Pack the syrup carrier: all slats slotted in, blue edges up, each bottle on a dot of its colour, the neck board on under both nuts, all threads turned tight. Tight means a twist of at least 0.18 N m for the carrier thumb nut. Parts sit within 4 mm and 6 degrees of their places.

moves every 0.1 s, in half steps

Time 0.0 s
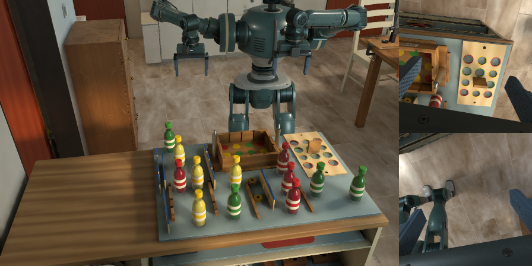C533 R491664608500600500400500499110e458615675 L588655584500600501600500501110e655611617

hold
R500494500 L500494500
R500482500e500482500 L500482500e500482500
R500464500e500464500 L500464500e500464500
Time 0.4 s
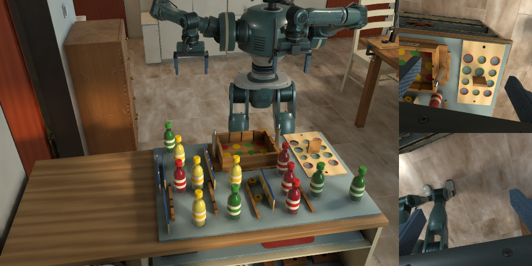C533 R491660608500600500400500499110e458613675 L588651584500600501600500501110e654609617

R500454500e500456500 L500454500e500456500
R500450500e502454500 L500450500e498456502
R500456500e502458500 L500456500e498458500
R500462500e500462500 L500462500e500460500
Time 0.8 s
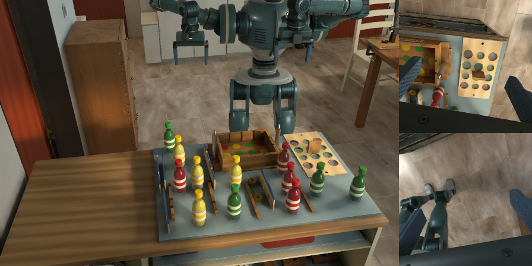C533 R491650608500600500400500499110e458603675 L588641584500600501600500501110e654599617

R500470500e498464500 L500470500e502464498
R500484500e498476500 L500484500e502476498
hold
L500500500
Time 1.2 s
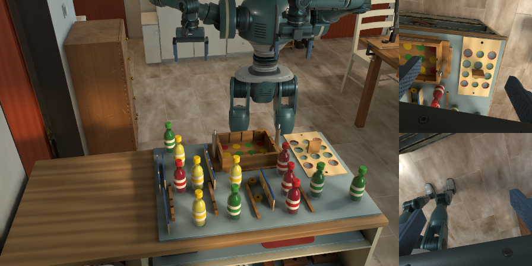C533 R491647608500600500400500499110e458598675 L588638584500600501600500501110e655594617

hold
hold
hold
B501499500
B502496499
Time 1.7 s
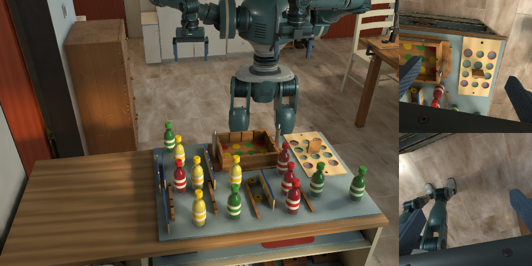C533 R491647608500600500400500499110e458598675 L588638584500600501600500501110e654594617

B505493497
B507490495
B509487494
B511483493
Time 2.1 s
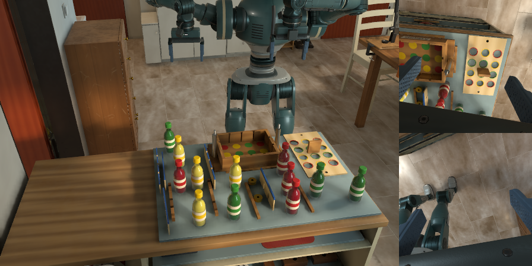C533 R486647606500600500400500500110e453598673 L583638581500600501600500500110e649594613

B514480492
B515478491
B517475490
B518473489
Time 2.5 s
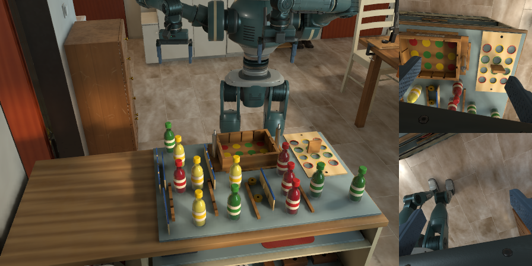C533 R473647602500600500400500503110e443598670 L570638574500600501600500497110e637594605

B520470487
B521468486
B523467486
B524465486
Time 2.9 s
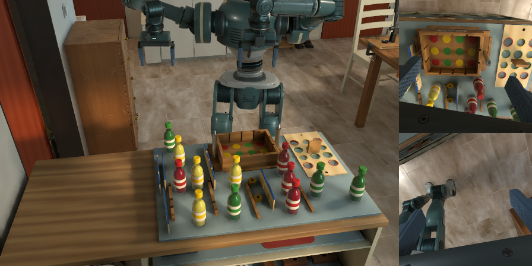C533 R455647597500600500400500507110e428598667 L550638566500600501600500493110e619594593

B524464485
B524463485
B525462484
B526461484
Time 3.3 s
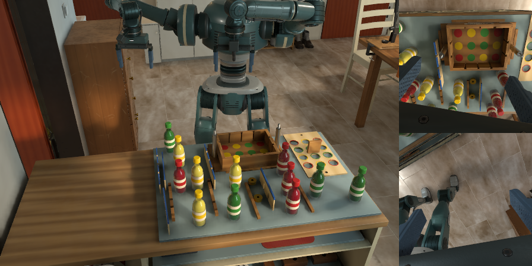C533 R434647593500600500401500512110e410598663 L528638556500600501599500488110e598594581

B526461484
B526462484
B526462484
B525463484
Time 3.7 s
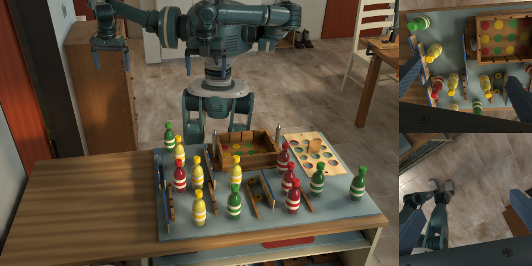C533 R412647589500600500401500517110e391598661 L503638548500600501599500483110e574594568

B524463485
B523465486
B523466486
B522468486
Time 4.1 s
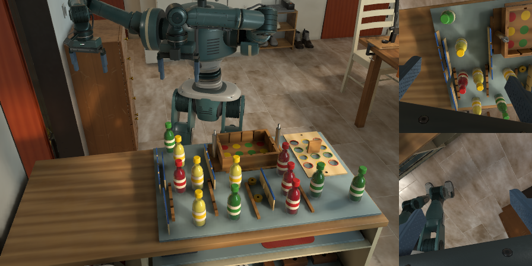C533 R391647586500600500402500522110e374598659 L481638541500600501598500479110e553594559

B520470487
B518472489
B517475490
B515478491
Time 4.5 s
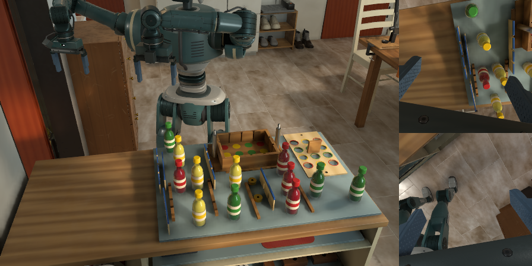C533 R375647585500600500403500525110e360598658 L462638537501600501597500475110e535594551

B514480492
B512483493
B509486494
B507490495
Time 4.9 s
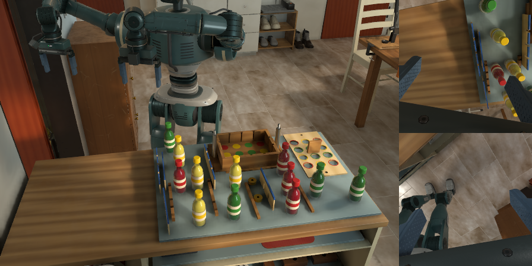C533 R365647584500600500404500527110e352598658 L452638534501600501596500473110e524594547

B505493497
B503496498
hold
hold
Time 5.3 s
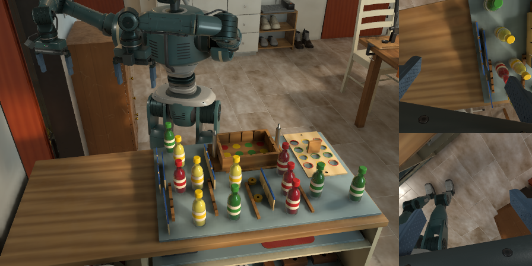C533 R362647584500600500404500528110e349598658 L448638533501600501596500472110e521594546

hold
hold
hold
L516508498500498500460
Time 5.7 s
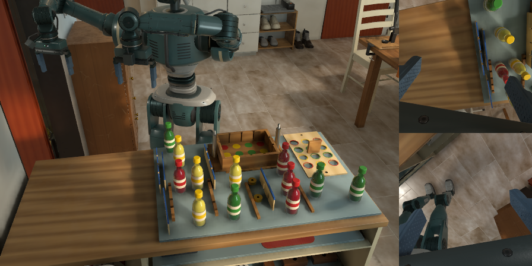C533 R362647584500600500404500528110e349598658 L448638533500600501596500472110e521594546

L534518496500494500460
L554538490500490500460
L568558488500488500460
L574568488500486500460
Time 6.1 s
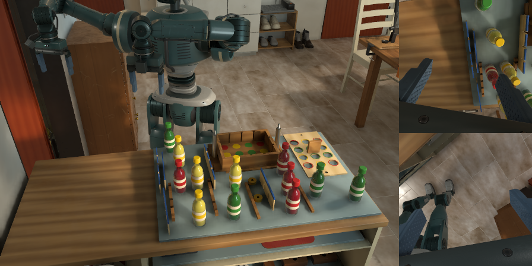C533 R362647584500600500404500528110e349598658 L459646532500600501598500479079e533598544

L572566490500486500460
L572568490502486500460
L570568490502486500460e568528504
L570570490500486500466
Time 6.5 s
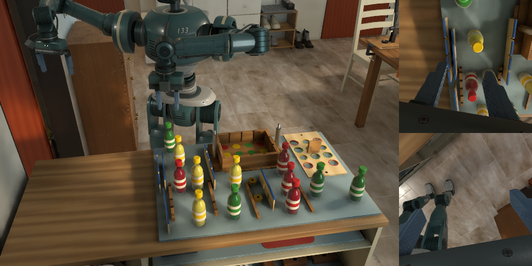C533 R362647584500600500404500528110e349598658 L473659530500600501599500488047e549605544

L570568490500486500500
L570570490500486498500
L568570488500486498500
L566572490500486500500
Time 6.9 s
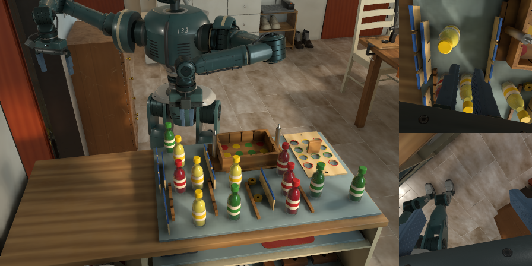C533 R362647584500600500404500528110e349598658 L491677528501600501600499500018e563613546

L564574490500488500500
L560578490500488500500e540530518
L554580492500486500500
L538568496500488500500
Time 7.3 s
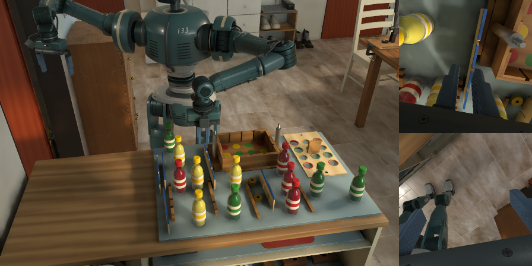C533 R362647584500600500404500528110e349598658 L504694526500600501599500511018e573621551

L522554498500492500500
L510534498500494500500
L502518498
hold
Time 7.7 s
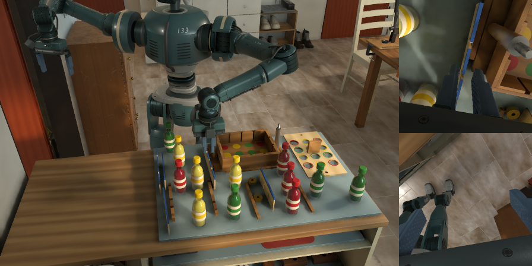C533 R362647584500600500404500528110e349598658 L507703526500600501599500515018e574624551

hold
hold
hold
L500520500
L500542502
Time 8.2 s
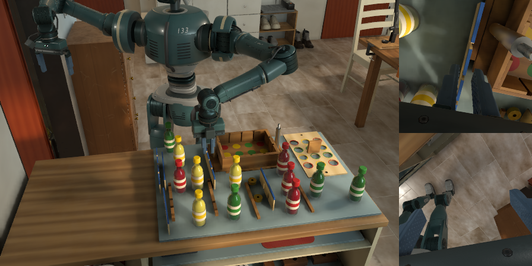C533 R362647584500600500404500528110e349598658 L507705526500600501599500515018e574625551

L502546502
L502538500
L500526500
L498514500
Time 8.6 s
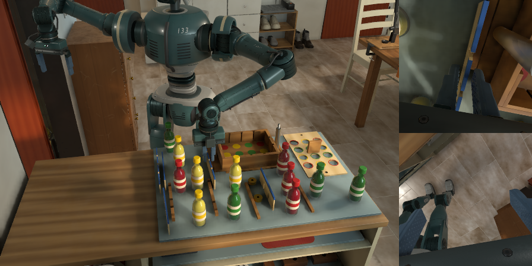C533 R362647584500600500404500528110e349598658 L508713526500600501599500515018e572629550

L500506500
hold
hold
hold
L500500500500500500482
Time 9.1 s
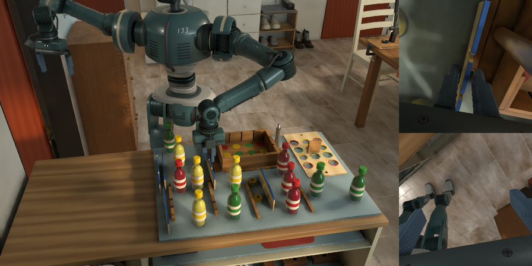C533 R362647584500600500404500528110e349598658 L508714526500600501599500515018e572629550

hold
hold
hold
hold
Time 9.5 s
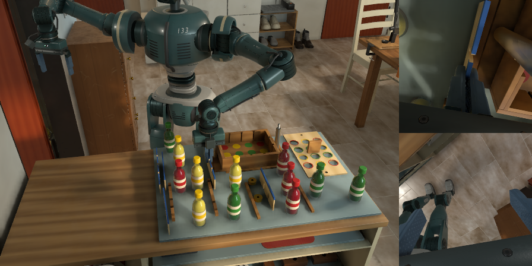C533 R362647584500600500404500528110e349598658 L508714526500600501599500515003e572629550

hold
L500492500
L500480500500496500500
L500462500498488500500
L500444502500480500500e506472506
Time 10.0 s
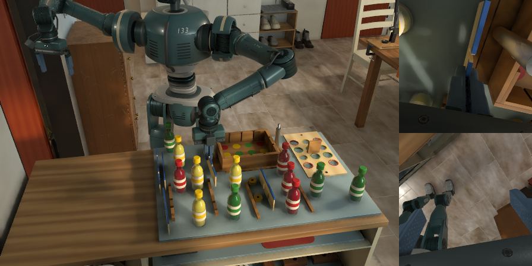C533 R362647584500600500404500528110e349598658 L507709526500600501598500519003e573628551

L502426502500472500500
L504412502500466500500
L504404502500464500500
L508402502502462500500
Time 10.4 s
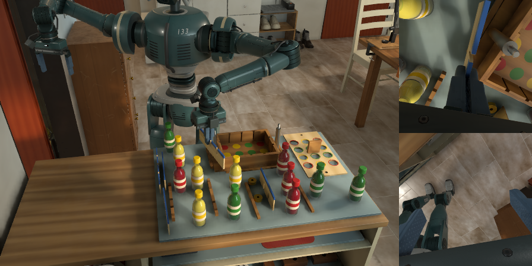C533 R362647584500600500404500528110e350599658 L508693526500600500592500539003e577620554

L512404504502462498500
L514406504500462498500e512462516
L520406508500462500500
L528408510500464500500
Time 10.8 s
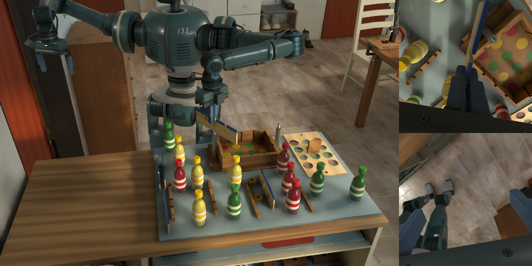C533 R362647584500600500404500528110e349598658 L511669527500600500574500567003e580613558

L544420514500464500500
L560434520500462500500
L572462524502462500500
L580502528502462500500
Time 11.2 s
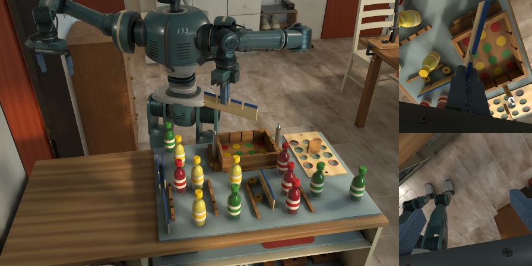C533 R362647584500600500404500528110e349598658 L524655532500600501552500586003e589612567

L574540524500462498500
L560566520500462498500
L542584514500462500500
L528592508500464500500
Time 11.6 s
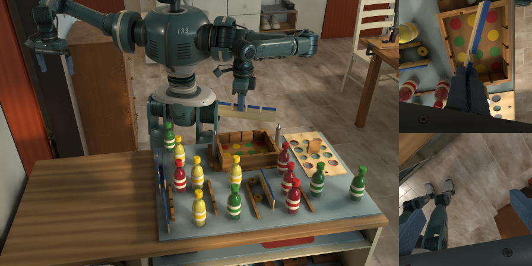C533 R362647584500600500404500528110e349598658 L537668537500600501524499597003e598622579

L518594506500464500500
L510596504500462500500
L506586502500466500500
L504568502500474500500
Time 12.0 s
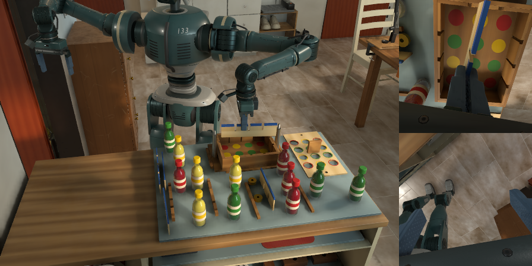C533 R362647584500600500404500528110e349598658 L540688538500600501497499600003e600627582

L502546500500482500500
L500526500500490500500
L500512500500496500500e498496498
Le498494500
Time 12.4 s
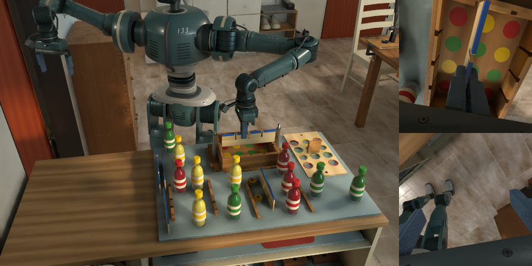C533 R362647584500600500404500528110e349598658 L540696538500600501487499599003e600627581

hold
L498500500500500500500
hold
hold
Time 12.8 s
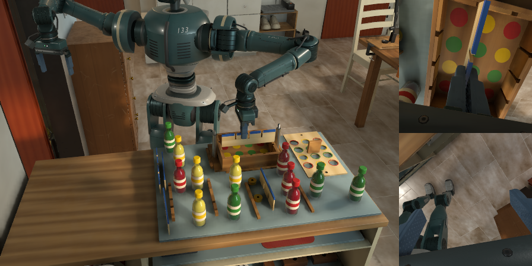C533 R362647584500600500404500528110e349598658 L540696538500600501487499599003e600627581

L500506502
L498514502
L498516500
L500514500
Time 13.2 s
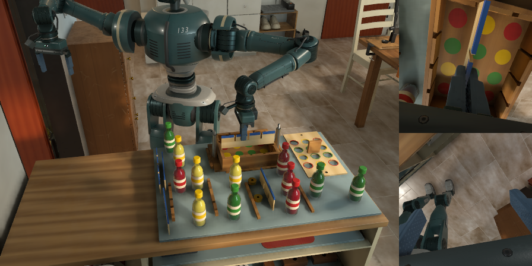C533 R362647584500600500404500528110e349598658 L540698538500600501487499599003e599627580

L500514500
L500516500
L500524500
L500532500
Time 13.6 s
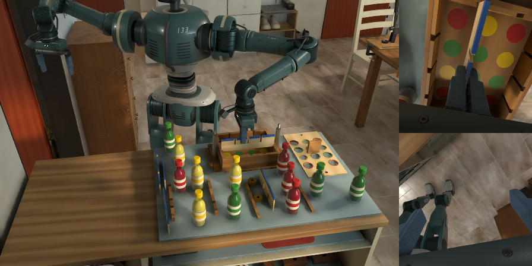C533 R362647584500600500404500528110e349598658 L540702538500600501487499599003e599628579

L500534500
L500534500
L500526500
L500516500
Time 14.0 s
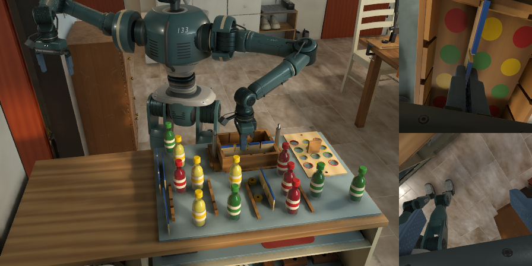C533 R362647584500600500404500528110e349598658 L540709538500600501487499599003e598629578

L500510500
hold
hold
L500500500
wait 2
L500500500500498500510
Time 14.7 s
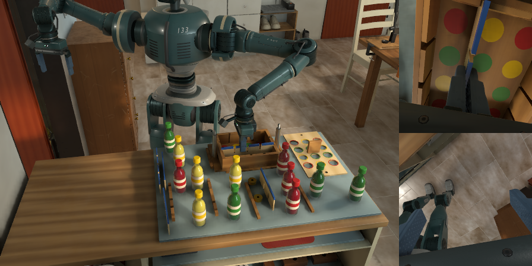C533 R362647584500600500404500528110e349598658 L540711538500600501487499599003e598629577

L500500500500498500509
hold
hold
L502490500
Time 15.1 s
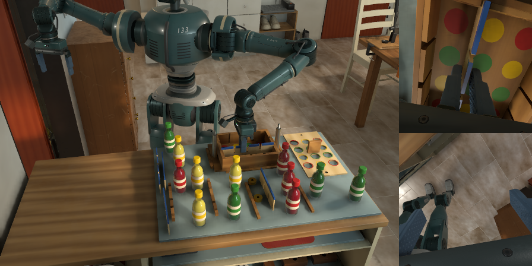C533 R362647584500600500404500528110e349598658 L540711538500600501486499599012e598629577

L502470500
L498446500500494500500
L494426500500480500500
L486414496500470500500
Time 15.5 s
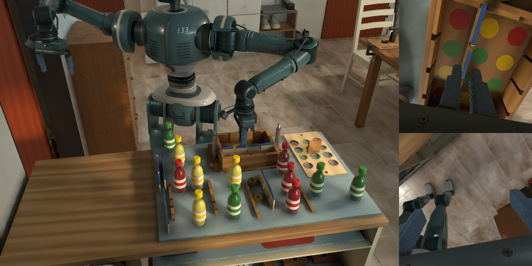C533 R362647584500600500404500528110e349598658 L540699538500600501479499598012e599628580

Re502500500 L476414494500466500500e492476488
L462422492502464500500
L448430490502464500500
L434442488500466500500
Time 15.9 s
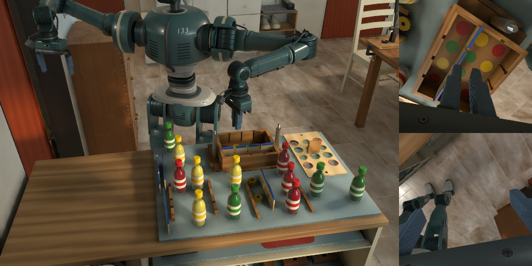C533 R362647584500600500404500528110e350598658 L531682536500600501454499589012e596622574

L424456484500466500500
L418470484500464500500
L414482484500464500500
L412492482500466500500
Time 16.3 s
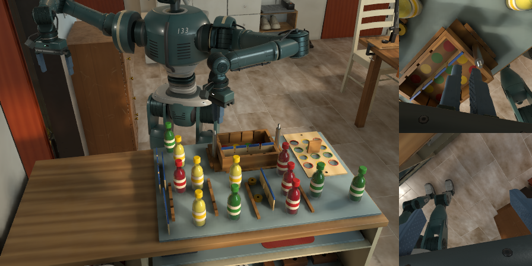C533 R362647584500600500404500528110e350598658 L514674532501600501432500573012e583614560

L410496482500466500500e424470446
L410500482500464500500
L412500482500464500500
L412504482500466502500
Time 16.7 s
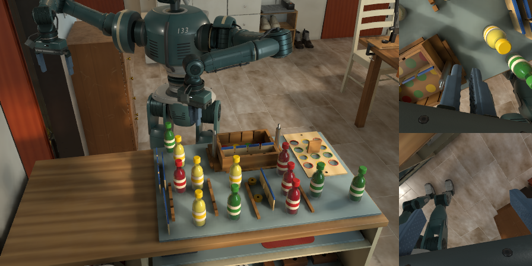C533 R362647584500600500404500528110e350598658 L496674528501600501417500555012e565609548

L412508484498466502500
L414516484498464500500
L418526484500466500500
L424540484500466502500
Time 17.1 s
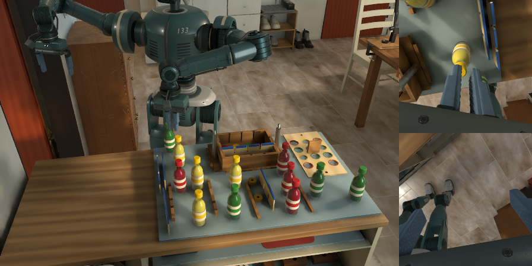C533 R362647584500600500404500528110e350598658 L475678524501600501404501528012e546610542

L432554486500464502500e428518486
L446568490500464500500
L462578492500466500500
L476576494498470500500
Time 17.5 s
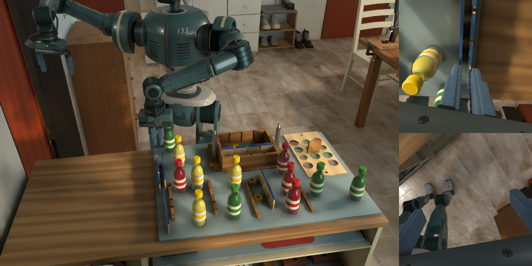C533 R362647584500600500404500528110e350598658 L462692522501600502400501501012e532616539

L488562498498476500500
L496542500500484502500
L500524500500490502500
L502512500
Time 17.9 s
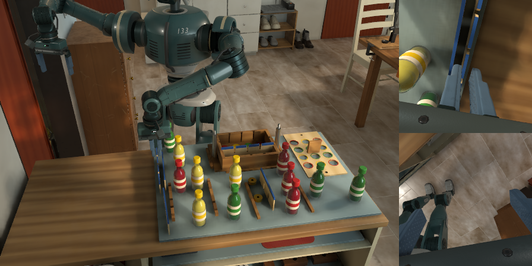C533 R362647584500600500404500528110e350598658 L461702521500600502401501487012e529621538

L500504500
hold
hold
L500516500
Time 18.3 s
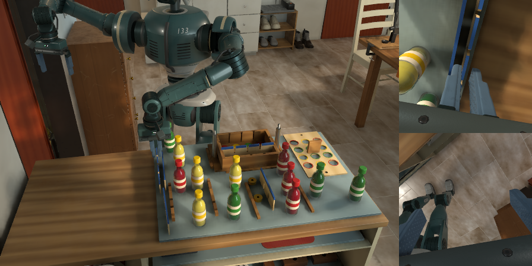C533 R362647584500600500404500528110e350598658 L461703521500600501401501487012e529621538

L500532500
L500536500
L500530500
L498520500
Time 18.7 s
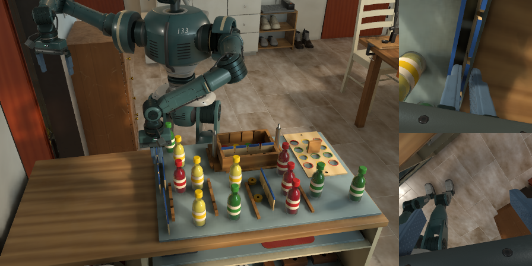C533 R362647584500600500404500528110e350598658 L461710521500600502401501487012e528625538

L500512500
hold
hold
hold
L500498500500498500488
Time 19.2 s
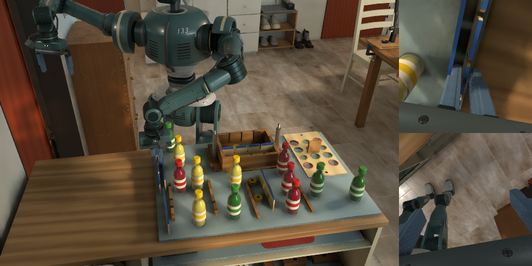C533 R362647584500600500404500528110e350598658 L461712521500600501401501486011e527626538

hold
L500500500
hold
L500494500500502500500
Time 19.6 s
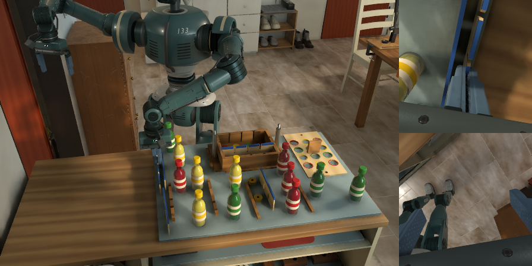C533 R362647584500600500404500528110e350598658 L461711521500600502401501486003e527626538

L500480500500504500500
L500462500500510500500
L502442502500516500500
L506424502500524500500
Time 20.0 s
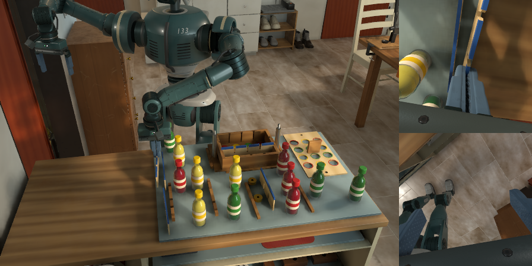C533 R362647584500600500404500528110e350598658 L461701521500600501400500496003e529622538

L514410504500530500500
L522404506500532500500
L532406510500532500500
L544412516500532498500e552450516
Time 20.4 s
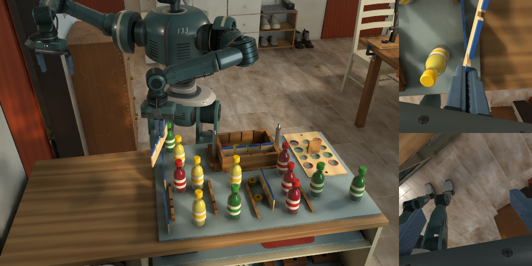C533 R362647584500600500404500528110e350598658 L467680523500600501402500520003e537612540

L558422520500532498500
L570438524500532500500
L582454526502532500500
L590470528502532500500
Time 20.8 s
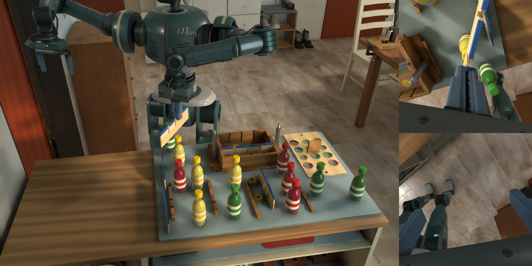C533 R362647584500600500404500528110e350598658 L483667529500600501410500544003e553605545

L594486530500532498500
L596496532500532498500
L596500532502532500500
L598502532502532500500
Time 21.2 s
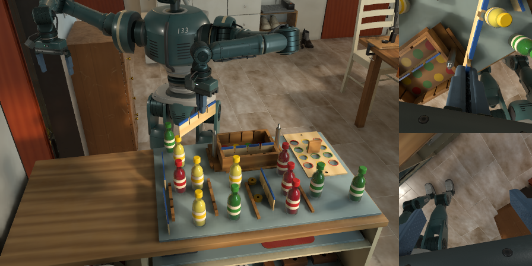C533 R362647584500600500404500528110e350598658 L504666536500600501424499565003e574609554

L596502532500532498500e584524564
L596500532500532498500e578528570
L596500532500532498500e576536578
L596502530500532498500
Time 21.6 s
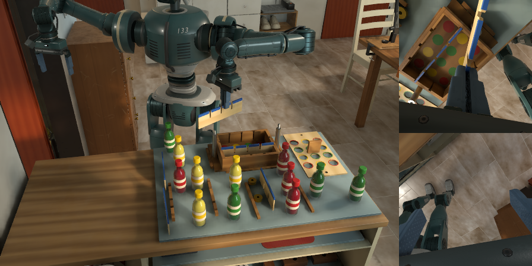C533 R362647584500600500404500528110e350598658 L523666543500600501440500580003e592616571

L596504532502532500500
L590520530502532500500
L578548524500532498500
L560572518500532498500
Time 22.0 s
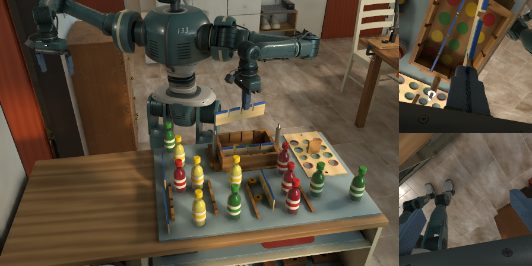C533 R362647584500600500404500528110e350598658 L544674550500600501465499594003e604628591

L538588512502532498500
L520586506500528498500
L510570502500524500500
L504548502500516500500
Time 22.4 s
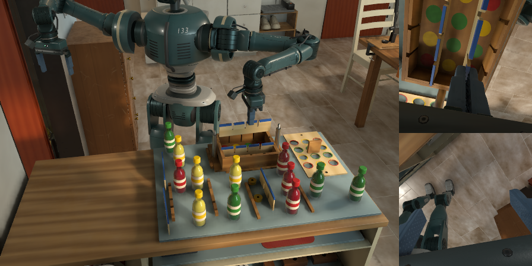C533 R362647584500600500404500528110e350598658 L548691552501600502484498599003e606632598

L502526500500508500500
L500512500500504500500
hold
hold
hold
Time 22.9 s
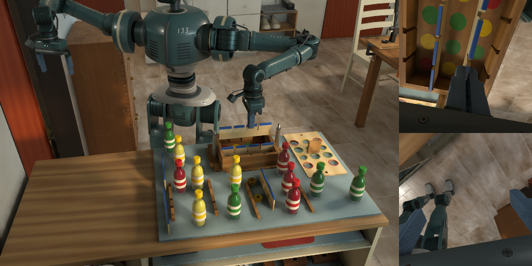C533 R362647584500600500404500528110e350598658 L549693552501600502487499599003e606632598

L498506500
L498512500
L500514500
L502514500
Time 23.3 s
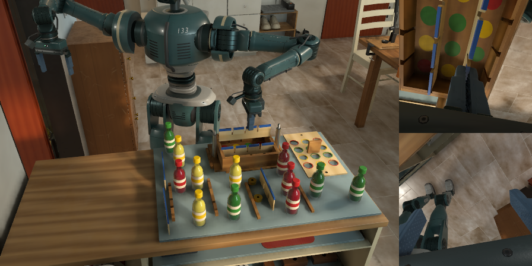C533 R362647584500600500404500528110e350598658 L548696552501600502487498599003e606632598

L500514500
L500516500
L500524500
L500532500
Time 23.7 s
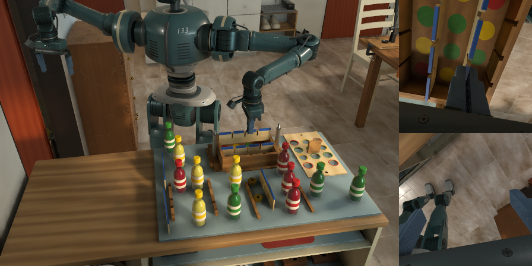C533 R362647584500600500404500528110e350598658 L548700552501600502487498599003e606632597

L500536500
L500534500
L500526500
L500516500
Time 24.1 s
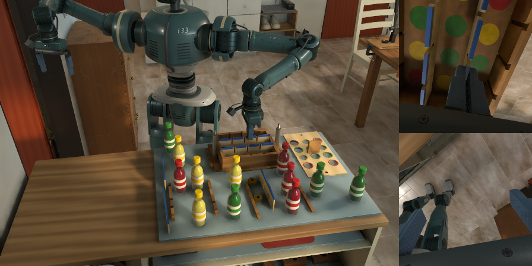C533 R362647584500600500404500528110e350598658 L548707552501600502487498599003e605631595

L500508500
L500504500
L500502500
hold
hold
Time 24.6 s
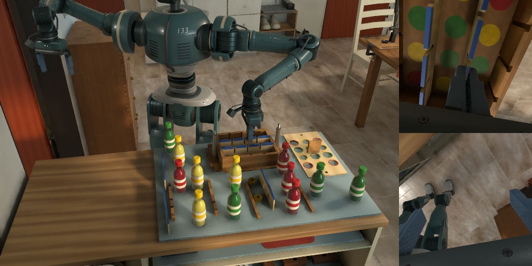C533 R362647584500600500404500528110e350598658 L548708552501600502487499599003e605631595

L500500502500500500515
hold
L500500500
hold
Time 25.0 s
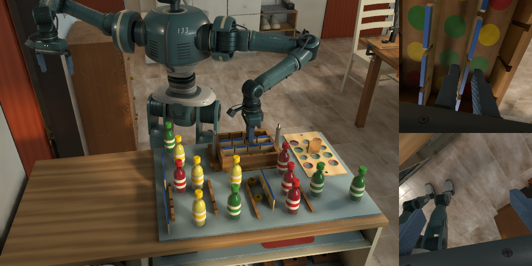C533 R362647584500600500404500528110e350598658 L548708552501600502487499599018e605631595

L500496500
L500478500500496500500
L498454498500490500500
L490428496498480500500
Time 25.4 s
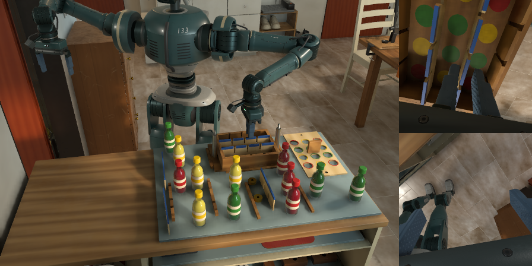C533 R362647584500600500404500528110e350598658 L548701552501600501481499598018e605631596

L480412492498468500500
L464412486500462500500
L448422478502462500500
L432438470502464500500
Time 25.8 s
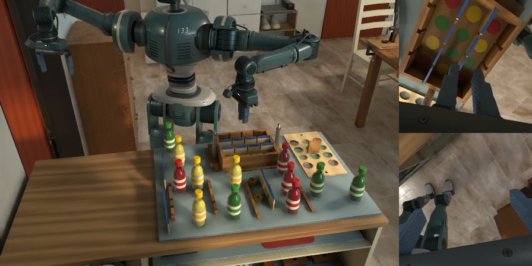C533 R362647584500600500404500528110e350598658 L539682548501600501455499589018e603628589

L420454464500464500500e456456408
L412470462500462500500
L410482462500462500500
L408494462500462502500
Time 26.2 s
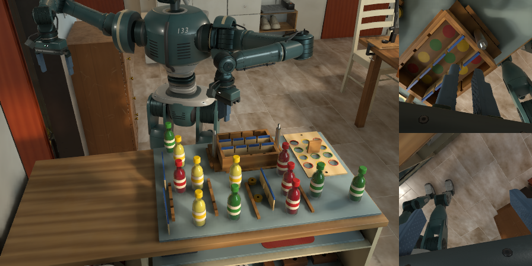C533 R362647584500600500404500528110e350598658 L519677539501600502431500573018e591619568

L408498460498462502500
L408500462498464500500e416472432
L408500462500464500500e414474440
L410500460500462502500
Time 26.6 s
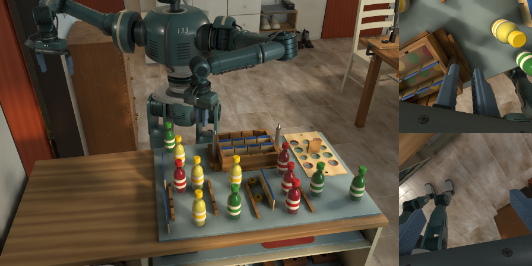C533 R362647584500600500404500528110e350598658 L499677530501600502413500550018e572613552

L410504460498462502500
L410512462498462500500
L412520464500462500500
L416534464500464502500
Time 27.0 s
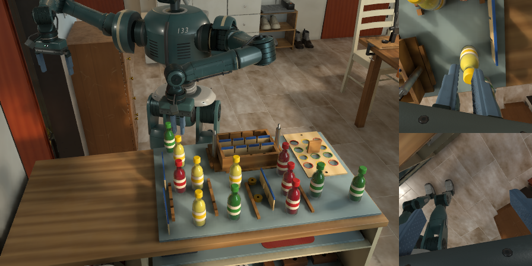C533 R362647584500600500404500528110e350598658 L479680521501600502403501523018e552613542

L424550466498464502500
L440570474498462500500
L458580482500464500500
L476572488500472500500
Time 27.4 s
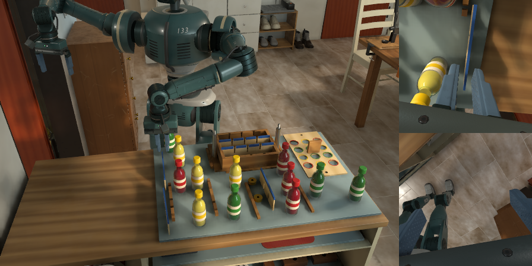C533 R362647584500600500404500528110e350598658 L467695516501600502400501496018e537620538

L490558494498480500500e484522498
L498536498498486500500e494510500
L502518500e500504500
L500506500500498500500
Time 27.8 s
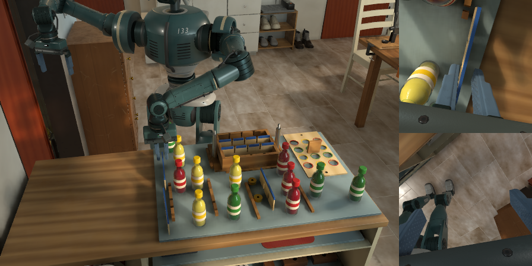C533 R362647584500600500404500528110e350598658 L466702516501600501401501487018e534624538

hold
hold
hold
L502522500
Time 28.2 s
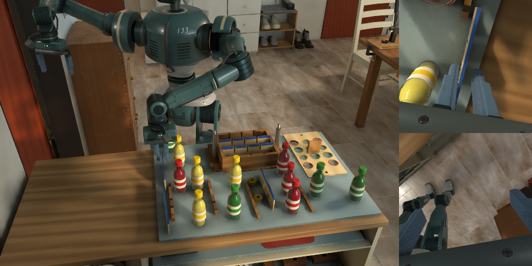C533 R362647584500600500404500528110e350598658 L466703516501600501401501487018e533624538

L500544500
L500550500
L500542500
L500528502
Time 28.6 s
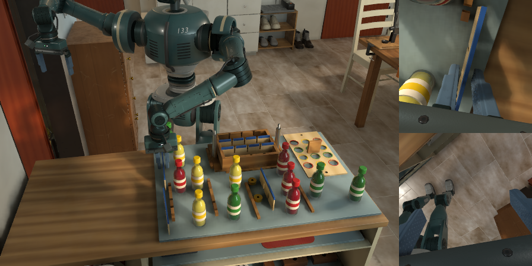C533 R362647584500600500404500528110e350598658 L466713516501600501401501487018e532629538

L500514500
hold
L500502500
hold
hold
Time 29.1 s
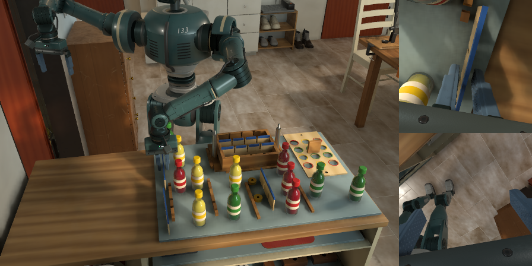C533 R362647584500600500404500528110e350598658 L466714516501600501401501487018e532630538

L500500500500500502482
hold
L500500500500500500500
L500500500
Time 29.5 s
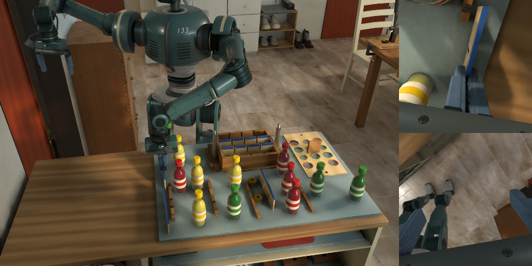C533 R362647584500600500404500528110e350598658 L466714516501600501401501487003e532630538

L500498500
L500486500
L500470500
L502450500
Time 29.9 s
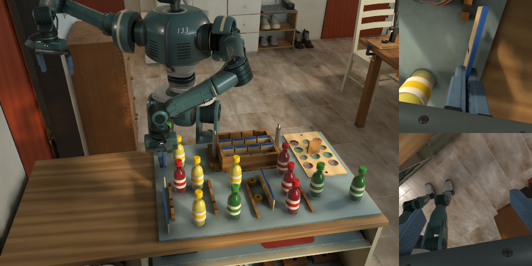C533 R362647584500600500404500528110e350598658 L466709516501600501401501487003e532628538

L504430502
L508412504
L512400506
L524400510
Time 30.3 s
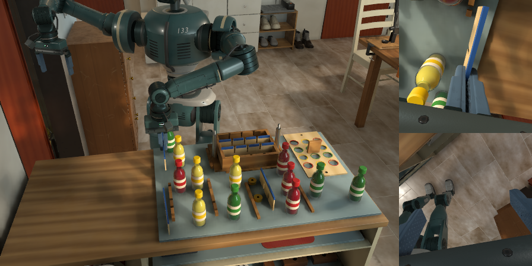C533 R362647584500600500404500528110e350598658 L469689517500600501401500487003e537619538

L538406516
L558426524
L578452532e582468526
L592478536
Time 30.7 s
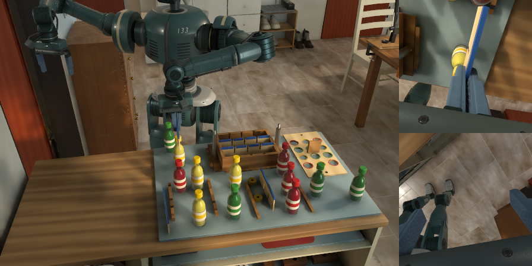C533 R362647584500600500404500528110e350598658 L483675523500600501401500487003e552610543

L596494540
L598502540
L598502538
L600502540
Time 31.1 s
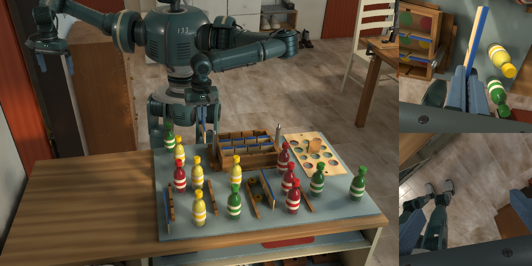C533 R362647584500600500404500528110e350598658 L505675532500600501401500487003e573612553

L600502540
L598508538
L594518538
L578546532
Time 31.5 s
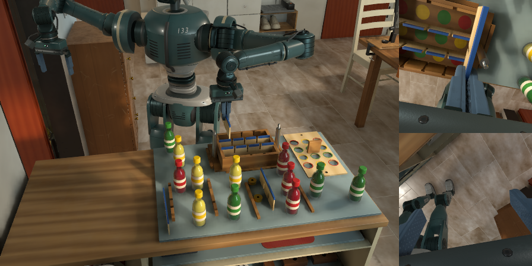C533 R362647584500600500404500528110e350598658 L523677540500600501401500487003e592619569

L558570522
L534572512
L514560506
L502540502
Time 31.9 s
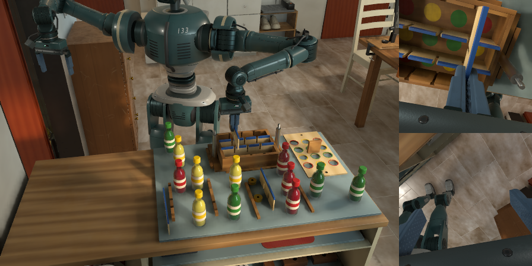C533 R362647584500600500404500528110e350598658 L532692544501600502401501487003e598625577

L500520500
L500508500
hold
hold
hold
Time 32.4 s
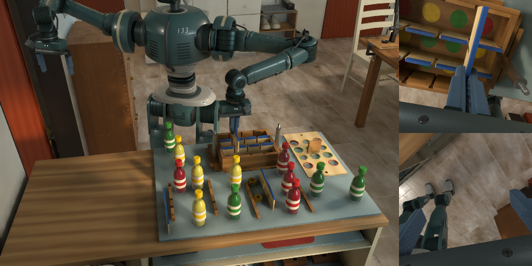C533 R362647584500600500404500528110e350598658 L532694543500600501401501487003e597626577

L500506500
L500512500
L500514498
L500512498
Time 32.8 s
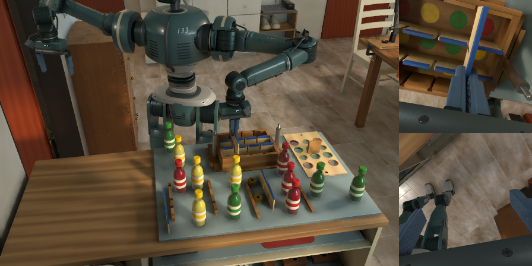C533 R362647584500600500404500528110e350598658 L532696543500600501401501487003e597626576

L500514500
L500514502
L500514500e498496498
L500516500e494494494
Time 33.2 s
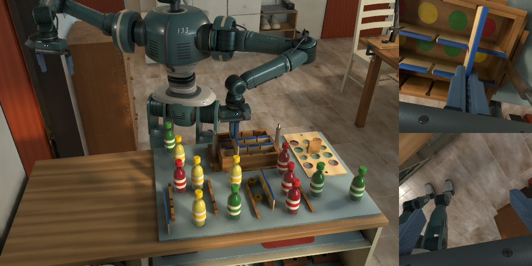C533 R362647584500600500404500528110e350598658 L532700543500600501401501487003e597626576

L500524500
L500534500
L500538500
L500534500
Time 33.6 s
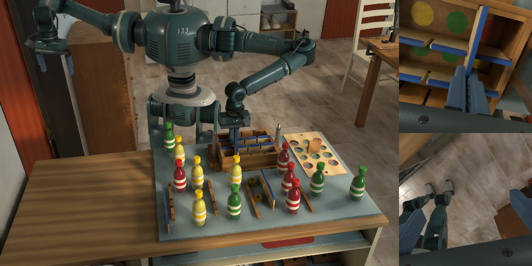C533 R362647584500600500404500528110e350598658 L532707543501600501401501487003e596627574

L500526500
L500518500
L500510500
L500504500
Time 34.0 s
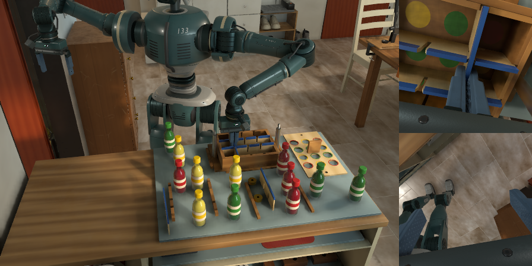C533 R362647584500600500404500528110e350598658 L532710543500600501401501487003e595628572

hold
hold
L500500500500500500515
hold
hold
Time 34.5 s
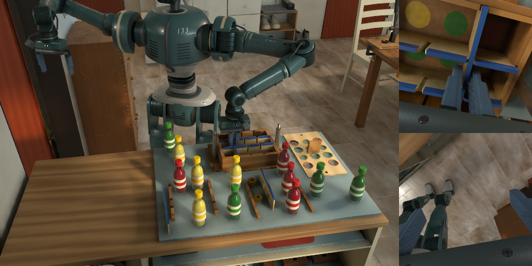C533 R362647584500600500404500528110e350598658 L532711543500600501401501487014e595628572

hold
L500494500
L500476500
L506460488
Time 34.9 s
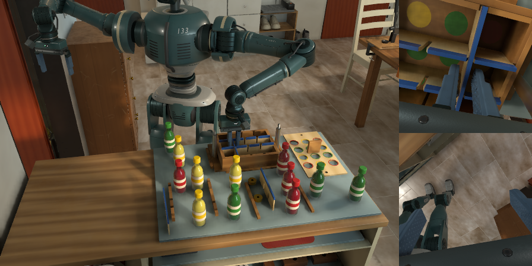C533 R362647584500600500404500528110e350598658 L532708543500600501401501487018e595627573

L520456460
L534462432
L542476416
L544490412
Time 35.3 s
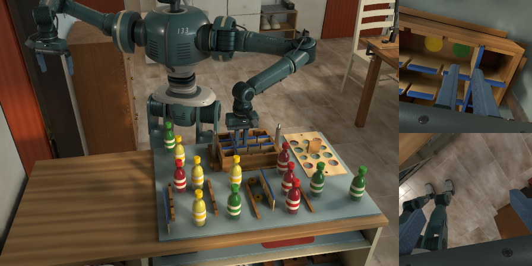C533 R362647584500600500404500528110e350598658 L539700530500600502401500487018e596626574

L544496410
L544498410e480490472
L544500410e476486470
L542502416
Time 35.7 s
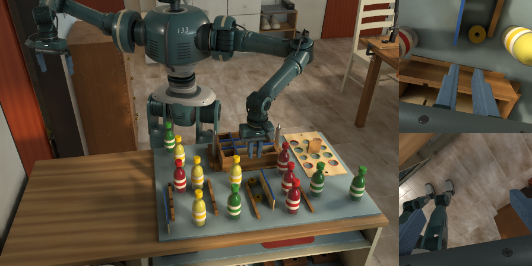C533 R362647584500600500404500528110e350598658 L549700510500600502401500487018e591624568

L534506432
L524508454
L514510476
L506508490
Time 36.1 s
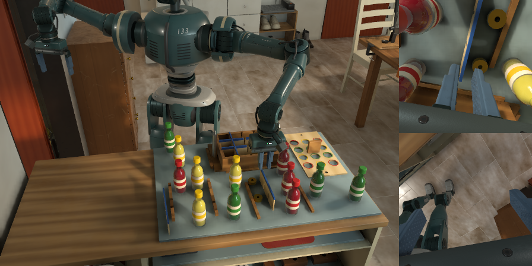C533 R362647584500600500404500528110e350598658 L555702500500600502401500487018e587624563

L500504496
hold
hold
L500524500
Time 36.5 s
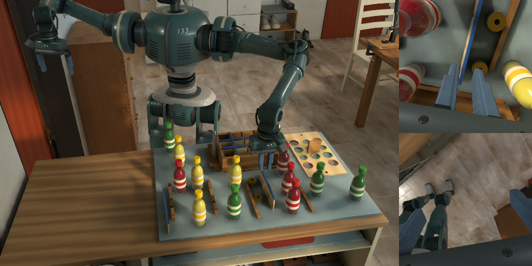C533 R362647584500600500404500528110e350598658 L555702499500600501401501487018e587624562

L500546502
L502548502
L502540500
L500528500
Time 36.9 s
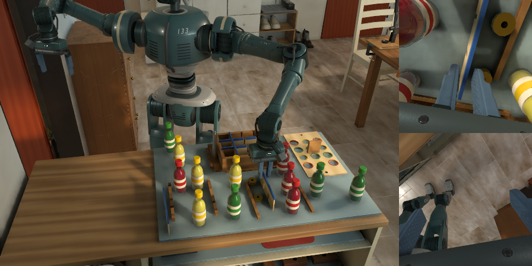C533 R362647584500600500404500528110e350598658 L555711499500600502401501487018e585627561

L498516500
hold
hold
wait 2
L500500500500500500482
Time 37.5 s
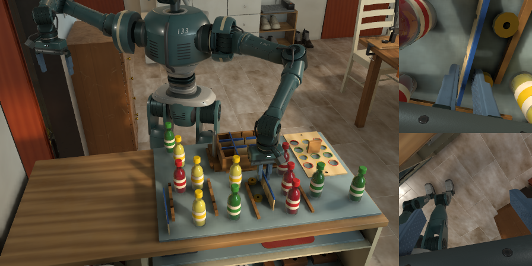C533 R362647584500600500404500528110e350598658 L555714499500600501401501487018e585628560

hold
hold
hold
L500498500
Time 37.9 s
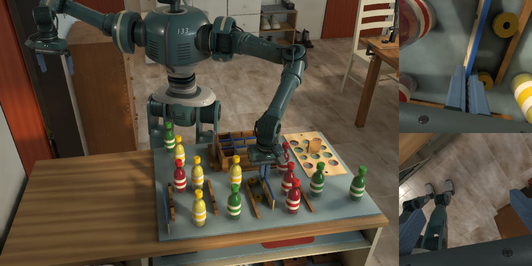C533 R362647584500600500404500528110e350598658 L555714499500600501401501487003e585628560

L500488500
L500474500
L502456508
L500442518
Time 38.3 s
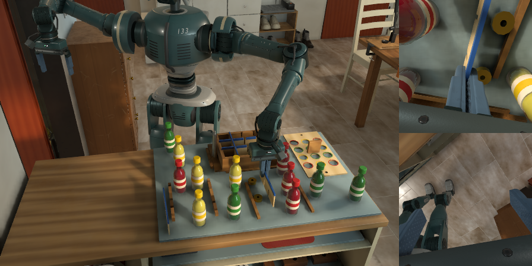C533 R362647584500600500404500528110e350598658 L555710500500600501401501487003e587626562

L500434538
L500436560
L502450576
L502466586
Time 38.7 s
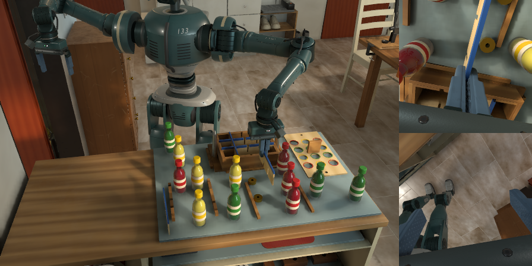C533 R362647584500600500404500528110e350598658 L555695512500600501401501487003e595625573

L502480592
L504490594
L502496594
L502498596
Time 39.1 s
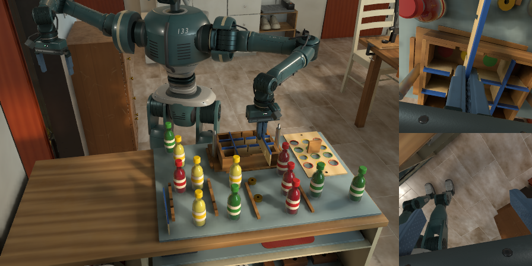C533 R362647584500600500404500528110e350598658 L555692532500600501401500487003e603629589

L502502596
L502504592e516530578
L502506576
L500508556
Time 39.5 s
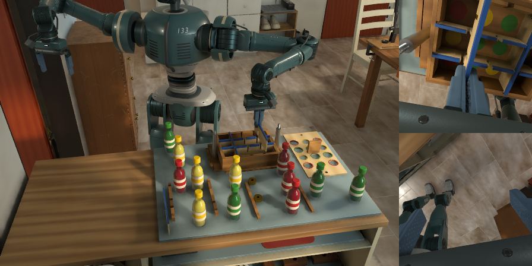C533 R362647584500600500404500528110e350598658 L555692552500600501401500487003e607635606

L500510534
L500510514
L500506504
hold
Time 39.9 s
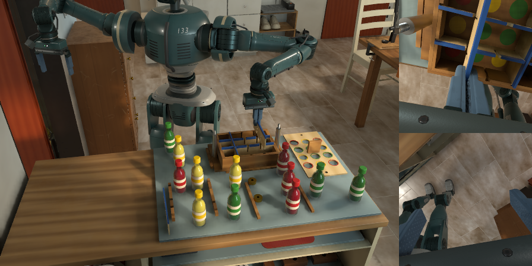C533 R362647584500600500404500528110e350598658 L555694557500600502401501487003e607636610

hold
L500508500
L500514500
L500514500
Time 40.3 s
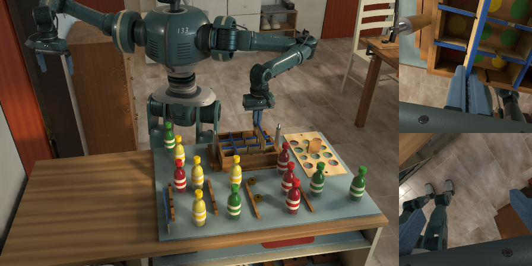C533 R362647584500600500404500528110e350598658 L555695557500600502401500487003e607636610

L500512500
L500514500
L500514500
L500514500
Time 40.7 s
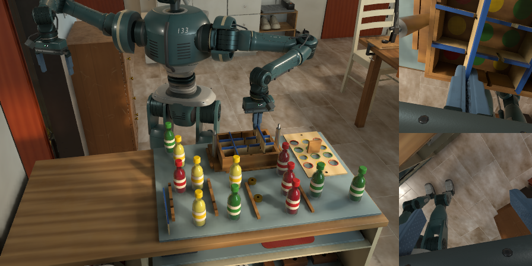C533 R362647584500600500404500528110e350598658 L555698557500600502401501487003e607636610

L500516500
L500524500
L500534500
L502538500
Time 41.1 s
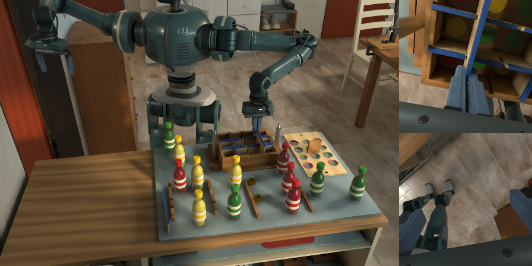C533 R362647584500600500404500528110e350598658 L555703557500600502401501487003e607635608

L500536500
L500526500
L500516500
L500508500
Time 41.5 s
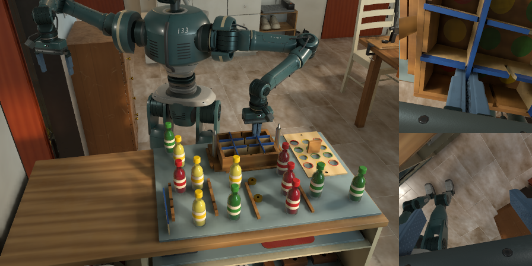C533 R362647584500600500404500528110e350598658 L555710557500600501401501487003e607634606

L500504500
hold
hold
L500502500500500500515
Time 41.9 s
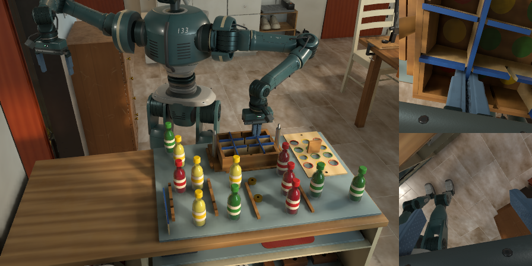C533 R362647584500600500404500528110e350598658 L555711557500600502401501487003e607634606

hold
hold
hold
L500488500
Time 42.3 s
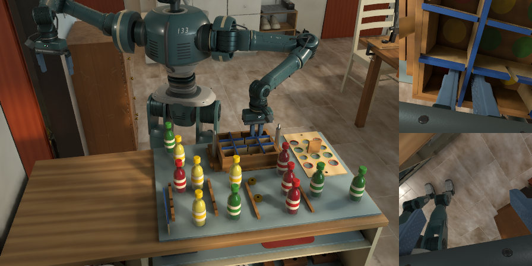C533 R362647584500600500404500528110e350598658 L555711557500600502401501487018e607634606

L500470500
L496444498498500500500
L490420490496498500500
L478412476494498500500
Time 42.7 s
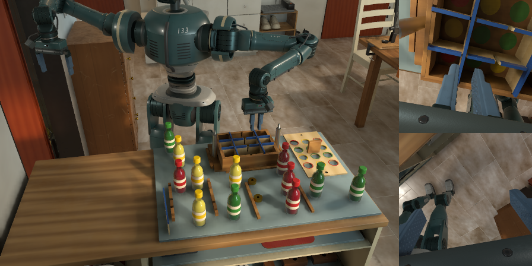C533 R362647584500600500404500528110e350598658 L554696555500600499401500486018e607634608

L464420460494500500500
L448436446494500498500
L438456434492500498500
L432472428492500500500
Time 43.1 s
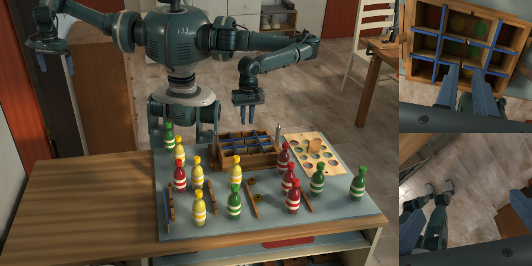C533 R362647584500600500404500528110e350598658 L544685544501600494401501486018e604629591

L430484426494498500500
L430492424494498500500e446464404
L428498424492500500500e440464412
L428498424490500500500
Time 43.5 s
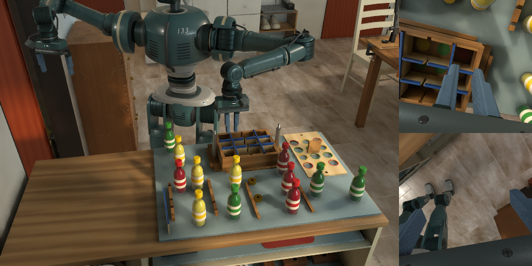C533 R362647584500600500404500528110e350598658 L526682525502599489401500485018e593621570

L430500426492500500500
L430500426492500500500
L430500424492500500500
L430500424492498498500
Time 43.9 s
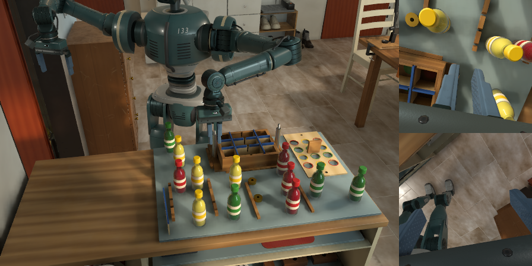C533 R362647584500600500404500528110e350598658 L513682510503599484401500485018e577618554

L430500424492498498500
L430500424492500500500e420492458
L430500424492500500500
L430500424490500500500
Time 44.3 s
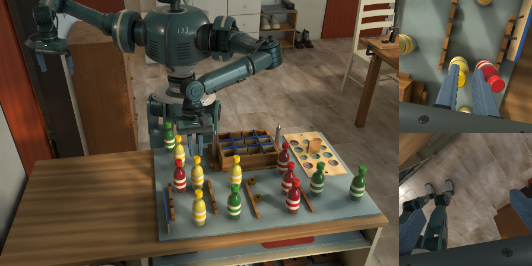C533 R362647584500600500404500528110e350598658 L495683491504597478401501484018e558617544

L430504424490500500500
L432512424492500498500
L434522424492500498500
L440538430492500500500
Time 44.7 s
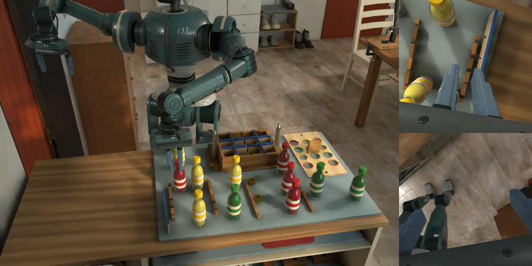C533 R362647584500600500404500528110e350598658 L479686475505596473401501484018e536621538

L446556438490500500500
L462562452492500498500
L480560470494500498500
L494548484494500500500
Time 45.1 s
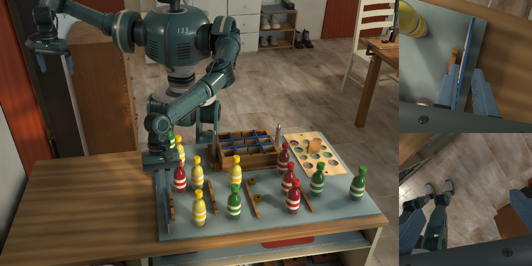C533 R362647584500600500404500528110e350598658 L472699466506595468401500483018e518631538

L502530494
L504514498
hold
hold
hold
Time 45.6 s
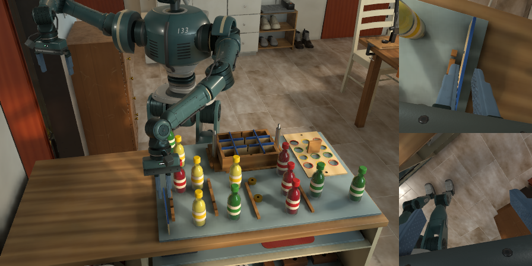C533 R362647584500600500404500528110e350598658 L472702466506594467401500484018e518633539

hold
hold
L500522500
L500546500
L500554500
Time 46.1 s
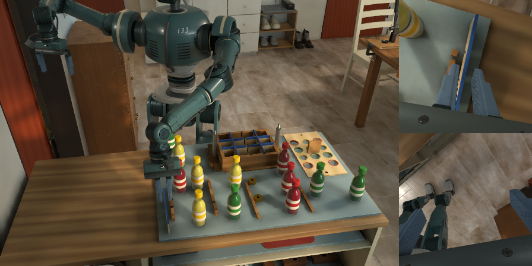C533 R362647584500600500404500528110e350598658 L472705466506594467401500483018e516636539

L500544500
L500530500
L500516500
hold
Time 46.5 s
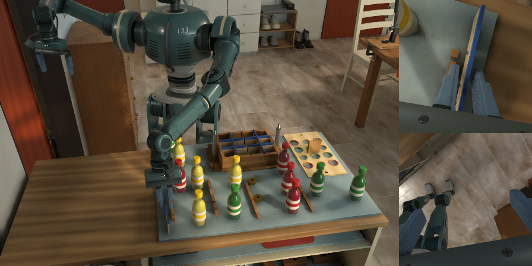C533 R362647584500600500404500528110e350598658 L472714466506594467401500483018e514641540

hold
L500500500
hold
L500500500500498500482
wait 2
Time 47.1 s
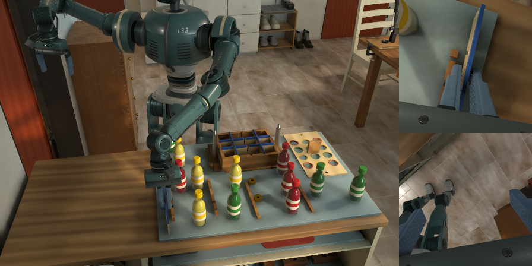C533 R362647584500600500404500528110e350598658 L472714466506594467402500483007e514641540

hold
L500498500500502500500
L500490500500504500500
L500478500500506500500
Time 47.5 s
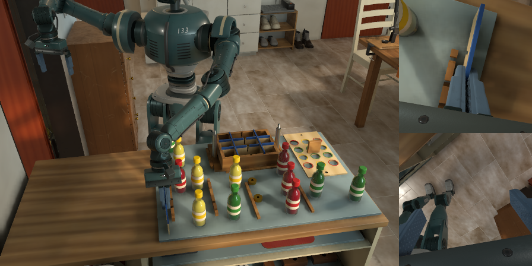C533 R362647584500600500404500528110e350598658 L472713466505594467401500484003e515640540

L500466500500514500500
L500458500500524500500
L500450502500532500500
L502442504500536500500
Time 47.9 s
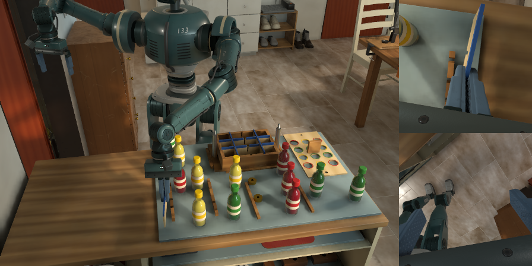C533 R362647584500600500404500528110e350598658 L472704466500594467400500501003e521634538

L504438506500538500500
L504440508500538500500
L506442510500538500500
L510442512500538500500
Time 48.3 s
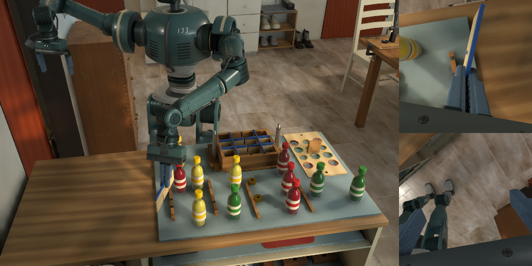C533 R362647584500600500404500528110e350598658 L473691468490594468405500530003e531627538

L514442516500538500500
L518446522500538500500
L522450526500538500500
L526454530500538500500e550478508
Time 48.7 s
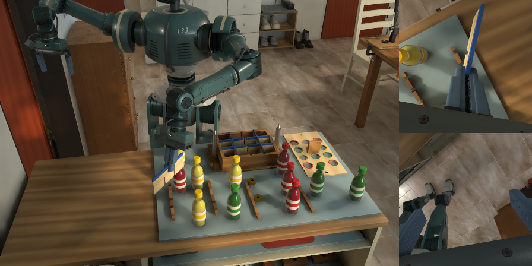C533 R362647584500600500404500528110e350598658 L476680472482594471416500554003e542622539

L528462534500536500500e552478512
L532468536500536500500
L536474540500538500500
L540480542500538500500
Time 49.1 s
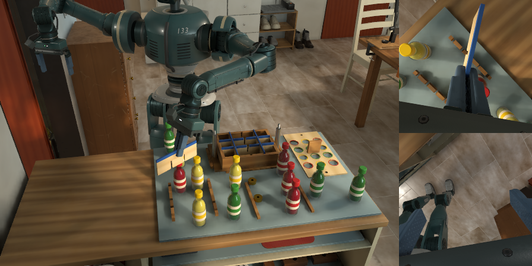C533 R362647584500600500404500528110e350598658 L483671479474594477434500575003e555619542

L540488544502538500500
L540494544502538498500
L542498546500538498500
L542500546500538500500
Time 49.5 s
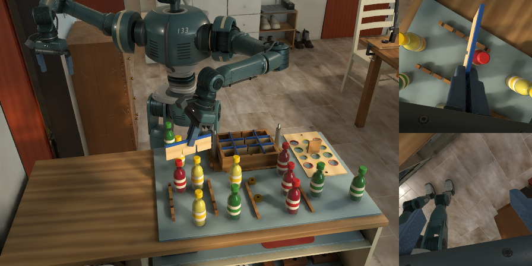C533 R362647584500600500404500528110e350598658 L493669491469594487463501593003e567620547

L542500546500538500500
L542500546502538500500
L542500546502538500500
L542500546500538500500
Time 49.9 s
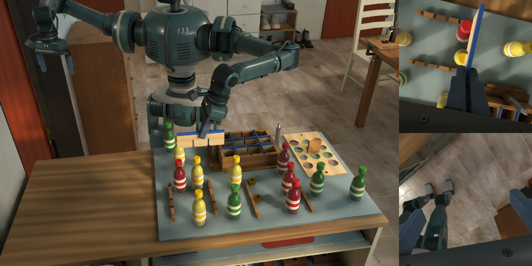C533 R362647584500600500404500528110e350598658 L501669500466594496488500599003e576622553

L544500546500538500500
L544500548502538500500
L544500546500538498500
L544500546500538498500
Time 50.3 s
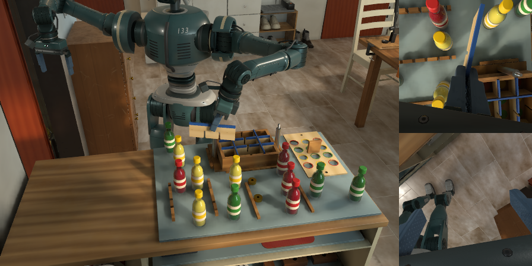C533 R362647584500600500404500528110e350598658 L512668512466594507521500598003e584624560

L544500546502538500500
L544502546502538500500
L544502546500538500500
L544504548500538500500e526500532
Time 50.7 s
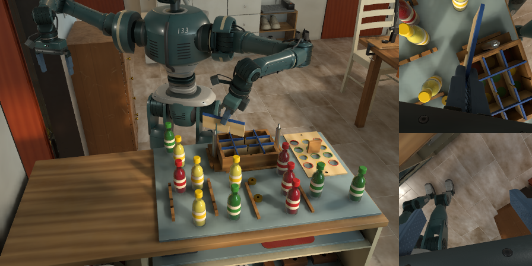C533 R362647584500600500404500528110e350598658 L521669522469594517548500588003e590625566

L546508546500538498500e524496532
L546510544500538498500
L544516544502538500500
L544522544502538500500
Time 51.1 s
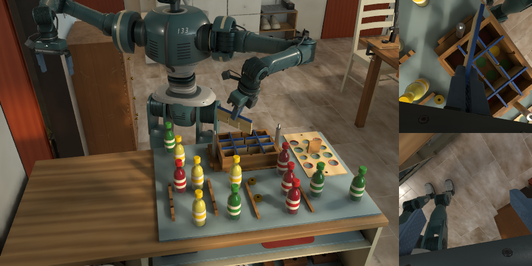C533 R362647584500600500404500528110e350598658 L530670531475594524569500572003e596626574

L542528540500538500500
L538534536500538500500
L534542532500538498500
L528548526500538498500
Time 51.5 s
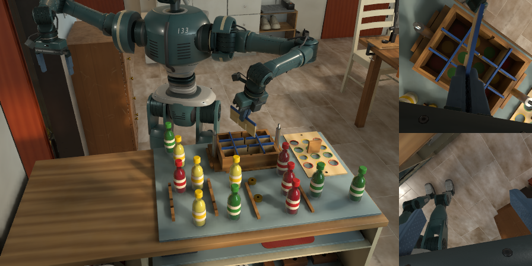C533 R362647584500600500404500528110e350598658 L539677540482594531587500549003e599628580

L522554518500538500500
L518556512500536500500
L512548508500530498500
L506536504500522498500
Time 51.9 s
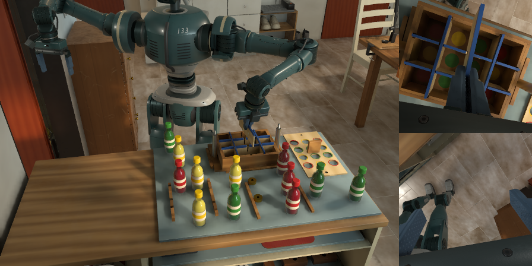C533 R362647584500600500404500528110e350598658 L544690544493594535598500521003e599629579

L502522502500514500500
L500510500500508500500
L500504500
hold
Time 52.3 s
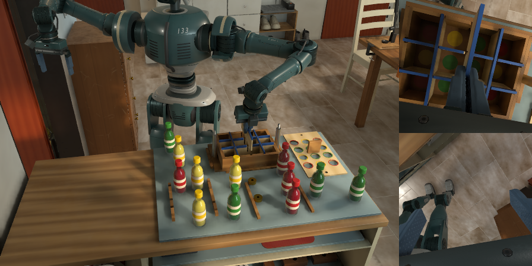C533 R362647584500600500404500528110e350598658 L544693545496593535599499513003e598630578

hold
hold
L500506500
L500514500
L500514500
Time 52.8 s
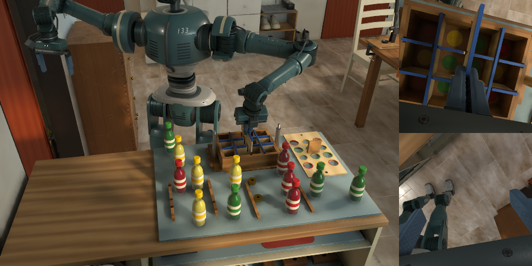C533 R362647584500600500404500528110e350598658 L544695545496593535599499513003e598630578

L500512498
L500514500
L500516500
L500514500
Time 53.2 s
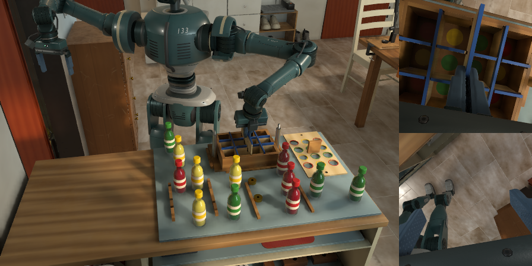C533 R362647584500600500404500528110e350598658 L544699545496593535599499513003e598631578

L500514500
L500524500
L500534500
L500538500
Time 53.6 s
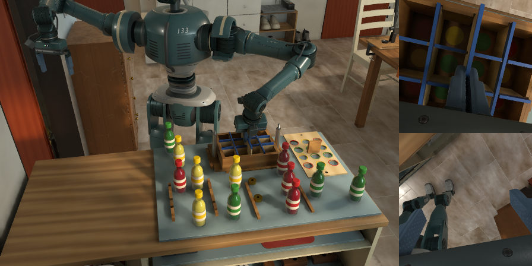C533 R362647584500600500404500528110e350598658 L544705545496593535599499513003e597632577

L500536500
L500526500
L500516500
L500510500
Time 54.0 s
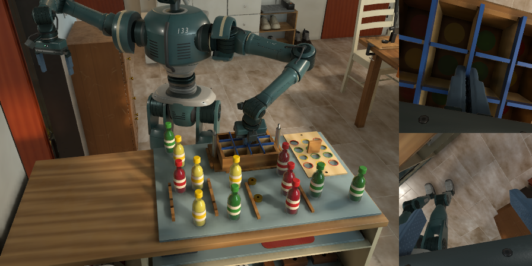C533 R362647584500600500404500528110e350598658 L544710545496593535599499513003e597633575

hold
L500502500
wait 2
L500500500500500500535
hold
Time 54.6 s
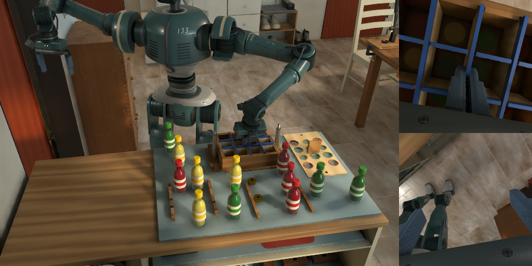C533 R362647584500600500404500528110e350598658 L544710545496594535599499513005e597633575

hold
hold
hold
hold
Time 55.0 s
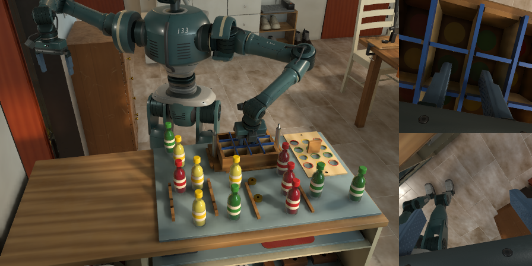C533 R362647584500600500404500528110e350598658 L544710545496594535599499513038e597633575

hold
hold
L500490500
L500472500
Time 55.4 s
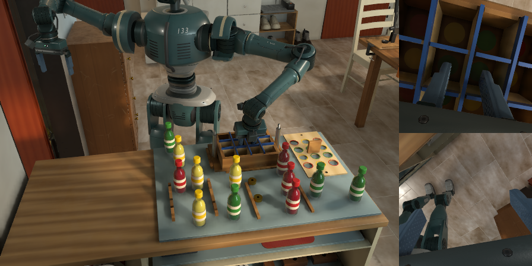C533 R362647584500600500404500528110e350598658 L544709545496594535599499513038e597633576

L506450494496498500500
L516430484490496498500
L532428470484494498500
L548440456482494498500
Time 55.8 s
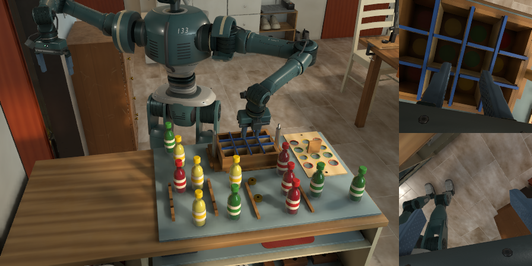C533 R362647584500600500404500528110e350598658 L548696541496596528599500516038e600630581

L560452444482494496500
L566464438482494496500
L568470436480494496500
L570474436480494496500
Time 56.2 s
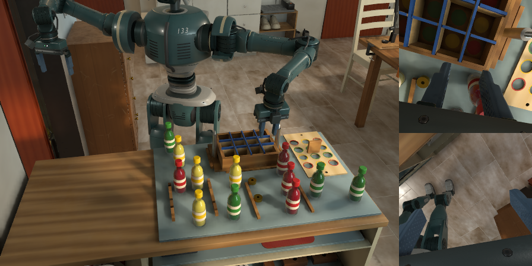C533 R362647584500600500404500528110e350598658 L563687528497599513598500521038e602629585

L562482442482496496500
L550490452486496496500
L534498468490498496500
L518504484494498498500
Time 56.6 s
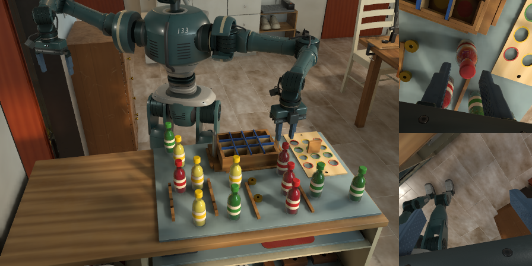C533 R362647584500600500404500528110e350598658 L574684518500600503597500523038e602629586

L506506494
L502504498
hold
hold
hold
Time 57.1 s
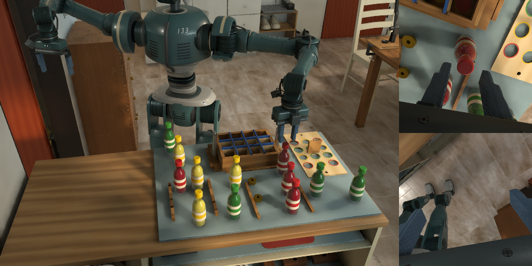C533 R362647584500600500404500528110e350598658 L575685517500600502597500524038e602629586

L500518500
L500538500
L500542500
L500536500
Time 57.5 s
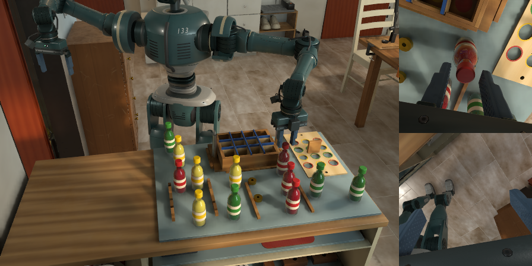C533 R362647584500600500404500528110e350598658 L575692517500600502597499524038e602629585

L500524500
L500512500
L500506500
hold
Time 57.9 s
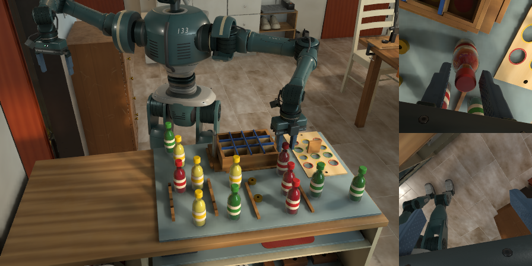C533 R362647584500600500404500528110e350598658 L575695517500600502597500524038e602630585

hold
hold
L500498500498500500462
hold
L500500500500500500500
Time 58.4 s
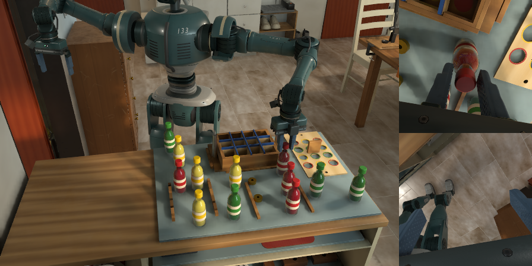C533 R362647584500600500404500528110e350598658 L575695517500600501597500524032e602630586

hold
hold
hold
L500494500
L500480500
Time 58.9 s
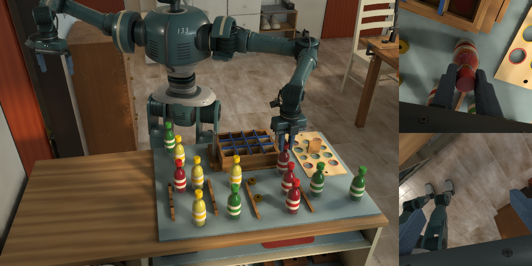C533 R362647584500600500404500528110e350598658 L575695517500600501597500524023e602630585

L498458502
L494438506
L480426516
L462422528
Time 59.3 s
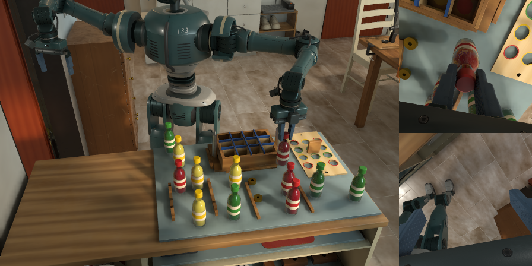C533 R362647584500600500404500528110e350598658 L573683518500600501597500524023e602629587

L442436542
L426462556
L418482562
L418492564502500500500
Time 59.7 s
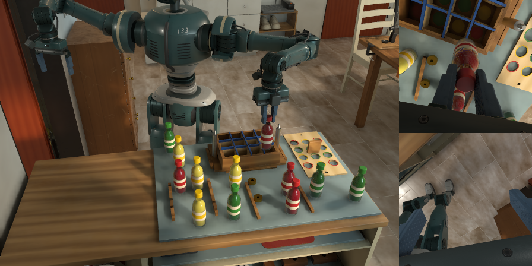C533 R362647584500600500404500528110e350598658 L558673530501600501597499524023e603628588

L416496564
L414498564
L414498564
L414500566
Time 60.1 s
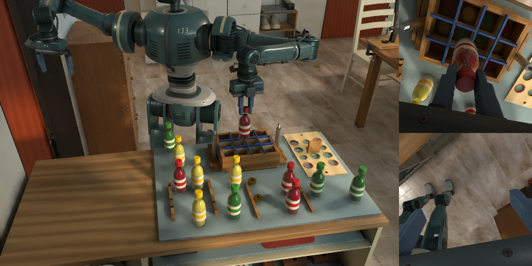C533 R362647584500600500404500528110e350598658 L539672543501600501597499524023e601628583

Re500500502 L424502558e478494456
L440506546
L458508530
L478508516
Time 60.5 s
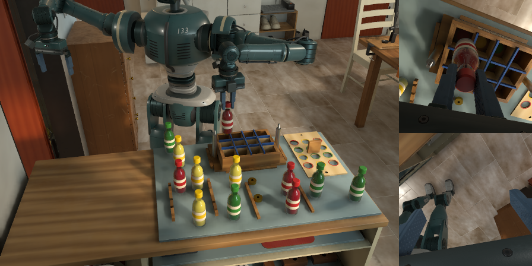C533 R362647584500600500404500528110e350598658 L526673553501600501597499524023e596627575

L492506506
L496502502
hold
L500498500
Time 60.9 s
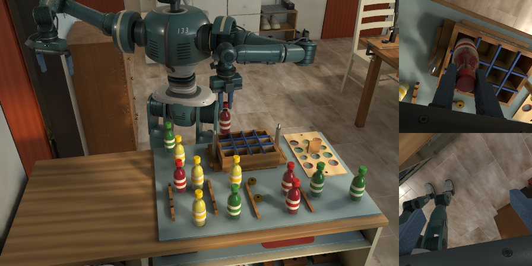C533 R362647584500600500404500528110e350598658 L524674555501600502597499524023e596627574

hold
L500504500
L498510500
L498516500
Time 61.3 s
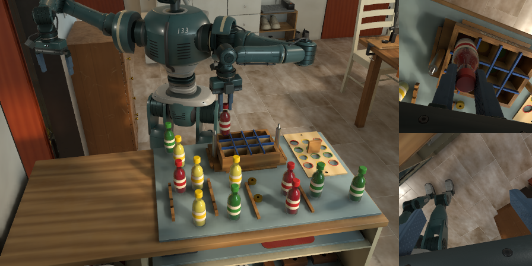C533 R362647584500600500404500528110e350598658 L524676554501600502597499524023e596628574

L500518500
L500520500
L500526500
L500534500
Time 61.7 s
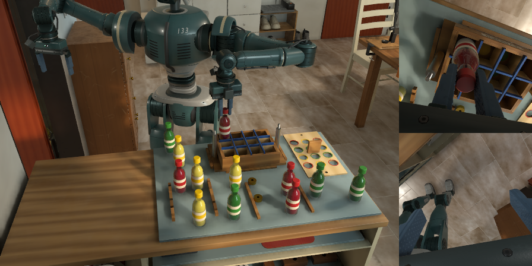C533 R362647584500600500404500528110e350598658 L524681554501600502597499524023e596629574

L500542500
L500542502
L500536500
L500526500
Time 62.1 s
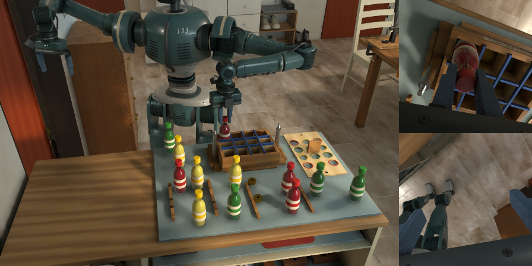C533 R362647584500600500404500528110e350598658 L524690555501600502597499524023e596631574

L500516500
L500506500
hold
hold
L500500500500500500515
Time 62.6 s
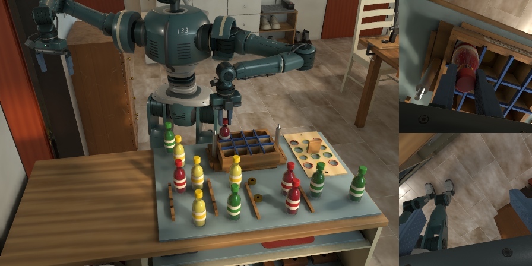C533 R362647584500600500404500528110e350598658 L524692555501600502597499524023e596632574

hold
hold
hold
hold
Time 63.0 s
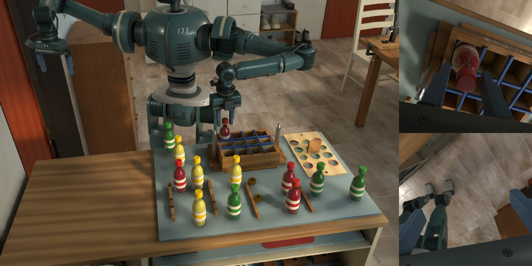C533 R362647584500600500404500528110e350598658 L524692555501600502597499524038e596632574

hold
L500490500
L500474500
L502462484500498500500
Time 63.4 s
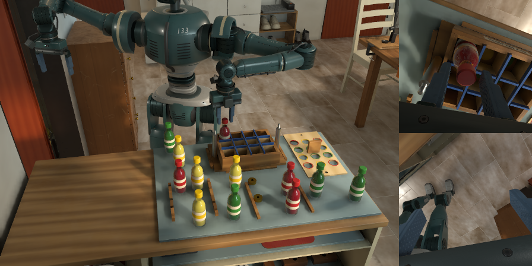C533 R362647584500600500404500528110e350598658 L524688554501600502597499524038e596631574

L506460456500494500500
L506468430500490500500
L508484414500490500500
L508494410500490500500e482494472
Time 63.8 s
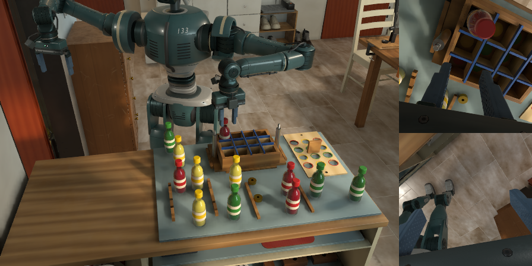C533 R362647584500600500404500528110e350598658 L526682538500600502595499531038e594630571

L508498408498488500500
L508498406498488500500
L510500408500490500500
L510504406498490500500
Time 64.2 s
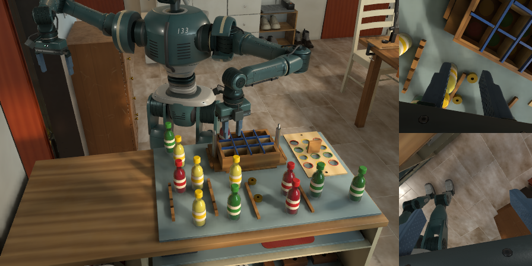C533 R362647584500600500404500528110e350598658 L528682517500600502592499539038e588630564

L508506406498488500500
L508508418498490500500
L506510436498492498500
L504510456
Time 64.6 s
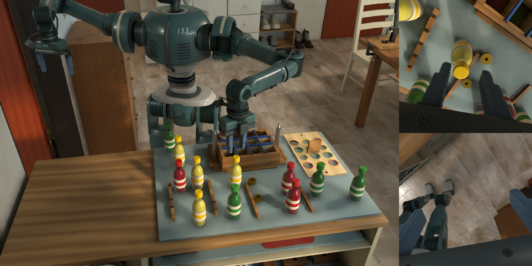C533 R362647584500600500404500528110e350598658 L530684501500600502589499545038e581631556

L502510478500498500500
L502508492
hold
hold
L500500500
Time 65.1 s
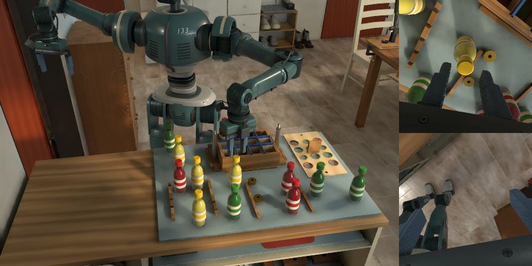C533 R362647584500600500404500528110e350598658 L530685499500600502589499546038e579631555

hold
L500510500
L500528500
L500540500
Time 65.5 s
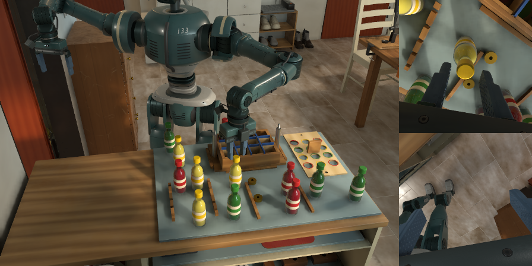C533 R362647584500600500404500528110e350598658 L530689499500600502589499546038e579632555

L500540500e500504500
L500530500
L500518500
hold
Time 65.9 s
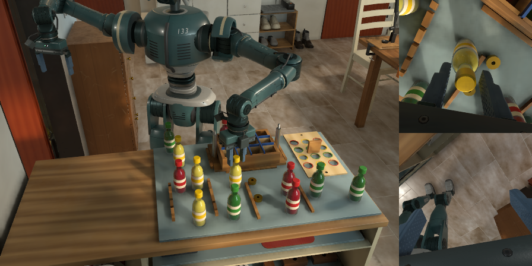C533 R362647584500600500404500528110e350598658 L530695499500600502589499546038e579633555

L500502500
hold
hold
L500500500500498500462
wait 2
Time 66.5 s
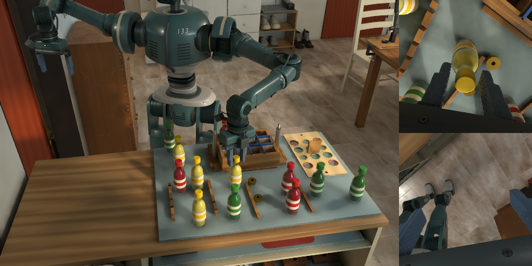C533 R362647584500600500404500528110e350598658 L530695499500600502588499547038e579634555

hold
hold
hold
hold
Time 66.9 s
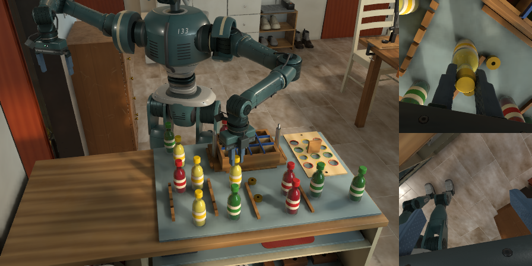C533 R362647584500600500404500528110e350598658 L530695499500600502588499547023e579634555

hold
L500492500
L500478502
L498458508
L498440520
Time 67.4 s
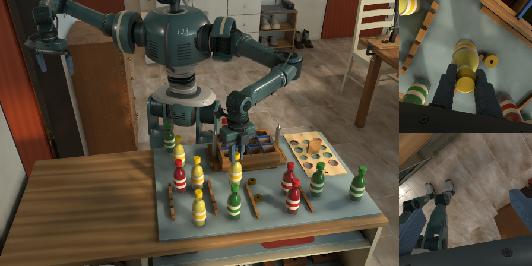C533 R362647584500600500404500528110e350598658 L530691500500600501588499547023e579632555

L496430540
L494428564
L494436584
L492448596
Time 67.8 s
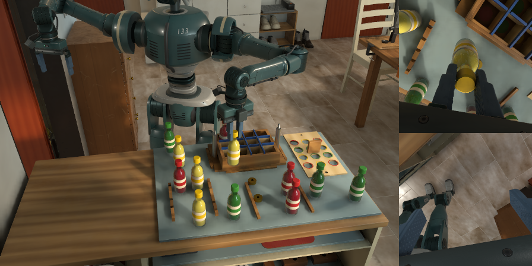C533 R362647584500600500404500528110e350598658 L529676513500600501588499547023e585628561

L492458600
L492462602
L492470594502502500500
L492482576
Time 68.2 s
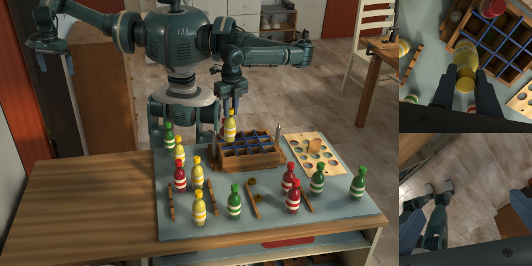C533 R362647584500600500404500528110e350598658 L527667534500600501589499546023e592626568

L494492552
L496502528
L498504512
hold
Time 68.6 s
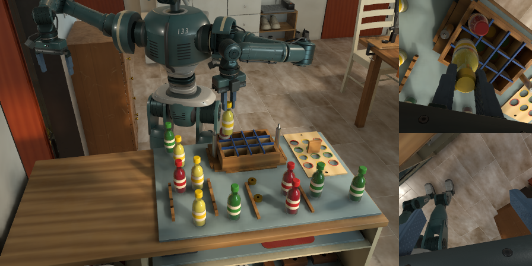C533 R362647584500600500404500528110e350598658 L526667542500600502589499546023e593626570

hold
hold
L500520500
L500538500
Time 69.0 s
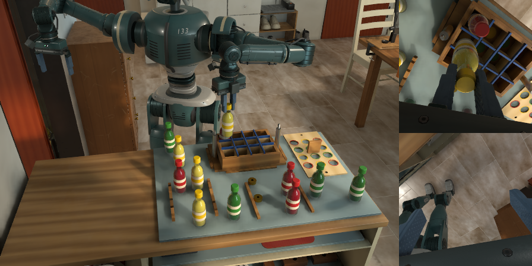C533 R362647584500600500404500528110e350598658 L526670542500600502589499546023e593627570

L500542500e506502508
L500536500
L500526500
L500522502
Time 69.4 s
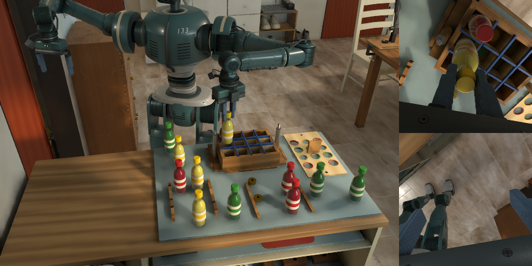C533 R362647584500600500404500528110e350598658 L526678542500600502589499546023e594628571

L500524500
L500530500
L500538500
L500544500
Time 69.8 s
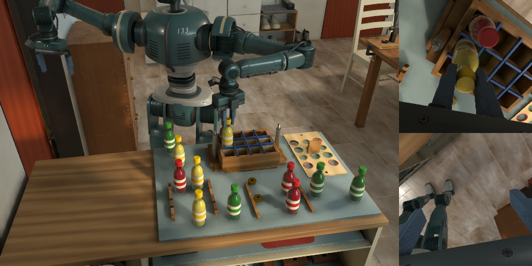C533 R362647584500600500404500528110e350598658 L526685542500600502589499546023e594630572

L500540500
L500530500
L500520500
L500510500
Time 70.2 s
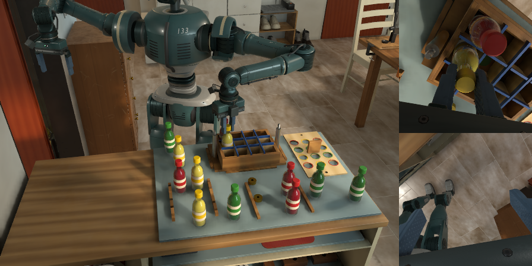C533 R362647584500600500404500528110e350598658 L526692542500600502589499546023e594631571

L500504500
hold
hold
L500500500500500500515
hold
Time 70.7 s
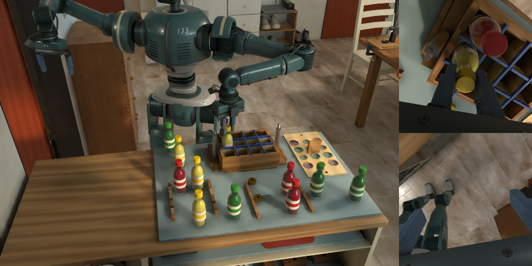C533 R362647584500600500404500528110e350598658 L526692542500600502589499546024e594632571

hold
hold
L500488500
L500468500
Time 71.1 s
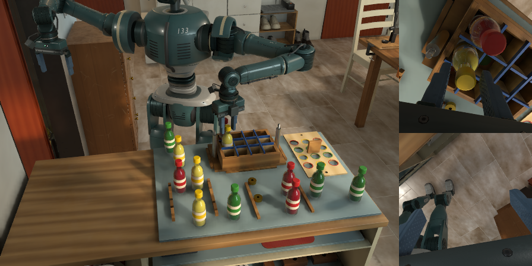C533 R362647584500600500404500528110e350598658 L526691542500600502589499546038e594631571

L490454486500496500500
L472446458500490500500
L454456434500486500500
L442474418500484500500
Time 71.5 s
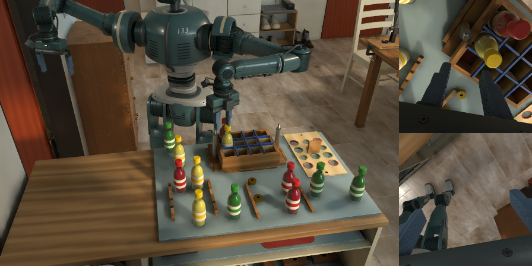C533 R362647584500600500404500528110e350598658 L519680531500600502585499553038e588630564

L438490412500484500500e430494432
L438496410498484500500e424492438
L438504408498482500500e422496444
L438510408498482500500
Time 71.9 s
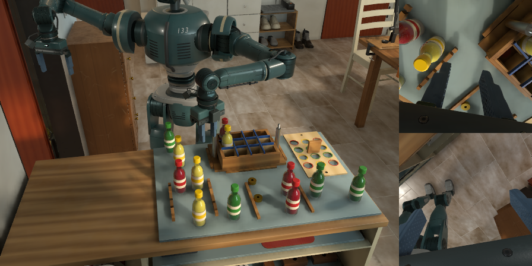C533 R362647584500600500404500528110e350598658 L505680511500600502577499564038e572629550

L446516420498486500500
L458522440498490500500
L476524462498492500500
L490520482
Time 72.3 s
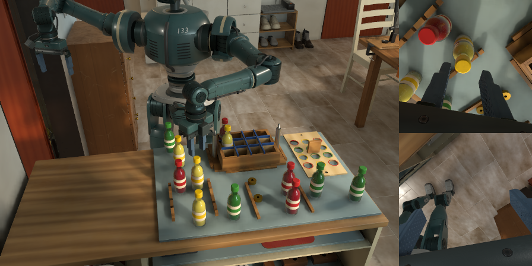C533 R362647584500600500404500528110e350598658 L497684500501600502572498569038e558630543

L498514494498498500500
L500506498
hold
hold
L500518500
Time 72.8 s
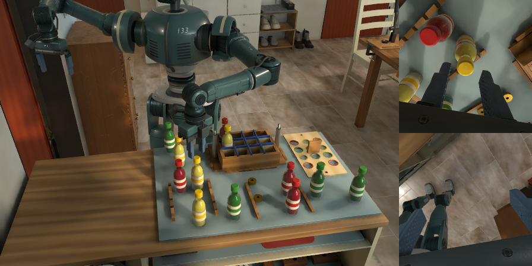C533 R362647584500600500404500528110e350598658 L497686499501600501572499570038e557631543

L500538500
L502542500
L500536500
L500524500
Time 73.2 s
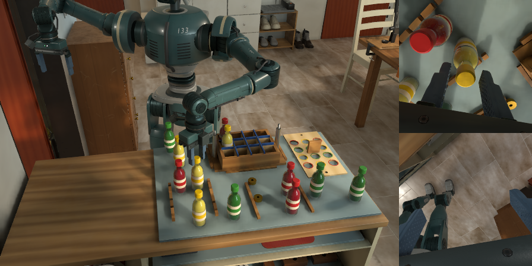C533 R362647584500600500404500528110e350598658 L497694499501600501572499570038e557634543

L500514500
hold
L500502500
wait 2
L500500500500500500462
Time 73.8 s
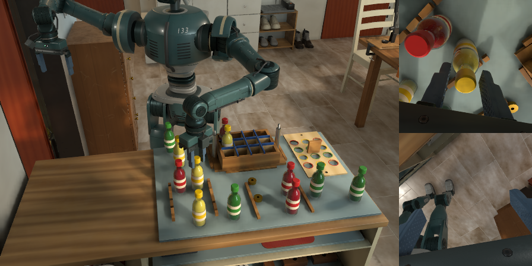C533 R362647584500600500404500528110e350598658 L497696499501600501572499570038e557635543

hold
hold
hold
hold
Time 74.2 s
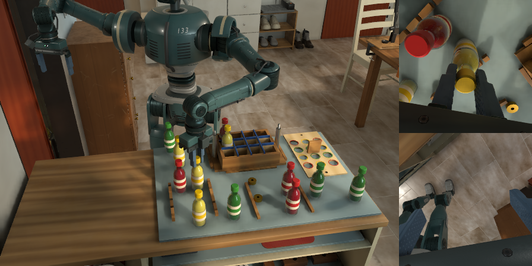C533 R362647584500600500404500528110e350598658 L497696499501600501572499570023e557635543

hold
L500492500
L500480500
L506462504
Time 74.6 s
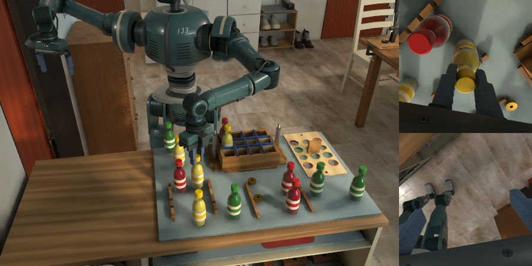C533 R362647584500600500404500528110e350598658 L497693499501600501572499570023e557634543

L516444510
L534436520
L556438534
L572448544
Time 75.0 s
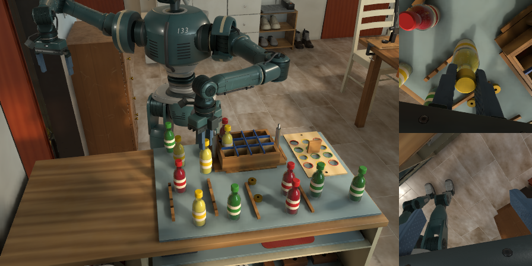C533 R362647584500600500404500528110e350598658 L507680505500600500572499570023e566629546

L580462548
L584474550
L586482552
L586486554
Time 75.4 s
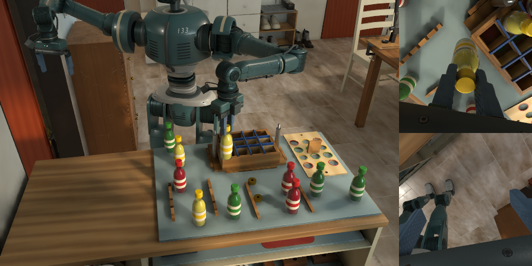C533 R362647584500600500404500528110e350598658 L525674516500600500572500570023e583628558

L588490554
L588494552
L588496552
L578498548
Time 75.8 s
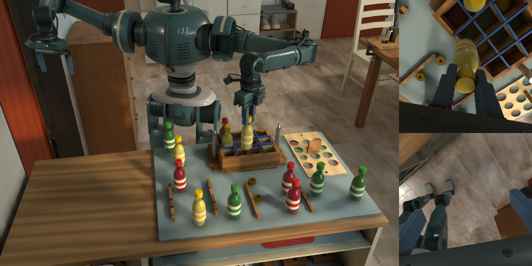C533 R362647584500600500404500528110e350598658 L544673528500600500572499570023e597628576

L560500538
L540504524
L522506512
L508506504
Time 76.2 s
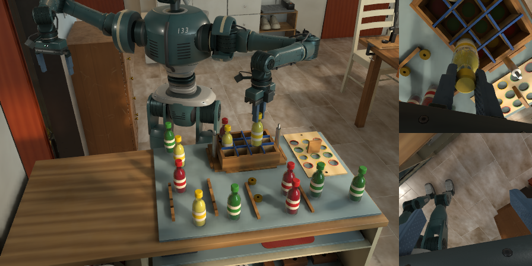C533 R362647584500600500404500528110e350598658 L552674533500600501572499570023e603628587

L502502502
hold
hold
hold
L500508498
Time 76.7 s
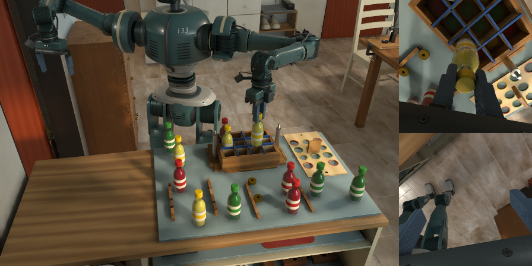C533 R362647584500600500404500528110e350598658 L552674533500600501572499570023e603628588

L500516500
L500518500
L500518500
L500524500
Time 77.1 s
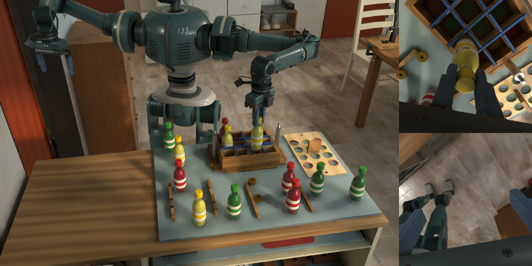C533 R362647584500600500404500528110e350598658 L552679533500600501572499570023e603628588

L500530500
L500538500
L500544500
L500540500
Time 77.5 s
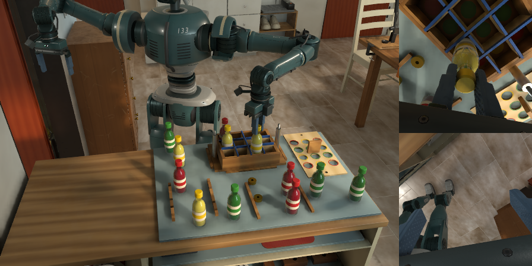C533 R362647584500600500404500528110e350598658 L552688533501600501572499570023e603629588

L500532500
L498520500
L498510500
hold
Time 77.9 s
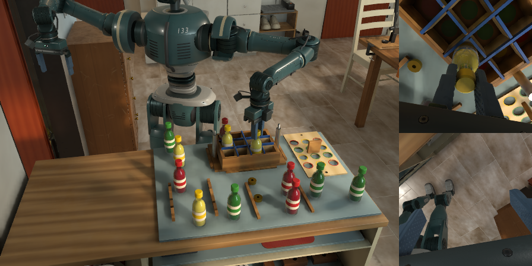C533 R362647584500600500404500528110e350598658 L552692533501600501572499570023e603629588

hold
hold
L500500500500500500515
hold
hold
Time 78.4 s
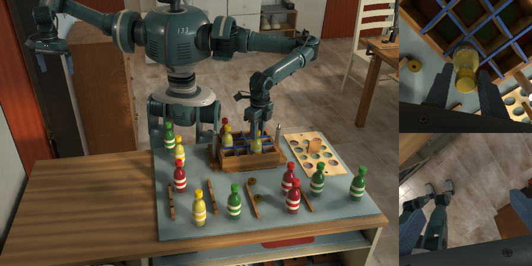C533 R362647584500600500404500528110e350598658 L552692533500600501572499570037e603629588

hold
hold
hold
L500490502
L500472502
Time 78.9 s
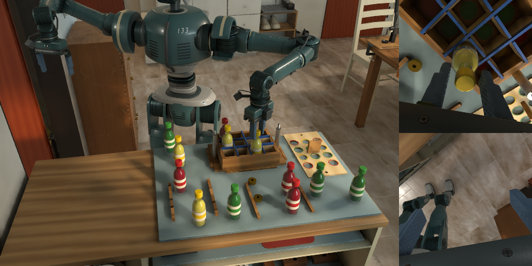C533 R362647584500600500404500528110e350598658 L552691533501600501572499570038e603629588

L508458484
L522458454
L534468428
L540484414
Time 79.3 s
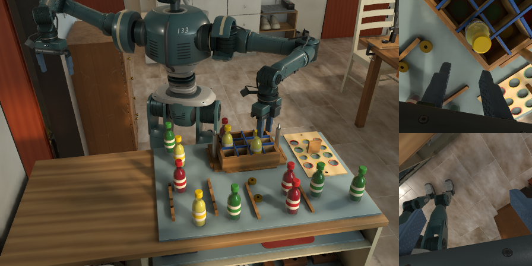C533 R362647584500600500404500528110e350598658 L557683524500600501572499570038e601629584

Re500500502 L542494410e476498454
L542500410
L542500408
L542506408
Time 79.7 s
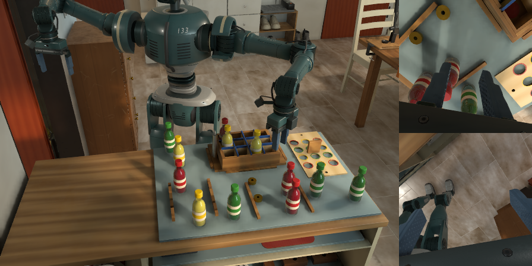C533 R362647584500600500404500528110e350598658 L567682502500600501572499570038e595629573

L538508418
L532510436
L522512456
L510512476
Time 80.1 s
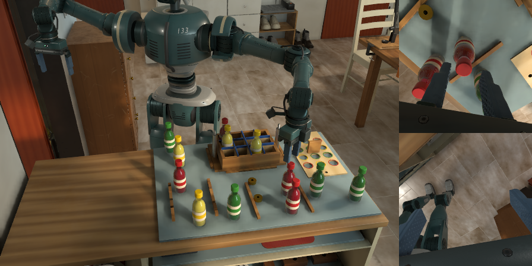C533 R362647584500600500404500528110e350598658 L573685490500600501572499570038e588630563

L504508490
L502504498500500500500
hold
hold
hold
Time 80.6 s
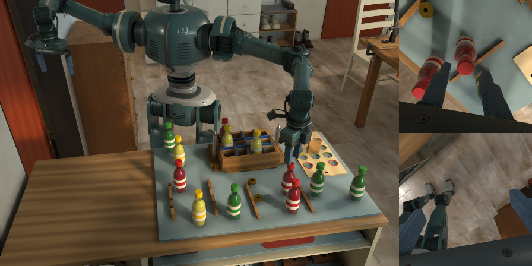C533 R362647584500600500404500528110e350598658 L574686489500600501572499570038e587630562

L500518500
L500538500
L500542500
L500536500
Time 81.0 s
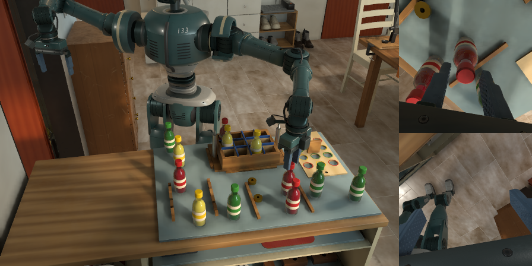C533 R362647584500600500404500528110e350598658 L574692489500600501572499570038e587632562

L500524500
L500512500
L500504500
hold
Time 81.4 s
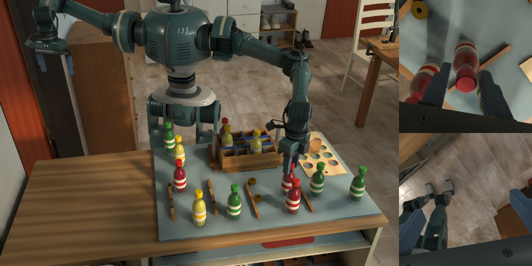C533 R362647584500600500404500528110e350598658 L574695489500600501572499570038e586633562

hold
L502500500500500500462
hold
L500500500
hold
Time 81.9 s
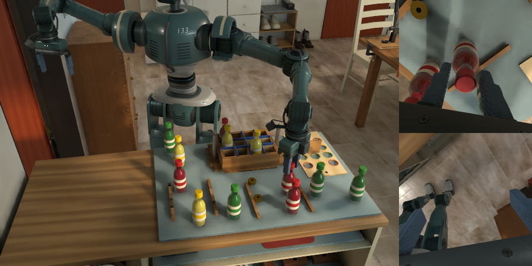C533 R362647584500600500404500528110e350598658 L574695489500600501572499570038e586633562

hold
hold
hold
hold
L500498500
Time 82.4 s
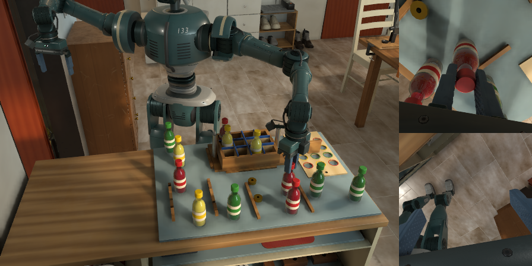C533 R362647584500600500404500528110e350598658 L574695489500600501572499570023e586633562

L500488500
L496474504
L486456512
L474446524
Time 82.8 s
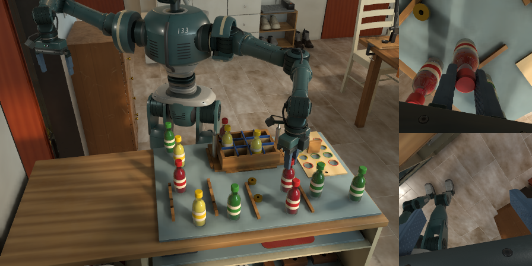C533 R362647584500600500404500528110e350598658 L572690490500600501572499570023e588632563

L458444538
L444448550
L438454558
Re500500502 L434460560e514484518
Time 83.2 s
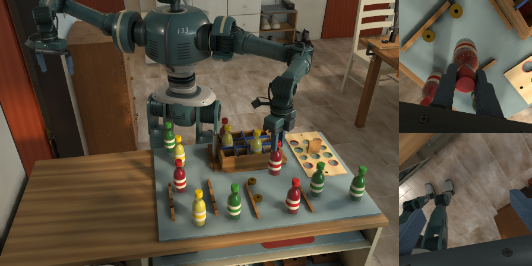C533 R362647584500600500404500528110e350598658 L561679500500600501572499570023e592629568

L432464562
L432468562
L430470562
L428472562
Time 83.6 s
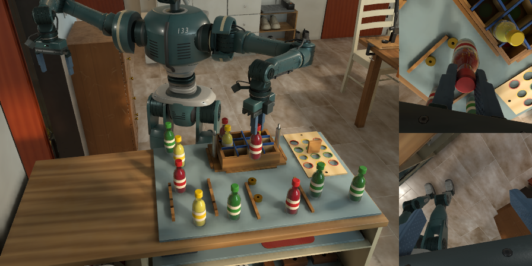C533 R362647584500600500404500528110e350597658 L546672514501600501572499570023e593627570

L428474564
L432478562
L442484550
L456490538
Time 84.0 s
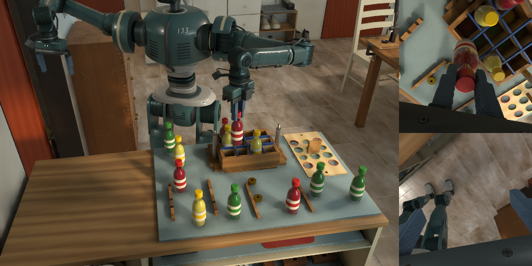C533 R362647584500600500404500528110e350597658 L531667526500600501572499570023e592626568

L474498524
L488502512
L496502504
L498502500
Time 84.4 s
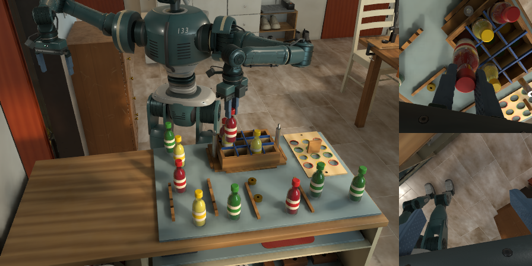C533 R362647584500600500404500528110e350597658 L528667530500600501572499570023e591626567

hold
L500498500
hold
hold
L500518500
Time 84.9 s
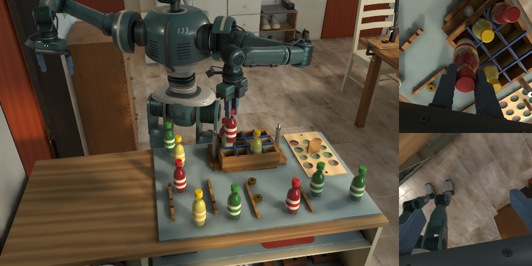C533 R362647584500600500404500528110e350598658 L527667530500600501572499570023e591626567

L500538500
L500542500
L500536500
L500528500
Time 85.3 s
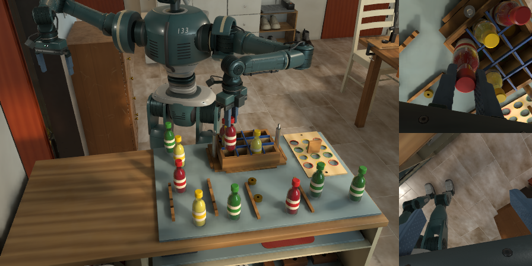C533 R362647584500600500404500528110e350598658 L527676530500600501572499570023e591628567

L500522500
L500524500e502500500
L500530500e502502502
L500538500e502506502
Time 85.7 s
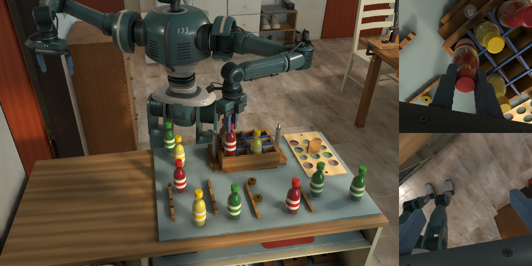C533 R362647584500600500404500528110e350597658 L527683530500600501572499570023e592629568

L500544502
L500538500
L500532500
L500520500
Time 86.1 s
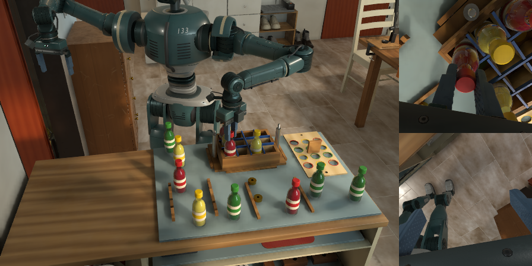C533 R362647584500600500404500528110e350598658 L528691530500600501572499570023e592631568

L500510502
hold
L500500500
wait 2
L500500500500500500515
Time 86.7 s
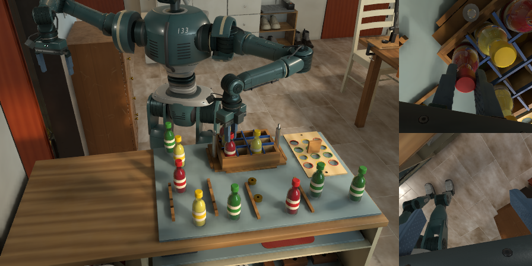C533 R362647584500600500404500528110e350598658 L528692530500600501572499570023e592631568

hold
hold
hold
L500496500
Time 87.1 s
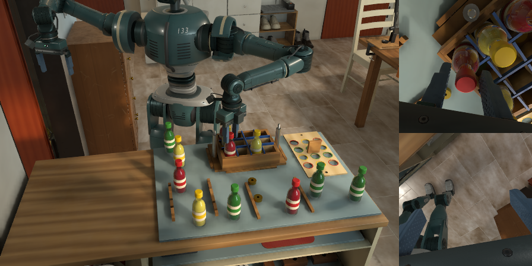C533 R362647584500600500404500528110e350598658 L528692530500600501572499570038e592631568

L500482500
L494464500500498500500
L468456502502488504500
L440458504506478506500
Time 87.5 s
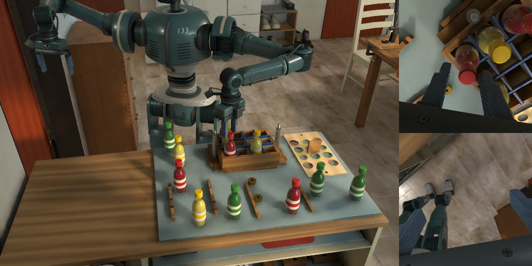C533 R362647584500600500404500528110e350598658 L525686530499600502569500572038e590630566

L418474502508472508500
L404490502506470508500e446498446
L400500504506468510500e440498448
L400500504506468510500
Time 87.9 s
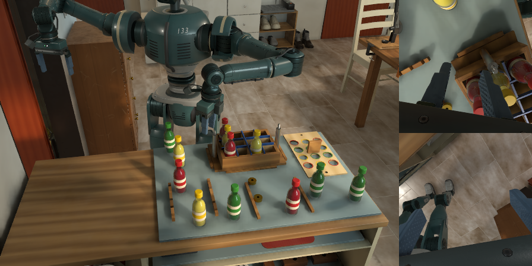C533 R362647584500600500404500528110e350598658 L504682530492600506551499586038e579630555

L400502504506468512500
L404506502504470512500
L420508502502474510500
L440508502502480508500
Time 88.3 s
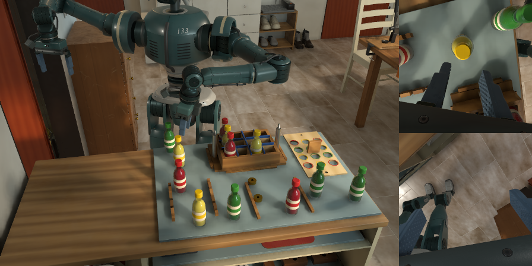C533 R362647584500600500404500528110e350598658 L484683531483598506530499595038e566632546

L466508500502488504500
L486508500500494502500
L496506500
hold
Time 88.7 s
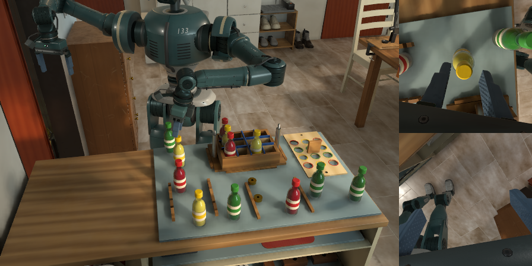C533 R362647584500600500404500528110e350598658 L479685531481598506524499597038e563633545

hold
L500520500
L500540500
L500544500
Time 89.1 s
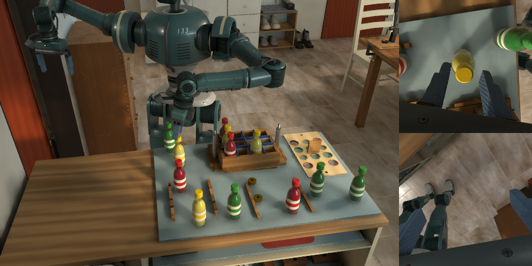C533 R362647584500600500404500528110e350598658 L479688531481598506524499597038e563635545

L500536500
L500524500
L500512500
L500506500
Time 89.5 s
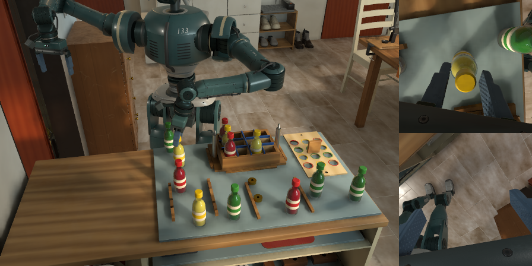C533 R362647584500600500404500528110e350598658 L479695531481598506524499597038e563637545

hold
hold
hold
L500500500500500500462
hold
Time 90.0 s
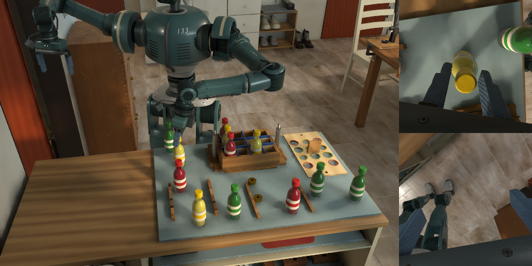C533 R362647584500600500404500528110e350598658 L479695531481598506524499597031e563638545

hold
hold
hold
hold
L500492500
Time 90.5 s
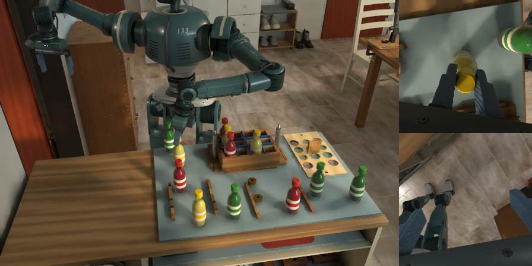C533 R362647584500600500404500528110e350598658 L479695531481598506524499597023e563638545

L500480500500498500500
L502460500500494502500e504476500
L504440502500490502500
L508418502500486500500
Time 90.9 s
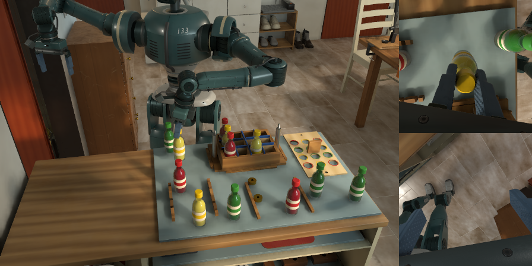C533 R362647584500600500404500528110e350598658 L480685531480598505519499598023e564633545

L516406504500484500500
L528402504500482500500
L542406508500480500500
L556416510500480500500
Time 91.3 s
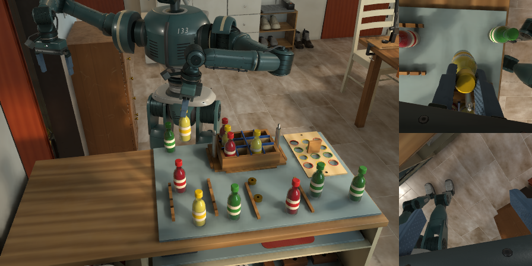C533 R362647584500600500404500528110e350598658 L487664532480598501504499600023e569625548

L572430512500482500500
L586448516502482500500
L594466518502480500500
L600480518500480498500
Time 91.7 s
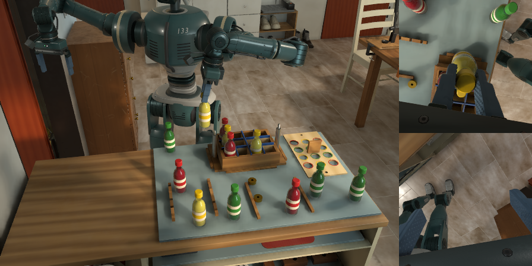C533 R362647584500600500404500528110e350598658 L506653536480598499489499599023e583622559

L602492518500482498500
L602498518500482500500
L602502518500480500500
L604504520500480498500
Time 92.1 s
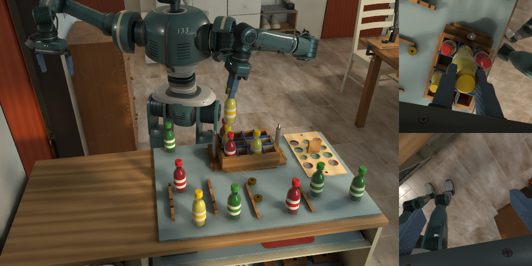C533 R362647584500600500404500528110e350598658 L529653541480598495475499597023e598625578

L602506520500482498500
L600512518500482500500
L598524516502480500500e530516598
Re500500500 L590540516502480498500e518520592
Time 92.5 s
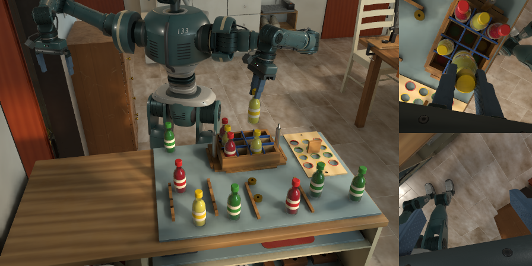C533 R362647584500600500404500528110e350598658 L551658545481598493460499592023e606628601

L576560514500482498500
L556568508500484500500
L532562504500486500500
L512544500500490500500
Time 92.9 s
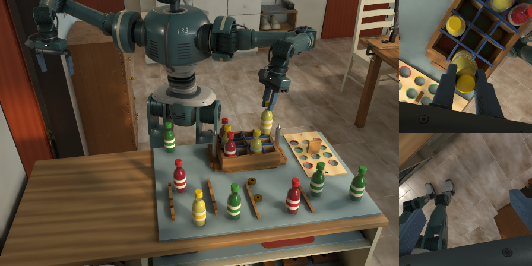C533 R362647584500600500404500528110e350598658 L562670547482598491451499587023e608630616

L502524500
L502510500500498498500
L500504500
hold
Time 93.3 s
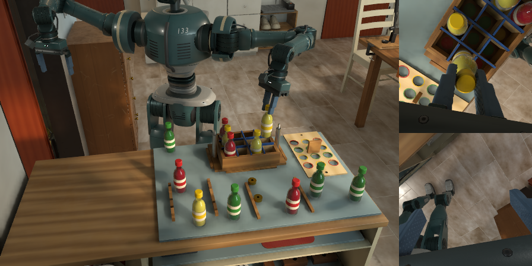C533 R362647584500600500404500528110e350598658 L562674547483598491449499586023e608629617

hold
hold
L500506502
L500516502
L500518500
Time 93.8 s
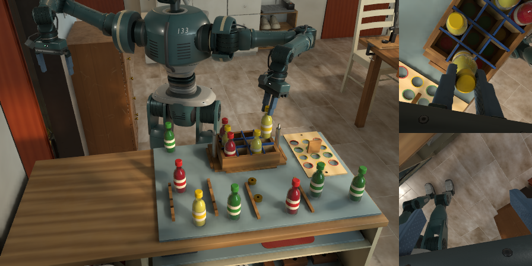C533 R362647584500600500404500528110e350598658 L562676547483598491449499586023e608629617

L500518500
L500524500
L500530500e498506504
L500538500
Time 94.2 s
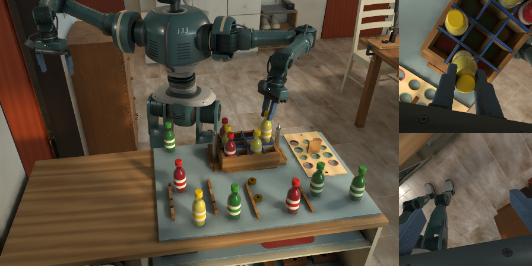C533 R362647584500600500404500528110e350598658 L562682547483598491449499586023e608629618

L500544500
L500540500
L500530500
L500520500
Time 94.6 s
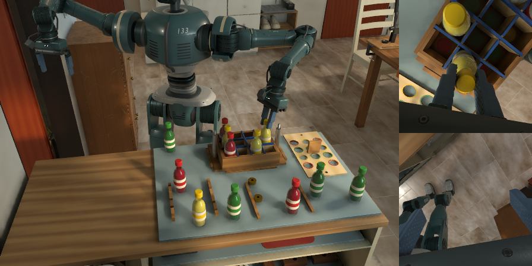C533 R362647584500600500404500528110e350598658 L562690547483598491449499586023e608629617

L500510500
L500504500
hold
hold
L500500500500500500515
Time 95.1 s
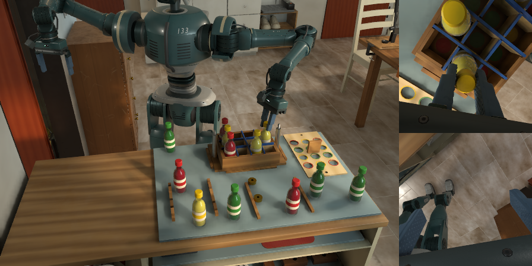C533 R362647584500600500404500528110e350598658 L562692547483598491449499586023e608629617

hold
hold
hold
hold
hold
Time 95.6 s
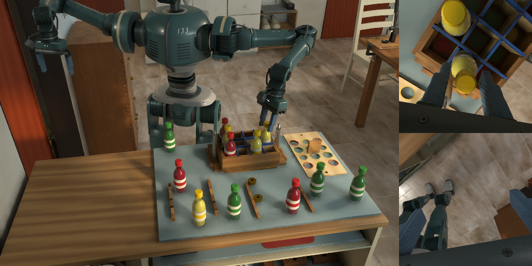C533 R362647584500600500404500528110e350598658 L562692547483598491449499586038e608629617

L500490502
L500472502
L508454486500498500500
L520446462500494502500
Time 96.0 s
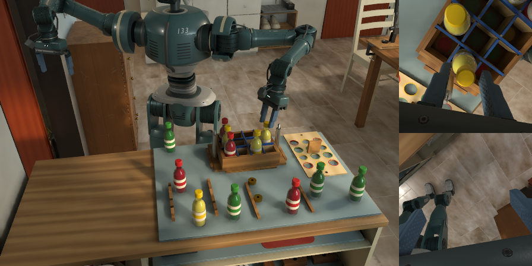C533 R362647584500600500404500528110e350598658 L563686546483598490448500586038e608629617

L534454440500492502500
L544472422500492500500
L548486414500492498500
L548494412500490500500
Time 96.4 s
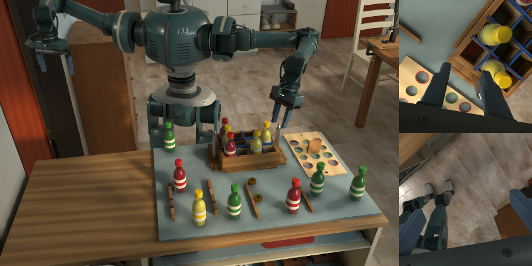C533 R362647584500600500404500528110e350598658 L572679530483598490443499582038e607628606

L550498412500490500500
L550500412498492498500
L550502410498492498500
L550504410498490500500
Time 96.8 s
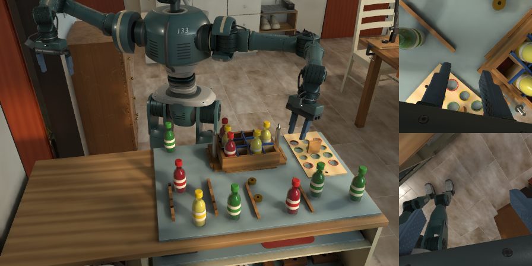C533 R362647584500600500404500528110e350598658 L583679510484598489438499578038e604628591

L550508412498490500500
Re500500498 L550512412500490498500e460496420
L544516422500492498500
L534520438498494498500
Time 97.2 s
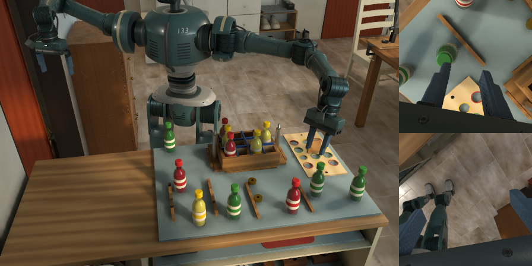C533 R362647584500600500404500528110e350598658 L592680494484598488433498574038e596628573

L522524462498496498500
L512518482
L506510496
L502504498
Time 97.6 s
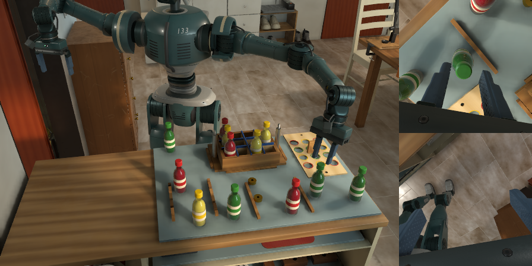C533 R362647584500600500404500528110e350598658 L597685487485598487431499572038e592629568

hold
L500500500500498500500
hold
hold
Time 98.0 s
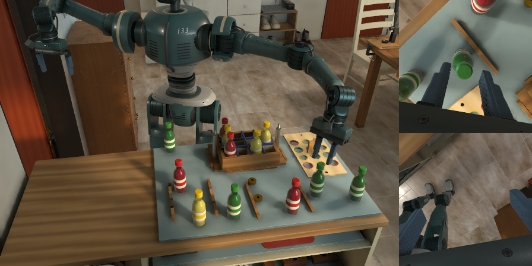C533 R362647584500600500404500528110e350598658 L597685487485598487430499572038e592629568

L500520500
L500540500
L500544500
L500536500
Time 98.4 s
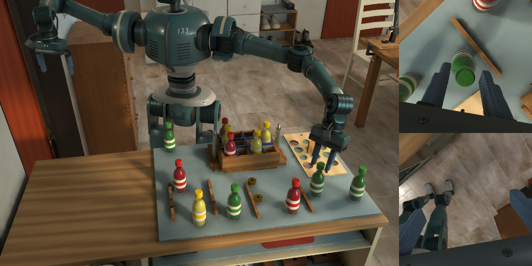C533 R362647584500600500404500528110e350598658 L597692487485598487430499572038e592631568

L500524500
L500514500
L500506500
hold
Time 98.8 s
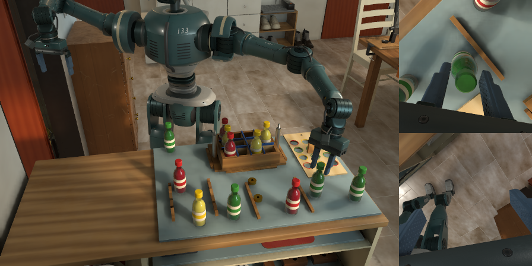C533 R362647584500600500404500528110e350598658 L597695487485598487430499572038e591632567

hold
L500500500500500500462
hold
hold
hold
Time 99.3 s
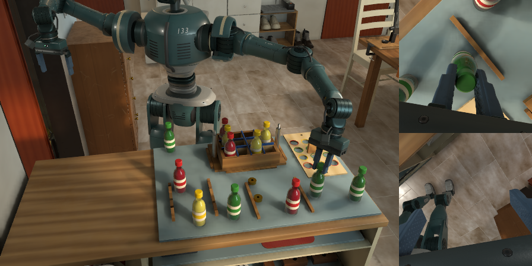C533 R362647584500600500404500528110e350598658 L597695487485598486430499572023e591632567

hold
hold
L500498500
L500486500
L498468502
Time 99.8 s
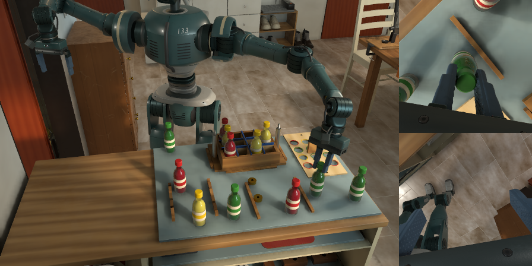C533 R362647584500600500404500528110e350598658 L597693487485598487430499572023e591632568

L496444502
L496424504
L490408512
L482398520
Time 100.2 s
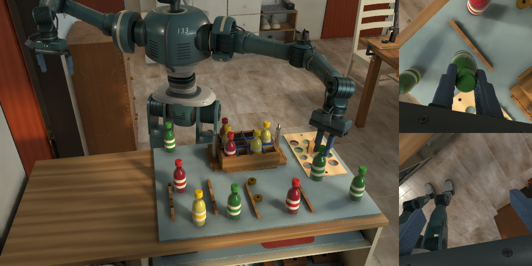C533 R362647584500600500404500528110e350598658 L595676489485598487430499572023e593628570

L472400530
L460408540
L446424552
L436440562
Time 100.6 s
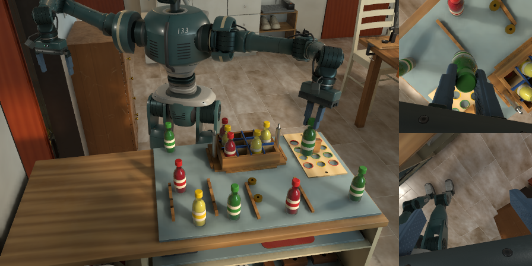C533 R362647584500600500404500528110e350598658 L585657498486598486430500572023e597625576

L428462570
L422480574
L420492576
L420498578
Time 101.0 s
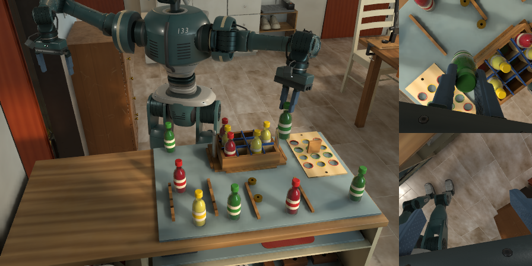C533 R362647584500600500404500528110e350598658 L568653514486598486430500572023e602626586

L418502578
L418502578
L418502578
L418506578
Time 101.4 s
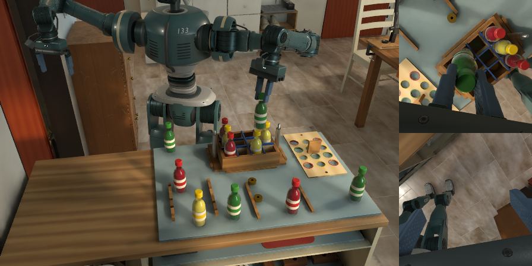C533 R362647584500600500404500528110e350598658 L550653531486598486430500572023e604627591

L424524574
L434544564
L454556542
L476556520
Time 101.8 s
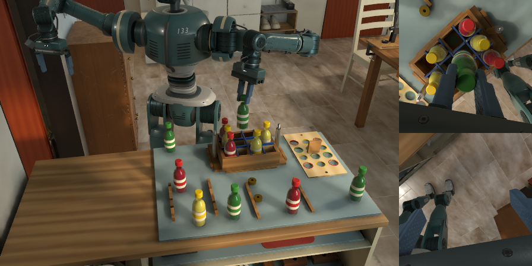C533 R362647584500600500404500528110e350598658 L538663543486598486430500572023e605627593

L492540508
L498520502
hold
L500502500
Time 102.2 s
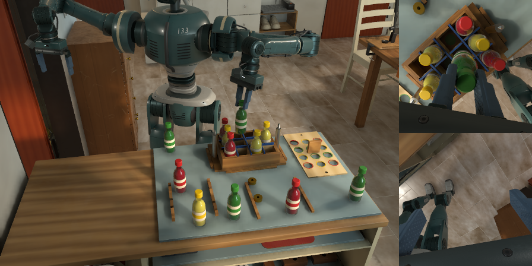C533 R362647584500600500404500528110e350598658 L538667543485598487430499572023e605628594

L500500500
hold
L500502500
L500518500
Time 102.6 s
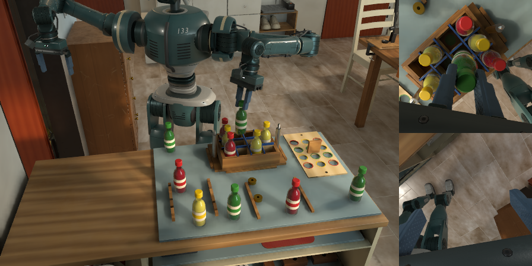C533 R362647584500600500404500528110e350598658 L538668543485598486430499572023e605628595

L500536500
L500540500
L500536502
L500528502
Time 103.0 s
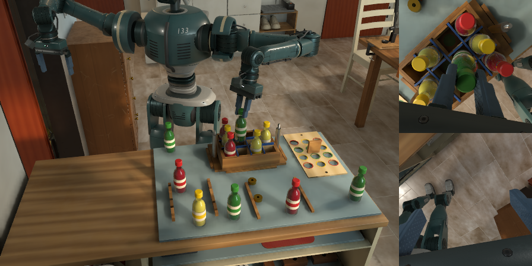C533 R362647584500600500404500528110e350598658 L538676543485598487430499572023e605628596

L500522500
L500522500
L500530500
L500540500
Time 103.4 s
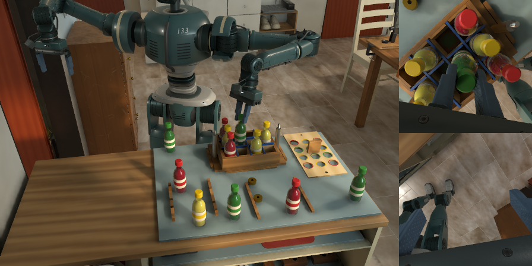C533 R362647584500600500404500528110e350598658 L538683543485598486430499572023e605628596

L500544500
L500538500
L500530500
L500520500
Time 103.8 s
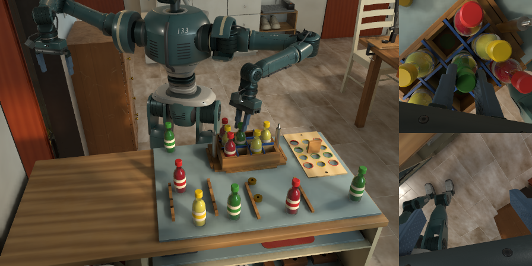C533 R362647584500600500404500528110e350598658 L538691543485598487430499572023e605628596

L500512502
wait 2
L500500500
hold
L500500500500500498515
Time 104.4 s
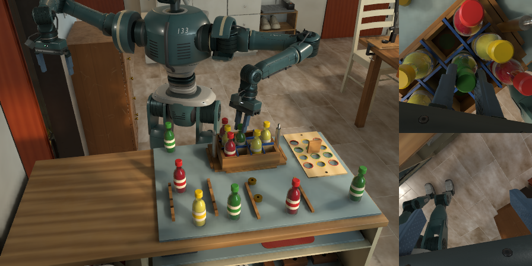C533 R362647584500600500404500528110e350598658 L538692543485598486430499572023e605628596

hold
hold
hold
L500498500
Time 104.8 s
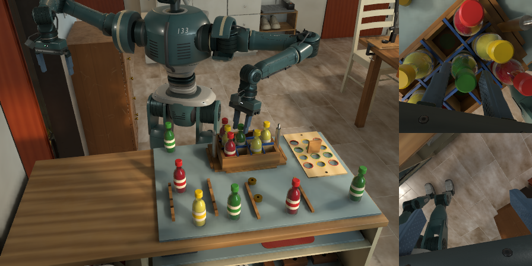C533 R362647584500600500404500528110e350598658 L538692543486598486430500572038e605628595

L500482500
L496462502
L472448506502500498500
L444446508504500496500
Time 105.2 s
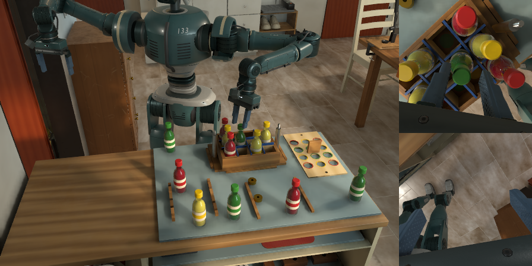C533 R362647584500600500404500528110e350598658 L535685544486598487430500572038e605628593

L420462512506500496500
L406482516506500494500
Re500500500 L402492516506500494500e430494384
L402496516506500494500
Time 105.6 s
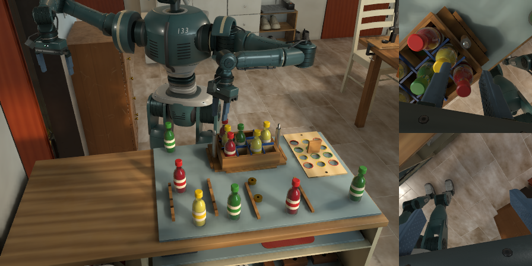C533 R362647584500600500404500528110e350598658 L515679547491599491431500572038e593628570

L402498516506500494500
L400502518506500494500
L400504518506500496500
L400504518506502496500e388496434
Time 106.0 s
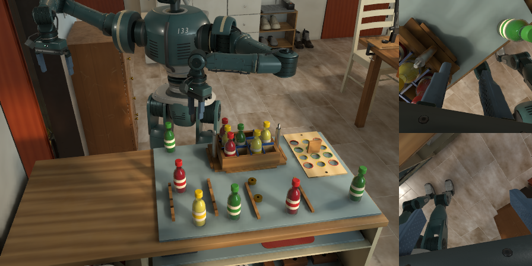C533 R362647584500600500404500528110e350598658 L494679550496600496430500572038e571628549

Re500496500 L400508516506502494500e384494446
L404514516504500494500
L424518514504500496500
L448520510
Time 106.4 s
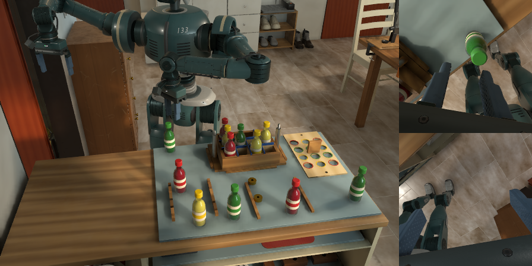C533 R362647584500600500404500528110e350597658 L473682553501600500431501572038e547628539

L472518506502500500500
L488514502
hold
hold
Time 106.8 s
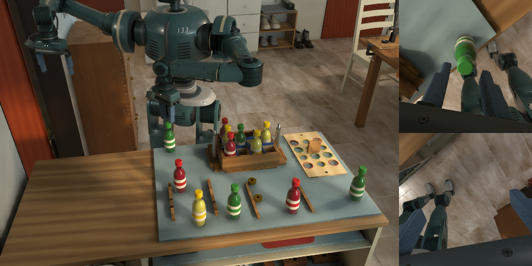C533 R362647584500600500404500528110e350597658 L469685554501600501431500572038e542630539

hold
L500520500
L500538500
L500542498
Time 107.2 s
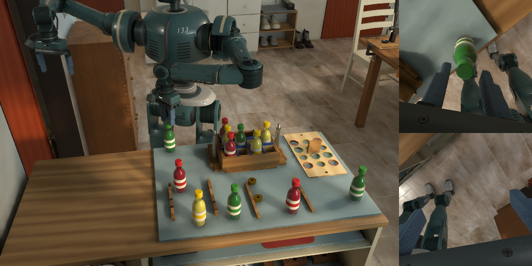C533 R362647584500600500404500528110e350597658 L469689554501600501431500572038e543632539

L500536500
L500524500
L500512500
L500506500
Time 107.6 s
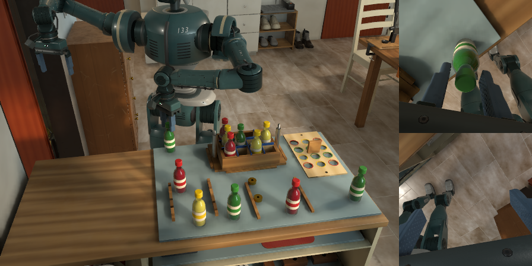C533 R362647584500600500404500528110e350597658 L469695554501600500431500572038e543635539

hold
hold
hold
L500498500500500500462
hold
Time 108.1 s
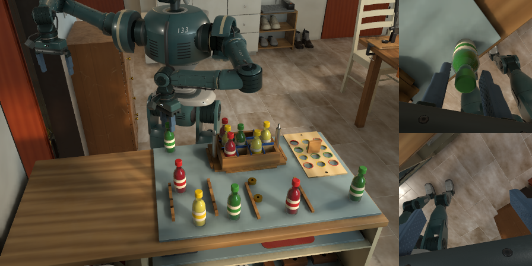C533 R362647584500600500404500528110e350597658 L469695554501600501431500572034e543635539

hold
hold
hold
hold
L500494500
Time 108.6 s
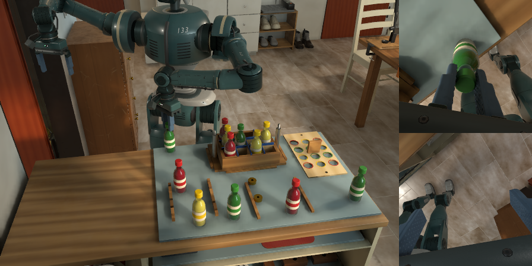C533 R362647584500600500404500528110e350597658 L469695554501600500431500572023e543635539

L500480500
L502460500
L504440500
L508420498
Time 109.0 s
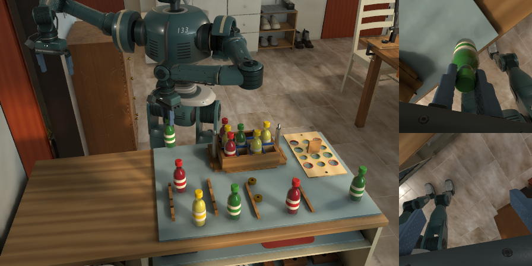C533 R362647584500600500404500528110e350597658 L470687554501600501431500572023e543631539

L516406494
L528402490
L542406488e542452512
L556416484e556460518
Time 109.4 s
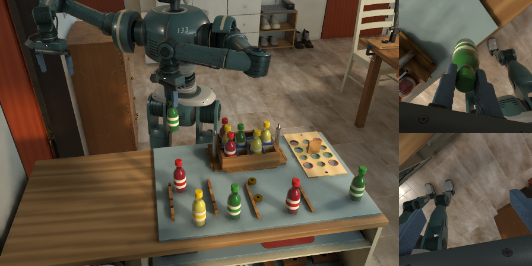C533 R362647584500600500404500528110e350597658 L476666552500600501431500572023e549621540

L570430478e566474524
L582448472e580484532
L592466468
L596482466
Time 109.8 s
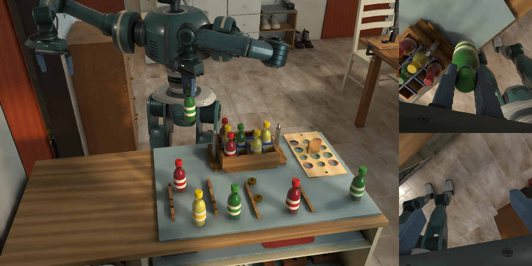C533 R362647584500600500404500528110e350598658 L494654546500600501431500572023e566617548

L598492466
L598498466
L598500466
L598500468
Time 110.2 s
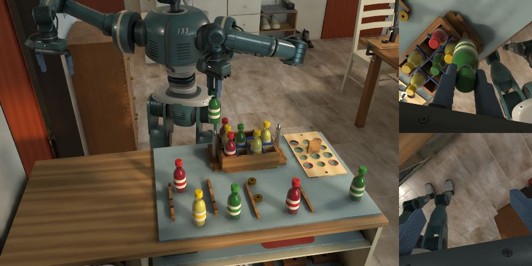C533 R362647584500600500404500528110e350598658 L516653539500600501431500572023e584621560

L598500468
L592512468
L578534472
L556550480
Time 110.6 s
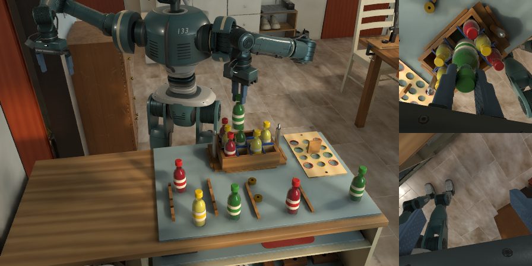C533 R362647584500600500404500528110e350598658 L536657533500600501431499572023e595625572

L528556490
L508546498
L500526500
L498510500
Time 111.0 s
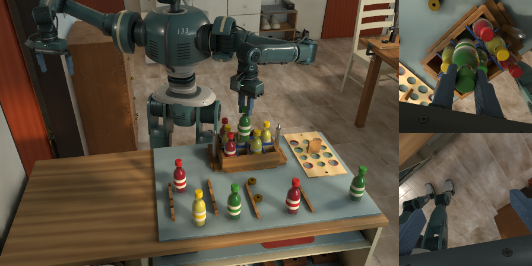C533 R362647584500600500404500528110e350598658 L540667531500600501431500572023e597627576

L498504500
hold
L500498500
hold
hold
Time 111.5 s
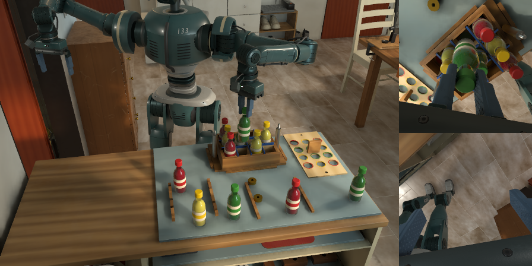C533 R362647584500600500404500528110e350598658 L540667531500600501431500572023e597628576

L500516500
L500536500
L500542500
L500536500
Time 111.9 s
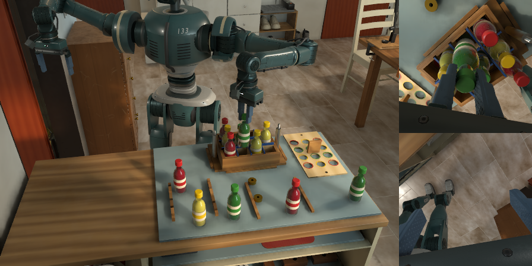C533 R362647584500600500404500528110e350598658 L540674531500600501431500572023e598629577

L500526502
L500520502
L500524500
L500532500
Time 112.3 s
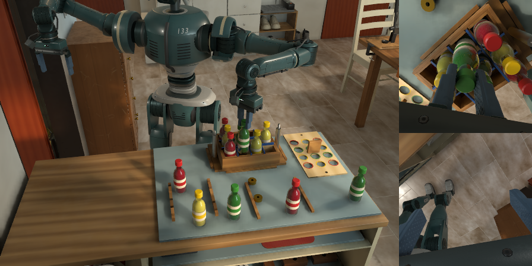C533 R362647584500600500404500528110e350598658 L540681531500600501431500572023e598630578

L500538500
L500542500
L500540500e502498498
L498532500
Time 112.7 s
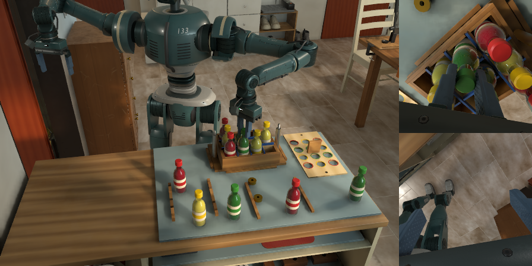C533 R362647584500600500404500528110e350597658 L540690532500600501431500572023e598630578

L500518500
L500512502
hold
hold
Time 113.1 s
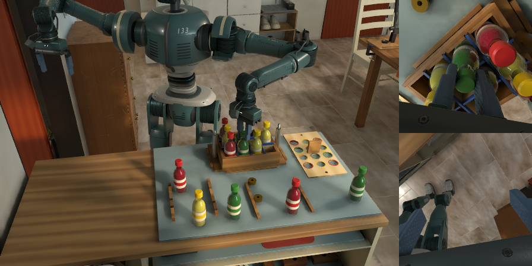C533 R362647584500600500404500528110e350597658 L540692532500600501431500572023e598631578

L500500500500500500515
hold
hold
hold
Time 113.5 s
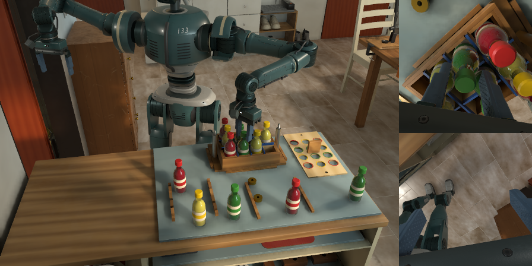C533 R362647584500600500404500528110e350597658 L540692532500600501431500572038e598631578

L500496500
L500480500
L502462496
L514450472498488502500
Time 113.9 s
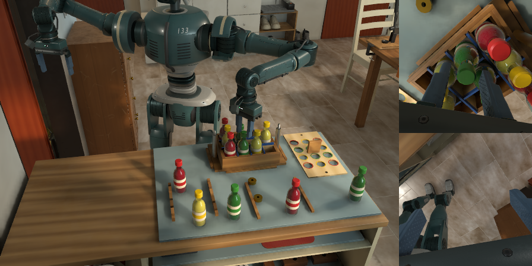C533 R362647584500600500404500528110e350597658 L540686530500600500430500571038e598630578

L528450444496476504500
L536464424494470506500
L542482412494468504500
L546492408494468504500
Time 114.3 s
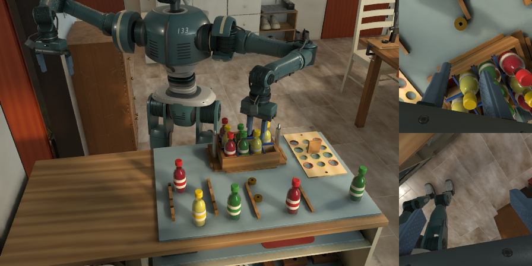C533 R362647584500600500404500528110e350597658 L549680513497600496415500553038e597629575

L546496406492468504500
L548498406490466504500
L548500406490466502500
L546504406492468502500
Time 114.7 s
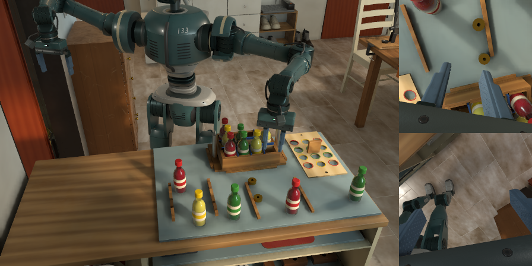C533 R362647584500600500404500528110e350597658 L560679493496599489405499530038e592630569

L548506406492468500500
L548508406490466500500e458498454
L546512410490468500500e452496452
L538518426492474500500
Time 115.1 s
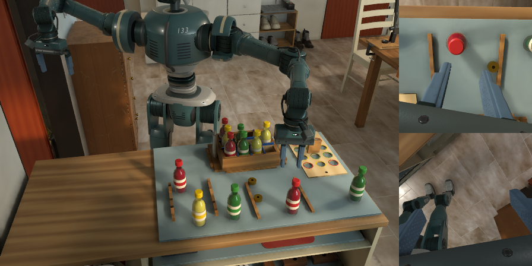C533 R362647584500600500404500528110e350597658 L570681473498599483400499506038e583630558

L528520446494480498500
L516518470494486498500
L506514488
L502508496
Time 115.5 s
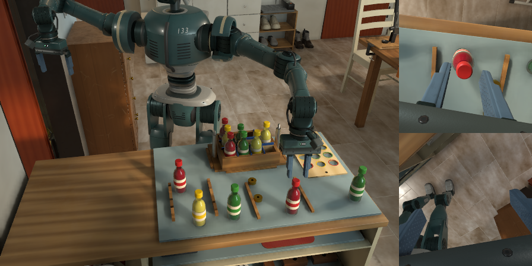C533 R362647584500600500404500528110e350597658 L573685468500598480400500498038e577631553

hold
hold
hold
L500520502500498500500
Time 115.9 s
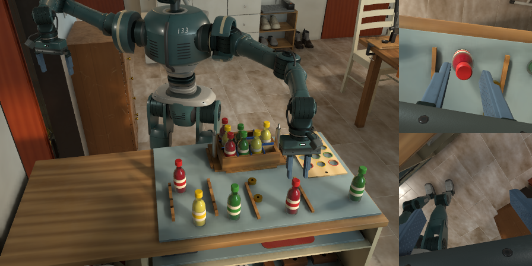C533 R362647584500600500404500528110e350597658 L573685467501598480400500498038e577631553

L500540502
L500544500
L500536500
L500524500
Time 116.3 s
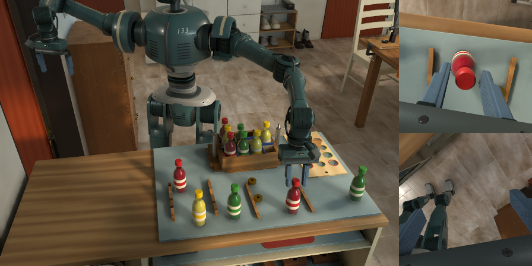C533 R362647584500600500404500528110e350597658 L573694468501598480400500497038e577634553

L500514500
hold
hold
hold
L498500500500500500462
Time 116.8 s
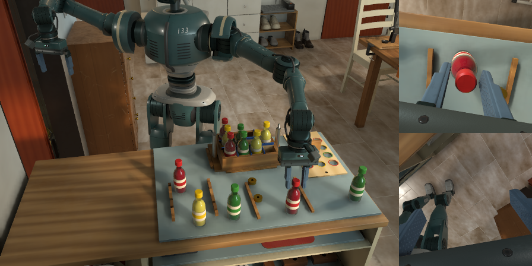C533 R362647584500600500404500528110e350597658 L573695468501598480400500497038e576635553

hold
L500500500
hold
hold
hold
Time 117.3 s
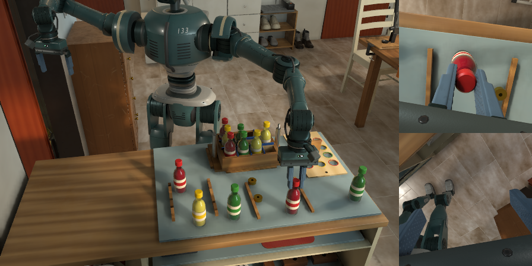C533 R362647584500600500404500528110e350597658 L573695468501598480400500497023e576635553

L500492500
L500480502
L498462512
L496450530
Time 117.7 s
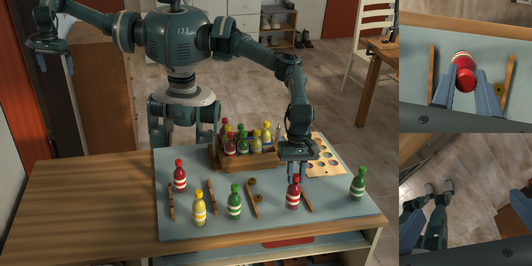C533 R362647584500600500404500528110e350597658 L573690469501598480400500497023e578634554

L496442552
L494444574
L490450588
L488458596
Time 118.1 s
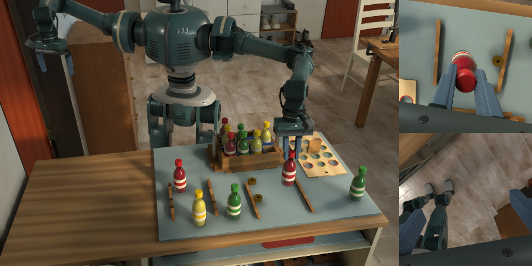C533 R362647584500600500404500528110e350597658 L571679486501598480400501497023e591630567

L488464598
L488468600
L488470602
L488472600
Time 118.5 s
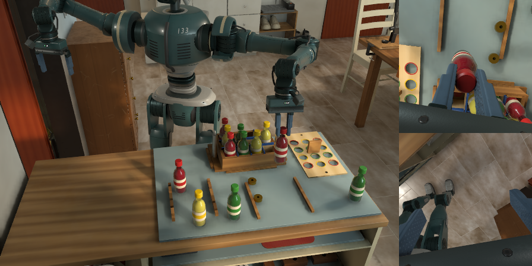C533 R362647584500600500404500528110e350597658 L568671508501598480400501497023e601628583

L488474600
L488474602
L488480592
L490488572e514504550
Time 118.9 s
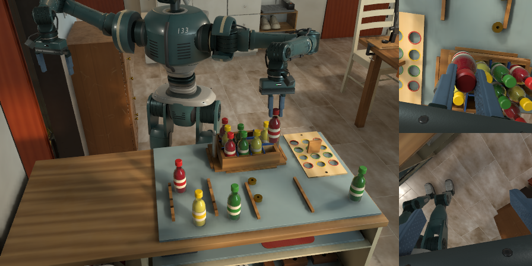C533 R362647584500600500404500528110e350597658 L565667529501598480400501497023e606627599

L494496548e506506532
L496502526
L498504512
hold
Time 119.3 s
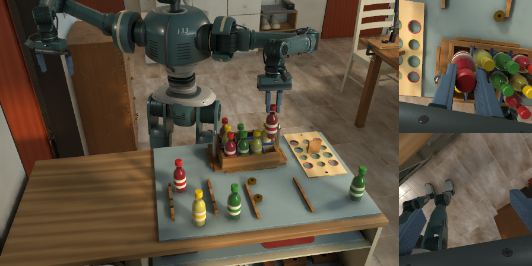C533 R362647584500600500404500528110e350597658 L564667534501598480400500497023e607628605

hold
hold
L500518500
L500536500
L500540500
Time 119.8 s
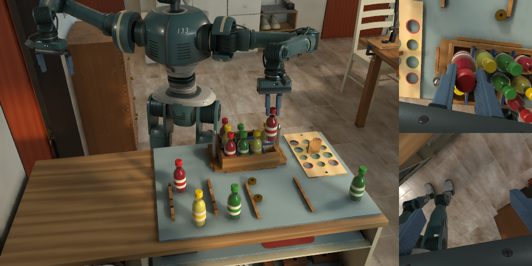C533 R362647584500600500404500528110e350597658 L565671534501598480400500497023e607628606

L500538500
L500528500
L498520500
L498524500
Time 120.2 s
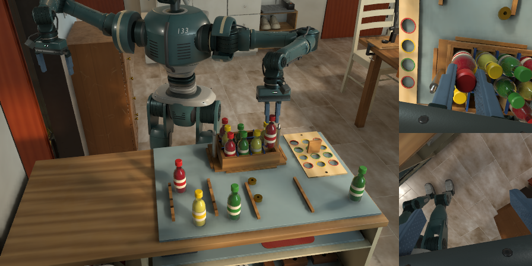C533 R362647584500600500404500528110e350597658 L564678534501598480400500497023e607627606

L500532500
L500538500
L500542502
L500538500
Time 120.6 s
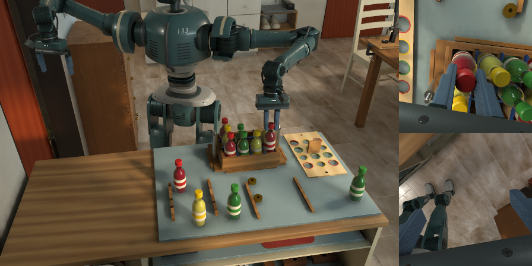C533 R362647584500600500404500528110e350597658 L564687534501598480400500497023e607627606

L500532500
L500520500
L500510502
hold
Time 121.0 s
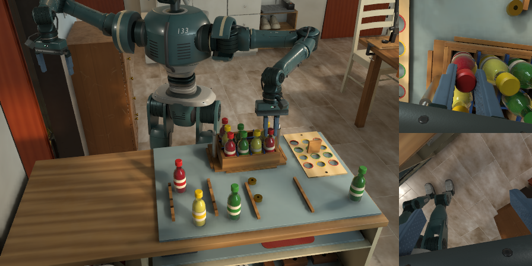C533 R362647584500600500404500528110e350597658 L564692534501598480400500497023e607627606

L500500500
hold
hold
L500500500500500500515
hold
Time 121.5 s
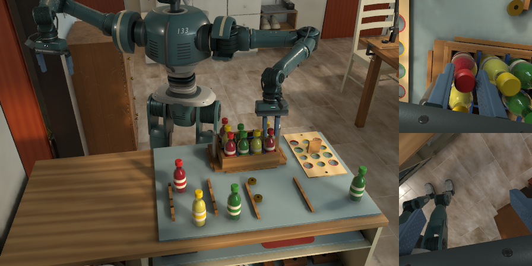C533 R362647584500600500404500528110e350597658 L565692534501598480400500497033e607627606

hold
hold
L500490500
L500472500
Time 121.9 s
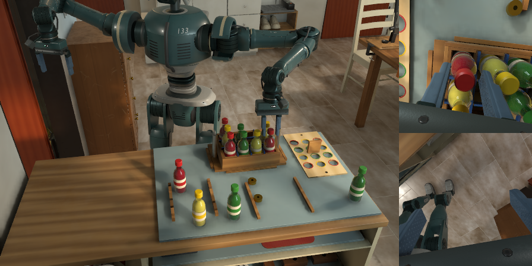C533 R362647584500600500404500528110e350597658 L564690534501598480400500497038e607627606

L492458486500502500500
L476454462500504500500
L464464436500506500500
L456484420500510500500
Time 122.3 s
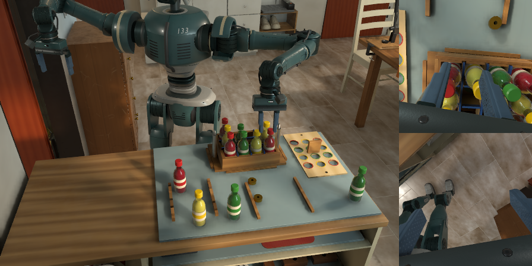C533 R362647584500600500404500528110e350597658 L560682526500598480400500500038e606628597

L452496414500512500500
L452500414500512500500
Re500500498 L450500414500514500500e456500414
L450500414500514500500
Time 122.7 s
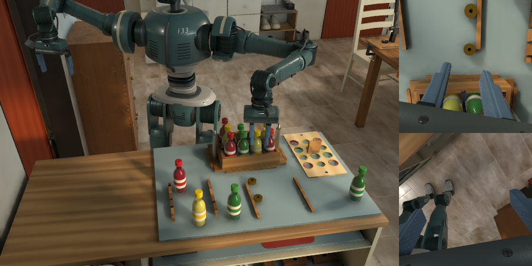C533 R362647584500600500404500528110e350597658 L548682504498598481401500511038e597629576

L452496412498512500500
L452500412498512500500
L452502412498514500500
L452502412498514500500
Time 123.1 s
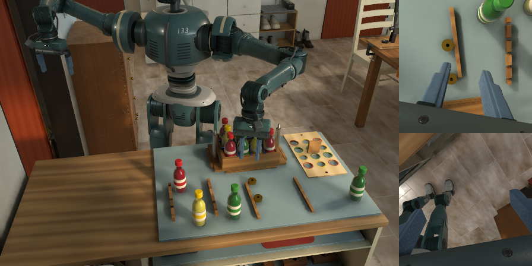C533 R362647584500600500404500528110e350598658 L538682485496598481402500521038e584630559

L452502412498512500500
L452504414498512500500
L456508422498508500500
L466510438
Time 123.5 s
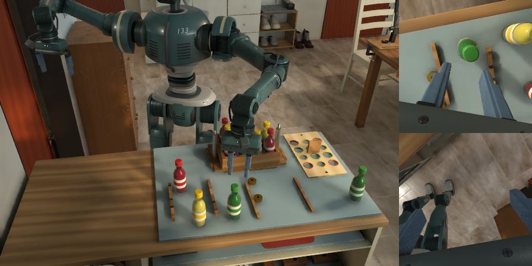C533 R362647584500600500404500528110e350598658 L527683467494598482404500528038e565631546

L480510460
L492510478
L498508490
hold
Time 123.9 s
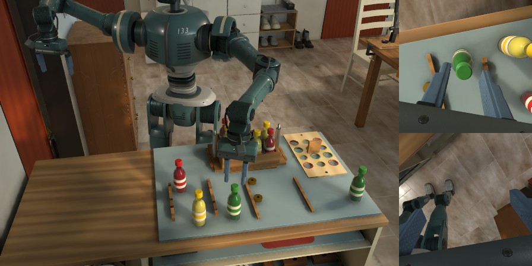C533 R362647584500600500404500528110e350598658 L525685462494598481404500528038e557631542

hold
hold
L500522502500502498500
L500540502
L500544500
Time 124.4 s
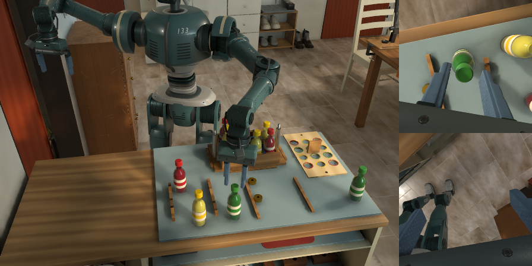C533 R362647584500600500404500528110e350598658 L525690463495598481404501529038e557633543

L500536498
L500526500
L500514500
hold
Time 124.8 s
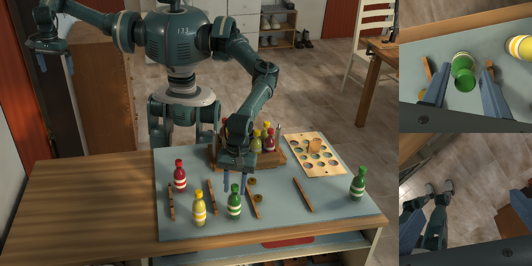C533 R362647584500600500404500528110e350598658 L526695463495598481404501529038e556636543

hold
hold
L500500500500500500462
hold
hold
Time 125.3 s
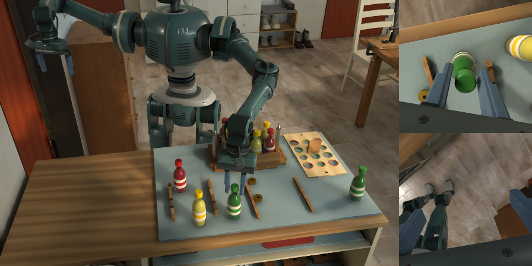C533 R362647584500600500404500528110e350598658 L526696463495598481404501529028e556636543

hold
hold
hold
L500492500
L500478500
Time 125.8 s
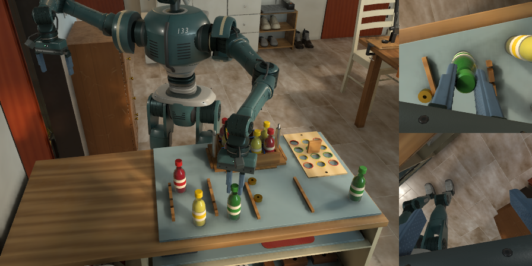C533 R362647584500600500404500528110e350598658 L526695463495598481404501529023e557636543

L500458502
L500436504
L502416508
L504402516
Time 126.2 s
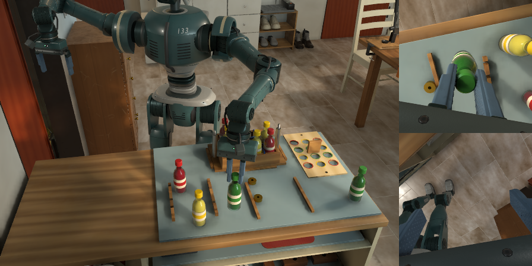C533 R362647584500600500404500528110e350598658 L526685463495598481404501529023e558630543

L508398526
L512400538
L518408552e546460524
L522420568
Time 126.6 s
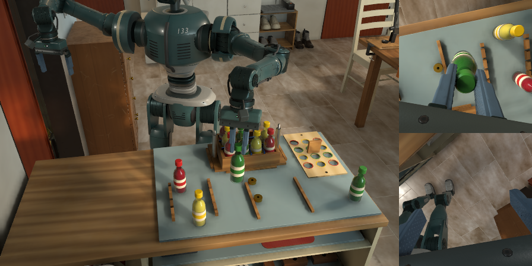C533 R362647584500600500404500528110e350598658 L528661472495598481404501529023e566621547

L526440582
L528460592502500502500
L530476598
L532490600
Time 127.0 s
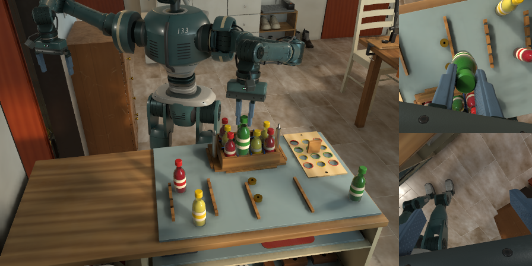C533 R362647584500600500404500528110e350598658 L533651488495598481404500529023e581620558

L532498604
L532502604
L532502604
L532500604
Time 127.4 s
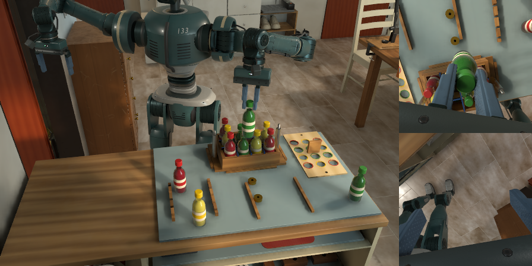C533 R362647584500600500404500528110e350598658 L541650514494598481404500529023e595623573

L532502604
L532506602
L530524594
L524550580
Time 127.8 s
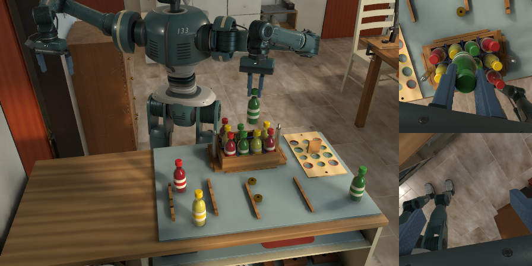C533 R362647584500600500404500528110e350598658 L548652536495598481404500529023e604627592

Re500500500 L516564558e520522576
L510562530
L504548510
L500530504
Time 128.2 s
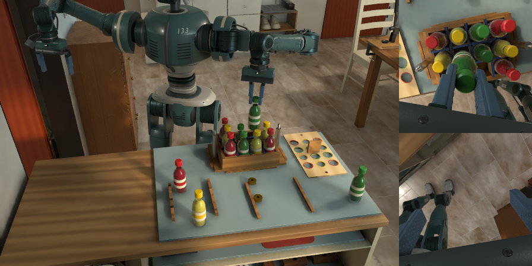C533 R362647584500600500404500528110e350598658 L550665544494598481404500529023e607630604

L498512502
L500502500
hold
hold
hold
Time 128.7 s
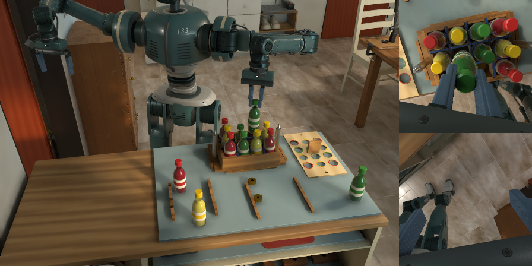C533 R362647584500600500404500528110e350598658 L550667545494598481404500529023e607630604

L500518500
L500538500
L500542500
L500536500
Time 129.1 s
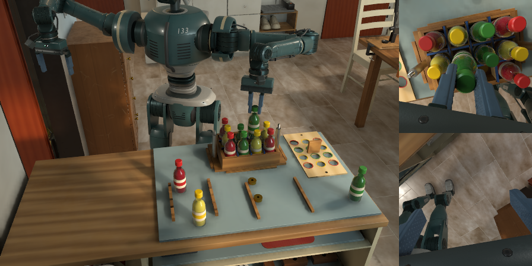C533 R362647584500600500404500528110e350598658 L550675545494598482404500529023e607630606

L500528500
L500522500
L500524500
L500530502
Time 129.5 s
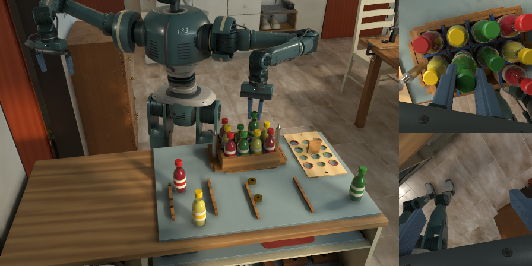C533 R362647584500600500404500528110e350598658 L550681544494598481404500529023e607629607

L500538502
L500542500
L500540500
L500532500
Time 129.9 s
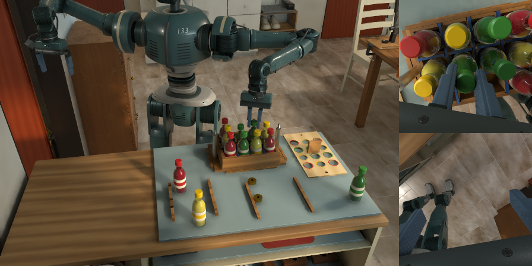C533 R362647584500600500404500528110e350598658 L550690545494598481404500529023e607629607

L498520500
L498510500
L500502500
hold
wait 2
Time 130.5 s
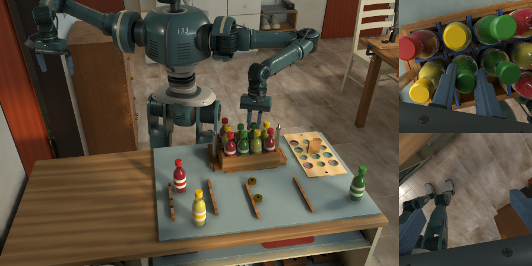C533 R362647584500600500404500528110e350598658 L550692545494598481404500529023e607629606

L500500500500500498515
hold
hold
hold
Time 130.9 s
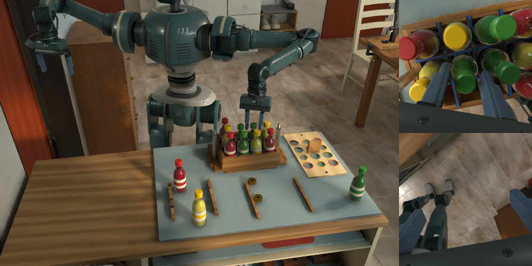C533 R362647584500600500404500528110e350598658 L550692545495598481404501529038e607629606

L500490500e498506504
L500470500e500510508
L486454492
L462446474500498500500
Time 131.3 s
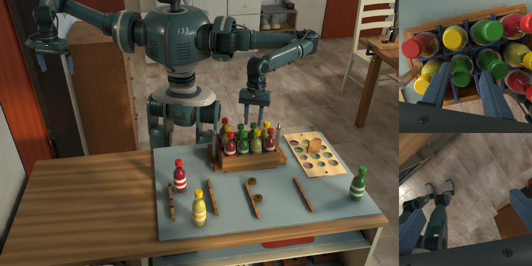C533 R362647584500600500404500528110e350597658 L548684543495598481404501528038e607630605

L440454456
L424472444
L414488440
L414496440
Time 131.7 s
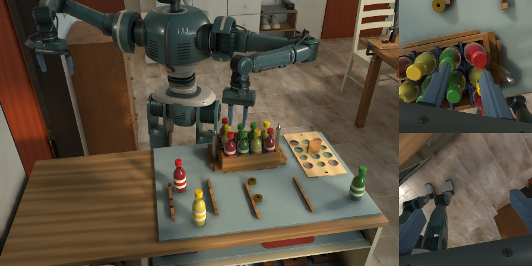C533 R362647584500600500404500528110e350598658 L533679532495598482404501528038e600628581

L414496438
L414498438
L414500440498498502500e428488420
L414500440
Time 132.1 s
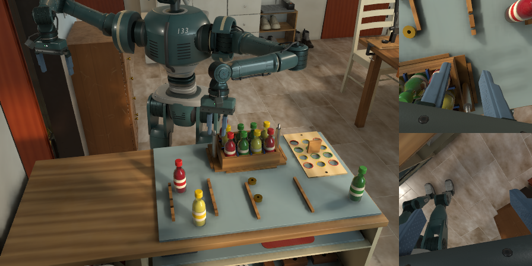C533 R362647584500600500404500528110e350598658 L512679517495598481404501527038e585626560

L414500438
L414502438
L414506438
L414510440
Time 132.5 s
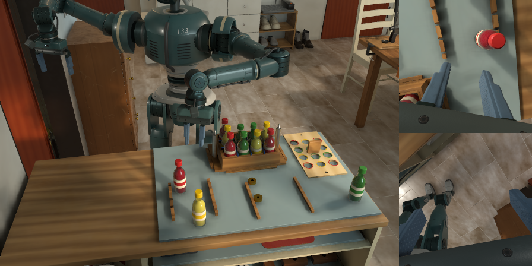C533 R362647584500600500404500528110e350598658 L493680503495598481404501527038e566625546

L426514448
L444520458
L466522472
L484518486
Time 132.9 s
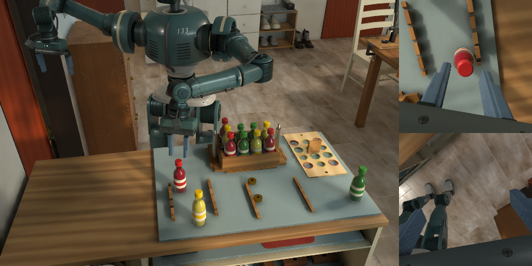C533 R362647584500600500404500528110e350598658 L482684495495598481404500527038e551627540

L496510496
L500504500500498500500
hold
L500500500500500500500
hold
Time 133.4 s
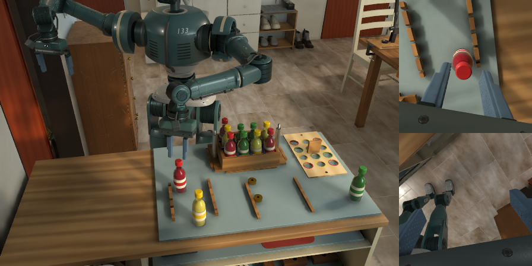C533 R362647584500600500404500528110e350598658 L481685494495598481403501526038e550628540

L502510500
L502530500
L500542500
L500542500
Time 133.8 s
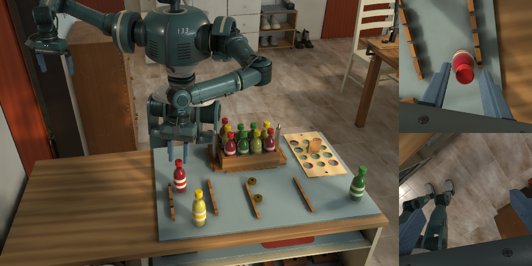C533 R362647584500600500404500528110e350598658 L482691495495598481404500526038e550630540

L500532500
L500518500
L500508500
hold
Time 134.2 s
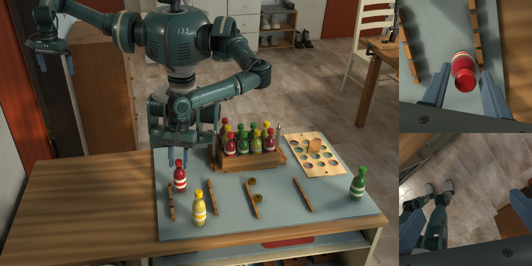C533 R362647584500600500404500528110e350598658 L482695495495598481403500526038e550633540

hold
hold
L500500500500500500462
hold
hold
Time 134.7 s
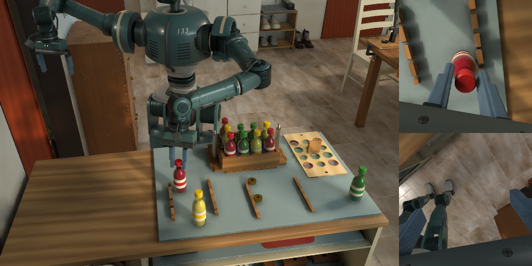C533 R362647584500600500404500528110e350598658 L482695495495598481403501526026e550633540

hold
hold
hold
L500492500e500490500
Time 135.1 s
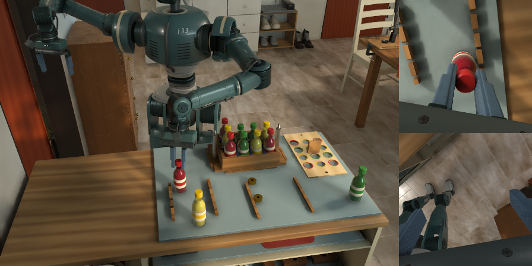C533 R362647584500600500404500528110e350598658 L482695495495598481403501526023e550633540

L500480500500502500500e502484500
L500458502500506500500
L502436504500510500500
L506416506498512500500
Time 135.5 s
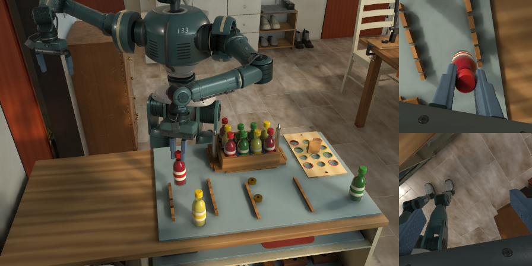C533 R362647584500600500404500528110e350597658 L482685495494598481405501532023e551628540

L514404512500514500500
L524400520500518500500
L534404528500518500500
L548416538500518500500
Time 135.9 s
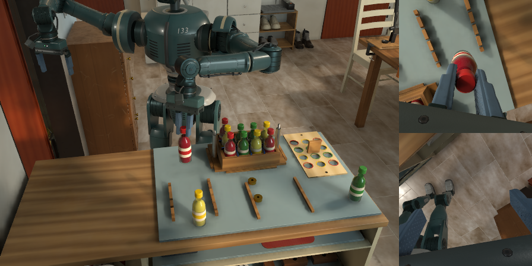C533 R362647584500600500404500528110e350597658 L488663500492598482410500544023e558620543

L560430548500518500500
L570450556500516500500
L578468562500516500500
L582484564502518500500
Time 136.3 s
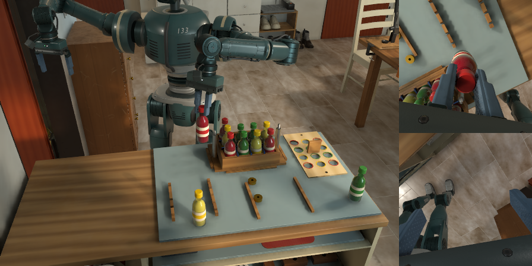C533 R362647584500600500404500528110e350597658 L502654511489598482416501554023e574617552

L582494566502518500500e582510564
L584498566500518500500e582514574
L584500568500518500500e576518580
L584500568502516500500e570520586
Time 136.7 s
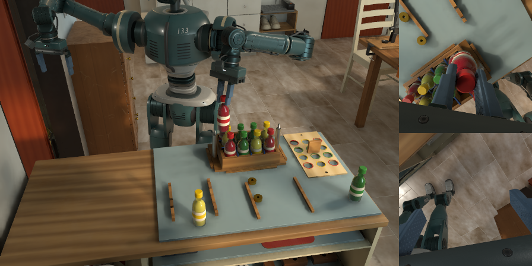C533 R362647584500600500404500528110e350598658 L522653528486598484425500566023e591620568

L584502566502516500500
L584502566502518500500
L584500568500518500500
L584500568500518498500
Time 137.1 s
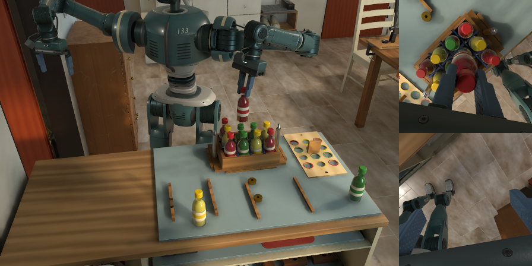C533 R362647584500600500404500528110e350598658 L541653543484598486435500576023e603626590

L584502566502518498500
L580514564502518500500
L576536560502518500500e508540614
L558550546500514500500e498538596
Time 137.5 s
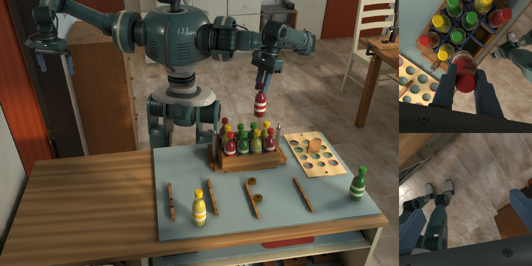C533 R362647584500600500404500528110e350597658 L558658557482598489446499584023e608634615

L532554526500512500500e494524564
L514546510502508498500
L504528502502504500500
L500512500500502500500
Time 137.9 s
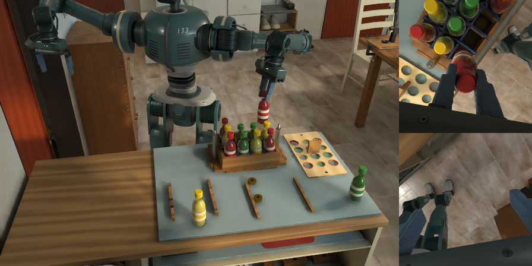C533 R362647584500600500404500528110e350598658 L560667559482598491450499587023e607638625

hold
hold
hold
L500518500
L500538500
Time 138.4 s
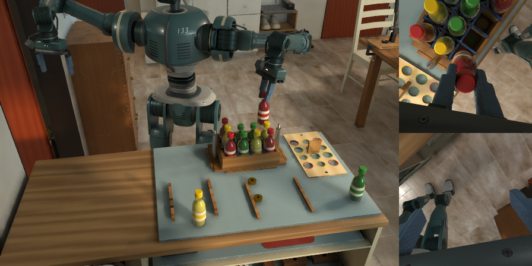C533 R362647584500600500404500528110e350598658 L560668559482598491450499587023e606638626

L500542502
L500536500
L500528500e498506506
L500522500
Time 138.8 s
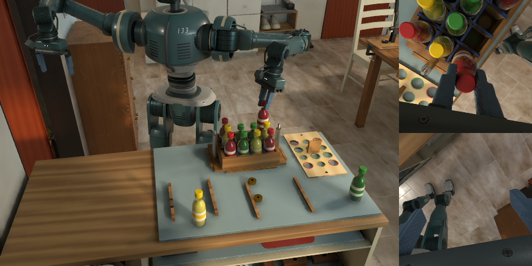C533 R362647584500600500404500528110e350598658 L560677559482598491450499587023e606638628

L500524500
L500530502
L500538502
L500542500
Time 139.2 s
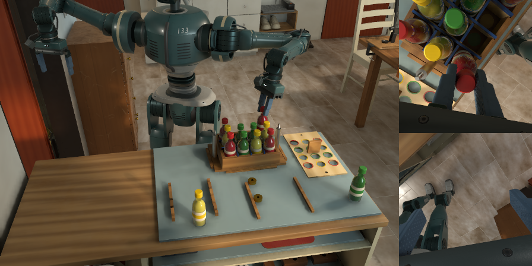C533 R362647584500600500404500528110e350598658 L560684559482598491450499587023e606637630

L500538500
L500532500e500504504
L500520500
L500510500
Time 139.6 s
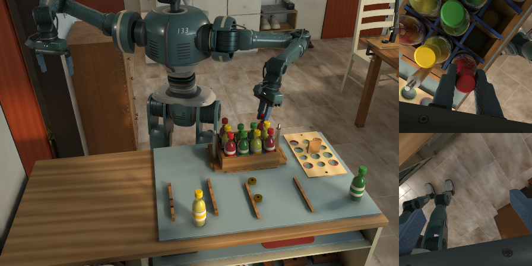C533 R362647584500600500404500528110e350598658 L560691559482598491450499587023e606637630

hold
hold
L500500500500500500515
hold
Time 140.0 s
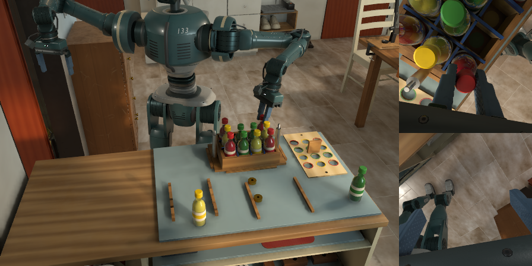C533 R362647584500600500404500528110e350598658 L560692559482598491450499587023e606637630

hold
hold
L500498500
L500480500
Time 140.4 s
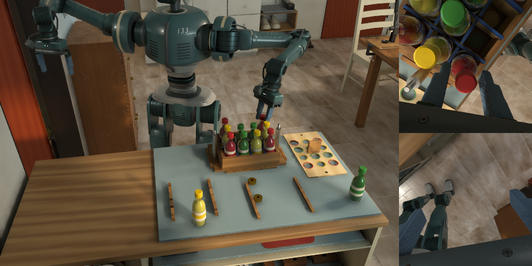C533 R362647584500600500404500528110e350598658 L560692559482598491450499587038e606637630

L496460496
L482448474498498502500
L466448448498494504500
L454464428498492504500e506490400
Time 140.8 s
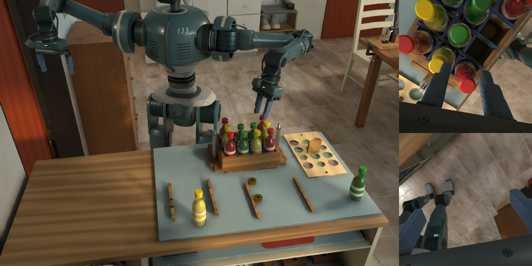C533 R362647584500600500404500528110e350598658 L556681553481598489448499586038e607636622

L448482416498494504500
L444490410498494504500
L442496410496492504500
L442498412496492506500
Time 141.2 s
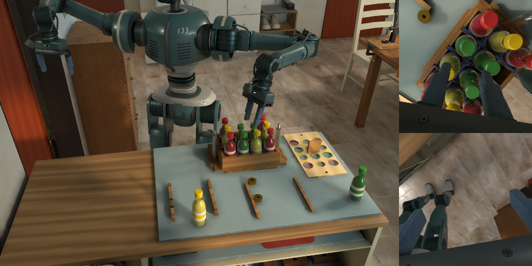C533 R362647584500600500404500528110e350597658 L545679534479597487444499583038e606630597

L444500412496492506500
L444500410496492504500
L444500410496492504500
L444500410496492504500
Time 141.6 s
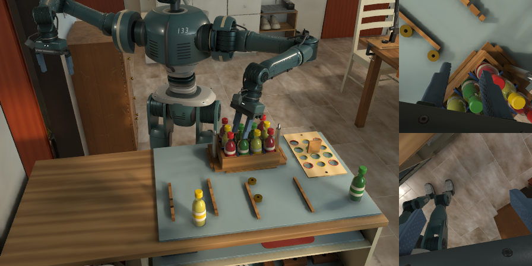C533 R362647584500600500404500528110e350597658 L532679514477596483439499579038e597626577

L444500410494492504500e446484424
L444500408494492506500e442480430
L444500408494492506500
L446500408496492504500
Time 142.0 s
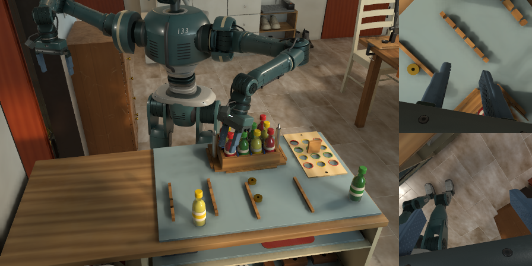C533 R362647584500600500404500528110e350598658 L520679494475594479434499575038e584622560

L444500410496492504500
L446502410494492504500
L446504410494492504500
L446508408496492504500
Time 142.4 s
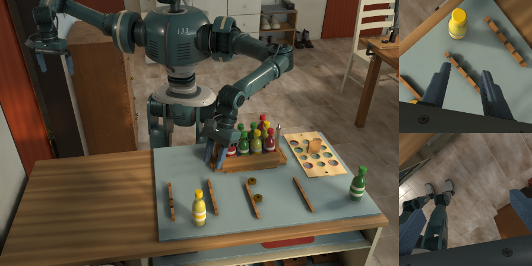C533 R362647584500600500404500528110e350598658 L507679474473593475430499571038e567623547

L448514412496492502500
L458520428494494502500
L472522448494496502500
L488520472
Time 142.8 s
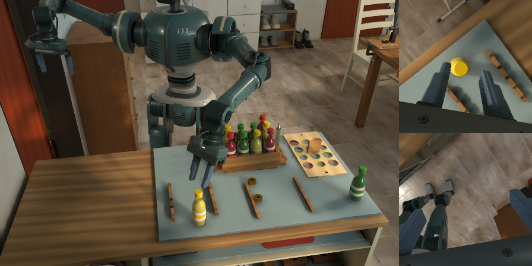C533 R362647584500600500404500528110e350598658 L497683458473592471427499568038e548627540

L498516488498498500500
hold
hold
hold
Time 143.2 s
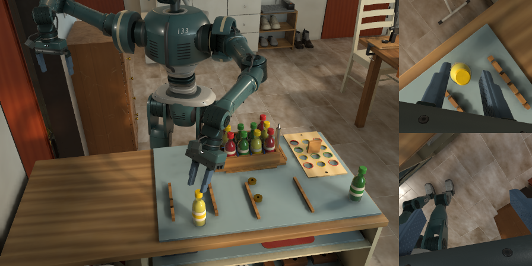C533 R362647584500600500404500528110e350598658 L497685456473592471426500568038e546628539

hold
hold
L502500500
hold
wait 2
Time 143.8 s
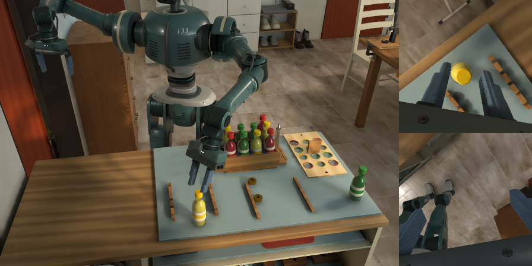C533 R362647584500600500404500528110e350598658 L497685456473592470426500568038e546628539

L500520500
L500540500
L500546500
L502538500
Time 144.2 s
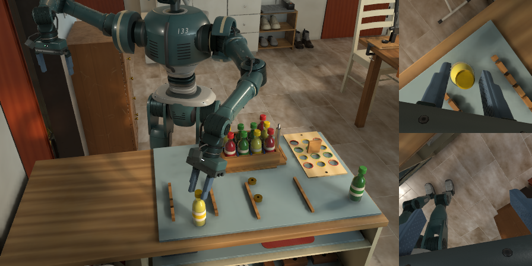C533 R362647584500600500404500528110e350598658 L497693456473592471426500568038e546631539

L502526500
L500514500
hold
hold
hold
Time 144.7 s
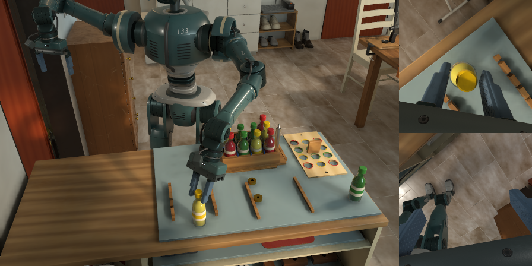C533 R362647584500600500404500528110e350598658 L497695457473592470426500567038e545633539

L500500500
L500500500500500500462
hold
hold
hold
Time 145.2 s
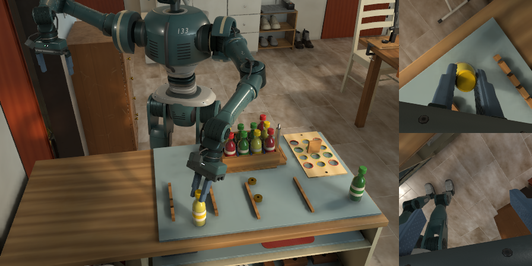C533 R362647584500600500404500528110e350598658 L497695457473592470426500568023e545633539

hold
hold
L500498500
L500488500
L500470500
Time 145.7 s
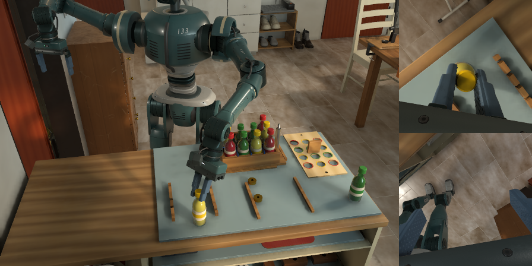C533 R362647584500600500404500528110e350598658 L497694457473592471426500568023e546633539

L500446502
L502428504
L506412510
L508402518e526448508
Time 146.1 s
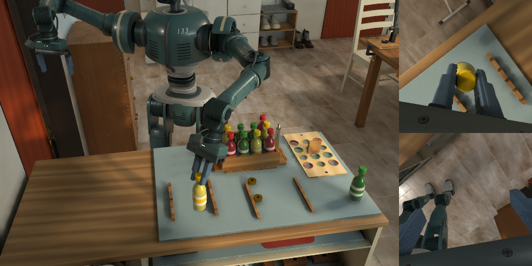C533 R362647584500600500404500528110e350598658 L498677458473592470426500567023e549626540

L510400530e536446514
L514406540e544452520
L522416554500508502500e558462526
L526426568502518502500
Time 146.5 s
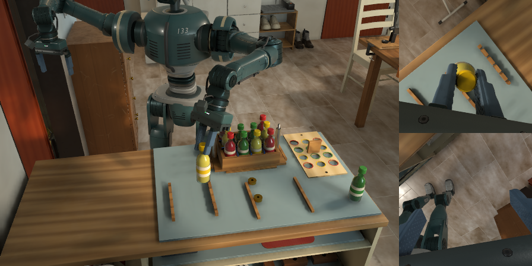C533 R362647584500600500404500528110e350598658 L502657468471591471429500570023e559615544

L532446582502524500500
L534464590500526500500
L536480596500526500500
L538492598500524500500
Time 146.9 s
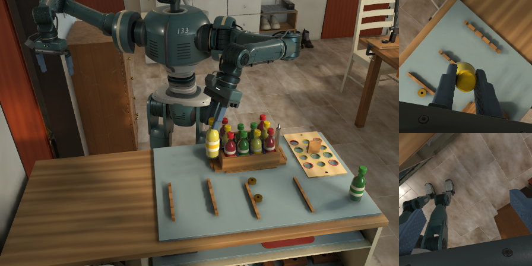C533 R362647584500600500404500528110e350598658 L509650488467591477443500582023e575614554

L538498598502524500500
L538500600502526500500
L538500600500526500500
L538500600502526500500
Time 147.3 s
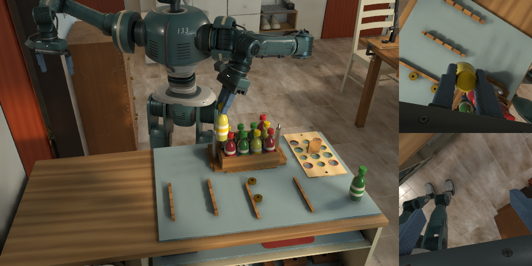C533 R362647584500600500404500528110e350598658 L518650510463591484460500591023e590618567

L538500598502526500500
L538500600502524502500
L538500600502524502500
L540500600500526500500
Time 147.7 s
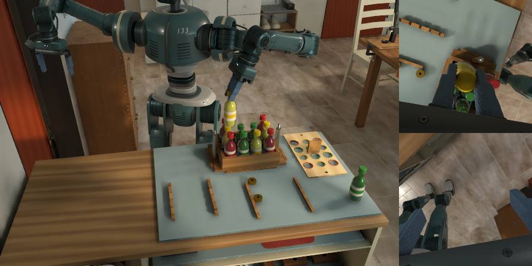C533 R362647584500600500404500528110e350598658 L526650532460591491477499597023e600624582

L540504600500526500500
L538512596502524500500
Re500500502 L532536584502520500500e520540576
L526560568502516500500
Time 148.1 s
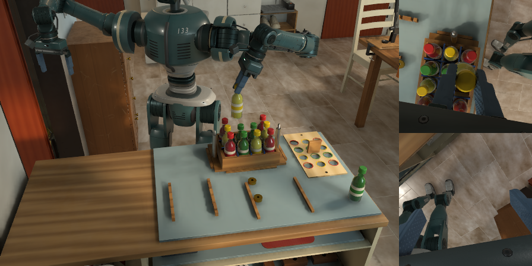C533 R362647584500600500404500528110e350598658 L533655552459591498493500600023e606631599

L516564540
L508556518
L502538506
L500520502
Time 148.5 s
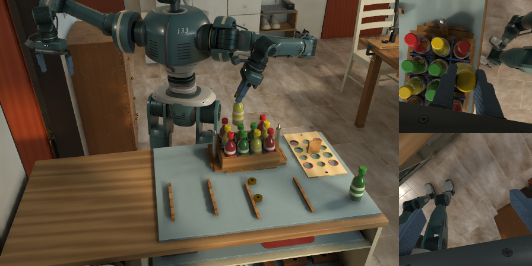C533 R362647584500600500404500528110e350597658 L535666556459591499495499600023e607635609

hold
hold
hold
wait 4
L498520500
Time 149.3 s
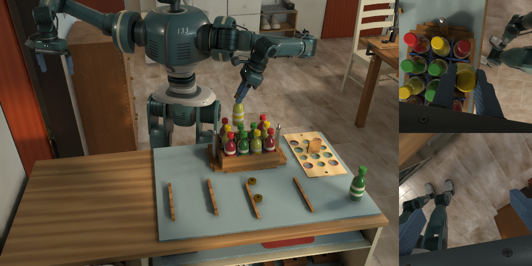C533 R362647584500600500404500528110e350597658 L535667556459591499495499600023e607635609

L498538500
L500542500
L500538500
L500528500e502506508
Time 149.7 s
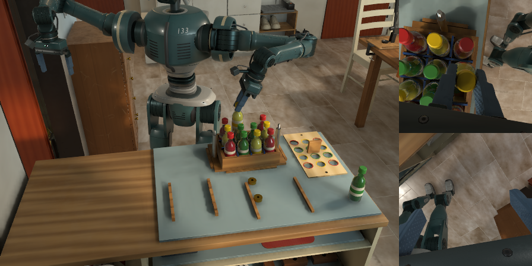C533 R362647584500600500404500528110e350597658 L535676556459591499495499600023e607635611

L500520500e500508504
L500522500
L500530500
L500540500
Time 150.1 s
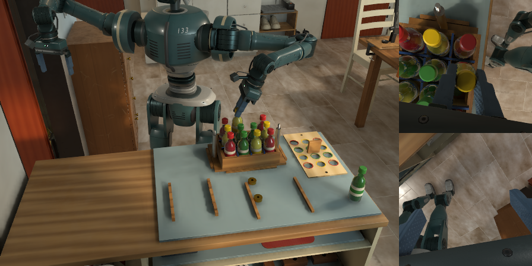C533 R362647584500600500404500528110e350597658 L534682556459591499495499600023e607635612

L500544500
L500540500
L500530500
L500520500
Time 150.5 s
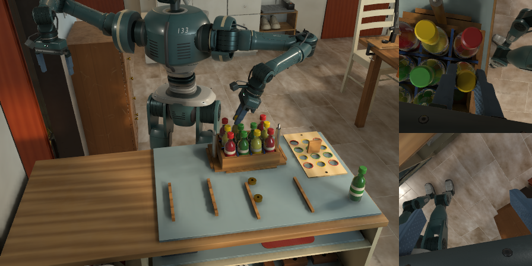C533 R362647584500600500404500528110e350597658 L534691556459591499495499600023e607634612

L502510500
L502504502
L500500500
hold
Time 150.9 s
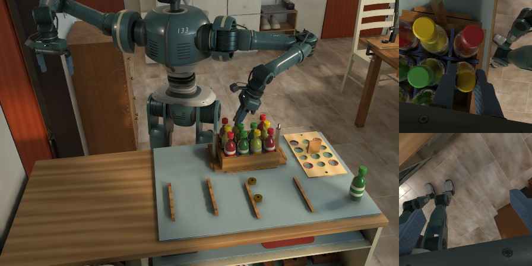C533 R362647584500600500404500528110e350597658 L535692556459591499495499600023e607634612

hold
L500500500500500500515
hold
hold
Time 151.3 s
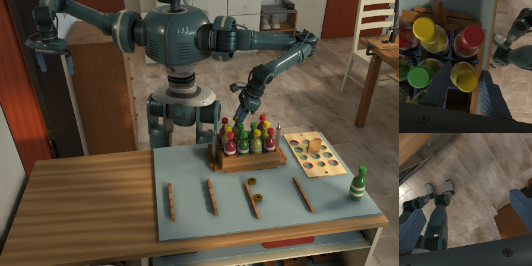C533 R362647584500600500404500528110e350597658 L535692556459591499495499600038e607634612

hold
L500488500
L500468500
L510446492500494500500e502512512
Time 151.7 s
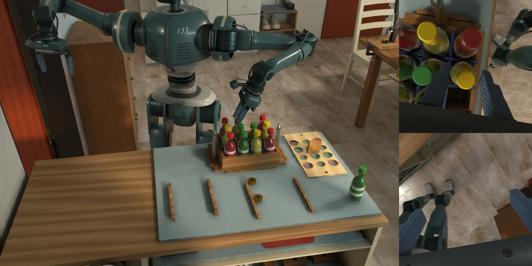C533 R362647584500600500404500528110e350597658 L535687556459591499495499600038e607634612

L524426478500480502500e500518516
L544430460500470504500
L566452442500466504500
L578472432498462504500
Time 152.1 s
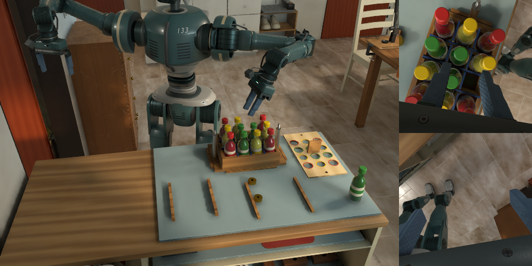C533 R362647584500600500404500528110e350597658 L547674546458590489472499596038e607637615

L582484428498462504500
L584492426498462504500e500504496
L586498426498462504500e500502490
L586500426496462502500e500498486
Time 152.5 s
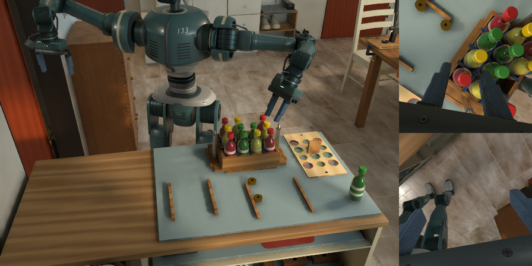C533 R362647584500600500404500528110e350597658 L566672530461589475445499584038e607637615

L586500426496464502500e500494480
L586500426496462502500e500490476
L586500428498462502500e498492468
L586500428496462502500
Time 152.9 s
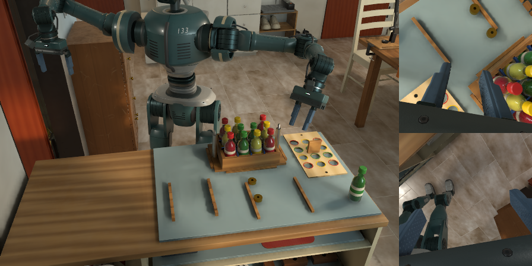C533 R362647584500600500404500528110e350597658 L585672514468587463424499565038e607635609

L588500426496462500500
L588502428496462500500
L586500426496462500500
L588504428496462500500
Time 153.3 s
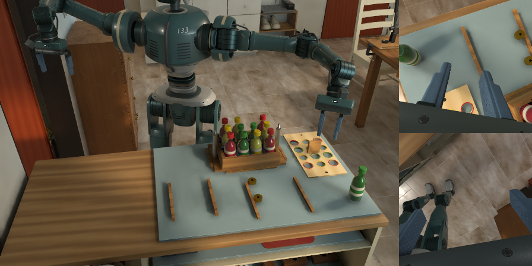C533 R362647584500600500404500528110e350597658 L605672498479586453408499540038e606631599

L588508428494462500500
L586516430494462500500
L584526430496462500500
L570538442496466500500
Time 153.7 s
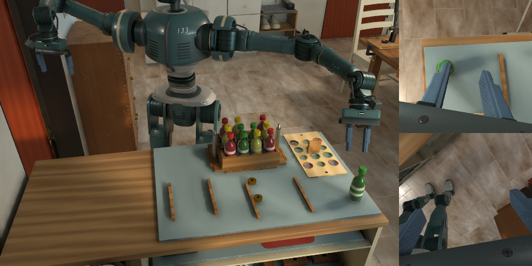C533 R362647584500600500404500528110e350597658 L622675485491584447401499516038e601627585

L548546460496472498500
L528540478498480498500
L510526490498490498500
L502514498
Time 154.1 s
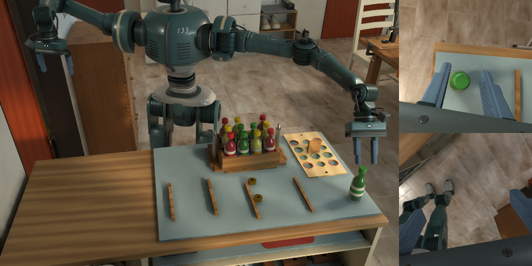C533 R362647584500600500404500528110e350597658 L629684479500583445400500500038e598628577

L500506500500498500500
L500502500
hold
hold
L500520500
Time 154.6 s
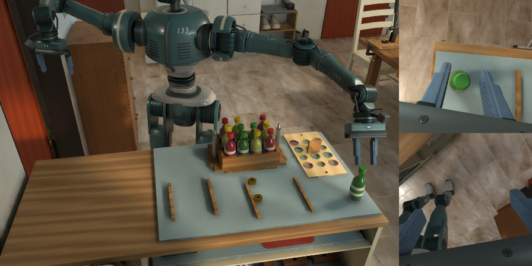C533 R362647584500600500404500528110e350597658 L629684479500583445400500500038e598628577

L500540500
L500546500
L500538500
L498524500
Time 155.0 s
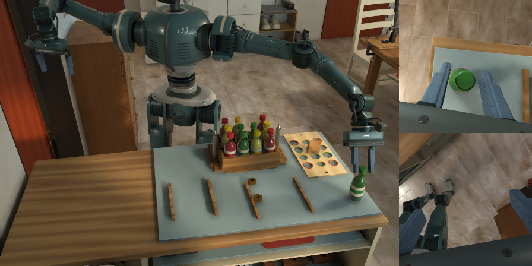C533 R362647584500600500404500528110e350597658 L629692479500583445400500500038e597630576

L498514500
L500506500
hold
hold
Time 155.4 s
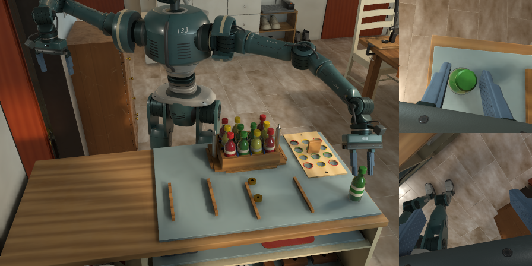C533 R362647584500600500404500528110e350597658 L629695479500583445400500500038e597631575

hold
L500500500500500500462
hold
hold
hold
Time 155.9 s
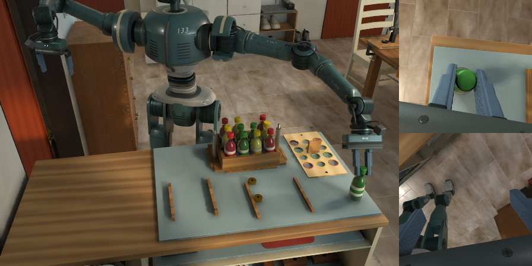C533 R362647584500600500404500528110e350597658 L629695479500583445400500500023e597631575

hold
hold
L500492500500502500500
L500478500
L498458500500506500500
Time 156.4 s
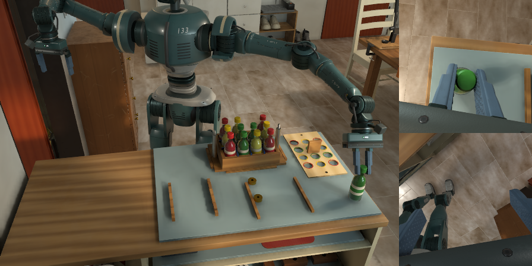C533 R362647584500600500404500528110e350597658 L629693479500583445400500501023e597631576

L496438502500514500500
L492418506498518500500
L486404512498522500500
L478398520500526500500
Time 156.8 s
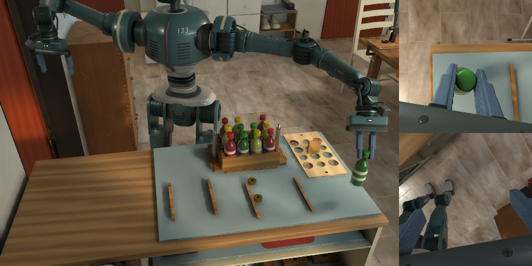C533 R362647584500600500404500528110e350597658 L627676481493583445401500514023e598627578

L468400528500526500500
L458408538500524500500
L446420548498526500500
L436438558498526502500
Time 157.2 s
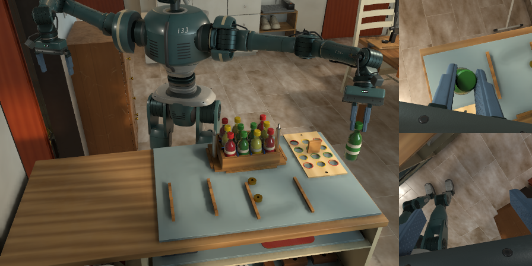C533 R362647584500600500404500528110e350597658 L618656489482583448406501533023e602626586

L428458568500526502500
Re500502500 L422476574500526500500e518534556
L418490576500526500500e514540556
L416498576502526502500e510536554
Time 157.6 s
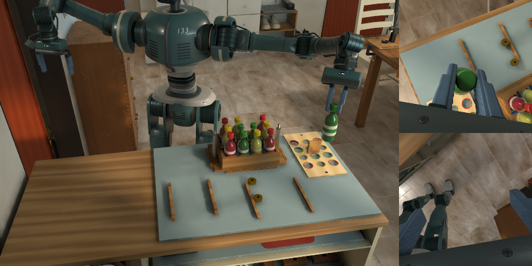C533 R362647584500600500404500528110e350598658 L602649504473583451413501550023e606633599

L418500578502526502500e506534550
L418500578500526502500e504530548
L416500578500526502500e500530542
L416502580502528502500
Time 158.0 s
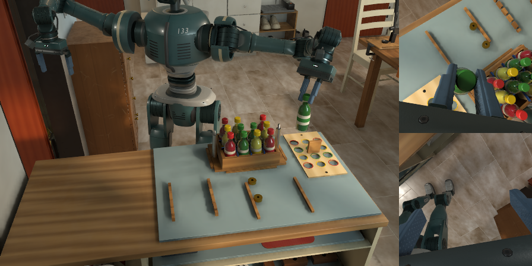C533 R362647584500600500404500528110e350597658 L584649521464583458425500566023e607640610

L416502578502528502500
L418502578502526500500
L418500578502526500500e498522530
L418502580502526502500e496524524
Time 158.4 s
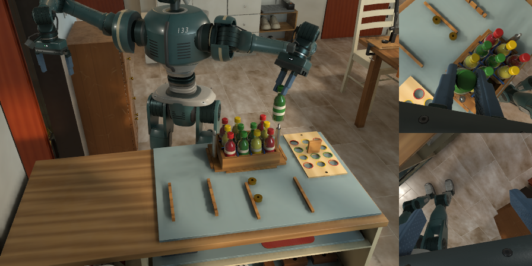C533 R362647584500600500404500528110e350597658 L566649538457583466439500579023e606644617

L418506580502526502500e494522522
L424522574500528502500e492522528
L436550564502528502500e490524538
L454564546502524502500e490524540
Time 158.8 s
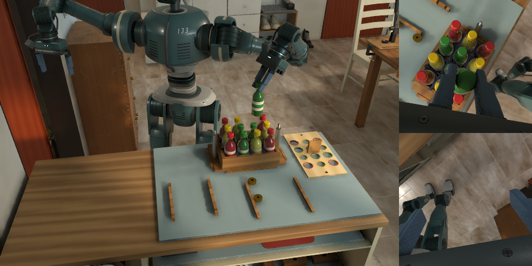C533 R362647584500600500404500528110e350597658 L550655553450583476456500590023e604650624

L474562526502518500500e492514532
L488548510500512500500e494510522
L496530504500508500500e496506512
L500514502
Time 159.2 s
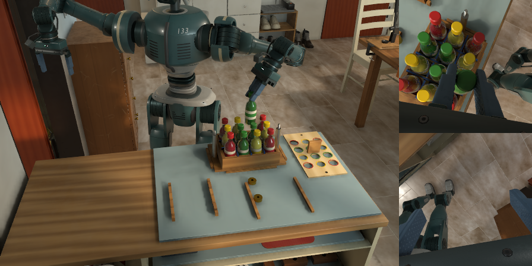C533 R362647584500600500404500528110e350598658 L546666557448583481466500594023e603653629

hold
hold
hold
L500518500
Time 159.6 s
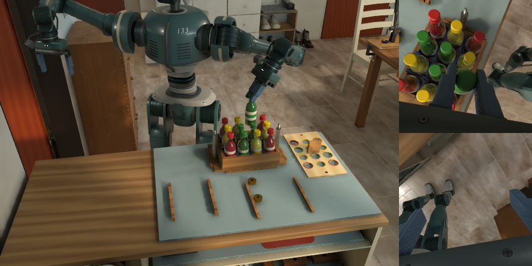C533 R362647584500600500404500528110e350598658 L546667557448583481466500594023e603653629

L500538500
L500542500
L500536500e494510516
L500528500
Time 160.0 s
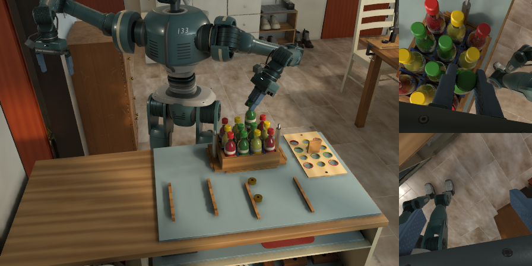C533 R362647584500600500404500528110e350598658 L546675557448583481466499594023e601654633

L500520500
L500524502
L500530500
L500538500e494508512
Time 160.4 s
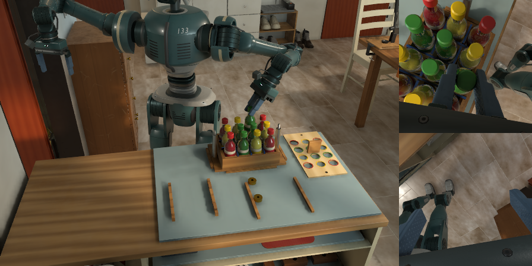C533 R362647584500600500404500528110e350598658 L546682557448583481466500594023e601654635

L502544500e492512512
L500540500500500502500
L500530502
L500520502
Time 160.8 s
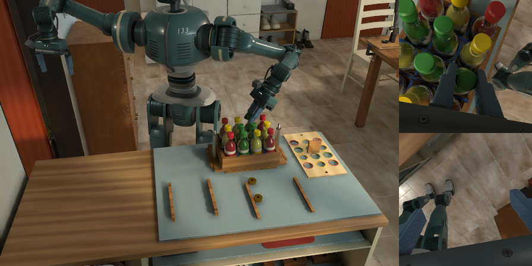C533 R362647584500600500404500528110e350598658 L546690557447583481466499594023e599656638

L500512500
hold
hold
L500500500500500500511
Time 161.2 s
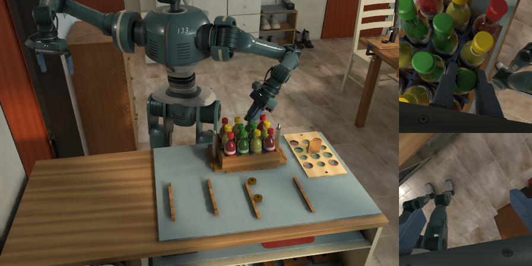C533 R362647584500600500404500528110e350598658 L546691557447583481466499594023e599656638

hold
hold
hold
L500498500
L500480500
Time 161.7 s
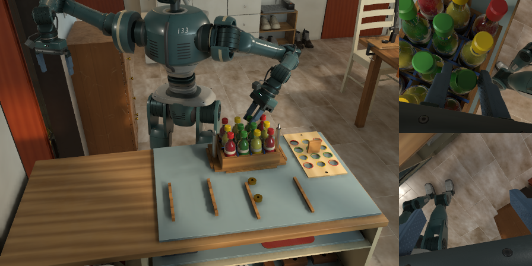C533 R362647584500600500404500528110e350598658 L546691557447583481466499594034e599656638

L506460500500500498500
L532452496502504492500e508490480
L562454490506506484500e514484472
L586472482508506480500e516478470
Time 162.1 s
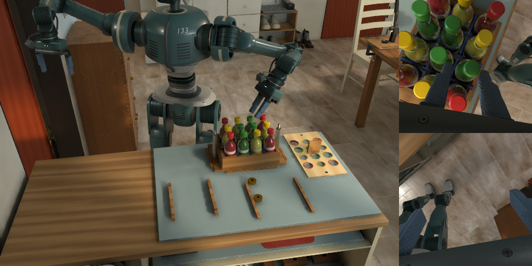C533 R362647584500600500404500528110e350598658 L553681556452586484468499595034e601653634

L600492480508508478500e514478472
L608500480506510478500e512476476
L608504480506510476500e510478474
L608508480506508476500e510476476
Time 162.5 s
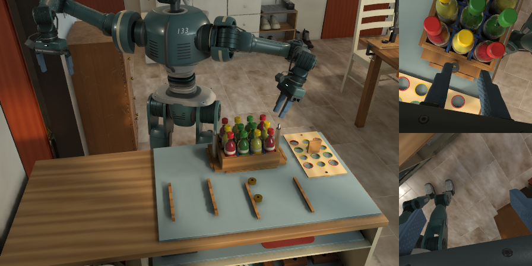C533 R362647584500600500404500528110e350597658 L577680552466594492474499597034e604648628

L608514478506508476500e510476474
L606526478506510476500e508480474
L600540480504510474500e506482478
L588560484504508474500e504486484
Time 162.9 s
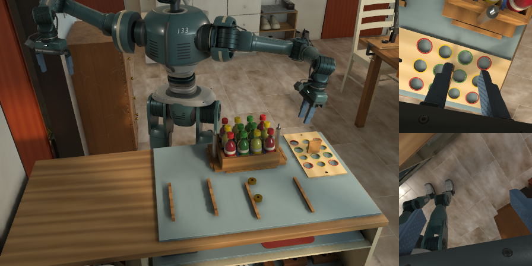C533 R362647584500600500404500528110e350598658 L600686548482598498481499598034e606644623

L572576486504508476500e504488484
L546574490502508480500e502492490
L524562496500506484500e500498496
L510540498500504488500
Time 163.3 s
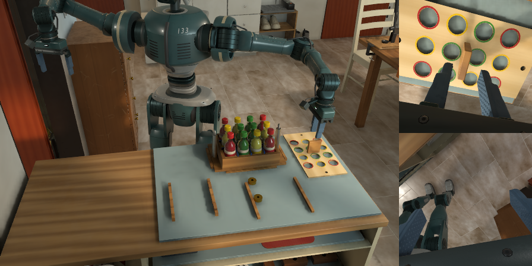C533 R362647584500600500404500528110e350597658 L611701546497600501486499599034e606642620

L504522500
L500508500
hold
hold
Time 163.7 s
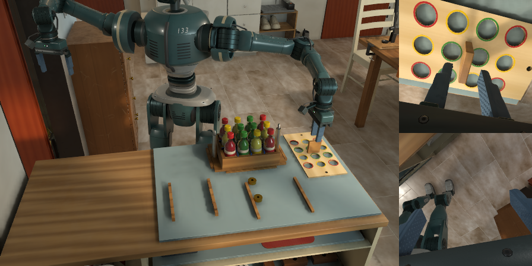C533 R362647584500600500404500528110e350597658 L611704546499600501487499599034e607641620

L500518500
L500536500
L500540502
L500534502e500504496
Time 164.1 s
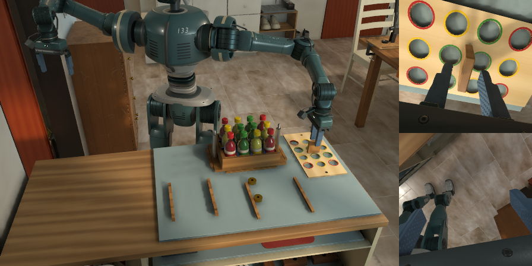C533 R362647584500600500404500528110e350597658 L611710546499600501487499599034e607641619

L500522500e498510500
L500512498e500502498
Le500498500
hold
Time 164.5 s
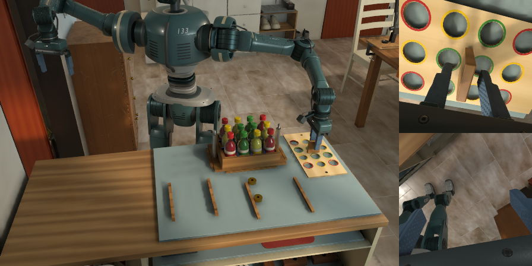C533 R362647584500600500404500528110e350598658 L611713546499600501487499599034e607642618

hold
hold
L500500500500500500466
hold
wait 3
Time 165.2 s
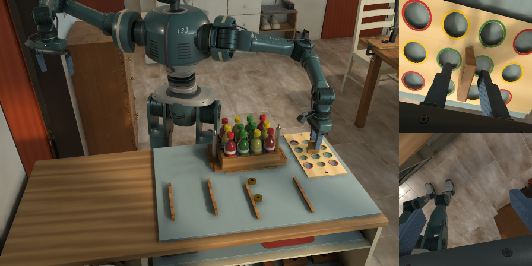C533 R362647584500600500404500528110e350597658 L611713546499600501487499599034e606642618

hold
hold
hold
hold
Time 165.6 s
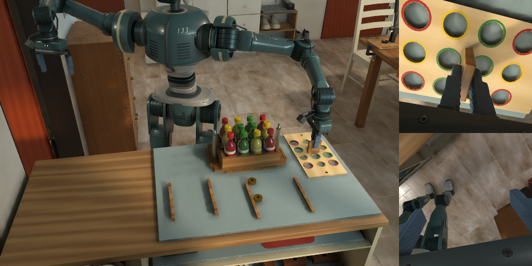C533 R362647584500600500404500528110e350597658 L611713546499600501487499599012e606642618

hold
L500498500
L500488500500498500500
L498472500500494500500
L498454500500486500500
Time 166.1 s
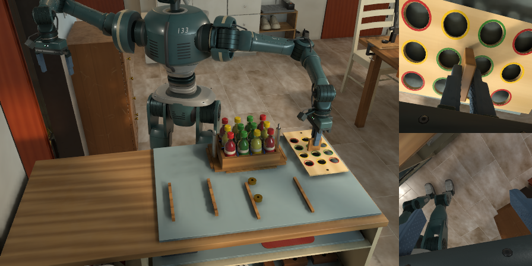C533 R362647584500600500404500528110e350597658 L611709546499600501483499599011e606642619

L498438500500478500500
L496422500500472500500e500502506
L492412500500466500500e500504502
L488408500500464500500e500502496
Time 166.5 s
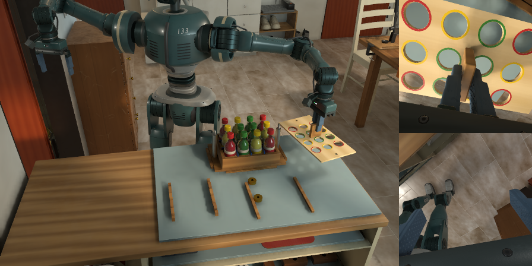C533 R362647584500600500404500528110e350598658 L610691546499600501461499592011e606642620

L484408500500466500500e502488492
L478410500500466500500e504470492
L472412500500466500500e506456490
L464416498500466500500e506452490
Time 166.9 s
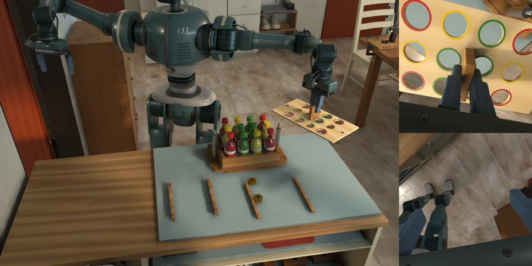C533 R362647584500600500404500528110e350597658 L604671546500600500438500578011e607636619

L454420498500464500500e504458484
Re500498498 L444426498500464500500e502462482
Re500498500 L434438500500466500500e500464480
L422454500500466500500e498468478
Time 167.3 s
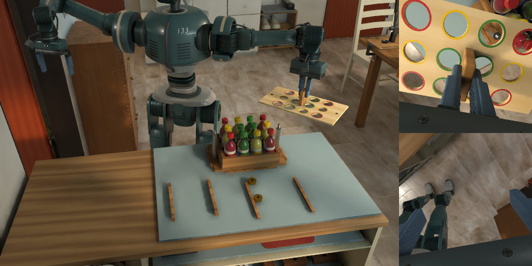C533 R362647584500600500404500528110e350597658 L591656545500600500419500559011e608627615

L414468500500464500500e498472476
L410484498500464502500e496480466
L408496498500464502500
L408504498500464500500
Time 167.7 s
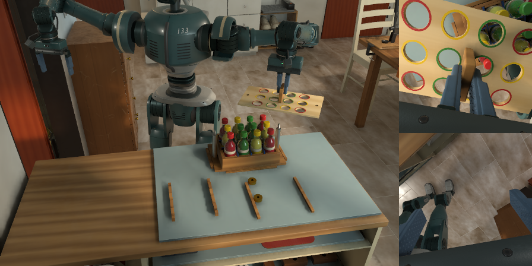C533 R362647584500600500404500528110e350597658 L571653545501600500406501535011e607623607

L408512500500466500500
L410522500500466502500
L416532500500464502500
L428548500500464500500
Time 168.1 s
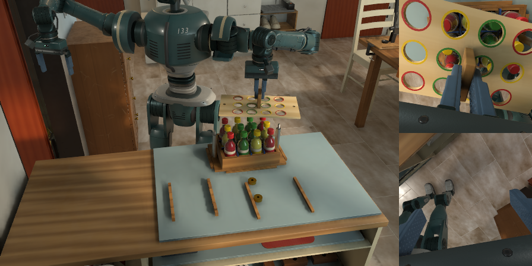C533 R362647584500600500404500528110e350597658 L551659545501600500400501509011e605625594

L440562500500466500500
L462560500500470502500
L482550500500478502500
L494532500500486500500
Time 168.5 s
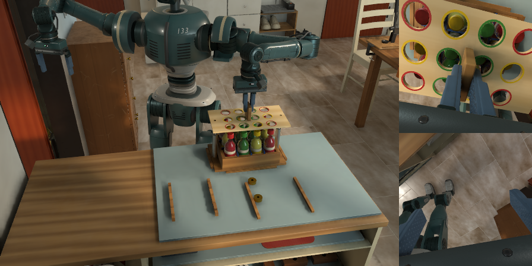C533 R362647584500600500404500528110e350597658 L544672545501600501401501489011e603628589

L500516500
L500506500500498500500
hold
hold
hold
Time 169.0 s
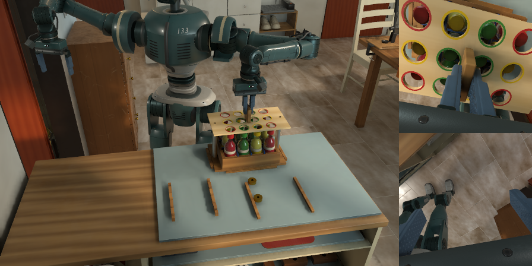C533 R362647584500600500404500528110e350597658 L544673545501600501401501487011e603628589

L500504500
L500510500
L500514500
L500516500
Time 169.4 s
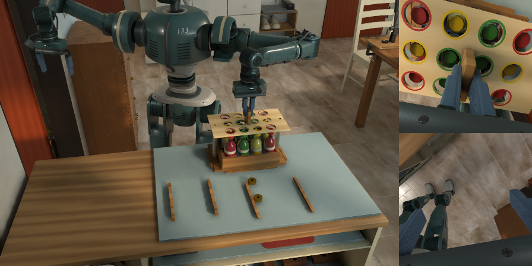C533 R362647584500600500404500528110e350597658 L544676545501600501401501487011e603628589

L500516500
L502514500
L500512500
L500510500
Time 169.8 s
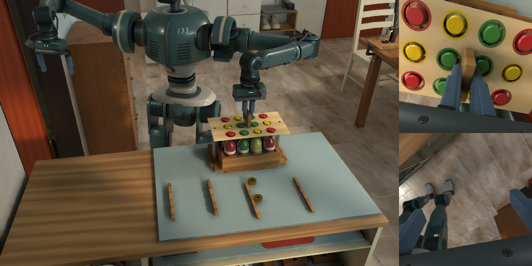C533 R362647584500600500404500528110e350597658 L544679545501600501401501487011e603628590

L500510500
L500512500
L500514500
L500516500
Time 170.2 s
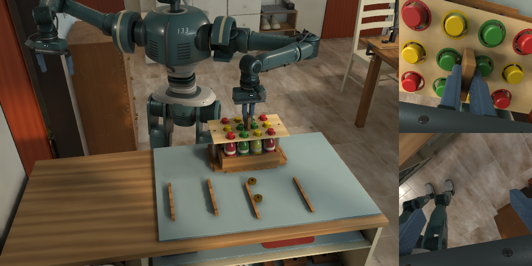C533 R362647584500600500404500528110e350597658 L544682545501600501401501487011e603628590

L500514500
L500512500
hold
L500502500
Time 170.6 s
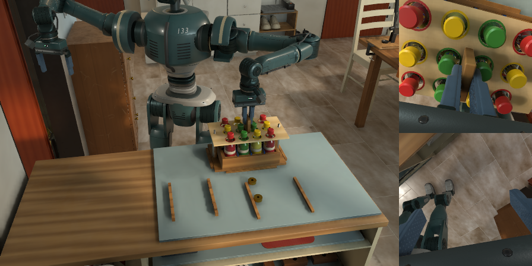C533 R362647584500600500404500528110e350597658 L544684545501600501401501487011e604628590

L500500500
hold
hold
L500500500500500500529
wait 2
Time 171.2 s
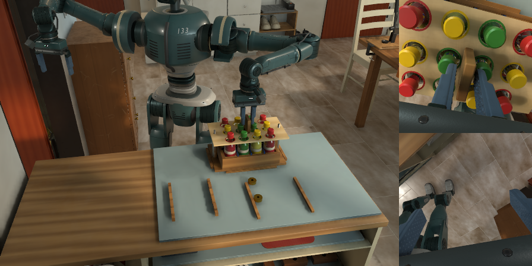C533 R362647584500600500404500528110e350597658 L544684545501600501401501487028e604628590

hold
hold
hold
L500490500
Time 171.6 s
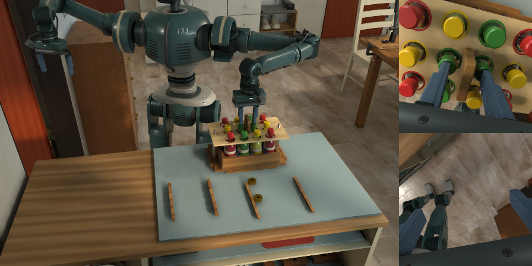C533 R362647584500600500404500528110e350597658 L544684545501600501401501487040e604628590

L500470502
L500462484500506500500
L500466450500520500500
L500480424500530500500
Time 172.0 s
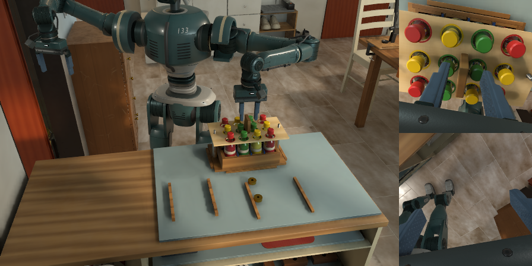C533 R362647584500600500404500528110e350597658 L544677538500600501400500497040e602629586

L502494412500534500500
L502508408500536500500
L502518410498536500500e468520448
L502532416498536500500e468516454
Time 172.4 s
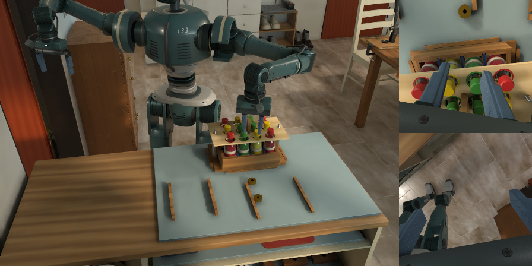C533 R362647584500600500404500528110e350597658 L545679518500600501403500524040e596635574

L502552426498536500500e470518460
L502570440500536500500
L502580454498536498500
L502588468498536498500
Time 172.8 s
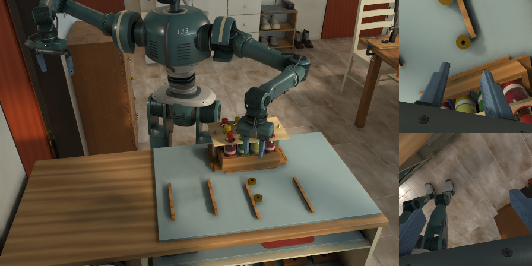C533 R362647584500600500404500528110e350598658 L545695506500600501413500550040e590640566

L502592480498536500500
L500584488500532500500
L500568494500526500500
L500546498498518500500
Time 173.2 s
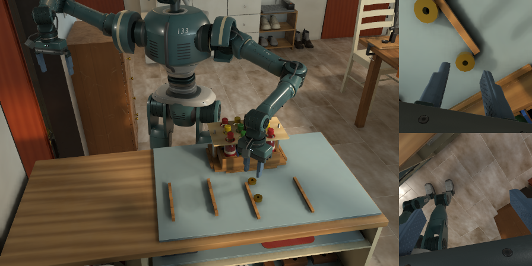C533 R362647584500600500404500528110e350598658 L546712504500600502426499568040e587645564

L500524500498510500500
L500510500
hold
L500502500
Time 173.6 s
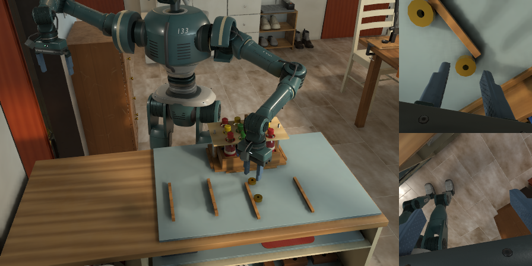C533 R362647584500600500404500528110e350598658 L546714503500600501428500570040e586646565

hold
hold
L500514502
L500528502
L500532500
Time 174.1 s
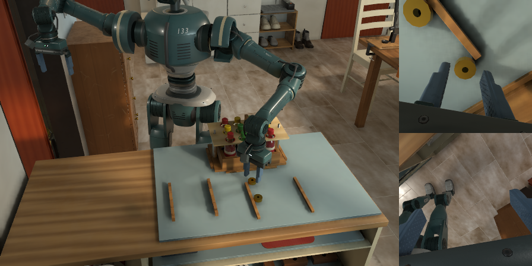C533 R362647584500600500404500528110e350598658 L546717504500600501428500570040e586647565

L500526500
L500518500
L500510498
hold
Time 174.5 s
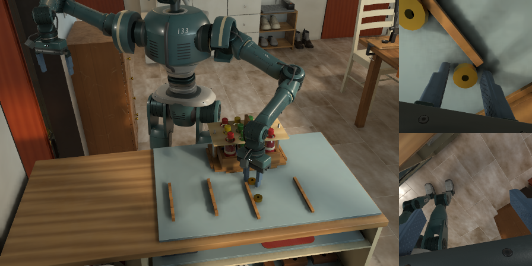C533 R362647584500600500404500528110e350598658 L546722504500600501428500570040e585649564

L500500500
hold
hold
L500500500500500500460
hold
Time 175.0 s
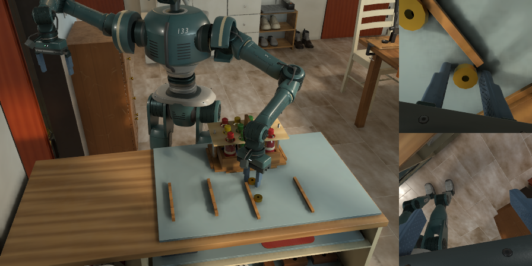C533 R362647584500600500404500528110e350598658 L546722504500600501428500570034e585649564

hold
hold
hold
hold
L500492500
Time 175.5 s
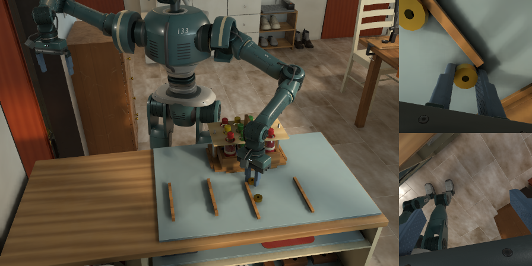C533 R362647584500600500404500528110e350598658 L546722504500600501428500570027e585649564

L500480500500498500500
L498460502500492500500
L498440504500486500500
L496422506500480500500
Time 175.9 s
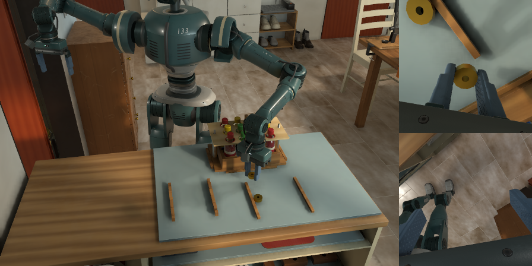C533 R362647584500600500404500528110e350598658 L545713504501600501424500565027e587646565

L488406512500474500500
L480402524500472500500
L472406534502474500500
L464418546502474500500
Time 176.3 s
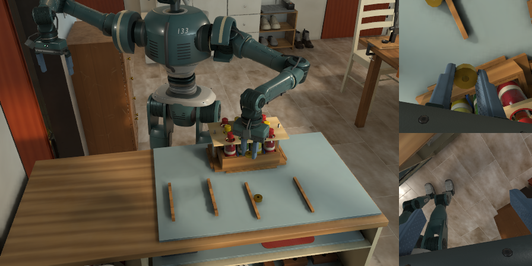C533 R362647584500600500404500528110e350598658 L541692509500600500413500549027e589640566

L452430556500472500500
L442448566500472500500e496484494
L436468574502472500500
L434484578502472500500
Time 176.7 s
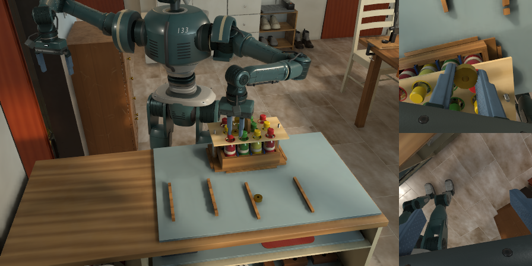C533 R362647584500600500404500528110e350597658 L529680523501600500404501529027e589637565

L432496580502472500500
L440504572502476502500
L452510556502480502500
L468514536502486500500
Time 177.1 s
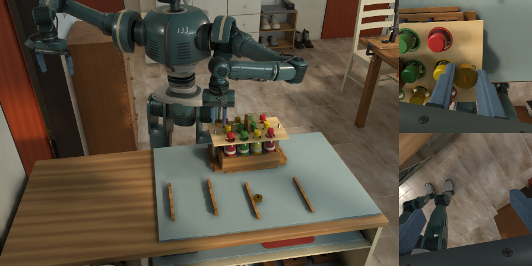C533 R362647584500600500404500528110e350597658 L517680537501600501401501513027e585640562

L484514518500492500500
L494508508
L498504502
hold
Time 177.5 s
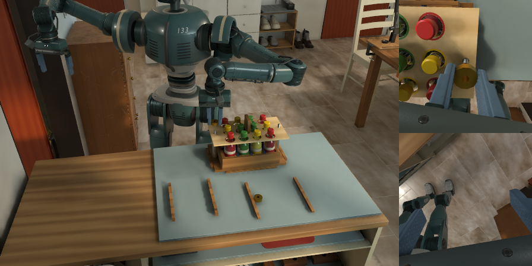C533 R362647584500600500404500528110e350597658 L514682541501600501400501508027e584641561

hold
hold
L500508500
L500516500
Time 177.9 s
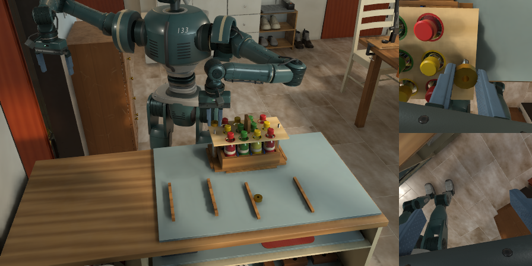C533 R362647584500600500404500528110e350597658 L514684540501600501400501508027e584641561

L500520500
L500520500
L500516500
L500510500
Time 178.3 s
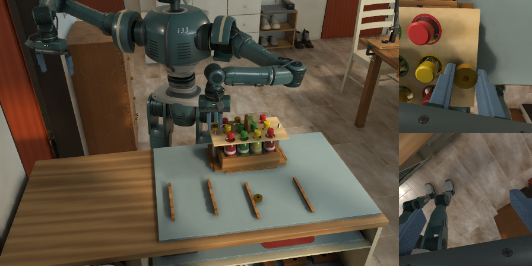C533 R362647584500600500404500528110e350597658 L514688540501600501400501508027e584642561

L500508500
L500508500
L500508500
L500508500
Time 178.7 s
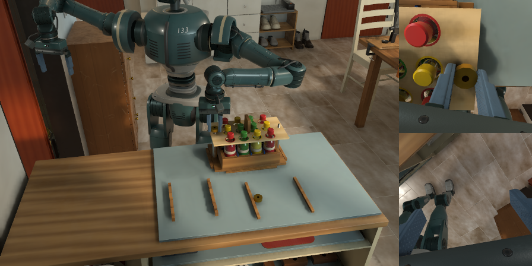C533 R362647584500600500404500528110e350597658 L514690540501600501400501508027e584643562

L500508500
L500506500
hold
hold
L500502498500542500500
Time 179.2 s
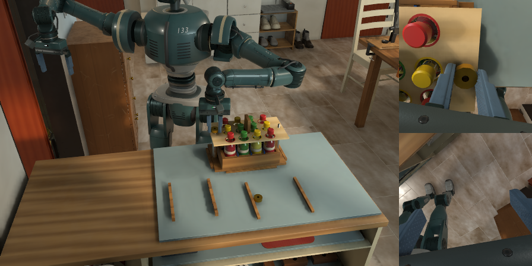C533 R362647584500600500404500528110e350597658 L514690541501600501400501508027e585643562

L500502498500584500500
L500502498500598500500
L500502498500600500500e502490498
L500502498500600500500
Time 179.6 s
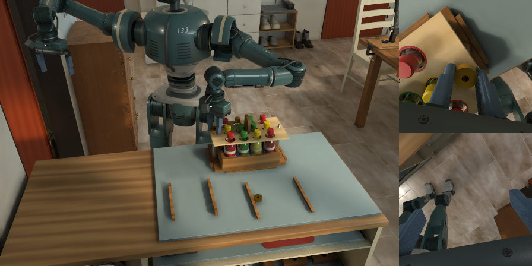C533 R362647584500600500404500528110e350597658 L514690541501600501428500569027e585642562

L500502498500600500500
L500502498500600500500
L500502498500600500500
L500502498500600500500
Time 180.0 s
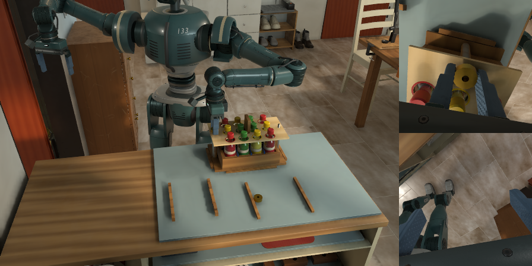C533 R362647584500600500404500528110e350597658 L514690541501600501495499600027e585642562

L500502498500600500500
L500502498500600500500
L500502498500600500500
L500502498500600500500
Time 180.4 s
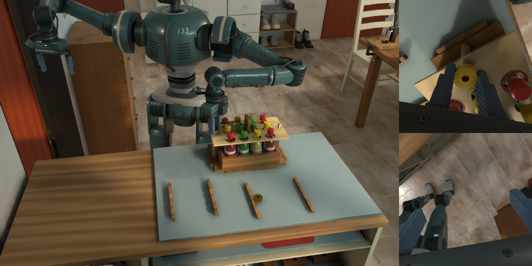C533 R362647584500600500404500528110e350597658 L514690541500600501558499582027e585642562

L500502498500600500500e502494500
L500502498500600500500
L500502498500600500500
L500502498500600500500
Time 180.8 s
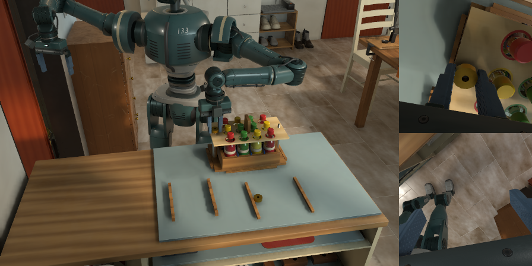C533 R362647584500600500404500528110e350597658 L514690541500600501599500510027e585641562

L500502498500600500500
L500502498500602500500
L500502498500600500500
L500502498500600500500e498492498
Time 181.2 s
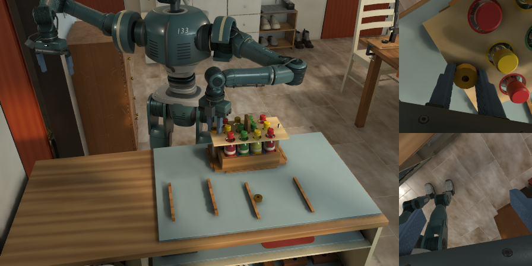C533 R362647584500600500404500528110e350597658 L514690541500600501579500439027e585641562

L500502498500594500500
L500502498500558500500
L500502498500520500500
hold
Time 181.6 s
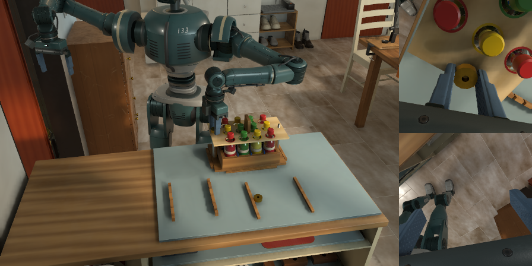C533 R362647584500600500404500528110e350597658 L514691541501600501545501411027e585640562

hold
L500502498500500500510
hold
hold
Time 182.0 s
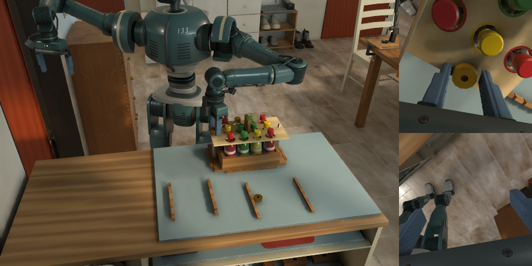C533 R362647584500600500404500528110e350597658 L514691540500600501545501411037e585640562

hold
L500500502500476500500
L500500500500432500500
L500500500500402500500
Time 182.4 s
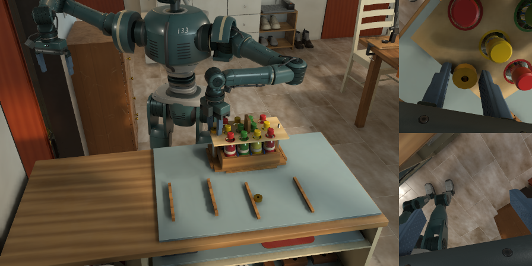C533 R362647584500600500404500528110e350597658 L514691540500600501572501431037e585640562

L500500500500394500500
L500500500500392500500
L500500500500392500500
L500500500500392500500e500498500
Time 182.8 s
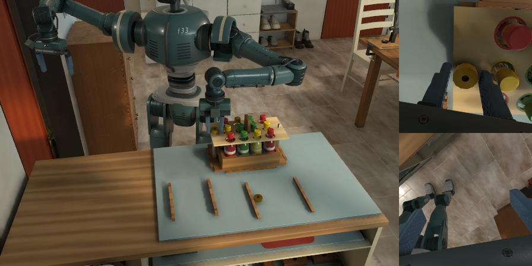C533 R362647584500600500404500528110e350597658 L514691540500600501600500506037e585641562

L500498500500392500500
L500498500500392500500
L500500500500392500500
L500500500500394500500
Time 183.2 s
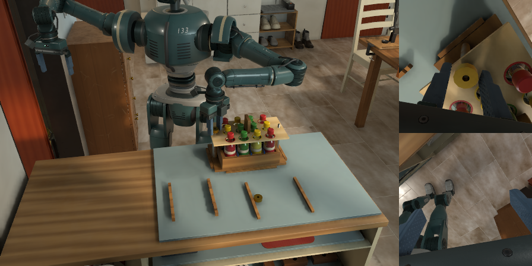C533 R362647584500600500404500528110e350597658 L514691540500600501571499571037e585641562

L500500500500392500500
L500500500500392500500e500500500
L500500500500392500500
L500500500500392500500
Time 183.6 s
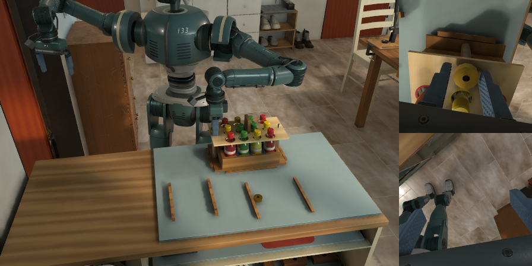C533 R362647584500600500404500528110e350597658 L514691540500600501486499599037e585642562

L500500500500392500500
L500500500500394500500
L498500500500392500500e498500498
L498500500500392500500
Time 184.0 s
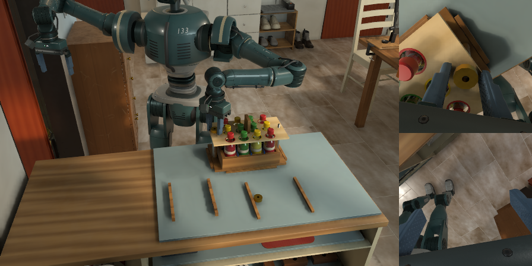C533 R362647584500600500404500528110e350597658 L514691540500600501418500557037e585643562

L500500500500392500500
L500500500500392500500
L500500500500394500500
L500500502500392498500
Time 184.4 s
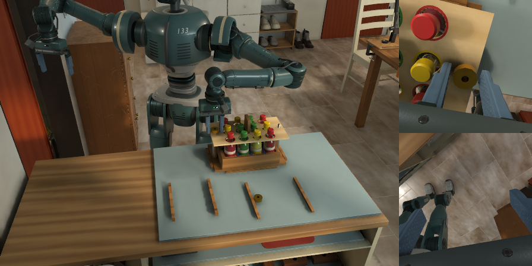C533 R362647584500600500404500528110e350597658 L514691540500600501401500488037e585644562

L500498502500392498500e500498498
L500498500500392500500
L500500498500392500500
L500502500500392500500
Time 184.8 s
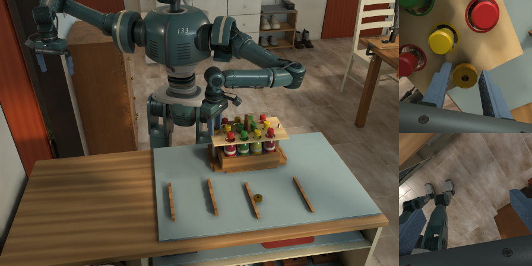C533 R362647584500600500404500528110e350597658 L514690540501600501441501419037e584644562

L500500500500394500500
L500500502500418500500
L500500500500460500500
hold
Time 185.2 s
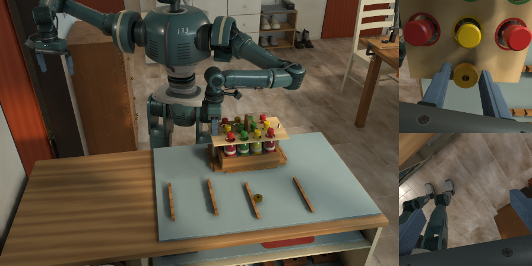C533 R362647584500600500404500528110e350597658 L514690541501600501496501400037e584645562

hold
hold
L500500500500500500463
hold
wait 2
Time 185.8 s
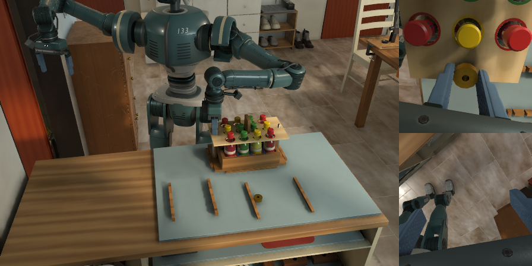C533 R362647584500600500404500528110e350597658 L514690541501600501496501400029e584645562

hold
hold
L500500500500524500500
L500500500500568500500
L500500500500598500500
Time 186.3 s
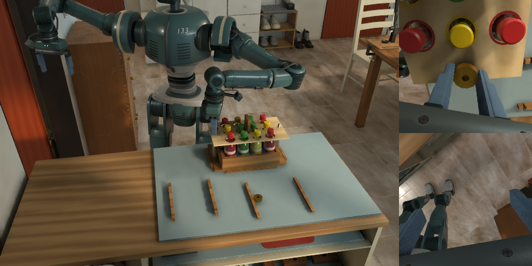C533 R362647584500600500404500528110e350597658 L514690541501600501472501404029e584645562

L500500500500608500500e504490500
L500500500500608500500
L500500500500608500500
L500500500500608500500
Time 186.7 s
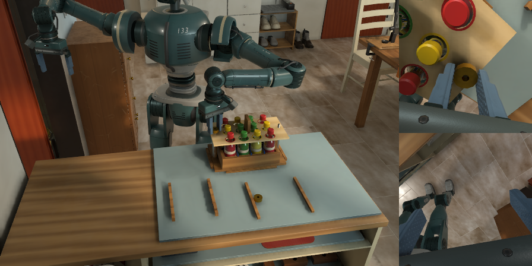C533 R362647584500600500404500528110e350597658 L514690541501600501416501446029e584644562

L500500500500608500500
L500500500500608500500
L500500500502608500500
L500500500502608500500
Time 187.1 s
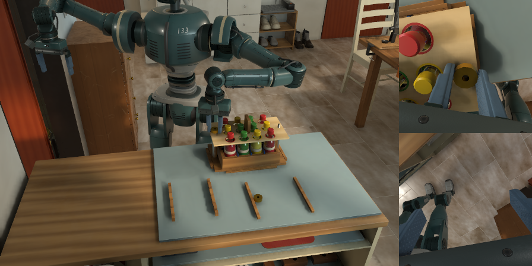C533 R362647584500600500404500528110e350597658 L514690541501600501407500536029e585643562

L500500500500608500500
L500500500500608502500e502490500
L500500500500608502500
L500500500500608500500
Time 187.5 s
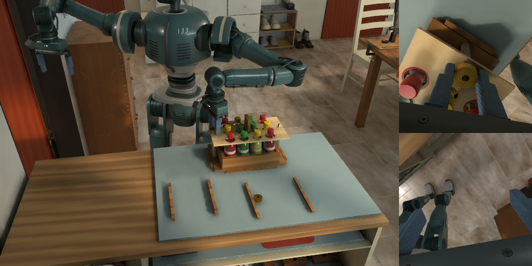C533 R362647584500600500404500528110e350598658 L514691541501600501463499593029e585642562

L500500500500608500500
L500500500500606500500
L500500500500606500500
L500500500502608500500
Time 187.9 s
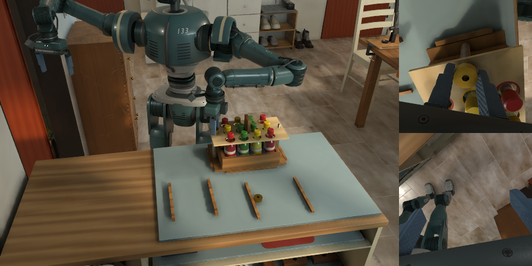C533 R362647584500600500404500528110e350598658 L514691541501600501533499594029e585642562

L500500500502608500500
L500500500500608500500e498490498
L500500500500608500500
L500500500500608500500
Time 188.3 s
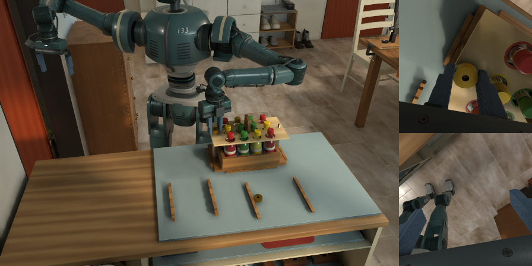C533 R362647584500600500404500528110e350597658 L514691541501600501595499530029e585640562

L500500500502608500500
L500500500502608500500
L500500500500608500500
L500500500500608500500
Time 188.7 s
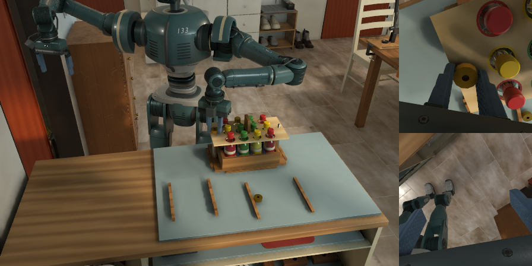C533 R362647584500600500404500528110e350597658 L514691541501600501587500450029e585640561

L500500500500608502500
L500500500500584502500
L500500500500540500500
hold
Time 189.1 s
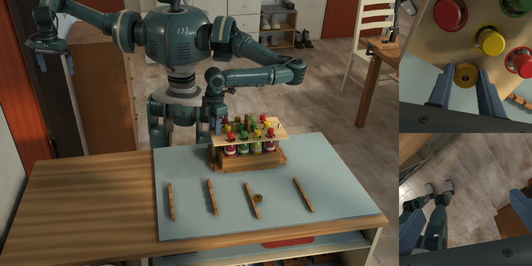C533 R362647584500600500404500528110e350597658 L514691541501600501544501410029e585640562

hold
L500500500500500500510
L500500500500500500508
hold
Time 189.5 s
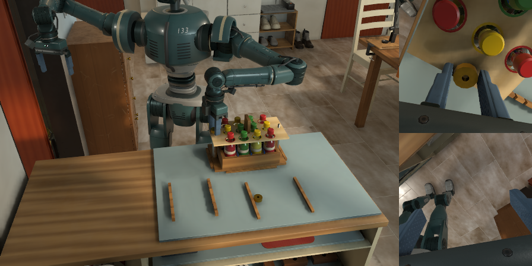C533 R362647584500600500404500528110e350597658 L514691541501600501544501410037e585640562

hold
L500500500500492500500
L500500500500454500500
L500500500500414500500e502494500
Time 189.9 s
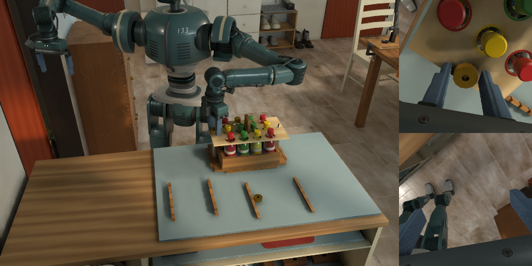C533 R362647584500600500404500528110e350597658 L514691541501600501557501418037e585640562

L500500500500396500500
L500498500500392500500
L500500502500392500500
L500500500500392500500
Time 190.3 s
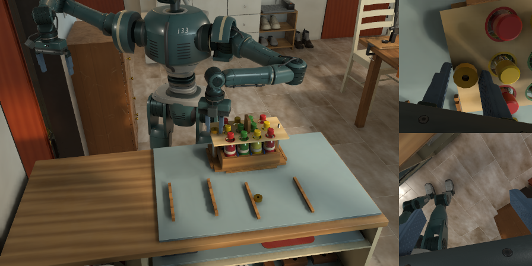C533 R362647584500600500404500528110e350597658 L514691541500600501599500485037e585640562

L500500500500392500500
L500500500500392500500
L500500500500392500500
L500500500500392500500
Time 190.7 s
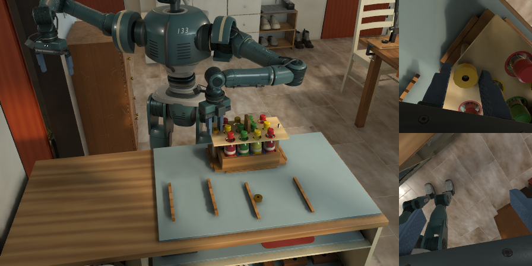C533 R362647584500600500404500528110e350597658 L514691541500600501584499554037e585641562

L500500500500392500500e500498500
L500500500500392500500
L500500500500392500500
L500500500500392500500
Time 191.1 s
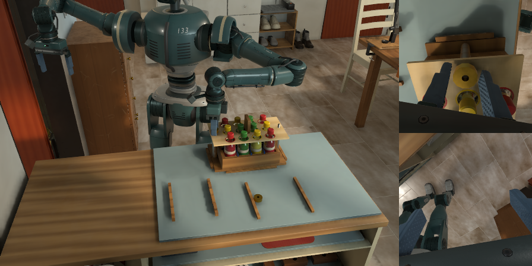C533 R362647584500600500404500528110e350597658 L514691541500600501517499599037e585642562

L500500500500392500500
L500500500500392500500
L500500500500392500500
L500500500500394500500e500500500
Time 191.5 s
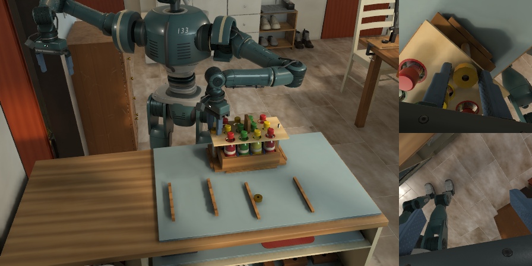C533 R362647584500600500404500528110e350597658 L514691541500600501431499573037e585643562

L500500500500394498500
L500500500500392498500
L500500500500392500500
L500500500500392500500
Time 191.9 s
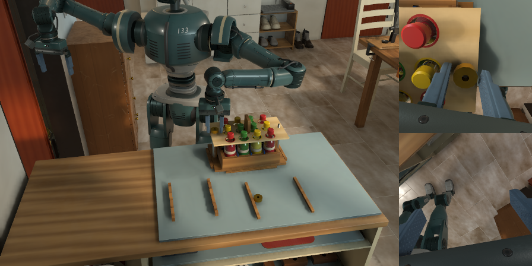C533 R362647584500600500404500528110e350597658 L514691541501600501400501499037e585644562

L500500500500392500500e502498500
L500500500500392500500
L500500500500392500500
L500500500500392500500
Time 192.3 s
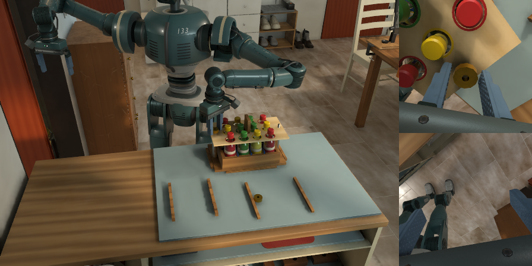C533 R362647584500600500404500528110e350597658 L514691541501600501433501426037e585644562

L500500500500392500500
L500500500500400500500
L500500500500438500500
hold
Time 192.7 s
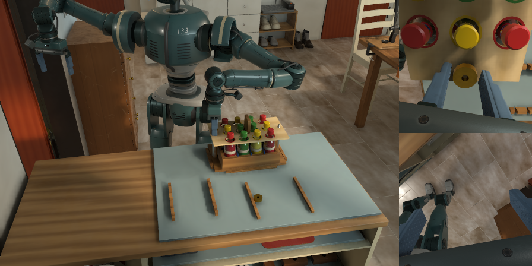C533 R362647584500600500404500528110e350597658 L514691541500600501495501400037e584645562

hold
hold
L500500500500500500463
hold
hold
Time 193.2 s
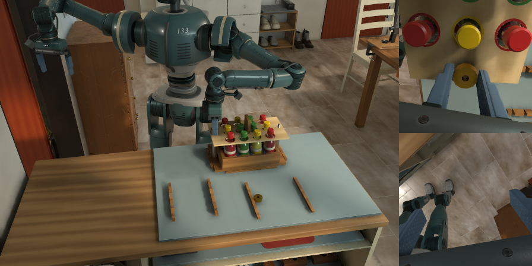C533 R362647584500600500404500528110e350597658 L514691541500600501496501400031e584645562

hold
L500500500500526500500
L500500500500568500500
L500500500500598500500e500490498
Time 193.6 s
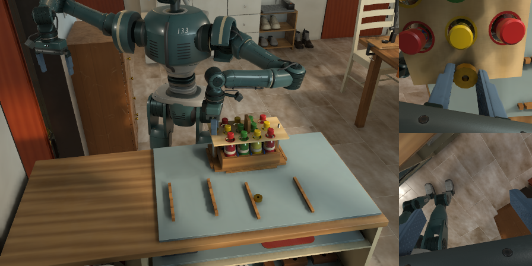C533 R362647584500600500404500528110e350597658 L514691541500600501472501404029e584645562

L500500500500606500500
L500500500500608500500
L500500500500608500500
L500500500500608500500
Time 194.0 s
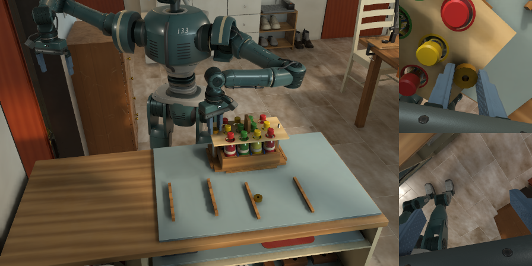C533 R362647584500600500404500528110e350597658 L514691540501600501411501455029e585644562

L500500500500608500500
L500500500500608500500
L500500500500608500500
L500500500500608500500
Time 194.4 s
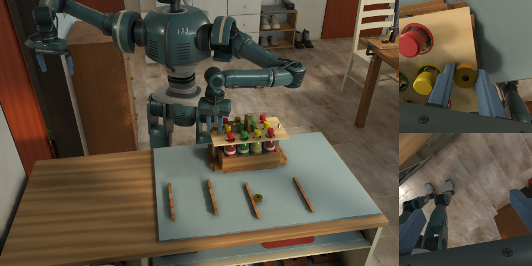C533 R362647584500600500404500528110e350597658 L514691540501600501406500535029e585643562

L500500500500608500500e504490500
L500500500500608500500
L500500500500608500500
L500500500500608500500
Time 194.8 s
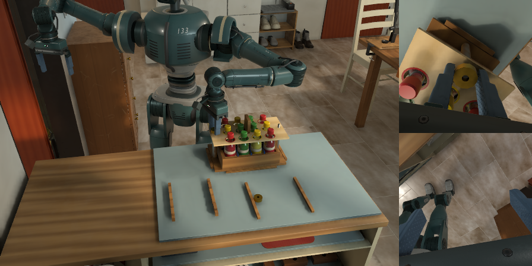C533 R362647584500600500404500528110e350597658 L514691541501600501463499593029e585642562

L500500500500608500500
L500500500502608500500
L500500500502608500500
L500500500500608500500
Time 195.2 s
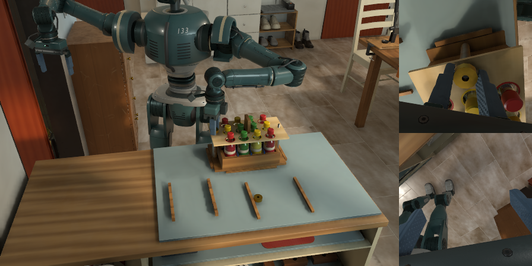C533 R362647584500600500404500528110e350597658 L514691541501600501534499594029e585642562

L500500500500608500500
L500500500502606500500e502488498
L500500500500606500500
L500500500500608500500
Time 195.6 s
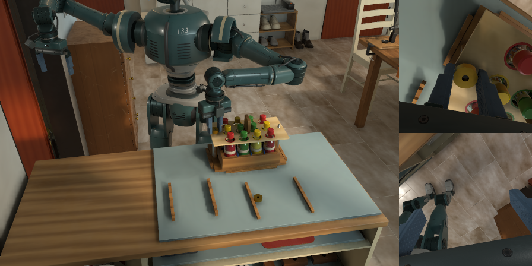C533 R362647584500600500404500528110e350597658 L514691541501600501595499530029e585640562

L500500500500608500500
L500500500500608500500
L500500500500608500500
L500500500502608500500
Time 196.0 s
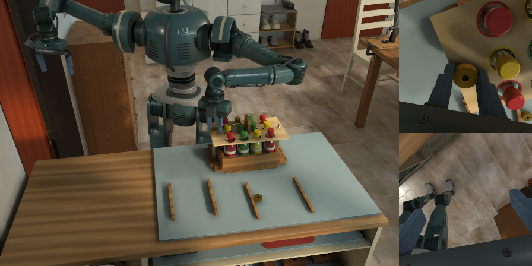C533 R362647584500600500404500528110e350597658 L514691541501600501587500450029e585640562

L500500500502608500500
L500500500500584500500
L500500500500540502500
hold
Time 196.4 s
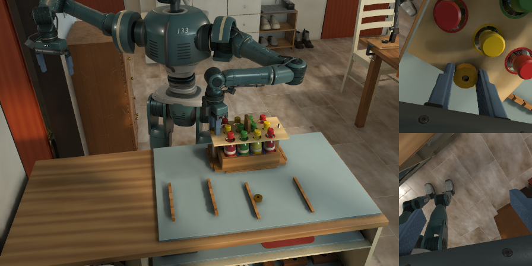C533 R362647584500600500404500528110e350597658 L514691541501600501545501411029e585640562

hold
L500500500500500500510
L500500500500500500508
hold
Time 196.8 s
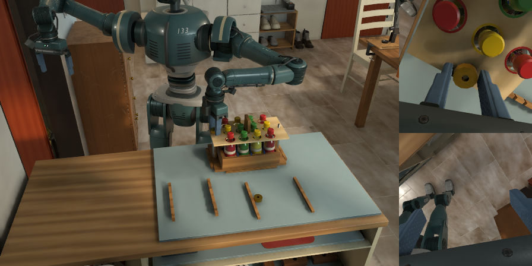C533 R362647584500600500404500528110e350597658 L514691541501600501545501410034e585640562

hold
L500500500500492500500
L500500500500454500500
L500500500500414500500
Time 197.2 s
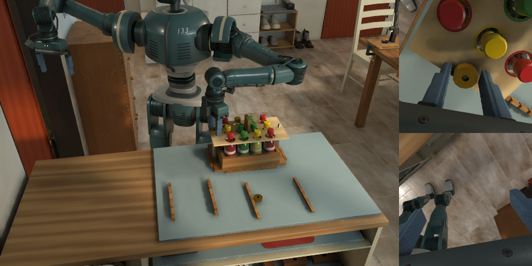C533 R362647584500600500404500528110e350597658 L514691541501600501558501418037e585640562

L500500500500396500500e496496498
L500500500500394500500
L500500500500392500500
L500500500502392500500
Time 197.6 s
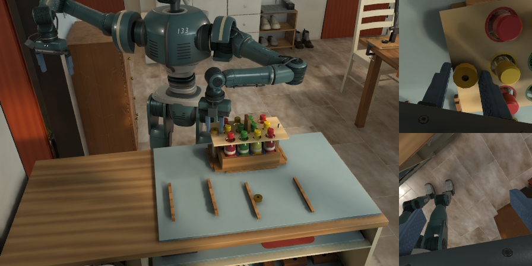C533 R362647584500600500404500528110e350597658 L514691541501600501599500485037e585640562

L500500500500394500500
L500500500500394500500
L500500500500392500500
L500500500500392500500
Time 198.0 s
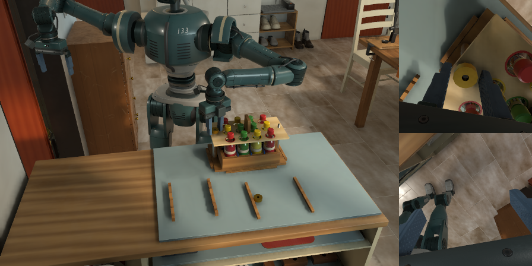C533 R362647584500600500404500528110e350597658 L514691541500600501578499562037e585641562

L500500500500394500500
L500500500500394500500e500498500
L500500500500392498500
L500500500500392498500
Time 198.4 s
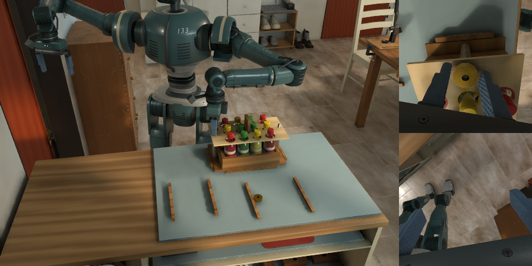C533 R362647584500600500404500528110e350597658 L514691541501600501508499600037e585642562

L500502500500392500500
L500500500500394500500
L500500500500394500500
L498500500500392500500e502498500
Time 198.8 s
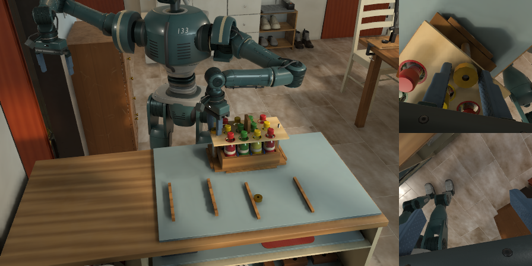C533 R362647584500600500404500528110e350597658 L514691541500600501433499574037e585643562

L500500500500392500500
L500500500500394500500
L500500500500394498500
L500500500500392498500
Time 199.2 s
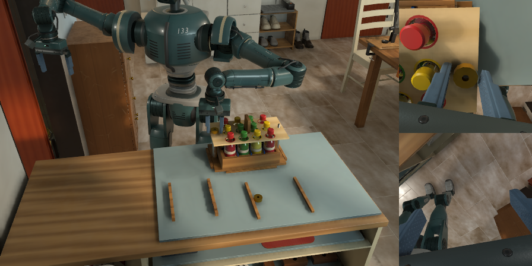C533 R362647584500600500404500528110e350597658 L514691541501600501400501501037e585643562

L500500500500392500500
L500500500500394500500
L500500500500394500500
L500500500500392500500e500498500
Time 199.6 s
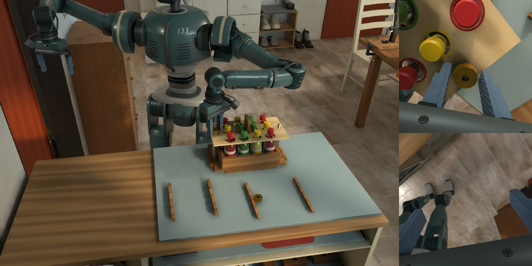C533 R362647584500600500404500528110e350597658 L514691541500600501431501428037e584645562

L500500500500392498500
L500500500500400498500
L500500500500438500500
L500500500
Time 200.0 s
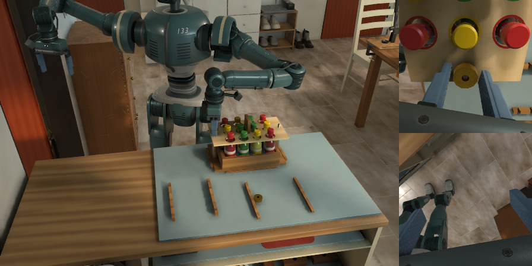C533 R362647584500600500404500528110e350597658 L514691541501600501492501400037e584645562

hold
hold
L500500500500500500463
hold
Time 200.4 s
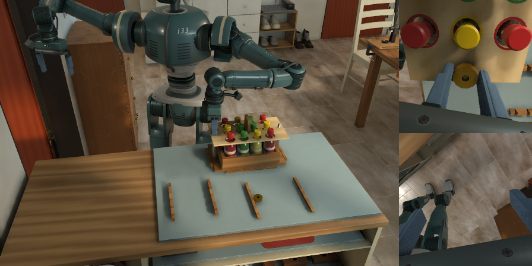C533 R362647584500600500404500528110e350597658 L514691541501600501493501400028e584645562

hold
hold
L500500500500526500500
L500500500500568500500
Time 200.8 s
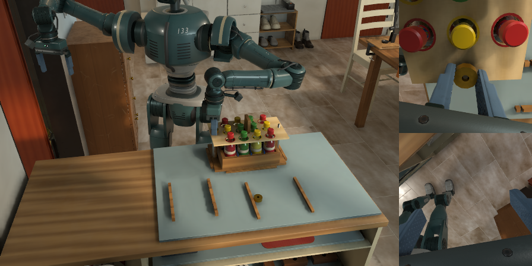C533 R362647584500600500404500528110e350597658 L514691541501600501478501402027e584645562

L500500500500596500500
L500500500500606500500
L500500500500608500500
L500500500500608500500
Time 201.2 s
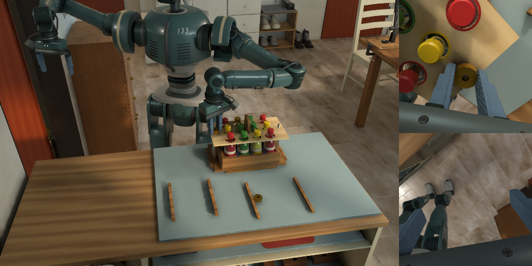C533 R362647584500600500404500528110e350597658 L514691541501600501414501448027e584645562

L500500500500608500500e504490500
L500500500502608500500
L500500500502608500500
L500500500500608500500
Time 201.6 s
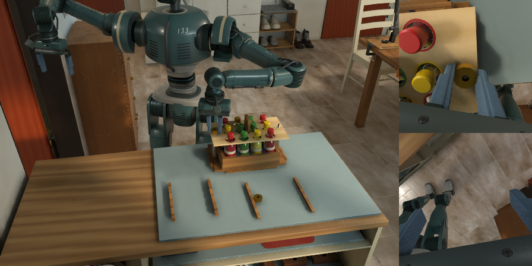C533 R362647584500600500404500528110e350597658 L514691541501600501404501528027e585643562

L500500500500606502500
L500500500502606500500
L500500500502608500500
L500500500500608502500
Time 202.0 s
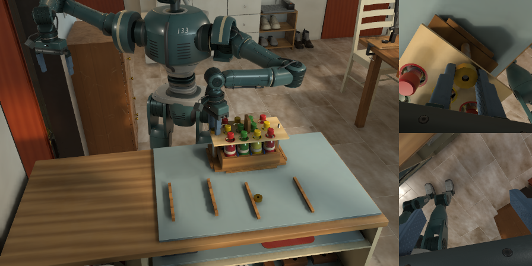C533 R362647584500600500404500528110e350597658 L514691541501600501455500589027e585643562

L500500500500608502500
L500500500502608500500e502490498
L500500500502608500500
L500500500502606500500
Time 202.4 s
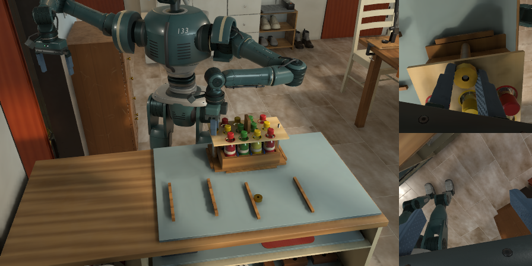C533 R362647584500600500404500528110e350598658 L514691541501600501534499594027e585641562

L500500500502606500500
L500500500502608500500
L500500500502608500500
L500500500502608500500
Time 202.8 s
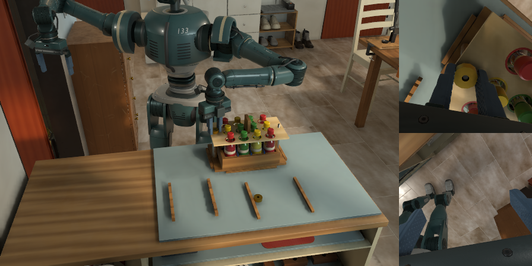C533 R362647584500600500404500528110e350597658 L514691541500600501592499539027e585641562

L500500500502608500500
L500500500502606500500
L500500500500608500500e498492498
L500500500500608500500
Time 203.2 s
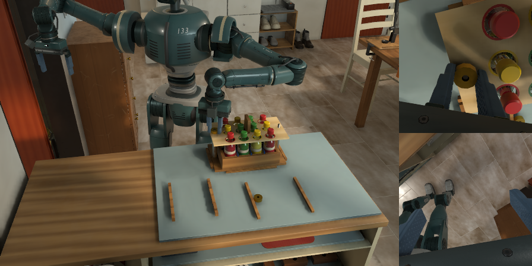C533 R362647584500600500404500528110e350597658 L514691541501600501595500468027e585640562

L500500500500606500500
L500500500500608500500
L500500500500584500500
L500500500500538500500
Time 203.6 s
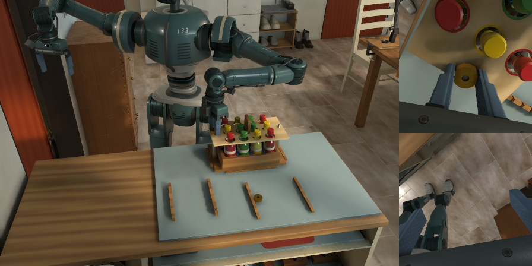C533 R362647584500600500404500528110e350597658 L514691541501600501546501411027e585640562

L500500500500510500500
hold
hold
L500500500500498500510
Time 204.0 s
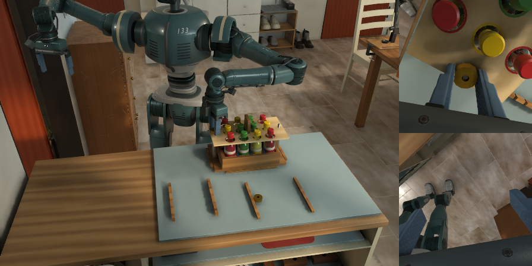C533 R362647584500600500404500528110e350597658 L514691541501600501544501410027e585640562

hold
hold
hold
L500500500500478500500
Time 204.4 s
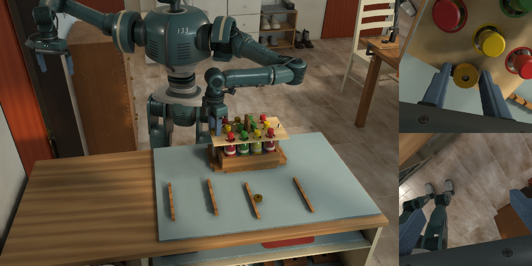C533 R362647584500600500404500528110e350597658 L514691541501600501547501412037e585640562

L500500500500436500500
L500500500500406500500
L500500500500398500500e502494500
L500500500500398500500
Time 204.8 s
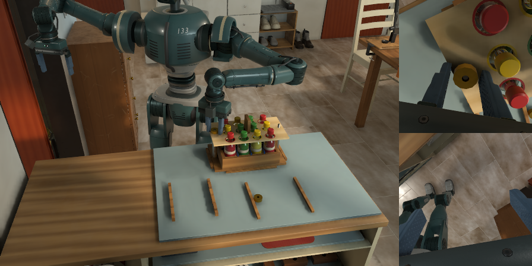C533 R362647584500600500404500528110e350597658 L514691541501600501592500462037e585640562

L500498500500398500500
L500500500500398500500
L500500500500398500500
L500500500500396500500
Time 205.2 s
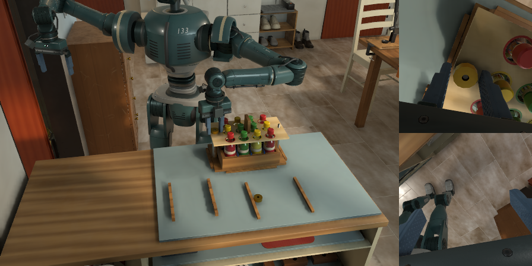C533 R362647584500600500404500528110e350597658 L514691541501600501592499538037e585641562

L500500500500398500500
L500500500500398500500
L500500500500398500500
L500500500500398500500
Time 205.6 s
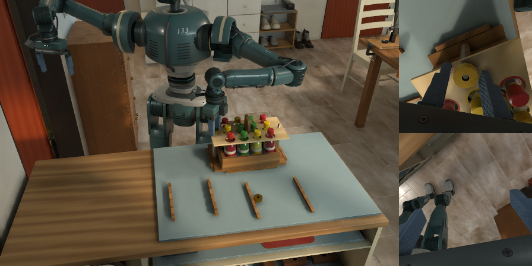C533 R362647584500600500404500528110e350597658 L514691541500600501538499592037e585642562

L500500500500396500500
L500500500500398500500e500498500
L500500500500398500500
L500500500500398500500
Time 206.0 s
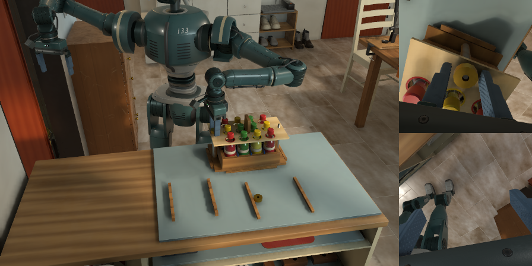C533 R362647584500600500404500528110e350597658 L514691541500600501462499592037e585642562

L500500500500398498500
L500500500500398498500
L500500500500398500500
L500500500500396500500
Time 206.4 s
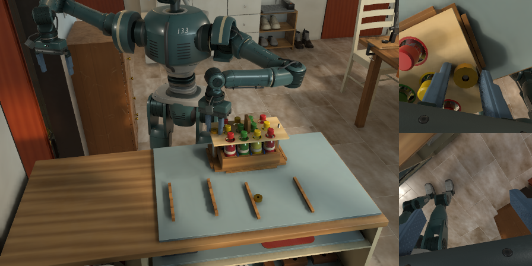C533 R362647584500600500404500528110e350597658 L514691541501600501408500538037e585643562

L500500500500396500500e500498500
L500500500500398500500
L500500500500398500500
L500502500500422500500
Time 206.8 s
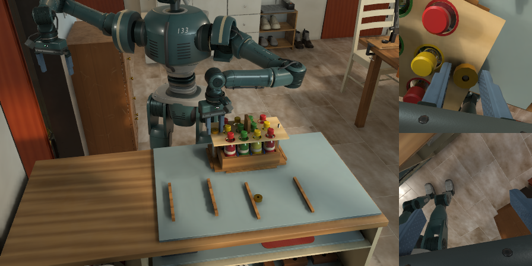C533 R362647584500600500404500528110e350597658 L514691540500600501407501464037e585644562

L500500500500464500500
hold
hold
L500500500500500500463
hold
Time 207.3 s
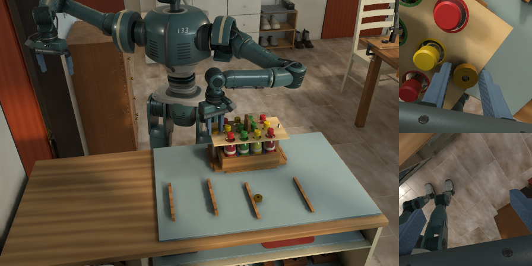C533 R362647584500600500404500528110e350597658 L514691540500600501410501456037e585644562

hold
hold
L500500500500508500500
L500500500500544500500
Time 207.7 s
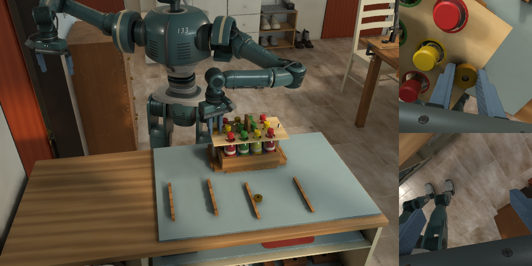C533 R362647584500600500404500528110e350597658 L514691540500600501409501458027e585644562

L500500500500582500500
L500500500500600500500
L500500500500602500500
L500500500500602500500e502488498
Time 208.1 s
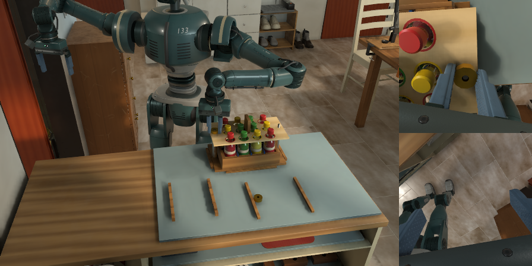C533 R362647584500600500404500528110e350597658 L514691540500600501403500526027e585644562

L500500500500602500500
L500500500500604500500
L500500500500604500500
L500500500500602500500
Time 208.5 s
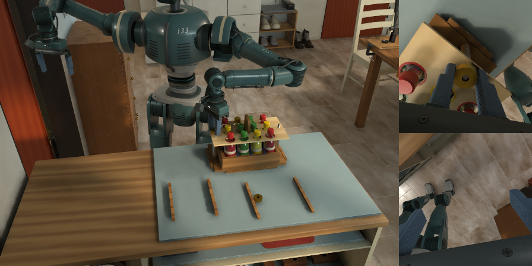C533 R362647584500600500404500528110e350597658 L514691541501600501450499587027e585642562

L500500500500602502500
L500500500500604502500
L500500500500602500500
L500500500500602500500
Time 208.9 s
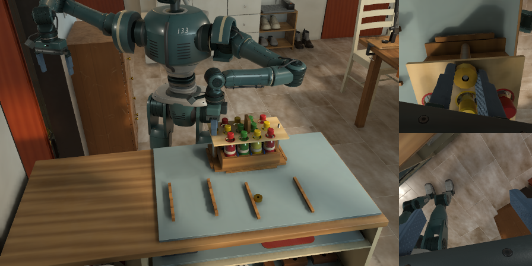C533 R362647584500600500404500528110e350597658 L514691541501600501526499597027e585642562

L500500500500604500500
L500500500500604500500
L500500500500602500500
L500500500502602500500e502488498
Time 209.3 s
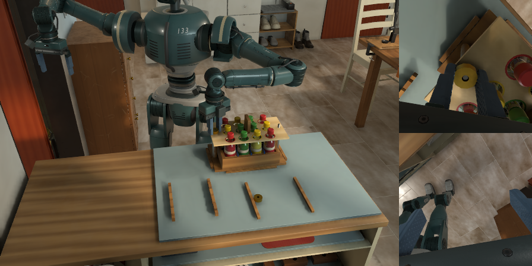C533 R362647584500600500404500528110e350597658 L514691541501600501582499558027e585642562

L500500500502602500500
L500500500500604500500
L500500500500604500500
L500500500502604500500
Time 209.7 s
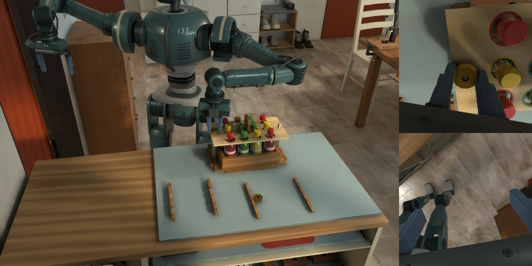C533 R362647584500600500404500528110e350597658 L514691541501600501597500474027e585640562

L500500500502596500500
L500500500500562500500
L500500500500524500500
hold
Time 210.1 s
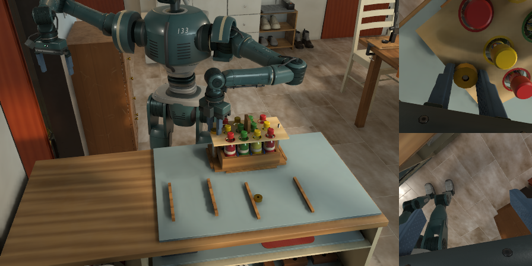C533 R362647584500600500404500528110e350597658 L514691541501600502576500435029e585640561

hold
L500500500500504500512
hold
hold
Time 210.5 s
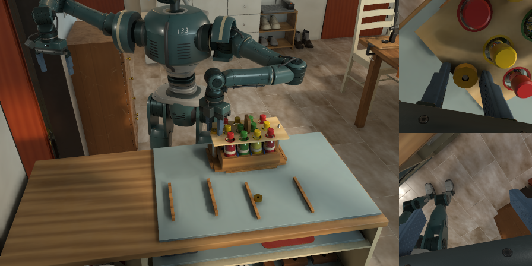C533 R362647584500600500404500528110e350597658 L514691541501600502575500433041e585640561

hold
L500492500500498500500
L500476500500494500500
L502464494500486502500
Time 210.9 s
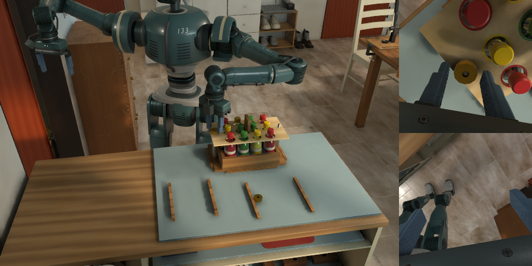C533 R362647584500600500404500528110e350597658 L514688540501600502577501436041e585639561

L508458484500474500500
L514460476500466500500
L518468466500464500500
L522476460500462500500
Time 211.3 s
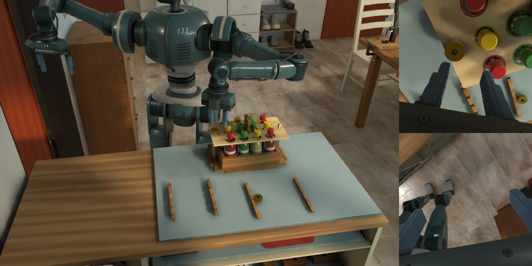C533 R362647584500600500404500528110e350597658 L517680534500600502590500457041e585637561

L524482458500462500500
L524488456498464500500
L524492456498464500500
L526494456500462500500
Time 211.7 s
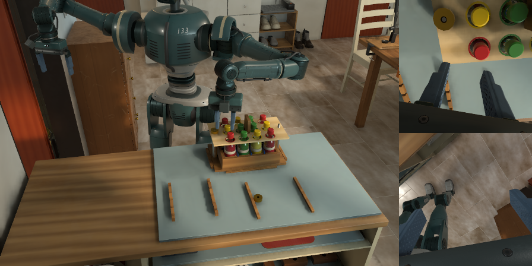C533 R362647584500600500404500528110e350597658 L523677525500600501599500485041e586636562

L526494454500462500500
L526496454500464500500
L524498454500464500500
L524498454498464500500
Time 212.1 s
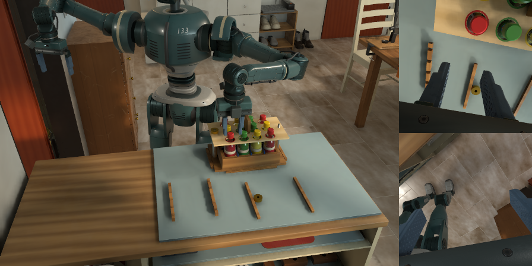C533 R362647584500600500404500528110e350597658 L528677516500600502599500510041e585635561

L526500454498464500500
L526502456500462500500
L526502456500462500500
L526504454500464498500e490494490
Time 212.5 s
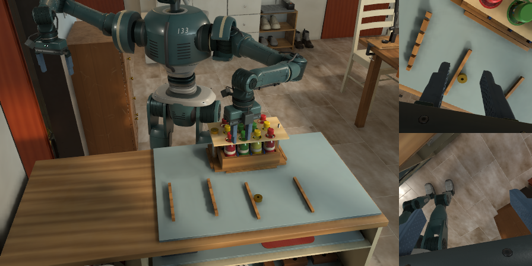C533 R362647584500600500404500528110e350597658 L534677506499600501592500538041e584636560

L524508454498464498500
L524512458498464500500
L524518458500464500500
L524522460500464500500
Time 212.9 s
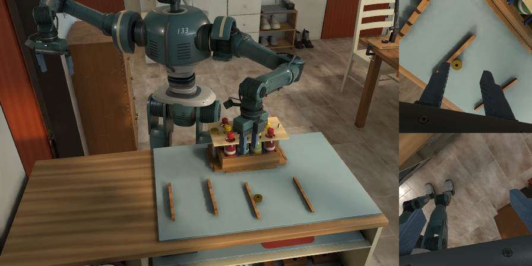C533 R362647584500600500404500528110e350597658 L540680495500600501576499565041e581635557

L522526462500462500500
L520532466500462500500
L518536468498464500500
L516540472498464498500
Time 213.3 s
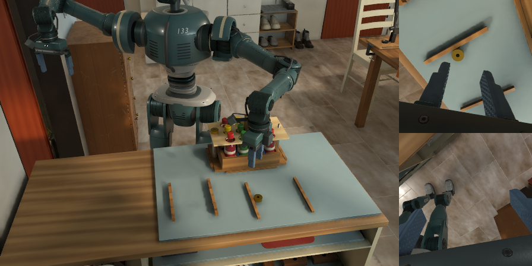C533 R362647584500600500404500528110e350597658 L544688487500600501554500584041e578638555

L514542476500464500500
L512546480500464500500
L510548484500462500500
L508550488500462500500
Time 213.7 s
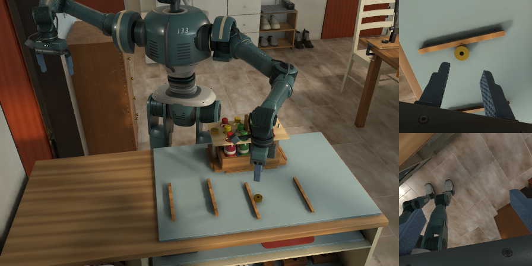C533 R362647584500600500404500528110e350597658 L547698483500600501527499596041e575641553

L504550490500464500500
L504550492500464500500
L504550494498464500500
L502546496500468500500
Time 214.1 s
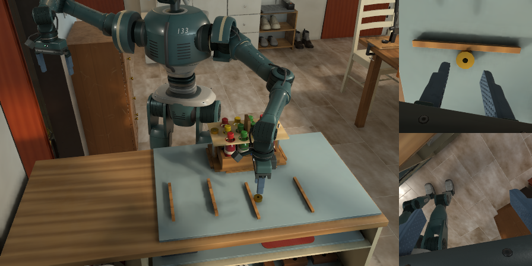C533 R362647584500600500404500528110e350597658 L548708482500600501503499600041e572646552

L500536498500474500500
L500524500500482500500
L500514500500490500500
hold
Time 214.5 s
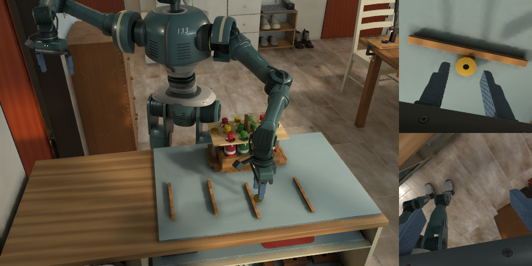C533 R362647584500600500404500528110e350597658 L548714482500600501488499599041e571648552

L500502500500498500500
hold
hold
L500514502
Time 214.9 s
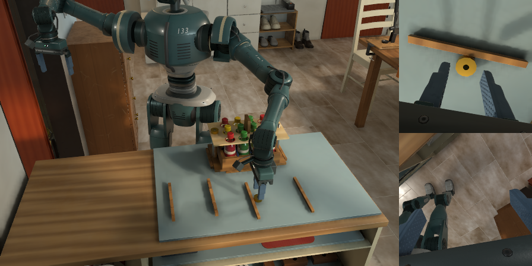C533 R362647584500600500404500528110e350597658 L548715482500600501487499599041e570648552

L500528502
L500532500
L500526500
L500518500
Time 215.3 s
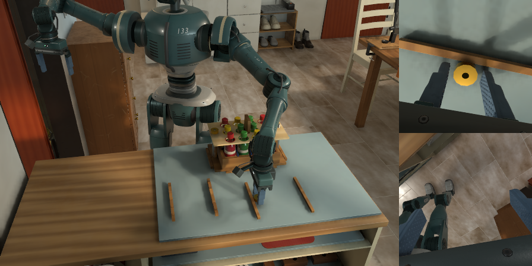C533 R362647584500600500404500528110e350597658 L548721482500600502487498599041e569650552

L498510500
hold
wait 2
L500500500500500500460
hold
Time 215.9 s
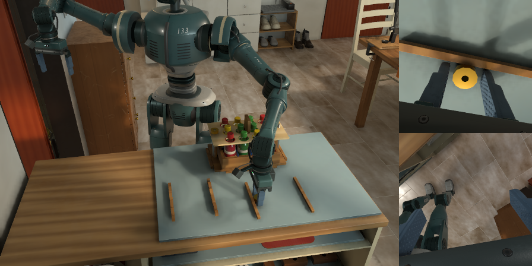C533 R362647584500600500404500528110e350597658 L548722482500600501487499599041e569651552

hold
hold
hold
hold
L500492500
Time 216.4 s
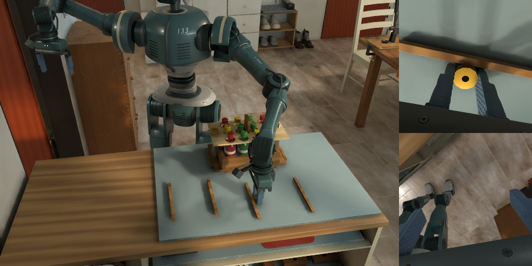C533 R362647584500600500404500528110e350597658 L548722482500600501487499599027e569651552

L500480500500496500500
L502460500498490500500
L502440504500482500500
L504422510500474500500
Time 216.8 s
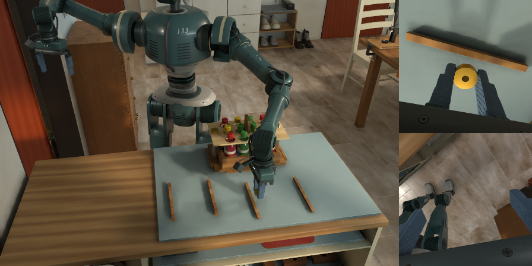C533 R362647584500600500404500528110e350597658 L548713482500600501479499598027e572648552

L506410518500468500500
L512406530502464500500
L518410544502464500500
L524422558500464500500
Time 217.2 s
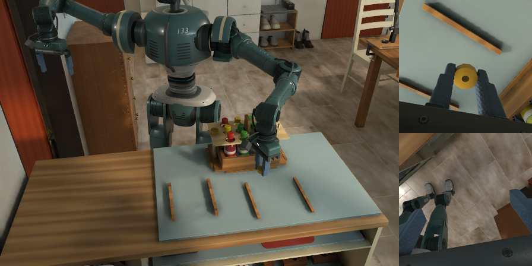C533 R362647584500600500404500528110e350597658 L550693489500600501455499589027e580641557

L530436570500464500500
L534452580502466500500
L536470588502466500500
L538484594502464500500
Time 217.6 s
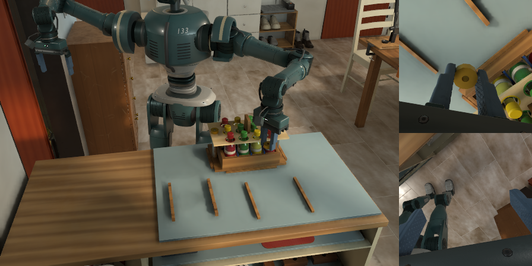C533 R362647584500600500404500528110e350597658 L556682503500600500435500576027e594635571

L540492596502464502500
L540496594500464502500
L540498596502464500500
L540500596502464500500
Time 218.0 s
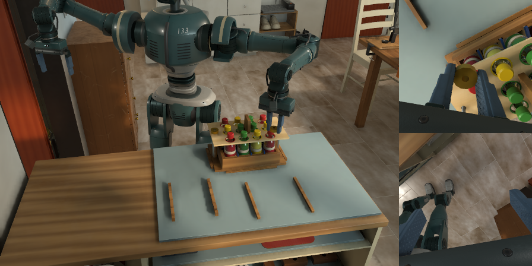C533 R362647584500600500404500528110e350597658 L565680524500600500417500555027e604627592

L540502596502464500500e522456602
L536504586502470500500e514466596
L528506566500476502500
L520508544500482500500
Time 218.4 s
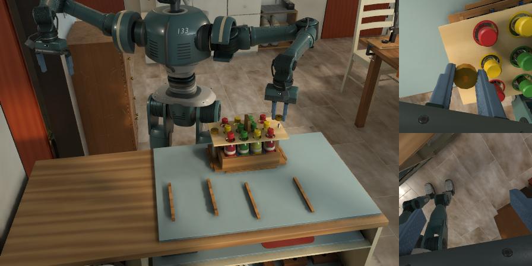C533 R362647584500600500404500528110e350598658 L573681546500600500405500531027e607619612

L510508522502490500500
L504506508
hold
hold
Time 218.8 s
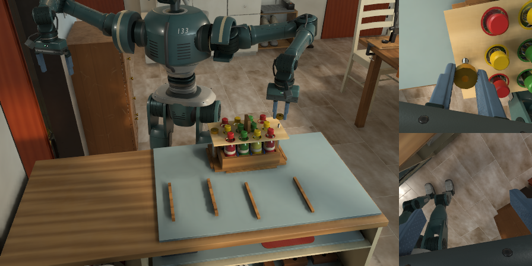C533 R362647584500600500404500528110e350597658 L575682549500600501404500526027e607617616

L500500500
hold
L500504500
L500512500
L500518500
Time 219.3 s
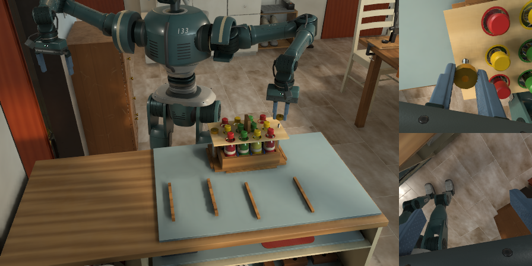C533 R362647584500600500404500528110e350597658 L575684549500600501404500526027e607617615

L500520500
L500518500
L500512500
L500510500
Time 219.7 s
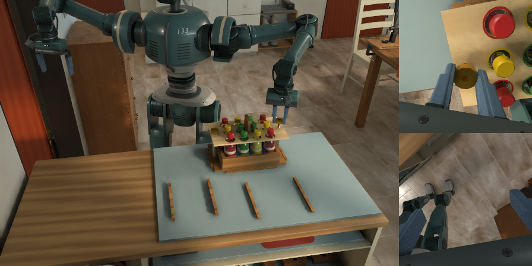C533 R362647584500600500404500528110e350597658 L575687549500600501404500527027e607617615

L500508500
L500508500
L500508500
L500508500
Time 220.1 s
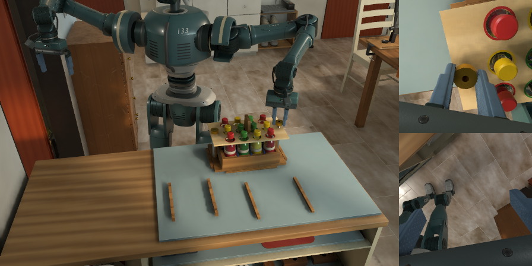C533 R362647584500600500404500528110e350598658 L575689549500600501404500527027e607617614

L500506500
L500504500
L500502500500498500500
hold
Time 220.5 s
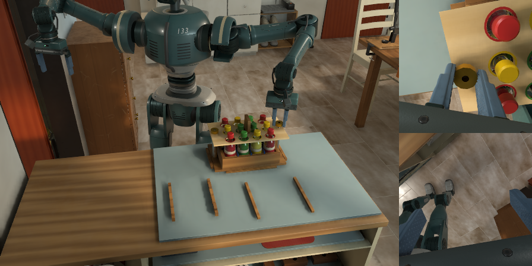C533 R362647584500600500404500528110e350597658 L575690549500600501403500526027e607617614

hold
L500502500500544500500
L500502500500588500500e502504504
L500502500500604500500
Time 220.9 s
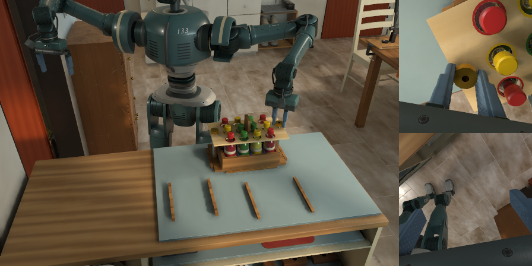C533 R362647584500600500404500528110e350598658 L575690549500600501417499555027e607618614

L500502500500604500500
L500502500498604500500
L500502500498606500500
L500502500500606500500e502506502
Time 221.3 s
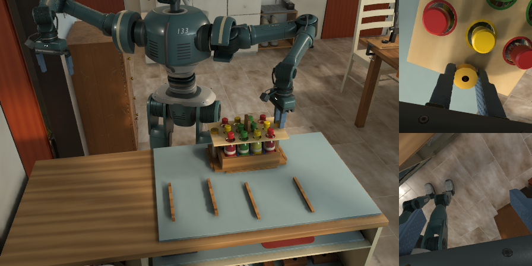C533 R362647584500600500404500528110e350598658 L575690549500600501481499598027e607617614

L500502500500604500500
L500502500498604500500
L500502500500604500500
L500502500500604500500
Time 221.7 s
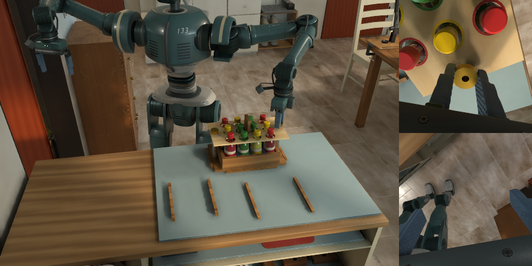C533 R362647584500600500404500528110e350597658 L575690549500600501557499582027e607618614

L500502498500604500500e502506502
L500502498500604500500
L500502498500604500500
L500502498500604500500
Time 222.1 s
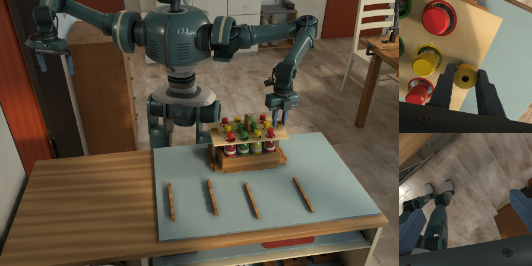C533 R362647584500600500404500528110e350597658 L575690549500600501596500527027e607618614

L500502498500596500500
L500502498500560500500
hold
hold
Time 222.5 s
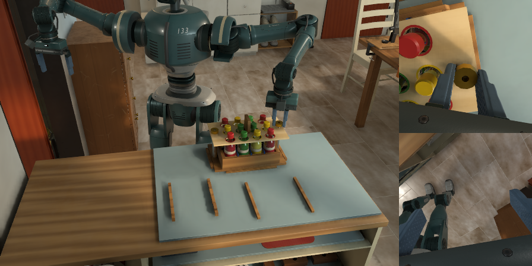C533 R362647584500600500404500528110e350597658 L575690549500600501596500471027e607618614

L498502498500500500500
L498502498500500500510
hold
L500502500
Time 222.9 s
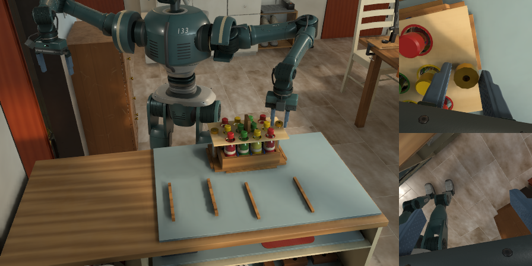C533 R362647584500600500404500528110e350597658 L575691549500600501596500471037e607618614

hold
L502500500500492500500e502506504
L500500500500454500500e502506504
L500498500500414500500
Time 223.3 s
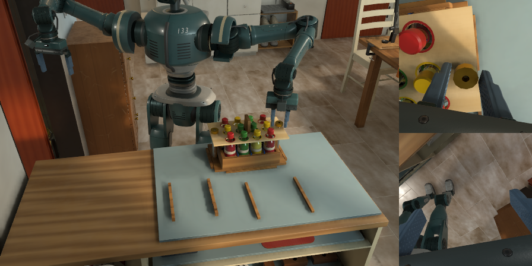C533 R362647584500600500404500528110e350597658 L575691549500600501599500486037e607618614

L500500500500396500500
L500500500500392500500
L500500500500392500500e500502500
L500500500500394500500
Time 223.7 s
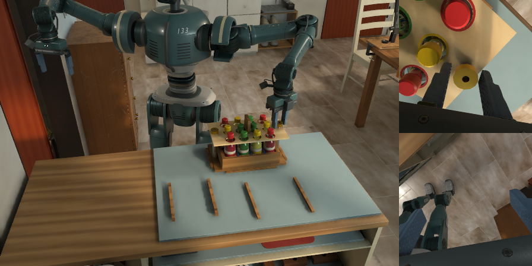C533 R362647584500600500404500528110e350597658 L575691549500600501584499553037e607618614

L500500500500394500500
L500500500500392500500
L500498500498392500500e500504504
L500498500500392500500
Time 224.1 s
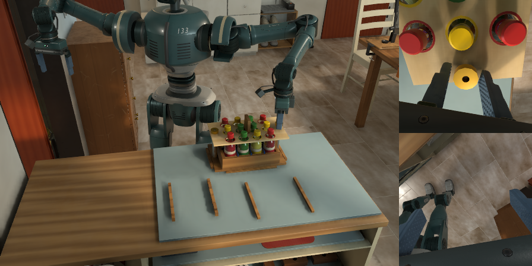C533 R362647584500600500404500528110e350597658 L575690549500600501508499600037e607618614

L500500500500392500500
L500502500500392500500
L500500500500394500500
L500498500500394500500e502504504
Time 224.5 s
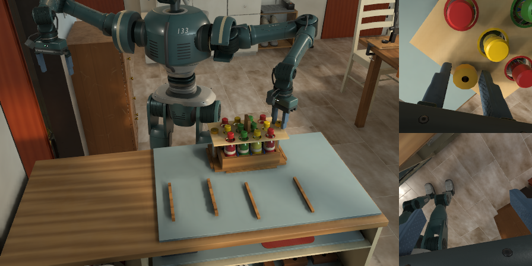C533 R362647584500600500404500528110e350597658 L575690549500600501440499580037e607617614

L500500500500392500500
L500500500500392500500
L500500500500392500500
L500500500500394500500e500502500
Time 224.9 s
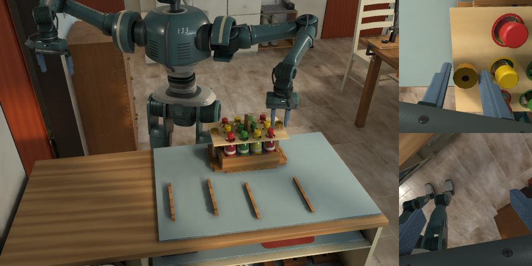C533 R362647584500600500404500528110e350597658 L575690549500600501400500501037e607617614

L500500500500394500500
L500500500500392500500
L500500500500392500500
L500500500500394500500e500504500
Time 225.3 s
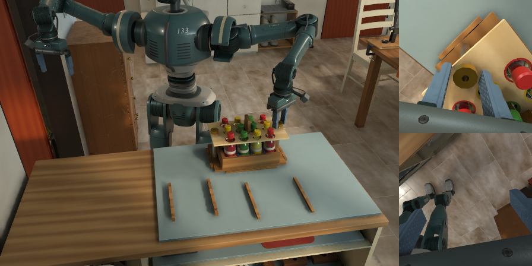C533 R362647584500600500404500528110e350597658 L575690549500600501431501428037e607617614

L500500500500392500500
L500500500500392500500
L500500500500392500500
L500500500500392500500e500504498
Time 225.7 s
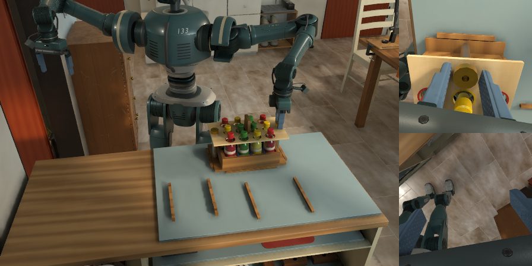C533 R362647584500600500404500528110e350598658 L575690549500600501507501400037e607617614

L500498500500394500500
L500500500500402500500
L500500500500438500500
hold
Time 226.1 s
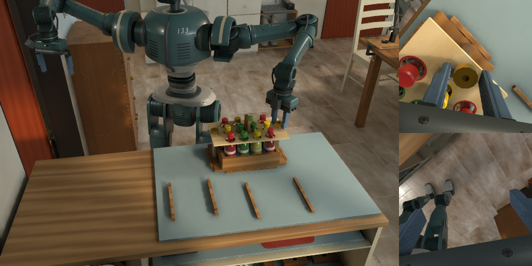C533 R362647584500600500404500528110e350597658 L575690549500600501565500424037e607617614

hold
hold
L500500500500500500463
hold
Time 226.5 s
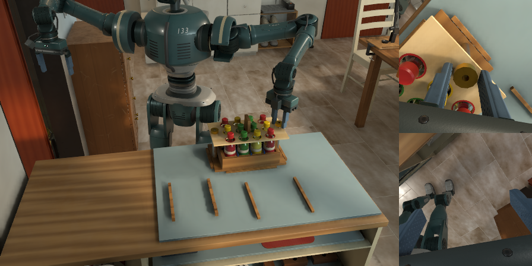C533 R362647584500600500404500528110e350597658 L575690549500600501568500427030e607617614

hold
hold
L500500500500524500500
L500500500500568500500
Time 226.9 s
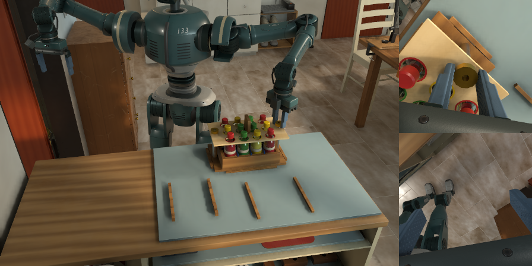C533 R362647584500600500404500528110e350597658 L575690549500600501557501418029e607617614

L500500500500598500500e500506500
L500500500500606500500
L500500500500608500500
L500500500500608500500
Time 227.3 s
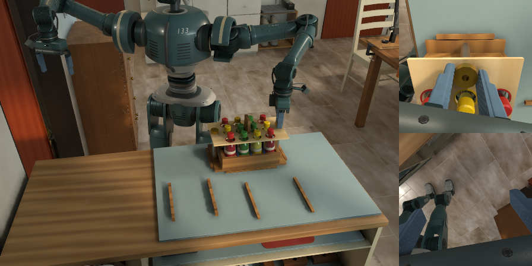C533 R362647584500600500404500528110e350598658 L575690549500600501480501402029e607617614

L500500500500608500500
L500500500500608500500e500506498
L500500500500606500500
L500500500500606500500
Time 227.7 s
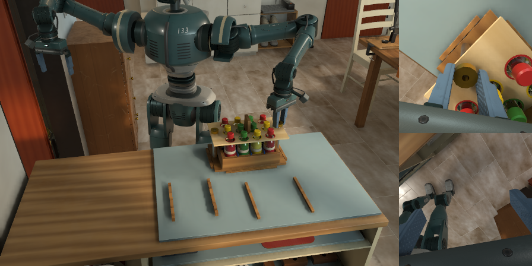C533 R362647584500600500404500528110e350597658 L575690549500600501415501448029e607617614

L500500500500608500500
L500500500500608500500e500504500
L500500500500608500500
L500500500500608500500
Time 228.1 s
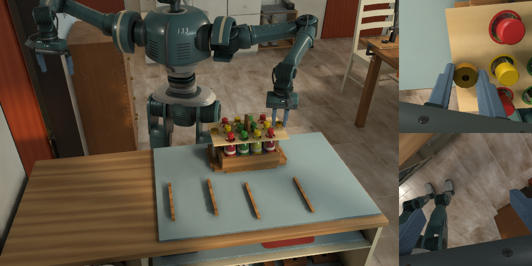C533 R362647584500600500404500528110e350598658 L575690549500600501402500518029e607618614

L500500500500608500500
L500500500500608500500e502504504
L500500500498606500500
L500500500498608500500
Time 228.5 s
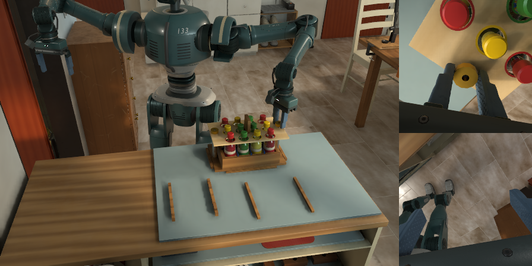C533 R362647584500600500404500528110e350597658 L575690549500600501455499589029e607618614

L500500500500608500500
L500500500500608500500e500504498
L500500500500608500500
L500500500500606500500
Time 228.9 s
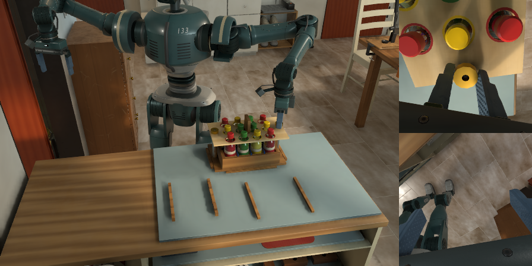C533 R362647584500600500404500528110e350597658 L575690549500600501535499594029e607618614

L500500500500608500500
L500500500500608500500e502504504
L500500500498608500500
L500500500498608500500
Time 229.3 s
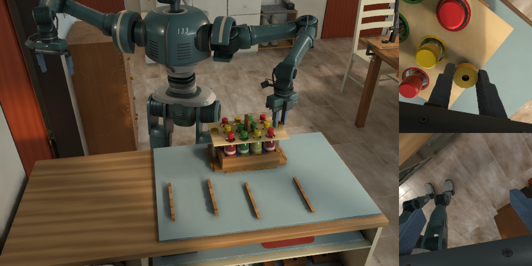C533 R362647584500600500404500528110e350598658 L575690549500600501593500538029e607618614

L500500500500608500500
L500500500500606500500e500504498
L500500500500582500500
L500500500500540500500
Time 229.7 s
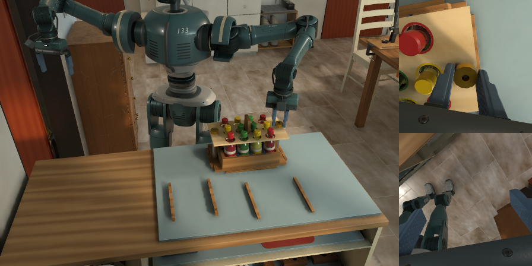C533 R362647584500600500404500528110e350597658 L575690549500600501596500472029e607618614

hold
hold
L500500502500500500510
L500500502500500500508
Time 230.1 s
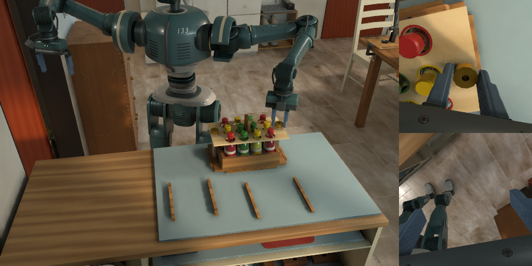C533 R362647584500600500404500528110e350597658 L575690549500600501596500471035e607618614

L500500500
hold
L500500500500492500500
L500500500500454500500
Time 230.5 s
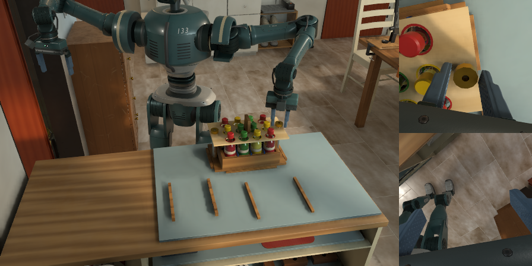C533 R362647584500600500404500528110e350597658 L575690549500600501598500478037e607618614

L500500500500414500500
L500500500500396500500e500504500
L500500500500394500500
L500500500500392500500
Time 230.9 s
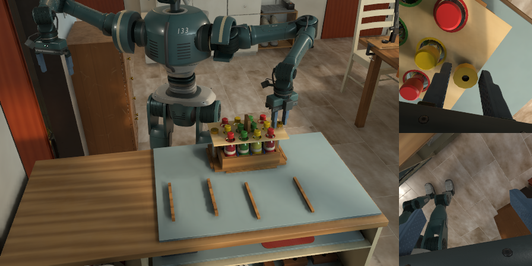C533 R362647584500600500404500528110e350597658 L575690549500600501585499553037e607618614

L500500500500392500500
L500500500500394500500e500502500
L500500500500392500500
L500500500500392500500
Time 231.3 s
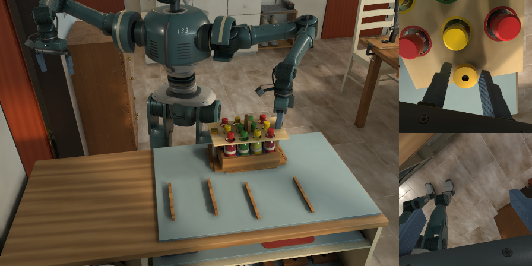C533 R362647584500600500404500528110e350597658 L575690549500600501519499598037e607618614

L500500500500392500500
L500500500500392500500e500504500
L500500500500392500500
L500500500498394500500
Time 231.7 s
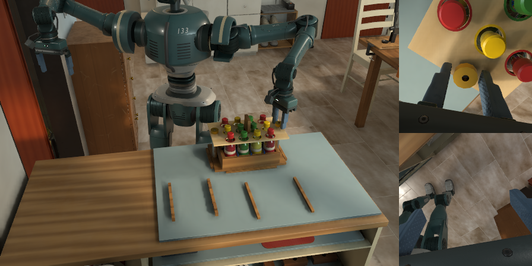C533 R362647584500600500404500528110e350597658 L575690549500600501441499581037e607618614

L500500500500392500500
L500500500500392500500e500500500
L500500500500394500500
L500500500500392500500
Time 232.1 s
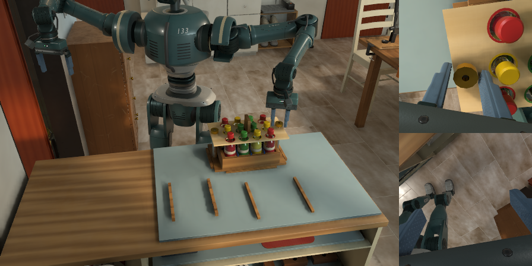C533 R362647584500600500404500528110e350598658 L575690549500600501401500511037e607617614

L500500500500392500500e500504498
L500500500500392500500
L500500500500392500500
L500500500500392500500
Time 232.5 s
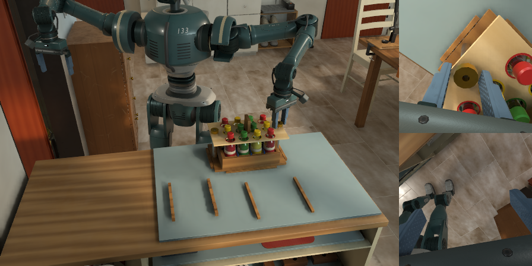C533 R362647584500600500404500528110e350597658 L575690549500600501424501435037e607617614

L500500500500392500500e500504500
L500500502500392500500
L500500500500392500500
L500500500500394500500
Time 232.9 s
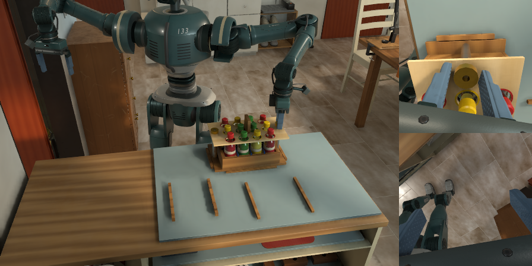C533 R362647584500600500404500528110e350598658 L575690549501600501497501400037e607617614

L500500500500394500500
L500500500500392500500e500504498
L500500500500400502500
L500500500500438502500
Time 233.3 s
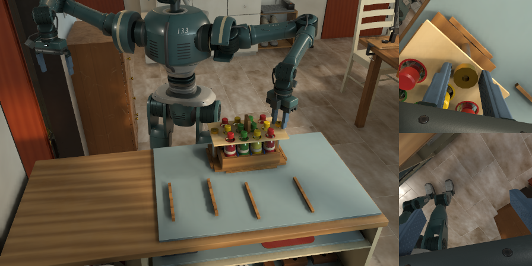C533 R362647584500600500404500528110e350597658 L575690549500600501566501425037e607617614

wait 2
L500500500500500500500
hold
L500500500500500500463
hold
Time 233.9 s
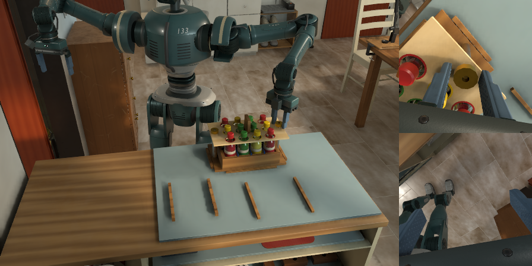C533 R362647584500600500404500528110e350597658 L575690549500600501569501428034e607617614

hold
hold
L500500500500508500500
L500500500500546500500
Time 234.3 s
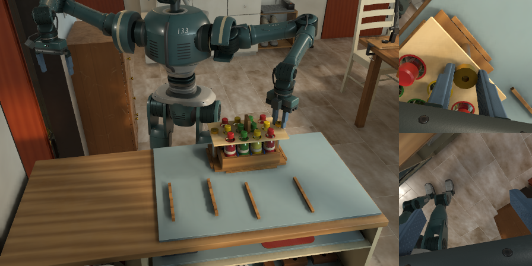C533 R362647584500600500404500528110e350597658 L575690549500600501567501426029e607617614

L500500500500586500500
L498500500500604500500e502506502
L498500500500606500500
L498500500500608500500
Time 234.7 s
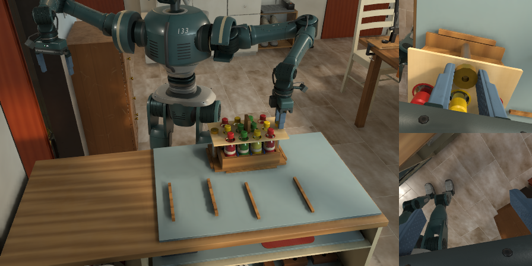C533 R362647584500600500404500528110e350597658 L575690549500600501501501400029e607618614

L498500502500608500500
L498500502500608500500
L498500502500608500500e502504504
L500500502500608500500
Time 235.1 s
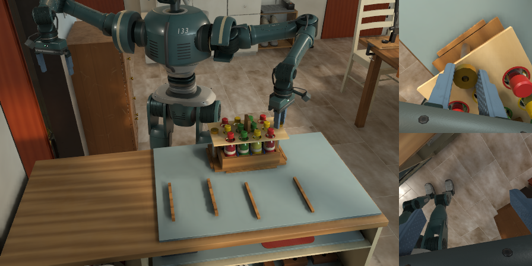C533 R362647584500600500404500528110e350597658 L575690549500600501427501431029e607617614

L500500502500608500500
L500500502500608500500
L500500502500606500500e502504506
L500500502500606500500
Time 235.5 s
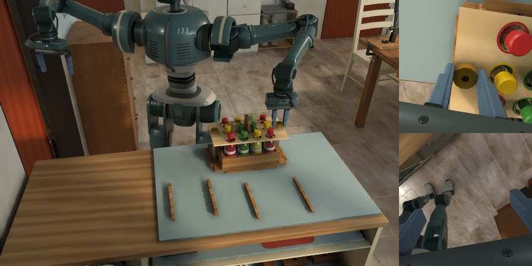C533 R362647584500600500404500528110e350597658 L575691549500600501400501497029e607618614

L500500502500608500500
L500500502500608500500
L500500502500608500500
L502500502500608500500e500504502
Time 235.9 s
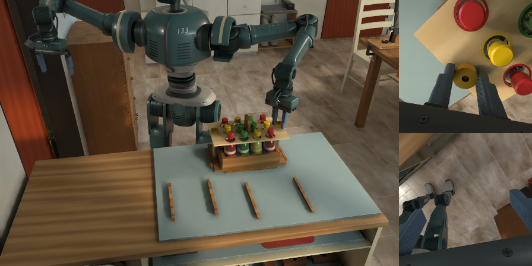C533 R362647584500600500404500528110e350597658 L575691549500600501437500578029e607617614

L502500502500608500500
L502500502500608500500
L502500502500606500500
L502500502500606500500e500504502
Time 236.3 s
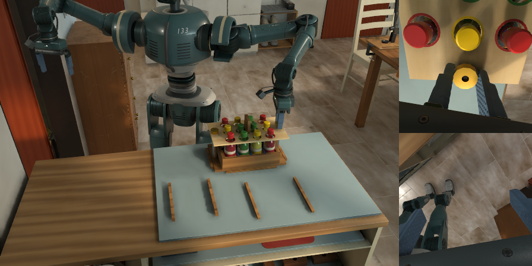C533 R362647584500600500404500528110e350597658 L575691549500600501514499599029e607617614

L502500500500608500500
L502500500500608500500
L502500500500608500500
L502500500500608500500e500506498
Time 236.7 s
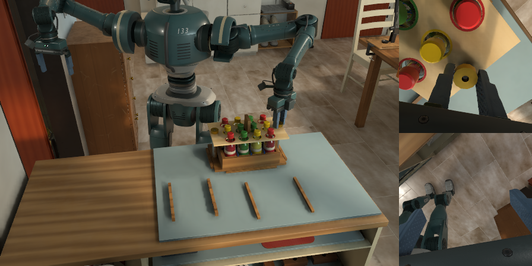C533 R362647584500600500404500528110e350598658 L575691549500600501582500557029e607617614

L500500500500606500500
L500500500500606500500
L500500500500600500500
L500500500500562500500
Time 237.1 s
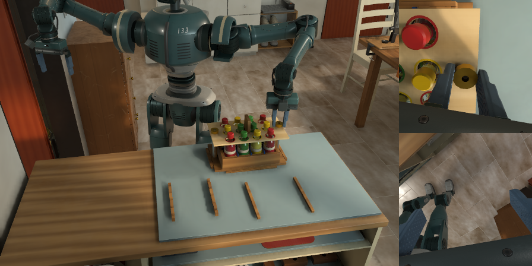C533 R362647584500600500404500528110e350597658 L575691549500600501598500481029e607618614

L500500500500522500500
hold
hold
L500500500500500500510
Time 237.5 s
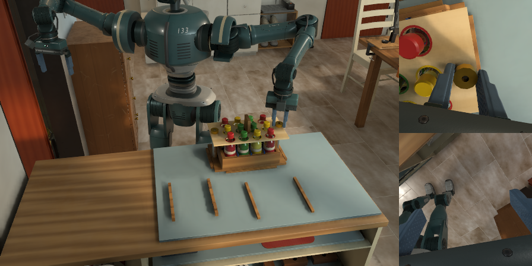C533 R362647584500600500404500528110e350597658 L575691549500600501596500472029e607618614

L500500500500500500508
hold
hold
L500500500500492500500
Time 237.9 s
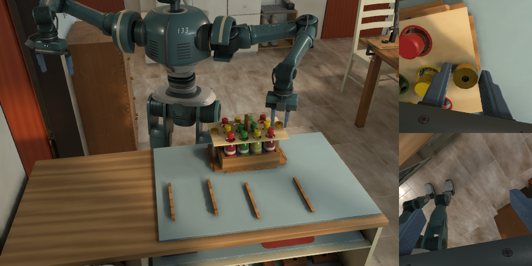C533 R362647584500600500404500528110e350597658 L575691549500600501596500472037e607618614

L500500500500454500500e500504500
L500500500500414500500
L500500500500396500500
L500500500500392500500e500502500
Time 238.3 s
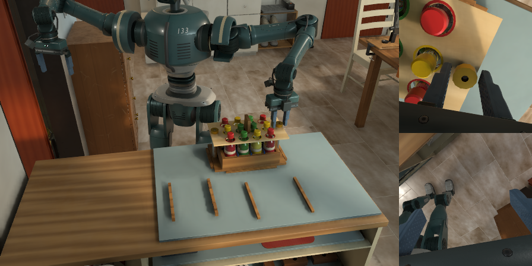C533 R362647584500600500404500528110e350597658 L575691549500600501593500536037e607618614

L500500500500392500500
L500500500500394500500
L500500500500394500500
L500500500500392500500e500504500
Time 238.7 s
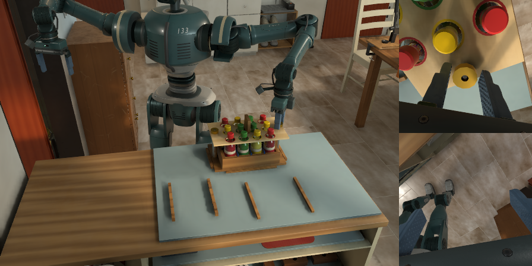C533 R362647584500600500404500528110e350597658 L575691549500600501538499593037e607617614

L500500500500392500500
L500500500500392500500
L500500500500394500500
L500500500500394500500e500504500
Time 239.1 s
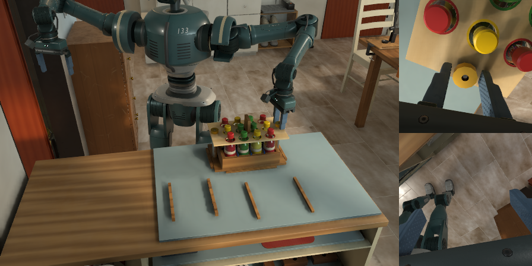C533 R362647584500600500404500528110e350597658 L575691549500600501458499591037e607617614

L500500500500392500500
L500500498500392500500
L500500500500392500500
L500500500500392500500
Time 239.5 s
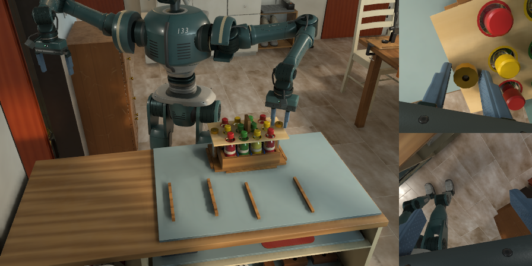C533 R362647584500600500404500528110e350597658 L575691549500600501408500540037e607617614

L500500500500392500500e500502500
L500500500500394500500
L500500500500394500500
L500500500500392500500e500504500
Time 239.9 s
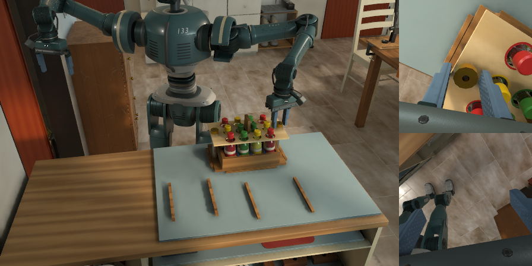C533 R362647584500600500404500528110e350597658 L575691549500600501413500451037e607617614

L500500502500392500500
L500500500500392500500
L500500500502392500500
L500500500502394500500e500502496
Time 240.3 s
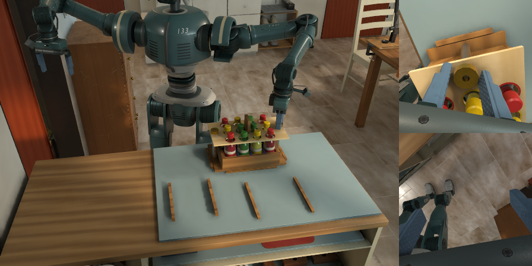C533 R362647584500600500404500528110e350597658 L575691549500600501477501403037e607617614

L500500500500394500500
L500500500500392500500
L500500500500392500500e500502500
L500500500500400500500
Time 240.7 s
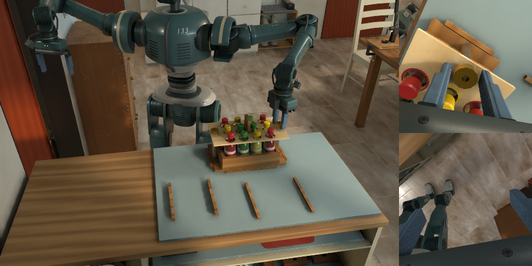C533 R362647584500600500404500528110e350597658 L575691549500600501555501416037e607617614

L500500500500438500500
hold
hold
hold
L500500500500500500463
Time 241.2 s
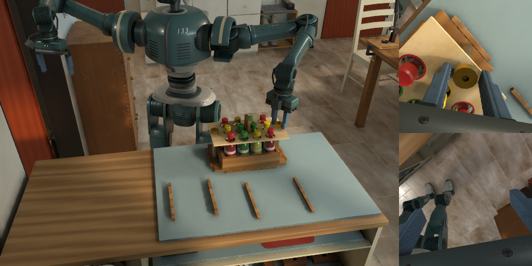C533 R362647584500600500404500528110e350597658 L575691549500600501569501427037e607617614

hold
hold
hold
hold
hold
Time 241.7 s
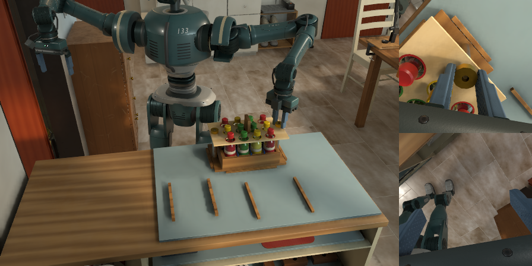C533 R362647584500600500404500528110e350597658 L575691549500600501569501428027e607617614

L500500500500524500500
L500500500500568500500
L500500500500598500500e500506498
L500500500500606500500
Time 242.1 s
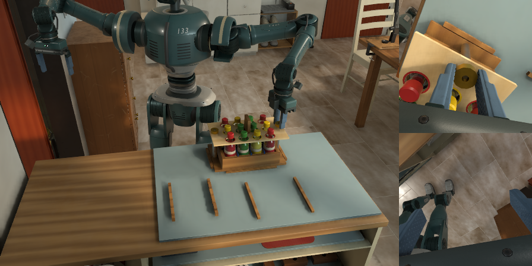C533 R362647584500600500404500528110e350597658 L575691549500600501531501405027e607617614

L500500500500608500500
L500500500500608500500
L500500500500608500500
L500500502500608500500e500508500
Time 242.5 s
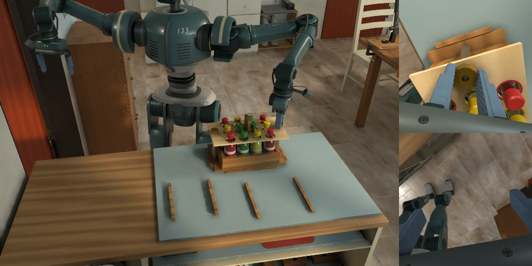C533 R362647584500600500404500528110e350597658 L575691549500600501451501413027e607617614

L500500502500608500500
L500500502500608500500
L500500502500608500500
L500500502500608500500
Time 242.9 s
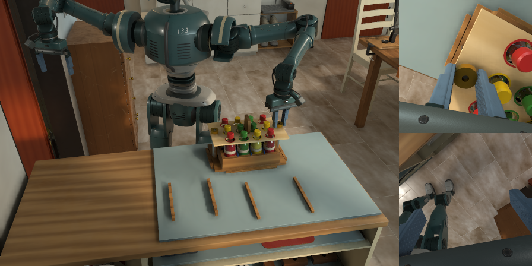C533 R362647584500600500404500528110e350597658 L575691549500600501403501477027e607617614

L500500502500608500500e500506500
L500500502500606500500
L500500502500606500500
L500500502500608500500
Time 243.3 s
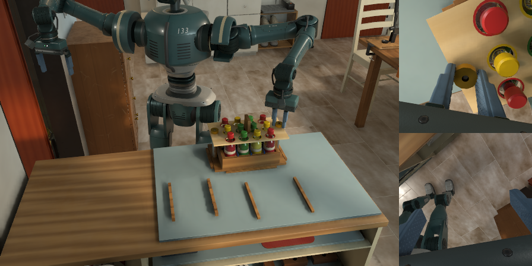C533 R362647584500600500404500528110e350597658 L575691549500600501416500555027e607618614

L500500502500608500500
L502500502500608500500e500502502
L502500502500608500500
L502500502500608500500
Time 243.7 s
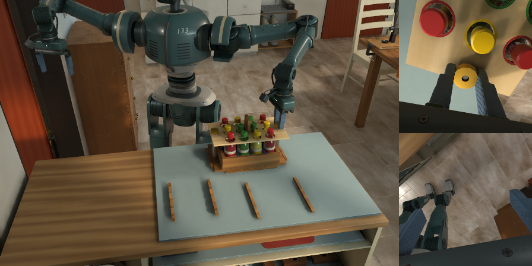C533 R362647584500600500404500528110e350597658 L575691549500600501484499599027e607618614

L502500500500608500500
L502500500500608500500e500504500
L502500500500608500500
L502500500500608500500
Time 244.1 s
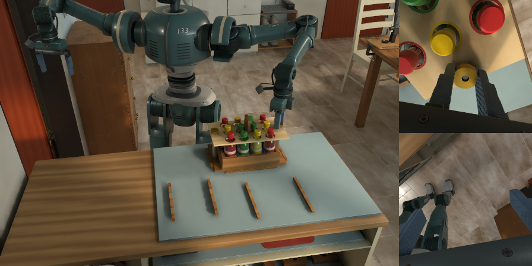C533 R362647584500600500404500528110e350597658 L575691549500600501562499579027e607618614

L502500500500608500500e500504500
L500500500500608500500
L500500500500606500500
L500500500500608500500
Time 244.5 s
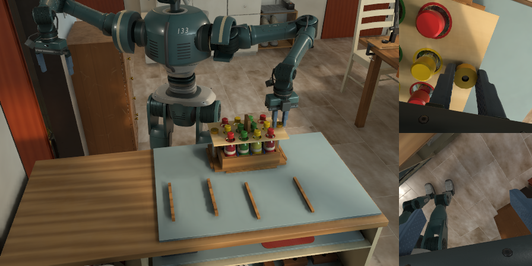C533 R362647584500600500404500528110e350597658 L575691549500600501598500519027e607618614

L500500500500584500500
L500500500500540500500
hold
hold
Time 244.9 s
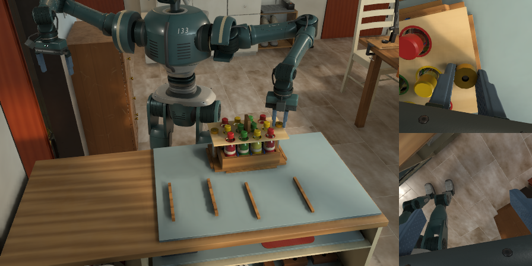C533 R362647584500600500404500528110e350597658 L575691549500600501596500471027e607617614

L500500500500500500510
hold
hold
hold
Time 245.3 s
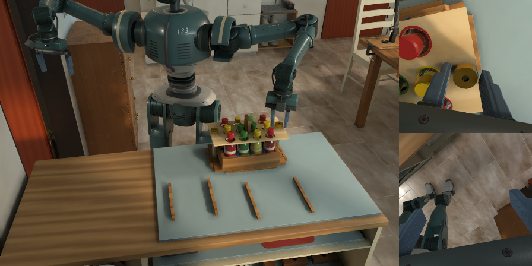C533 R362647584500600500404500528110e350597658 L575691549500600501596500471037e607617614

L500500500500492500500
L500500500500454500500e500508498
L500500500500414500500
L500500500500396500500
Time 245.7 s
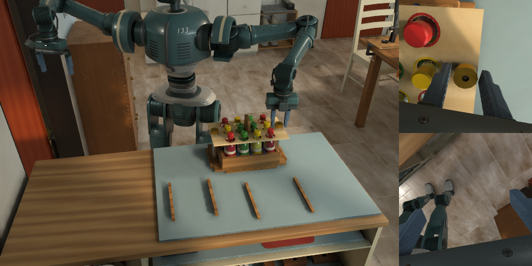C533 R362647584500600500404500528110e350597658 L575691549500600501600500495037e607618614

L500500500500392500500
L500500500500392500500e500502500
L500500500500394500500
L500500500500394502500
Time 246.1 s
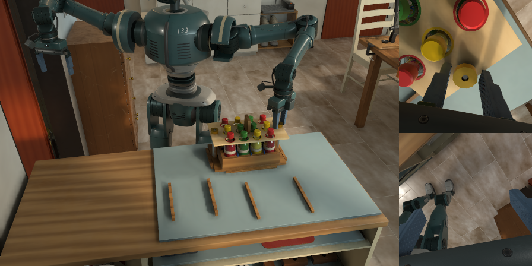C533 R362647584500600500404500528110e350597658 L575691549500600501565499576037e607618614

L500500500500392502500
L500500500500392500500e500504500
L500500500500394500500
L500500500500394500500
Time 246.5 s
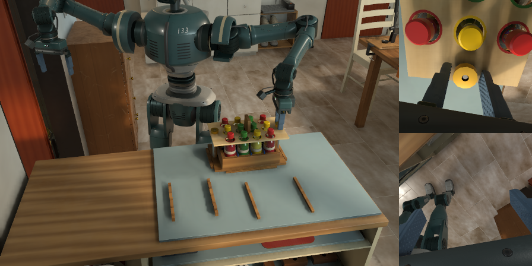C533 R362647584500600500404500528110e350597658 L575691549500600501498499600037e607618614

L500500500500392500500
L500500500500392500500e500502500
L500500500500392500500
L500500500500392500500
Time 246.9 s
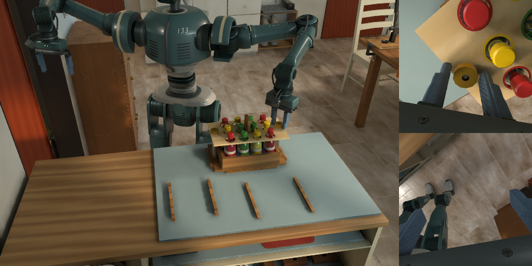C533 R362647584500600500404500528110e350597658 L575691549500600501419500559037e607618614

L500500500500392500500
L500500500500392500500e500504500
L500500500500394500500
L500500500500394500500
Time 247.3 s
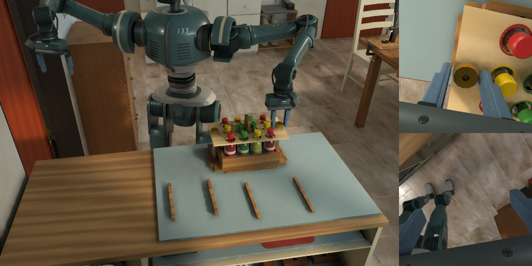C533 R362647584500600500404500528110e350598658 L575691549500600501402500481037e607618614

L500500500500392500500
L500500500500392500500e500504498
L500500500500392500500
L500500500500392500500
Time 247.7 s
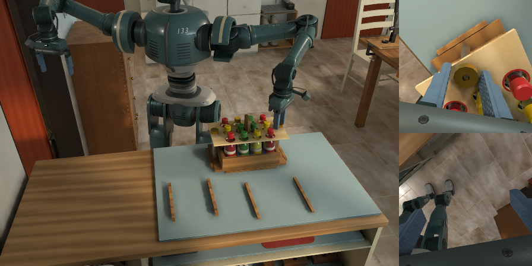C533 R362647584500600500404500528110e350597658 L575691549500600501439501421037e607618614

L500500500500394500500
L500500500500392500500e500500500
L500500502500392500500
L500500500500394502500
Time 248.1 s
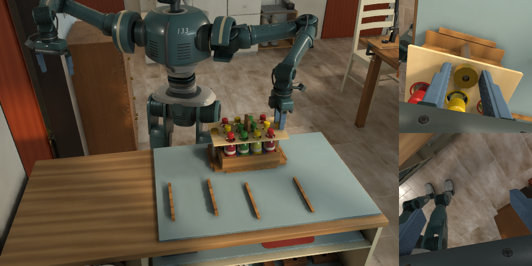C533 R362647584500600500404500528110e350598658 L575691549501600501527501404037e607617614

L500500500500400502500e500504500
L500500500502438500500
hold
L500500500500496500500
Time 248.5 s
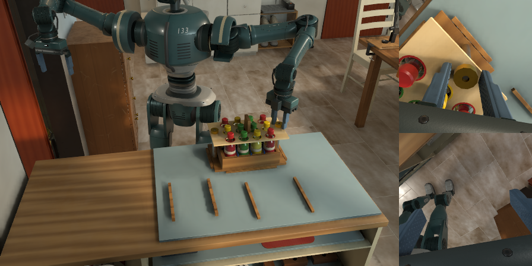C533 R362647584500600500404500528110e350597658 L575691549500600502568501427037e607618614

hold
hold
L500500500500502500463
hold
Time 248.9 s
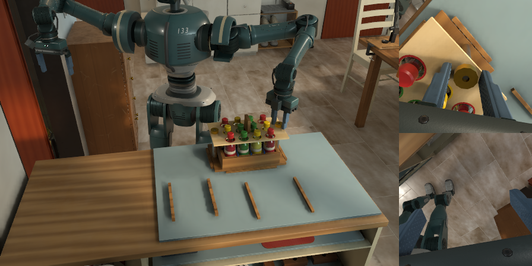C533 R362647584500600500404500528110e350597658 L575691549500600501568501427034e607618614

hold
hold
L500500500500508500500
L500500500500546500500
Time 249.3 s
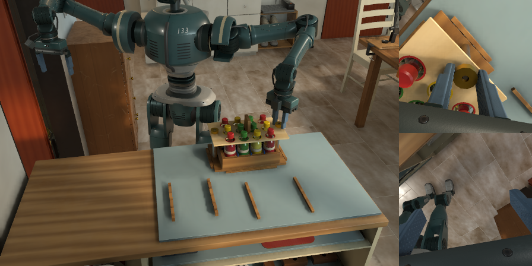C533 R362647584500600500404500528110e350597658 L575691549500600501566501425029e607617614

L500500500500586500500
L498500500500602500500
L498500500500606500500e502504504
L498500502500608500500
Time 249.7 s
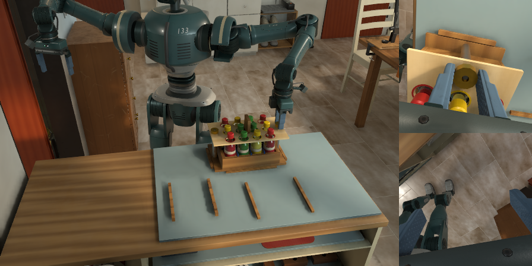C533 R362647584500600500404500528110e350597658 L575691549500600501501501400029e607617614

L498500502500608500500
L498500502500608500500
L498500502500608502500e500504500
L500500502500608502500
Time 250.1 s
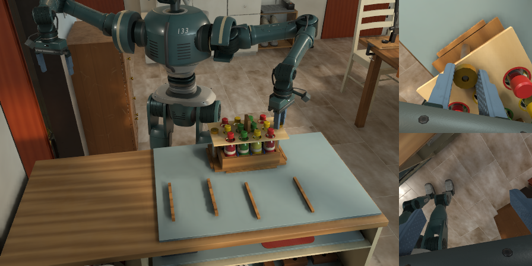C533 R362647584500600500404500528110e350597658 L575691549500600501427501432029e607618614

L500500502500608500500
L500500502500608500500
L500500502500608500500e500504502
L500500502500606500500
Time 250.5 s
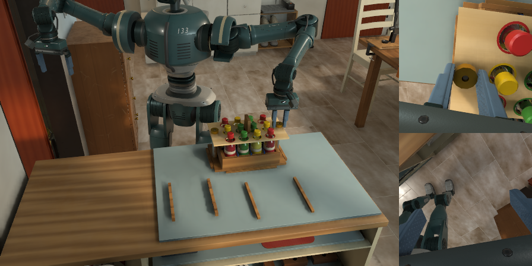C533 R362647584500600500404500528110e350598658 L575691549500600501400500498029e607618614

L500500502500606500500
L500500502500608500500
L500500502500608500500e500502500
L502500502500606500500
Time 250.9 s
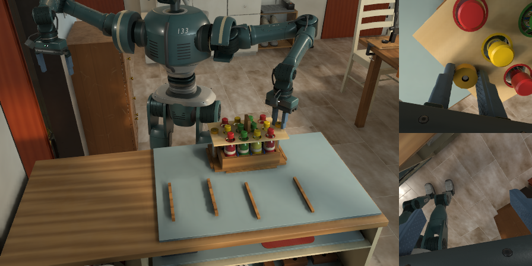C533 R362647584500600500404500528110e350597658 L575691549500600501438499578029e607618614

L502500502500608500500
L502500502500608500500
L502500502500608500500e500506500
L502500502500606500500
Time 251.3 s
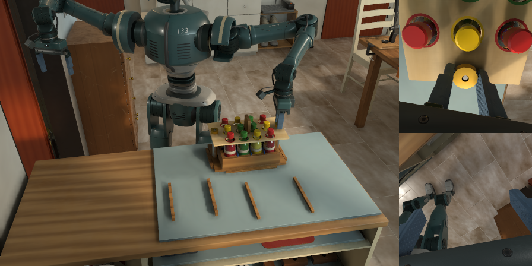C533 R362647584500600500404500528110e350597658 L575691549500600501505499600029e607618614

L502500502500606500500
L502500500500608500500
L502500500500608500500e500506498
L502500500498606500500
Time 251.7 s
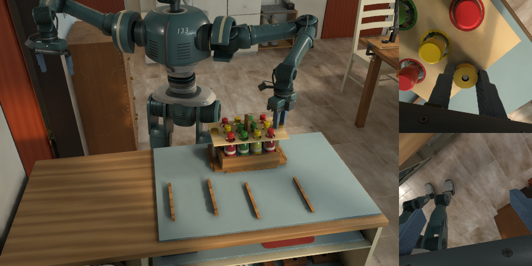C533 R362647584500600500404500528110e350597658 L575691549500600501583499556028e607618614

L500500502498600500500
L500500502500562500500
L500500502500522500500
hold
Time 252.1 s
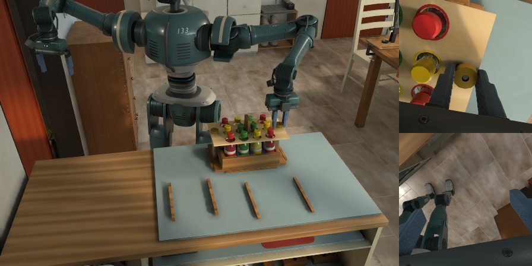C533 R362647584500600500404500528110e350597658 L575691549500600501599500514027e607618614

hold
L500500500500504500514
hold
hold
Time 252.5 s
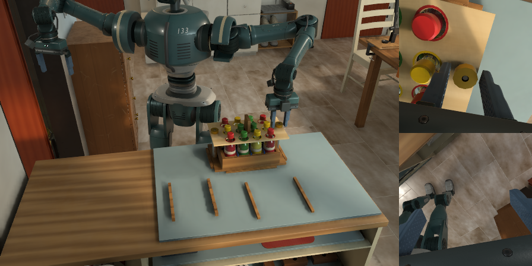C533 R362647584500600500404500528110e350597658 L575691549500600501599500512041e607618614

hold
L500492500
L500474500
L500450502
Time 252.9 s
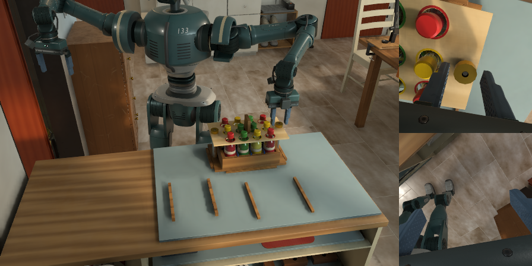C533 R362647584500600500404500528110e350597658 L575687549500600501599500512041e607618615

L502426502
L508414508500498500500e500504520
L518414518502496500500
L532424532
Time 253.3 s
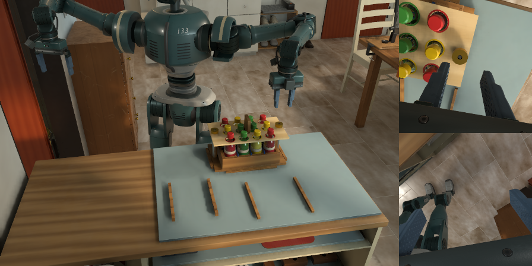C533 R362647584500600500404500528110e350597658 L578669552500600501599500513041e607618620

L544438544500498500500
L554456554500496500500
L560472560
L556486556500498500500e482500568
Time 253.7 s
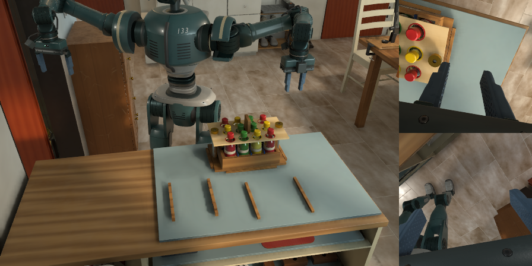C533 R362647584500600500404500528110e350597658 L590660564499600501599501515041e604615635

L546496544e484504554
L532500530e488502534
L518500518
L508500508
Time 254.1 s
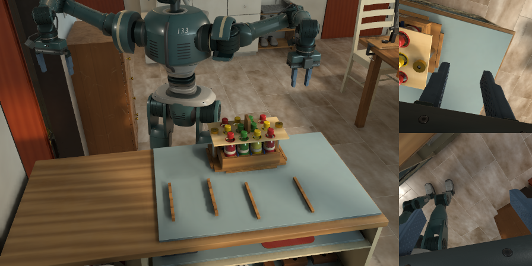C533 R362647584500600500404500528110e350597658 L596659570499600501599501516041e601616644

hold
hold
hold
hold
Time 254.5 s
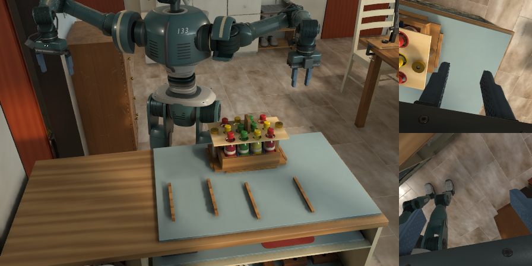C533 R362647584500600500404500528110e350597658 L596660571499600501599501516041e601616644

hold
hold
hold
hold
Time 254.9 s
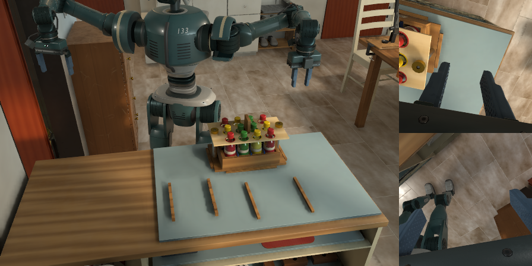C533 R362647584500600500404500528110e350597658 L596660570499600501599500516041e601616644

done
